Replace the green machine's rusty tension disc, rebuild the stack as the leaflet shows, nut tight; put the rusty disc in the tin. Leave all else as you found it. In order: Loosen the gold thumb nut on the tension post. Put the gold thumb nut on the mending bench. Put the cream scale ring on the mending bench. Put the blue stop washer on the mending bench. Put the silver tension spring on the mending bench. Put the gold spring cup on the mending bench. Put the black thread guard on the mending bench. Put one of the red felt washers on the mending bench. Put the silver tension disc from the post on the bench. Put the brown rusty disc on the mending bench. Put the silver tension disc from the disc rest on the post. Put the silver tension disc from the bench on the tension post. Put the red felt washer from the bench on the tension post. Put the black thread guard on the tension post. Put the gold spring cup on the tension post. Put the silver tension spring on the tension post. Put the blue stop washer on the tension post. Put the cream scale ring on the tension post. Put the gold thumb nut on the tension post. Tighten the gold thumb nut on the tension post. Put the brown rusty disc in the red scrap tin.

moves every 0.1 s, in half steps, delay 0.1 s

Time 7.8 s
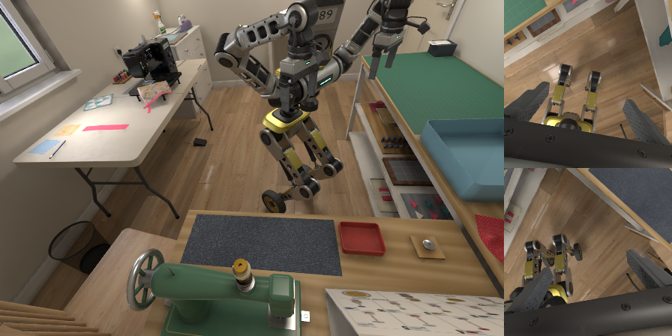C543 R527587407500600500427500431110e475558451 L605591456500600500427500431110e627550523

hold
R500496500 L500496500
R500484500e500486500 L500486500e500486500
R500470500e500468500 L500470500e500468500
R500460500e500458500 L500458500e500458500
R500450500e502456500 L500450500e498458498
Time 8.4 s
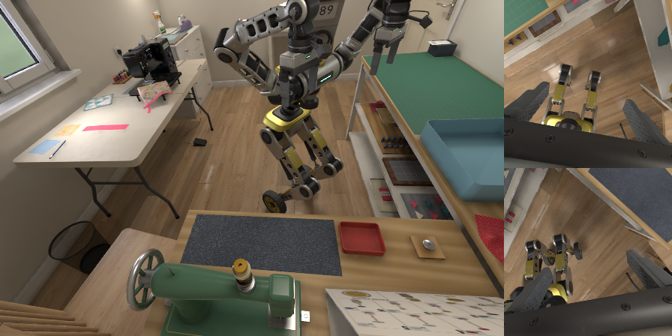C543 R527580407500600500427500431110e475552451 L605585456500600500427500431110e627545523

R500450500e504456500 L500452500e498460498
R500458500e502460500 L500458500e500460500
R500462500e500460500 L500462500e500460500
R500460500e500460500 L500460500e500460500
R500460500e500460500 L500460500e500460500
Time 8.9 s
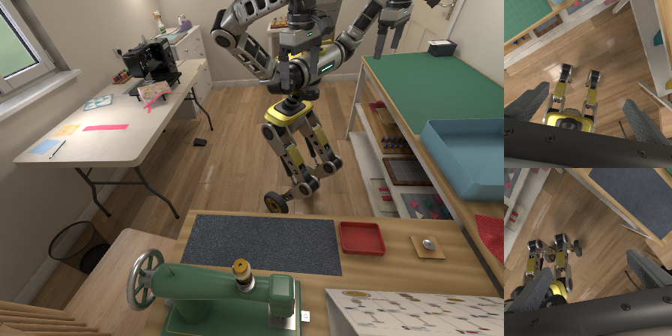C543 R527568407500600500427500431110e476540451 L605573456500600500427500431110e627533523

R500462500e500460500 L500460500e500460500
R500462500e500460500 L500460500e500460500
R500460500e500460500 L500460500e500460500
R500464500e498462500 L500466500e502460500
R500476500e494466498 L500476500e504462502
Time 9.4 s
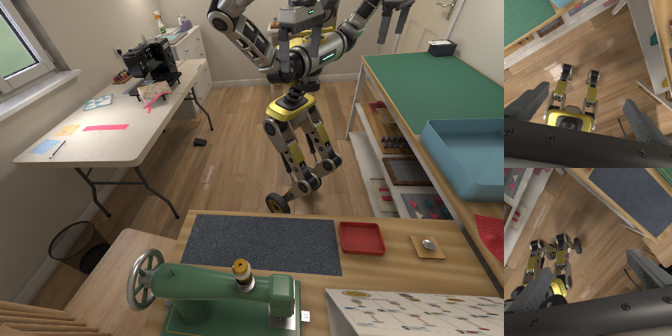C543 R527557407500600500427500431110e476529451 L605562456500600500427500432110e627522523

R500490500
L500498500
hold
hold
hold
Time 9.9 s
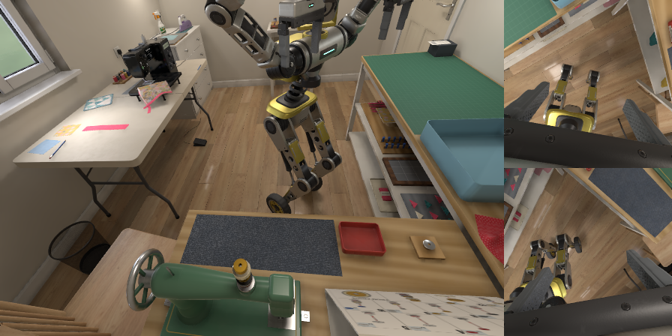C543 R527556407500600500427500431110e475527451 L605560456500600500427500431110e627520523

hold
L498500498
L494502496498498504500
L486506492498494508500
L480508488496490514500
L472508484494486518500
L464508480494482522500e504502498
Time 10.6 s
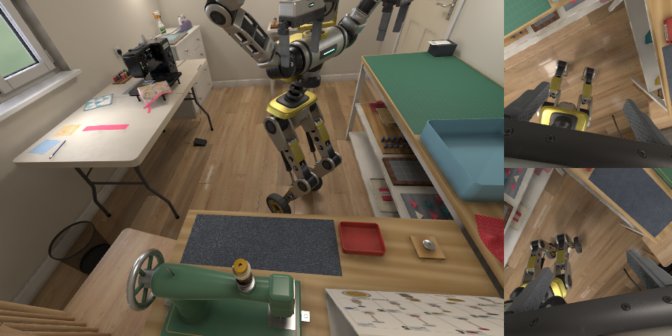C543 R527556407500600500427500431110e475527451 L601562454492600497432493428110e629521522

L456510476494478528500e504502496
L450508472496474534500e508506494
L446504470498470540500e512510492
L442498466498464544500e512510492
L440492460502458548500e514510492
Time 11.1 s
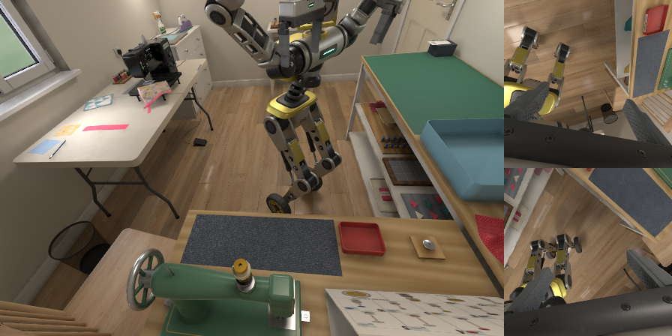C543 R527556407500600500427500431110e475527451 L588564446464592488458472414110e631522521

L438486456506454554500e516512490
L442478452510450558500e516514492
L450472448516444562500e518516492
L460466442521440568500e520516492
L474462436527438574500e520518490
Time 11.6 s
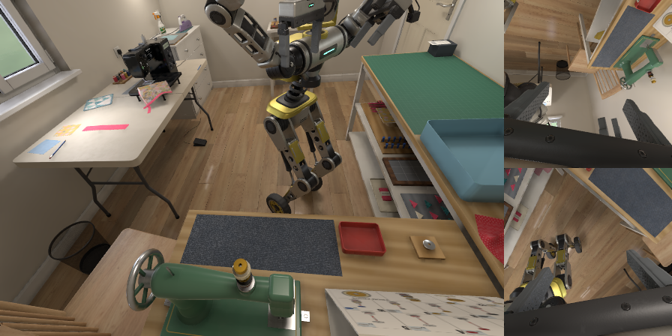C543 R527556407500600500427500431110e475527451 L572558432431565468520475405110e635526518

L491462430533434576500
L509466426537432578500
L525472426539432578500
L539478428539432576500
L548486436535434568500
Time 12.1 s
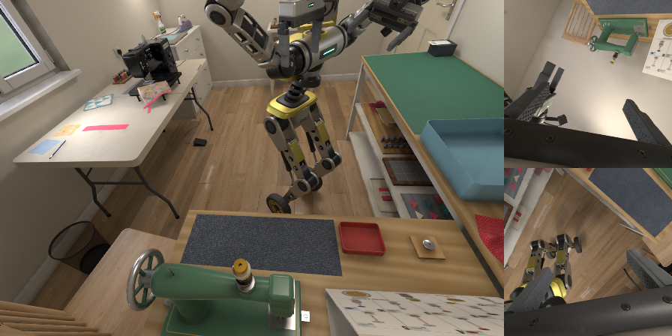C543 R527556407500600500427500431110e475527451 L574549413428526435569540440110e639531515

L554490448528436556500
L558492462520436542500
L560494478514438532500
L562496490512438526500e484478518
L574498501510436522500
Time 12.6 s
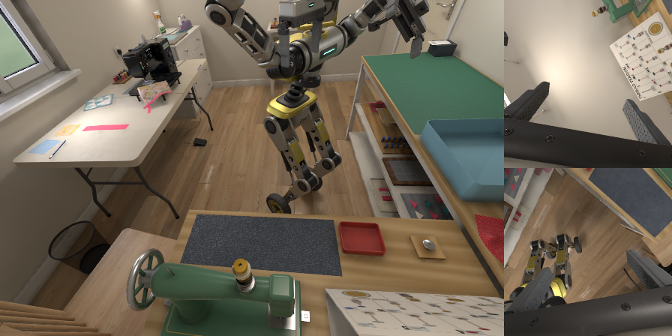C543 R527556407500600500427500431110e475527451 L590547402468517407561579494110e637527518

L590498509508434522500
L616488513506432526500e492488516
L650478515504426532500e508500512
L688472519502418542500e524512506
L718482532502414552500e538524500
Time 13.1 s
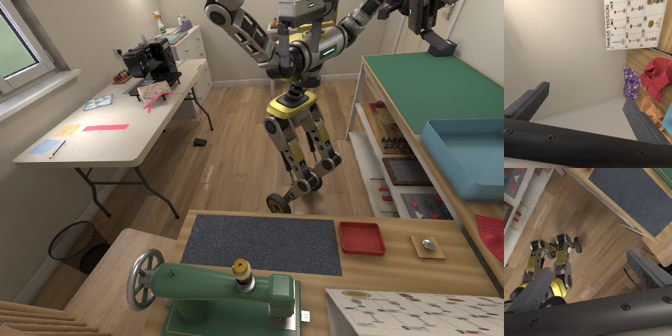C543 R527556407500600500427500431110e475527451 L622544405527523407527591531110e638525522

L726504554506416556500e546534500
L709530576510420558500e546538500
L679550591514424560500e542538500
L647564599518432560500
L619572603520440558500
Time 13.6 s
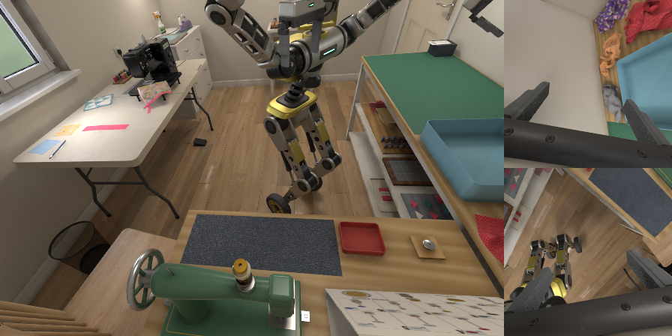C543 R527556407500600500427500431110e475527451 L677550425563558449450581531110e650535523

L591574603520448556500
L565568598518454554500
L547562592518460552500
L531554584516468548500
L519546574514474542500
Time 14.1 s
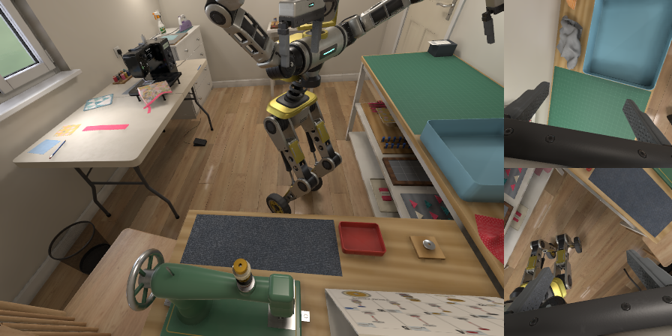C543 R527556407500600500427500431110e475527451 L696569452537592486408538509110e658544525

L512538564512478538500
L506530552510482532500
L502524544508486528500
L500516534506488522500
L500512524504492516500
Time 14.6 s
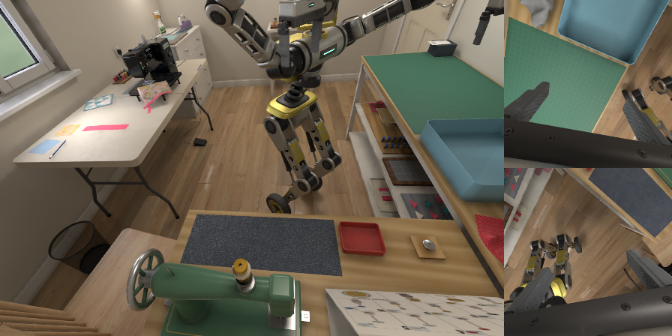C543 R527556407500600500427500431110e475527451 L698578467506600498400506494110e662549527

L500506516502496510500
L500502508502498504500
hold
hold
hold
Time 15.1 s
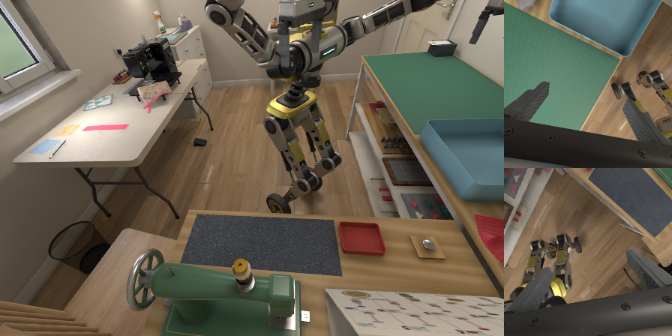C543 R527556407500600500427500431110e475527451 L698579470500600500400500491110e662550527

hold
B500500498
B501500494
B503500487
B505500479
L500500498 B507500472
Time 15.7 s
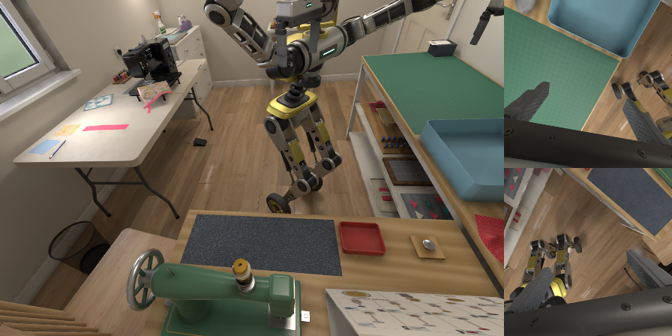C543 R524556408500600500425500434110e473527453 L697579465500600500400500493110e663550522

R498500500 B508500465
B509500459
R498500500 L500500498 B511499453
B512499448
B513499442
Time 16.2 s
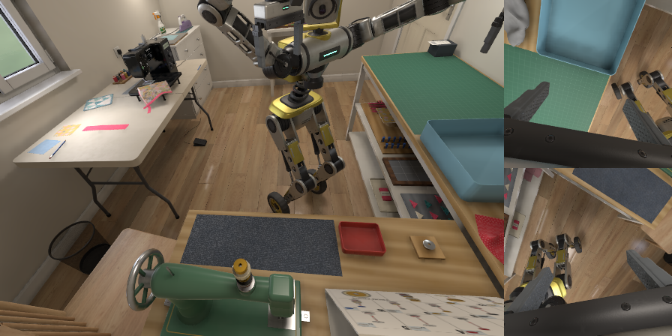C543 R510555409500600500416500446110e466527462 L690579439500600500400500509110e664550498

B515499437
L498500500 B516499433
B516499429
R498500500 B517499426
R498500502 B518499423
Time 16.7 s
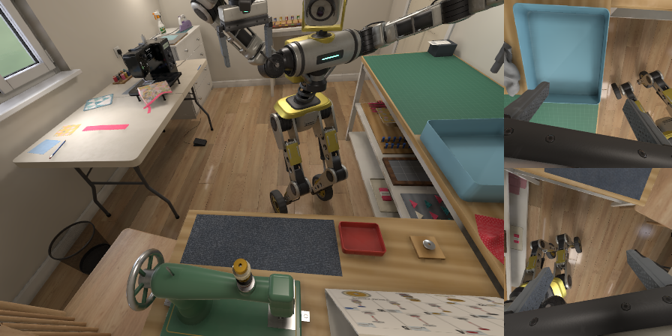C543 R487556416500600500405500469110e458527479 L669579399500600500406500534110e659550461

B518499421
B518499420
B518498419
B519498418
B519499418
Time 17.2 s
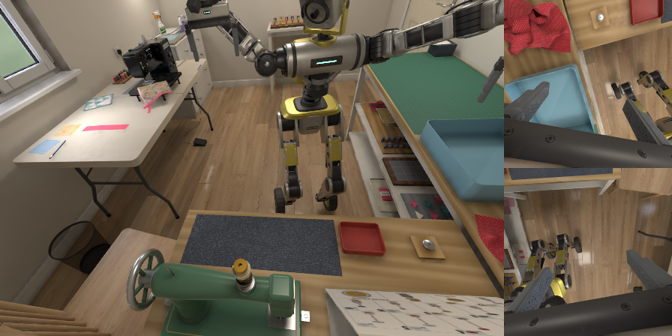C543 R464556432500600500400500500110e456527501 L631579360500600500421500561110e641550422

B518499419
B518499421
B518499423
B517499426
B516498430
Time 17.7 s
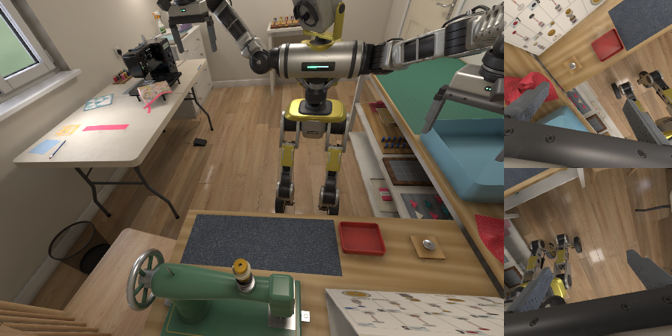C543 R447556454500600500405500530110e460527522 L584579334500600500444500583110e613550391

B515499433
B514499437
B513499442
B512499448
B511500454
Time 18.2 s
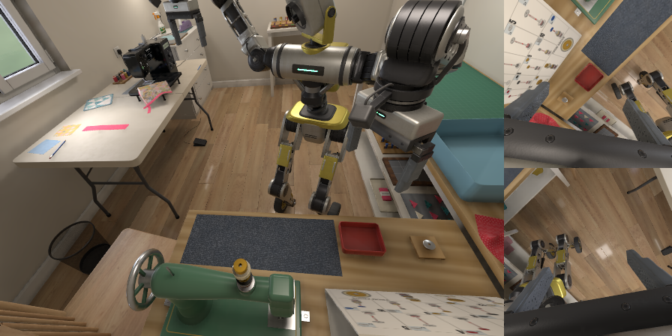C543 R438556475500600500415500553110e467527538 L542579325500600500465500594110e585550374

L502500500 B509500460
B508500466
R500500498 B506500473
B505500480
L502500498 B503500487
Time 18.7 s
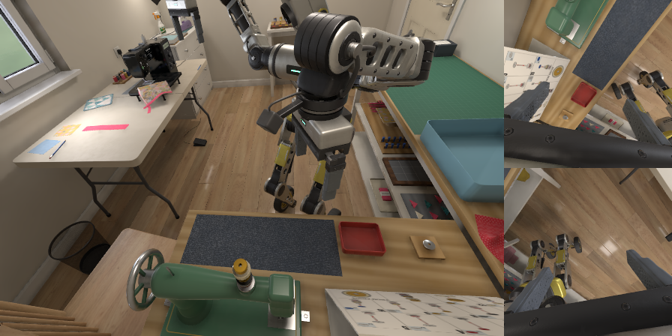C543 R435556487500600500423500564110e472527544 L519579325500600500478500598110e570550368

L504500498 B502500493
B506500498
B517500500
B532500501
B545500500
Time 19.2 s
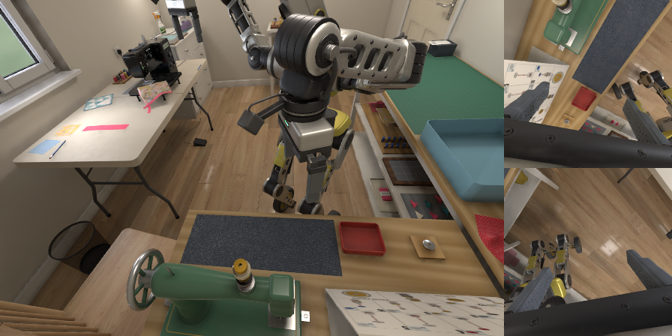C543 R433555485500600499424500565110e468527539 L513579321500600500480500598110e564550361

B553500500
B556500500
B553500500
B546500500
B535500500
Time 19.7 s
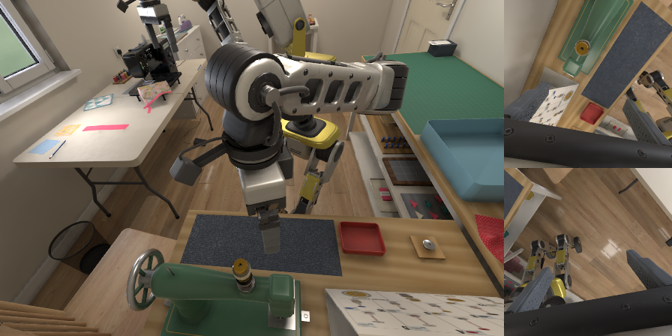C543 R413556463500600500424500565110e449527517 L494579299500600500480500598110e545550340

B522500500
B508500499
B500500496
B499500495
hold
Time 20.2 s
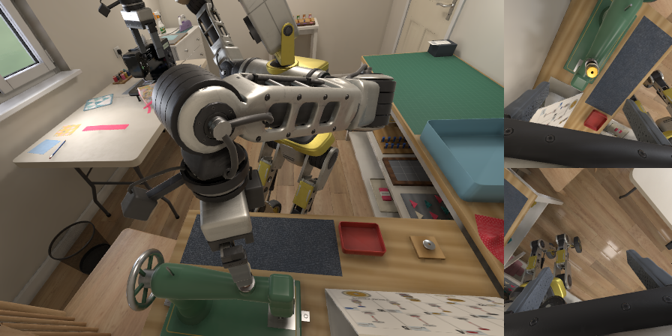C543 R408556458500600500424500566110e446527514 L488579293500600500481500598110e540550335

L498502498
hold
hold
hold
hold
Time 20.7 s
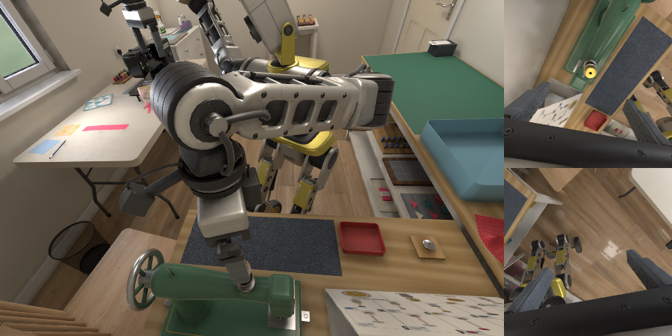C543 R408556458500600500425500566110e446527514 L487579293500600500481500598110e540550335

hold
hold
L498512500500500500460
L498528502500500500460
L496550502500500500460
L494568502500500500467
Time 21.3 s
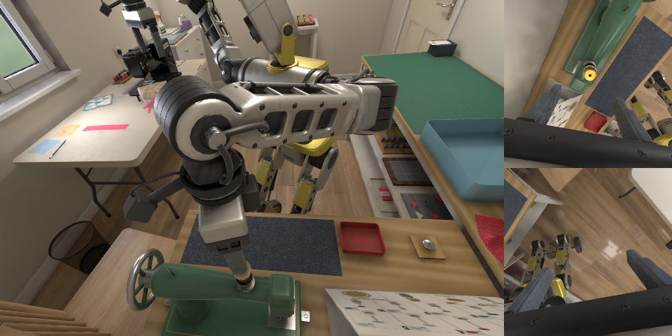C543 R408556458500600500425500566110e446527513 L487585293500600500481500598068e543553333

L494570502
L496560502
L498552502
L498546502e510512494
L498536500
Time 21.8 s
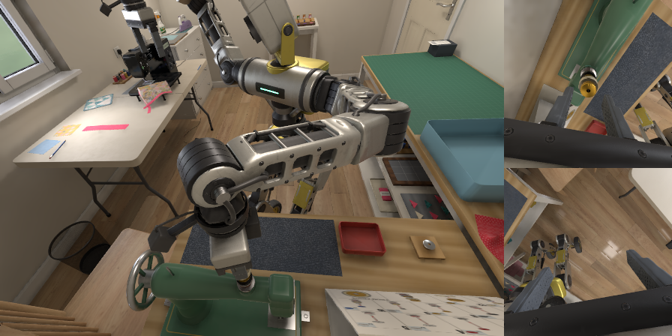C543 R408556458500600500425500566110e446527513 L486602294500600500481500598044e547560330

L500526500
L500514500
L500504500
L500500500
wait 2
L500500500500500500470
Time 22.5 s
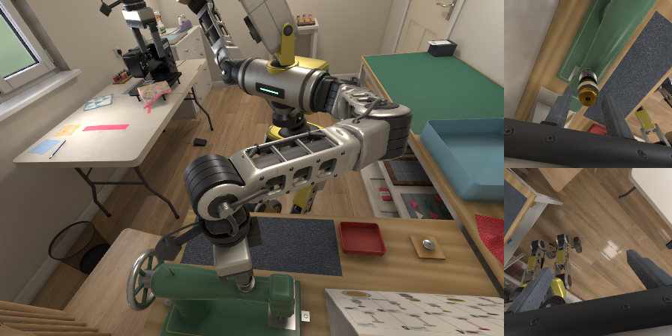C543 R408556458500600500425500566110e446527513 L486605294500600500481500598044e548561329

hold
L500500498
hold
L500500498500474500500
L500500498500426500500
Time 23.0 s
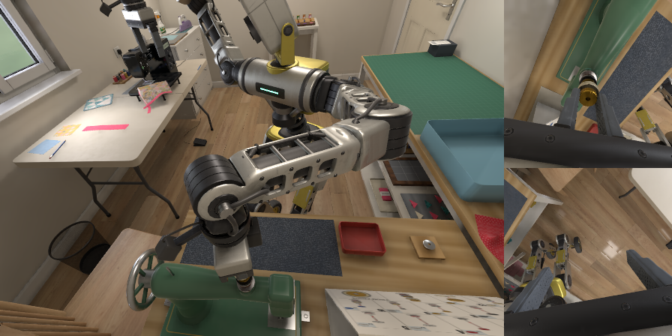C543 R408556458500600500425500566110e446527513 L486605294500600500473500596025e548561329

L500500498500394500500e498492502
L500500498500384500500
L500500498500382500500
L500500498500382500500e500492504
L500500498500382500500
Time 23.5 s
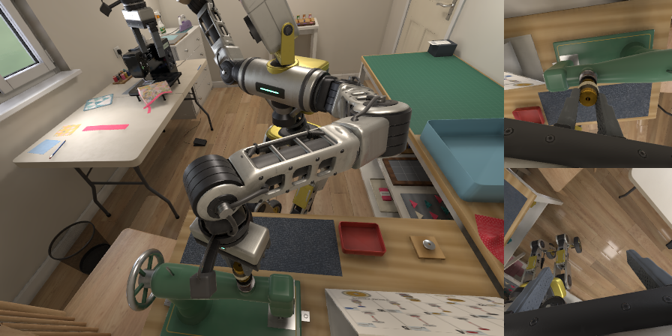C543 R408556458500600500425500566110e446527514 L485605294500600500403500524025e547559330

L500500498500382500500
L500500498500382500500e502492504
L500500498498382500500
L500500498498384500500e500488504
L502500498500384500500
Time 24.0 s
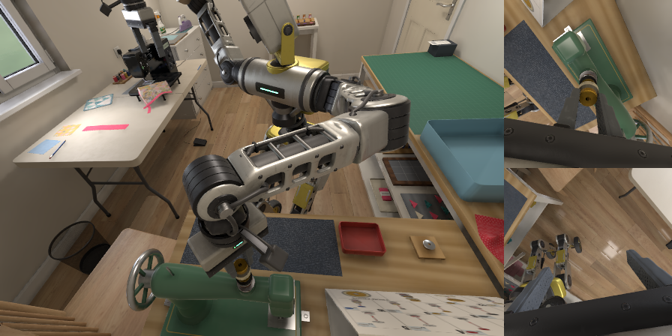C543 R408556458500600500425500566110e446527514 L485605294500600500436500423025e547557330

L502500498500384500500
L502500498498384500500e500488506
L502500498500410500500
L502500498500458500500
hold
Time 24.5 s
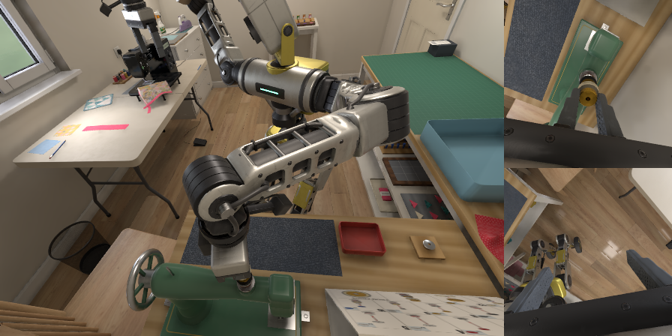C543 R408556458500600500425500566110e446527513 L485605294500600500516500401025e547555331

L502500500500498500500
hold
hold
L502504498500502500511
L502508498500510500500
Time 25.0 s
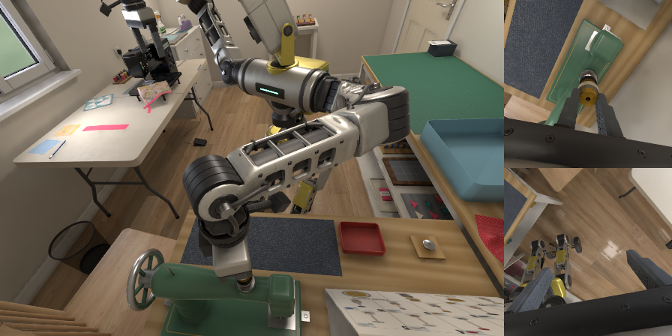C543 R408556458500600500425500566110e446527513 L485605294500600500517500401031e547555331

L500508500500550500500
L498502500500592500500
L500500500500610500500e502504498
L502500500500614500500
L500500500500614500500
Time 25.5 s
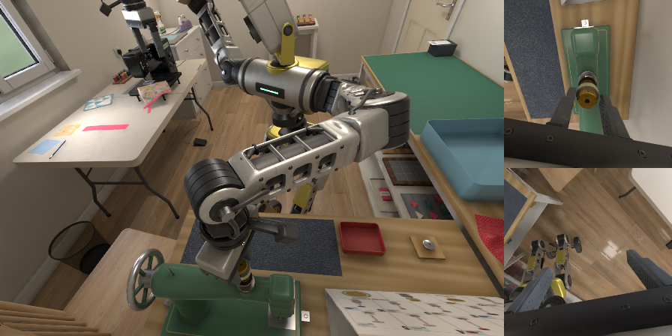C543 R408556458500600500425500566110e446527513 L486606294500600500441500419036e547557330

L500500500500614500500e500506498
L500500500500614500500
L500500502500614500500
L500500500500614500500e500506498
L500500500500614500500
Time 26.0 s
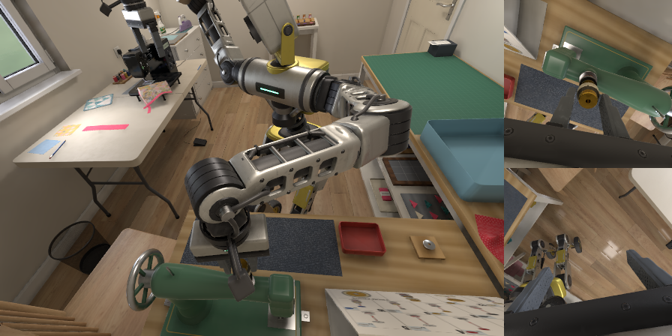C543 R408556458500600500425500566110e446527513 L486607294500600500401500516036e548560329

L498498500500614500500
L500500500500614500500e500504498
L502502500500614500500
L500500500500614500500
L500500500500614500500e500504500
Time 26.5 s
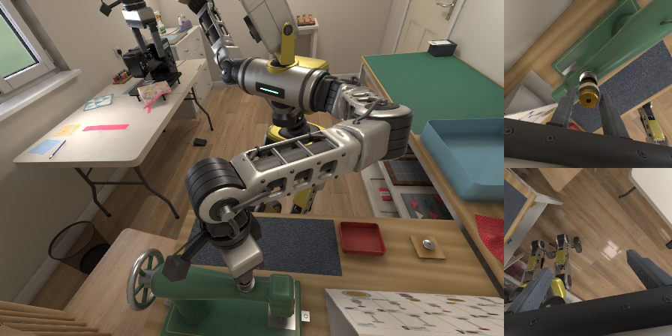C543 R408556458500600500425500566110e446527514 L486606294500600500469500595036e548562329

L500500500500614500500
L500500500498614500500
L500500500500614500500e498504498
L500500500500614500500
L498500500500614500500
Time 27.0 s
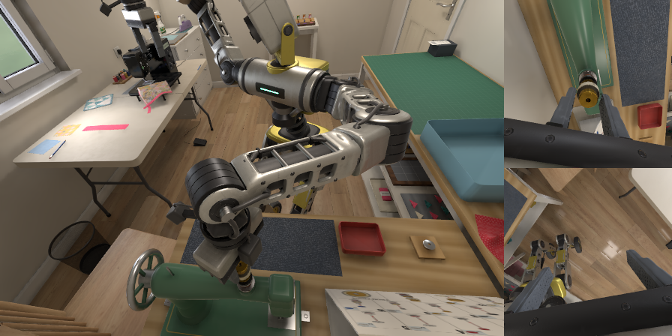C543 R408556458500600500425500566110e446527513 L485606294500600500570500571036e548563328

L500500500500614500500e500502500
L500500500500614500500
L500500500498614500500
L500502500500614500500
L500500500500614500500e500500500
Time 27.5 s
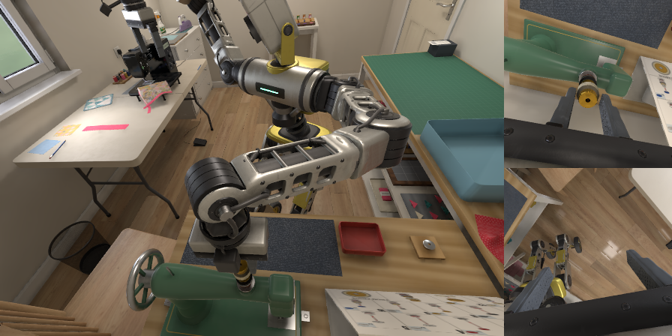C543 R408556458500600500425500566110e446527514 L486606294500600500595500470036e548565328

L500500500500606500500
L500498500500564500500
L500500500500522500500
hold
hold
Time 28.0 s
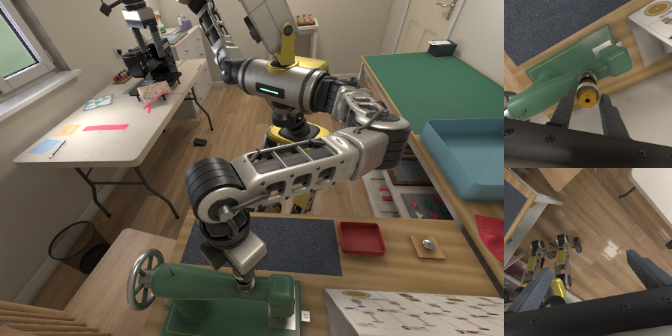C543 R408556458500600500425500566110e446527513 L485606294500600500568500427036e548565328

L500500500500498500478
hold
hold
hold
L500500498500492500500
L500500498500452500500
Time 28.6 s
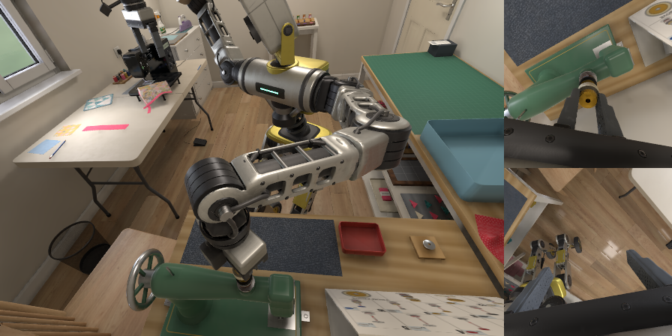C543 R408556458500600500425500566110e446527513 L485606294500600500570500428025e547565328

L500500498500408500500e500494502
L500500498500390500500
L500500498500386500500
L500500498500384500500e502492502
L500500498500384500500
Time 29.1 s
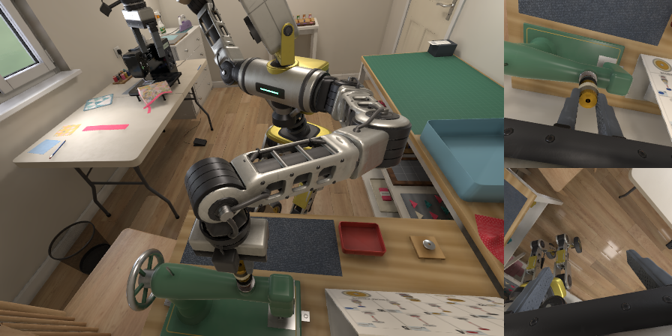C543 R408556458500600500425500566110e446527513 L485606294500600500600500509025e548564328

L500500498500384500500
L500500498500384500500e500494502
L500500498500384500500
L500500498500384500500
L500500498500386500500e498492502
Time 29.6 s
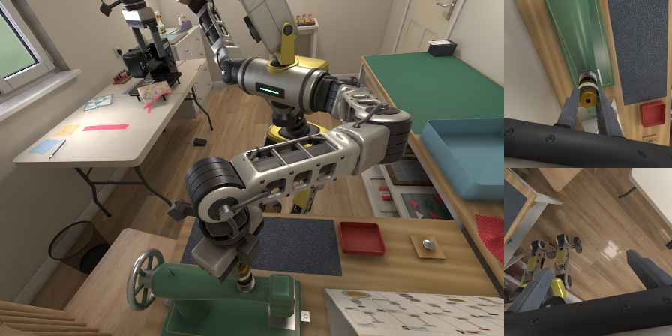C543 R408556458500600500425500566110e446527514 L485606294500600500537500593025e548563328

L500500498500386500500
L500500498500384500500
L500500498500384500500e500490504
L500500498500384500500
L500502498500384500500
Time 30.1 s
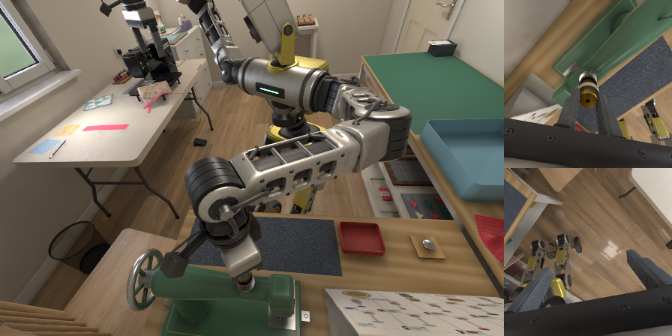C543 R408556458500600500425500566110e446527513 L485606294500600500435500576025e548561329

L500502498500384500500e498492502
L500502498500384500500
L500502498500386500500
L500502498500386500500e500490504
L500502498500386500500
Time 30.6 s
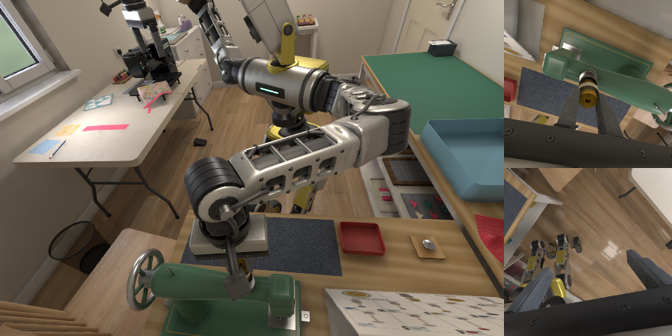C543 R408556458500600500425500566110e446527514 L485606294500600500403500477025e547558330

L500502498500386500500
L500502498500386500500e500492504
L500502498500386500500
L500502498500386500500
L500502498500394500500e500490504
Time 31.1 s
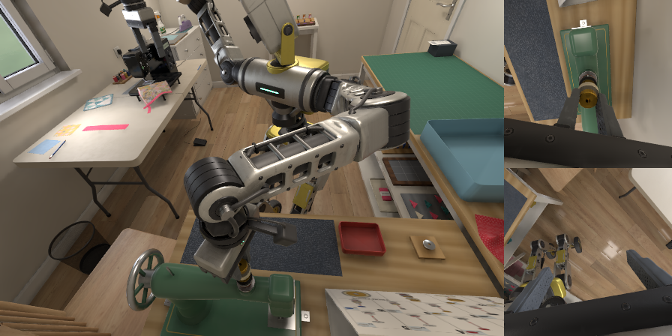C543 R408556458500600500425500566110e446527514 L485606294500600500476500403025e547557330

L500502498500434500500
hold
hold
L500502498500500500500
L500502498500500500511
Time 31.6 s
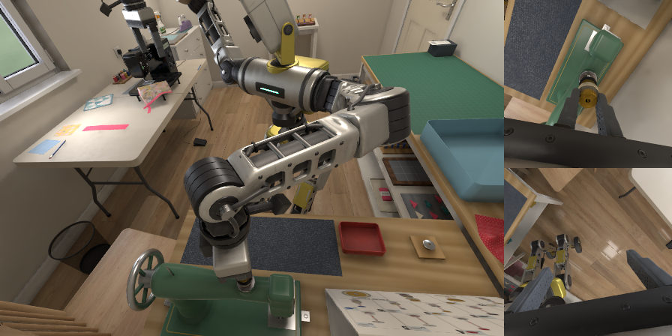C543 R408556458500600500425500566110e446527514 L485606294500600500516500401025e547556331

L500500500
L500500500500508500500
L500498500500548500500
L500500500500592500500
L500500500500612500500e502506498
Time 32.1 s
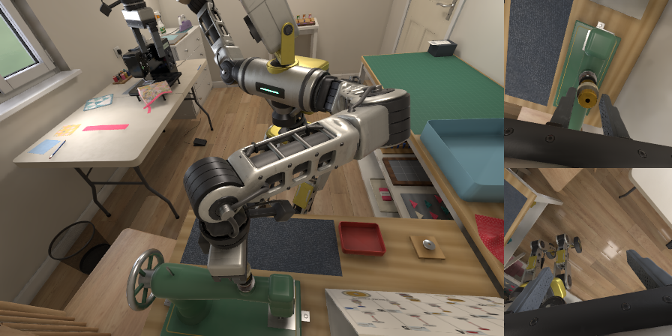C543 R408556458500600500425500566110e446527514 L485606294500600500480500402036e547557330

L500500502500614500500
L498498502500614500500
L500500500500614500500e500506498
L500500498500614500500
L500500500500614500500
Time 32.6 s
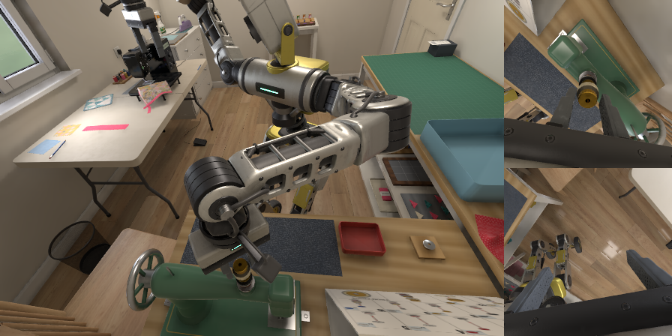C543 R408556458500600500425500566110e446527513 L485606294500600500404500473036e548559330

L500502500500614500500e500506498
L500500500500614500500
L500498500500614500500
L500500500500612500500e500504498
L500502500500612498500
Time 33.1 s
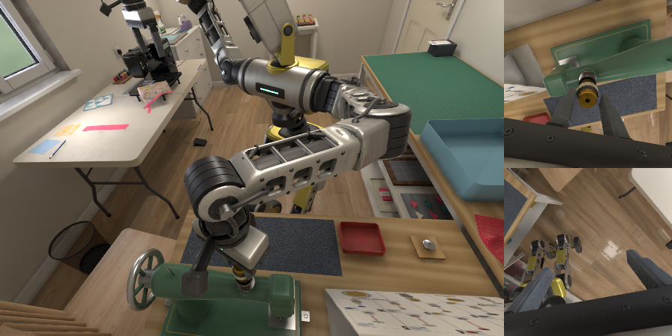C543 R408556458500600500425500566110e446527513 L485606294500600500432500573036e548561329

L500500500500614500500
L500500500500614500500e500508498
L500500500500614500500
L500500502500614500500e500502500
L500500500500614500500
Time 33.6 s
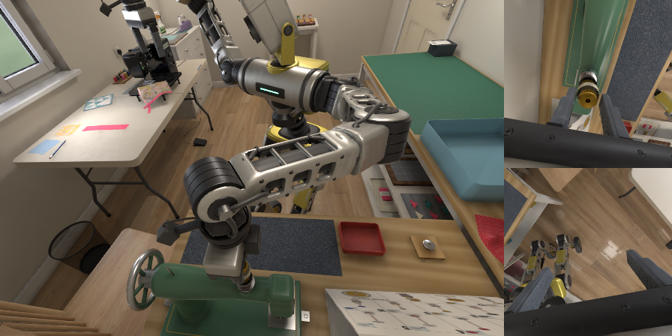C543 R408556458500600500425500566110e446527513 L485606294500600500533500594036e547562329

L500500498500614500500
L500502500500614500500e502502500
L500500500500614500500
L500498500500614500500
L500500500500614500500
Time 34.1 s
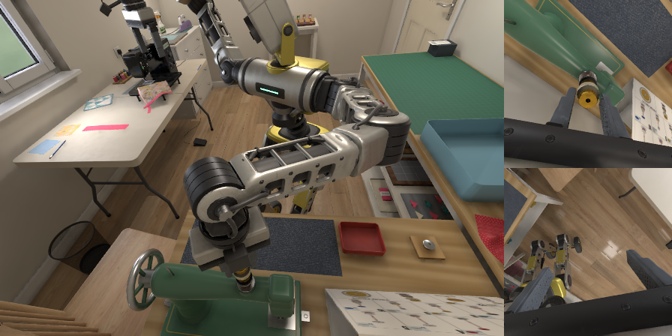C543 R408556458500600500425500566110e446527513 L485606294500600500599500513036e547564328

L500502500500612500500e504504500
L500500500500612500500
L500498500500606500500
L500500500500566500500
L500502500500522502500
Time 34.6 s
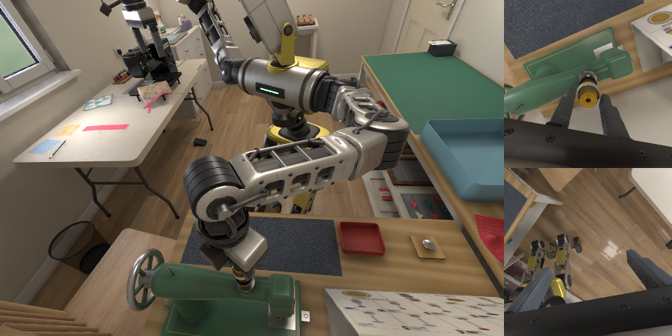C543 R408556458500600500425500566110e446527513 L485606294501600500570500429036e547565328

Le502492500
L500500500500500500500
hold
L500500500500500500478
hold
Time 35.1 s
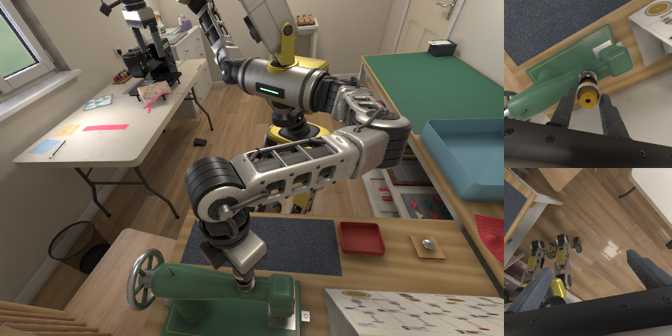C543 R408556458500600500425500566110e446527514 L485606294500600500569500427025e548564328

hold
hold
L500500500500492500500
L500500500500452500500
L500500500500408500500
L500500500500390500500
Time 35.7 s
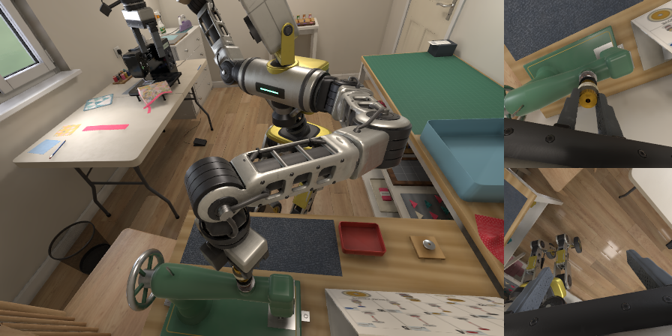C543 R408556458500600500425500566110e446527513 L485606294500600500585500447025e548565328

L500500500500386500500e500492502
L500500500500386500500
L500500500500386500500
L500500500500386500500e500494502
L500500500500386500500
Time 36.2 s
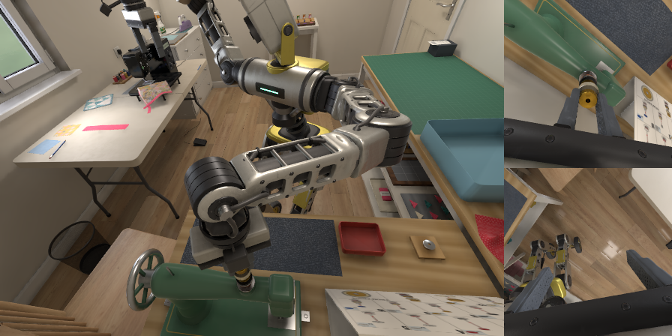C543 R408556458500600500425500566110e446527513 L485606294500600500586500551025e548563328

L500500500500386500500
L500500500500388500500e500492502
L500500500500388500500
L500500500500386500500
L500500500500386500500e500492502
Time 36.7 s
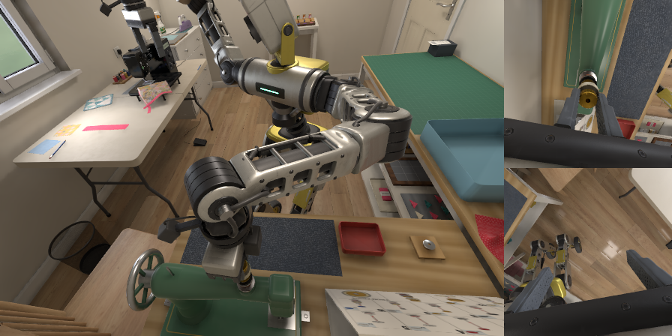C543 R408556458500600500425500566110e446527513 L485606294500600500495500600025e548562329

L500500500500386500500
L498500500500386500500
L500500500500386500500e502492504
L500500500500386500500
L500500500500386500500
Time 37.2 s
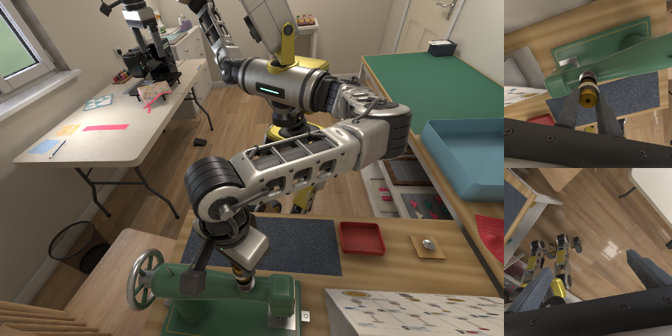C543 R408556458500600500425500566110e446527513 L485606294500600500409500541025e548560329

L500500500500386500500e500488504
L500500500500386500500
L500500500500386500500
L500500500500386500500
L500500500500386500500e498490504
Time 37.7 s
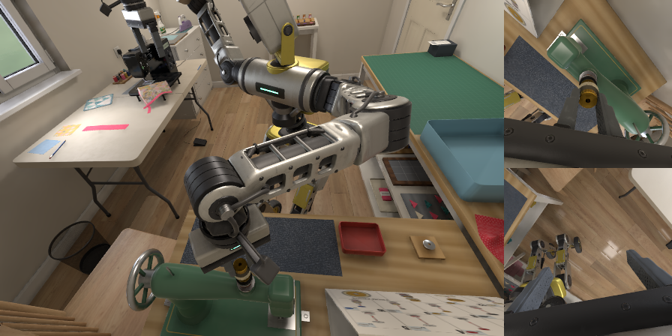C543 R408556458500600500425500566110e446527513 L485606294500600500422500438025e548558330

L500500500500388500500
L500500500500388500500
L500500500500394500500e498490504
L500502500500434500500
L500502500500478500500
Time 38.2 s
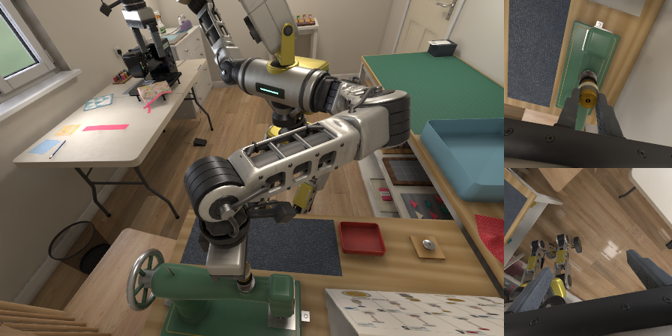C543 R408556458500600500425500566110e446527513 L485606294500600500511500401025e547556331

hold
hold
L500500500500500500511
L500498500500508500500
L500498500500548500500
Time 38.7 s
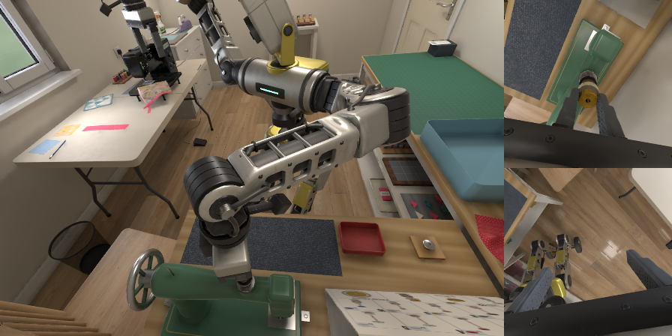C543 R408556458500600500425500566110e446527513 L485606294500600500513500401036e547556331

L500500500500592500500
L500500500500610500500e500504498
L500500500500612500500
L500500500500614500500
L500500500500614500500
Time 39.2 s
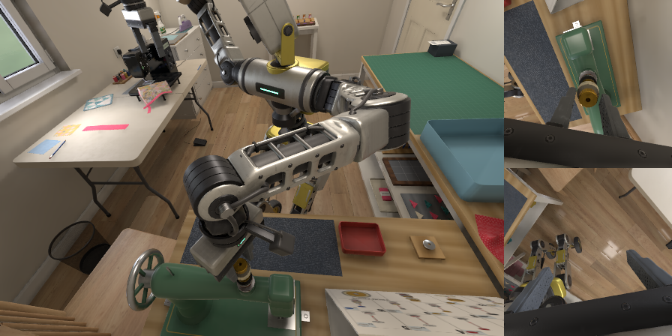C543 R408556458500600500425500566110e446527513 L485606294500600500424500435036e547558330

L500500500500614500500e500504498
L500500500500614500500
L500500500500614500500
L500500500500612500500e500504498
L500500500500612500500
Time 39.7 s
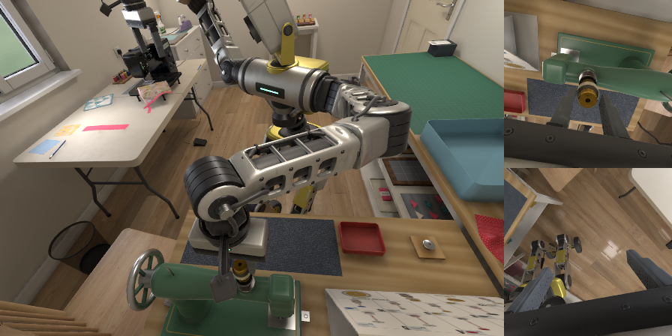C543 R408556458500600500425500566110e446527514 L485606294500600500407500537036e548560329

L500500500500614500500
L500502500500614500500e502506500
L500500500500614500500
L500498500498614500500
L500500500498614500500e500504498
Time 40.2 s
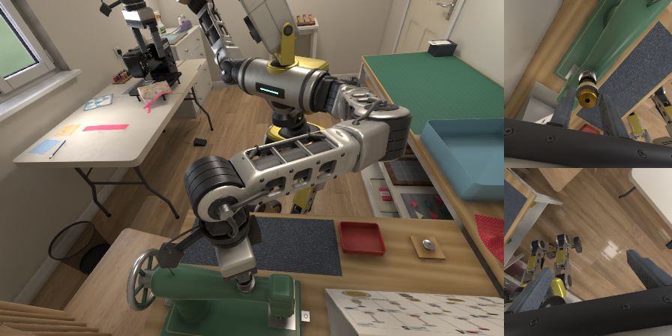C543 R408556458500600500425500566110e446527513 L485606294500600500491500600036e548562329

L500500500500614500500
L500500500500614500500
L500502500500614498500e498502500
L500500500500612500500
L498498500500612500500
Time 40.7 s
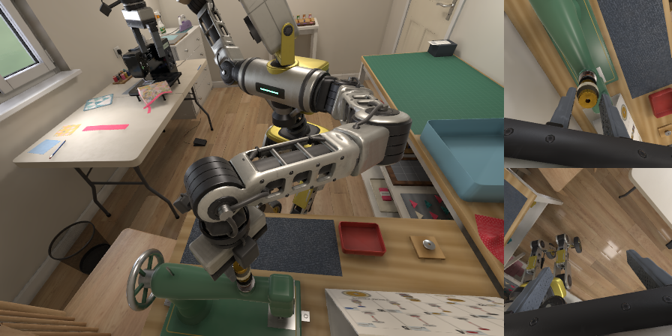C543 R408556458500600500425500566110e446527513 L485606294500600500584500554036e547563328

L500500500500614500500e500504500
L500500500500614500500
L500500500500614500500
L500502500500614500500e502500500
L500500500500606500500
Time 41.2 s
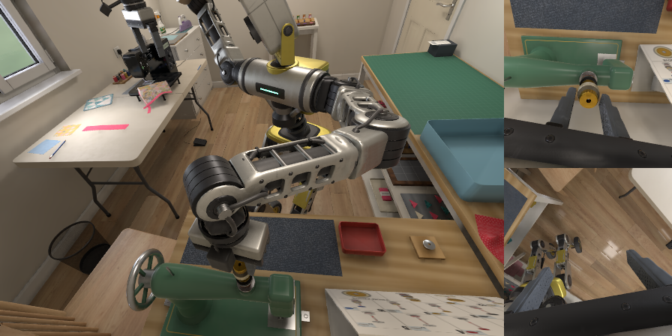C543 R408556458500600500425500566110e446527513 L485606294500600500587500450036e547564328

L500498500500564500500
L500500500500522500500
hold
hold
L500500500500498500478
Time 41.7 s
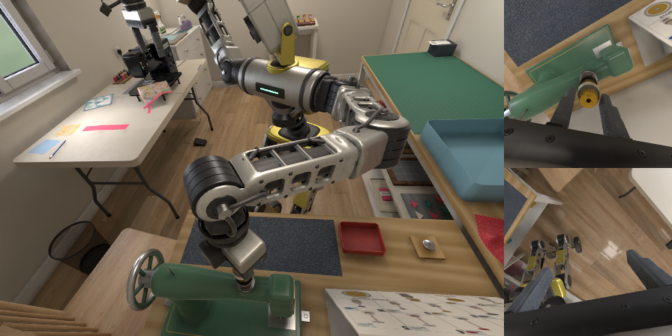C543 R408556458500600500425500566110e446527513 L485606294500600500569500427036e547564328

hold
hold
hold
L500500500500492500500
L500500500500452500500
L500500500500410500500
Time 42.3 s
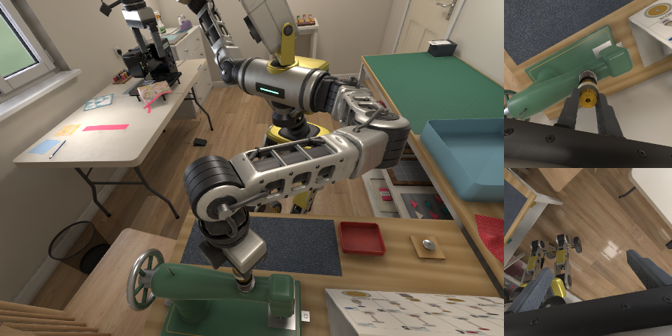C543 R408556458500600500425500566110e446527513 L485606294500600500574500433025e547565328

L500500500500390500500e502494502
L500500500500386500500
L500500500500386500500
L500500500500386500500e502494502
L500500500500386500500
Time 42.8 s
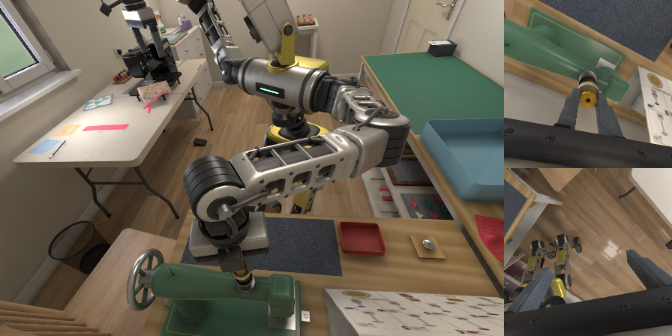C543 R408556458500600500425500566110e446527514 L485606294500600500595500531025e547563328

L500500500500386500500
L500500500500386500500e502492502
L500500500500386500500
L498502500500386500500
L498502500500386500500e498494502
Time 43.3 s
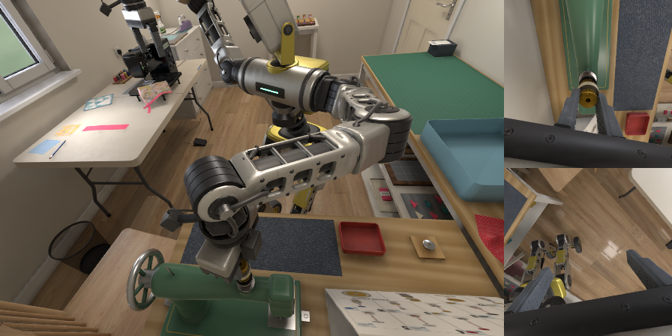C543 R408556458500600500425500566110e446527514 L485606294500600500516500599025e548562329

L500502500500388500500
L500502500500388500500
L500502500500386500500e500492502
L500502500500386500500
L498502500500386500500
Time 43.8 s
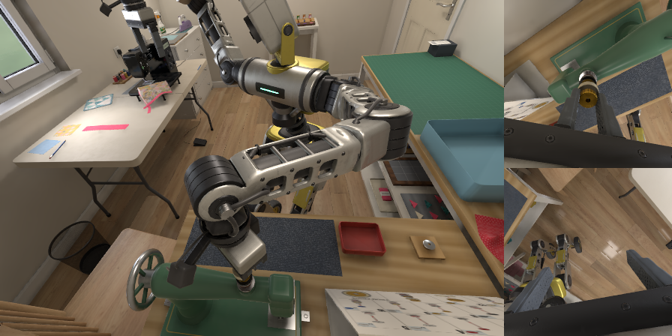C543 R408556458500600500425500566110e446527513 L485606294500600500420500560025e548560329

L500502500500386500500e498490502
L500502500500386500500
L500502500500386500500
L500502500500386500500
L500502500500386500500e498490504
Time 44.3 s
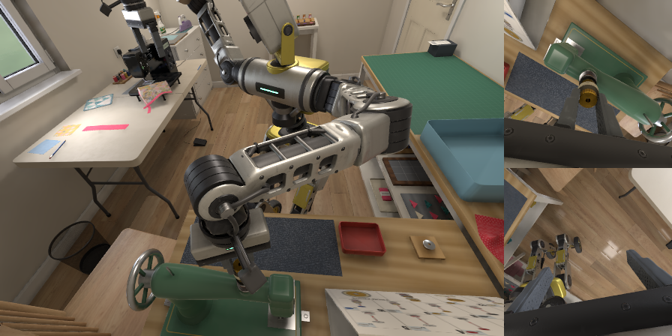C543 R408556458500600500425500566110e446527513 L485606294500600500410500456025e548559330

L500502500500386500500
L500502500500386500500
L500502500500386500500e498490504
L500502500500394500500
L500502500500436500500
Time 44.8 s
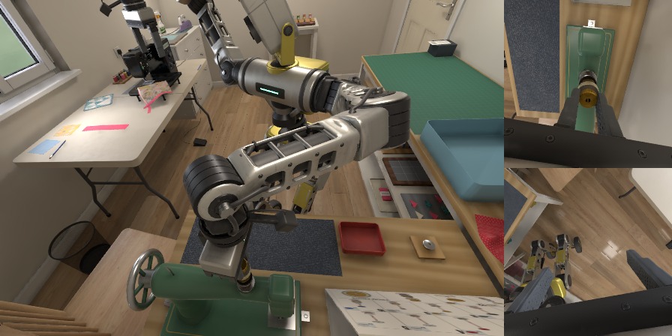C543 R408556458500600500425500566110e446527513 L485606294500600500497500400025e547556331

L500502500500478500500
hold
hold
L500502500500502500511
hold
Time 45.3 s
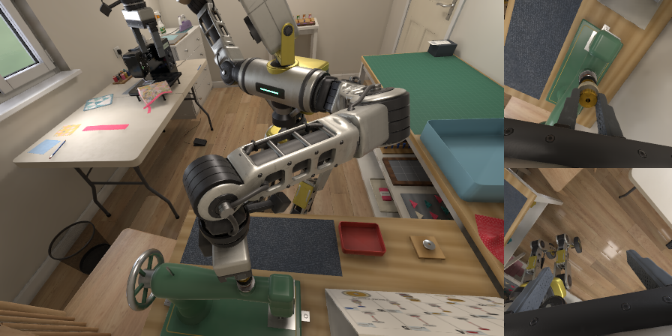C543 R408556458500600500425500566110e446527513 L485606294500600500516500401025e547556331

hold
hold
L500498500500508500500
L500498500500548500500
L500500500500592500500e502504498
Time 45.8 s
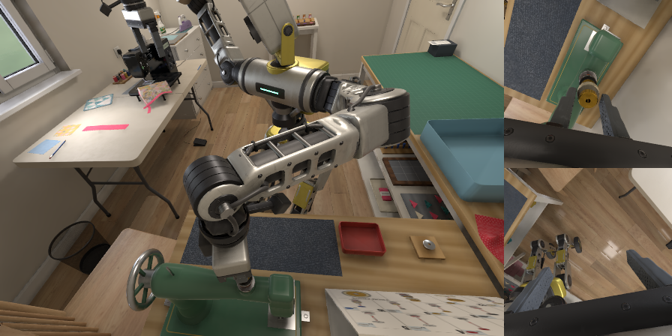C543 R408556458500600500425500566110e446527513 L485606294500600500508500400036e547556331

L502500500500610500500
L500500500500614500500
L500502500500614500500e498506496
L500500498500614500500
L500498500500614500500
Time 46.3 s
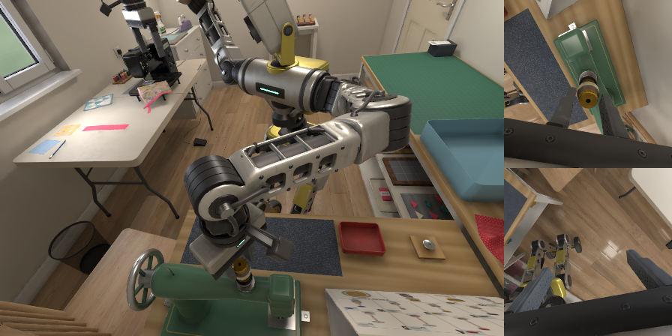C543 R408556458500600500425500566110e446527513 L485606294500600500418500443036e548558330

L500500500500614500500e498508496
L500502500500614498500
L500500500500614500500e498504498
L500500500500614500500
L500500500500614500500
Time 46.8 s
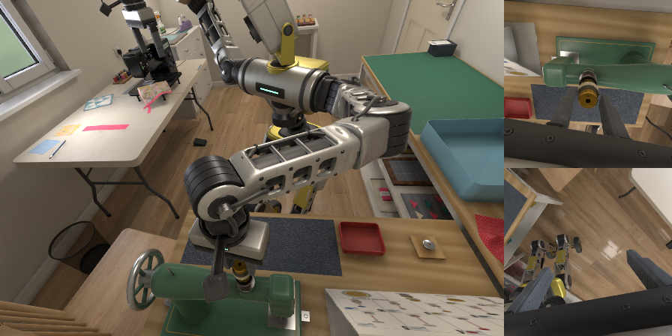C543 R408556458500600500425500566110e446527513 L485606294500600500412500548036e548560329

L500502500500614500500e500504498
L500500500500614500500
L500498500500614500500
L500500500500614500500
L500502500500614500500e500502500
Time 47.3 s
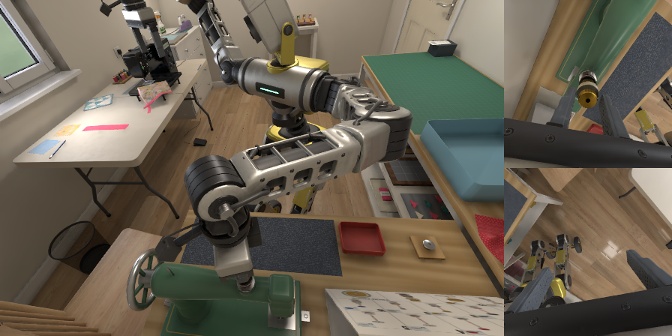C543 R408556458500600500425500566110e446527514 L485606294500600500502500600036e548563328

L500500500498614500500
L500498500498614500500
L502500500500614498500e500504500
L500500500500614500500
L498500500500614500500
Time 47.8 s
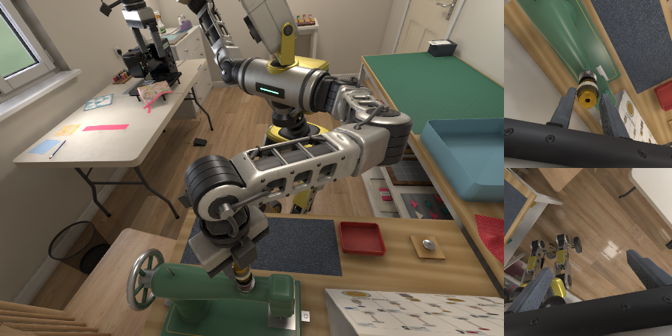C543 R408556458500600500425500566110e446527513 L486606294500600500590500544036e548564328

L500502500500612500500e500502500
L500500500500614500500
L500498500500614500500
L500500500500606500500
L500500500500566500500e502498500
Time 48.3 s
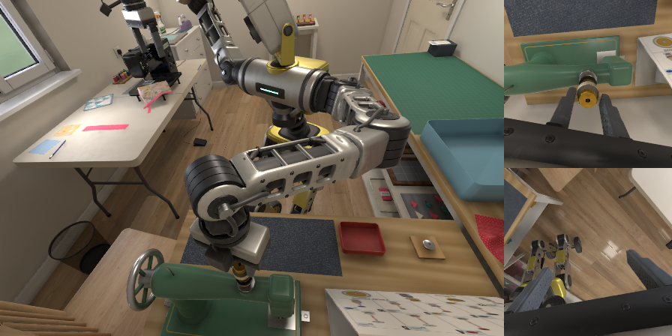C543 R408556458500600500425500566110e446527513 L485606294500600500581500441036e547565328

hold
L500500500
hold
L500500500500500500478
L500500500
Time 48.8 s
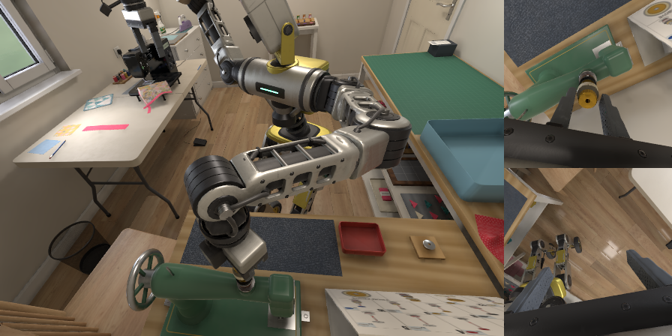C543 R408556458500600500425500566110e446527514 L486606294500600500568500427033e547565328

hold
hold
L500500500500492500500
L500500500500452500500
L500500500500408500500
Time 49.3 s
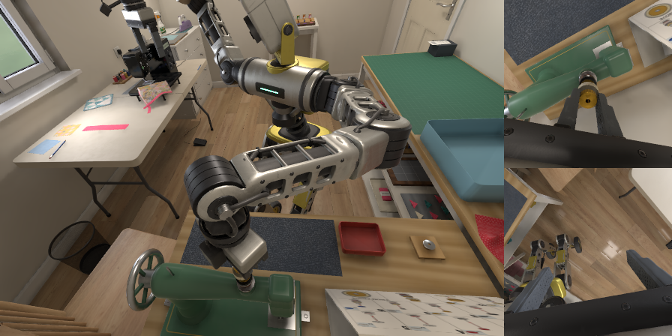C543 R408556458500600500425500566110e446527514 L485606294500600500579500439024e547565328

L500500500500390500500e502494502
L500500498500386500500
L500500498500386500500
L500500498500386500500e500492502
L500500500500386500500
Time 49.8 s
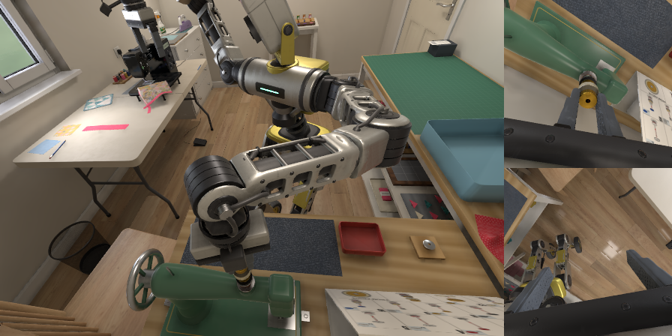C543 R408556458500600500425500566110e446527514 L485606294500600500591500540024e547563328

L500500500500386500500
L500500500500386500500e500494502
L502500500500386500500
L502500500500386500500
L502500500500386500500e498492500
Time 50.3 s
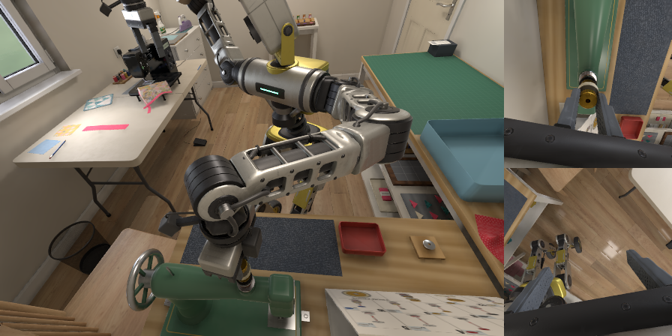C543 R408556458500600500425500566110e446527513 L485606294500600500506500600024e548562329

L502500500500386500500
L500500500500386500500
L502500500500386500500e500492502
L502500500500386500500
L502500500500386500500
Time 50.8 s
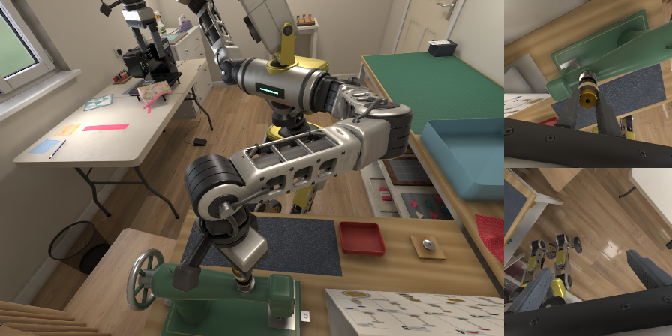C543 R408556458500600500425500566110e446527513 L485606294500600500414500551024e548560329

L500502500500386500500e498490504
L500502500502386500500
L500502500500386500500
L500502500500386500500e502490504
L500502500500386500500
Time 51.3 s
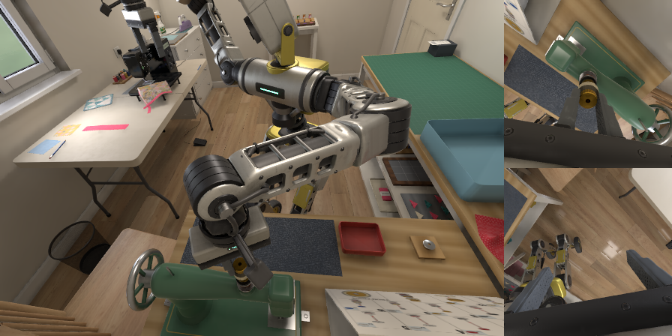C543 R408556458500600500425500566110e446527513 L485606294500600500415500447024e547558330

L500502500500386500500
L500502500500386500500e500492504
L500502500500386500500
L500500500500394500500
L500496500500434500500
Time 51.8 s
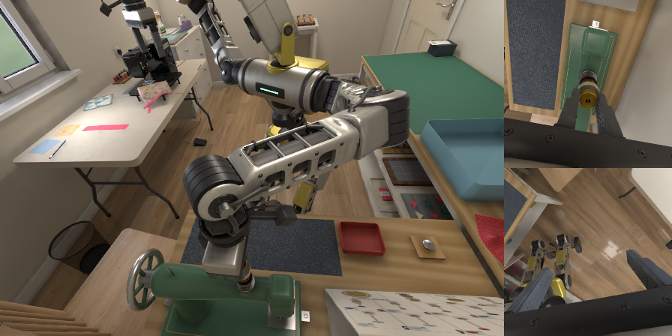C543 R408556458500600500425500566110e446527513 L485605294500600500506500400024e547556331

L500492500
hold
hold
hold
L500488500500506500500
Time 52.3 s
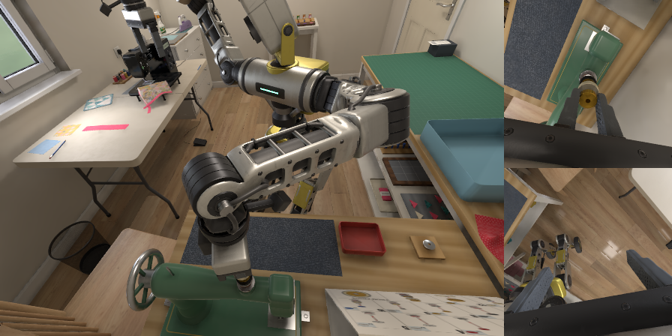C543 R408556458500600500425500566110e446527513 L485605294500600500515500401024e547556331

L502476504500516500500
L508474522500526500500e520482506
L518484542500532500500e540482502
L526500558500540500500e558492498
L531520568500548500500e564502496
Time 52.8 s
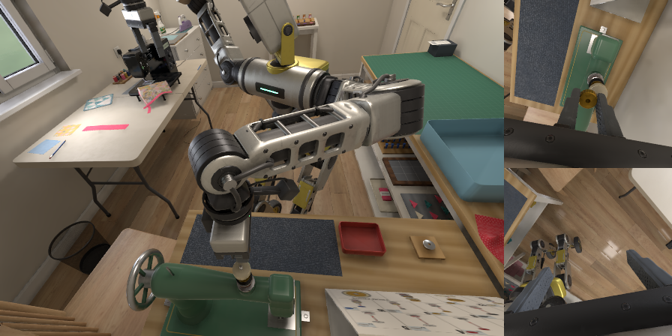C543 R408556458500600500425500566110e446527514 L489600302500600499489499401024e555553331

L534546566502556500500e560516494
L534568556502560500500e552528492
L530582546502558500500
L528586540502554500500
L528586540500554500500
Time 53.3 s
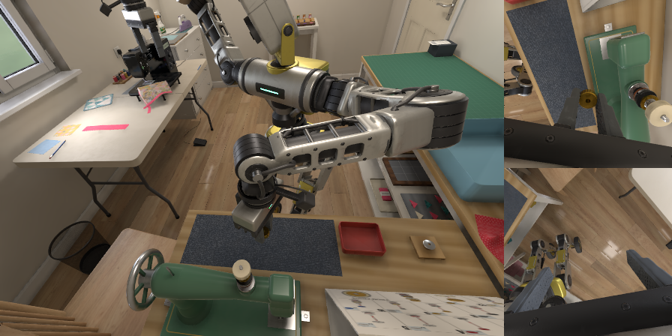C543 R408556458500600500425500566110e446527513 L498619317500600500439500421024e569560329

L530584540500554500500
L530584538500552500500e522532496
L528584538500552500500e520526498
L528584540500554500500
L530586540500554500500
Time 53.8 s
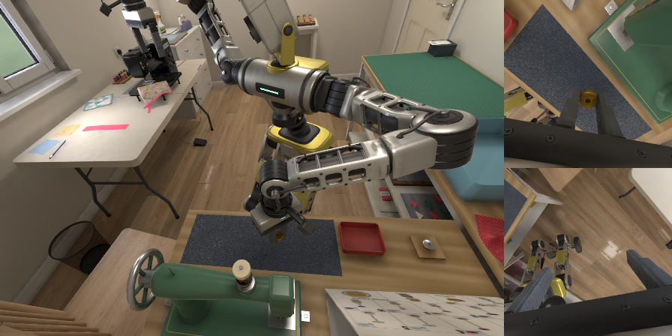C543 R408556458500600500425500566110e446527513 L505643328500600500408500462024e575569328

L530584538500552500500
L528584538502552500500
L524578534500548500500
L520572526500540500500e500540498
L512562516500524500500e496532496
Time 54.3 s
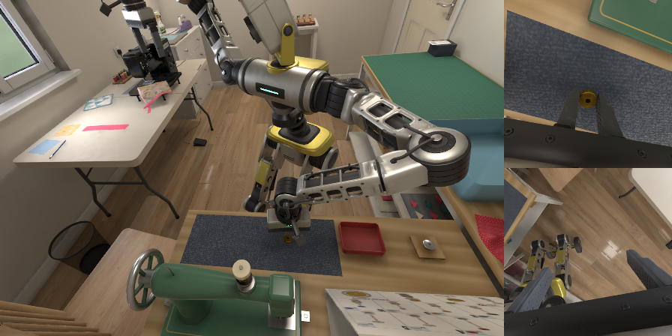C543 R408556458500600500425500566110e446528513 L512665338500600500400500508024e577580328

L506554508
L502542502
L502532500
L500516500
hold
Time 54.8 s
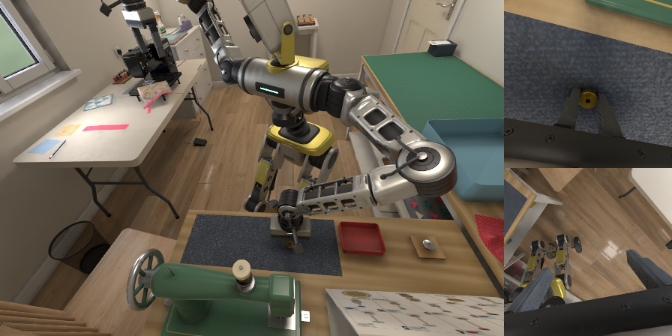C543 R408556458500600500425500566110e446527514 L513675339500600500401500512024e574584327

hold
hold
L500500500
hold
hold
hold
L500500500500500500520
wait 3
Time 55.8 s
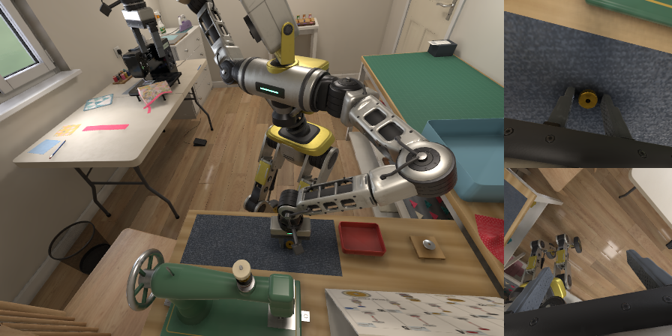C543 R408556458500600500425500566110e446527514 L513675339500600500401500511044e574584327

L500496500
L500484500
L498466498
L492440494
L484420486
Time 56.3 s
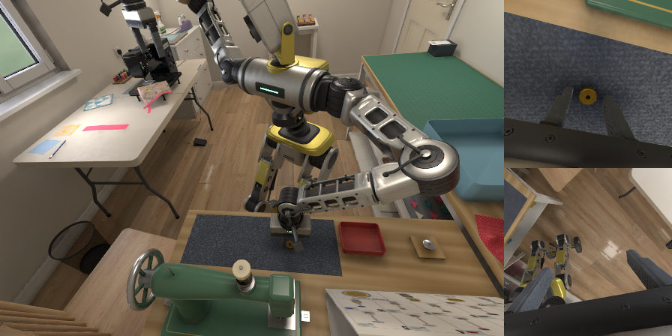C543 R408556458500600500425500566110e446527514 L513670339500600500401500511044e577581328

L474412476
L466412468e486462500
L462414464e480462498
L460414466e476462500
L462414466
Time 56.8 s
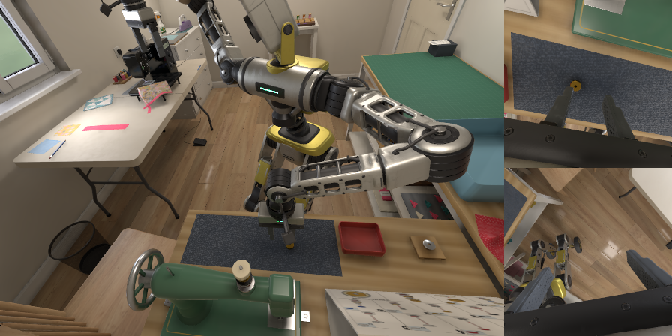C543 R408555458500600500425500566110e446527514 L505645331500600500401500511044e574571328

L462412466
L462412466
L464414464
L462416462
L464422458
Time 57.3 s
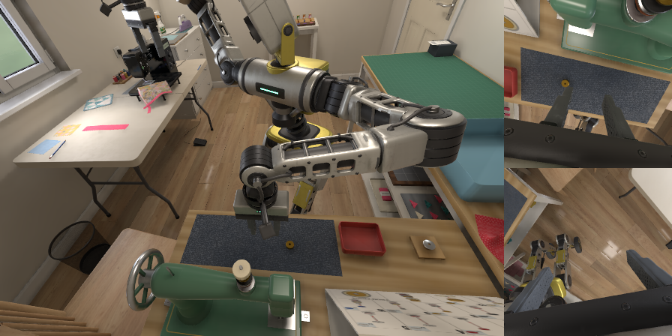C543 R408556458500600500425500566110e446527513 L494621321500600500401500511044e565563328

L468436452e458474504
L472456444e460480504
L480478438e462492502
L486494438e466502500
L490504438e468506500
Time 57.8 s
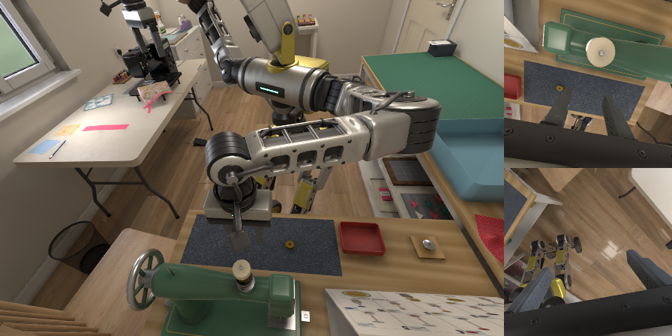C543 R408556458500600500425500566110e446527514 L487608306500600500401500511044e554559329

L492508442
L494510454
L496506470
hold
hold
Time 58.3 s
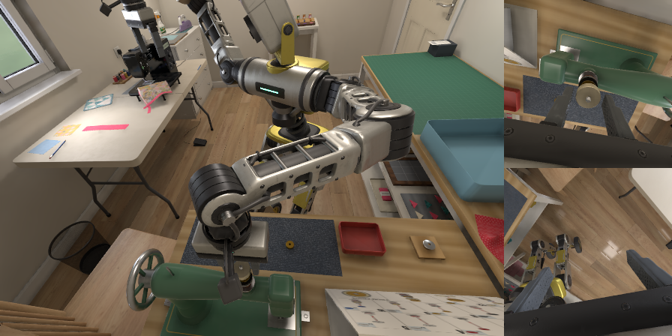C543 R408556458500600500425500566110e446527514 L485610294500600500401500511044e548561329

L500500500
hold
L500500500500500500479
hold
hold
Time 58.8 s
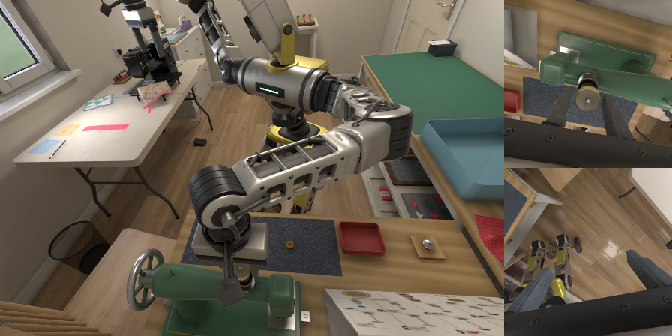C543 R408556458500600500425500566110e446527514 L485610294500600500401500511033e548561329

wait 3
L500494500
L500482500
L500466502
L500454506
L504456520
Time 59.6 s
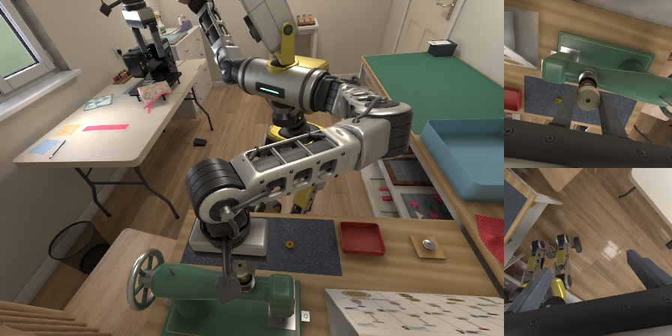C543 R408556458500600500425500566110e446527514 L485604294500600500401500511033e548559330

L512474546
L518500566e548490498
L519528574e552500496
L521556570e548514494
L520578558e540526492
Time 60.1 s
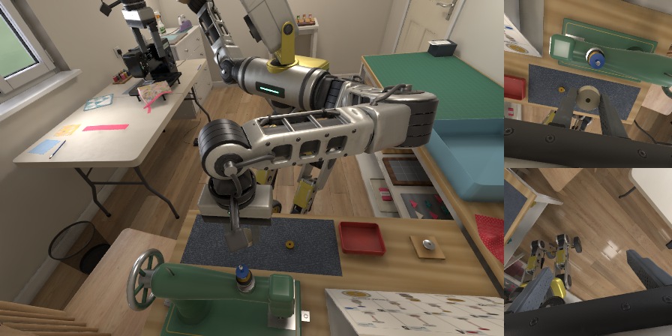C543 R408556458500600500425500566110e446527514 L489604309500600499401500512033e559558329

L518588550e530530492
L518592546e524532492
L518594544e518534492
L518592542e514530494
L516592544
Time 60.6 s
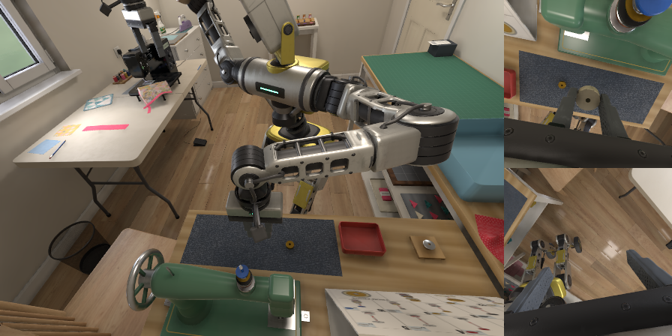C543 R408556458500600500425500566110e446527514 L494629323500600500401500511033e566566327

L516592544
L518592542
L518592542
L516588542500498500500e486530496
L514584536
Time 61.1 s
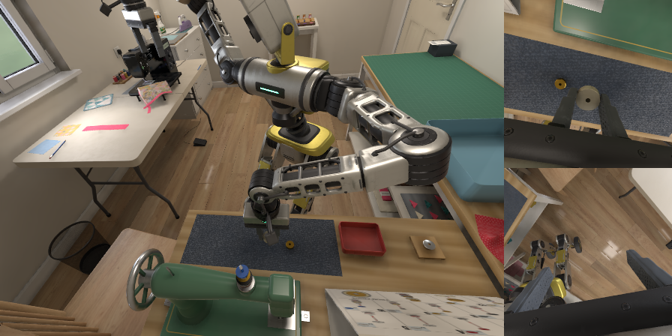C543 R408556458500600500425500566110e446527514 L499655335500600500401500511033e565576326

L510576528500500500500
L506566518
L504554508
L502542502
L500528498
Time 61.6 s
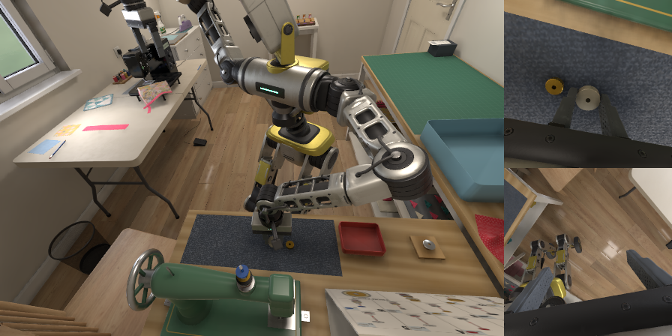C543 R408556458500600500425500566110e446527514 L501673341500600500401500511033e562584325

L500512498
hold
hold
L500502500500500500511
hold
hold
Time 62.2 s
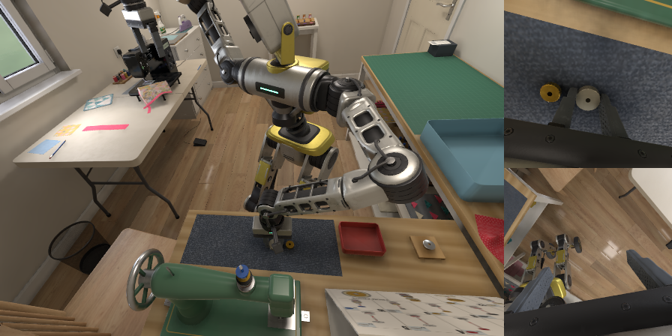C543 R408556458500600500425500566110e446527514 L501676340500600500401500511043e561585325

hold
L500494500
L500482500
L498464498e506478498
Re500500502 L496440494e510466500
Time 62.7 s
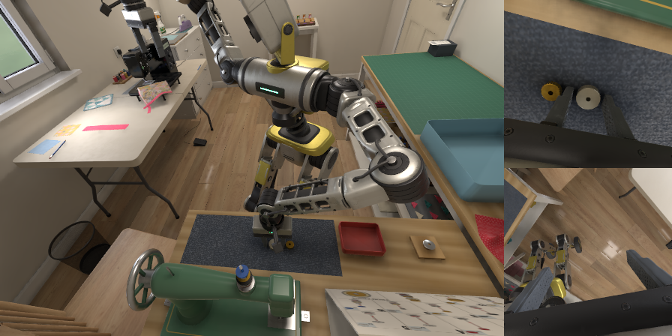C543 R408556458500600500425500566110e446527514 L501673340500600500401500511044e562583325

L492422486e516462502
L488414476e512462504
L484412466
L480412462
L480412462
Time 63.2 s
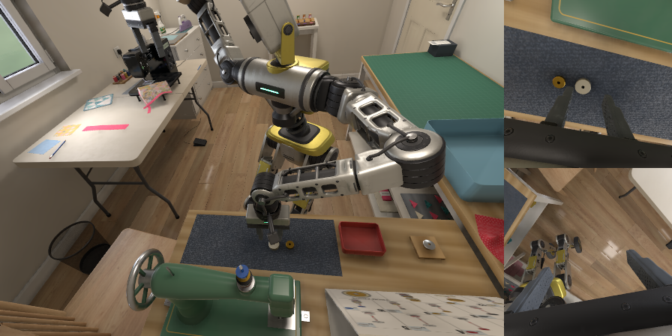C543 R408556458500600500425500566110e446527514 L497651334500600500401500511044e566572326

L480414462
L480414462
L480414462e486464506
L480414460e482460508
L480414458
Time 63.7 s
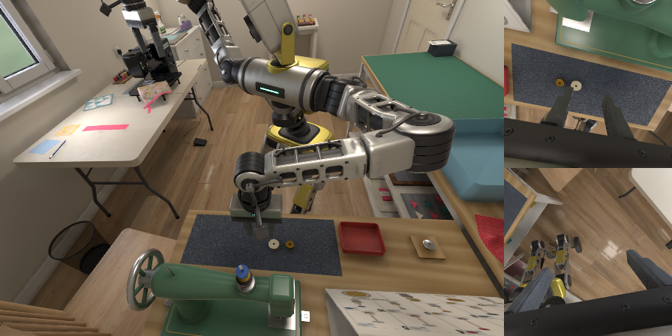C543 R408556458500600500425500566110e446527514 L492626323500600500401500511044e563563328

L482422454
L482440448
L484462442
L488482440
L490494438
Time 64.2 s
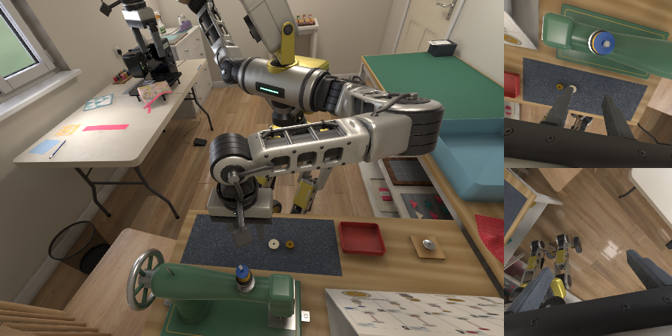C543 R408556458500600500425500566110e446527514 L487610309500600500401500511044e556560329

L492504438
L492510444
L494508456
L496506472
hold
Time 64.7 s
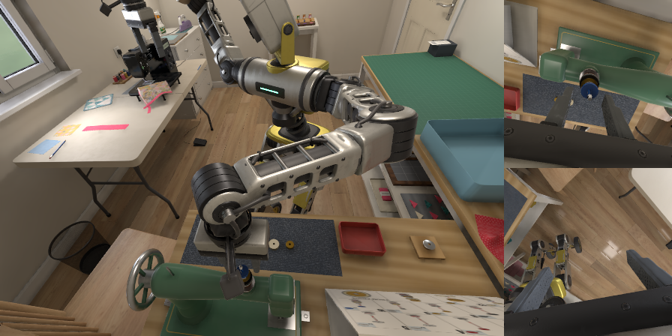C543 R408556458500600500425500566110e446527514 L486611294500600500401500511044e548562328

hold
L500500500
hold
L500500500500500500471
hold
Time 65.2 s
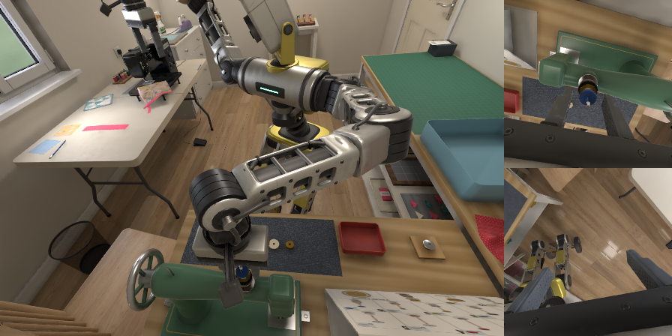C543 R408556458500600500425500566110e446527514 L485611294500600500401500511044e548562328

hold
hold
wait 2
L500494500
L500480500
L500464502e494480506
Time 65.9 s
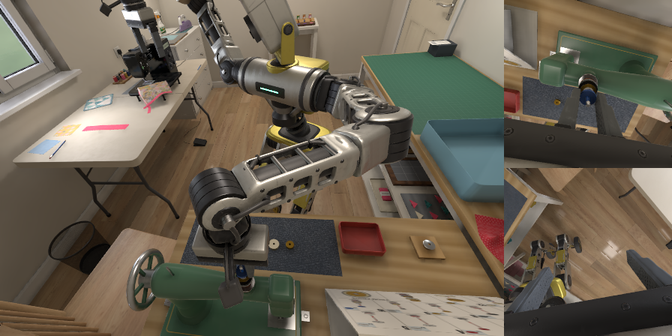C543 R408556458500600500425500566110e446527514 L485609294500600500401500511024e548562329

L500450504e492472510
L502450516
L504468544
L506494566
L505524574
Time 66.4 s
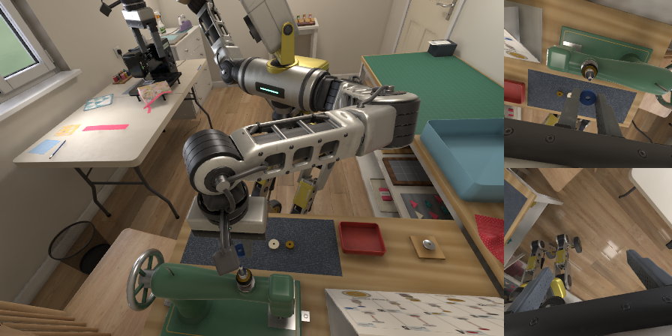C543 R408556458500600500425500566110e446527514 L486600303500600499401500511024e552556330

L505550574
L504574564
L504588554e518524492
L504594548e510524492
L502594546e504528492
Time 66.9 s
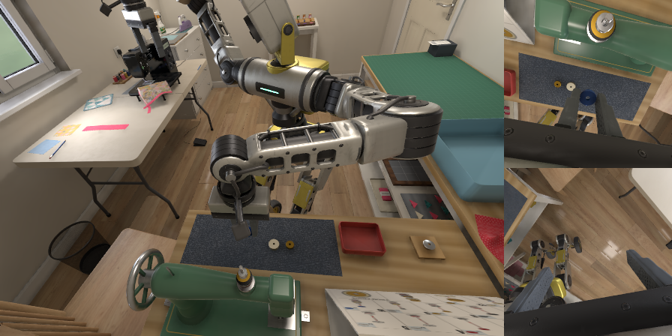C543 R408556458500600500425500566110e446527514 L487620319500600500401500511024e558562328

L502594546
L502594546
L502594546
L504594546
L502592546e478532496
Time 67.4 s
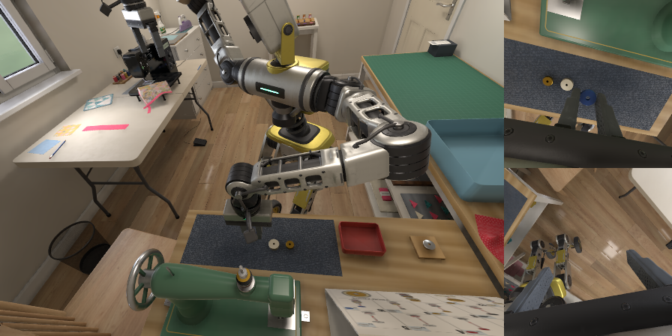C543 R408556458500600500425500566110e446527514 L488647332500600500401500511024e556572326

L502590544e472530498
L502586538
L502578530
L502566518
L500554508
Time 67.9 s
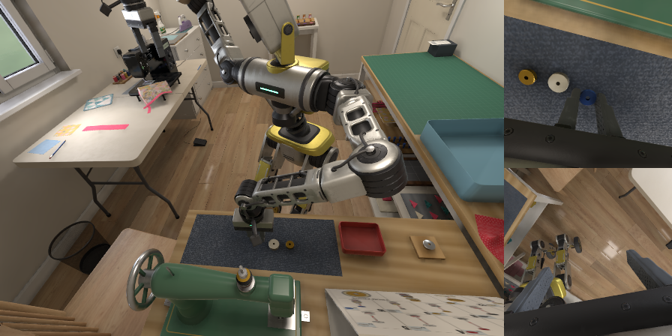C543 R408556458500600500425500566110e446527514 L488669342500600500401500511024e550582325

L500544502
L500530500
L500512500
L500502498
hold
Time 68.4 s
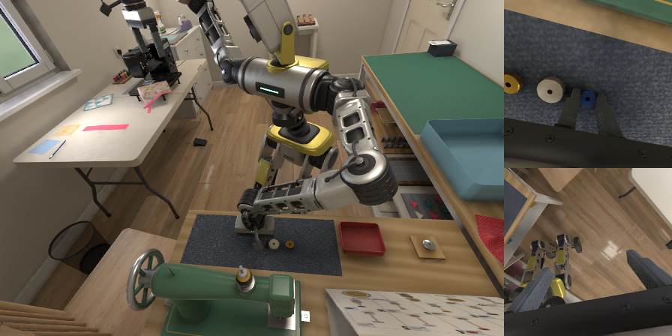C543 R408556458500600500425500566110e446527514 L488676342500600500401500511024e548585326

hold
L500502500500500500520
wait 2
L500502498
L500496498
L500486498
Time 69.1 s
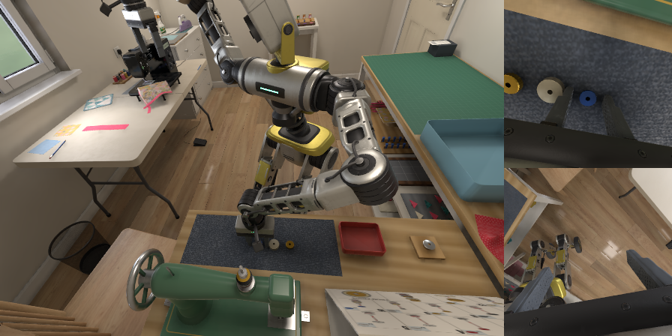C543 R408556458500600500425500566110e446527514 L488676342500600500401500511044e549585326

L500466498e504476498
L500442494
L500424486
L500416474
L498414466
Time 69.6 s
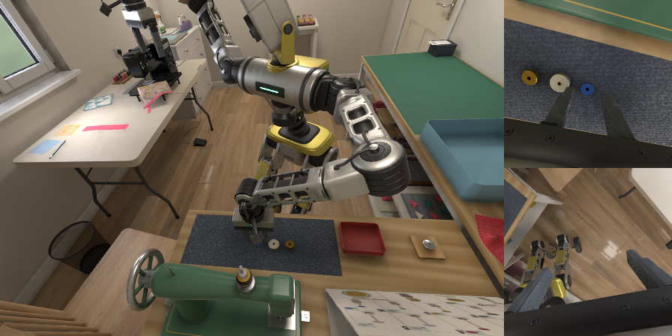C543 R408556458500600500425500566110e446527514 L488659338500600500401500511044e553577325

L498414460e520460504
L500414458e516458506
L500414458
L500414458
L500414458
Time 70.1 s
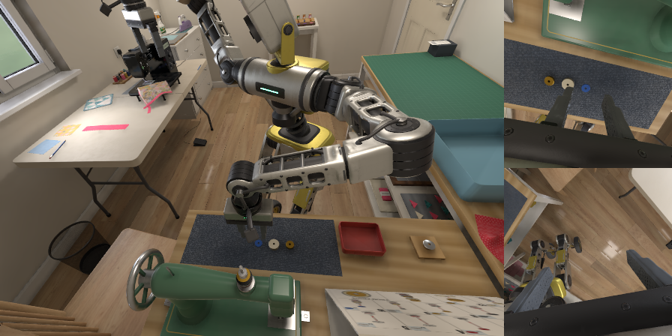C543 R408556458500600500425500566110e446527514 L488635327500600500401500511044e559567327

L498416456
L498418454
L498428450
L496446444e486478506
L494466440
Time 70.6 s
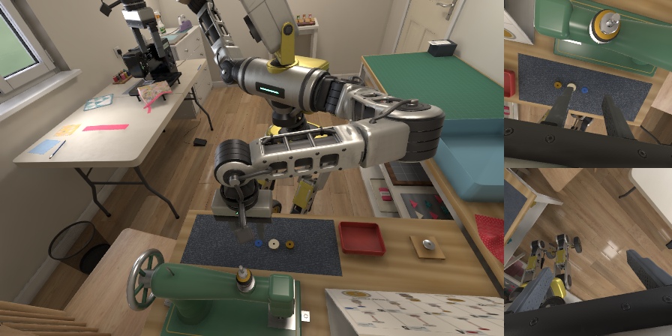C543 R408556458500600500425500566110e446527514 L488614313500600500401500511044e558561328

L494484440
L494498440
L492506440
L492508446
L494508460
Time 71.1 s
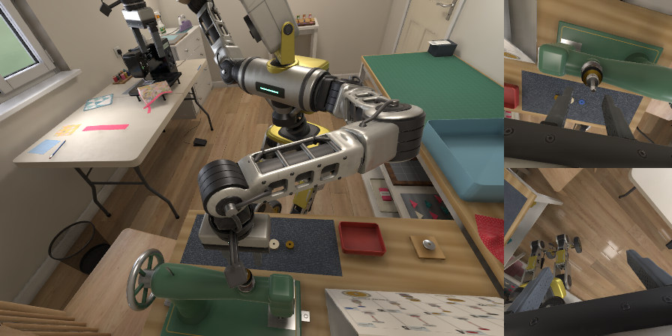C543 R408556458500600500425500566110e446527514 L486613297500600501401500511044e551562328

L498506474
L500504488
L500500496
hold
hold
L500500500500500500465
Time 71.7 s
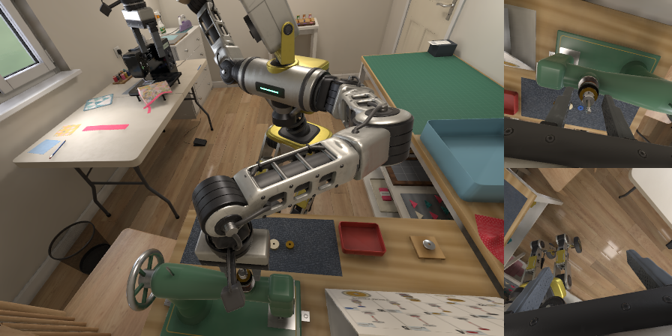C543 R408556458500600500425500566110e446527514 L486614294500600500401500511044e549563328

hold
hold
L500500500
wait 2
L500496500
L500484500
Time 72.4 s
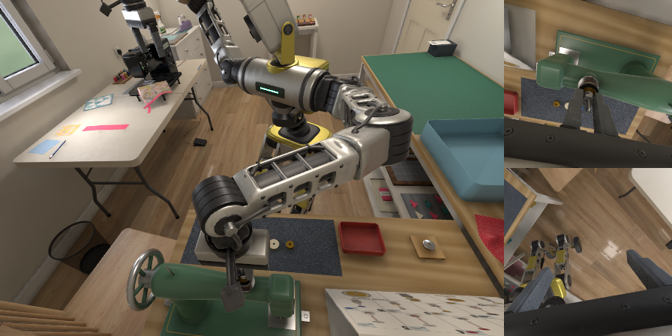C543 R408556458500600500425500566110e446527514 L486614294500600500401500511016e549563328

L500464500
L500444502
L500438508e494468512
L498454520
L496474540
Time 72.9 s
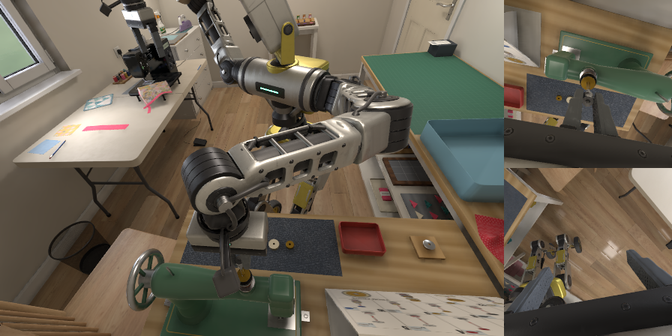C543 R408556458500600500425500566110e446527514 L485601296500600500401500511016e548557330

L496496564
L493518576
L489546572
L488570562
L488584552e504522492
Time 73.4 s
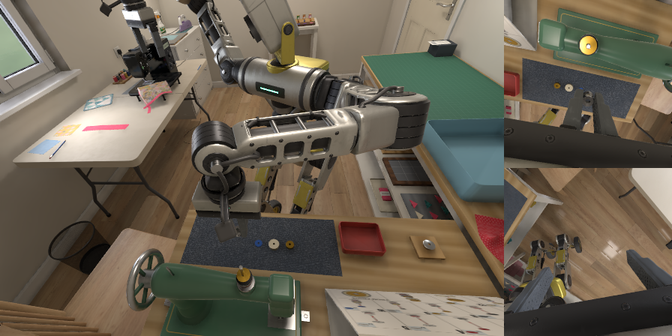C543 R408556458500600500425500566110e446527514 L483609314500600500401500511016e553559329

L490588548e498520494
L488588546
L488586544
L488586546
L488588546
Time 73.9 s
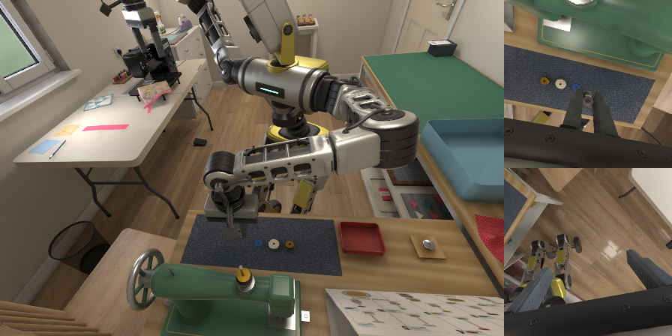C543 R408556458500600500425500566110e446527514 L479633327500600500401500511016e550566327

L488588546
L488586544e468528500
L488586544
L490584542
L492580538500502500500
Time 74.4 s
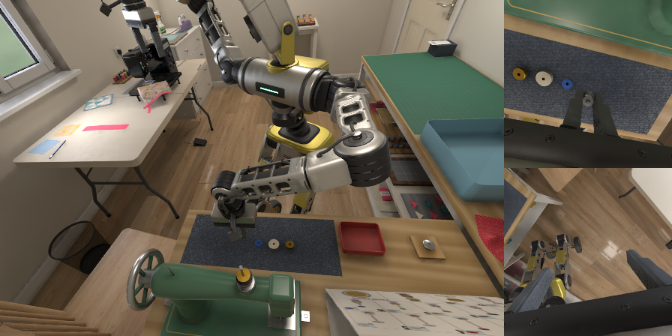C543 R408556458500600500425500566110e446527514 L476658339501600500401501511016e542576327

L492572528
L496562516
L498552506
L500540502e488516504
L500526500
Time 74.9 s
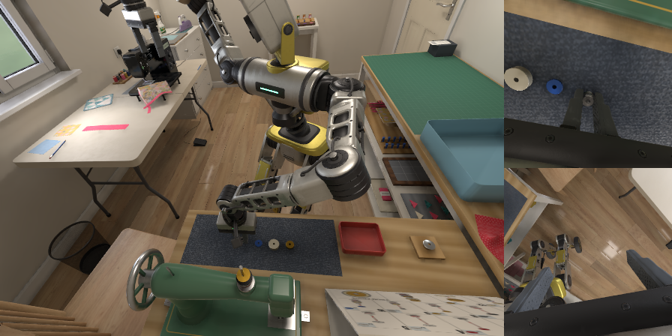C543 R408556458500600500425500566110e446527514 L475674344501600500401501512016e536585328

L500512500
hold
hold
L500500500
hold
hold
hold
L500500500500500500528
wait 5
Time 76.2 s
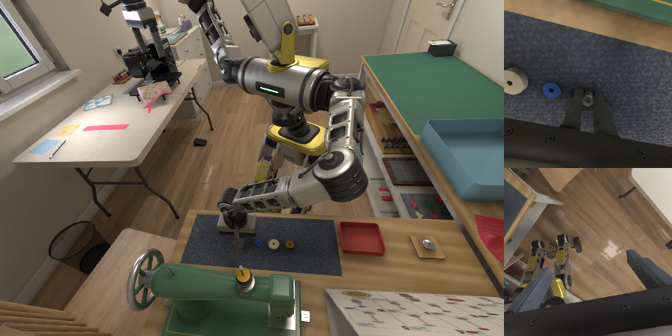C543 R408556458500600500425500566110e446527514 L475675344500600500401500512017e536585328

hold
hold
hold
L500492500
L500480500
L502454494
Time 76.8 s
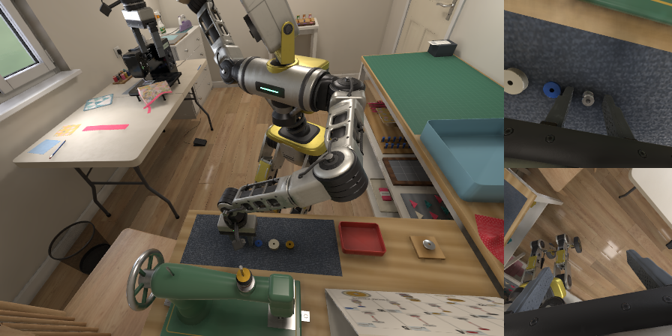C543 R408556458500600500425500566110e446527514 L475674344500600500401500512044e536584328

L506428486
L510412474
L518410462e542450494
L520410454e546452496
L522410452e544462498
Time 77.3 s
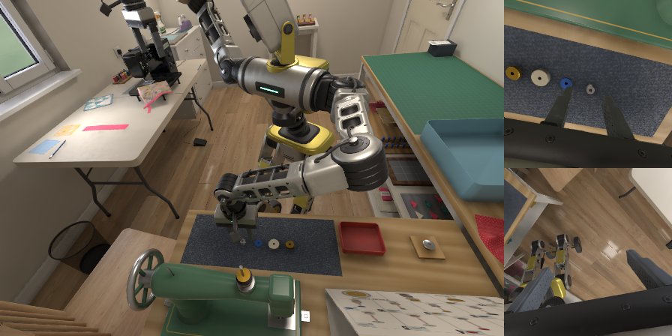C543 R408556458500600500425500566110e446527514 L478653337500600500401500512044e546572327

L522410450e542466500
L520412450e536464504
L520412452
L520410452
L518420444
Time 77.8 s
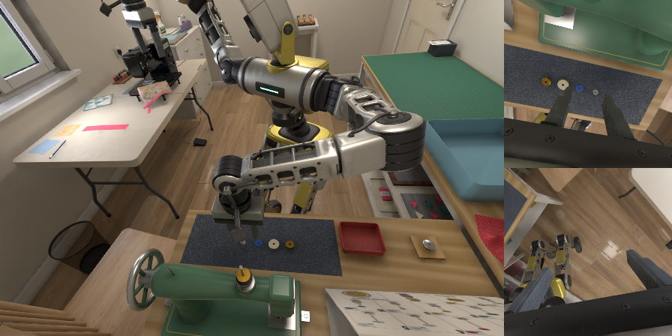C543 R408556458500600500425500566110e446527514 L484627323500600500401500512044e556563328

L512436438
L506458434
L502478434
L498496434e478502500
L492506434e472502502
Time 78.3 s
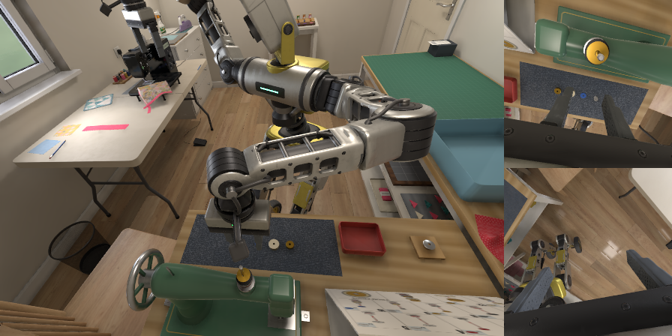C543 R408556458500600500425500566110e446527514 L487614306500600500401500512044e554562328

L492510444
L494508458
L498506474
hold
L498500498
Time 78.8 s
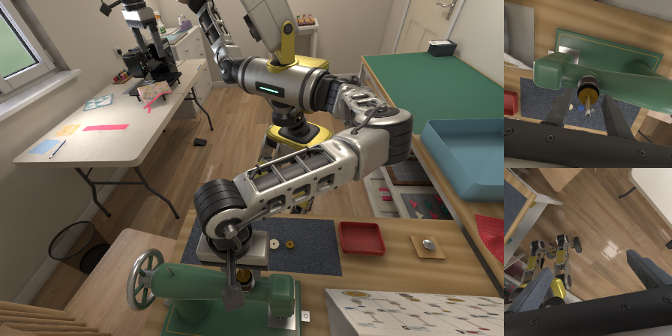C543 R408556458500600500425500566110e446527514 L486616294501600500401501512044e549563328

hold
L500500500500500500473
hold
hold
hold
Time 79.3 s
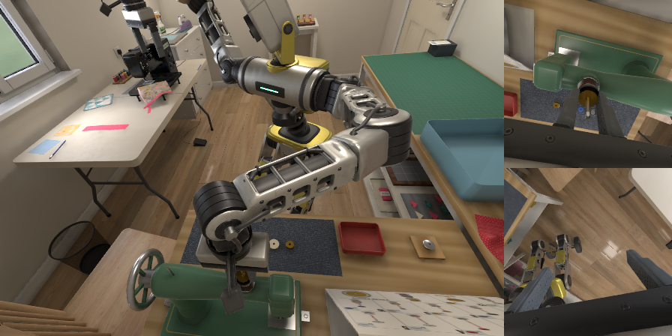C543 R408556458500600500425500566110e446527514 L485616294501600500401501512026e549563328

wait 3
L500492500
L500478500
L498458502
L498438502
L502434506
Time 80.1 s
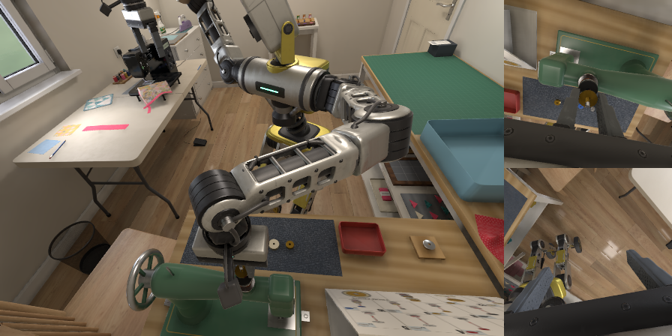C543 R408556458500600500425500566110e446527514 L485608294500600500401500512026e548560329

L506444514
L516466534500500500500e530478504
L528490554e554484500
L536518562e564500496
L536544560e562516494
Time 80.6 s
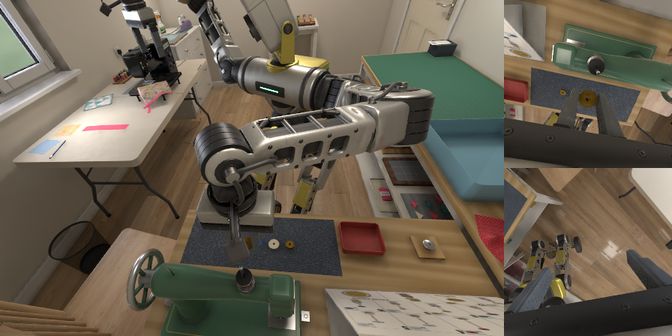C543 R408556458500600500425500566110e446527514 L491601305500600499401500512026e558556330

L534568548e554524494
L532584536
L530590532
L528592530
L528592528
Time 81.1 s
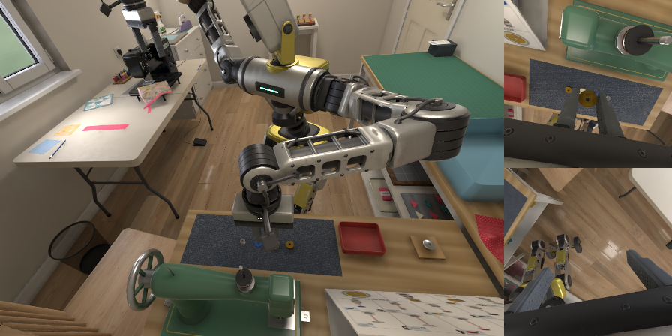C543 R408556458500600500425500566110e446527514 L499624316500600500401500512026e570565328

L528592526e526530498
L528592526e524526500
L528590528
L528590528
L528590528500498500500
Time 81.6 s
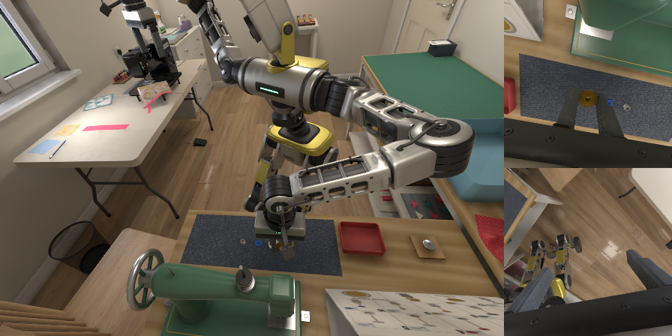C543 R408556458500600500425500566110e446527514 L507649323500600500401501512026e576574328

L526586524
L522580520e500522498
L516570516
L508560510
L504548502
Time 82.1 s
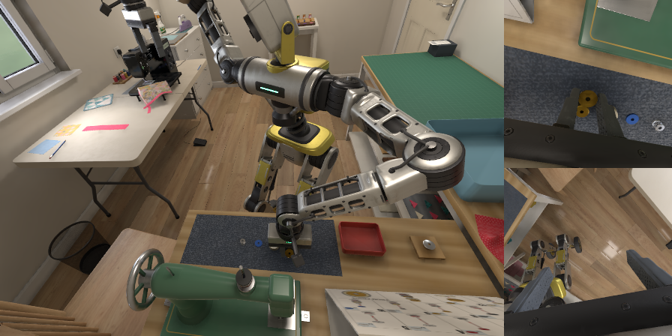C543 R408556458500600500425500566110e446527514 L512671329500600500401500511026e575581327

L500536500
L500522500
L500508500
hold
hold
L500500500
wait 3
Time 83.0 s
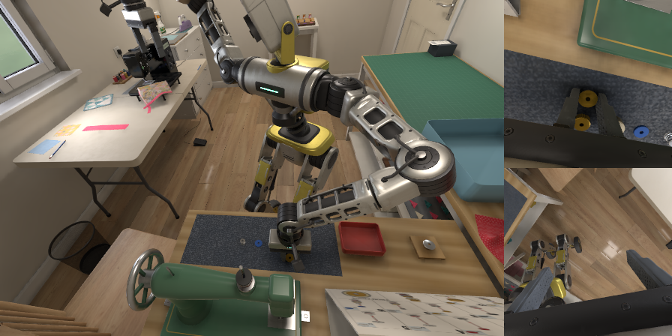C543 R408556458500600500425500566110e446527514 L512676329500600500401500511026e574583327

L500500500500500500518
hold
hold
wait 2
L500490500
L500474498
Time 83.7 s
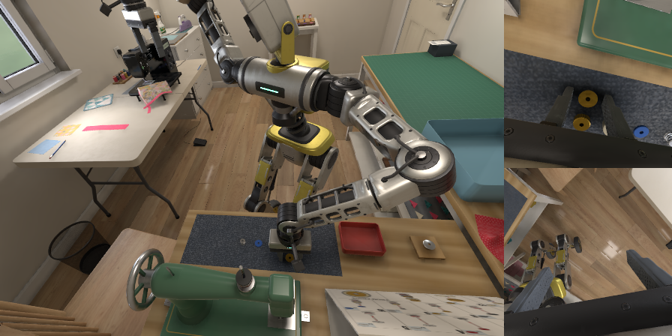C543 R408556458500600500425500566110e446527514 L512675329500600500401501511044e574583327

L494448496
L486424494
L476414488
L464412480e488462500
L458410478500500500500e476462498
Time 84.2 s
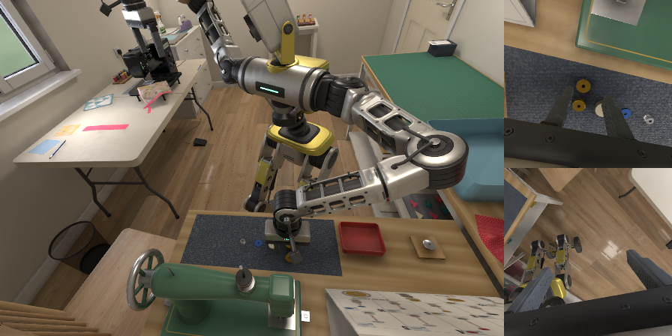C543 R408556458500600500425500566110e446527514 L508657326500600500401500511044e575576327

L458410478e472466498
L458412478e472462500
L458414478
L458412476
L458412474
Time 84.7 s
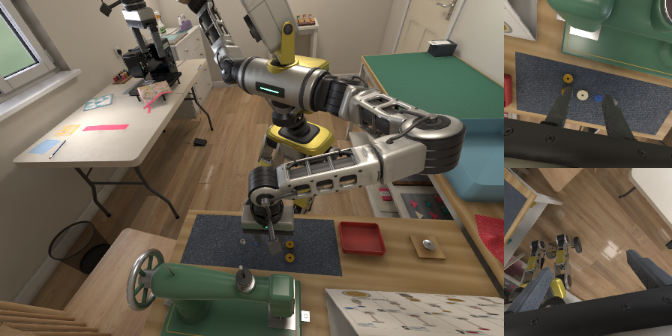C543 R408556458500600500425500566110e446527514 L496632320500600500401500511044e566566327

L460426464
L464442454
L474466446
L482484440
L488500438e468502500
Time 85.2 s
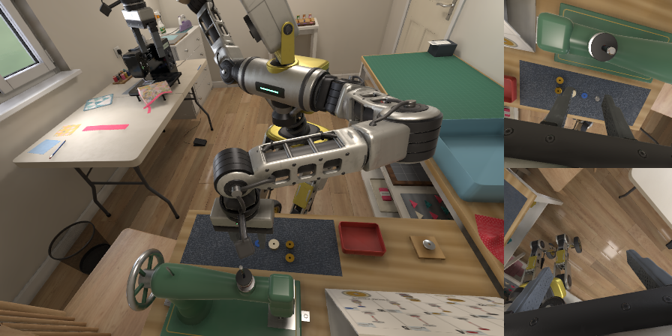C543 R408556458500600500425500566110e446527514 L487616308500600500401500511044e556562328

L490508438e468506500
L492510448e476506502
L496508464
L498504482
L500502494
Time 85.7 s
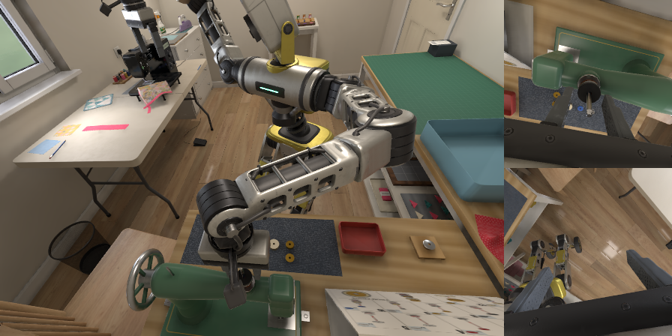C543 R408556458500600500425500566110e446527514 L485618294500600500401500511044e549564328

hold
hold
L500500500500500500479
hold
hold
hold
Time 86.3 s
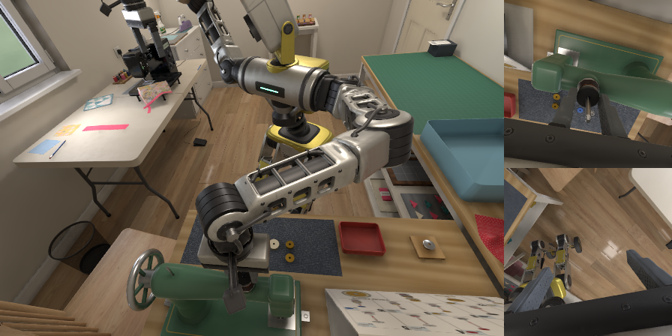C543 R408556458500600500425500566110e446527514 L485618294500600500401500511032e549564328

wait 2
L500498500
L500488500
L500472500
L500450500
L500432502
L500434506
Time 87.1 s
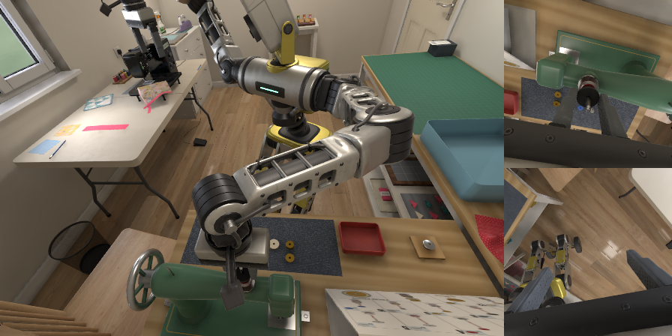C543 R408556458500600500425500566110e446527514 L485610294500600500401500511032e548560329

L504444514
L512466536e524478504
L518490558e544484502
L520520566e550498498
L520544562
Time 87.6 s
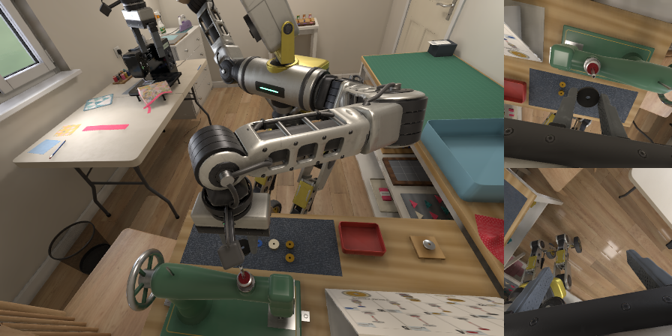C543 R408556458500600500425500566110e446527514 L488600304500600499401500511032e556556330

L520568552
L518586540
L514594532
L514596530e520532492
L514596530e516528494
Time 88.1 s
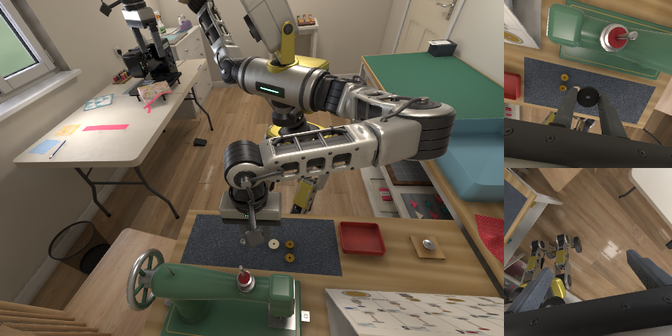C543 R408556458500600500425500566110e446527514 L493622316500600500401500511032e564564327

L514594530e512532494
L514594530e508534494
L516594530e504536494
L514594530e498532496
L514594528
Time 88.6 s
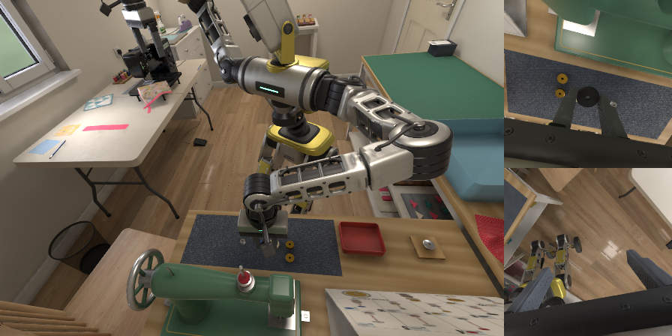C543 R408556458500600500425500566110e446527514 L497648325500600500401500511032e565573326

L512586524
L510576520
L506566512
L502556506
L502546502
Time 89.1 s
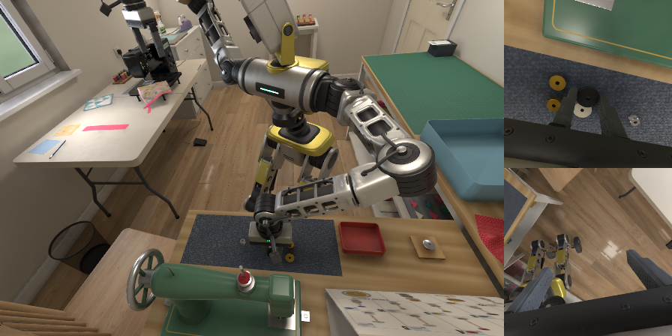C543 R408556458500600500425500566110e446527514 L499670330500600500401500511032e562582325

L502534500
L500518500e492504500
Le496498500
hold
hold
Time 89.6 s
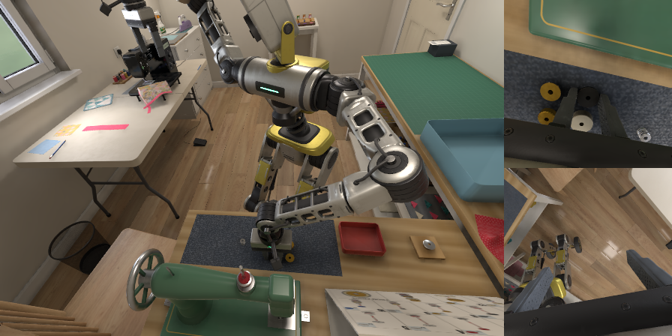C543 R408556458500600500425500566110e446527514 L499676330500600500401500511032e561584325

L500502500500500500512
hold
hold
hold
L502500500
L502490500
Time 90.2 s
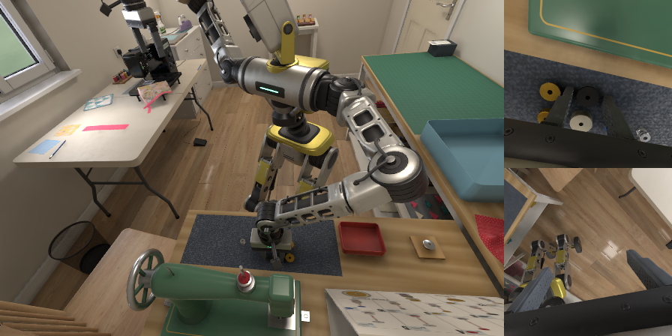C543 R408556458500600500425500566110e446527514 L499676330500600500401500511044e561584325

L500476500
L496448496
L494426492
L490414486e512458502
L484410480e502454504
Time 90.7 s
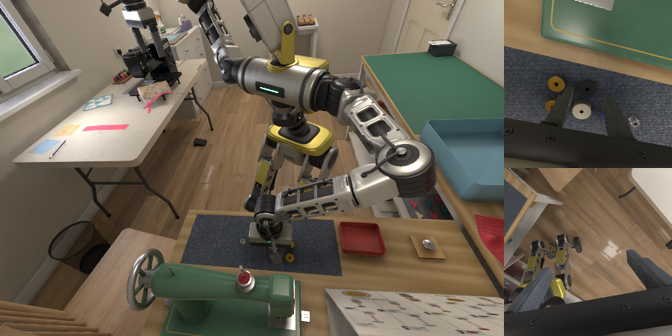C543 R408556458500600500425500566110e446526514 L498663329500600500401500511044e565577325

L478408474
L478408474
L478408474
L480410474
L480410470
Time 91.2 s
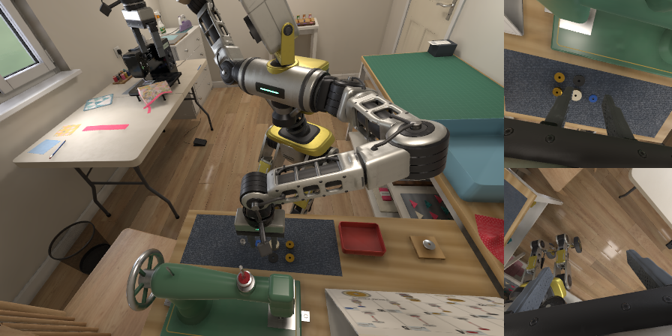C543 R408556458500600500425500566110e446527514 L493637322500600500401500511044e564568327

L478412468e480464506
L480428460e476468506
L482448450
L486470442
L488486440500500500500
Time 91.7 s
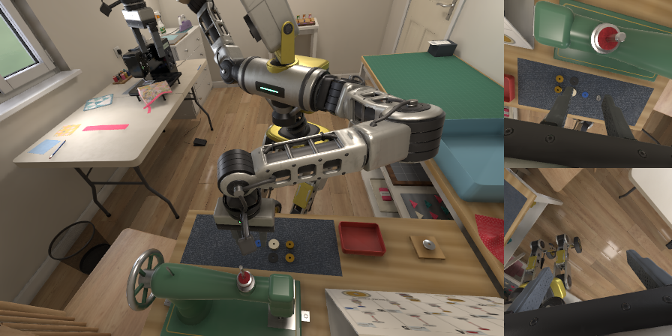C543 R408556458500600500425500566110e446527514 L488618310500600500401500511044e557562328

L490500440
L492508440
L494510452
L494508466
L498504482
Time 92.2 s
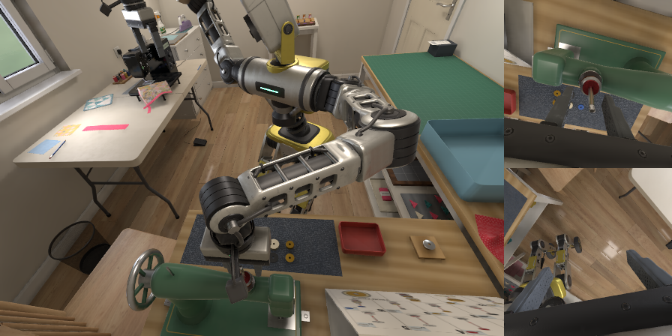C543 R408556458500600500425500566110e446527514 L486618295500600500401500511044e550564328

L500502494
hold
hold
L500500500500500500470
hold
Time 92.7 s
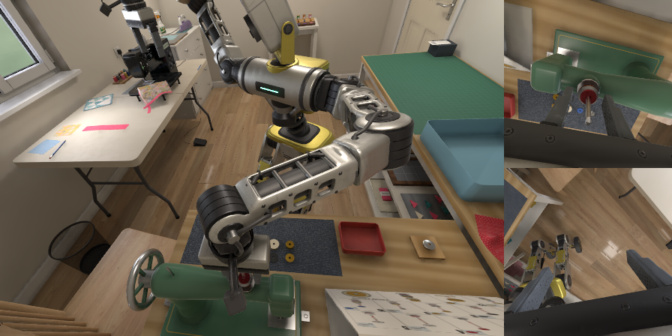C543 R408556458500600500425500566110e446527514 L485619294500600500401500511041e549565328

hold
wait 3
L500498500
L500488500
L500472500
L500450500
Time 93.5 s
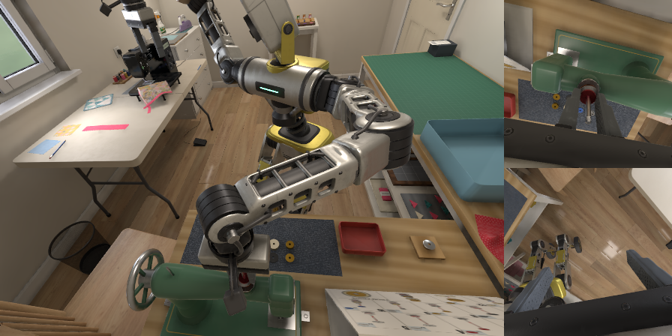C543 R408556458500600500425500566110e446527514 L485617294500600500401500511023e549564328

L500434502e492468510
L500430504e492464512
L500440512
L502462534
L504486558
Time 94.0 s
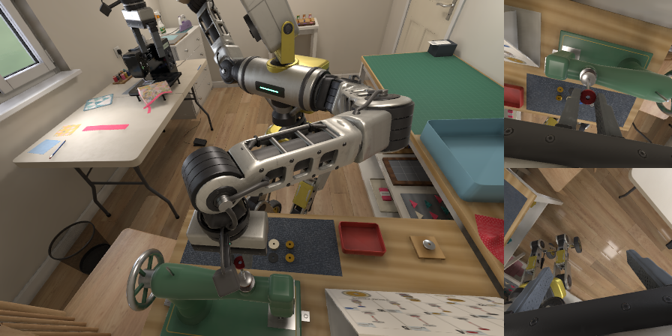C543 R408556458500600500425500566110e446527514 L486600296500600500401500511023e549556330

L505514568
L503540568
L502566556e526516494
L502586542e518524492
L502594536e512530490
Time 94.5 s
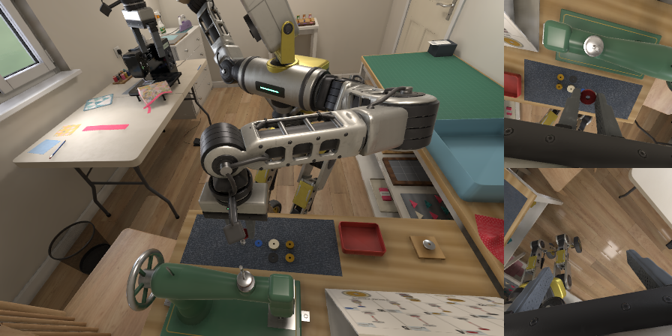C543 R408556458500600500425500566110e446527514 L486610313500600499401500511023e557559329

L500596534e506532490
L500594532e502532492
L500594530
L500594530
L500594532
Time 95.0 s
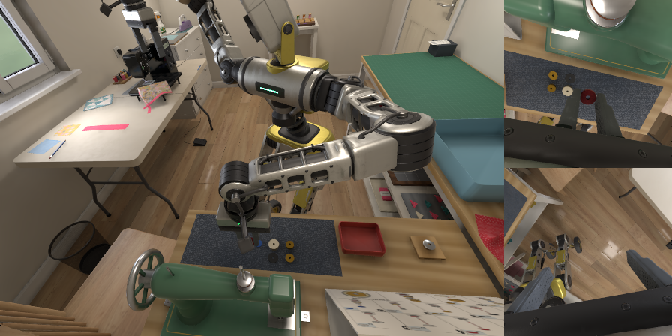C543 R408556458500600500425500566110e446527514 L486637322500600500401500511023e557569326

L502596532
L502594532e484536496
L500586526e480532498
L500578522e476532500
L500570514e484532500
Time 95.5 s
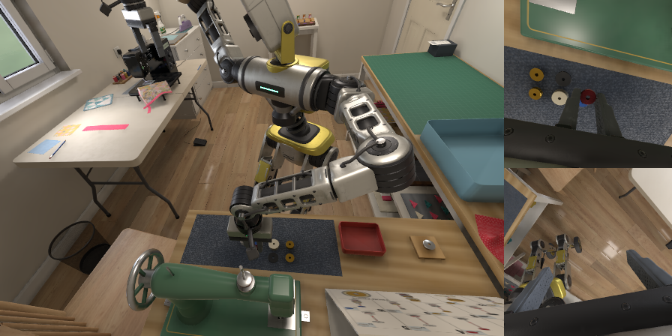C543 R408556458500600500425500566110e446527514 L487663330500600500401500511023e551579325

L500558506e486526500
L502544502
L500532500
L500518500
L500506500
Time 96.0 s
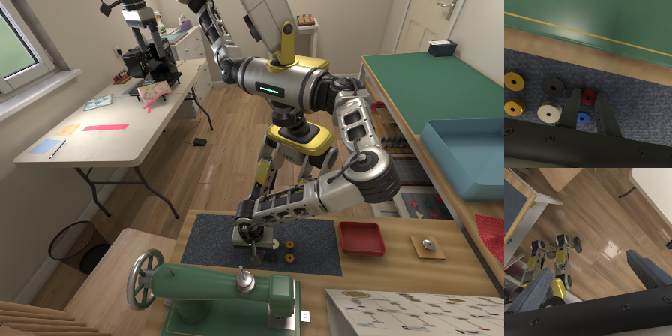C543 R408556458500600500425500566110e446527514 L487676331500600500401500511023e549584326

hold
hold
L500502500500500500521
hold
hold
hold
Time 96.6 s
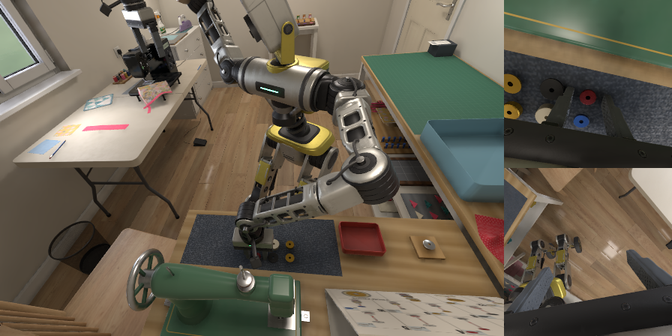C543 R408556458500600500425500566110e446527514 L487676331500600500401500511044e549585326

L500494500
L500482500
L500462498
L500440494
L500422488
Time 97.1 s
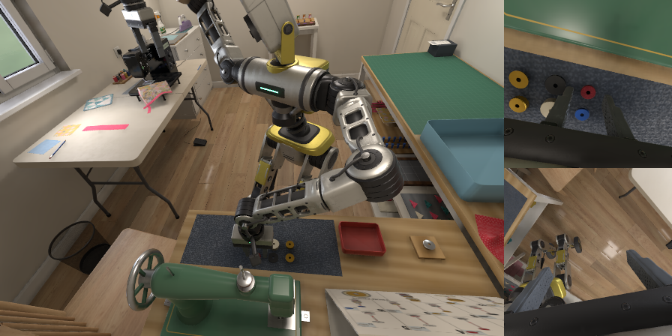C543 R408556458500600500425500566110e446527514 L487668331500600500401500511044e551581325

L502412480e522458500
L502408474e520456502
L502410472e518460504
L502410470e516462506
L502408470
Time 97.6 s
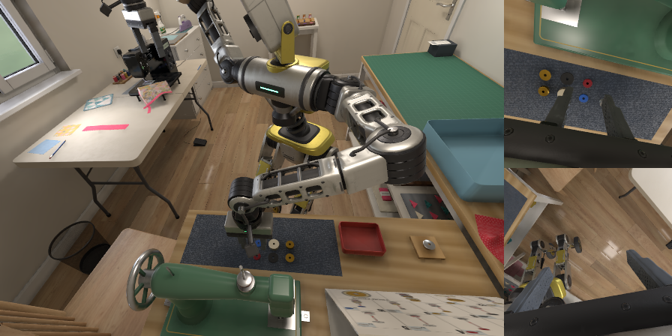C543 R408556458500600500425500566110e446527514 L487643324500600500401500511044e557569326

L500410468
L500412466
L500422460
L498440452
L496460444
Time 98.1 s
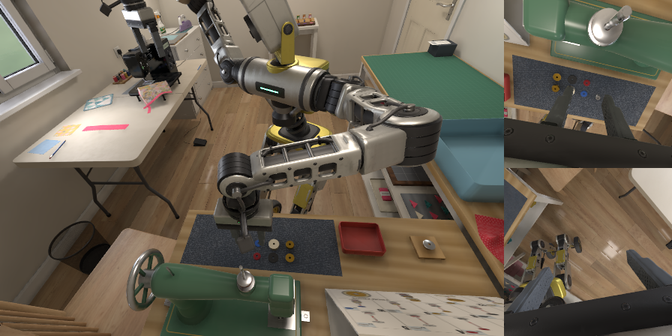C543 R408556458500600500425500566110e446527514 L487620313500600500401500511044e558563328

L494480440
L494496440e474500500
L494506440e472502500
L492510448
L494510460
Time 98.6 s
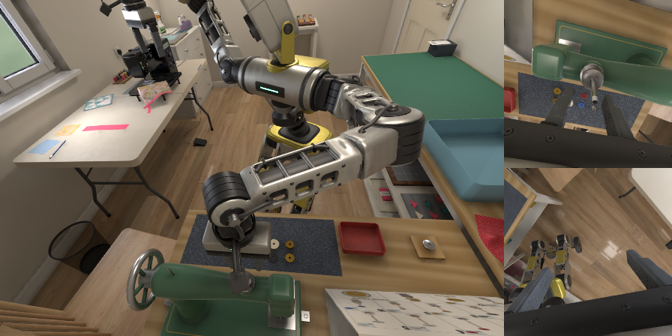C543 R408556458500600500425500566110e446527514 L486619297500600501401500511044e551564328

L498504474
L500502490
hold
hold
hold
L500500500500500500477
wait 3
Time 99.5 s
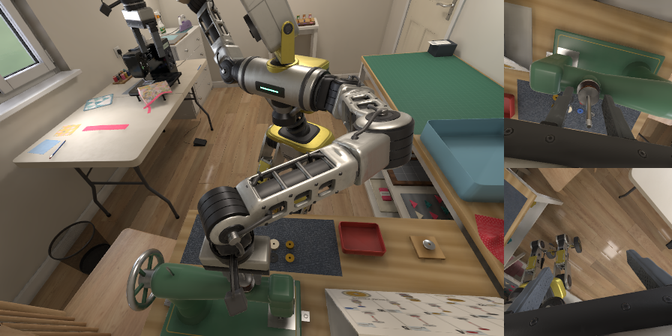C543 R408556458500600500425500566110e446527514 L486620294500600500401500511044e549564328

hold
hold
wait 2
L500494500
L500480500
L500460500
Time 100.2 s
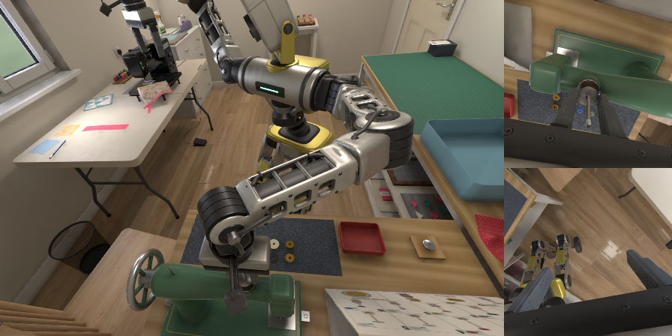C543 R408556458500600500425500566110e446527514 L486619294500600500401500511030e549564328

L500438500
L498428502
L498432506
L498446520e498470512
L496470544
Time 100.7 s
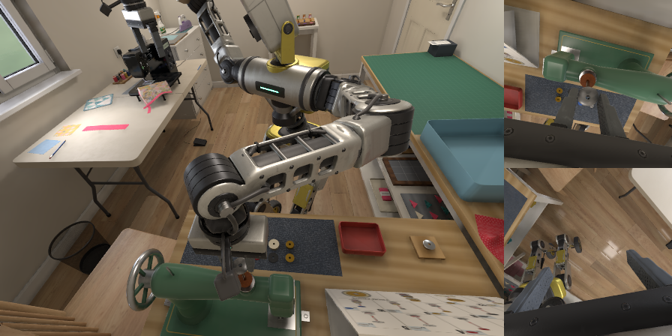C543 R408556458500600500425500566110e446527514 L485602295500600500401500511030e548557330

L492498564
L487526570
L486552564
L486576552
L486590542e500522492
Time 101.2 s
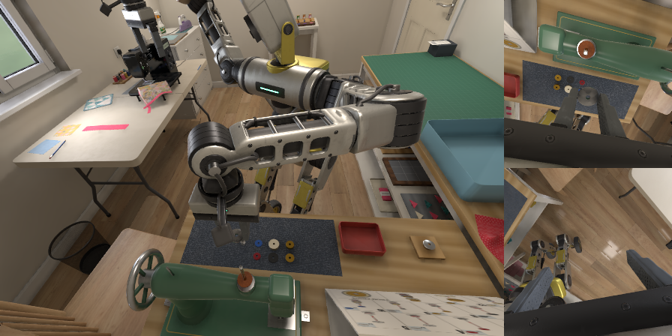C543 R408556458500600500425500566110e446527514 L482608312500600500401500511030e552559329

L486594536e494526492
L486594534e488532492
L488596532
L486594534
L486594534
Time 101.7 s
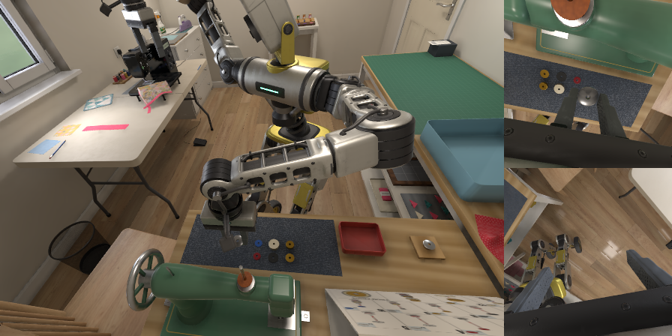C543 R408556458500600500425500566110e446527514 L478634321500600500401500511030e548567327

L488594534
L486594534e470536500
L488592530e468538502
L490584526e470536504
L492576520500500500500
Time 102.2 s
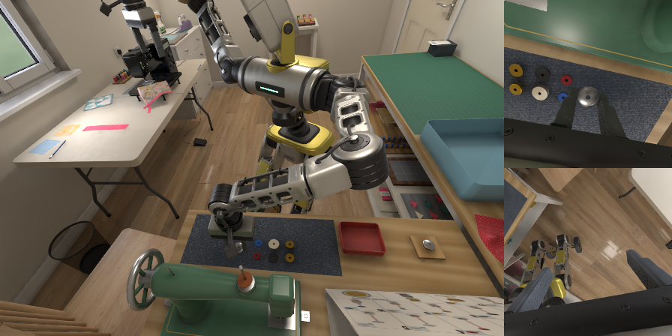C543 R408556458500600500425500566110e446527514 L475660331500600500401500511030e540578327

L496564510
L498552504
L500540502
L500526500
L500512500
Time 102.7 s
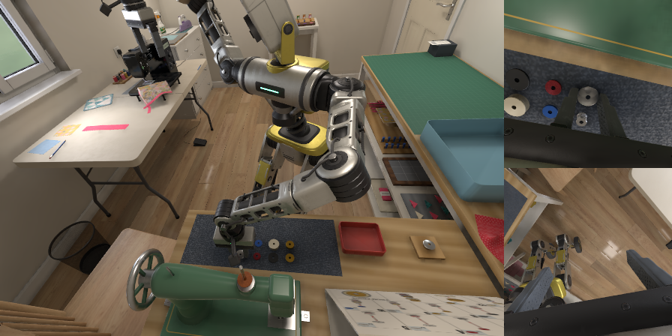C543 R408556458500600500425500566110e446527514 L474675333501600500401501511030e537586328

L500502500
hold
hold
L500502500500500500514
hold
hold
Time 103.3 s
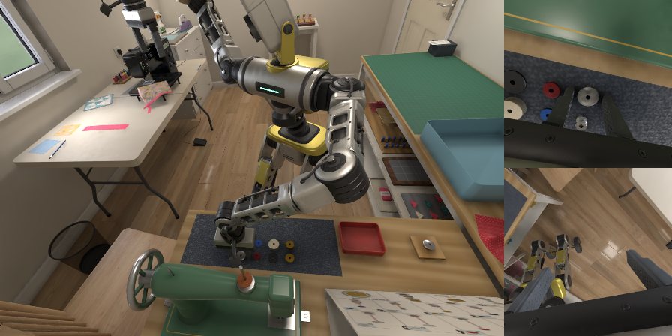C543 R408556458500600500425500566110e446527514 L474676333500600500401500511044e536586328

hold
L500494500
L500482500
L502462498
L504438494
L510422488e526454494
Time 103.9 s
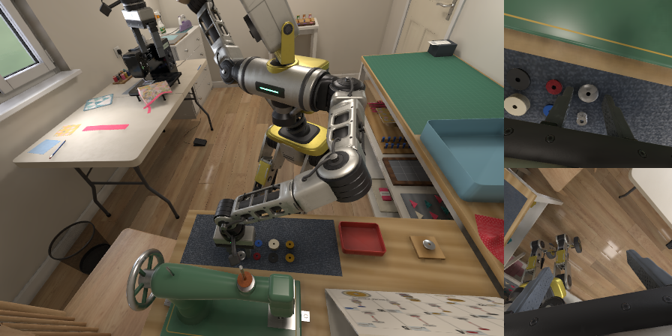C543 R408556458500600500425500566110e446527514 L474670332500600500401500511044e539582327

L518414478e534452494
L522412470e538454496
L524412468
L524412468
L524414468
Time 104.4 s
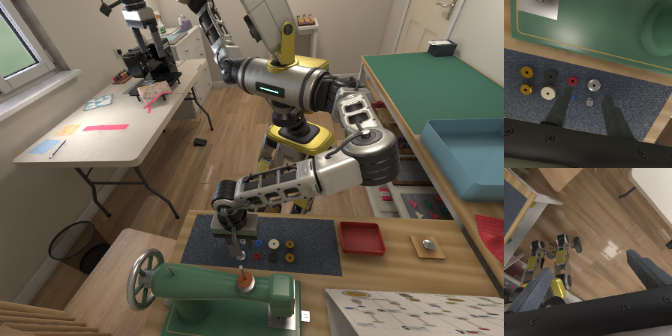C543 R408556458500600500425500566110e446527514 L479646325500600500401500511044e550570326

L524414466
L526414464e528464506
L522424458
L514440450
L508462444
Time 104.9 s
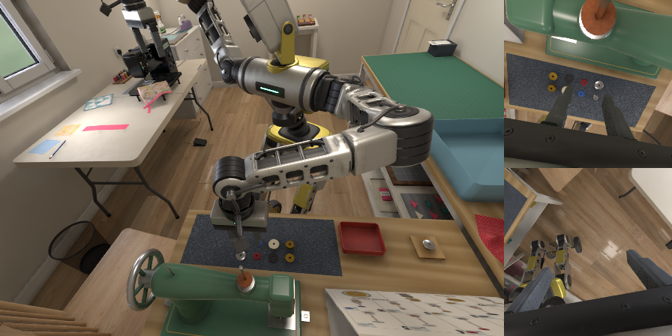C543 R408556458500600500425500566110e446527514 L486623315500600500401500511044e557562328

L502480440
L498496440
L494506440
L492510446
L494508458
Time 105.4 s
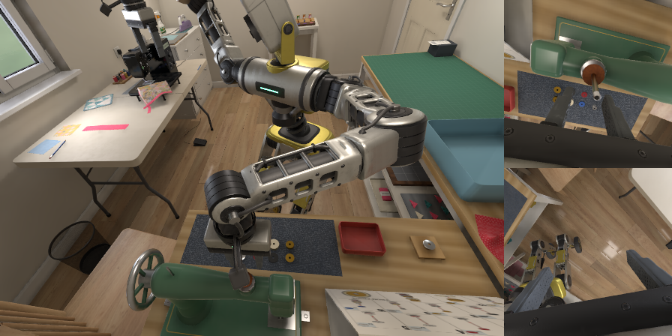C543 R408556458500600500425500566110e446527514 L486620298500600501401500511044e551564327

L498504474
L498502490
hold
hold
hold
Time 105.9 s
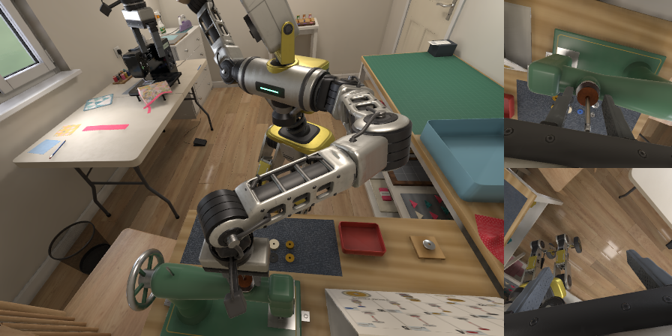C543 R408556458500600500425500566110e446527514 L485621294500600500401500511044e549565327

L500500500500500500477
hold
L500500500
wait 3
L500494500
L500480500
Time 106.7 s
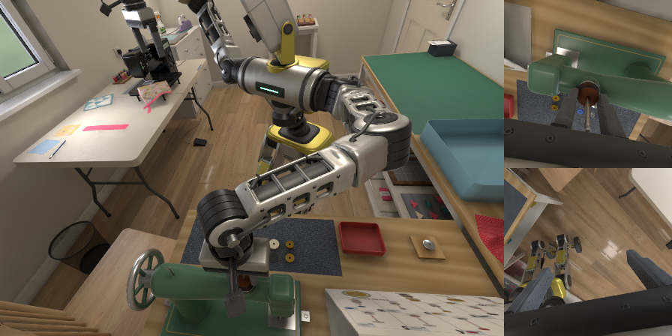C543 R408556458500600500425500566110e446527514 L485621294500600500401500511030e549565328

L500458500e498478506
L500436500e494468510
L500426502e492468512
L498428504e490470512
L494442518
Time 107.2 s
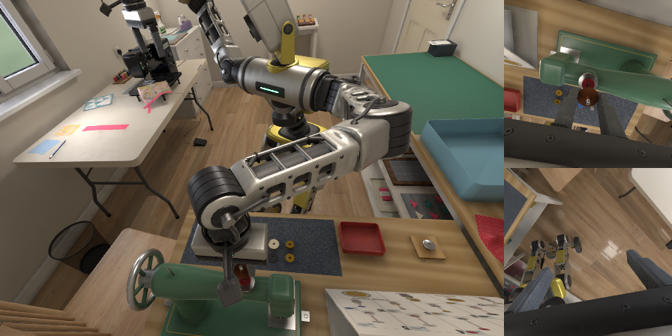C543 R408556458500600500425500566110e446527514 L485606294500600500401500511030e547558330

L488468544
L480498564
L473526570
L472552566
L472576554e494518494
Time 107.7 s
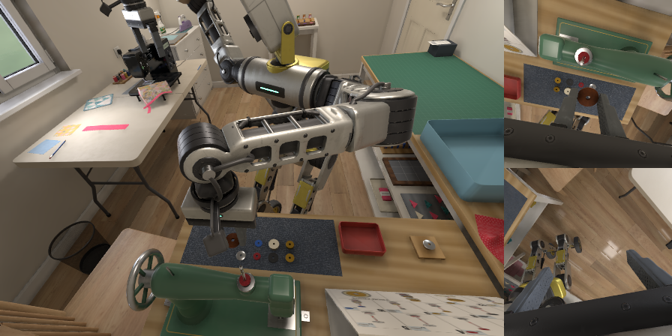C543 R408556458500600500425500566110e446527514 L480604308501600500401501511030e548557330

L472590544
L470594538
L470594536
L472594536
L472594536e470534500
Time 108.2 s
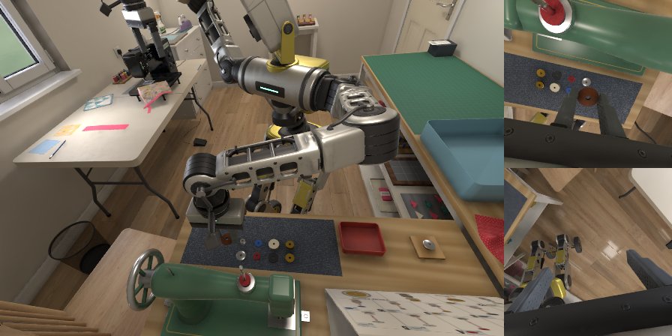C543 R408556458500600500425500566110e446527514 L472629320501600500401501511030e542566328

L472594536e464532504
L472592536
L472594536
L474592534
L478586530
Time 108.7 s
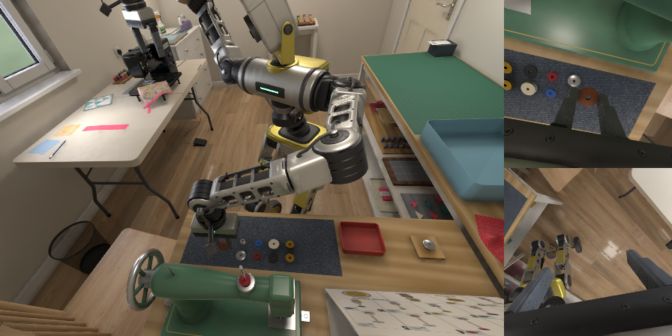C543 R408556458500600500425500566110e446527514 L464655330501600500401501511030e531578330

L482576522e468536514
L490566512
L496554504
L500542502
L500526500
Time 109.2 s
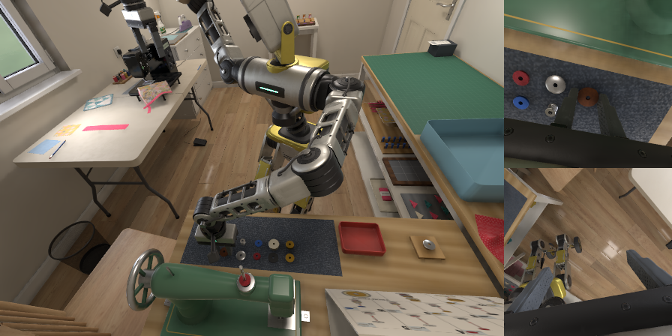C543 R408556458500600500425500566110e446527514 L461674334501600500401500511030e525587333

L500512500
hold
hold
L500500500
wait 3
L500500500500500500514
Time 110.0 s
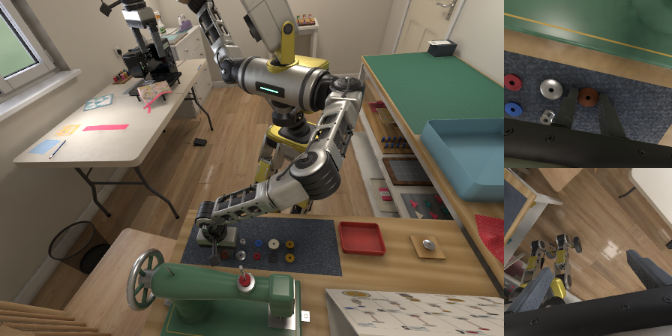C543 R408556458500600500425500566110e446527514 L461676334500600500401500511030e525588333

hold
hold
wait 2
L500492500
L502480500
L510464500
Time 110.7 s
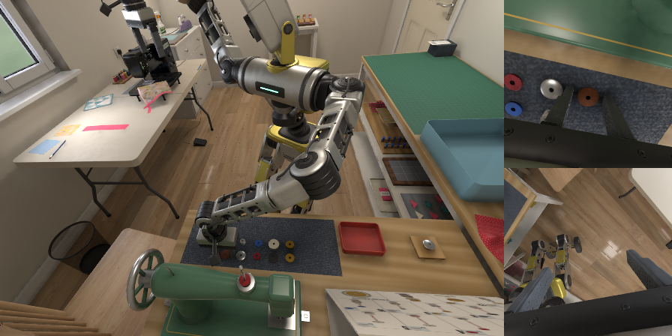C543 R408556458500600500425500566110e446527514 L461675334500600500401500511044e525587332

L522450500
L548458498
L574480499
L592494499e582478477
L600498499500500500500e584474483
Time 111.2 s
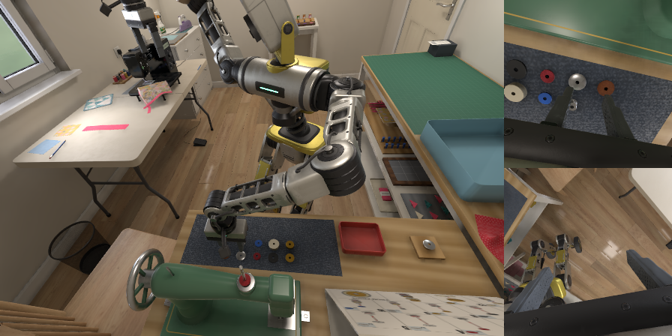C543 R408556458500600500425500566110e446526514 L474666334500600500401500511044e541579327

L602500501e592484487
L602500501e596494493
L600500499e594492501
L600502499e602512509
Re500500498 L602498499e612518517
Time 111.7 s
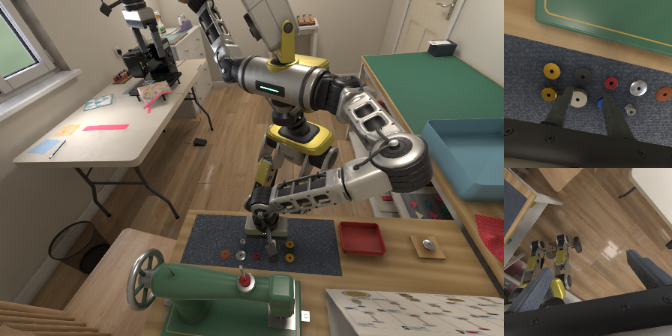C543 R408556458500600500425500566110e446527513 L502666334499600500401500511044e569578326

L602498499e614518527
L602500499e610520537
L602502499
L602500499
L602500499
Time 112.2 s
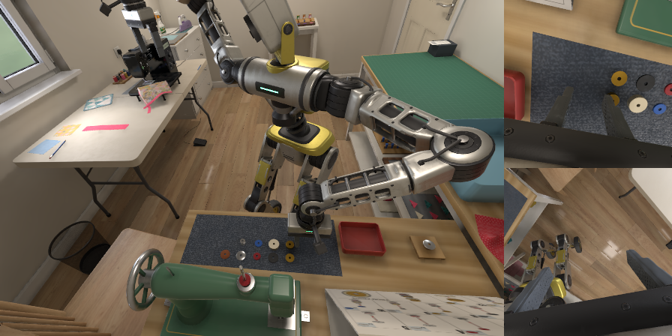C543 R408556458500600500425500566110e446527514 L531666334500600500401500511044e600583338

L600500499
L600500499
L602500499
L602500499
L602500501
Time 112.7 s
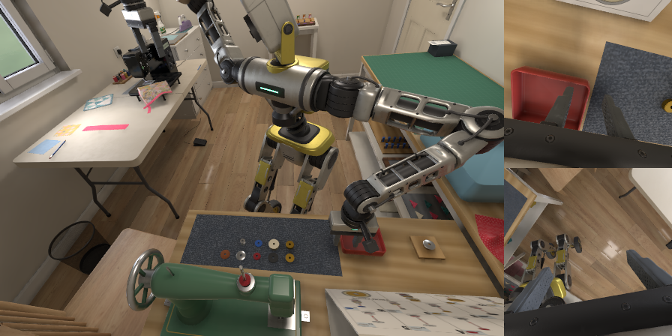C543 R408556458500600500425500566110e446527514 L559665334500600500401500511044e623587364

L602500501e541510598
L602500499
L600500499
L602500499
L600500499e510496562
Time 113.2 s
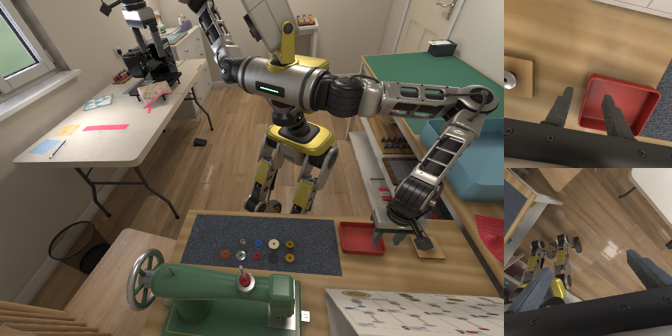C543 R408556458500600500425500566110e446527514 L587665334500600500401500511044e631586389

L598500499e506498552
L592500499e504498544
L572500499e502496528
L546500500
L524500500
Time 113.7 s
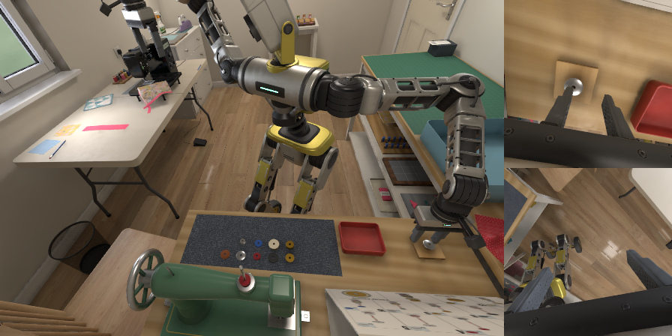C543 R408556458500600500425500566110e446527514 L611665334500600500401500511044e632585399

hold
hold
hold
hold
L504510496
L508520494
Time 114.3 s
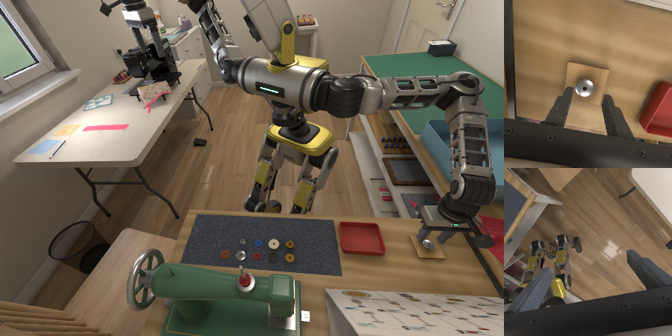C543 R408556458500600500425500566110e446527514 L613665334500600500401500511044e632586399

L508526496
L504528498
L500518500
hold
hold
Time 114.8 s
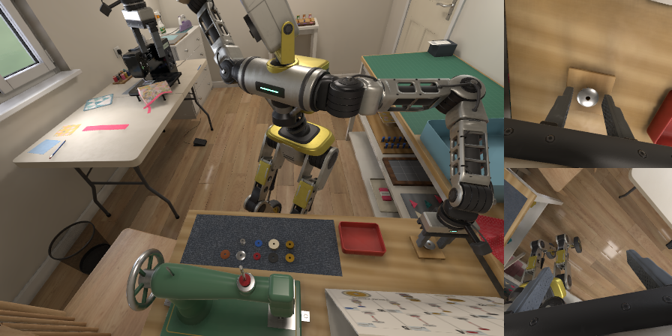C543 R408556458500600500425500566110e446527514 L614671333500600500401500511044e632587397

hold
L500500500500500500477
hold
hold
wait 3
L498492500
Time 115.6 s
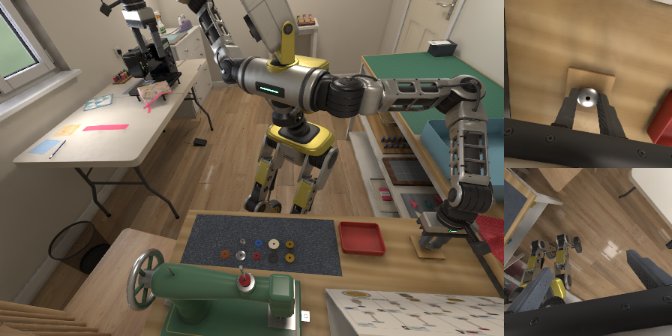C543 R408556458500600500425500566110e446527514 L614671333500600500401500511029e632587397

L496480498
L482466496e500498502
L458452490
L434448484
L420450481
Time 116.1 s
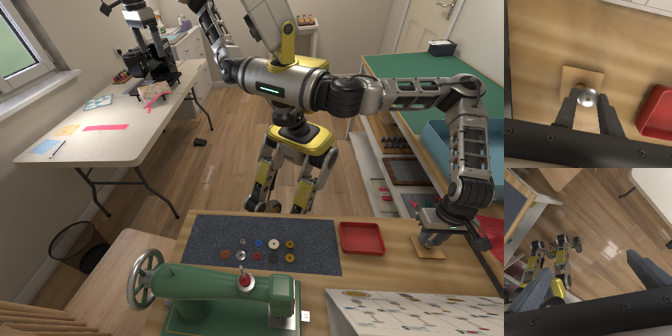C543 R408556458500600500425500566110e446527514 L607662331500600500401500511029e632585395

L414452479e494504452
L414452479
L412452479500500500500
L412454479
L414454479
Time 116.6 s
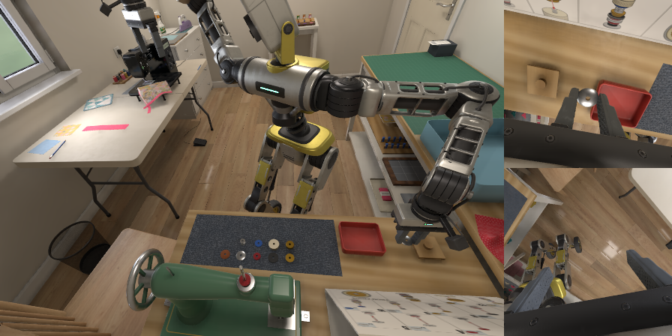C543 R408556458500600500425500566110e446527514 L583649326501600500401501511029e629584378

L414454479
L414454479
L414452479
L414452479
L412454479
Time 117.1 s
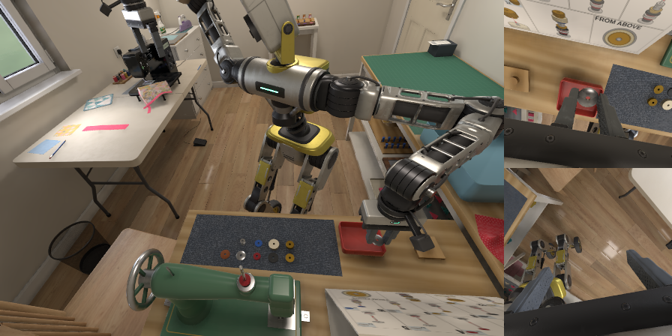C543 R408556458500600500425500566110e446527514 L559635320501600500401501511029e618583356

L412454479
L414452479
L414452479
L414454479e424476445
L414454479
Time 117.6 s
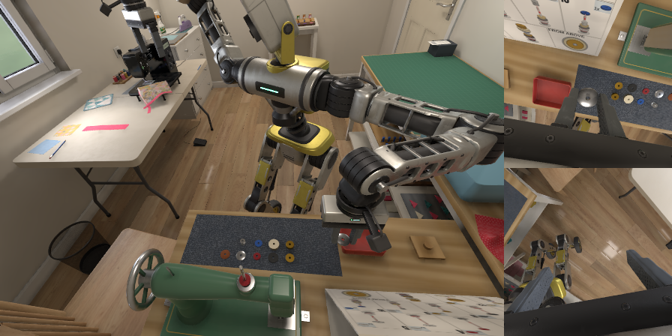C543 R408556458500600500425500566110e446527514 L535622314501600500401501511029e599579338

L414452479
L412452479
L412452479
L414456477
L414458473e412468485
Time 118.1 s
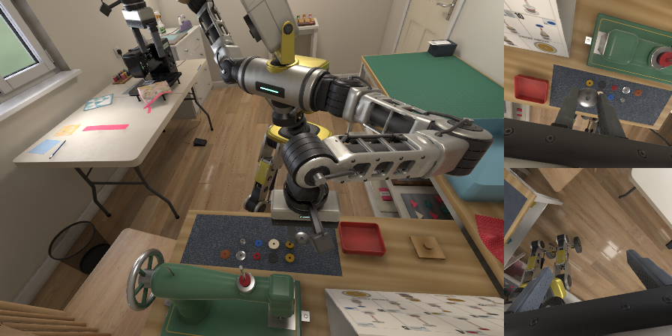C543 R408556458500600500425500566110e446527514 L511609308501600500401501511029e575571328

L420466471
L432478469
L442492464
L448500460
L456504464
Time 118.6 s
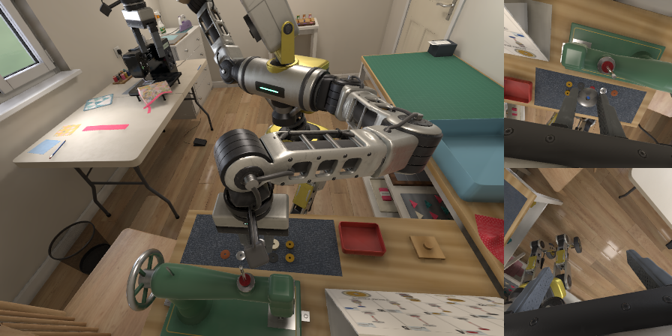C543 R408556458500600500425500566110e446527514 L491602299501600500401501511029e553566327

L468506472
L484506482
L494502490
hold
L500500500
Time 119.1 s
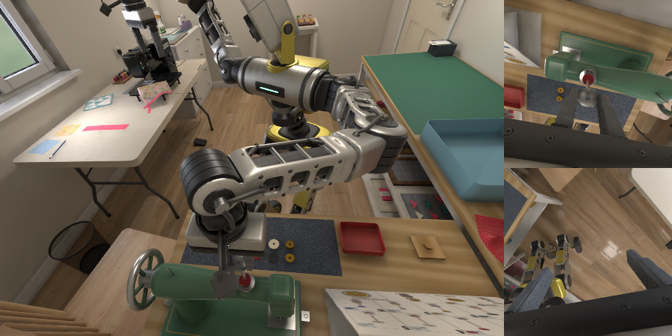C543 R408556458500600500425500566110e446527514 L485603294501600500401501511029e546566328

hold
L502504500
L502510500
L502516500
L502522500
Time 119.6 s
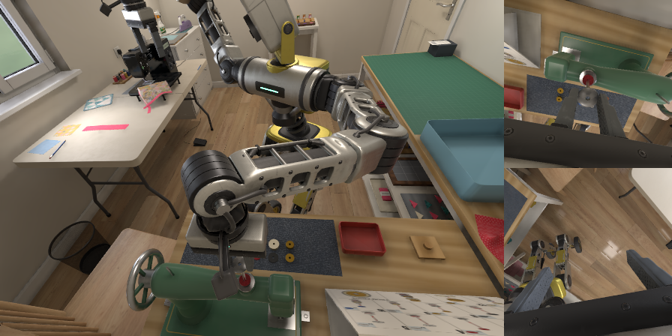C543 R408556458500600500425500566110e446527514 L485605294500600500401500511029e547567327

L502530500
L500540500
L500548500e508516496
L500552500e512516498
L502546500
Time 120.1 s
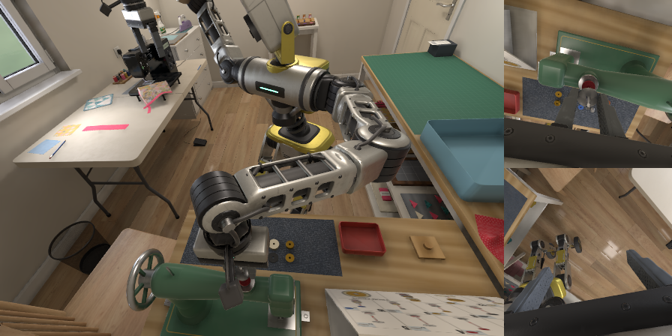C543 R408556458500600500425500566110e446527514 L486615294500600500401500511029e549572326

L500534500
L500520500
hold
hold
hold
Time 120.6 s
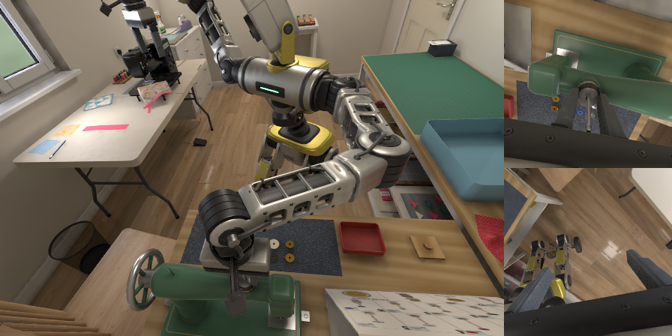C543 R408556458500600500425500566110e446527514 L486621294500600500401500511029e550574326

L500500500
hold
hold
hold
L500500500500500500515
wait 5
L500500504
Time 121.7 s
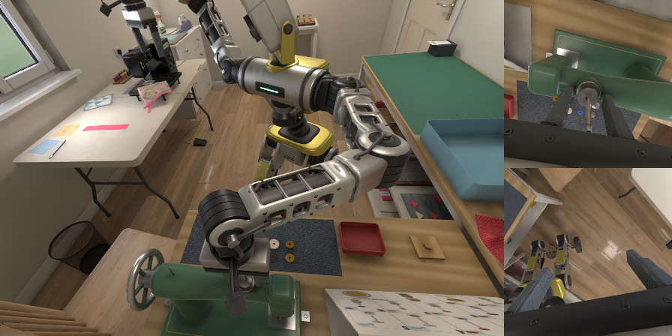C543 R408556458500600500425500566110e446527514 L486621294500600500401500511044e549574326

L502498518
L506496540
L508492566
L505500584
L497524586
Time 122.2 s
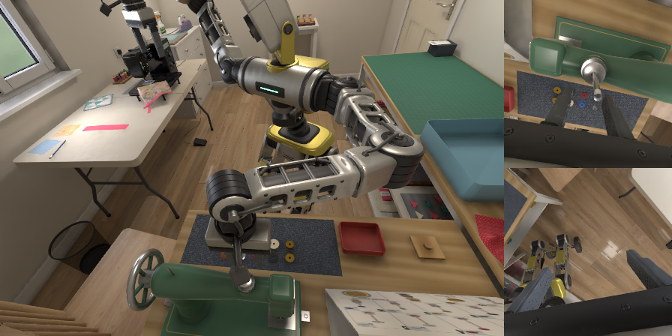C543 R408556458500600500425500566110e446527514 L487620307500600499401500511044e556574325

L489552576
L482578558e490526498
L478592544e482532498
L476596536e478536500
L474596532e472538502
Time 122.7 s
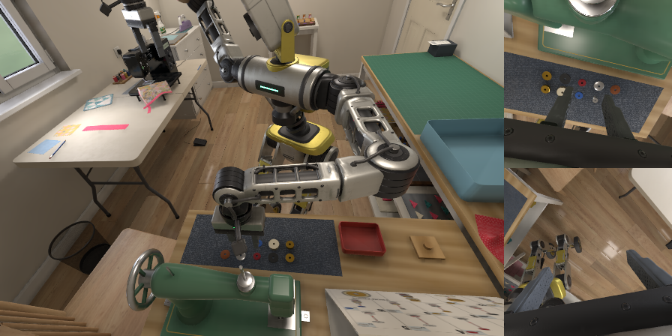C543 R408556458500600500425500566110e446526514 L482641323501600500401501511044e553582325

L474594532
L474592532
L476590530
L480578526
L486554518500500502500
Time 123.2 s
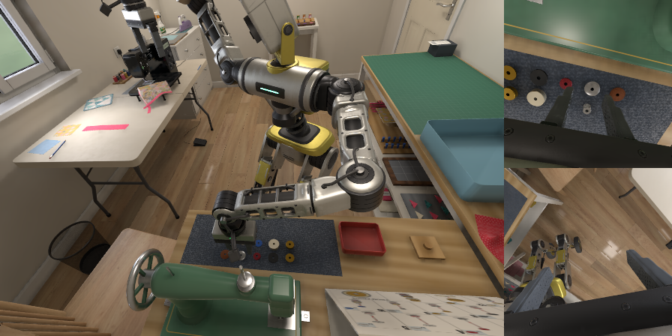C543 R408556458500600500425500566110e446527514 L475666331501600500401501511044e544594327

L492530510
L496512504
hold
L500500500
hold
hold
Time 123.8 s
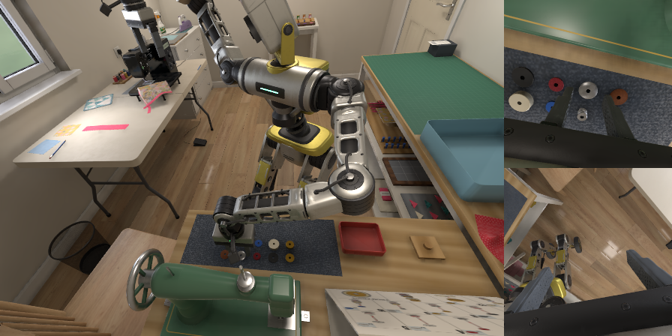C543 R408556458500600500425500566110e446527514 L474670333500600500401500511044e543596328

L500510500
L500522500
L500526500e492506504
L500524500
L500514500
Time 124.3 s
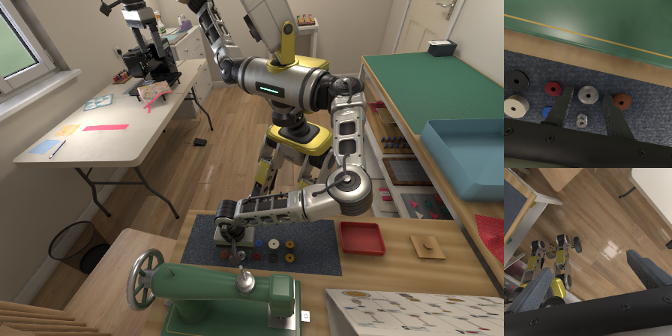C543 R408556458500600500425500566110e446526514 L474675333500600500401500511044e542598328

L500506500
hold
hold
L500500500500500500477
hold
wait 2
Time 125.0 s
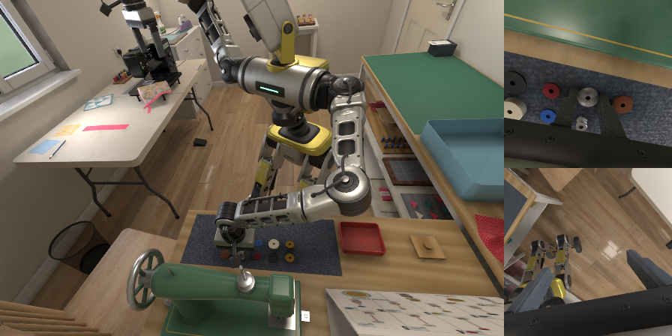C543 R408556458500600500425500566110e446527514 L474676333500600500401500511030e542598328

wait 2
L500492500
L500480500
L500456496
L502428492
L506410484
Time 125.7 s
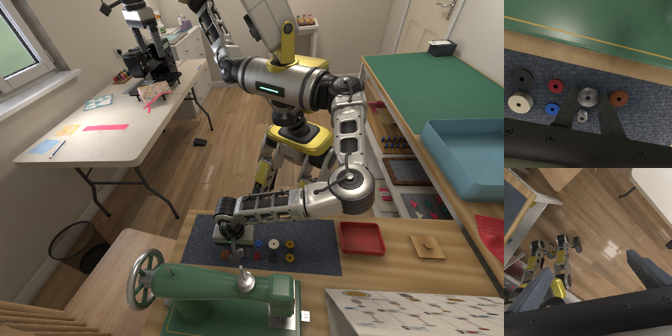C543 R408556458500600500425500566110e446527514 L474666332500600500401500511030e544594327

L512404472
L514402466e520452492
L514402466e516450494
L514404466e514456496
L514404466e512458500
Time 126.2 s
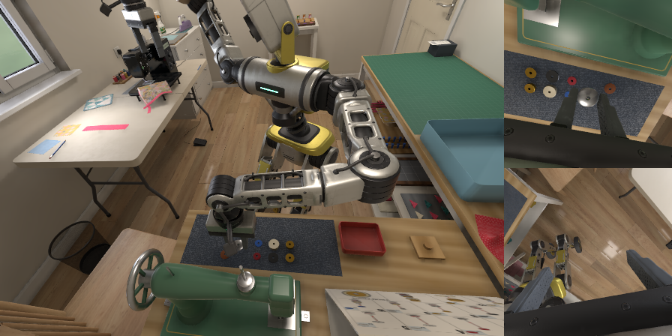C543 R408556458500600500425500566110e446526514 L478639323500600500401500511030e550582325

Re500504498 L514404464e508458500
L514404464e506462502
L512402464e502456504
L514406464
L514416456
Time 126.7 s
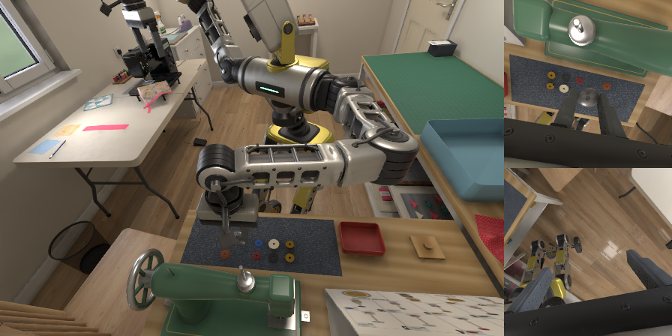C543 R408556458500600500425500566110e446527514 L482612313500600500401500511030e552570326

L514436448
L512460440
L510480436
L506494442
L506504456
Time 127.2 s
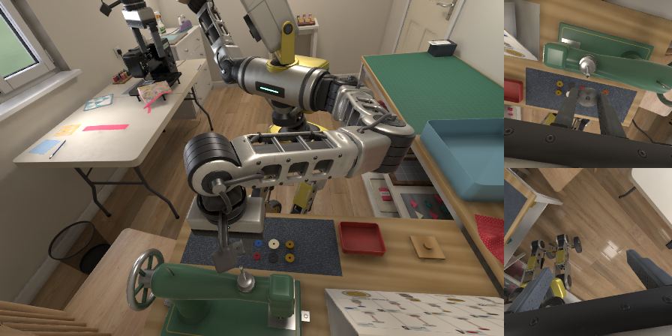C543 R408556458500600500425500566110e446527514 L485602297500600500401500511030e547566327

L504506472
hold
hold
hold
L500508500
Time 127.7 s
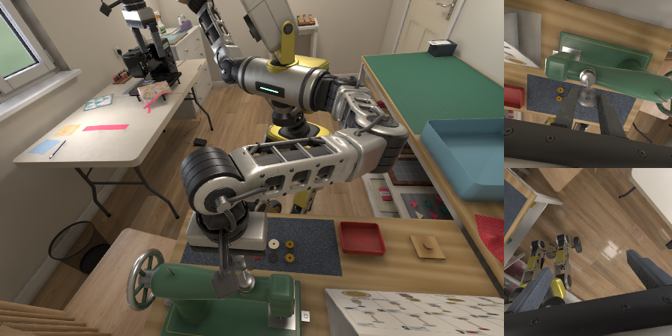C543 R408556458500600500425500566110e446527514 L485602294500600500401500511030e546566328

L500518502
L500528502
L500536500
L500550500
L500560500e508522494
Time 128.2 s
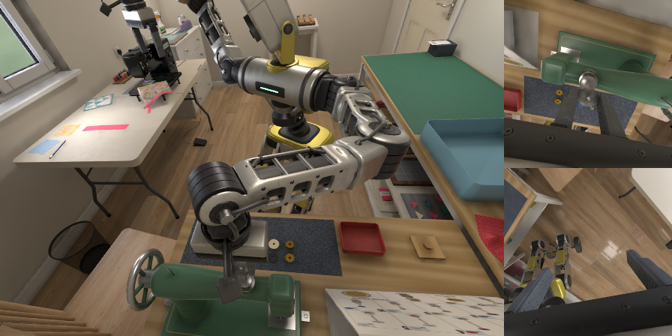C543 R408556458500600500425500566110e446527514 L485611294500600500401500511030e548571326

L500552500e506514496
L500538500
L500520502
hold
hold
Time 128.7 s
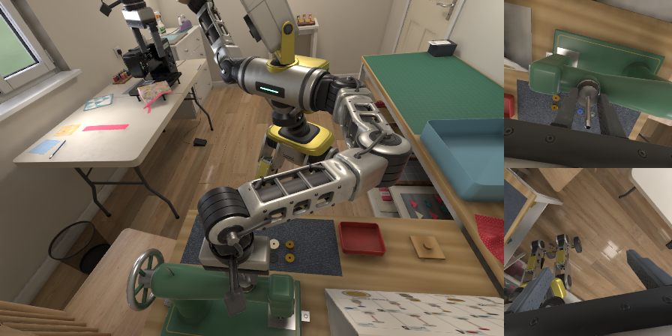C543 R408556458500600500425500566110e446527514 L485620294500600500401500511030e550574326

L500502500502500500514
hold
hold
hold
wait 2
L502498508
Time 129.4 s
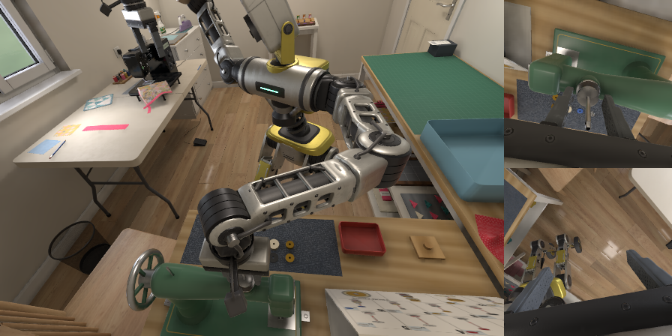C543 R408556458500600500425500566110e446527514 L485620294500600501401500511044e549574326

L504496520
L506492542
L507490570
L507504584
L507530584
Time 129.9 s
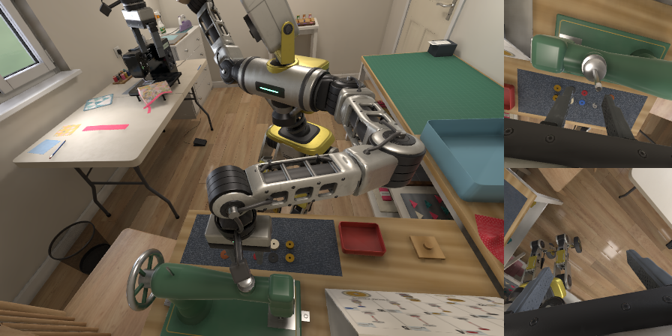C543 R408556458500600500425500566110e446527514 L487619308500600500401500511044e556574325

L505558572
L502582554
L498594540e500532498
L498598532e498528498
Re502502500 L498600530500500500500e494536500
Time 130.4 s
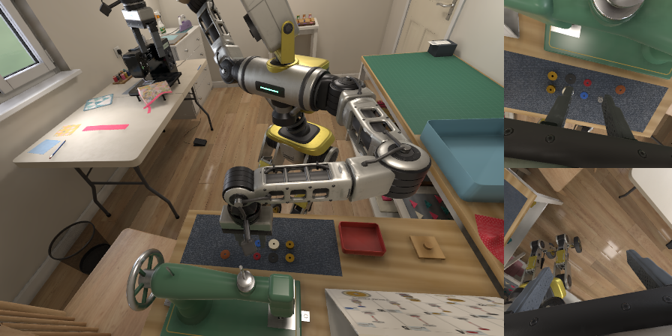C543 R408556458500600500425500566110e446527514 L487641323500600500401500511044e559582325

L500600530
L500594530
L498590528
L498574524
L500552516
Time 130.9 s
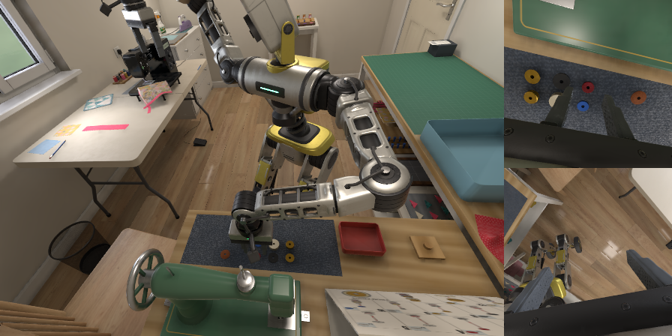C543 R408556458500600500425500566110e446527514 L487667331500600500401500511044e556593326

L500528508
hold
hold
hold
L500512498
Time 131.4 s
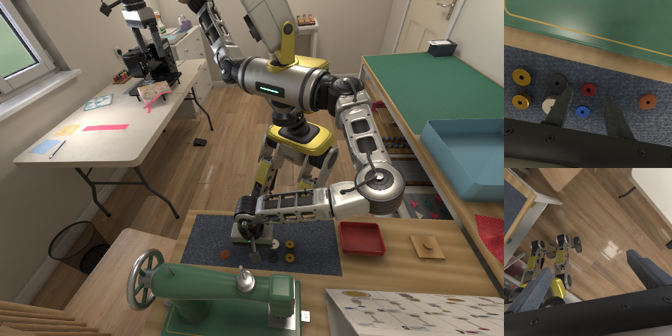C543 R408556458500600500425500566110e446527514 L487670332500600500401500511044e556595326

L498524498
L498528500
L500524500e494506502
L502514500e496498500
hold
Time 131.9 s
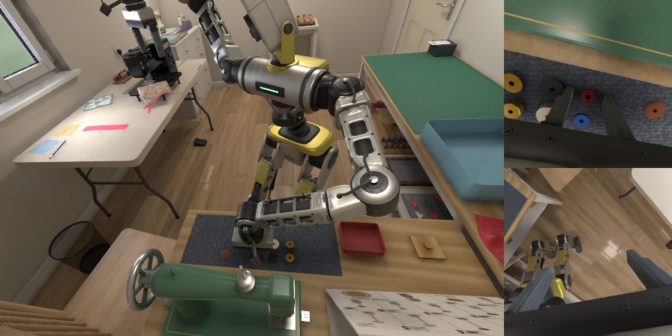C543 R408556458500600500425500566110e446526514 L487676331500600500401500511044e554597327

hold
L500500500
L500500500500500500470
hold
hold
hold
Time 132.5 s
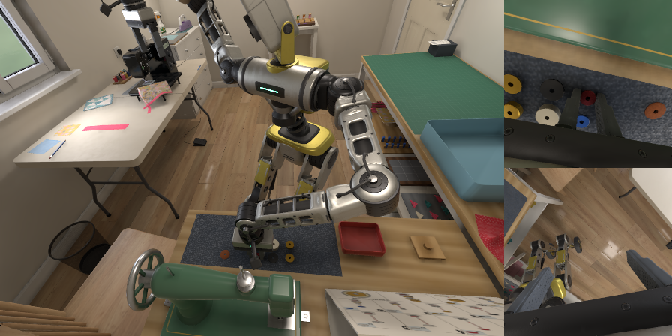C543 R408556458500600500425500566110e446527514 L487676331500600500401500511023e554597327

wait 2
L500498500
L500486500
L500468498
L498442494
L498420488
L500408480
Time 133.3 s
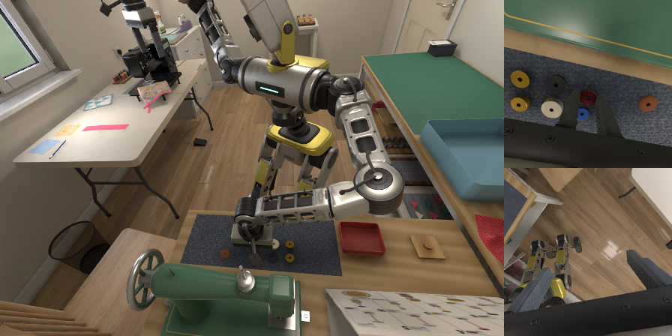C543 R408556458500600500425500566110e446527514 L486666330500600500401500511023e557592326

L500402472
Re502500500 L500402468e506454496
L498404468e502456496
L498402466e498460500
L500402466e498458502
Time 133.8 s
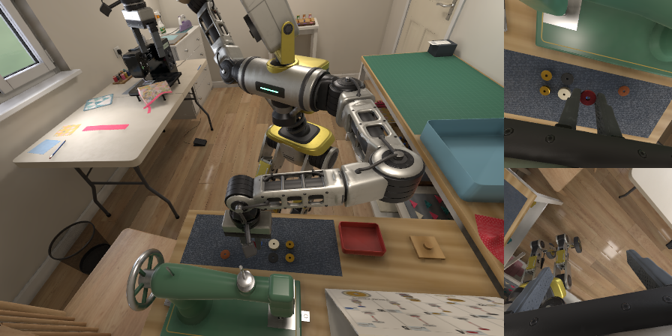C543 R408556458500600500425500566110e446526514 L486639322500600500401500511023e558580325

L500404466
L500404468
L498402466
L498408462
L496426454
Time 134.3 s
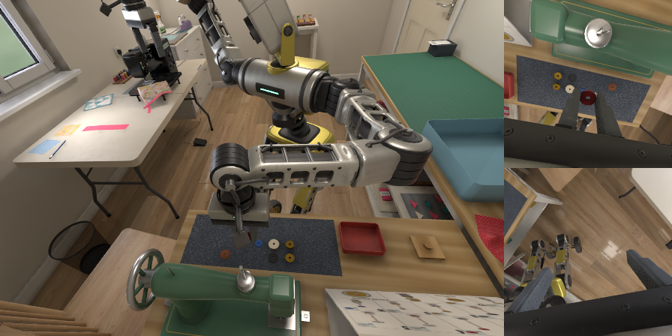C543 R408556458500600500425500566110e446527513 L486612313500600500401500511023e555570326

L496448444
L496472438
L496490438e472486504
L496500448
L498504464
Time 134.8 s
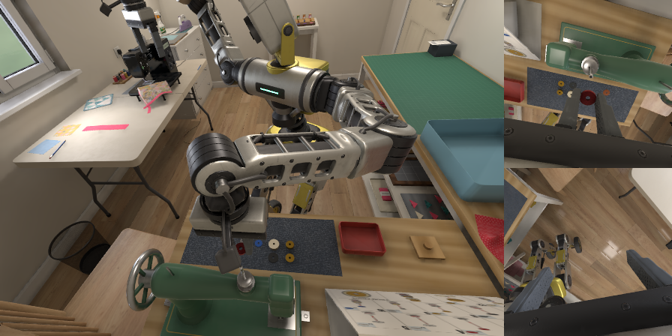C543 R408555458500600500425500566110e446526514 L485602297500600501401500511023e547565328

L500506482
L500502494
hold
hold
L500508500
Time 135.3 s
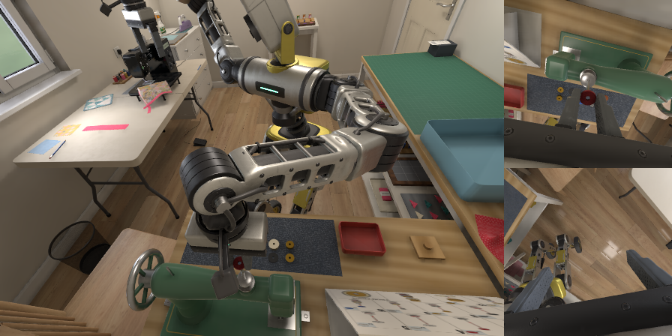C543 R408556458500600500425500566110e446526514 L485602294500600500401500511023e546566328

L500518500
L500526500
L500534500
L500546500
L500556500
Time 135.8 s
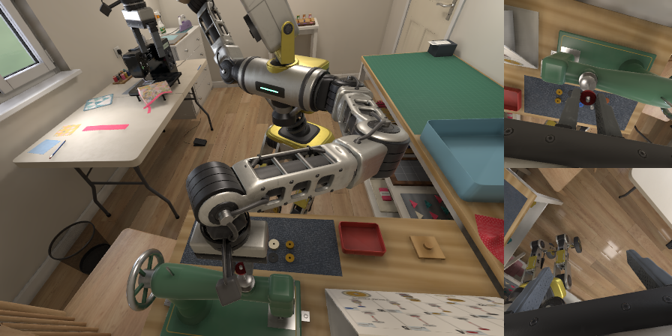C543 R408556458500600500425500566110e446526514 L485611294500600500401500511023e548570327

L500550500
L500534500
L500518500
hold
hold
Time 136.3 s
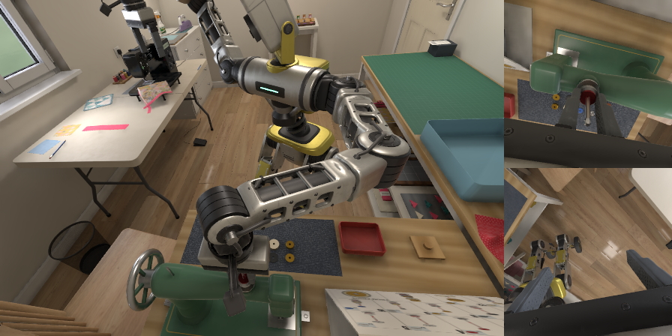C543 R408556458500600500425500566110e446526514 L485619294500600500401500511023e549574326

L500502500500500500521
hold
hold
hold
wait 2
L500498506
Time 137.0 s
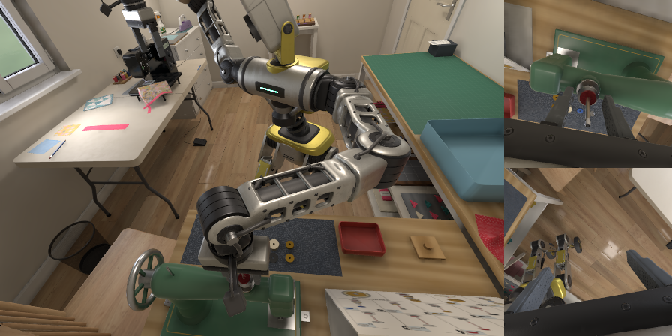C543 R408556458500600500425500566110e446526514 L485619294500600500401500511044e549574326

L502496520
L506492544
L509490572e536490498
L515506586
L519532584
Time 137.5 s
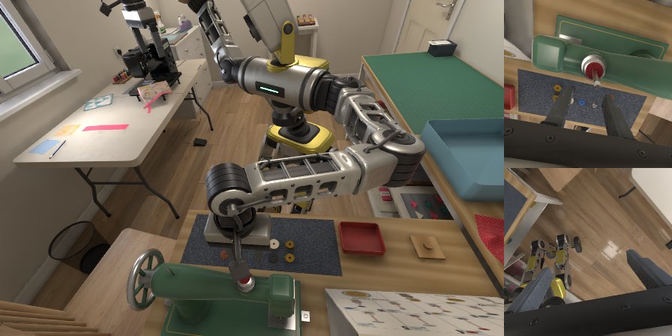C543 R408556458500600500425500566110e446526514 L487618308500600499401500511044e557573325

L519562568
L522584548
L522596534
L522600528e522532500
L522600528
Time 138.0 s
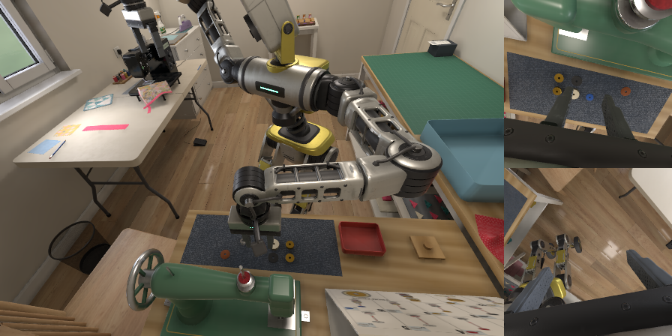C543 R408556458500600500425500566110e446527514 L493641322500600500401500511044e565582325

L522598528500500500500
L520596526
L520592524
L516576520
L512552514
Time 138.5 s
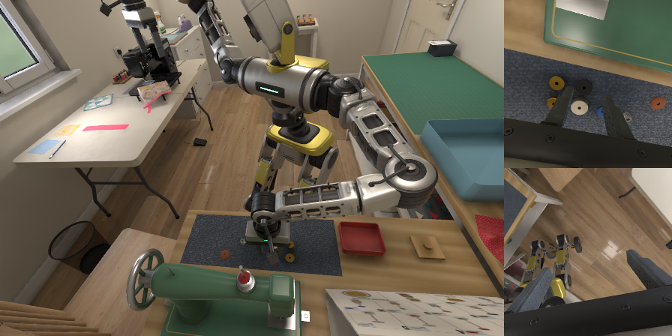C543 R408556458500600500425500566110e446527514 L499667329500600500401500511044e568592326

L506528508
hold
hold
hold
hold
L500512500
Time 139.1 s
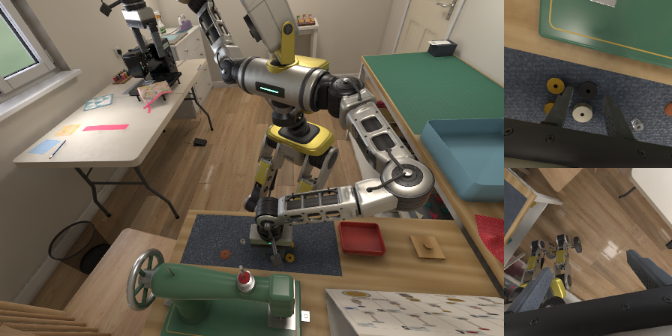C543 R408556458500600500425500566110e446527514 L499670330500600500401500511044e568594327

L500524502
L500528502e490506500
L500524500
L498514500
hold
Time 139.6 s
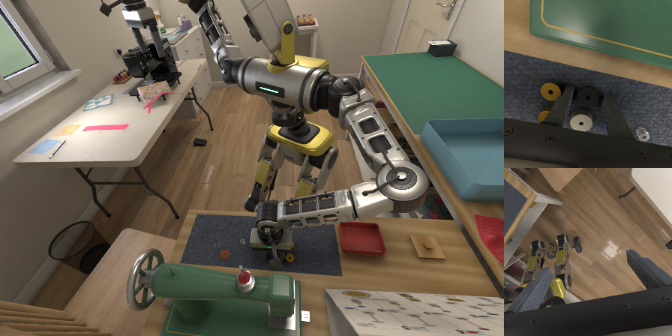C543 R408556458500600500425500566110e446527514 L499676330500600500401500511044e567596327

L500500500
hold
L500500500500500500479
hold
hold
hold
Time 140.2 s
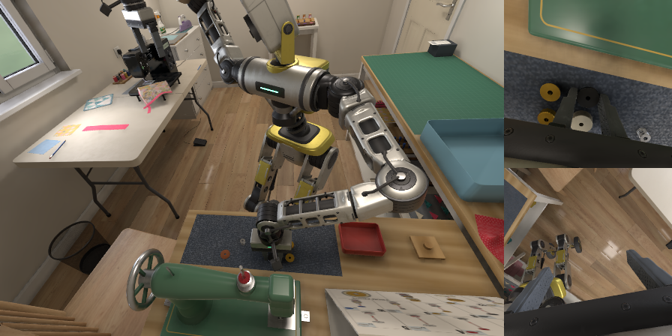C543 R408556458500600500425500566110e446527514 L499676330500600500401500511032e567596327

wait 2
L500498500
L500486500
L498468498
L498442494
L496420490
L490408482
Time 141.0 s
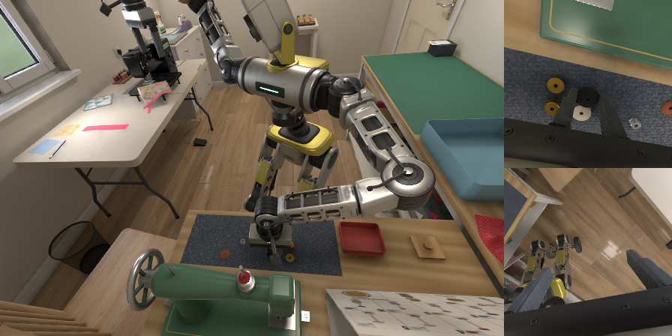C543 R408556458500600500425500566110e446527514 L499664329500600500401500511032e569591326

L486404474e496460496
L486402470e492456496
L484402468
L484404470
L484404470
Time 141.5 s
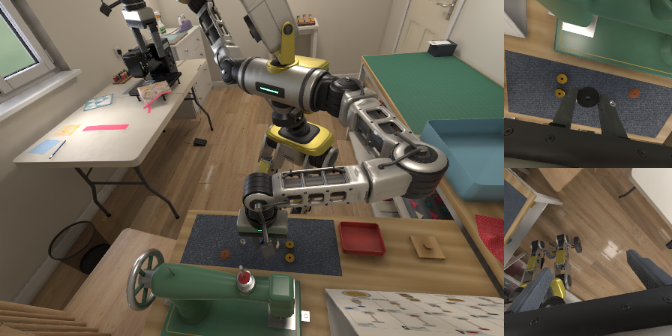C543 R408556458500600500425500566110e446527514 L495637321500600500401500511032e567581326

L484404468
L484402468
L484404468e468458502
L484408464e466458504
L482426456e464464506
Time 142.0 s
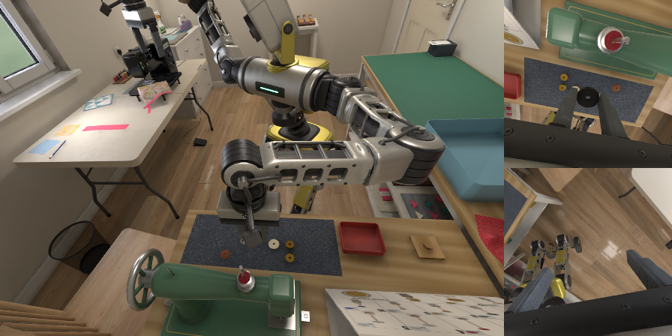C543 R408556458500600500425500566110e446526514 L490610311500600500401500511032e559570326

L482448448
L482472440
L482490438
L486502450
L490506466
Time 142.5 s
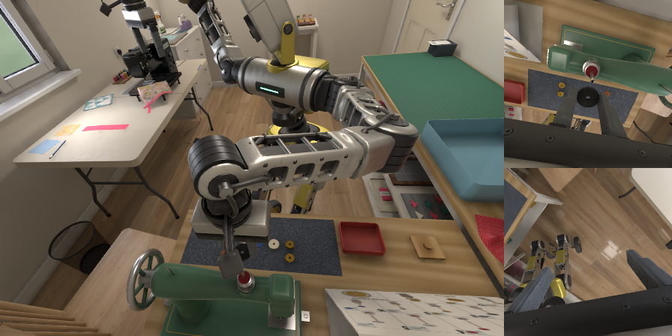C543 R408556458500600500425500566110e446527514 L486602296500600500401500511032e548566327

L494504482
L498502494
hold
hold
L502510498
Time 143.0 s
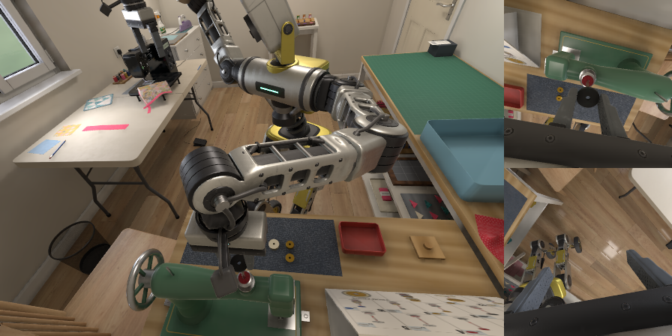C543 R408556458500600500425500566110e446527514 L485602294500600500401500511032e546566328

L502518498
L502524498
L500530500
L500544500
L500554500
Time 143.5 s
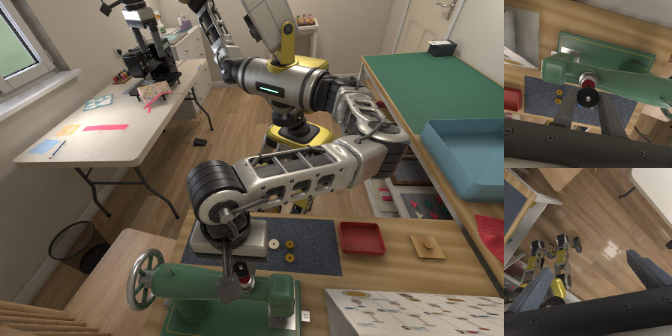C543 R408556458500600500425500566110e446527514 L485611294500600500401500511032e548570327

L500548500
L500534500
L500516500e506502500
L500504500e500494500
hold
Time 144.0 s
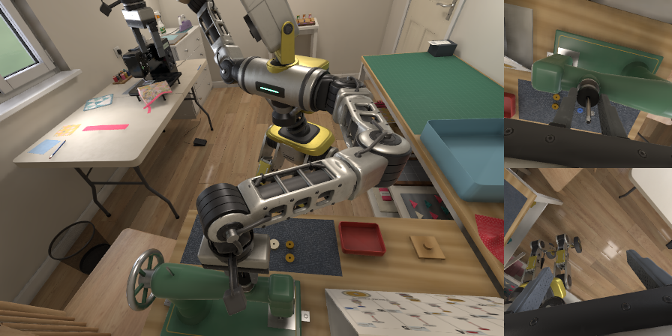C543 R408556458500600500425500566110e446526514 L485618294500600500401500511032e549573326

hold
L500504500500500500512
hold
hold
hold
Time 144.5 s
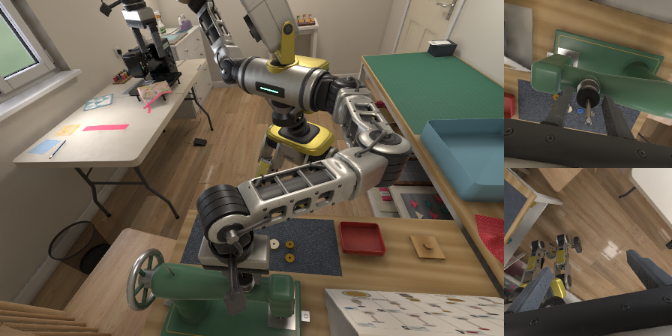C543 R408556458500600500425500566110e446527514 L486618294500600500401500511044e549573326

L500498500
hold
L500498502
L502496512
L504494526
L508492552
L511494572
L519508580
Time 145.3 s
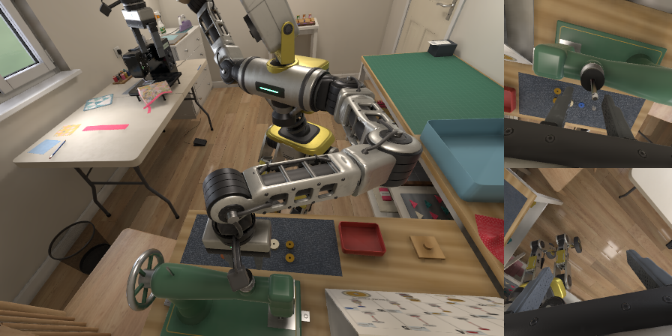C543 R408556458500600500425500566110e446527514 L487617304500600499401500511044e555573326

L527530576
L534556558e548516500
L538576540e542526500
L538586528e542536502
L538588524e540532504
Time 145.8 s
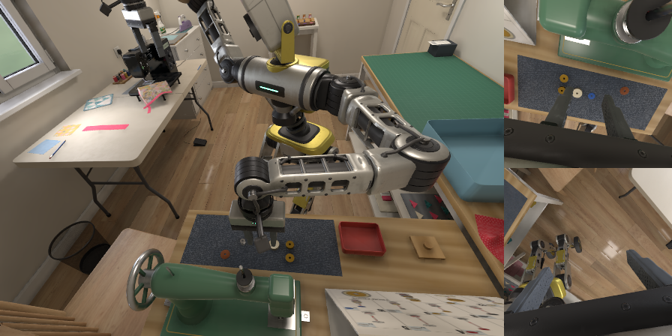C543 R408556458500600500425500566110e446526514 L496633319500600499401500511044e568579326

L540588522
L540586520
L538588520
L538586522
L536580520
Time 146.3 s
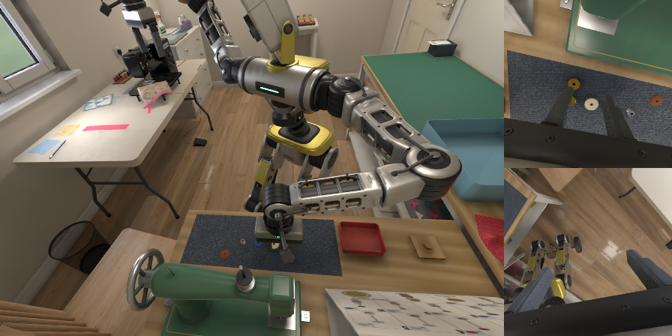C543 R408556458500600500425500566110e446526514 L507658325500600500401500511044e577588328

L532572516
L524554512
L514532508
L506514504
Le498492498
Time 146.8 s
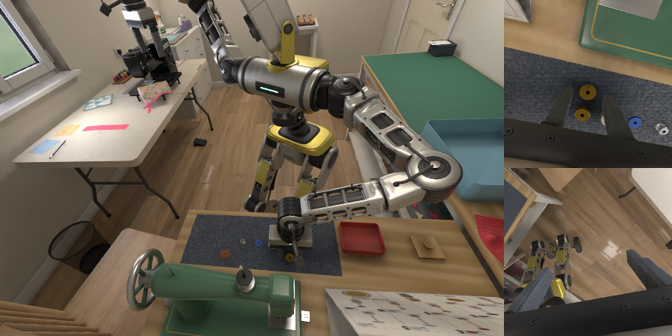C543 R408556458500600500425500566110e446526514 L512670328500600500401500511044e581592329

hold
hold
hold
L500510502
L498522502502502498500
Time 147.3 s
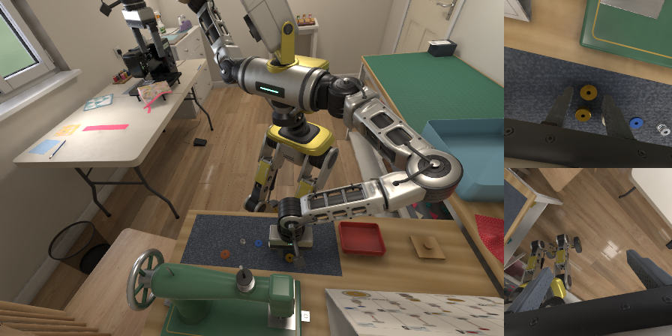C543 R408556458500600500425500566110e446527514 L512671329500600500401500511044e580592329

L500526500
L500522500500500500500
L500514500
hold
L500500500
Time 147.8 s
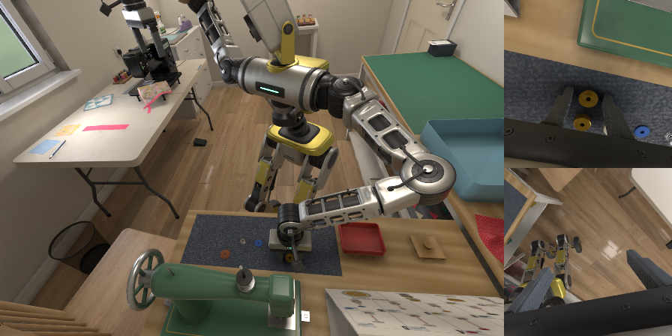C543 R408556458500600500425500566110e446527514 L512676329501600500401501512044e579594329

hold
L500500500500500500473
hold
L500500500
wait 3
L500498500
L500488500
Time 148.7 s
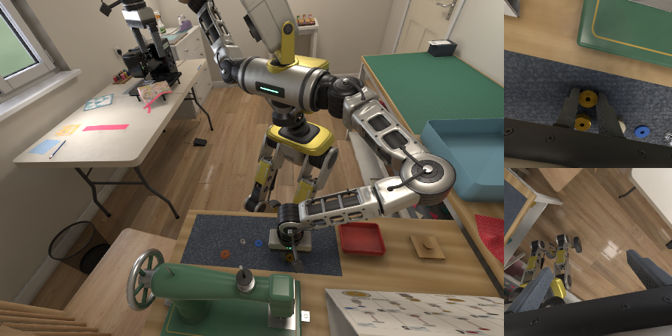C543 R408556458500600500425500566110e446527514 L512676329501600500401501512026e579593329

L500472498
L496448496
L490428492
L484418484
L478414478
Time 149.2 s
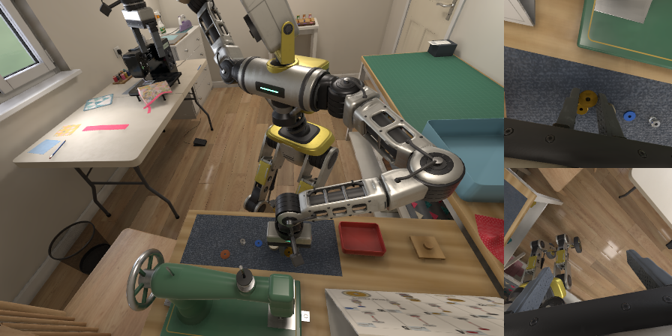C543 R408556458500600500425500566110e446527514 L510660327500600500401500512026e580589329

L472412474
L472412472e478468492
L472414474e474468492
L472414472e472470494
L472414472e468470494
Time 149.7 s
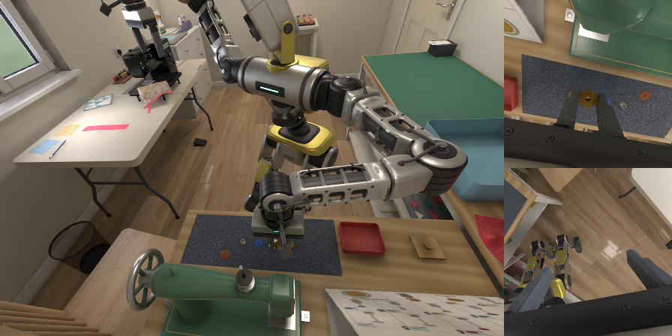C543 R408556458500600500425500566110e446526514 L503636319501600500401500512026e574580327

L472414472e468466496
L472412472
L472414472
L470416470
L468422464
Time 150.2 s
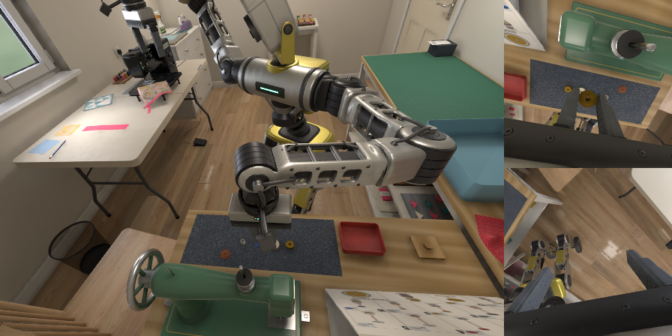C543 R408556458500600500425500566110e446527514 L495611311501600501401501512026e563571326

L470442458
L470464452
L470484448
L472496448
L480504458
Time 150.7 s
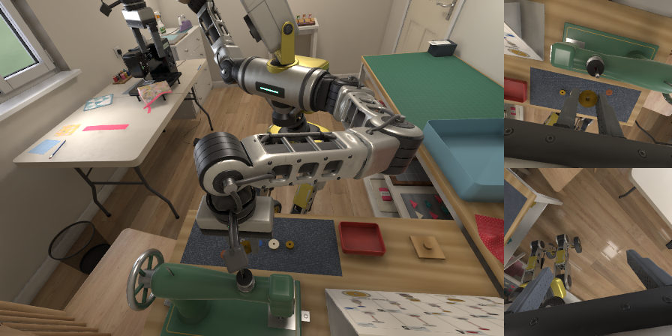C543 R408556458500600500425500566110e446527514 L487602298501600501401501512026e549567327

L486506472
L494504484
hold
L500500500
hold
L500502500
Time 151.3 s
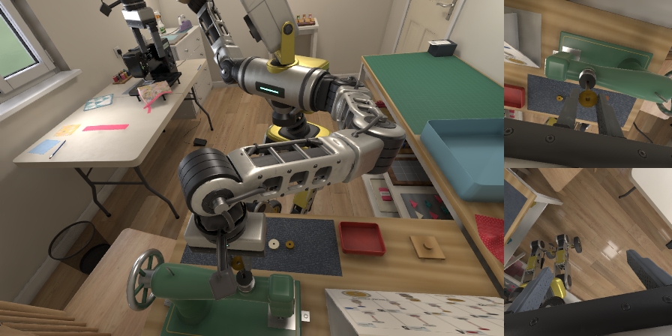C543 R408556458500600500425500566110e446527514 L485603294501600500401501512026e545567328

L502508500
L502514502
L502522502e510504498
L502528500
L500540500
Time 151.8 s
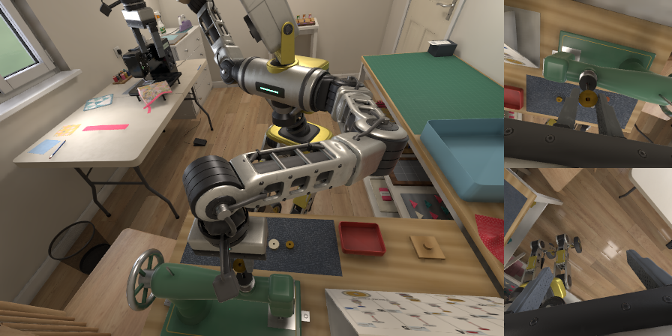C543 R408556458500600500425500566110e446527514 L486607294501600500401501512026e547568327

L500550500
L500542500
L500530500
L500516500
hold
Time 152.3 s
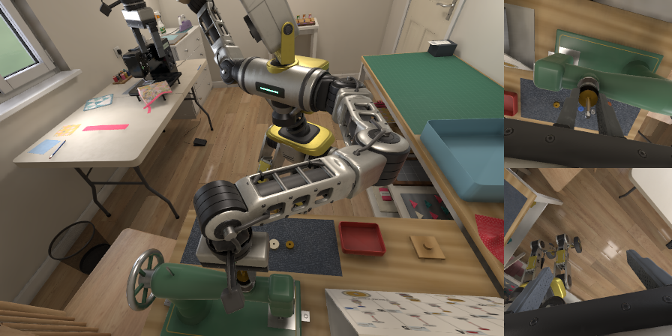C543 R408556458500600500425500566110e446527514 L485617294501600500401501512026e549573326

hold
L500502500500500500518
hold
hold
hold
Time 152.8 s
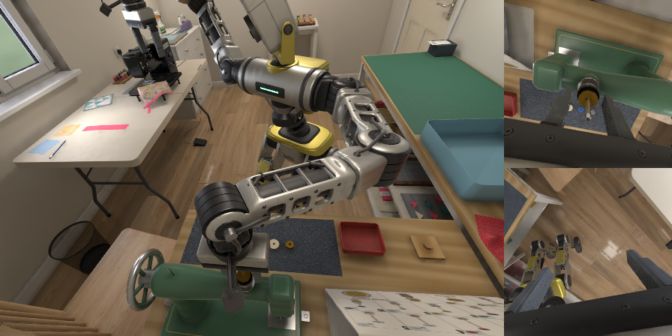C543 R408556458500600500425500566110e446527514 L486617294501600500401501512044e549573326

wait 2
L500500502
L500498514
L504494530
L508490554
L507492576
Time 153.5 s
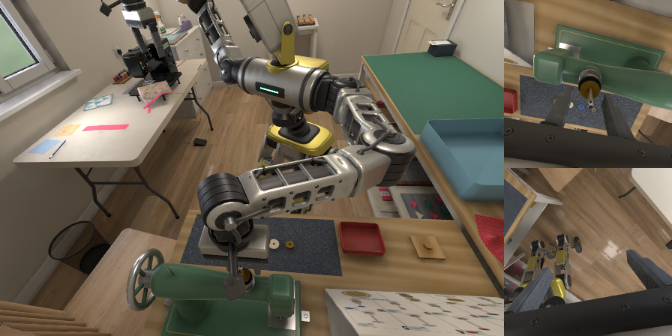C543 R408556458500600500425500566110e446527514 L486616301500600500401500512044e553573326

L503512588e528500498
L497534588e518508498
L491558574e508518498
L486578558
L482586550
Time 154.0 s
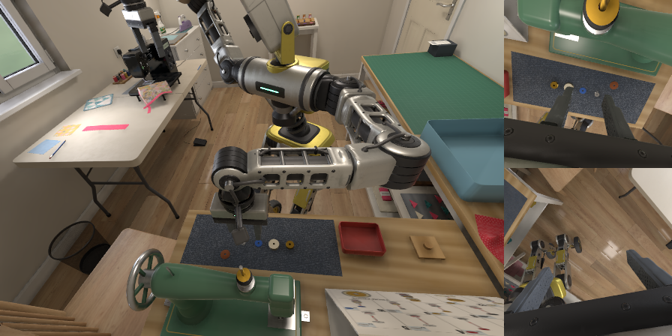C543 R408556458500600500425500566110e446527514 L485627322501600500401501512044e556577325

L480588546
L478588546500500502500
L480590546
L480588544
L480586542e470534506
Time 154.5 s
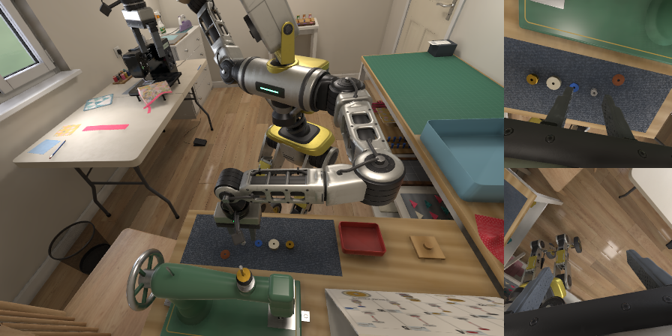C543 R408556458500600500425500566110e446527514 L479652335500600500401500511044e550588326

L482582542
L484576538
L488556528
L492532518
L496514508
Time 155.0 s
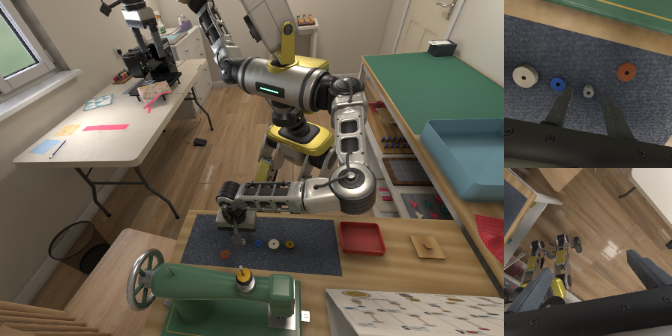C543 R408556458500600500425500566110e446527514 L475669344500600500401500511044e543596328

hold
L500500500
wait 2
L502510500
L502522500
L502526500500498500500
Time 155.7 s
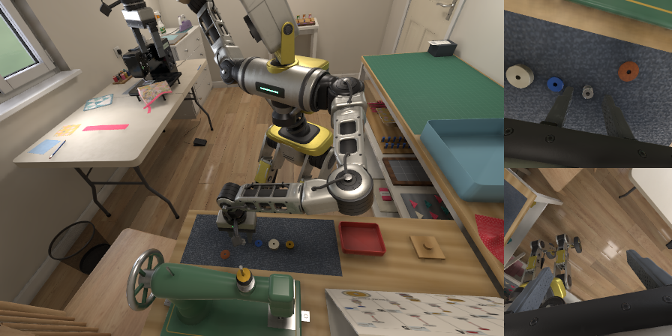C543 R408556458500600500425500566110e446527514 L475672344500600500401500511044e543598328

L500522500
L500512500500500500500
L500504500
hold
hold
L500500500500500500465
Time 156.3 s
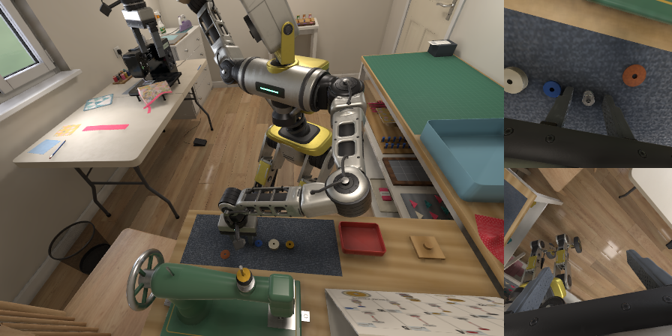C543 R408556458500600500425500566110e446527514 L475675344500600500401500511044e542599329

hold
hold
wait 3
L500498500
L500486500
L500472498
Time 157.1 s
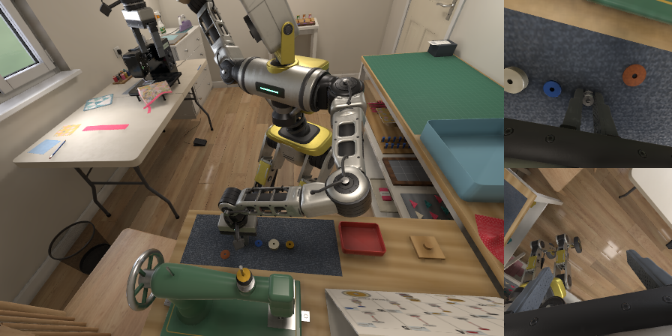C543 R408556458500600500425500566110e446527514 L475674344500600500401500511016e543599328

L502448492e508468492
L504426484
L508416472
L510414462
L512412456
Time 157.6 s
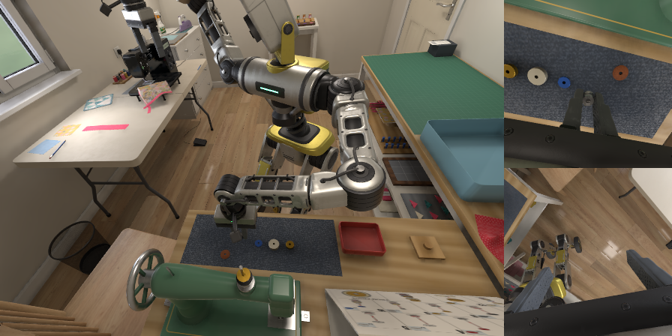C543 R408556458500600500425500566110e446527514 L477654338500600500401500511016e547589326

L512414454
L510414454e516458496
Re500498502 L512414454e514456498
L512414454e514462500
L512414454e508464502
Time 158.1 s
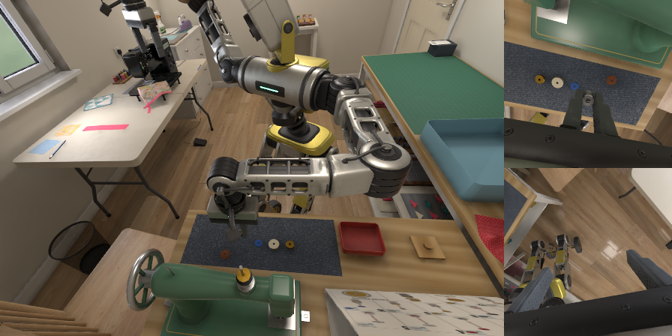C543 R408556458500600500425500566110e446527514 L480630325500600500401500511016e552578325

L510414454
L512416454
L512416452
L512422448
L510442444
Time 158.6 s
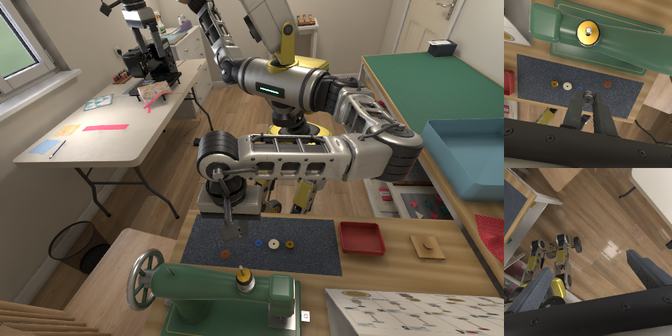C543 R408556458500600500425500566110e446527514 L484607312500600500401500511016e552569326

L508464440
L506484438
L504494440
L502502452
L502504468
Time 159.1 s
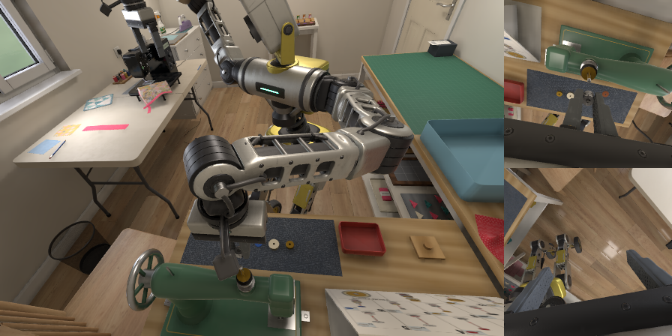C543 R408556458500600500425500566110e446527514 L485602296500600501401500511016e547567327

L502504484
L500502494
hold
hold
L500506502
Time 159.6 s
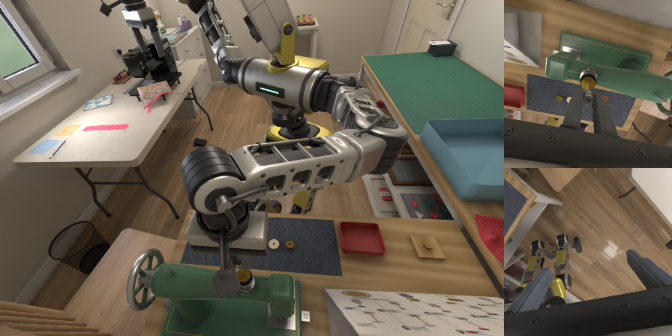C543 R408556458500600500425500566110e446527514 L486602294500600500401500511016e546567328

L500514502
L500520500e506502498
L500524500
L500532500
L500542500
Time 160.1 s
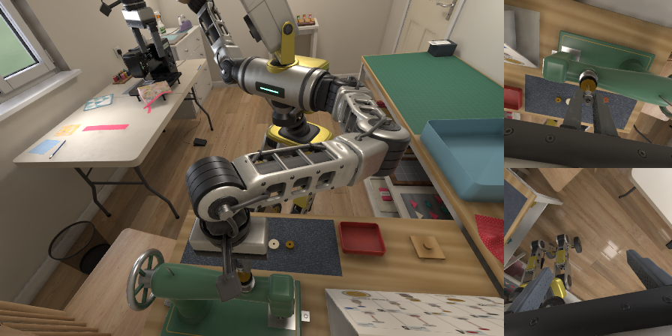C543 R408556458500600500425500566110e446527514 L486606294499600499401499511016e548568327

L500552500
L500546500
L500514502
hold
hold
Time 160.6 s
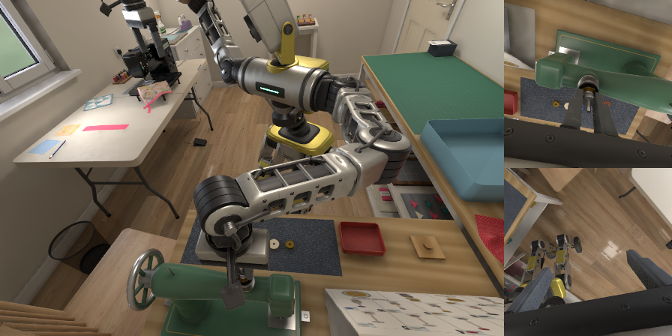C543 R408556458500600500425500566110e446527514 L485614294500600500401500511016e549572326

L500500500500500500528
hold
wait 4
L500498502
L502496514
L504494530
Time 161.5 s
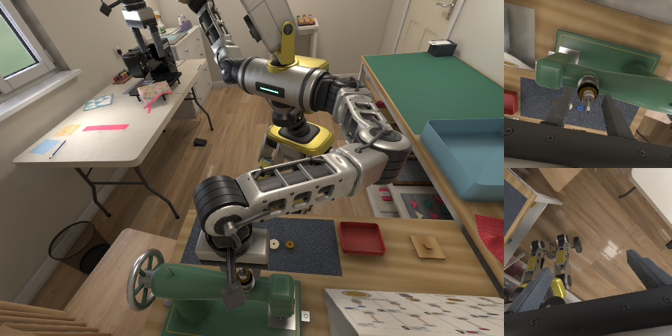C543 R408556458500600500425500566110e446527514 L485614295500600500401500511044e550572326

L508492554
L509494576
L509512588e536500498
L507536586
L505562572
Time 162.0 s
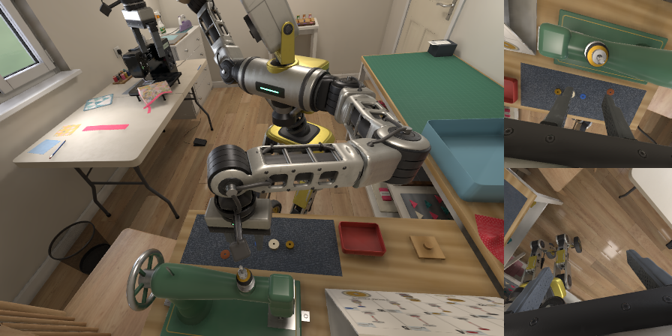C543 R408556458500600500425500566110e446526514 L487615313500600499401500511044e558573326

L502582556
L500590548
L502592544
L502592542
L500592542e496530500
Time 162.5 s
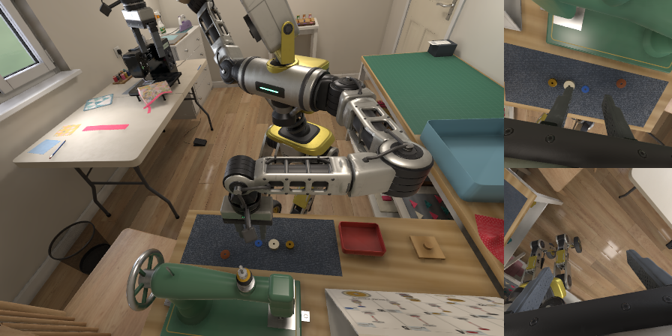C543 R408556458500600500425500566110e446527514 L488638328500600500401500511044e560583325

L500592542
L502590540
L502588540
L500578536
L500558526
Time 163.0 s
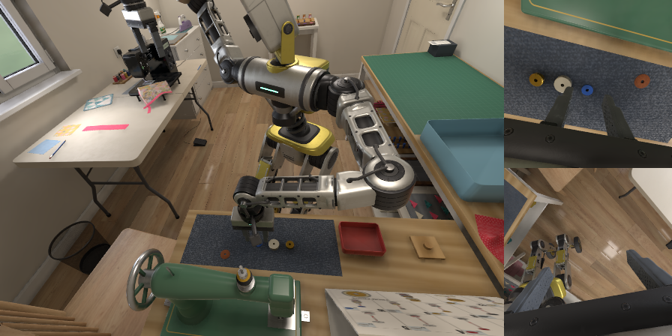C543 R408556458500600500425500566110e446526514 L488663339500600500401500511044e557593326

L500534516
L500516508
hold
hold
hold
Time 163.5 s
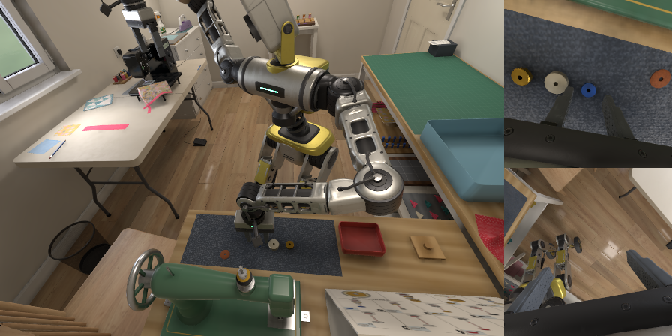C543 R408556458500600500425500566110e446526514 L488670342500600500401500511044e556596326

hold
L500510498500502500500
L500522498
L500528500
L500526500
L500516500
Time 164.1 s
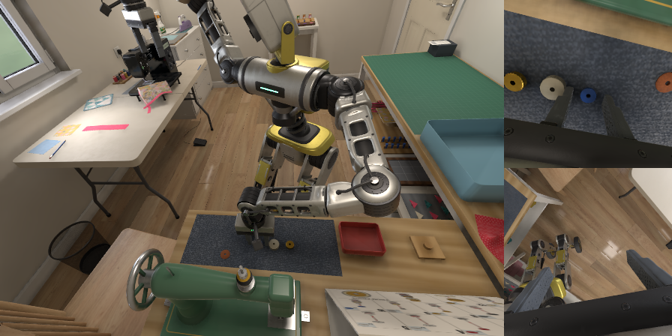C543 R408556458500600500425500566110e446526514 L488676342500600500401500512044e555599327

hold
hold
L500500500500500500471
hold
hold
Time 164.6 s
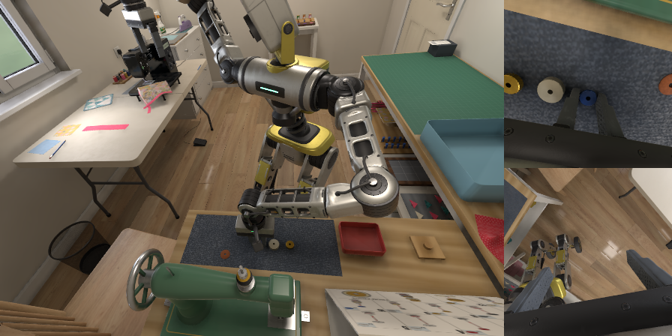C543 R408556458500600500425500566110e446526514 L488676342500600500401500512024e555599327

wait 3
L500498500
L500488500
L498472498e500480496
L498448494
L498426488
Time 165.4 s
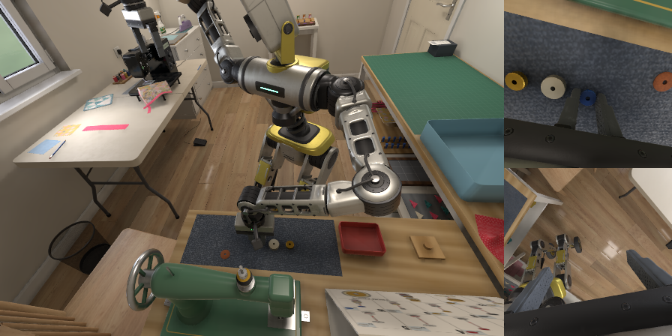C543 R408556458500600500425500566110e446526514 L488670342500600500401500512024e556595326

L500416474
L498412464
L498412458
Re500502500 L496414456e506458498
L496414456e504460496
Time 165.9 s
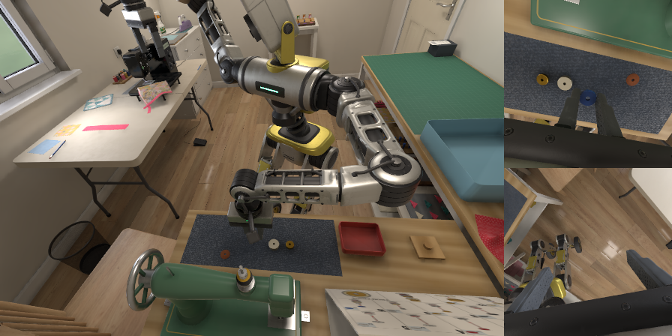C543 R408556458500600500425500566110e446527514 L487645332500600500401500512024e559584325

Re502500500 L498412456e502462500
L498412456
L498414456
L496414456
L496414454
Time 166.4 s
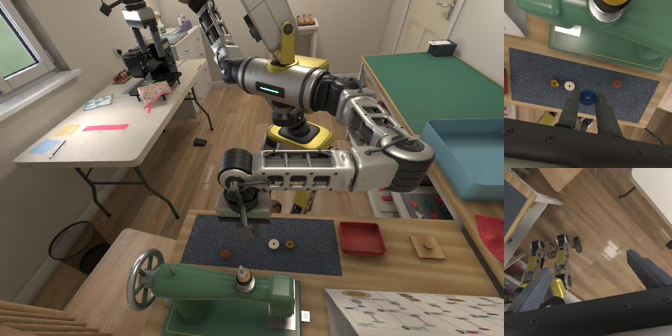C543 R408556458500600500425500566110e446526514 L487621320500600500401500512024e558575325

L498416452
L496422448
L496442444
L496464442e474476506
L494484440
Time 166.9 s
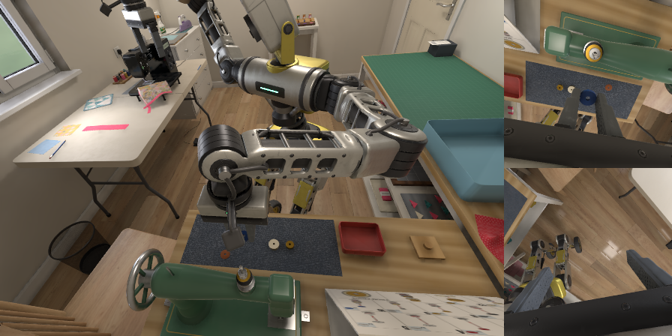C543 R408556458500600500425500566110e446526514 L486603305500600501401500512024e552567327

L494494440
L496502452
L498506468
L498504484
hold
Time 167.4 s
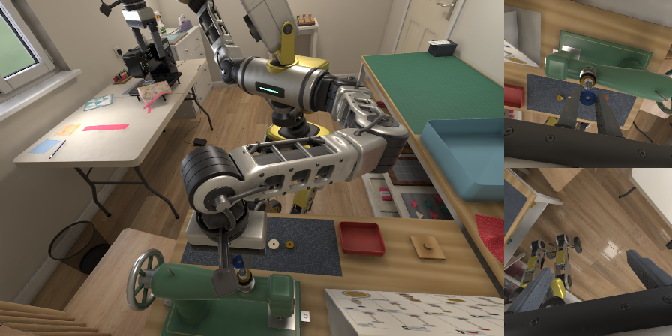C543 R408556458500600500425500566110e446526514 L485603294500600500401500512024e546566328

hold
hold
L502508500
L502518500
L502526498
L500528500
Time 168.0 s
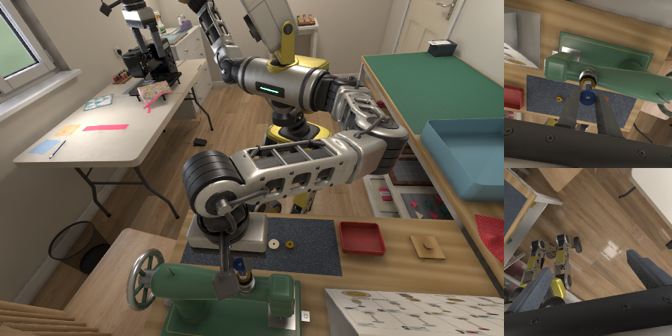C543 R408556458500600500425500566110e446526514 L485605294500600500401500512024e547568327

L500530500
L500528500
L500518500
hold
hold
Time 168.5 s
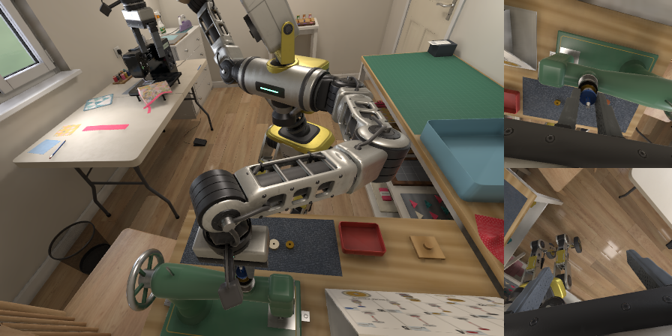C543 R408556458500600500425500566110e446526514 L485611294500600500401500512024e548571326

L500500500500500500520
hold
hold
L500500500
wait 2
L500498508
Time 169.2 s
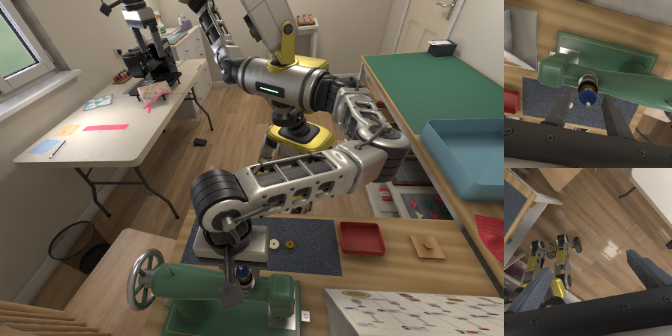C543 R408556458500600500425500566110e446526514 L485611294500600500401500512044e548571326

L502496520
L506492544
L509490572e538490498
L515504586
L519530588
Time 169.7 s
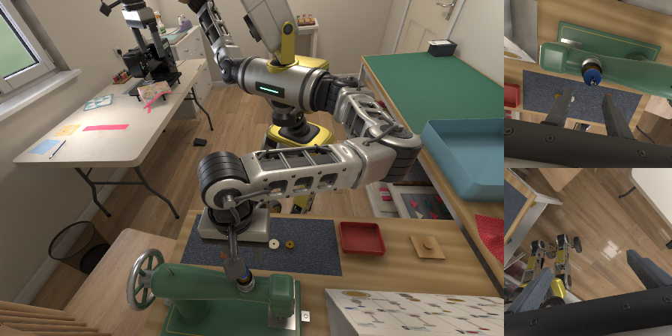C543 R408556458500600500425500566110e446526514 L487610306500600499401500512044e556570326

L519556576
L520578558
L520592546
L520596540
L520596538e520534500
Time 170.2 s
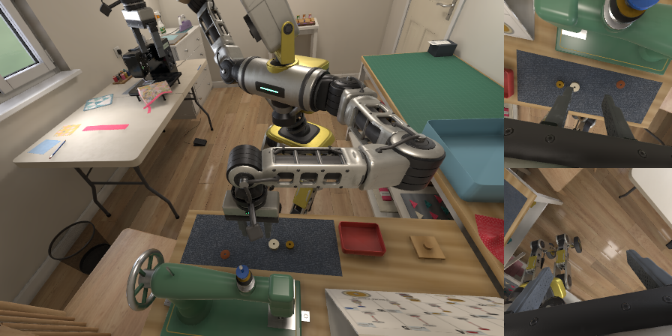C543 R408556458500600500425500566110e446526514 L492629323500600500401500512044e565580325

L520594538e516530502
L520594540e516530502
L520594540
L520592536
L520588534
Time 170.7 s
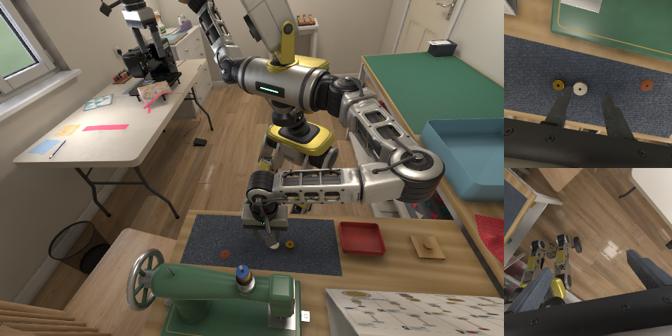C543 R408556458500600500425500566110e446526514 L498656334500600500401500512044e568589326

L516572530
L510548520
L506526510
L502510504
hold
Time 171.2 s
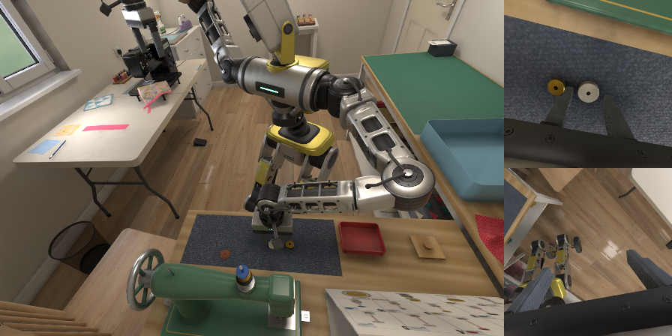C543 R408556458500600500425500566110e446526514 L501670340500600500401500512044e569594327

hold
L498510500500498498500
L498520500
L498524502
L500522500
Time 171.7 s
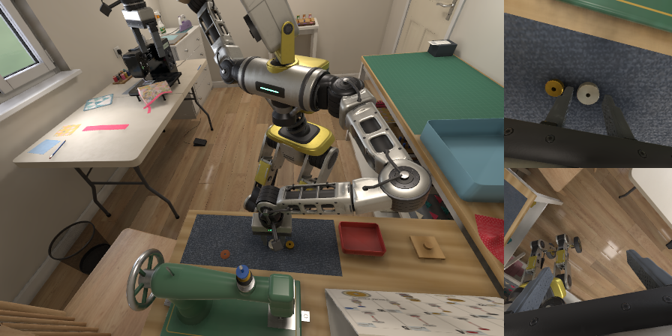C543 R408556458500600500425500566110e446526514 L501673340501600500401501511044e567596327

L500514500
hold
hold
hold
L500500500500500500480
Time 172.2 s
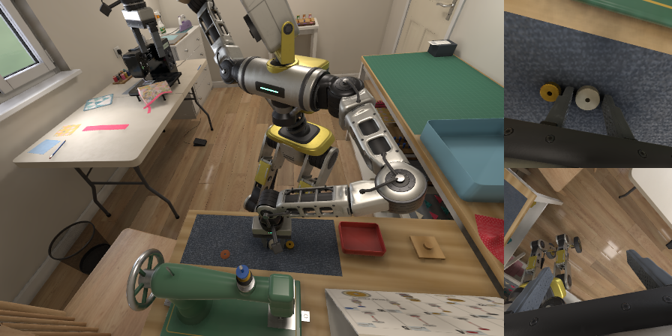C543 R408556458500600500425500566110e446526514 L500676340501600500401501511044e567597327

hold
hold
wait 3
L500492500
L500480500
L500460496
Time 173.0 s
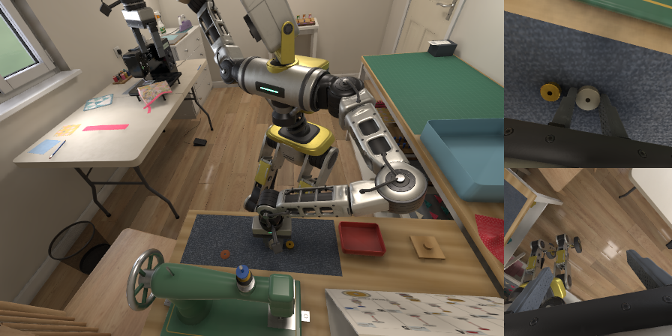C543 R408556458500600500425500566110e446526514 L500674340501600500401501511033e567596327

L496436490e506468496
L492420480e504462496
L488414470e504464496
L486414462e502462496
L484412460
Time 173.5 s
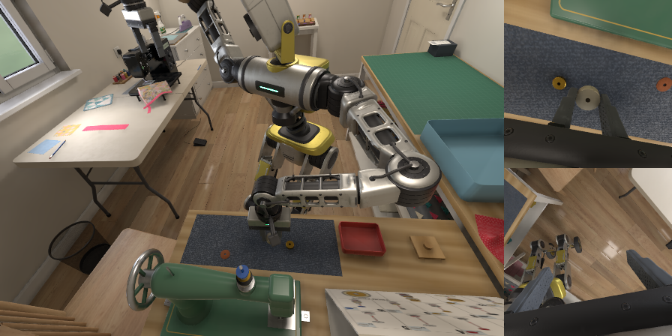C543 R408556458500600500425500566110e446526514 L499655335501600500401501511033e569587326

L484412460
L484414458500500500500
L484414458
L484414460
L482414460
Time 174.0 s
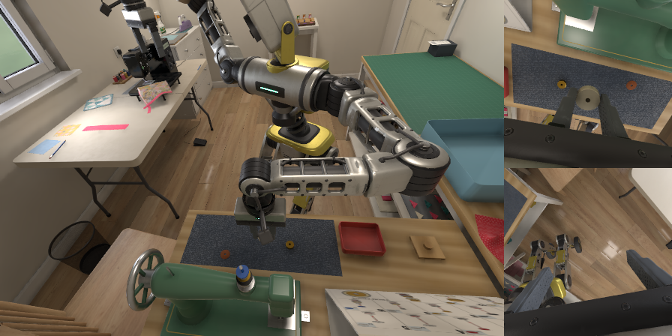C543 R408556458500600500425500566110e446526514 L494630323500600500401500511033e565578326

L482414458e474460502
L484416456
L484418454
L484432450
L482452444
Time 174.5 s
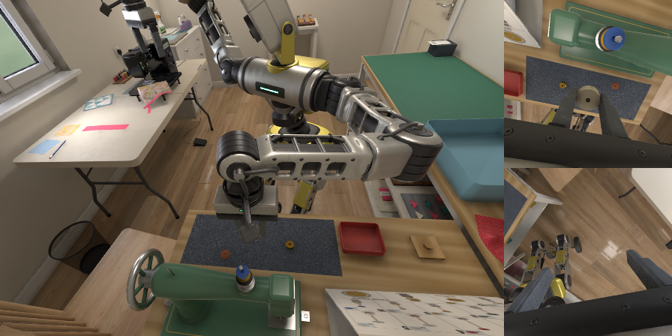C543 R408556458500600500425500566110e446527514 L490607311500600501401500511033e557568326

L482474442
L484490440
L488500446
L492504460
L494504476
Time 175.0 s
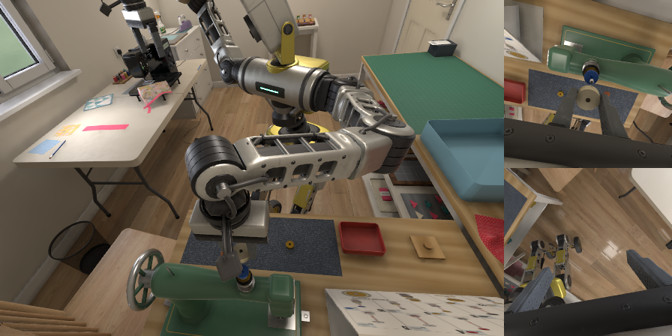C543 R408556458500600500425500566110e446527514 L486602296501600501401501511033e547566328

hold
L500502498
hold
hold
L500508500
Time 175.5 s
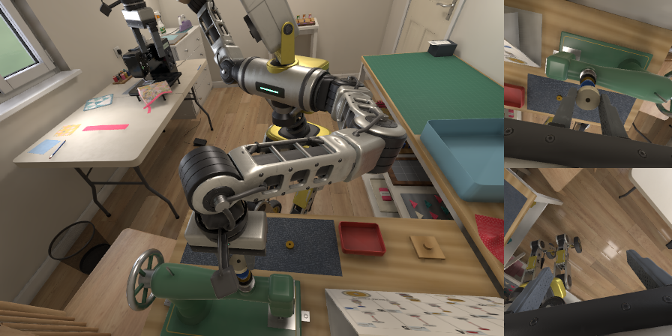C543 R408556458500600500425500566110e446527514 L485602294501600500401501511033e546567328

L500516502
L500522502
L500524500
L500526500
L500524500e506502498
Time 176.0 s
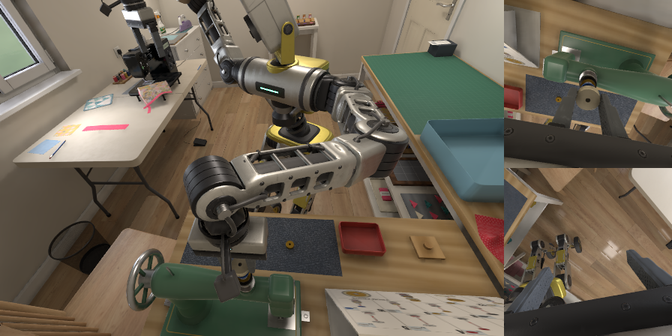C543 R408556458500600500425500566110e446527514 L485607294501600500401501511033e547570327

L500514500e506498500
L500504500
hold
hold
L500502500500500500511
hold
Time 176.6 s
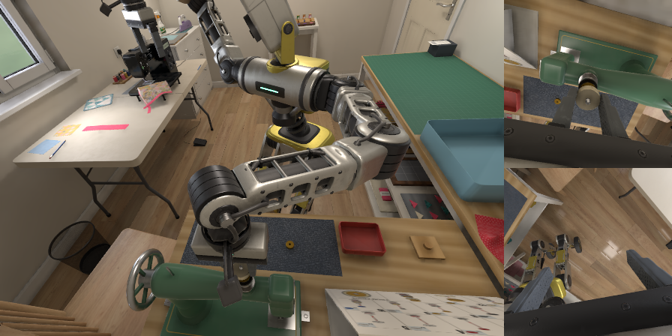C543 R408556458500600500425500566110e446526514 L485610294500600500401500511033e548569327

hold
hold
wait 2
L502498506
L502496518
L506492538
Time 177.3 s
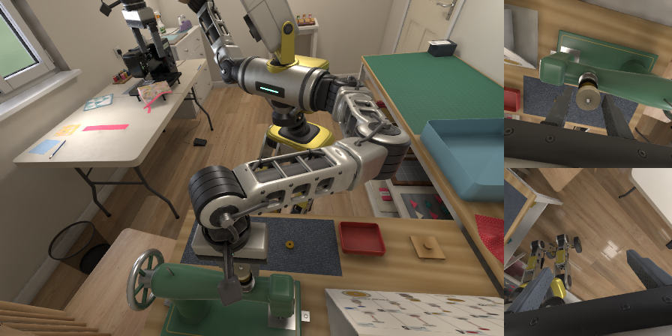C543 R408556458500600500425500566110e446526514 L486610295500600500401501511044e549569327

L508490564
L513498580
L521516584
L527542574
L532566558
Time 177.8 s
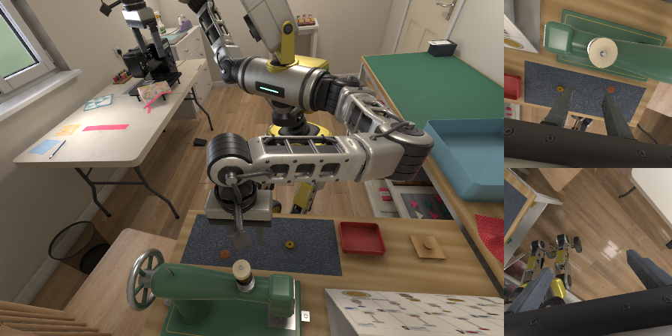C543 R408556458500600500425500566110e446526514 L489611314500600499401500511044e560572326

L534580544e548526500
L534586536
L534586532
L536586532
L536586532
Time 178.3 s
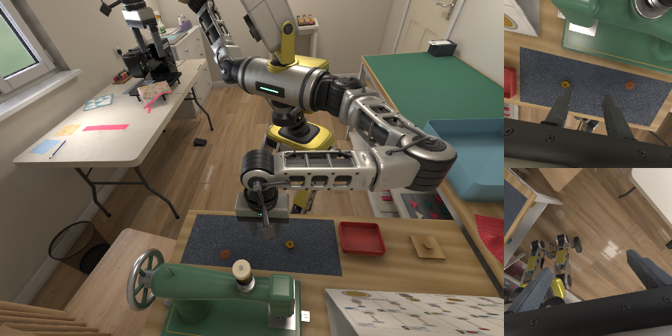C543 R408556458500600500425500566110e446526514 L499634325501600500401501511044e572581326

L534586532
L534584532
L534584532
L534582530
L532578528e518518506
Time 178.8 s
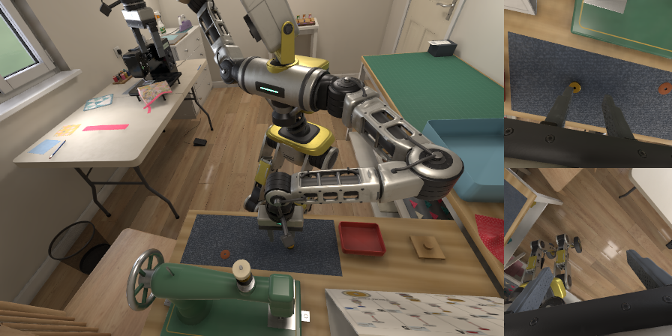C543 R408556458500600500425500566110e446526514 L508658334501600500401501511044e579590329

L524562522
L516540514
L510522508
L504508504
hold
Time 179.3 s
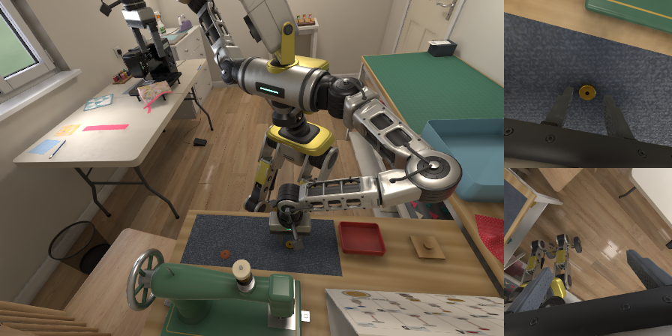C543 R408556458500600500425500566110e446527514 L513670339500600500401500511044e581592329

L500500500
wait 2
L500510500500502502500
L500520498
L500524498
L500524500
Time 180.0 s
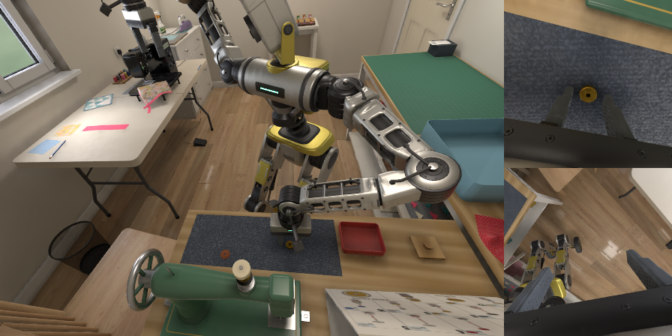C543 R408556458500600500425500566110e446527514 L513673339500600500401500512044e580594329

L500514500
hold
hold
L500500500500500500470
hold
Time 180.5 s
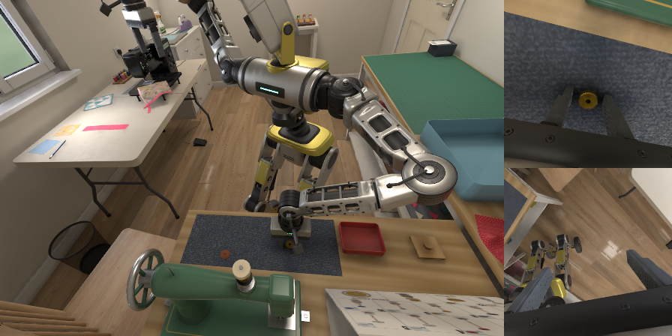C543 R408556458500600500425500566110e446527514 L513676339500600500401500512041e580594329

hold
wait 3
L500498500
L500486500
L498470500
L494446494500490500500
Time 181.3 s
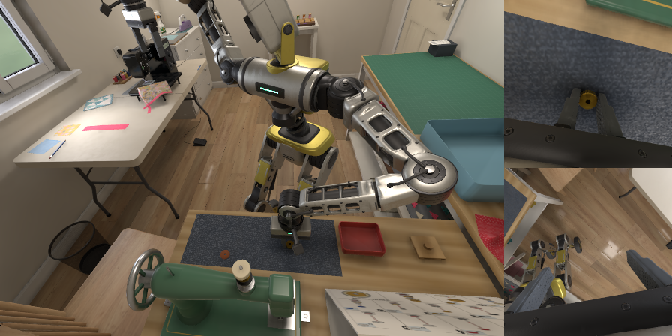C543 R408556458500600500425500566110e446527514 L513673339500600500401500512024e581593330

L490426486502478500500
L482416476502460498500
L476414466500442498500
L470412460500434500500e480466492
L470414460500432500500
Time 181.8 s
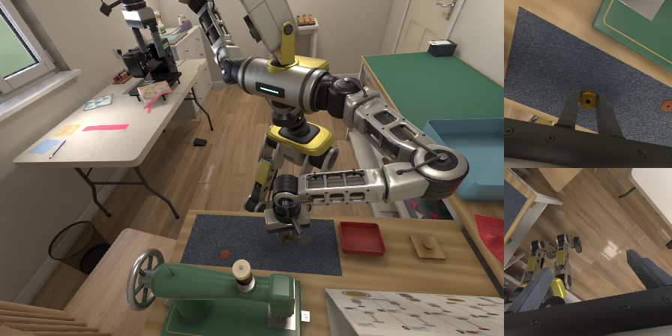C543 R408556458500600500425500566110e446527514 L509652333500600500403500475024e580586328

L470414460500432500500
L470414460500434500500
L470414460500434500500
L470414460500434500500
L472414460500434498500
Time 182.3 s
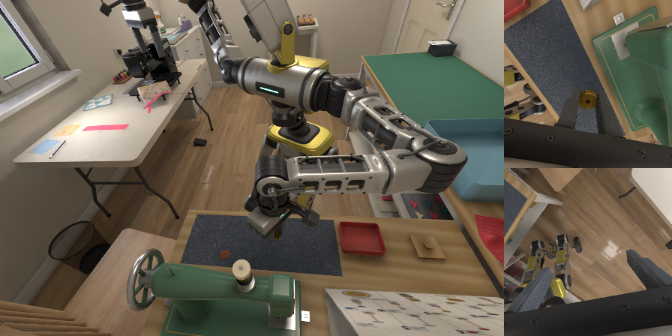C543 R408556458500600500425500566110e446527514 L500628321499600501438500421024e571578326

L472416460500432498500
L470418458498432500500e456458500
L468422454498434500500e456456504
L470440448500448500500
L472464444500464500500
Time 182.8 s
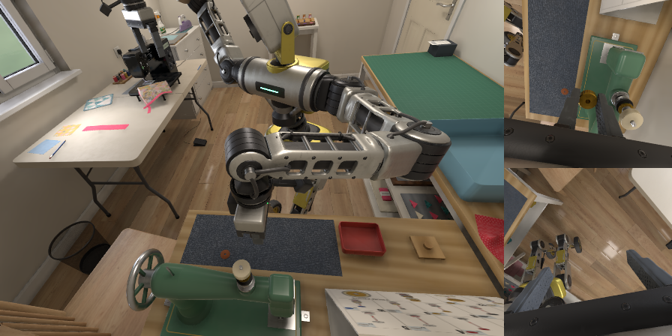C543 R408556458500600500425500566110e446527514 L492605309500600501497501400024e558568326

L472482444498482500500
L474494444
L480502454
L488506468
L494506484
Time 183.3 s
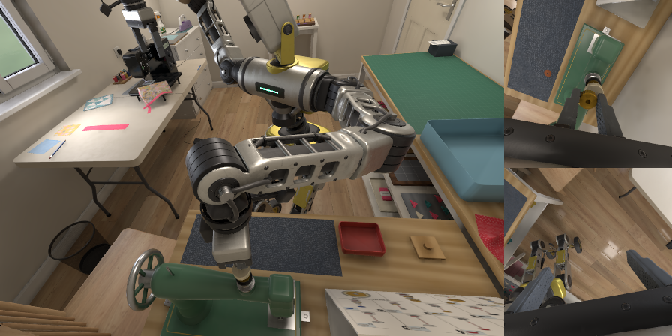C543 R408556458500600500425500566110e446527514 L486602295500600501509501400024e547566328

hold
hold
hold
L502506500
L502514500
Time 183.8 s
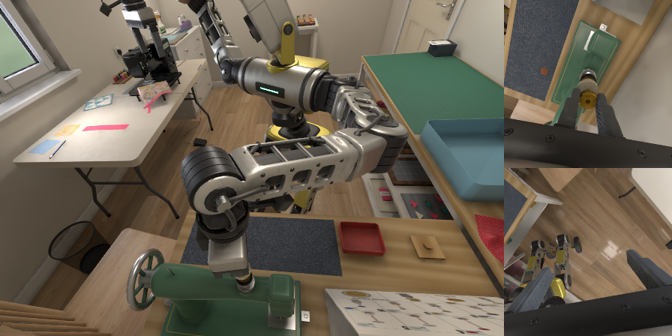C543 R408556458500600500425500566110e446527514 L486603294500600500509500400024e547567328

L500518500
L500516500500508500500
L500510500500548500500
L500504500500590500500e502498500
L500502500500608500500
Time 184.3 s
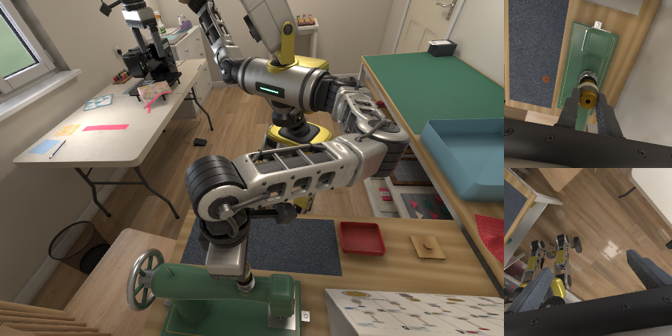C543 R408556458500600500425500566110e446526514 L486606294500600500473500404024e547568327

L500502500500614500500
L500502500500614500500
L500502500500614500500
L502502500500614500500e502498500
L502502500500612500500
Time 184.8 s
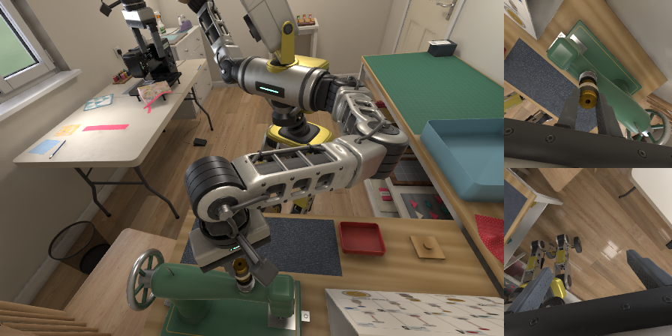C543 R408556458500600500425500566110e446526514 L485606294500600500402500479024e547569327

L502502500500612500500
L502502500500614500500
L502502500500614500500e502498500
L502502500500612500500
L504502500500612500500
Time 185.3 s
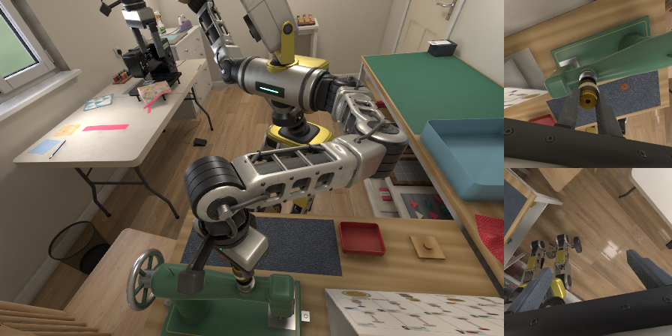C543 R408556458500600500425500566110e446526514 L485606294500600500436500577024e547569327

L504502500500614500500
L504502500500614500500e504498500
L504502500500612500500
L504502500500612500500
L504502498500614498500
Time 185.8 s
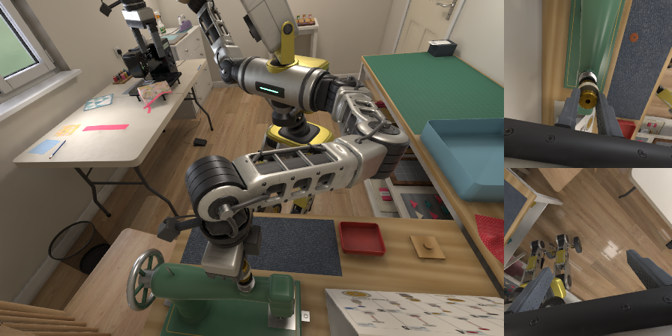C543 R408556458500600500425500566110e446527514 L485606294499600500538500592024e547569327

L504502498500614498500
L504502498500612500500e502496500
L504502498500612500500
L504502498498612500500
L502502498498612500500
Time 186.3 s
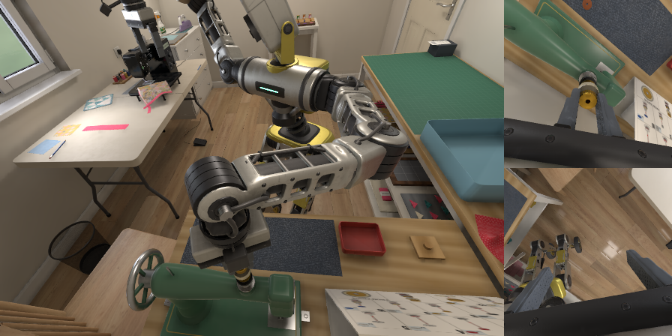C543 R408556458500600500425500566110e446526514 L485606294500600500600500509024e547570327

L502502498500614500500e500500500
L502502498500614500500
L502502498500604500500
L502500498500564500500
L502500498500522500500
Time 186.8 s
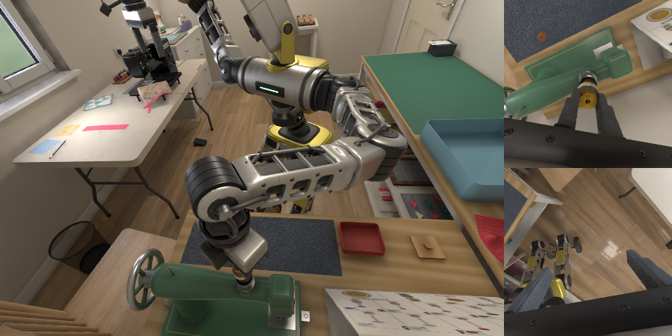C543 R408556458500600500425500566110e446526514 L486606294500600500567500426024e547570327

hold
hold
L500500498500500500512
L500498498500492500500
L498498500500450502500e502494500
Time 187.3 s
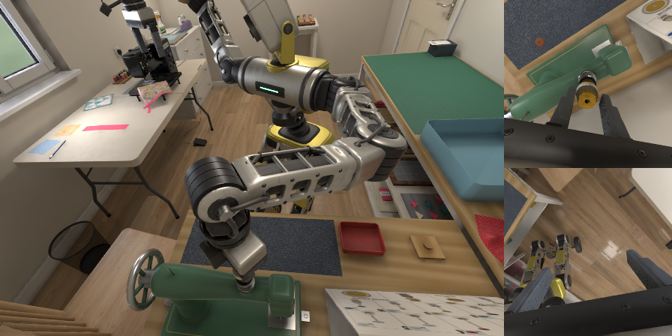C543 R408556458500600500425500566110e446526514 L486606294500600501567500426036e547570327

L498498502500406500500
L500500500500390500500
L500502500500386500500e502498500
L500500500500386500500
L500498500500386500500
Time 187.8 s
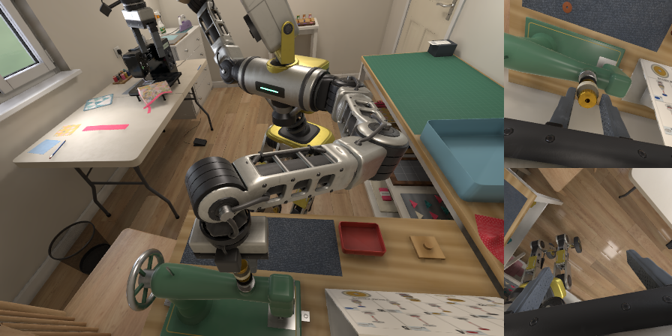C543 R408556458500600500425500566110e446526514 L486606294500600500599500517036e547569327

L500500500500386500500
L500500500502386500500e498496500
L500500500502386500500
L500500500500386500500
L500502502500386498500e498496500
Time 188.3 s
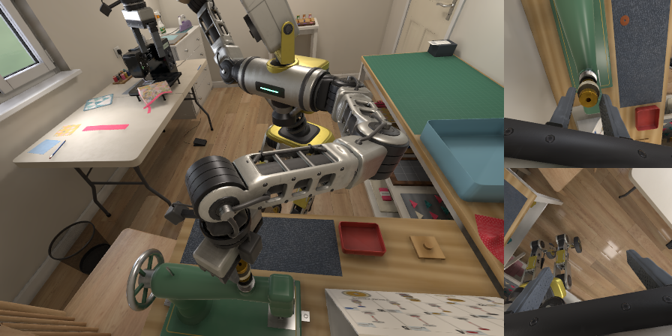C543 R408556458500600500425500566110e446526514 L486606294499600500530500595036e547570327

L500500500502386498500
L500498500500386500500
L500500500500384500500
L500502500500384500500e500496500
L500502500500386500500
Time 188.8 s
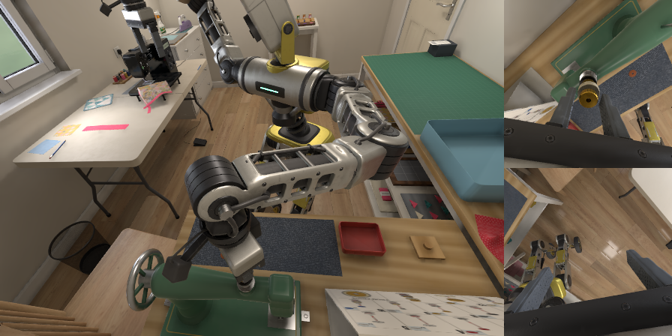C543 R408556458500600500425500566110e446526514 L486606294500600500428500570036e547569327

L500498500500386500500
L500498500500386500500e498494500
L500500500500386500500
L500500500500386500500
L500502500500386500500
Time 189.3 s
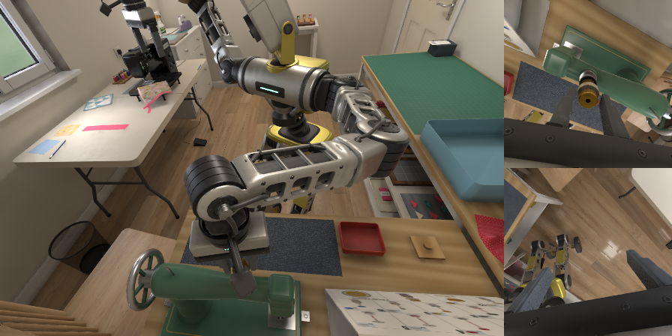C543 R408556458500600500425500566110e446526514 L486606294500600500405500468036e547569327

L500500500500386500500e500496500
L500500500500386500500
L500500500500386500500
L500500500500386500500e504496502
L500500500500394500500
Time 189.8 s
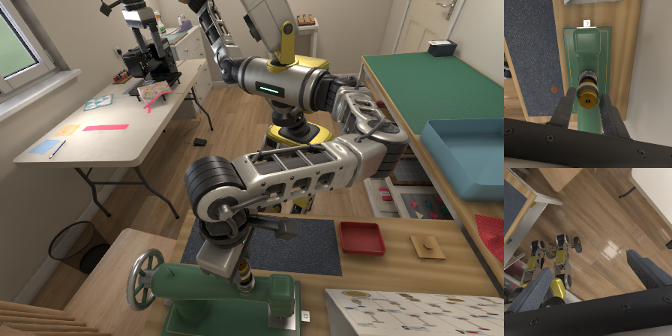C543 R408556458500600500425500566110e446526514 L485606294500600500485500401036e547568327

L500498500500434500500
L500500500500478500500
hold
L500502500500500500500
hold
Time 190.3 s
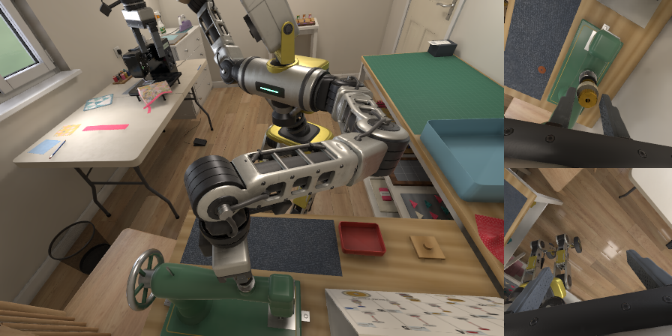C543 R408556458500600500425500566110e446526514 L485606294500600500515500401036e547568327

L500500500500500500477
hold
hold
hold
L500500500500508500500
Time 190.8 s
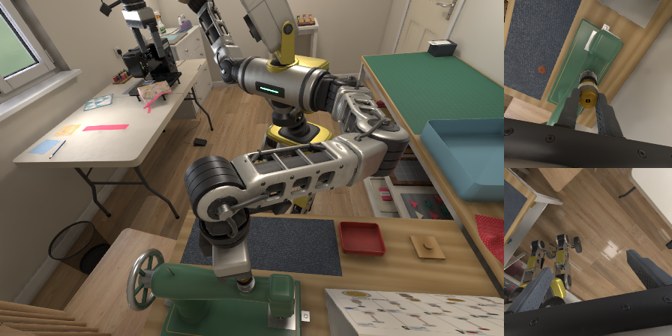C543 R408556458500600500425500566110e446526514 L485606294500600500515500401025e547568327

L500500500500550500500
L500500500500592500500
L500500500500610500500e500500500
L500500500500614500500
L500500500500614500500
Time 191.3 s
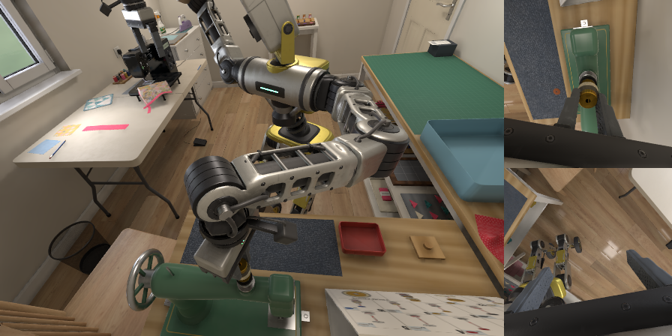C543 R408556458500600500425500566110e446526514 L485606294500600500439500421025e547568327

L500500500500614500500e504498502
L500500500500616500500
L500498500500616500500
L500498500500614502500
L500498500500614500500e504498502
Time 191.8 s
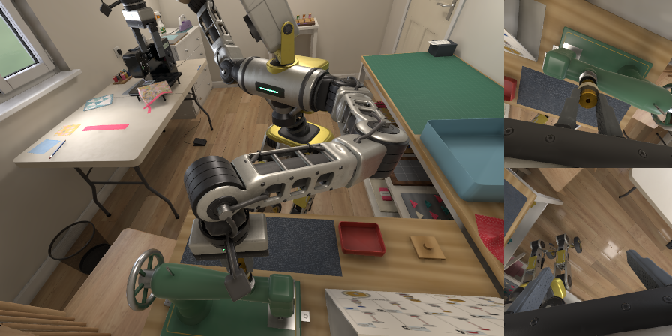C543 R408556458500600500425500566110e446527514 L485606294500600500402500519025e547569327

L500498500500614500500
L500498500500614500500
L500498500500616500500
L500498500500616502500e504498500
L500498500500614500500
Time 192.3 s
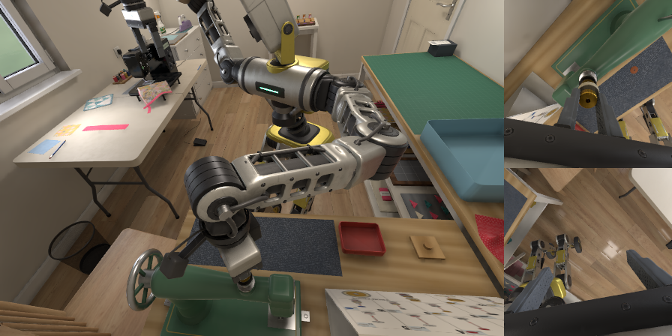C543 R408556458500600500425500566110e446526514 L485606294500600500473500596025e547569327

L500498500500614500500
L500498500500614500500
L500498500500614500500e502494502
L500498500500616500500
L500498500500616500500
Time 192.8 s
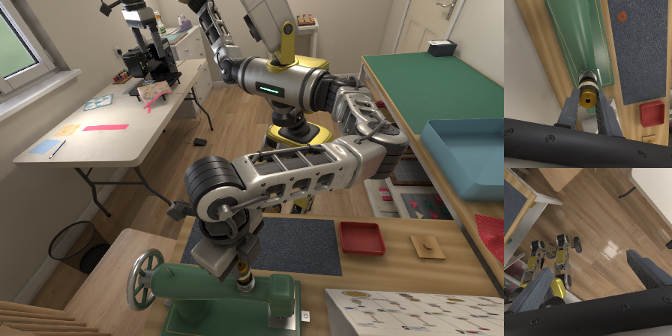C543 R408556458500600500425500566110e446527514 L485606294500600500573500568024e547569327

L500498500500614500500
L500498500500614500500
L500498500500614500500e504496502
L500498500500614500500
L500498500500616500500
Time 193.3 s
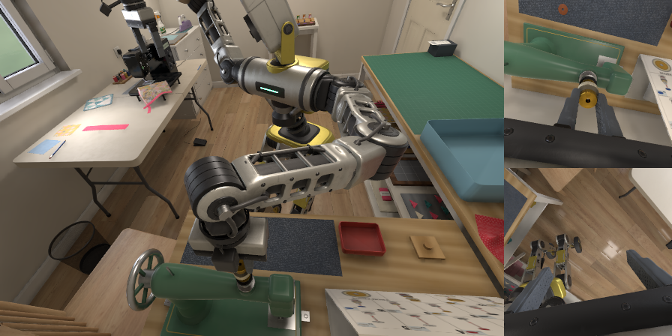C543 R408556458500600500425500566110e446526514 L485606294500600500594500466024e547569327

L500498500500608500500
L500498500500566500500
hold
hold
hold
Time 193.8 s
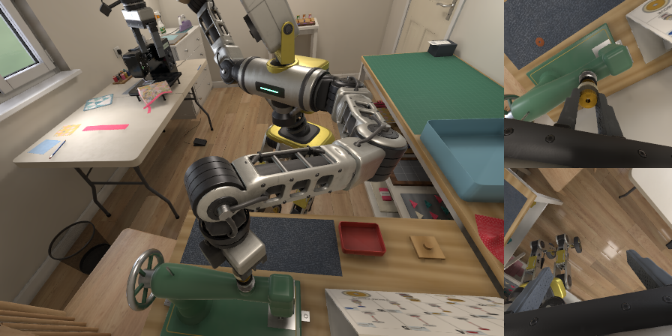C543 R408556458500600500425500566110e446526514 L485606294500600500565500424024e547570327

hold
hold
L502496500
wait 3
L500496500500500500512
L502498500500492500500
L502498500500452500500e500492500
L500502500502408500500
L498502502502390500500
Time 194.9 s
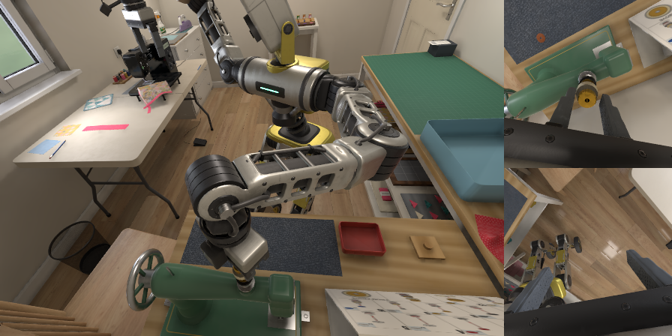C543 R408556458500600500425500566110e446526514 L486605294500600500583500443036e547569327

L500502502500386500500
L500500500500386500500e502496500
L500500500500386500500
L500500500500386500500
L500502500500386500500
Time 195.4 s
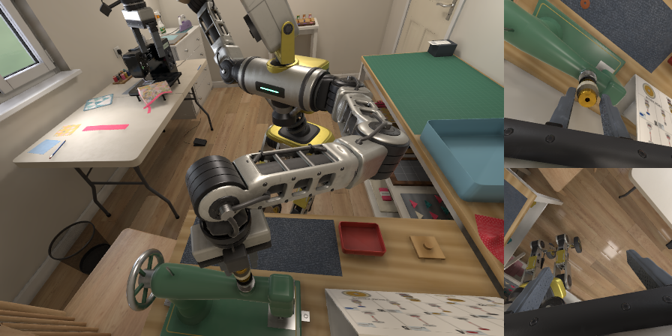C543 R408556458500600500425500566110e446526514 L485606294499600500588500547036e547570327

L500500500502386500500e498496500
L500500500502386500500
L500500500500386500500
L500502500500386498500e500494502
L500500500502384500500
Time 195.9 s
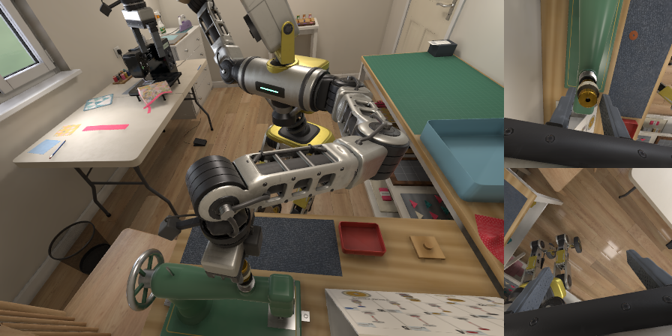C543 R408556458500600500425500566110e446527514 L486606294500600500499500600036e547569327

L500498500500384500500
L500500500500386500500
L500500500500386500500
L500500500502386500500e498494500
L500500500502386500500
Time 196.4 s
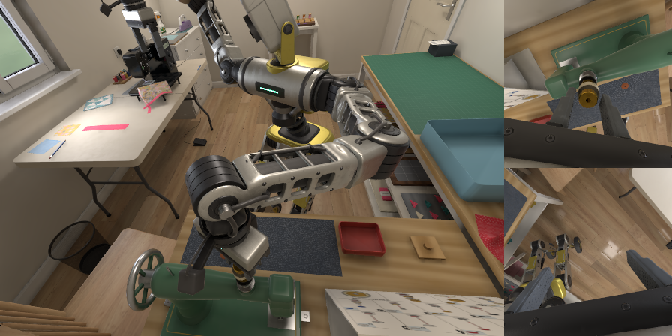C543 R408556458500600500425500566110e446526514 L486606294500600500410500544036e547569327

L500498500500386500500
L500500500500386500500
L500500500500386500500e502496500
L500500500500386500500
L500500500500386500500
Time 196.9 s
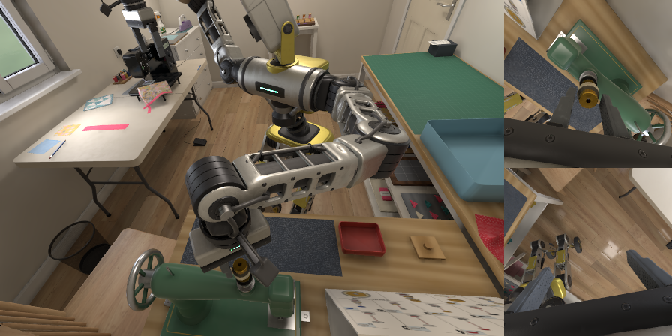C543 R408556458500600500425500566110e446526514 L486606294500600500420500440036e547568327

L500500500502386500500e502496502
L500500500500384500500
L500500500500392498500
L500500500500434500500
L500500500500478500500
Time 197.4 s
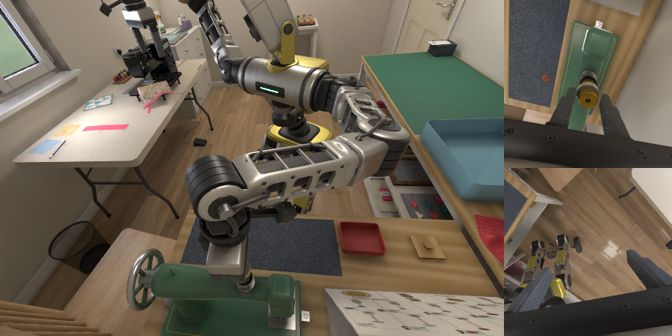C543 R408556458500600500425500566110e446526514 L486606294500600500510500401036e547568327

hold
hold
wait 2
L500502500
hold
hold
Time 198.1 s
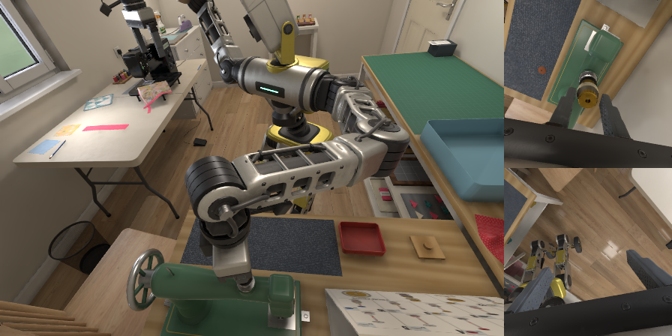C543 R408556458500600500425500566110e446526514 L486606294500600500514500401036e547568327

hold
L500500500500500500477
hold
hold
hold
L500500500500526500500
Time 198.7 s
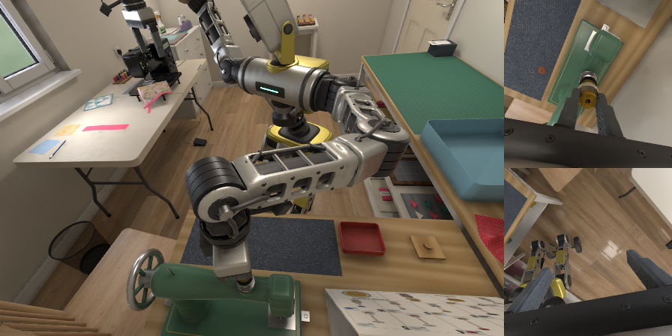C543 R408556458500600500425500566110e446526514 L486606294500600500514500401025e547568327

L500500500500574500500
L500500500500604500500e504498502
L500500500500612500500
L500500502500614500500
L500500502500616500500
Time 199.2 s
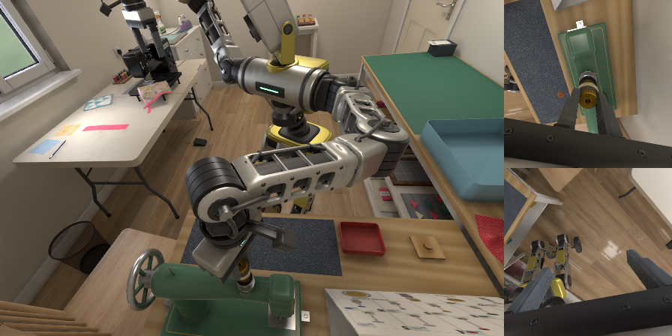C543 R408556458500600500425500566110e446527514 L486606294500600500430500429025e547569327

L500500502500616502500e500498498
L500500502500614502500
L500500502500614500500
L500500502500616500500
L500500502500616500500e500498500
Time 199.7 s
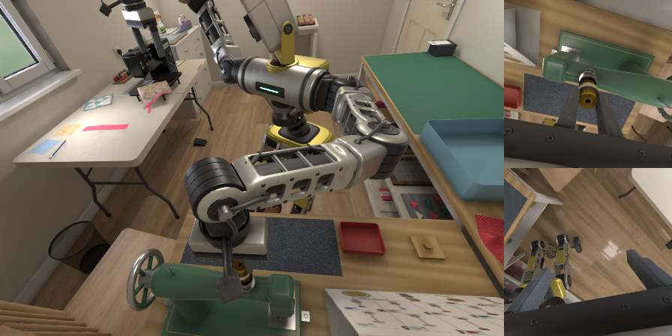C543 R408556458500600500425500566110e446526514 L485606294500600500405500530025e547569327

L502500502500614500500
L502500502500614500500
L502500502500614500500
L502500502500614500500e502498500
L502500502500616500500
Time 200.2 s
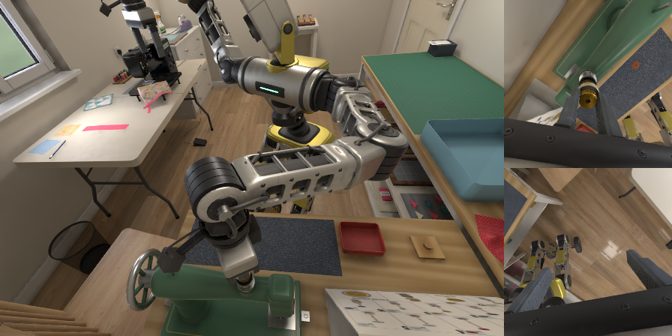C543 R408556458500600500425500566110e446526514 L485606294500600500483500599025e547569327

L502500500500616500500
L502500500500614500500
L502500500500614500500e500496500
L502498500500614500500
L502498500500614500500
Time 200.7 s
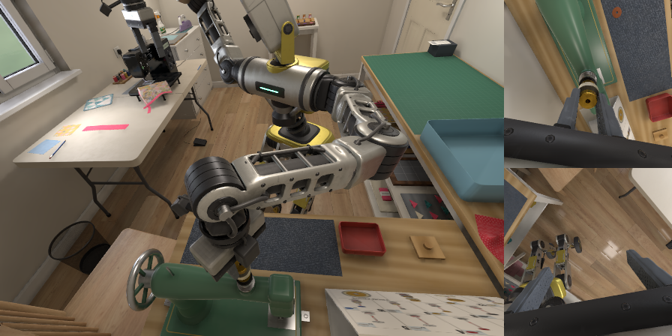C543 R408556458500600500425500566110e446526514 L485606294500600500581500559025e547569327

L502498500500614500500
L502498500500614500500e500496500
L502498500500614500500
L500498500500614500500
L500498500500616500500
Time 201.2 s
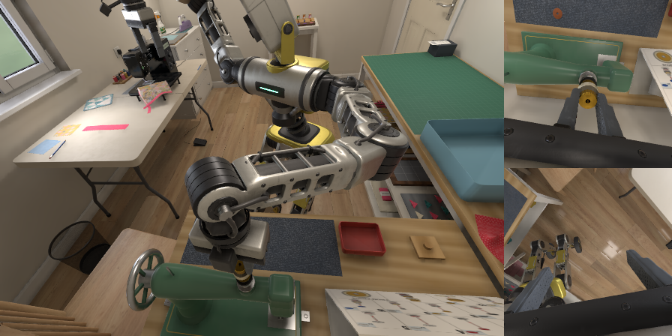C543 R408556458500600500425500566110e446526514 L485606294500600500590500456025e547570327

L500498500500590500500
L500498500500542500500
hold
hold
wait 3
L500496500
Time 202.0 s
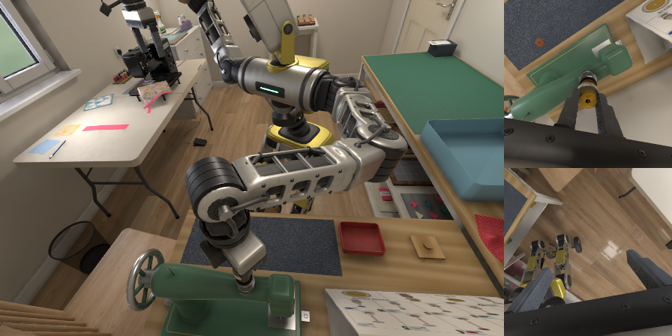C543 R408556458500600500425500566110e446526514 L486606294500600500565500424025e547571327

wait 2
L500496500500500500511
hold
L500498500
hold
L498502502500474500500e500496500
L500502502500426500500
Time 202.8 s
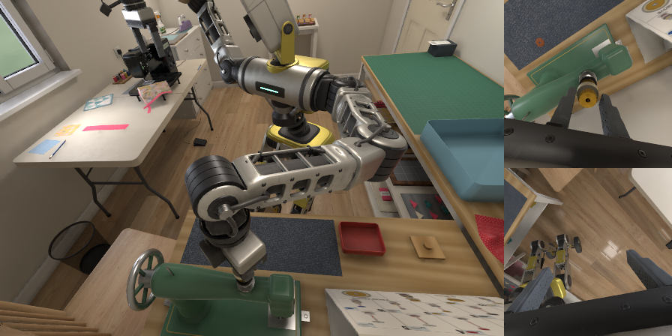C543 R408556458500600500425500566110e446526514 L485606294500600500567500425036e547570327

L502500500500396500500
L500500498500388500500e502496502
L500500500500386500500
L500500500502384500500
L500502500502384500500e500498500
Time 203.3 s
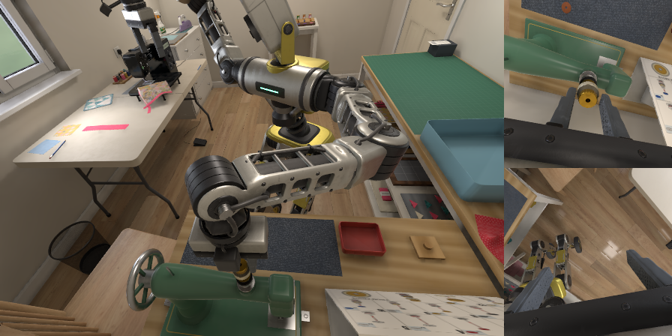C543 R408556458500600500425500566110e446527514 L485606294500600500599500515036e547570327

L500500500500386500500
L500498500500386500500
L500502500500386500500
L500502500500386500500e500494500
L500500500502384500500
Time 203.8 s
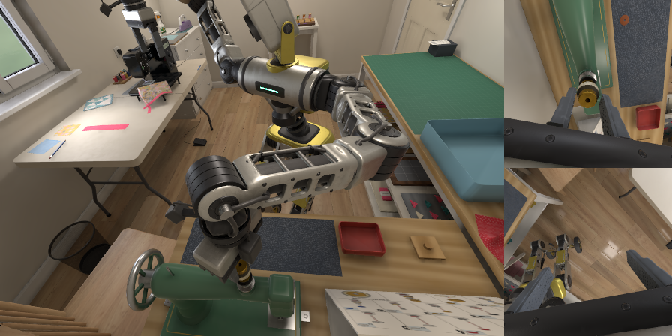C543 R408556458500600500425500566110e446526514 L485606294500600500531500595036e547569327

L500498500502384500500
L500500500500386498500
L500500500500386498500e500494502
L500500502500386500500
L500498500500386500500
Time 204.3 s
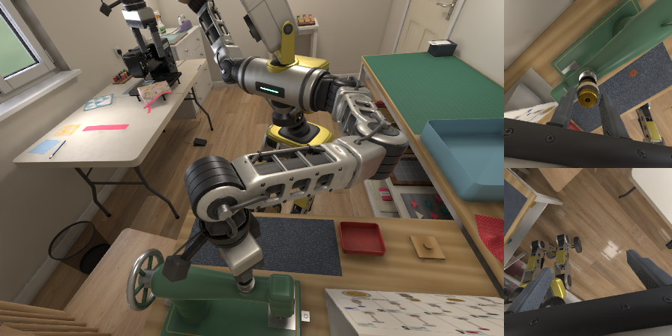C543 R408556458500600500425500566110e446526514 L485606294500600500429500570036e547569327

L500500500500386500500
L500500500500386500500e500496500
L500500500500386500500
L500500500500384500500
L500500500500384500500
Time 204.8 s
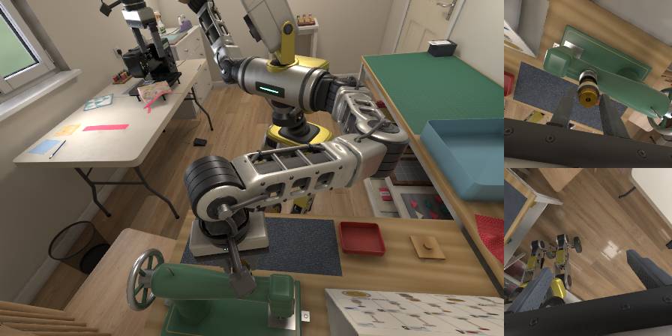C543 R408556458500600500425500566110e446526514 L485606294500600500405500469036e547569327

L500500500500386500500e506494502
L500500500500386500500
L500500500500386500500
L500502500500386500500
L500500500500412500500
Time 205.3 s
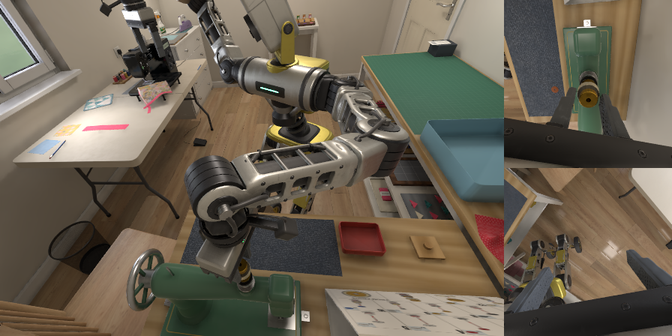C543 R408556458500600500425500566110e446526514 L485606294500600500485500401036e547569327

L500498500500458500500
L500500500
hold
hold
hold
hold
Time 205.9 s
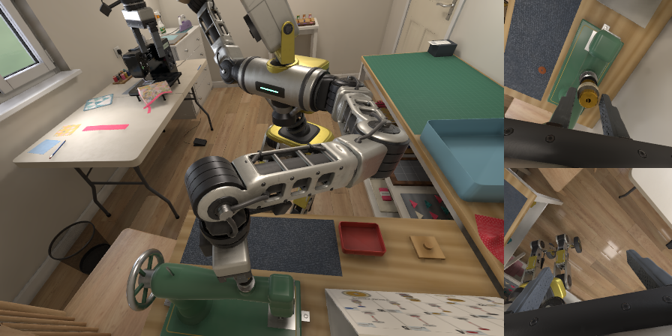C543 R408556458500600500425500566110e446526514 L485606294500600500514500401036e547569327

L500502500
hold
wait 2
L500500500500500500478
hold
hold
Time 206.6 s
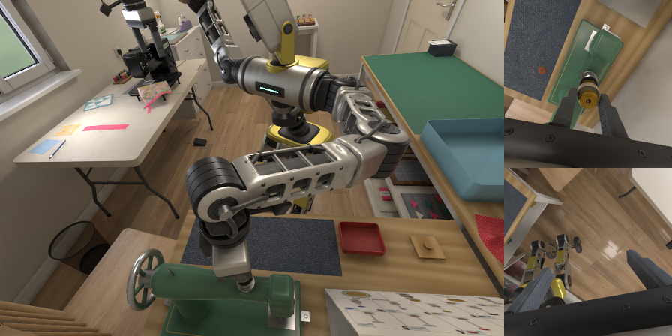C543 R408556458500600500425500566110e446526514 L485606294500600500514500401025e547569327

hold
L500500502500526500500e504490502
L500500502500572500500
L500500502500604500500
L500500502500614500500
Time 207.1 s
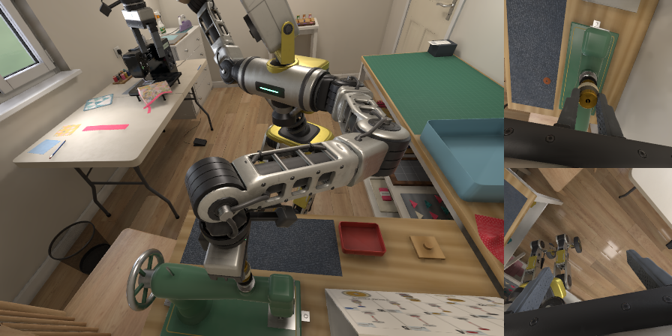C543 R408556458500600500425500566110e446526514 L485606294500600500468500405025e547568327

L500500502500616500500
L500500502500616500500
L500500502500616500500e500498500
L500500502500616500500
L500500502500616500500
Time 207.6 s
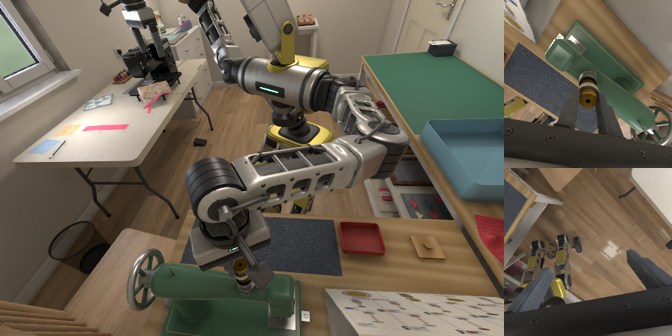C543 R408556458500600500425500566110e446526514 L485606294500600500401500486025e547569327

L500500502500616500500
L500498502500616500500e500500500
L500498502500616500500
L500498502500616502500e504496500
L500498502500616500500
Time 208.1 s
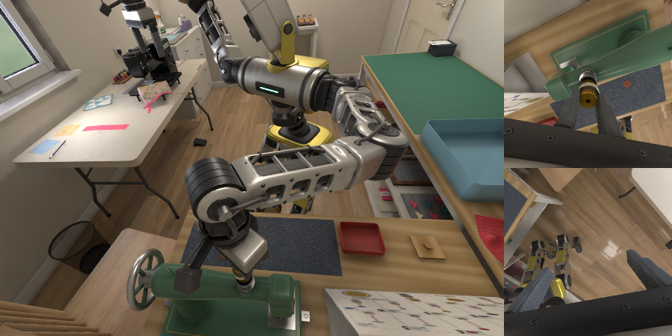C543 R408556458500600500425500566110e446526514 L485606294500600500442500582025e547569327

L500498502500616500500
L500498502500616500500
L500498502500616500500e500498500
L500498502500616500500
L500498502500616500500
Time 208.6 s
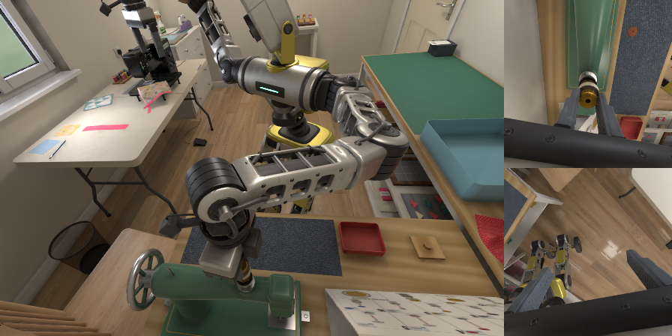C543 R408556458500600500425500566110e446526514 L485606294500600500547500588025e547570327

L500498502500616500500
L500498502500614500500e498498500
L500498502500614500500
L500498502500616500500
L500498502500616500500e500500500
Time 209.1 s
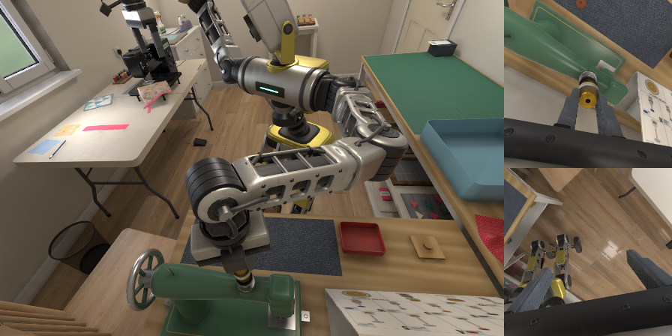C543 R408556458500600500425500566110e446526514 L485606294500600500600500498025e547570327

L500498502500616500500
L500498502500616500500
L500498502500588500500e504496502
L500498502500542500500
hold
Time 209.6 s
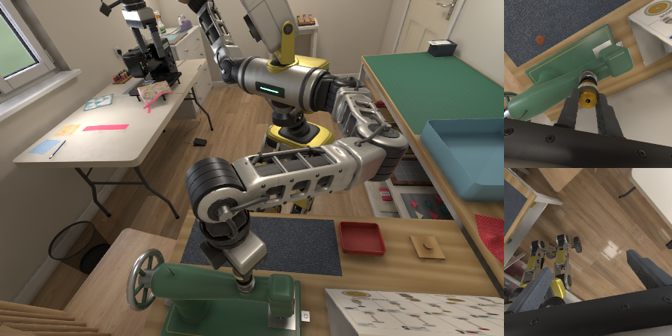C543 R408556458500600500425500566110e446527514 L485606294500600500565500424025e547570327

hold
L500498502500500500511
hold
L500498500
hold
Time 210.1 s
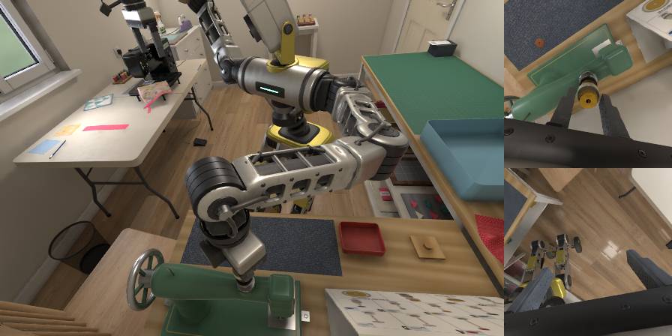C543 R408556458500600500425500566110e446526514 L485606294500600500564500423036e547570327

L500502498500490500500
L500502500500450500500
L500500500500408500500
L500500500500390500500
L500500500500386500500e500496500
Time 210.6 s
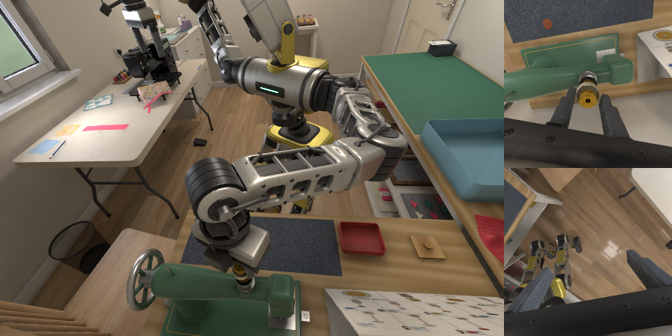C543 R408556458500600500425500566110e446526514 L485606294500600500596500472036e547570327

L500500500500386500500
L500498500500384500500
L500500500500384500500e500498500
L500500500500386500500
L500500500500386500500
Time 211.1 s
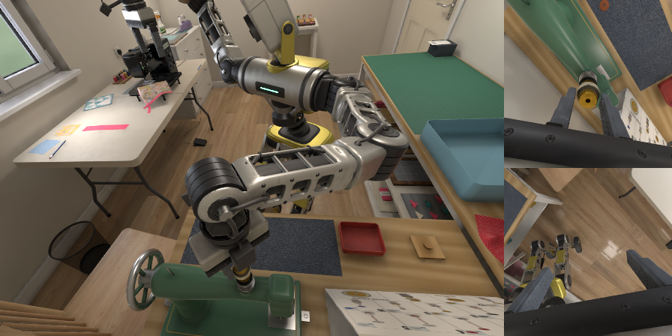C543 R408556458500600500425500566110e446526514 L485606294500600500568500573036e547570327

L500502500502386500500e498496500
L500500500502386500500
L500498500500386500500
L500500500500386500500
L500502500500384500500e502496500
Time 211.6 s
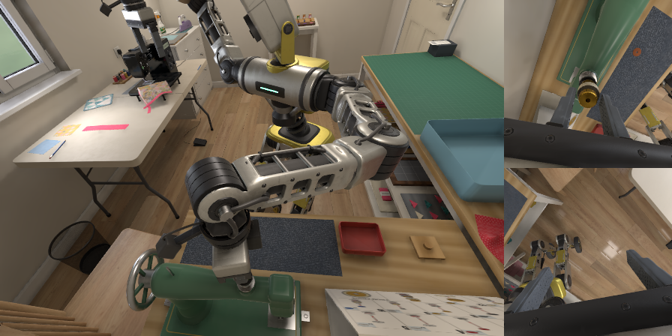C543 R408556458500600500425500566110e446526514 L485606294500600500466500594036e547570327

L500500500500384500500
L500498500500386500500
L502500500502386500500
L500502500502386500500e498498500
L500502500500386500500
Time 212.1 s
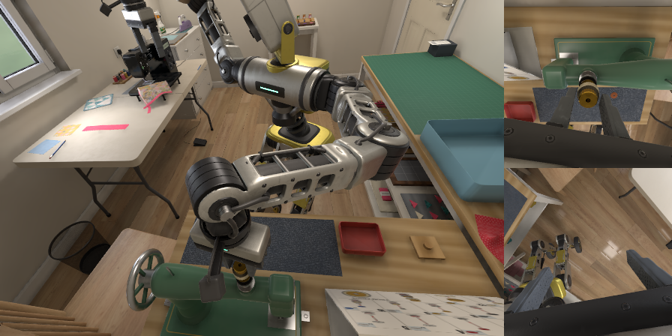C543 R408556458500600500425500566110e446526514 L486606294500600501401500512036e547569327

L500498502500386500500
L500500500500384500500e500496500
L500500500500384500500
L500500500500386500500
L500500500500386500500e498494500
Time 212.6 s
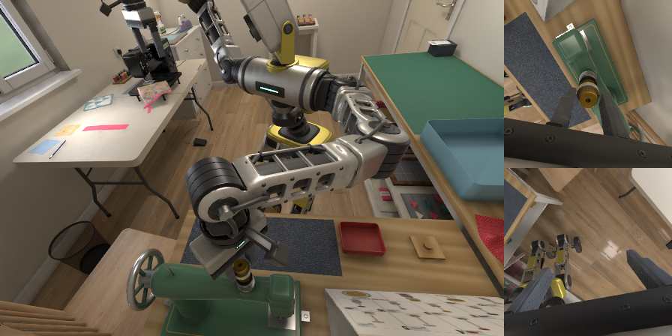C543 R408556458500600500425500566110e446526514 L485606294500600500444500417036e547569327

L500500500500386500500
L500498500500394500500
L500500500502434500500
hold
L500500500500498500500
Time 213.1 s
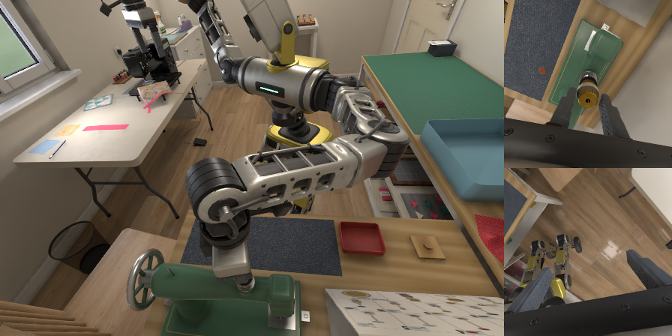C543 R408556458500600500425500566110e446526514 L485606294500600501514501401036e547569327

hold
L500500500500500500478
hold
hold
hold
L500500500500508500500
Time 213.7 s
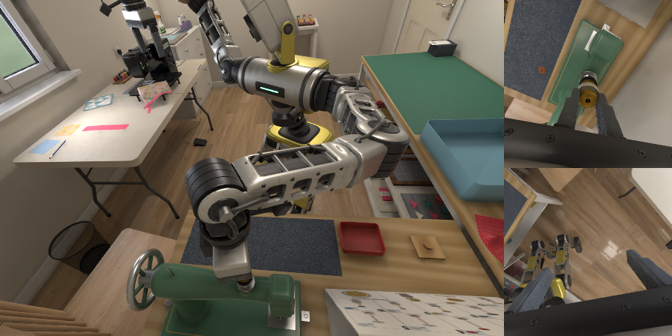C543 R408556458500600500425500566110e446526514 L485606294500600501514501401025e547569327

L500500500500546500500
L500500500500586500500e502494502
L500500500500602500500
L500500500500606500500
L500500500500606502500
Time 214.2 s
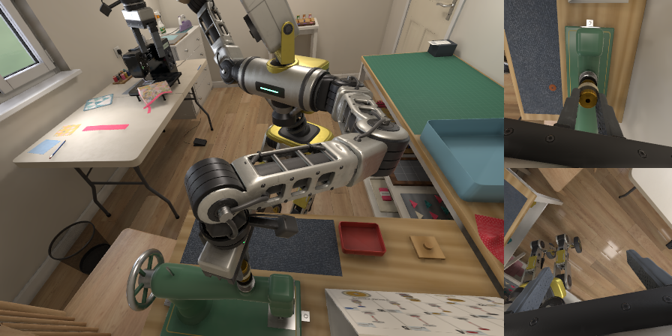C543 R408556458500600500425500566110e446527514 L485606294500600501452501413025e547568327

L500500500500606502500
L500500500500606502500e504500500
L500500500500606502500
L500500500500606502500
L500500500500606502500
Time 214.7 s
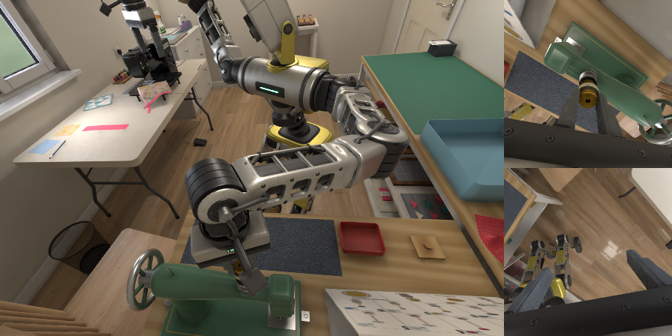C543 R408556458500600500425500566110e446526514 L485606294500600501400500495025e547569327

L500500500500606502500e504498500
L500500500500606502500
L500500500500606502500
L500500500500606502500
L500500500500606502500e502498500
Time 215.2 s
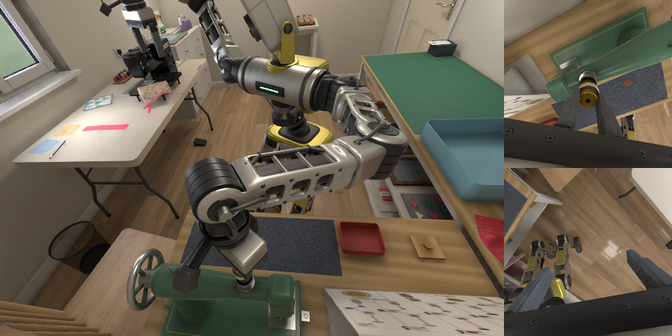C543 R408556458500600500425500566110e446526514 L485606294500600500444500583025e547570327

L500500500500606500500
L500500500500608500500
L500498500500608500500
L500498500500606500500e504498502
L500498500500606500500
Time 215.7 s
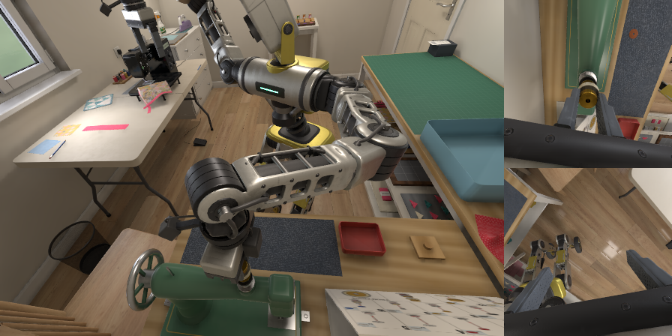C543 R408556458500600500425500566110e446527514 L485606294500600500542500591025e547570327

L500498500500606500500
L500498500500606500500
L500498500500606502500e504498500
L500498500500606502500
L500498500500606500500
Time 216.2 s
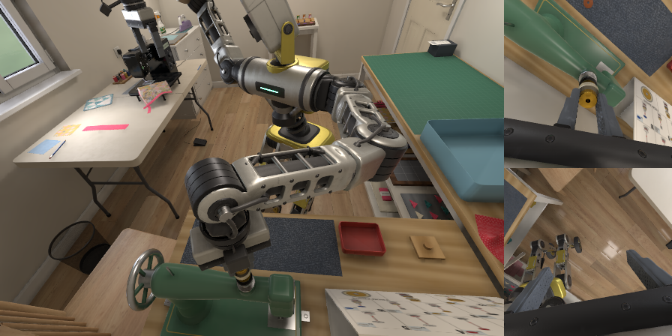C543 R408556458500600500425500566110e446526514 L485607294500600500599500512025e547570327

L500498500500606500500
L500498500500606502500e502496500
L500500500500600500500
L500500500500562500500
L500500500500482500500
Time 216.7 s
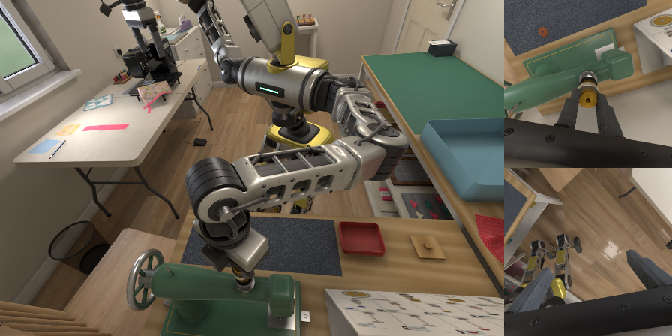C543 R408556458500600500425500566110e446527514 L485606294500600500569500428025e547570327

hold
hold
hold
hold
L500500500500498500520
hold
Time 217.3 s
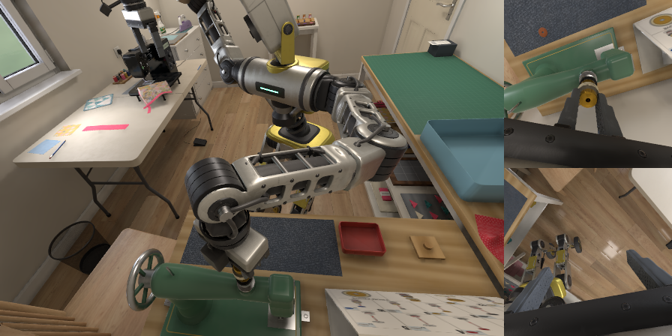C543 R408556458500600500425500566110e446527514 L485606294500600500578500438030e547570327

hold
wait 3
L500496500500498500500
L500486500500486500500
L500474504500470500500
L498468514500454500500
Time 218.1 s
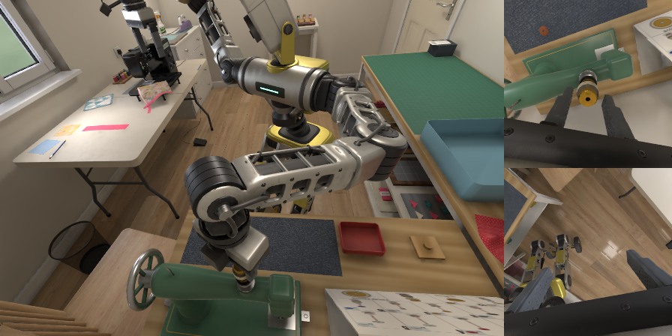C543 R408556458500600500425500566110e446527514 L485604294500600500583500444044e546569327

L492472528500442500500e500478504
L484486552500426500500e508474504
L477504572502412500500e514486502
L475526574502406500500
L476544566502404500500
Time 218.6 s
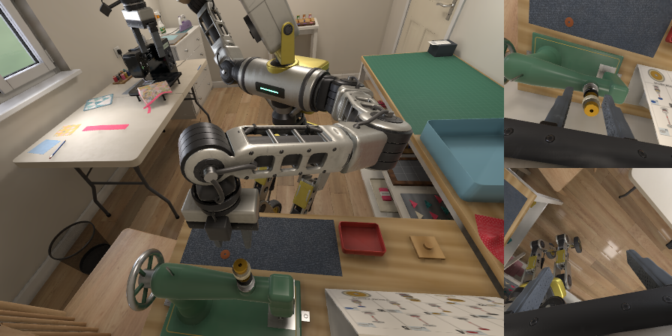C543 R408556458500600500425500566110e446527514 L481601307500600500600500509044e548565328

L476560558502402500500
L476568554500402500500e494522496
L474578550500404500500e488520498
L474584546502408500500e484528498
L474590540502416500500e480542498
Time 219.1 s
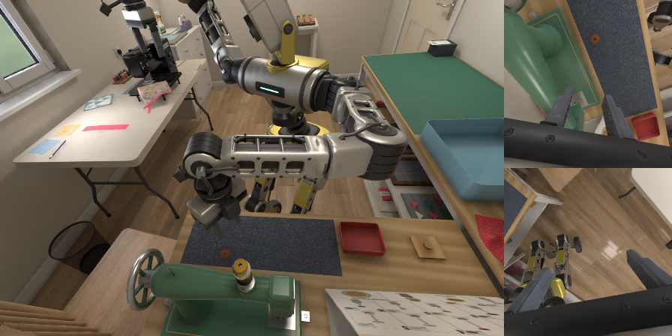C543 R408556458500600500425500566110e446526514 L474620322500600500553500585044e545572327

L474588532500418500500
L478578524500412500500
L482570520500406500500
L482568516500404502500e480528504
L480572514500402502500e478526506
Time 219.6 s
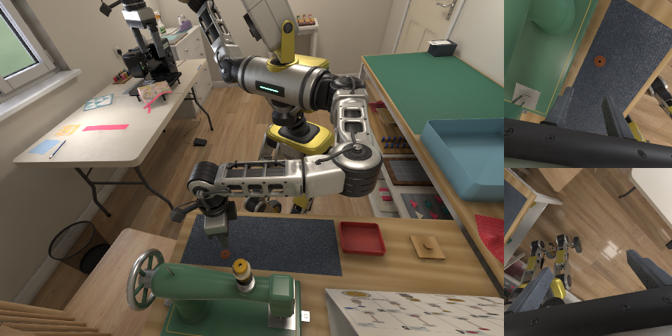C543 R408556458500600500425500566110e446526514 L468642330500600500471500596044e539582327

L480576514502402500500
L480578514502404500500
L480580512500406500500
L480574510498414500500
L484556508500436500500
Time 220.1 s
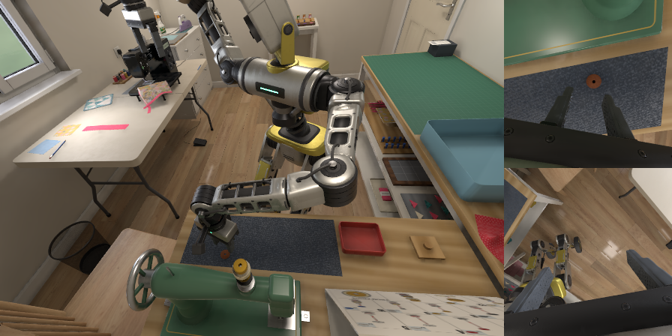C543 R408556458500600500425500566110e446527514 L462664333500600501407500536044e532594331

L490534504500460502500
L496514502498482502500
hold
hold
hold
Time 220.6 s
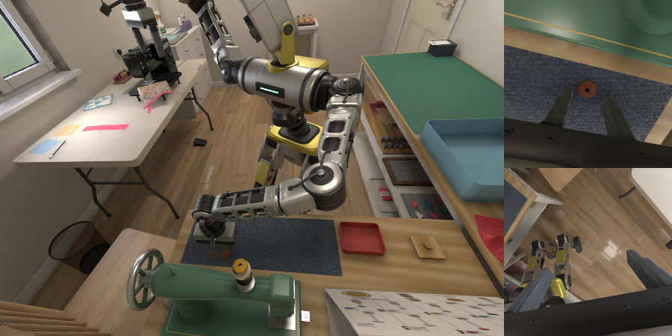C543 R408556458500600500425500566110e446527514 L460670334500600500401500510044e530597332

hold
L500502498
L502512498e496496500
L502522498502502498500e496504504
L502526500
L500526500500500500500
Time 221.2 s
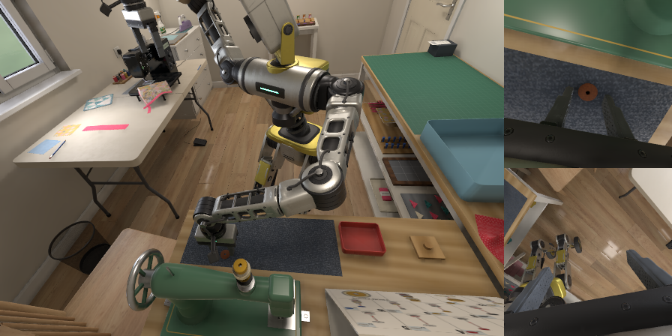C543 R408556458500600500425500566110e446526514 L461673334501600501401500511044e529598332

L500516500
L500506500
hold
hold
L500500500500500500476
hold
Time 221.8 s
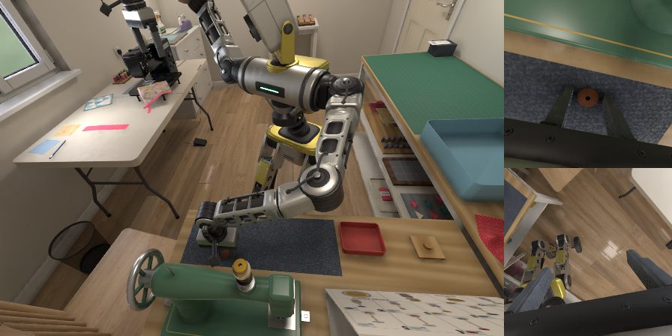C543 R408556458500600500425500566110e446526514 L461676334500600500401500511041e529599333

hold
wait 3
L500494500
L500480500
L508464500
L520450502
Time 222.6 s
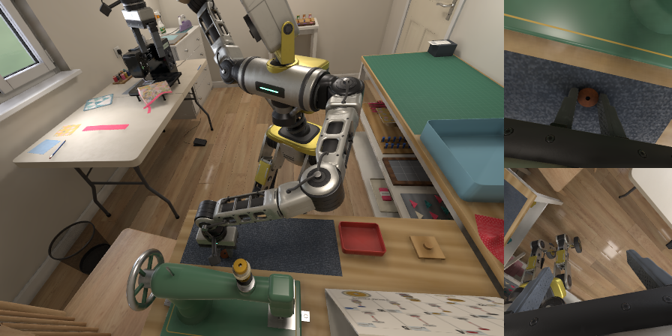C543 R408556458500600500425500566110e446526514 L461673334500600500401500511030e531597332

L544454502
L572470505
L590486505e584480477
L598490505
L602492507
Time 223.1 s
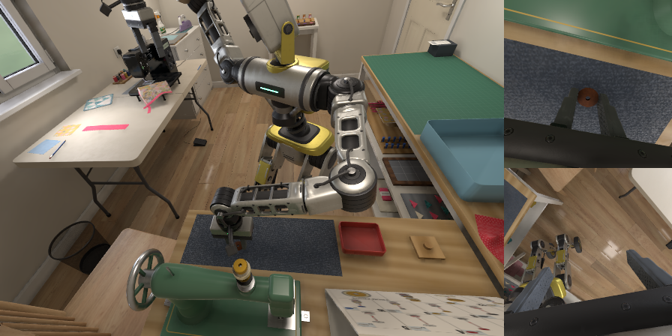C543 R408556458500600500425500566110e446527514 L478664335500600500401500511030e551591326

L602492507
L602494507
L602494507
L602494507
L600492507
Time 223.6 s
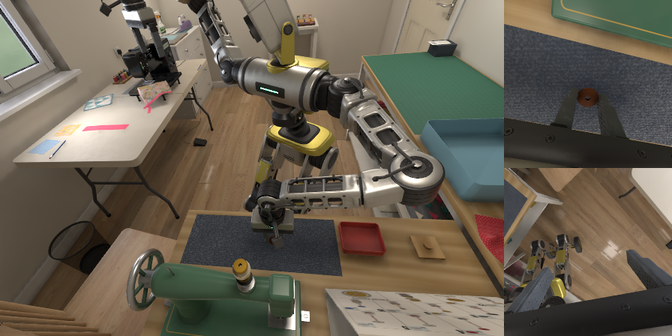C543 R408556458500600500425500566110e446527514 L507662337500600500401500511030e579589328

L600492507
L600492507
L600492507
L602492507
L602492507
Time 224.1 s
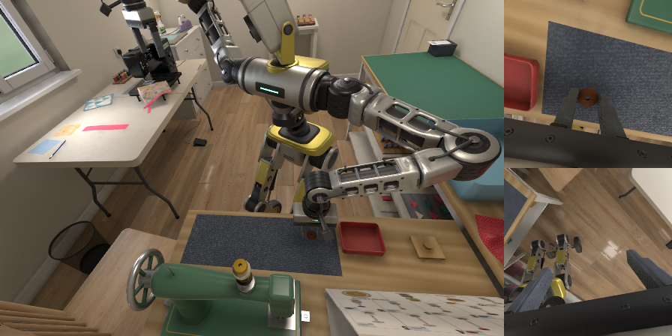C543 R408556458500600500425500566110e446527514 L535660339500600500401500511030e607585344

L600492507
L598492505e575486593
L592494505e563490598
L576494507
L552496504
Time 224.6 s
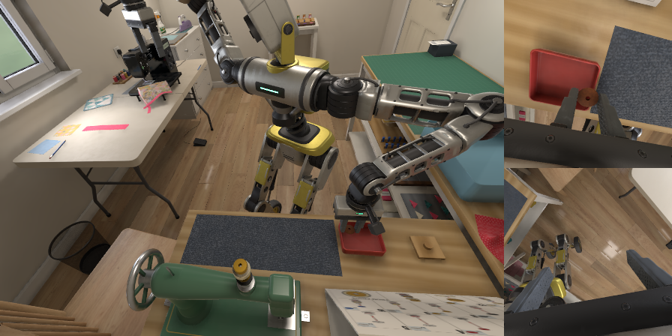C543 R408556458500600500425500566110e446527514 L561657341500600500401500511030e626581370

L528498500
hold
L502500500
hold
hold
L502512500
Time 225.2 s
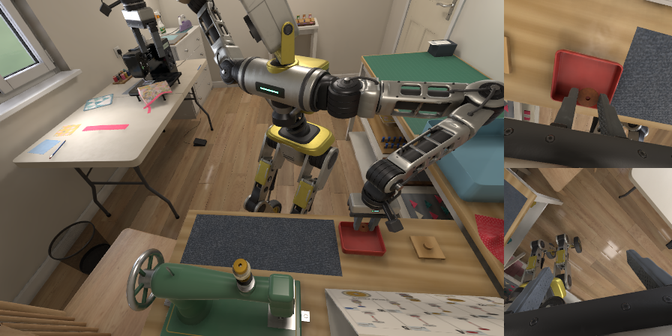C543 R408556458500600500425500566110e446527514 L567657341500600500401500511030e627580374

L506528500
L508542502
L508550502
L504552500
L502548500
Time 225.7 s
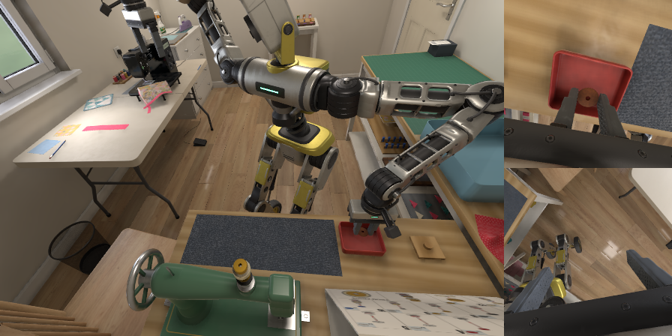C543 R408556458500600500425500566110e446527514 L568667342500600501401500511030e626580369

L500538500
L500528500
L500514500
L500504500
hold
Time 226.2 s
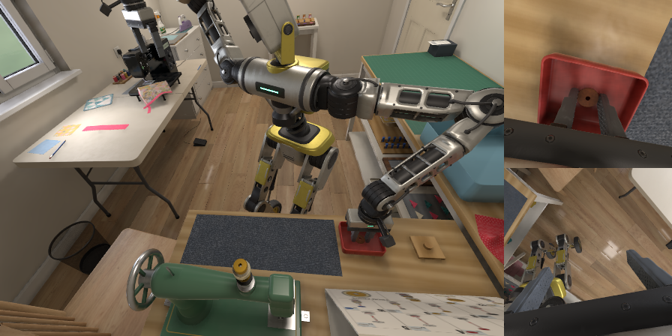C543 R408556458500600500425500566110e446527514 L568675342500600500401500511030e624580365

hold
L500500500500500500512
hold
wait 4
L500498500
L500486500
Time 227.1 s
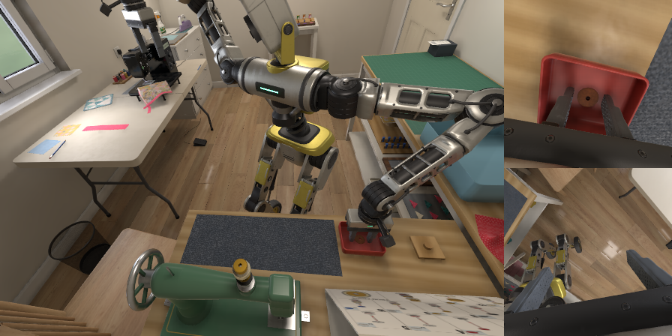C543 R408556458500600500425500566110e446527514 L568675342500600500401500511042e624580366

L500470500e512500522
L500446500e514500534
L500426500e518496542
L500412500e514500542
L500404500
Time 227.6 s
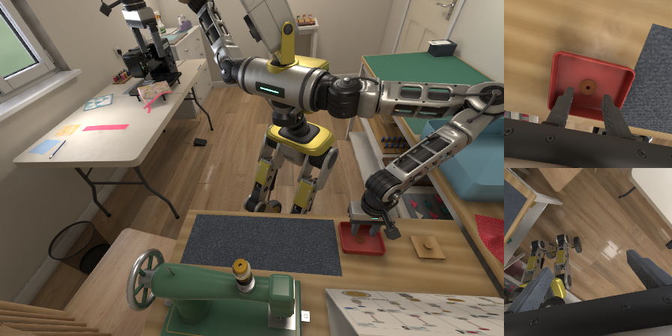C543 R408556458500600500425500566110e446527514 L569661342500600500401500511042e628580375

L500402500
L500402500
L500402502e502510510
Re502498502 L500402502e500514498
L500402506
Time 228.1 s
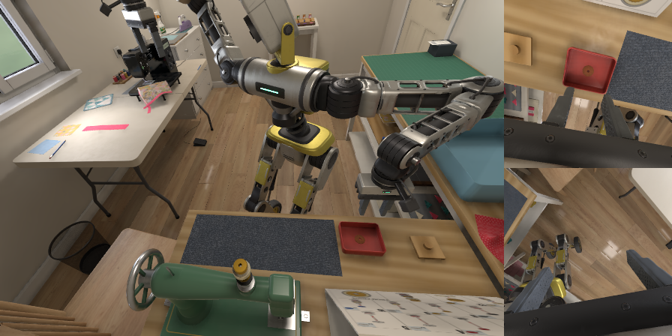C543 R408556458500600500425500566110e446526514 L569633342500600500401500511042e630581380

Re500500500 L500402512e496486490
L502404520e498466498
L502406526e498458502
L502412530e498454508
L504422530e496444520
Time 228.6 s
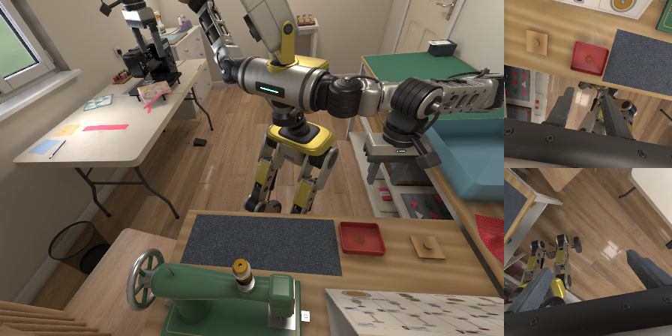C543 R408556458500600500425500566110e446527514 L569607347500600500401500511042e629573381

L502444522e498450524
L500466514e498464520
L500484506e498480512
hold
hold
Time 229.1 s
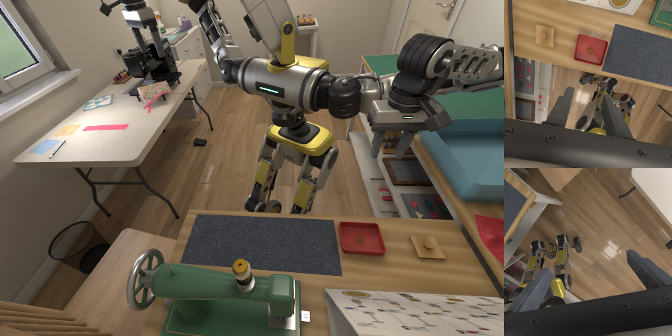C543 R408556458500600500425500566110e446526514 L570596352500600500401500511042e629565385

hold
hold
hold
hold
hold
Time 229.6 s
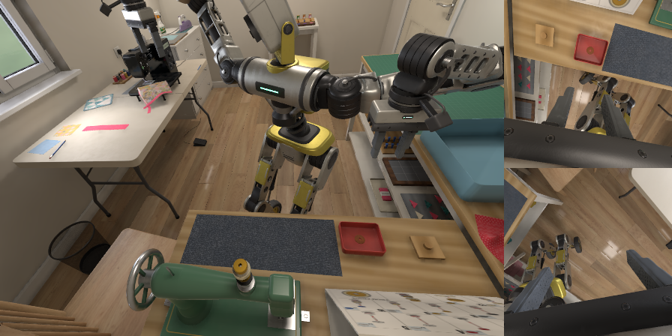C543 R408556458500600500425500566110e446526514 L570596351500600500401500511042e629565385

hold
hold
hold
hold
hold
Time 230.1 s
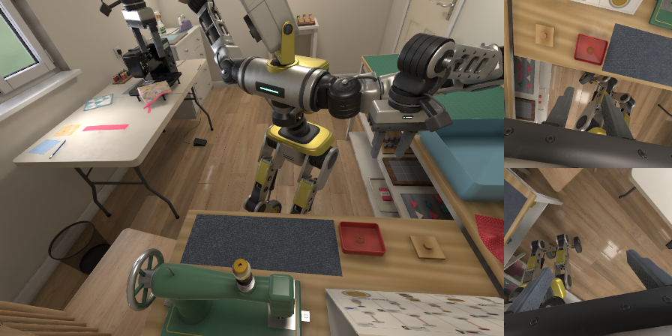C543 R408556458500600500425500566110e446526514 L570596351500600500401500511042e629565385

done
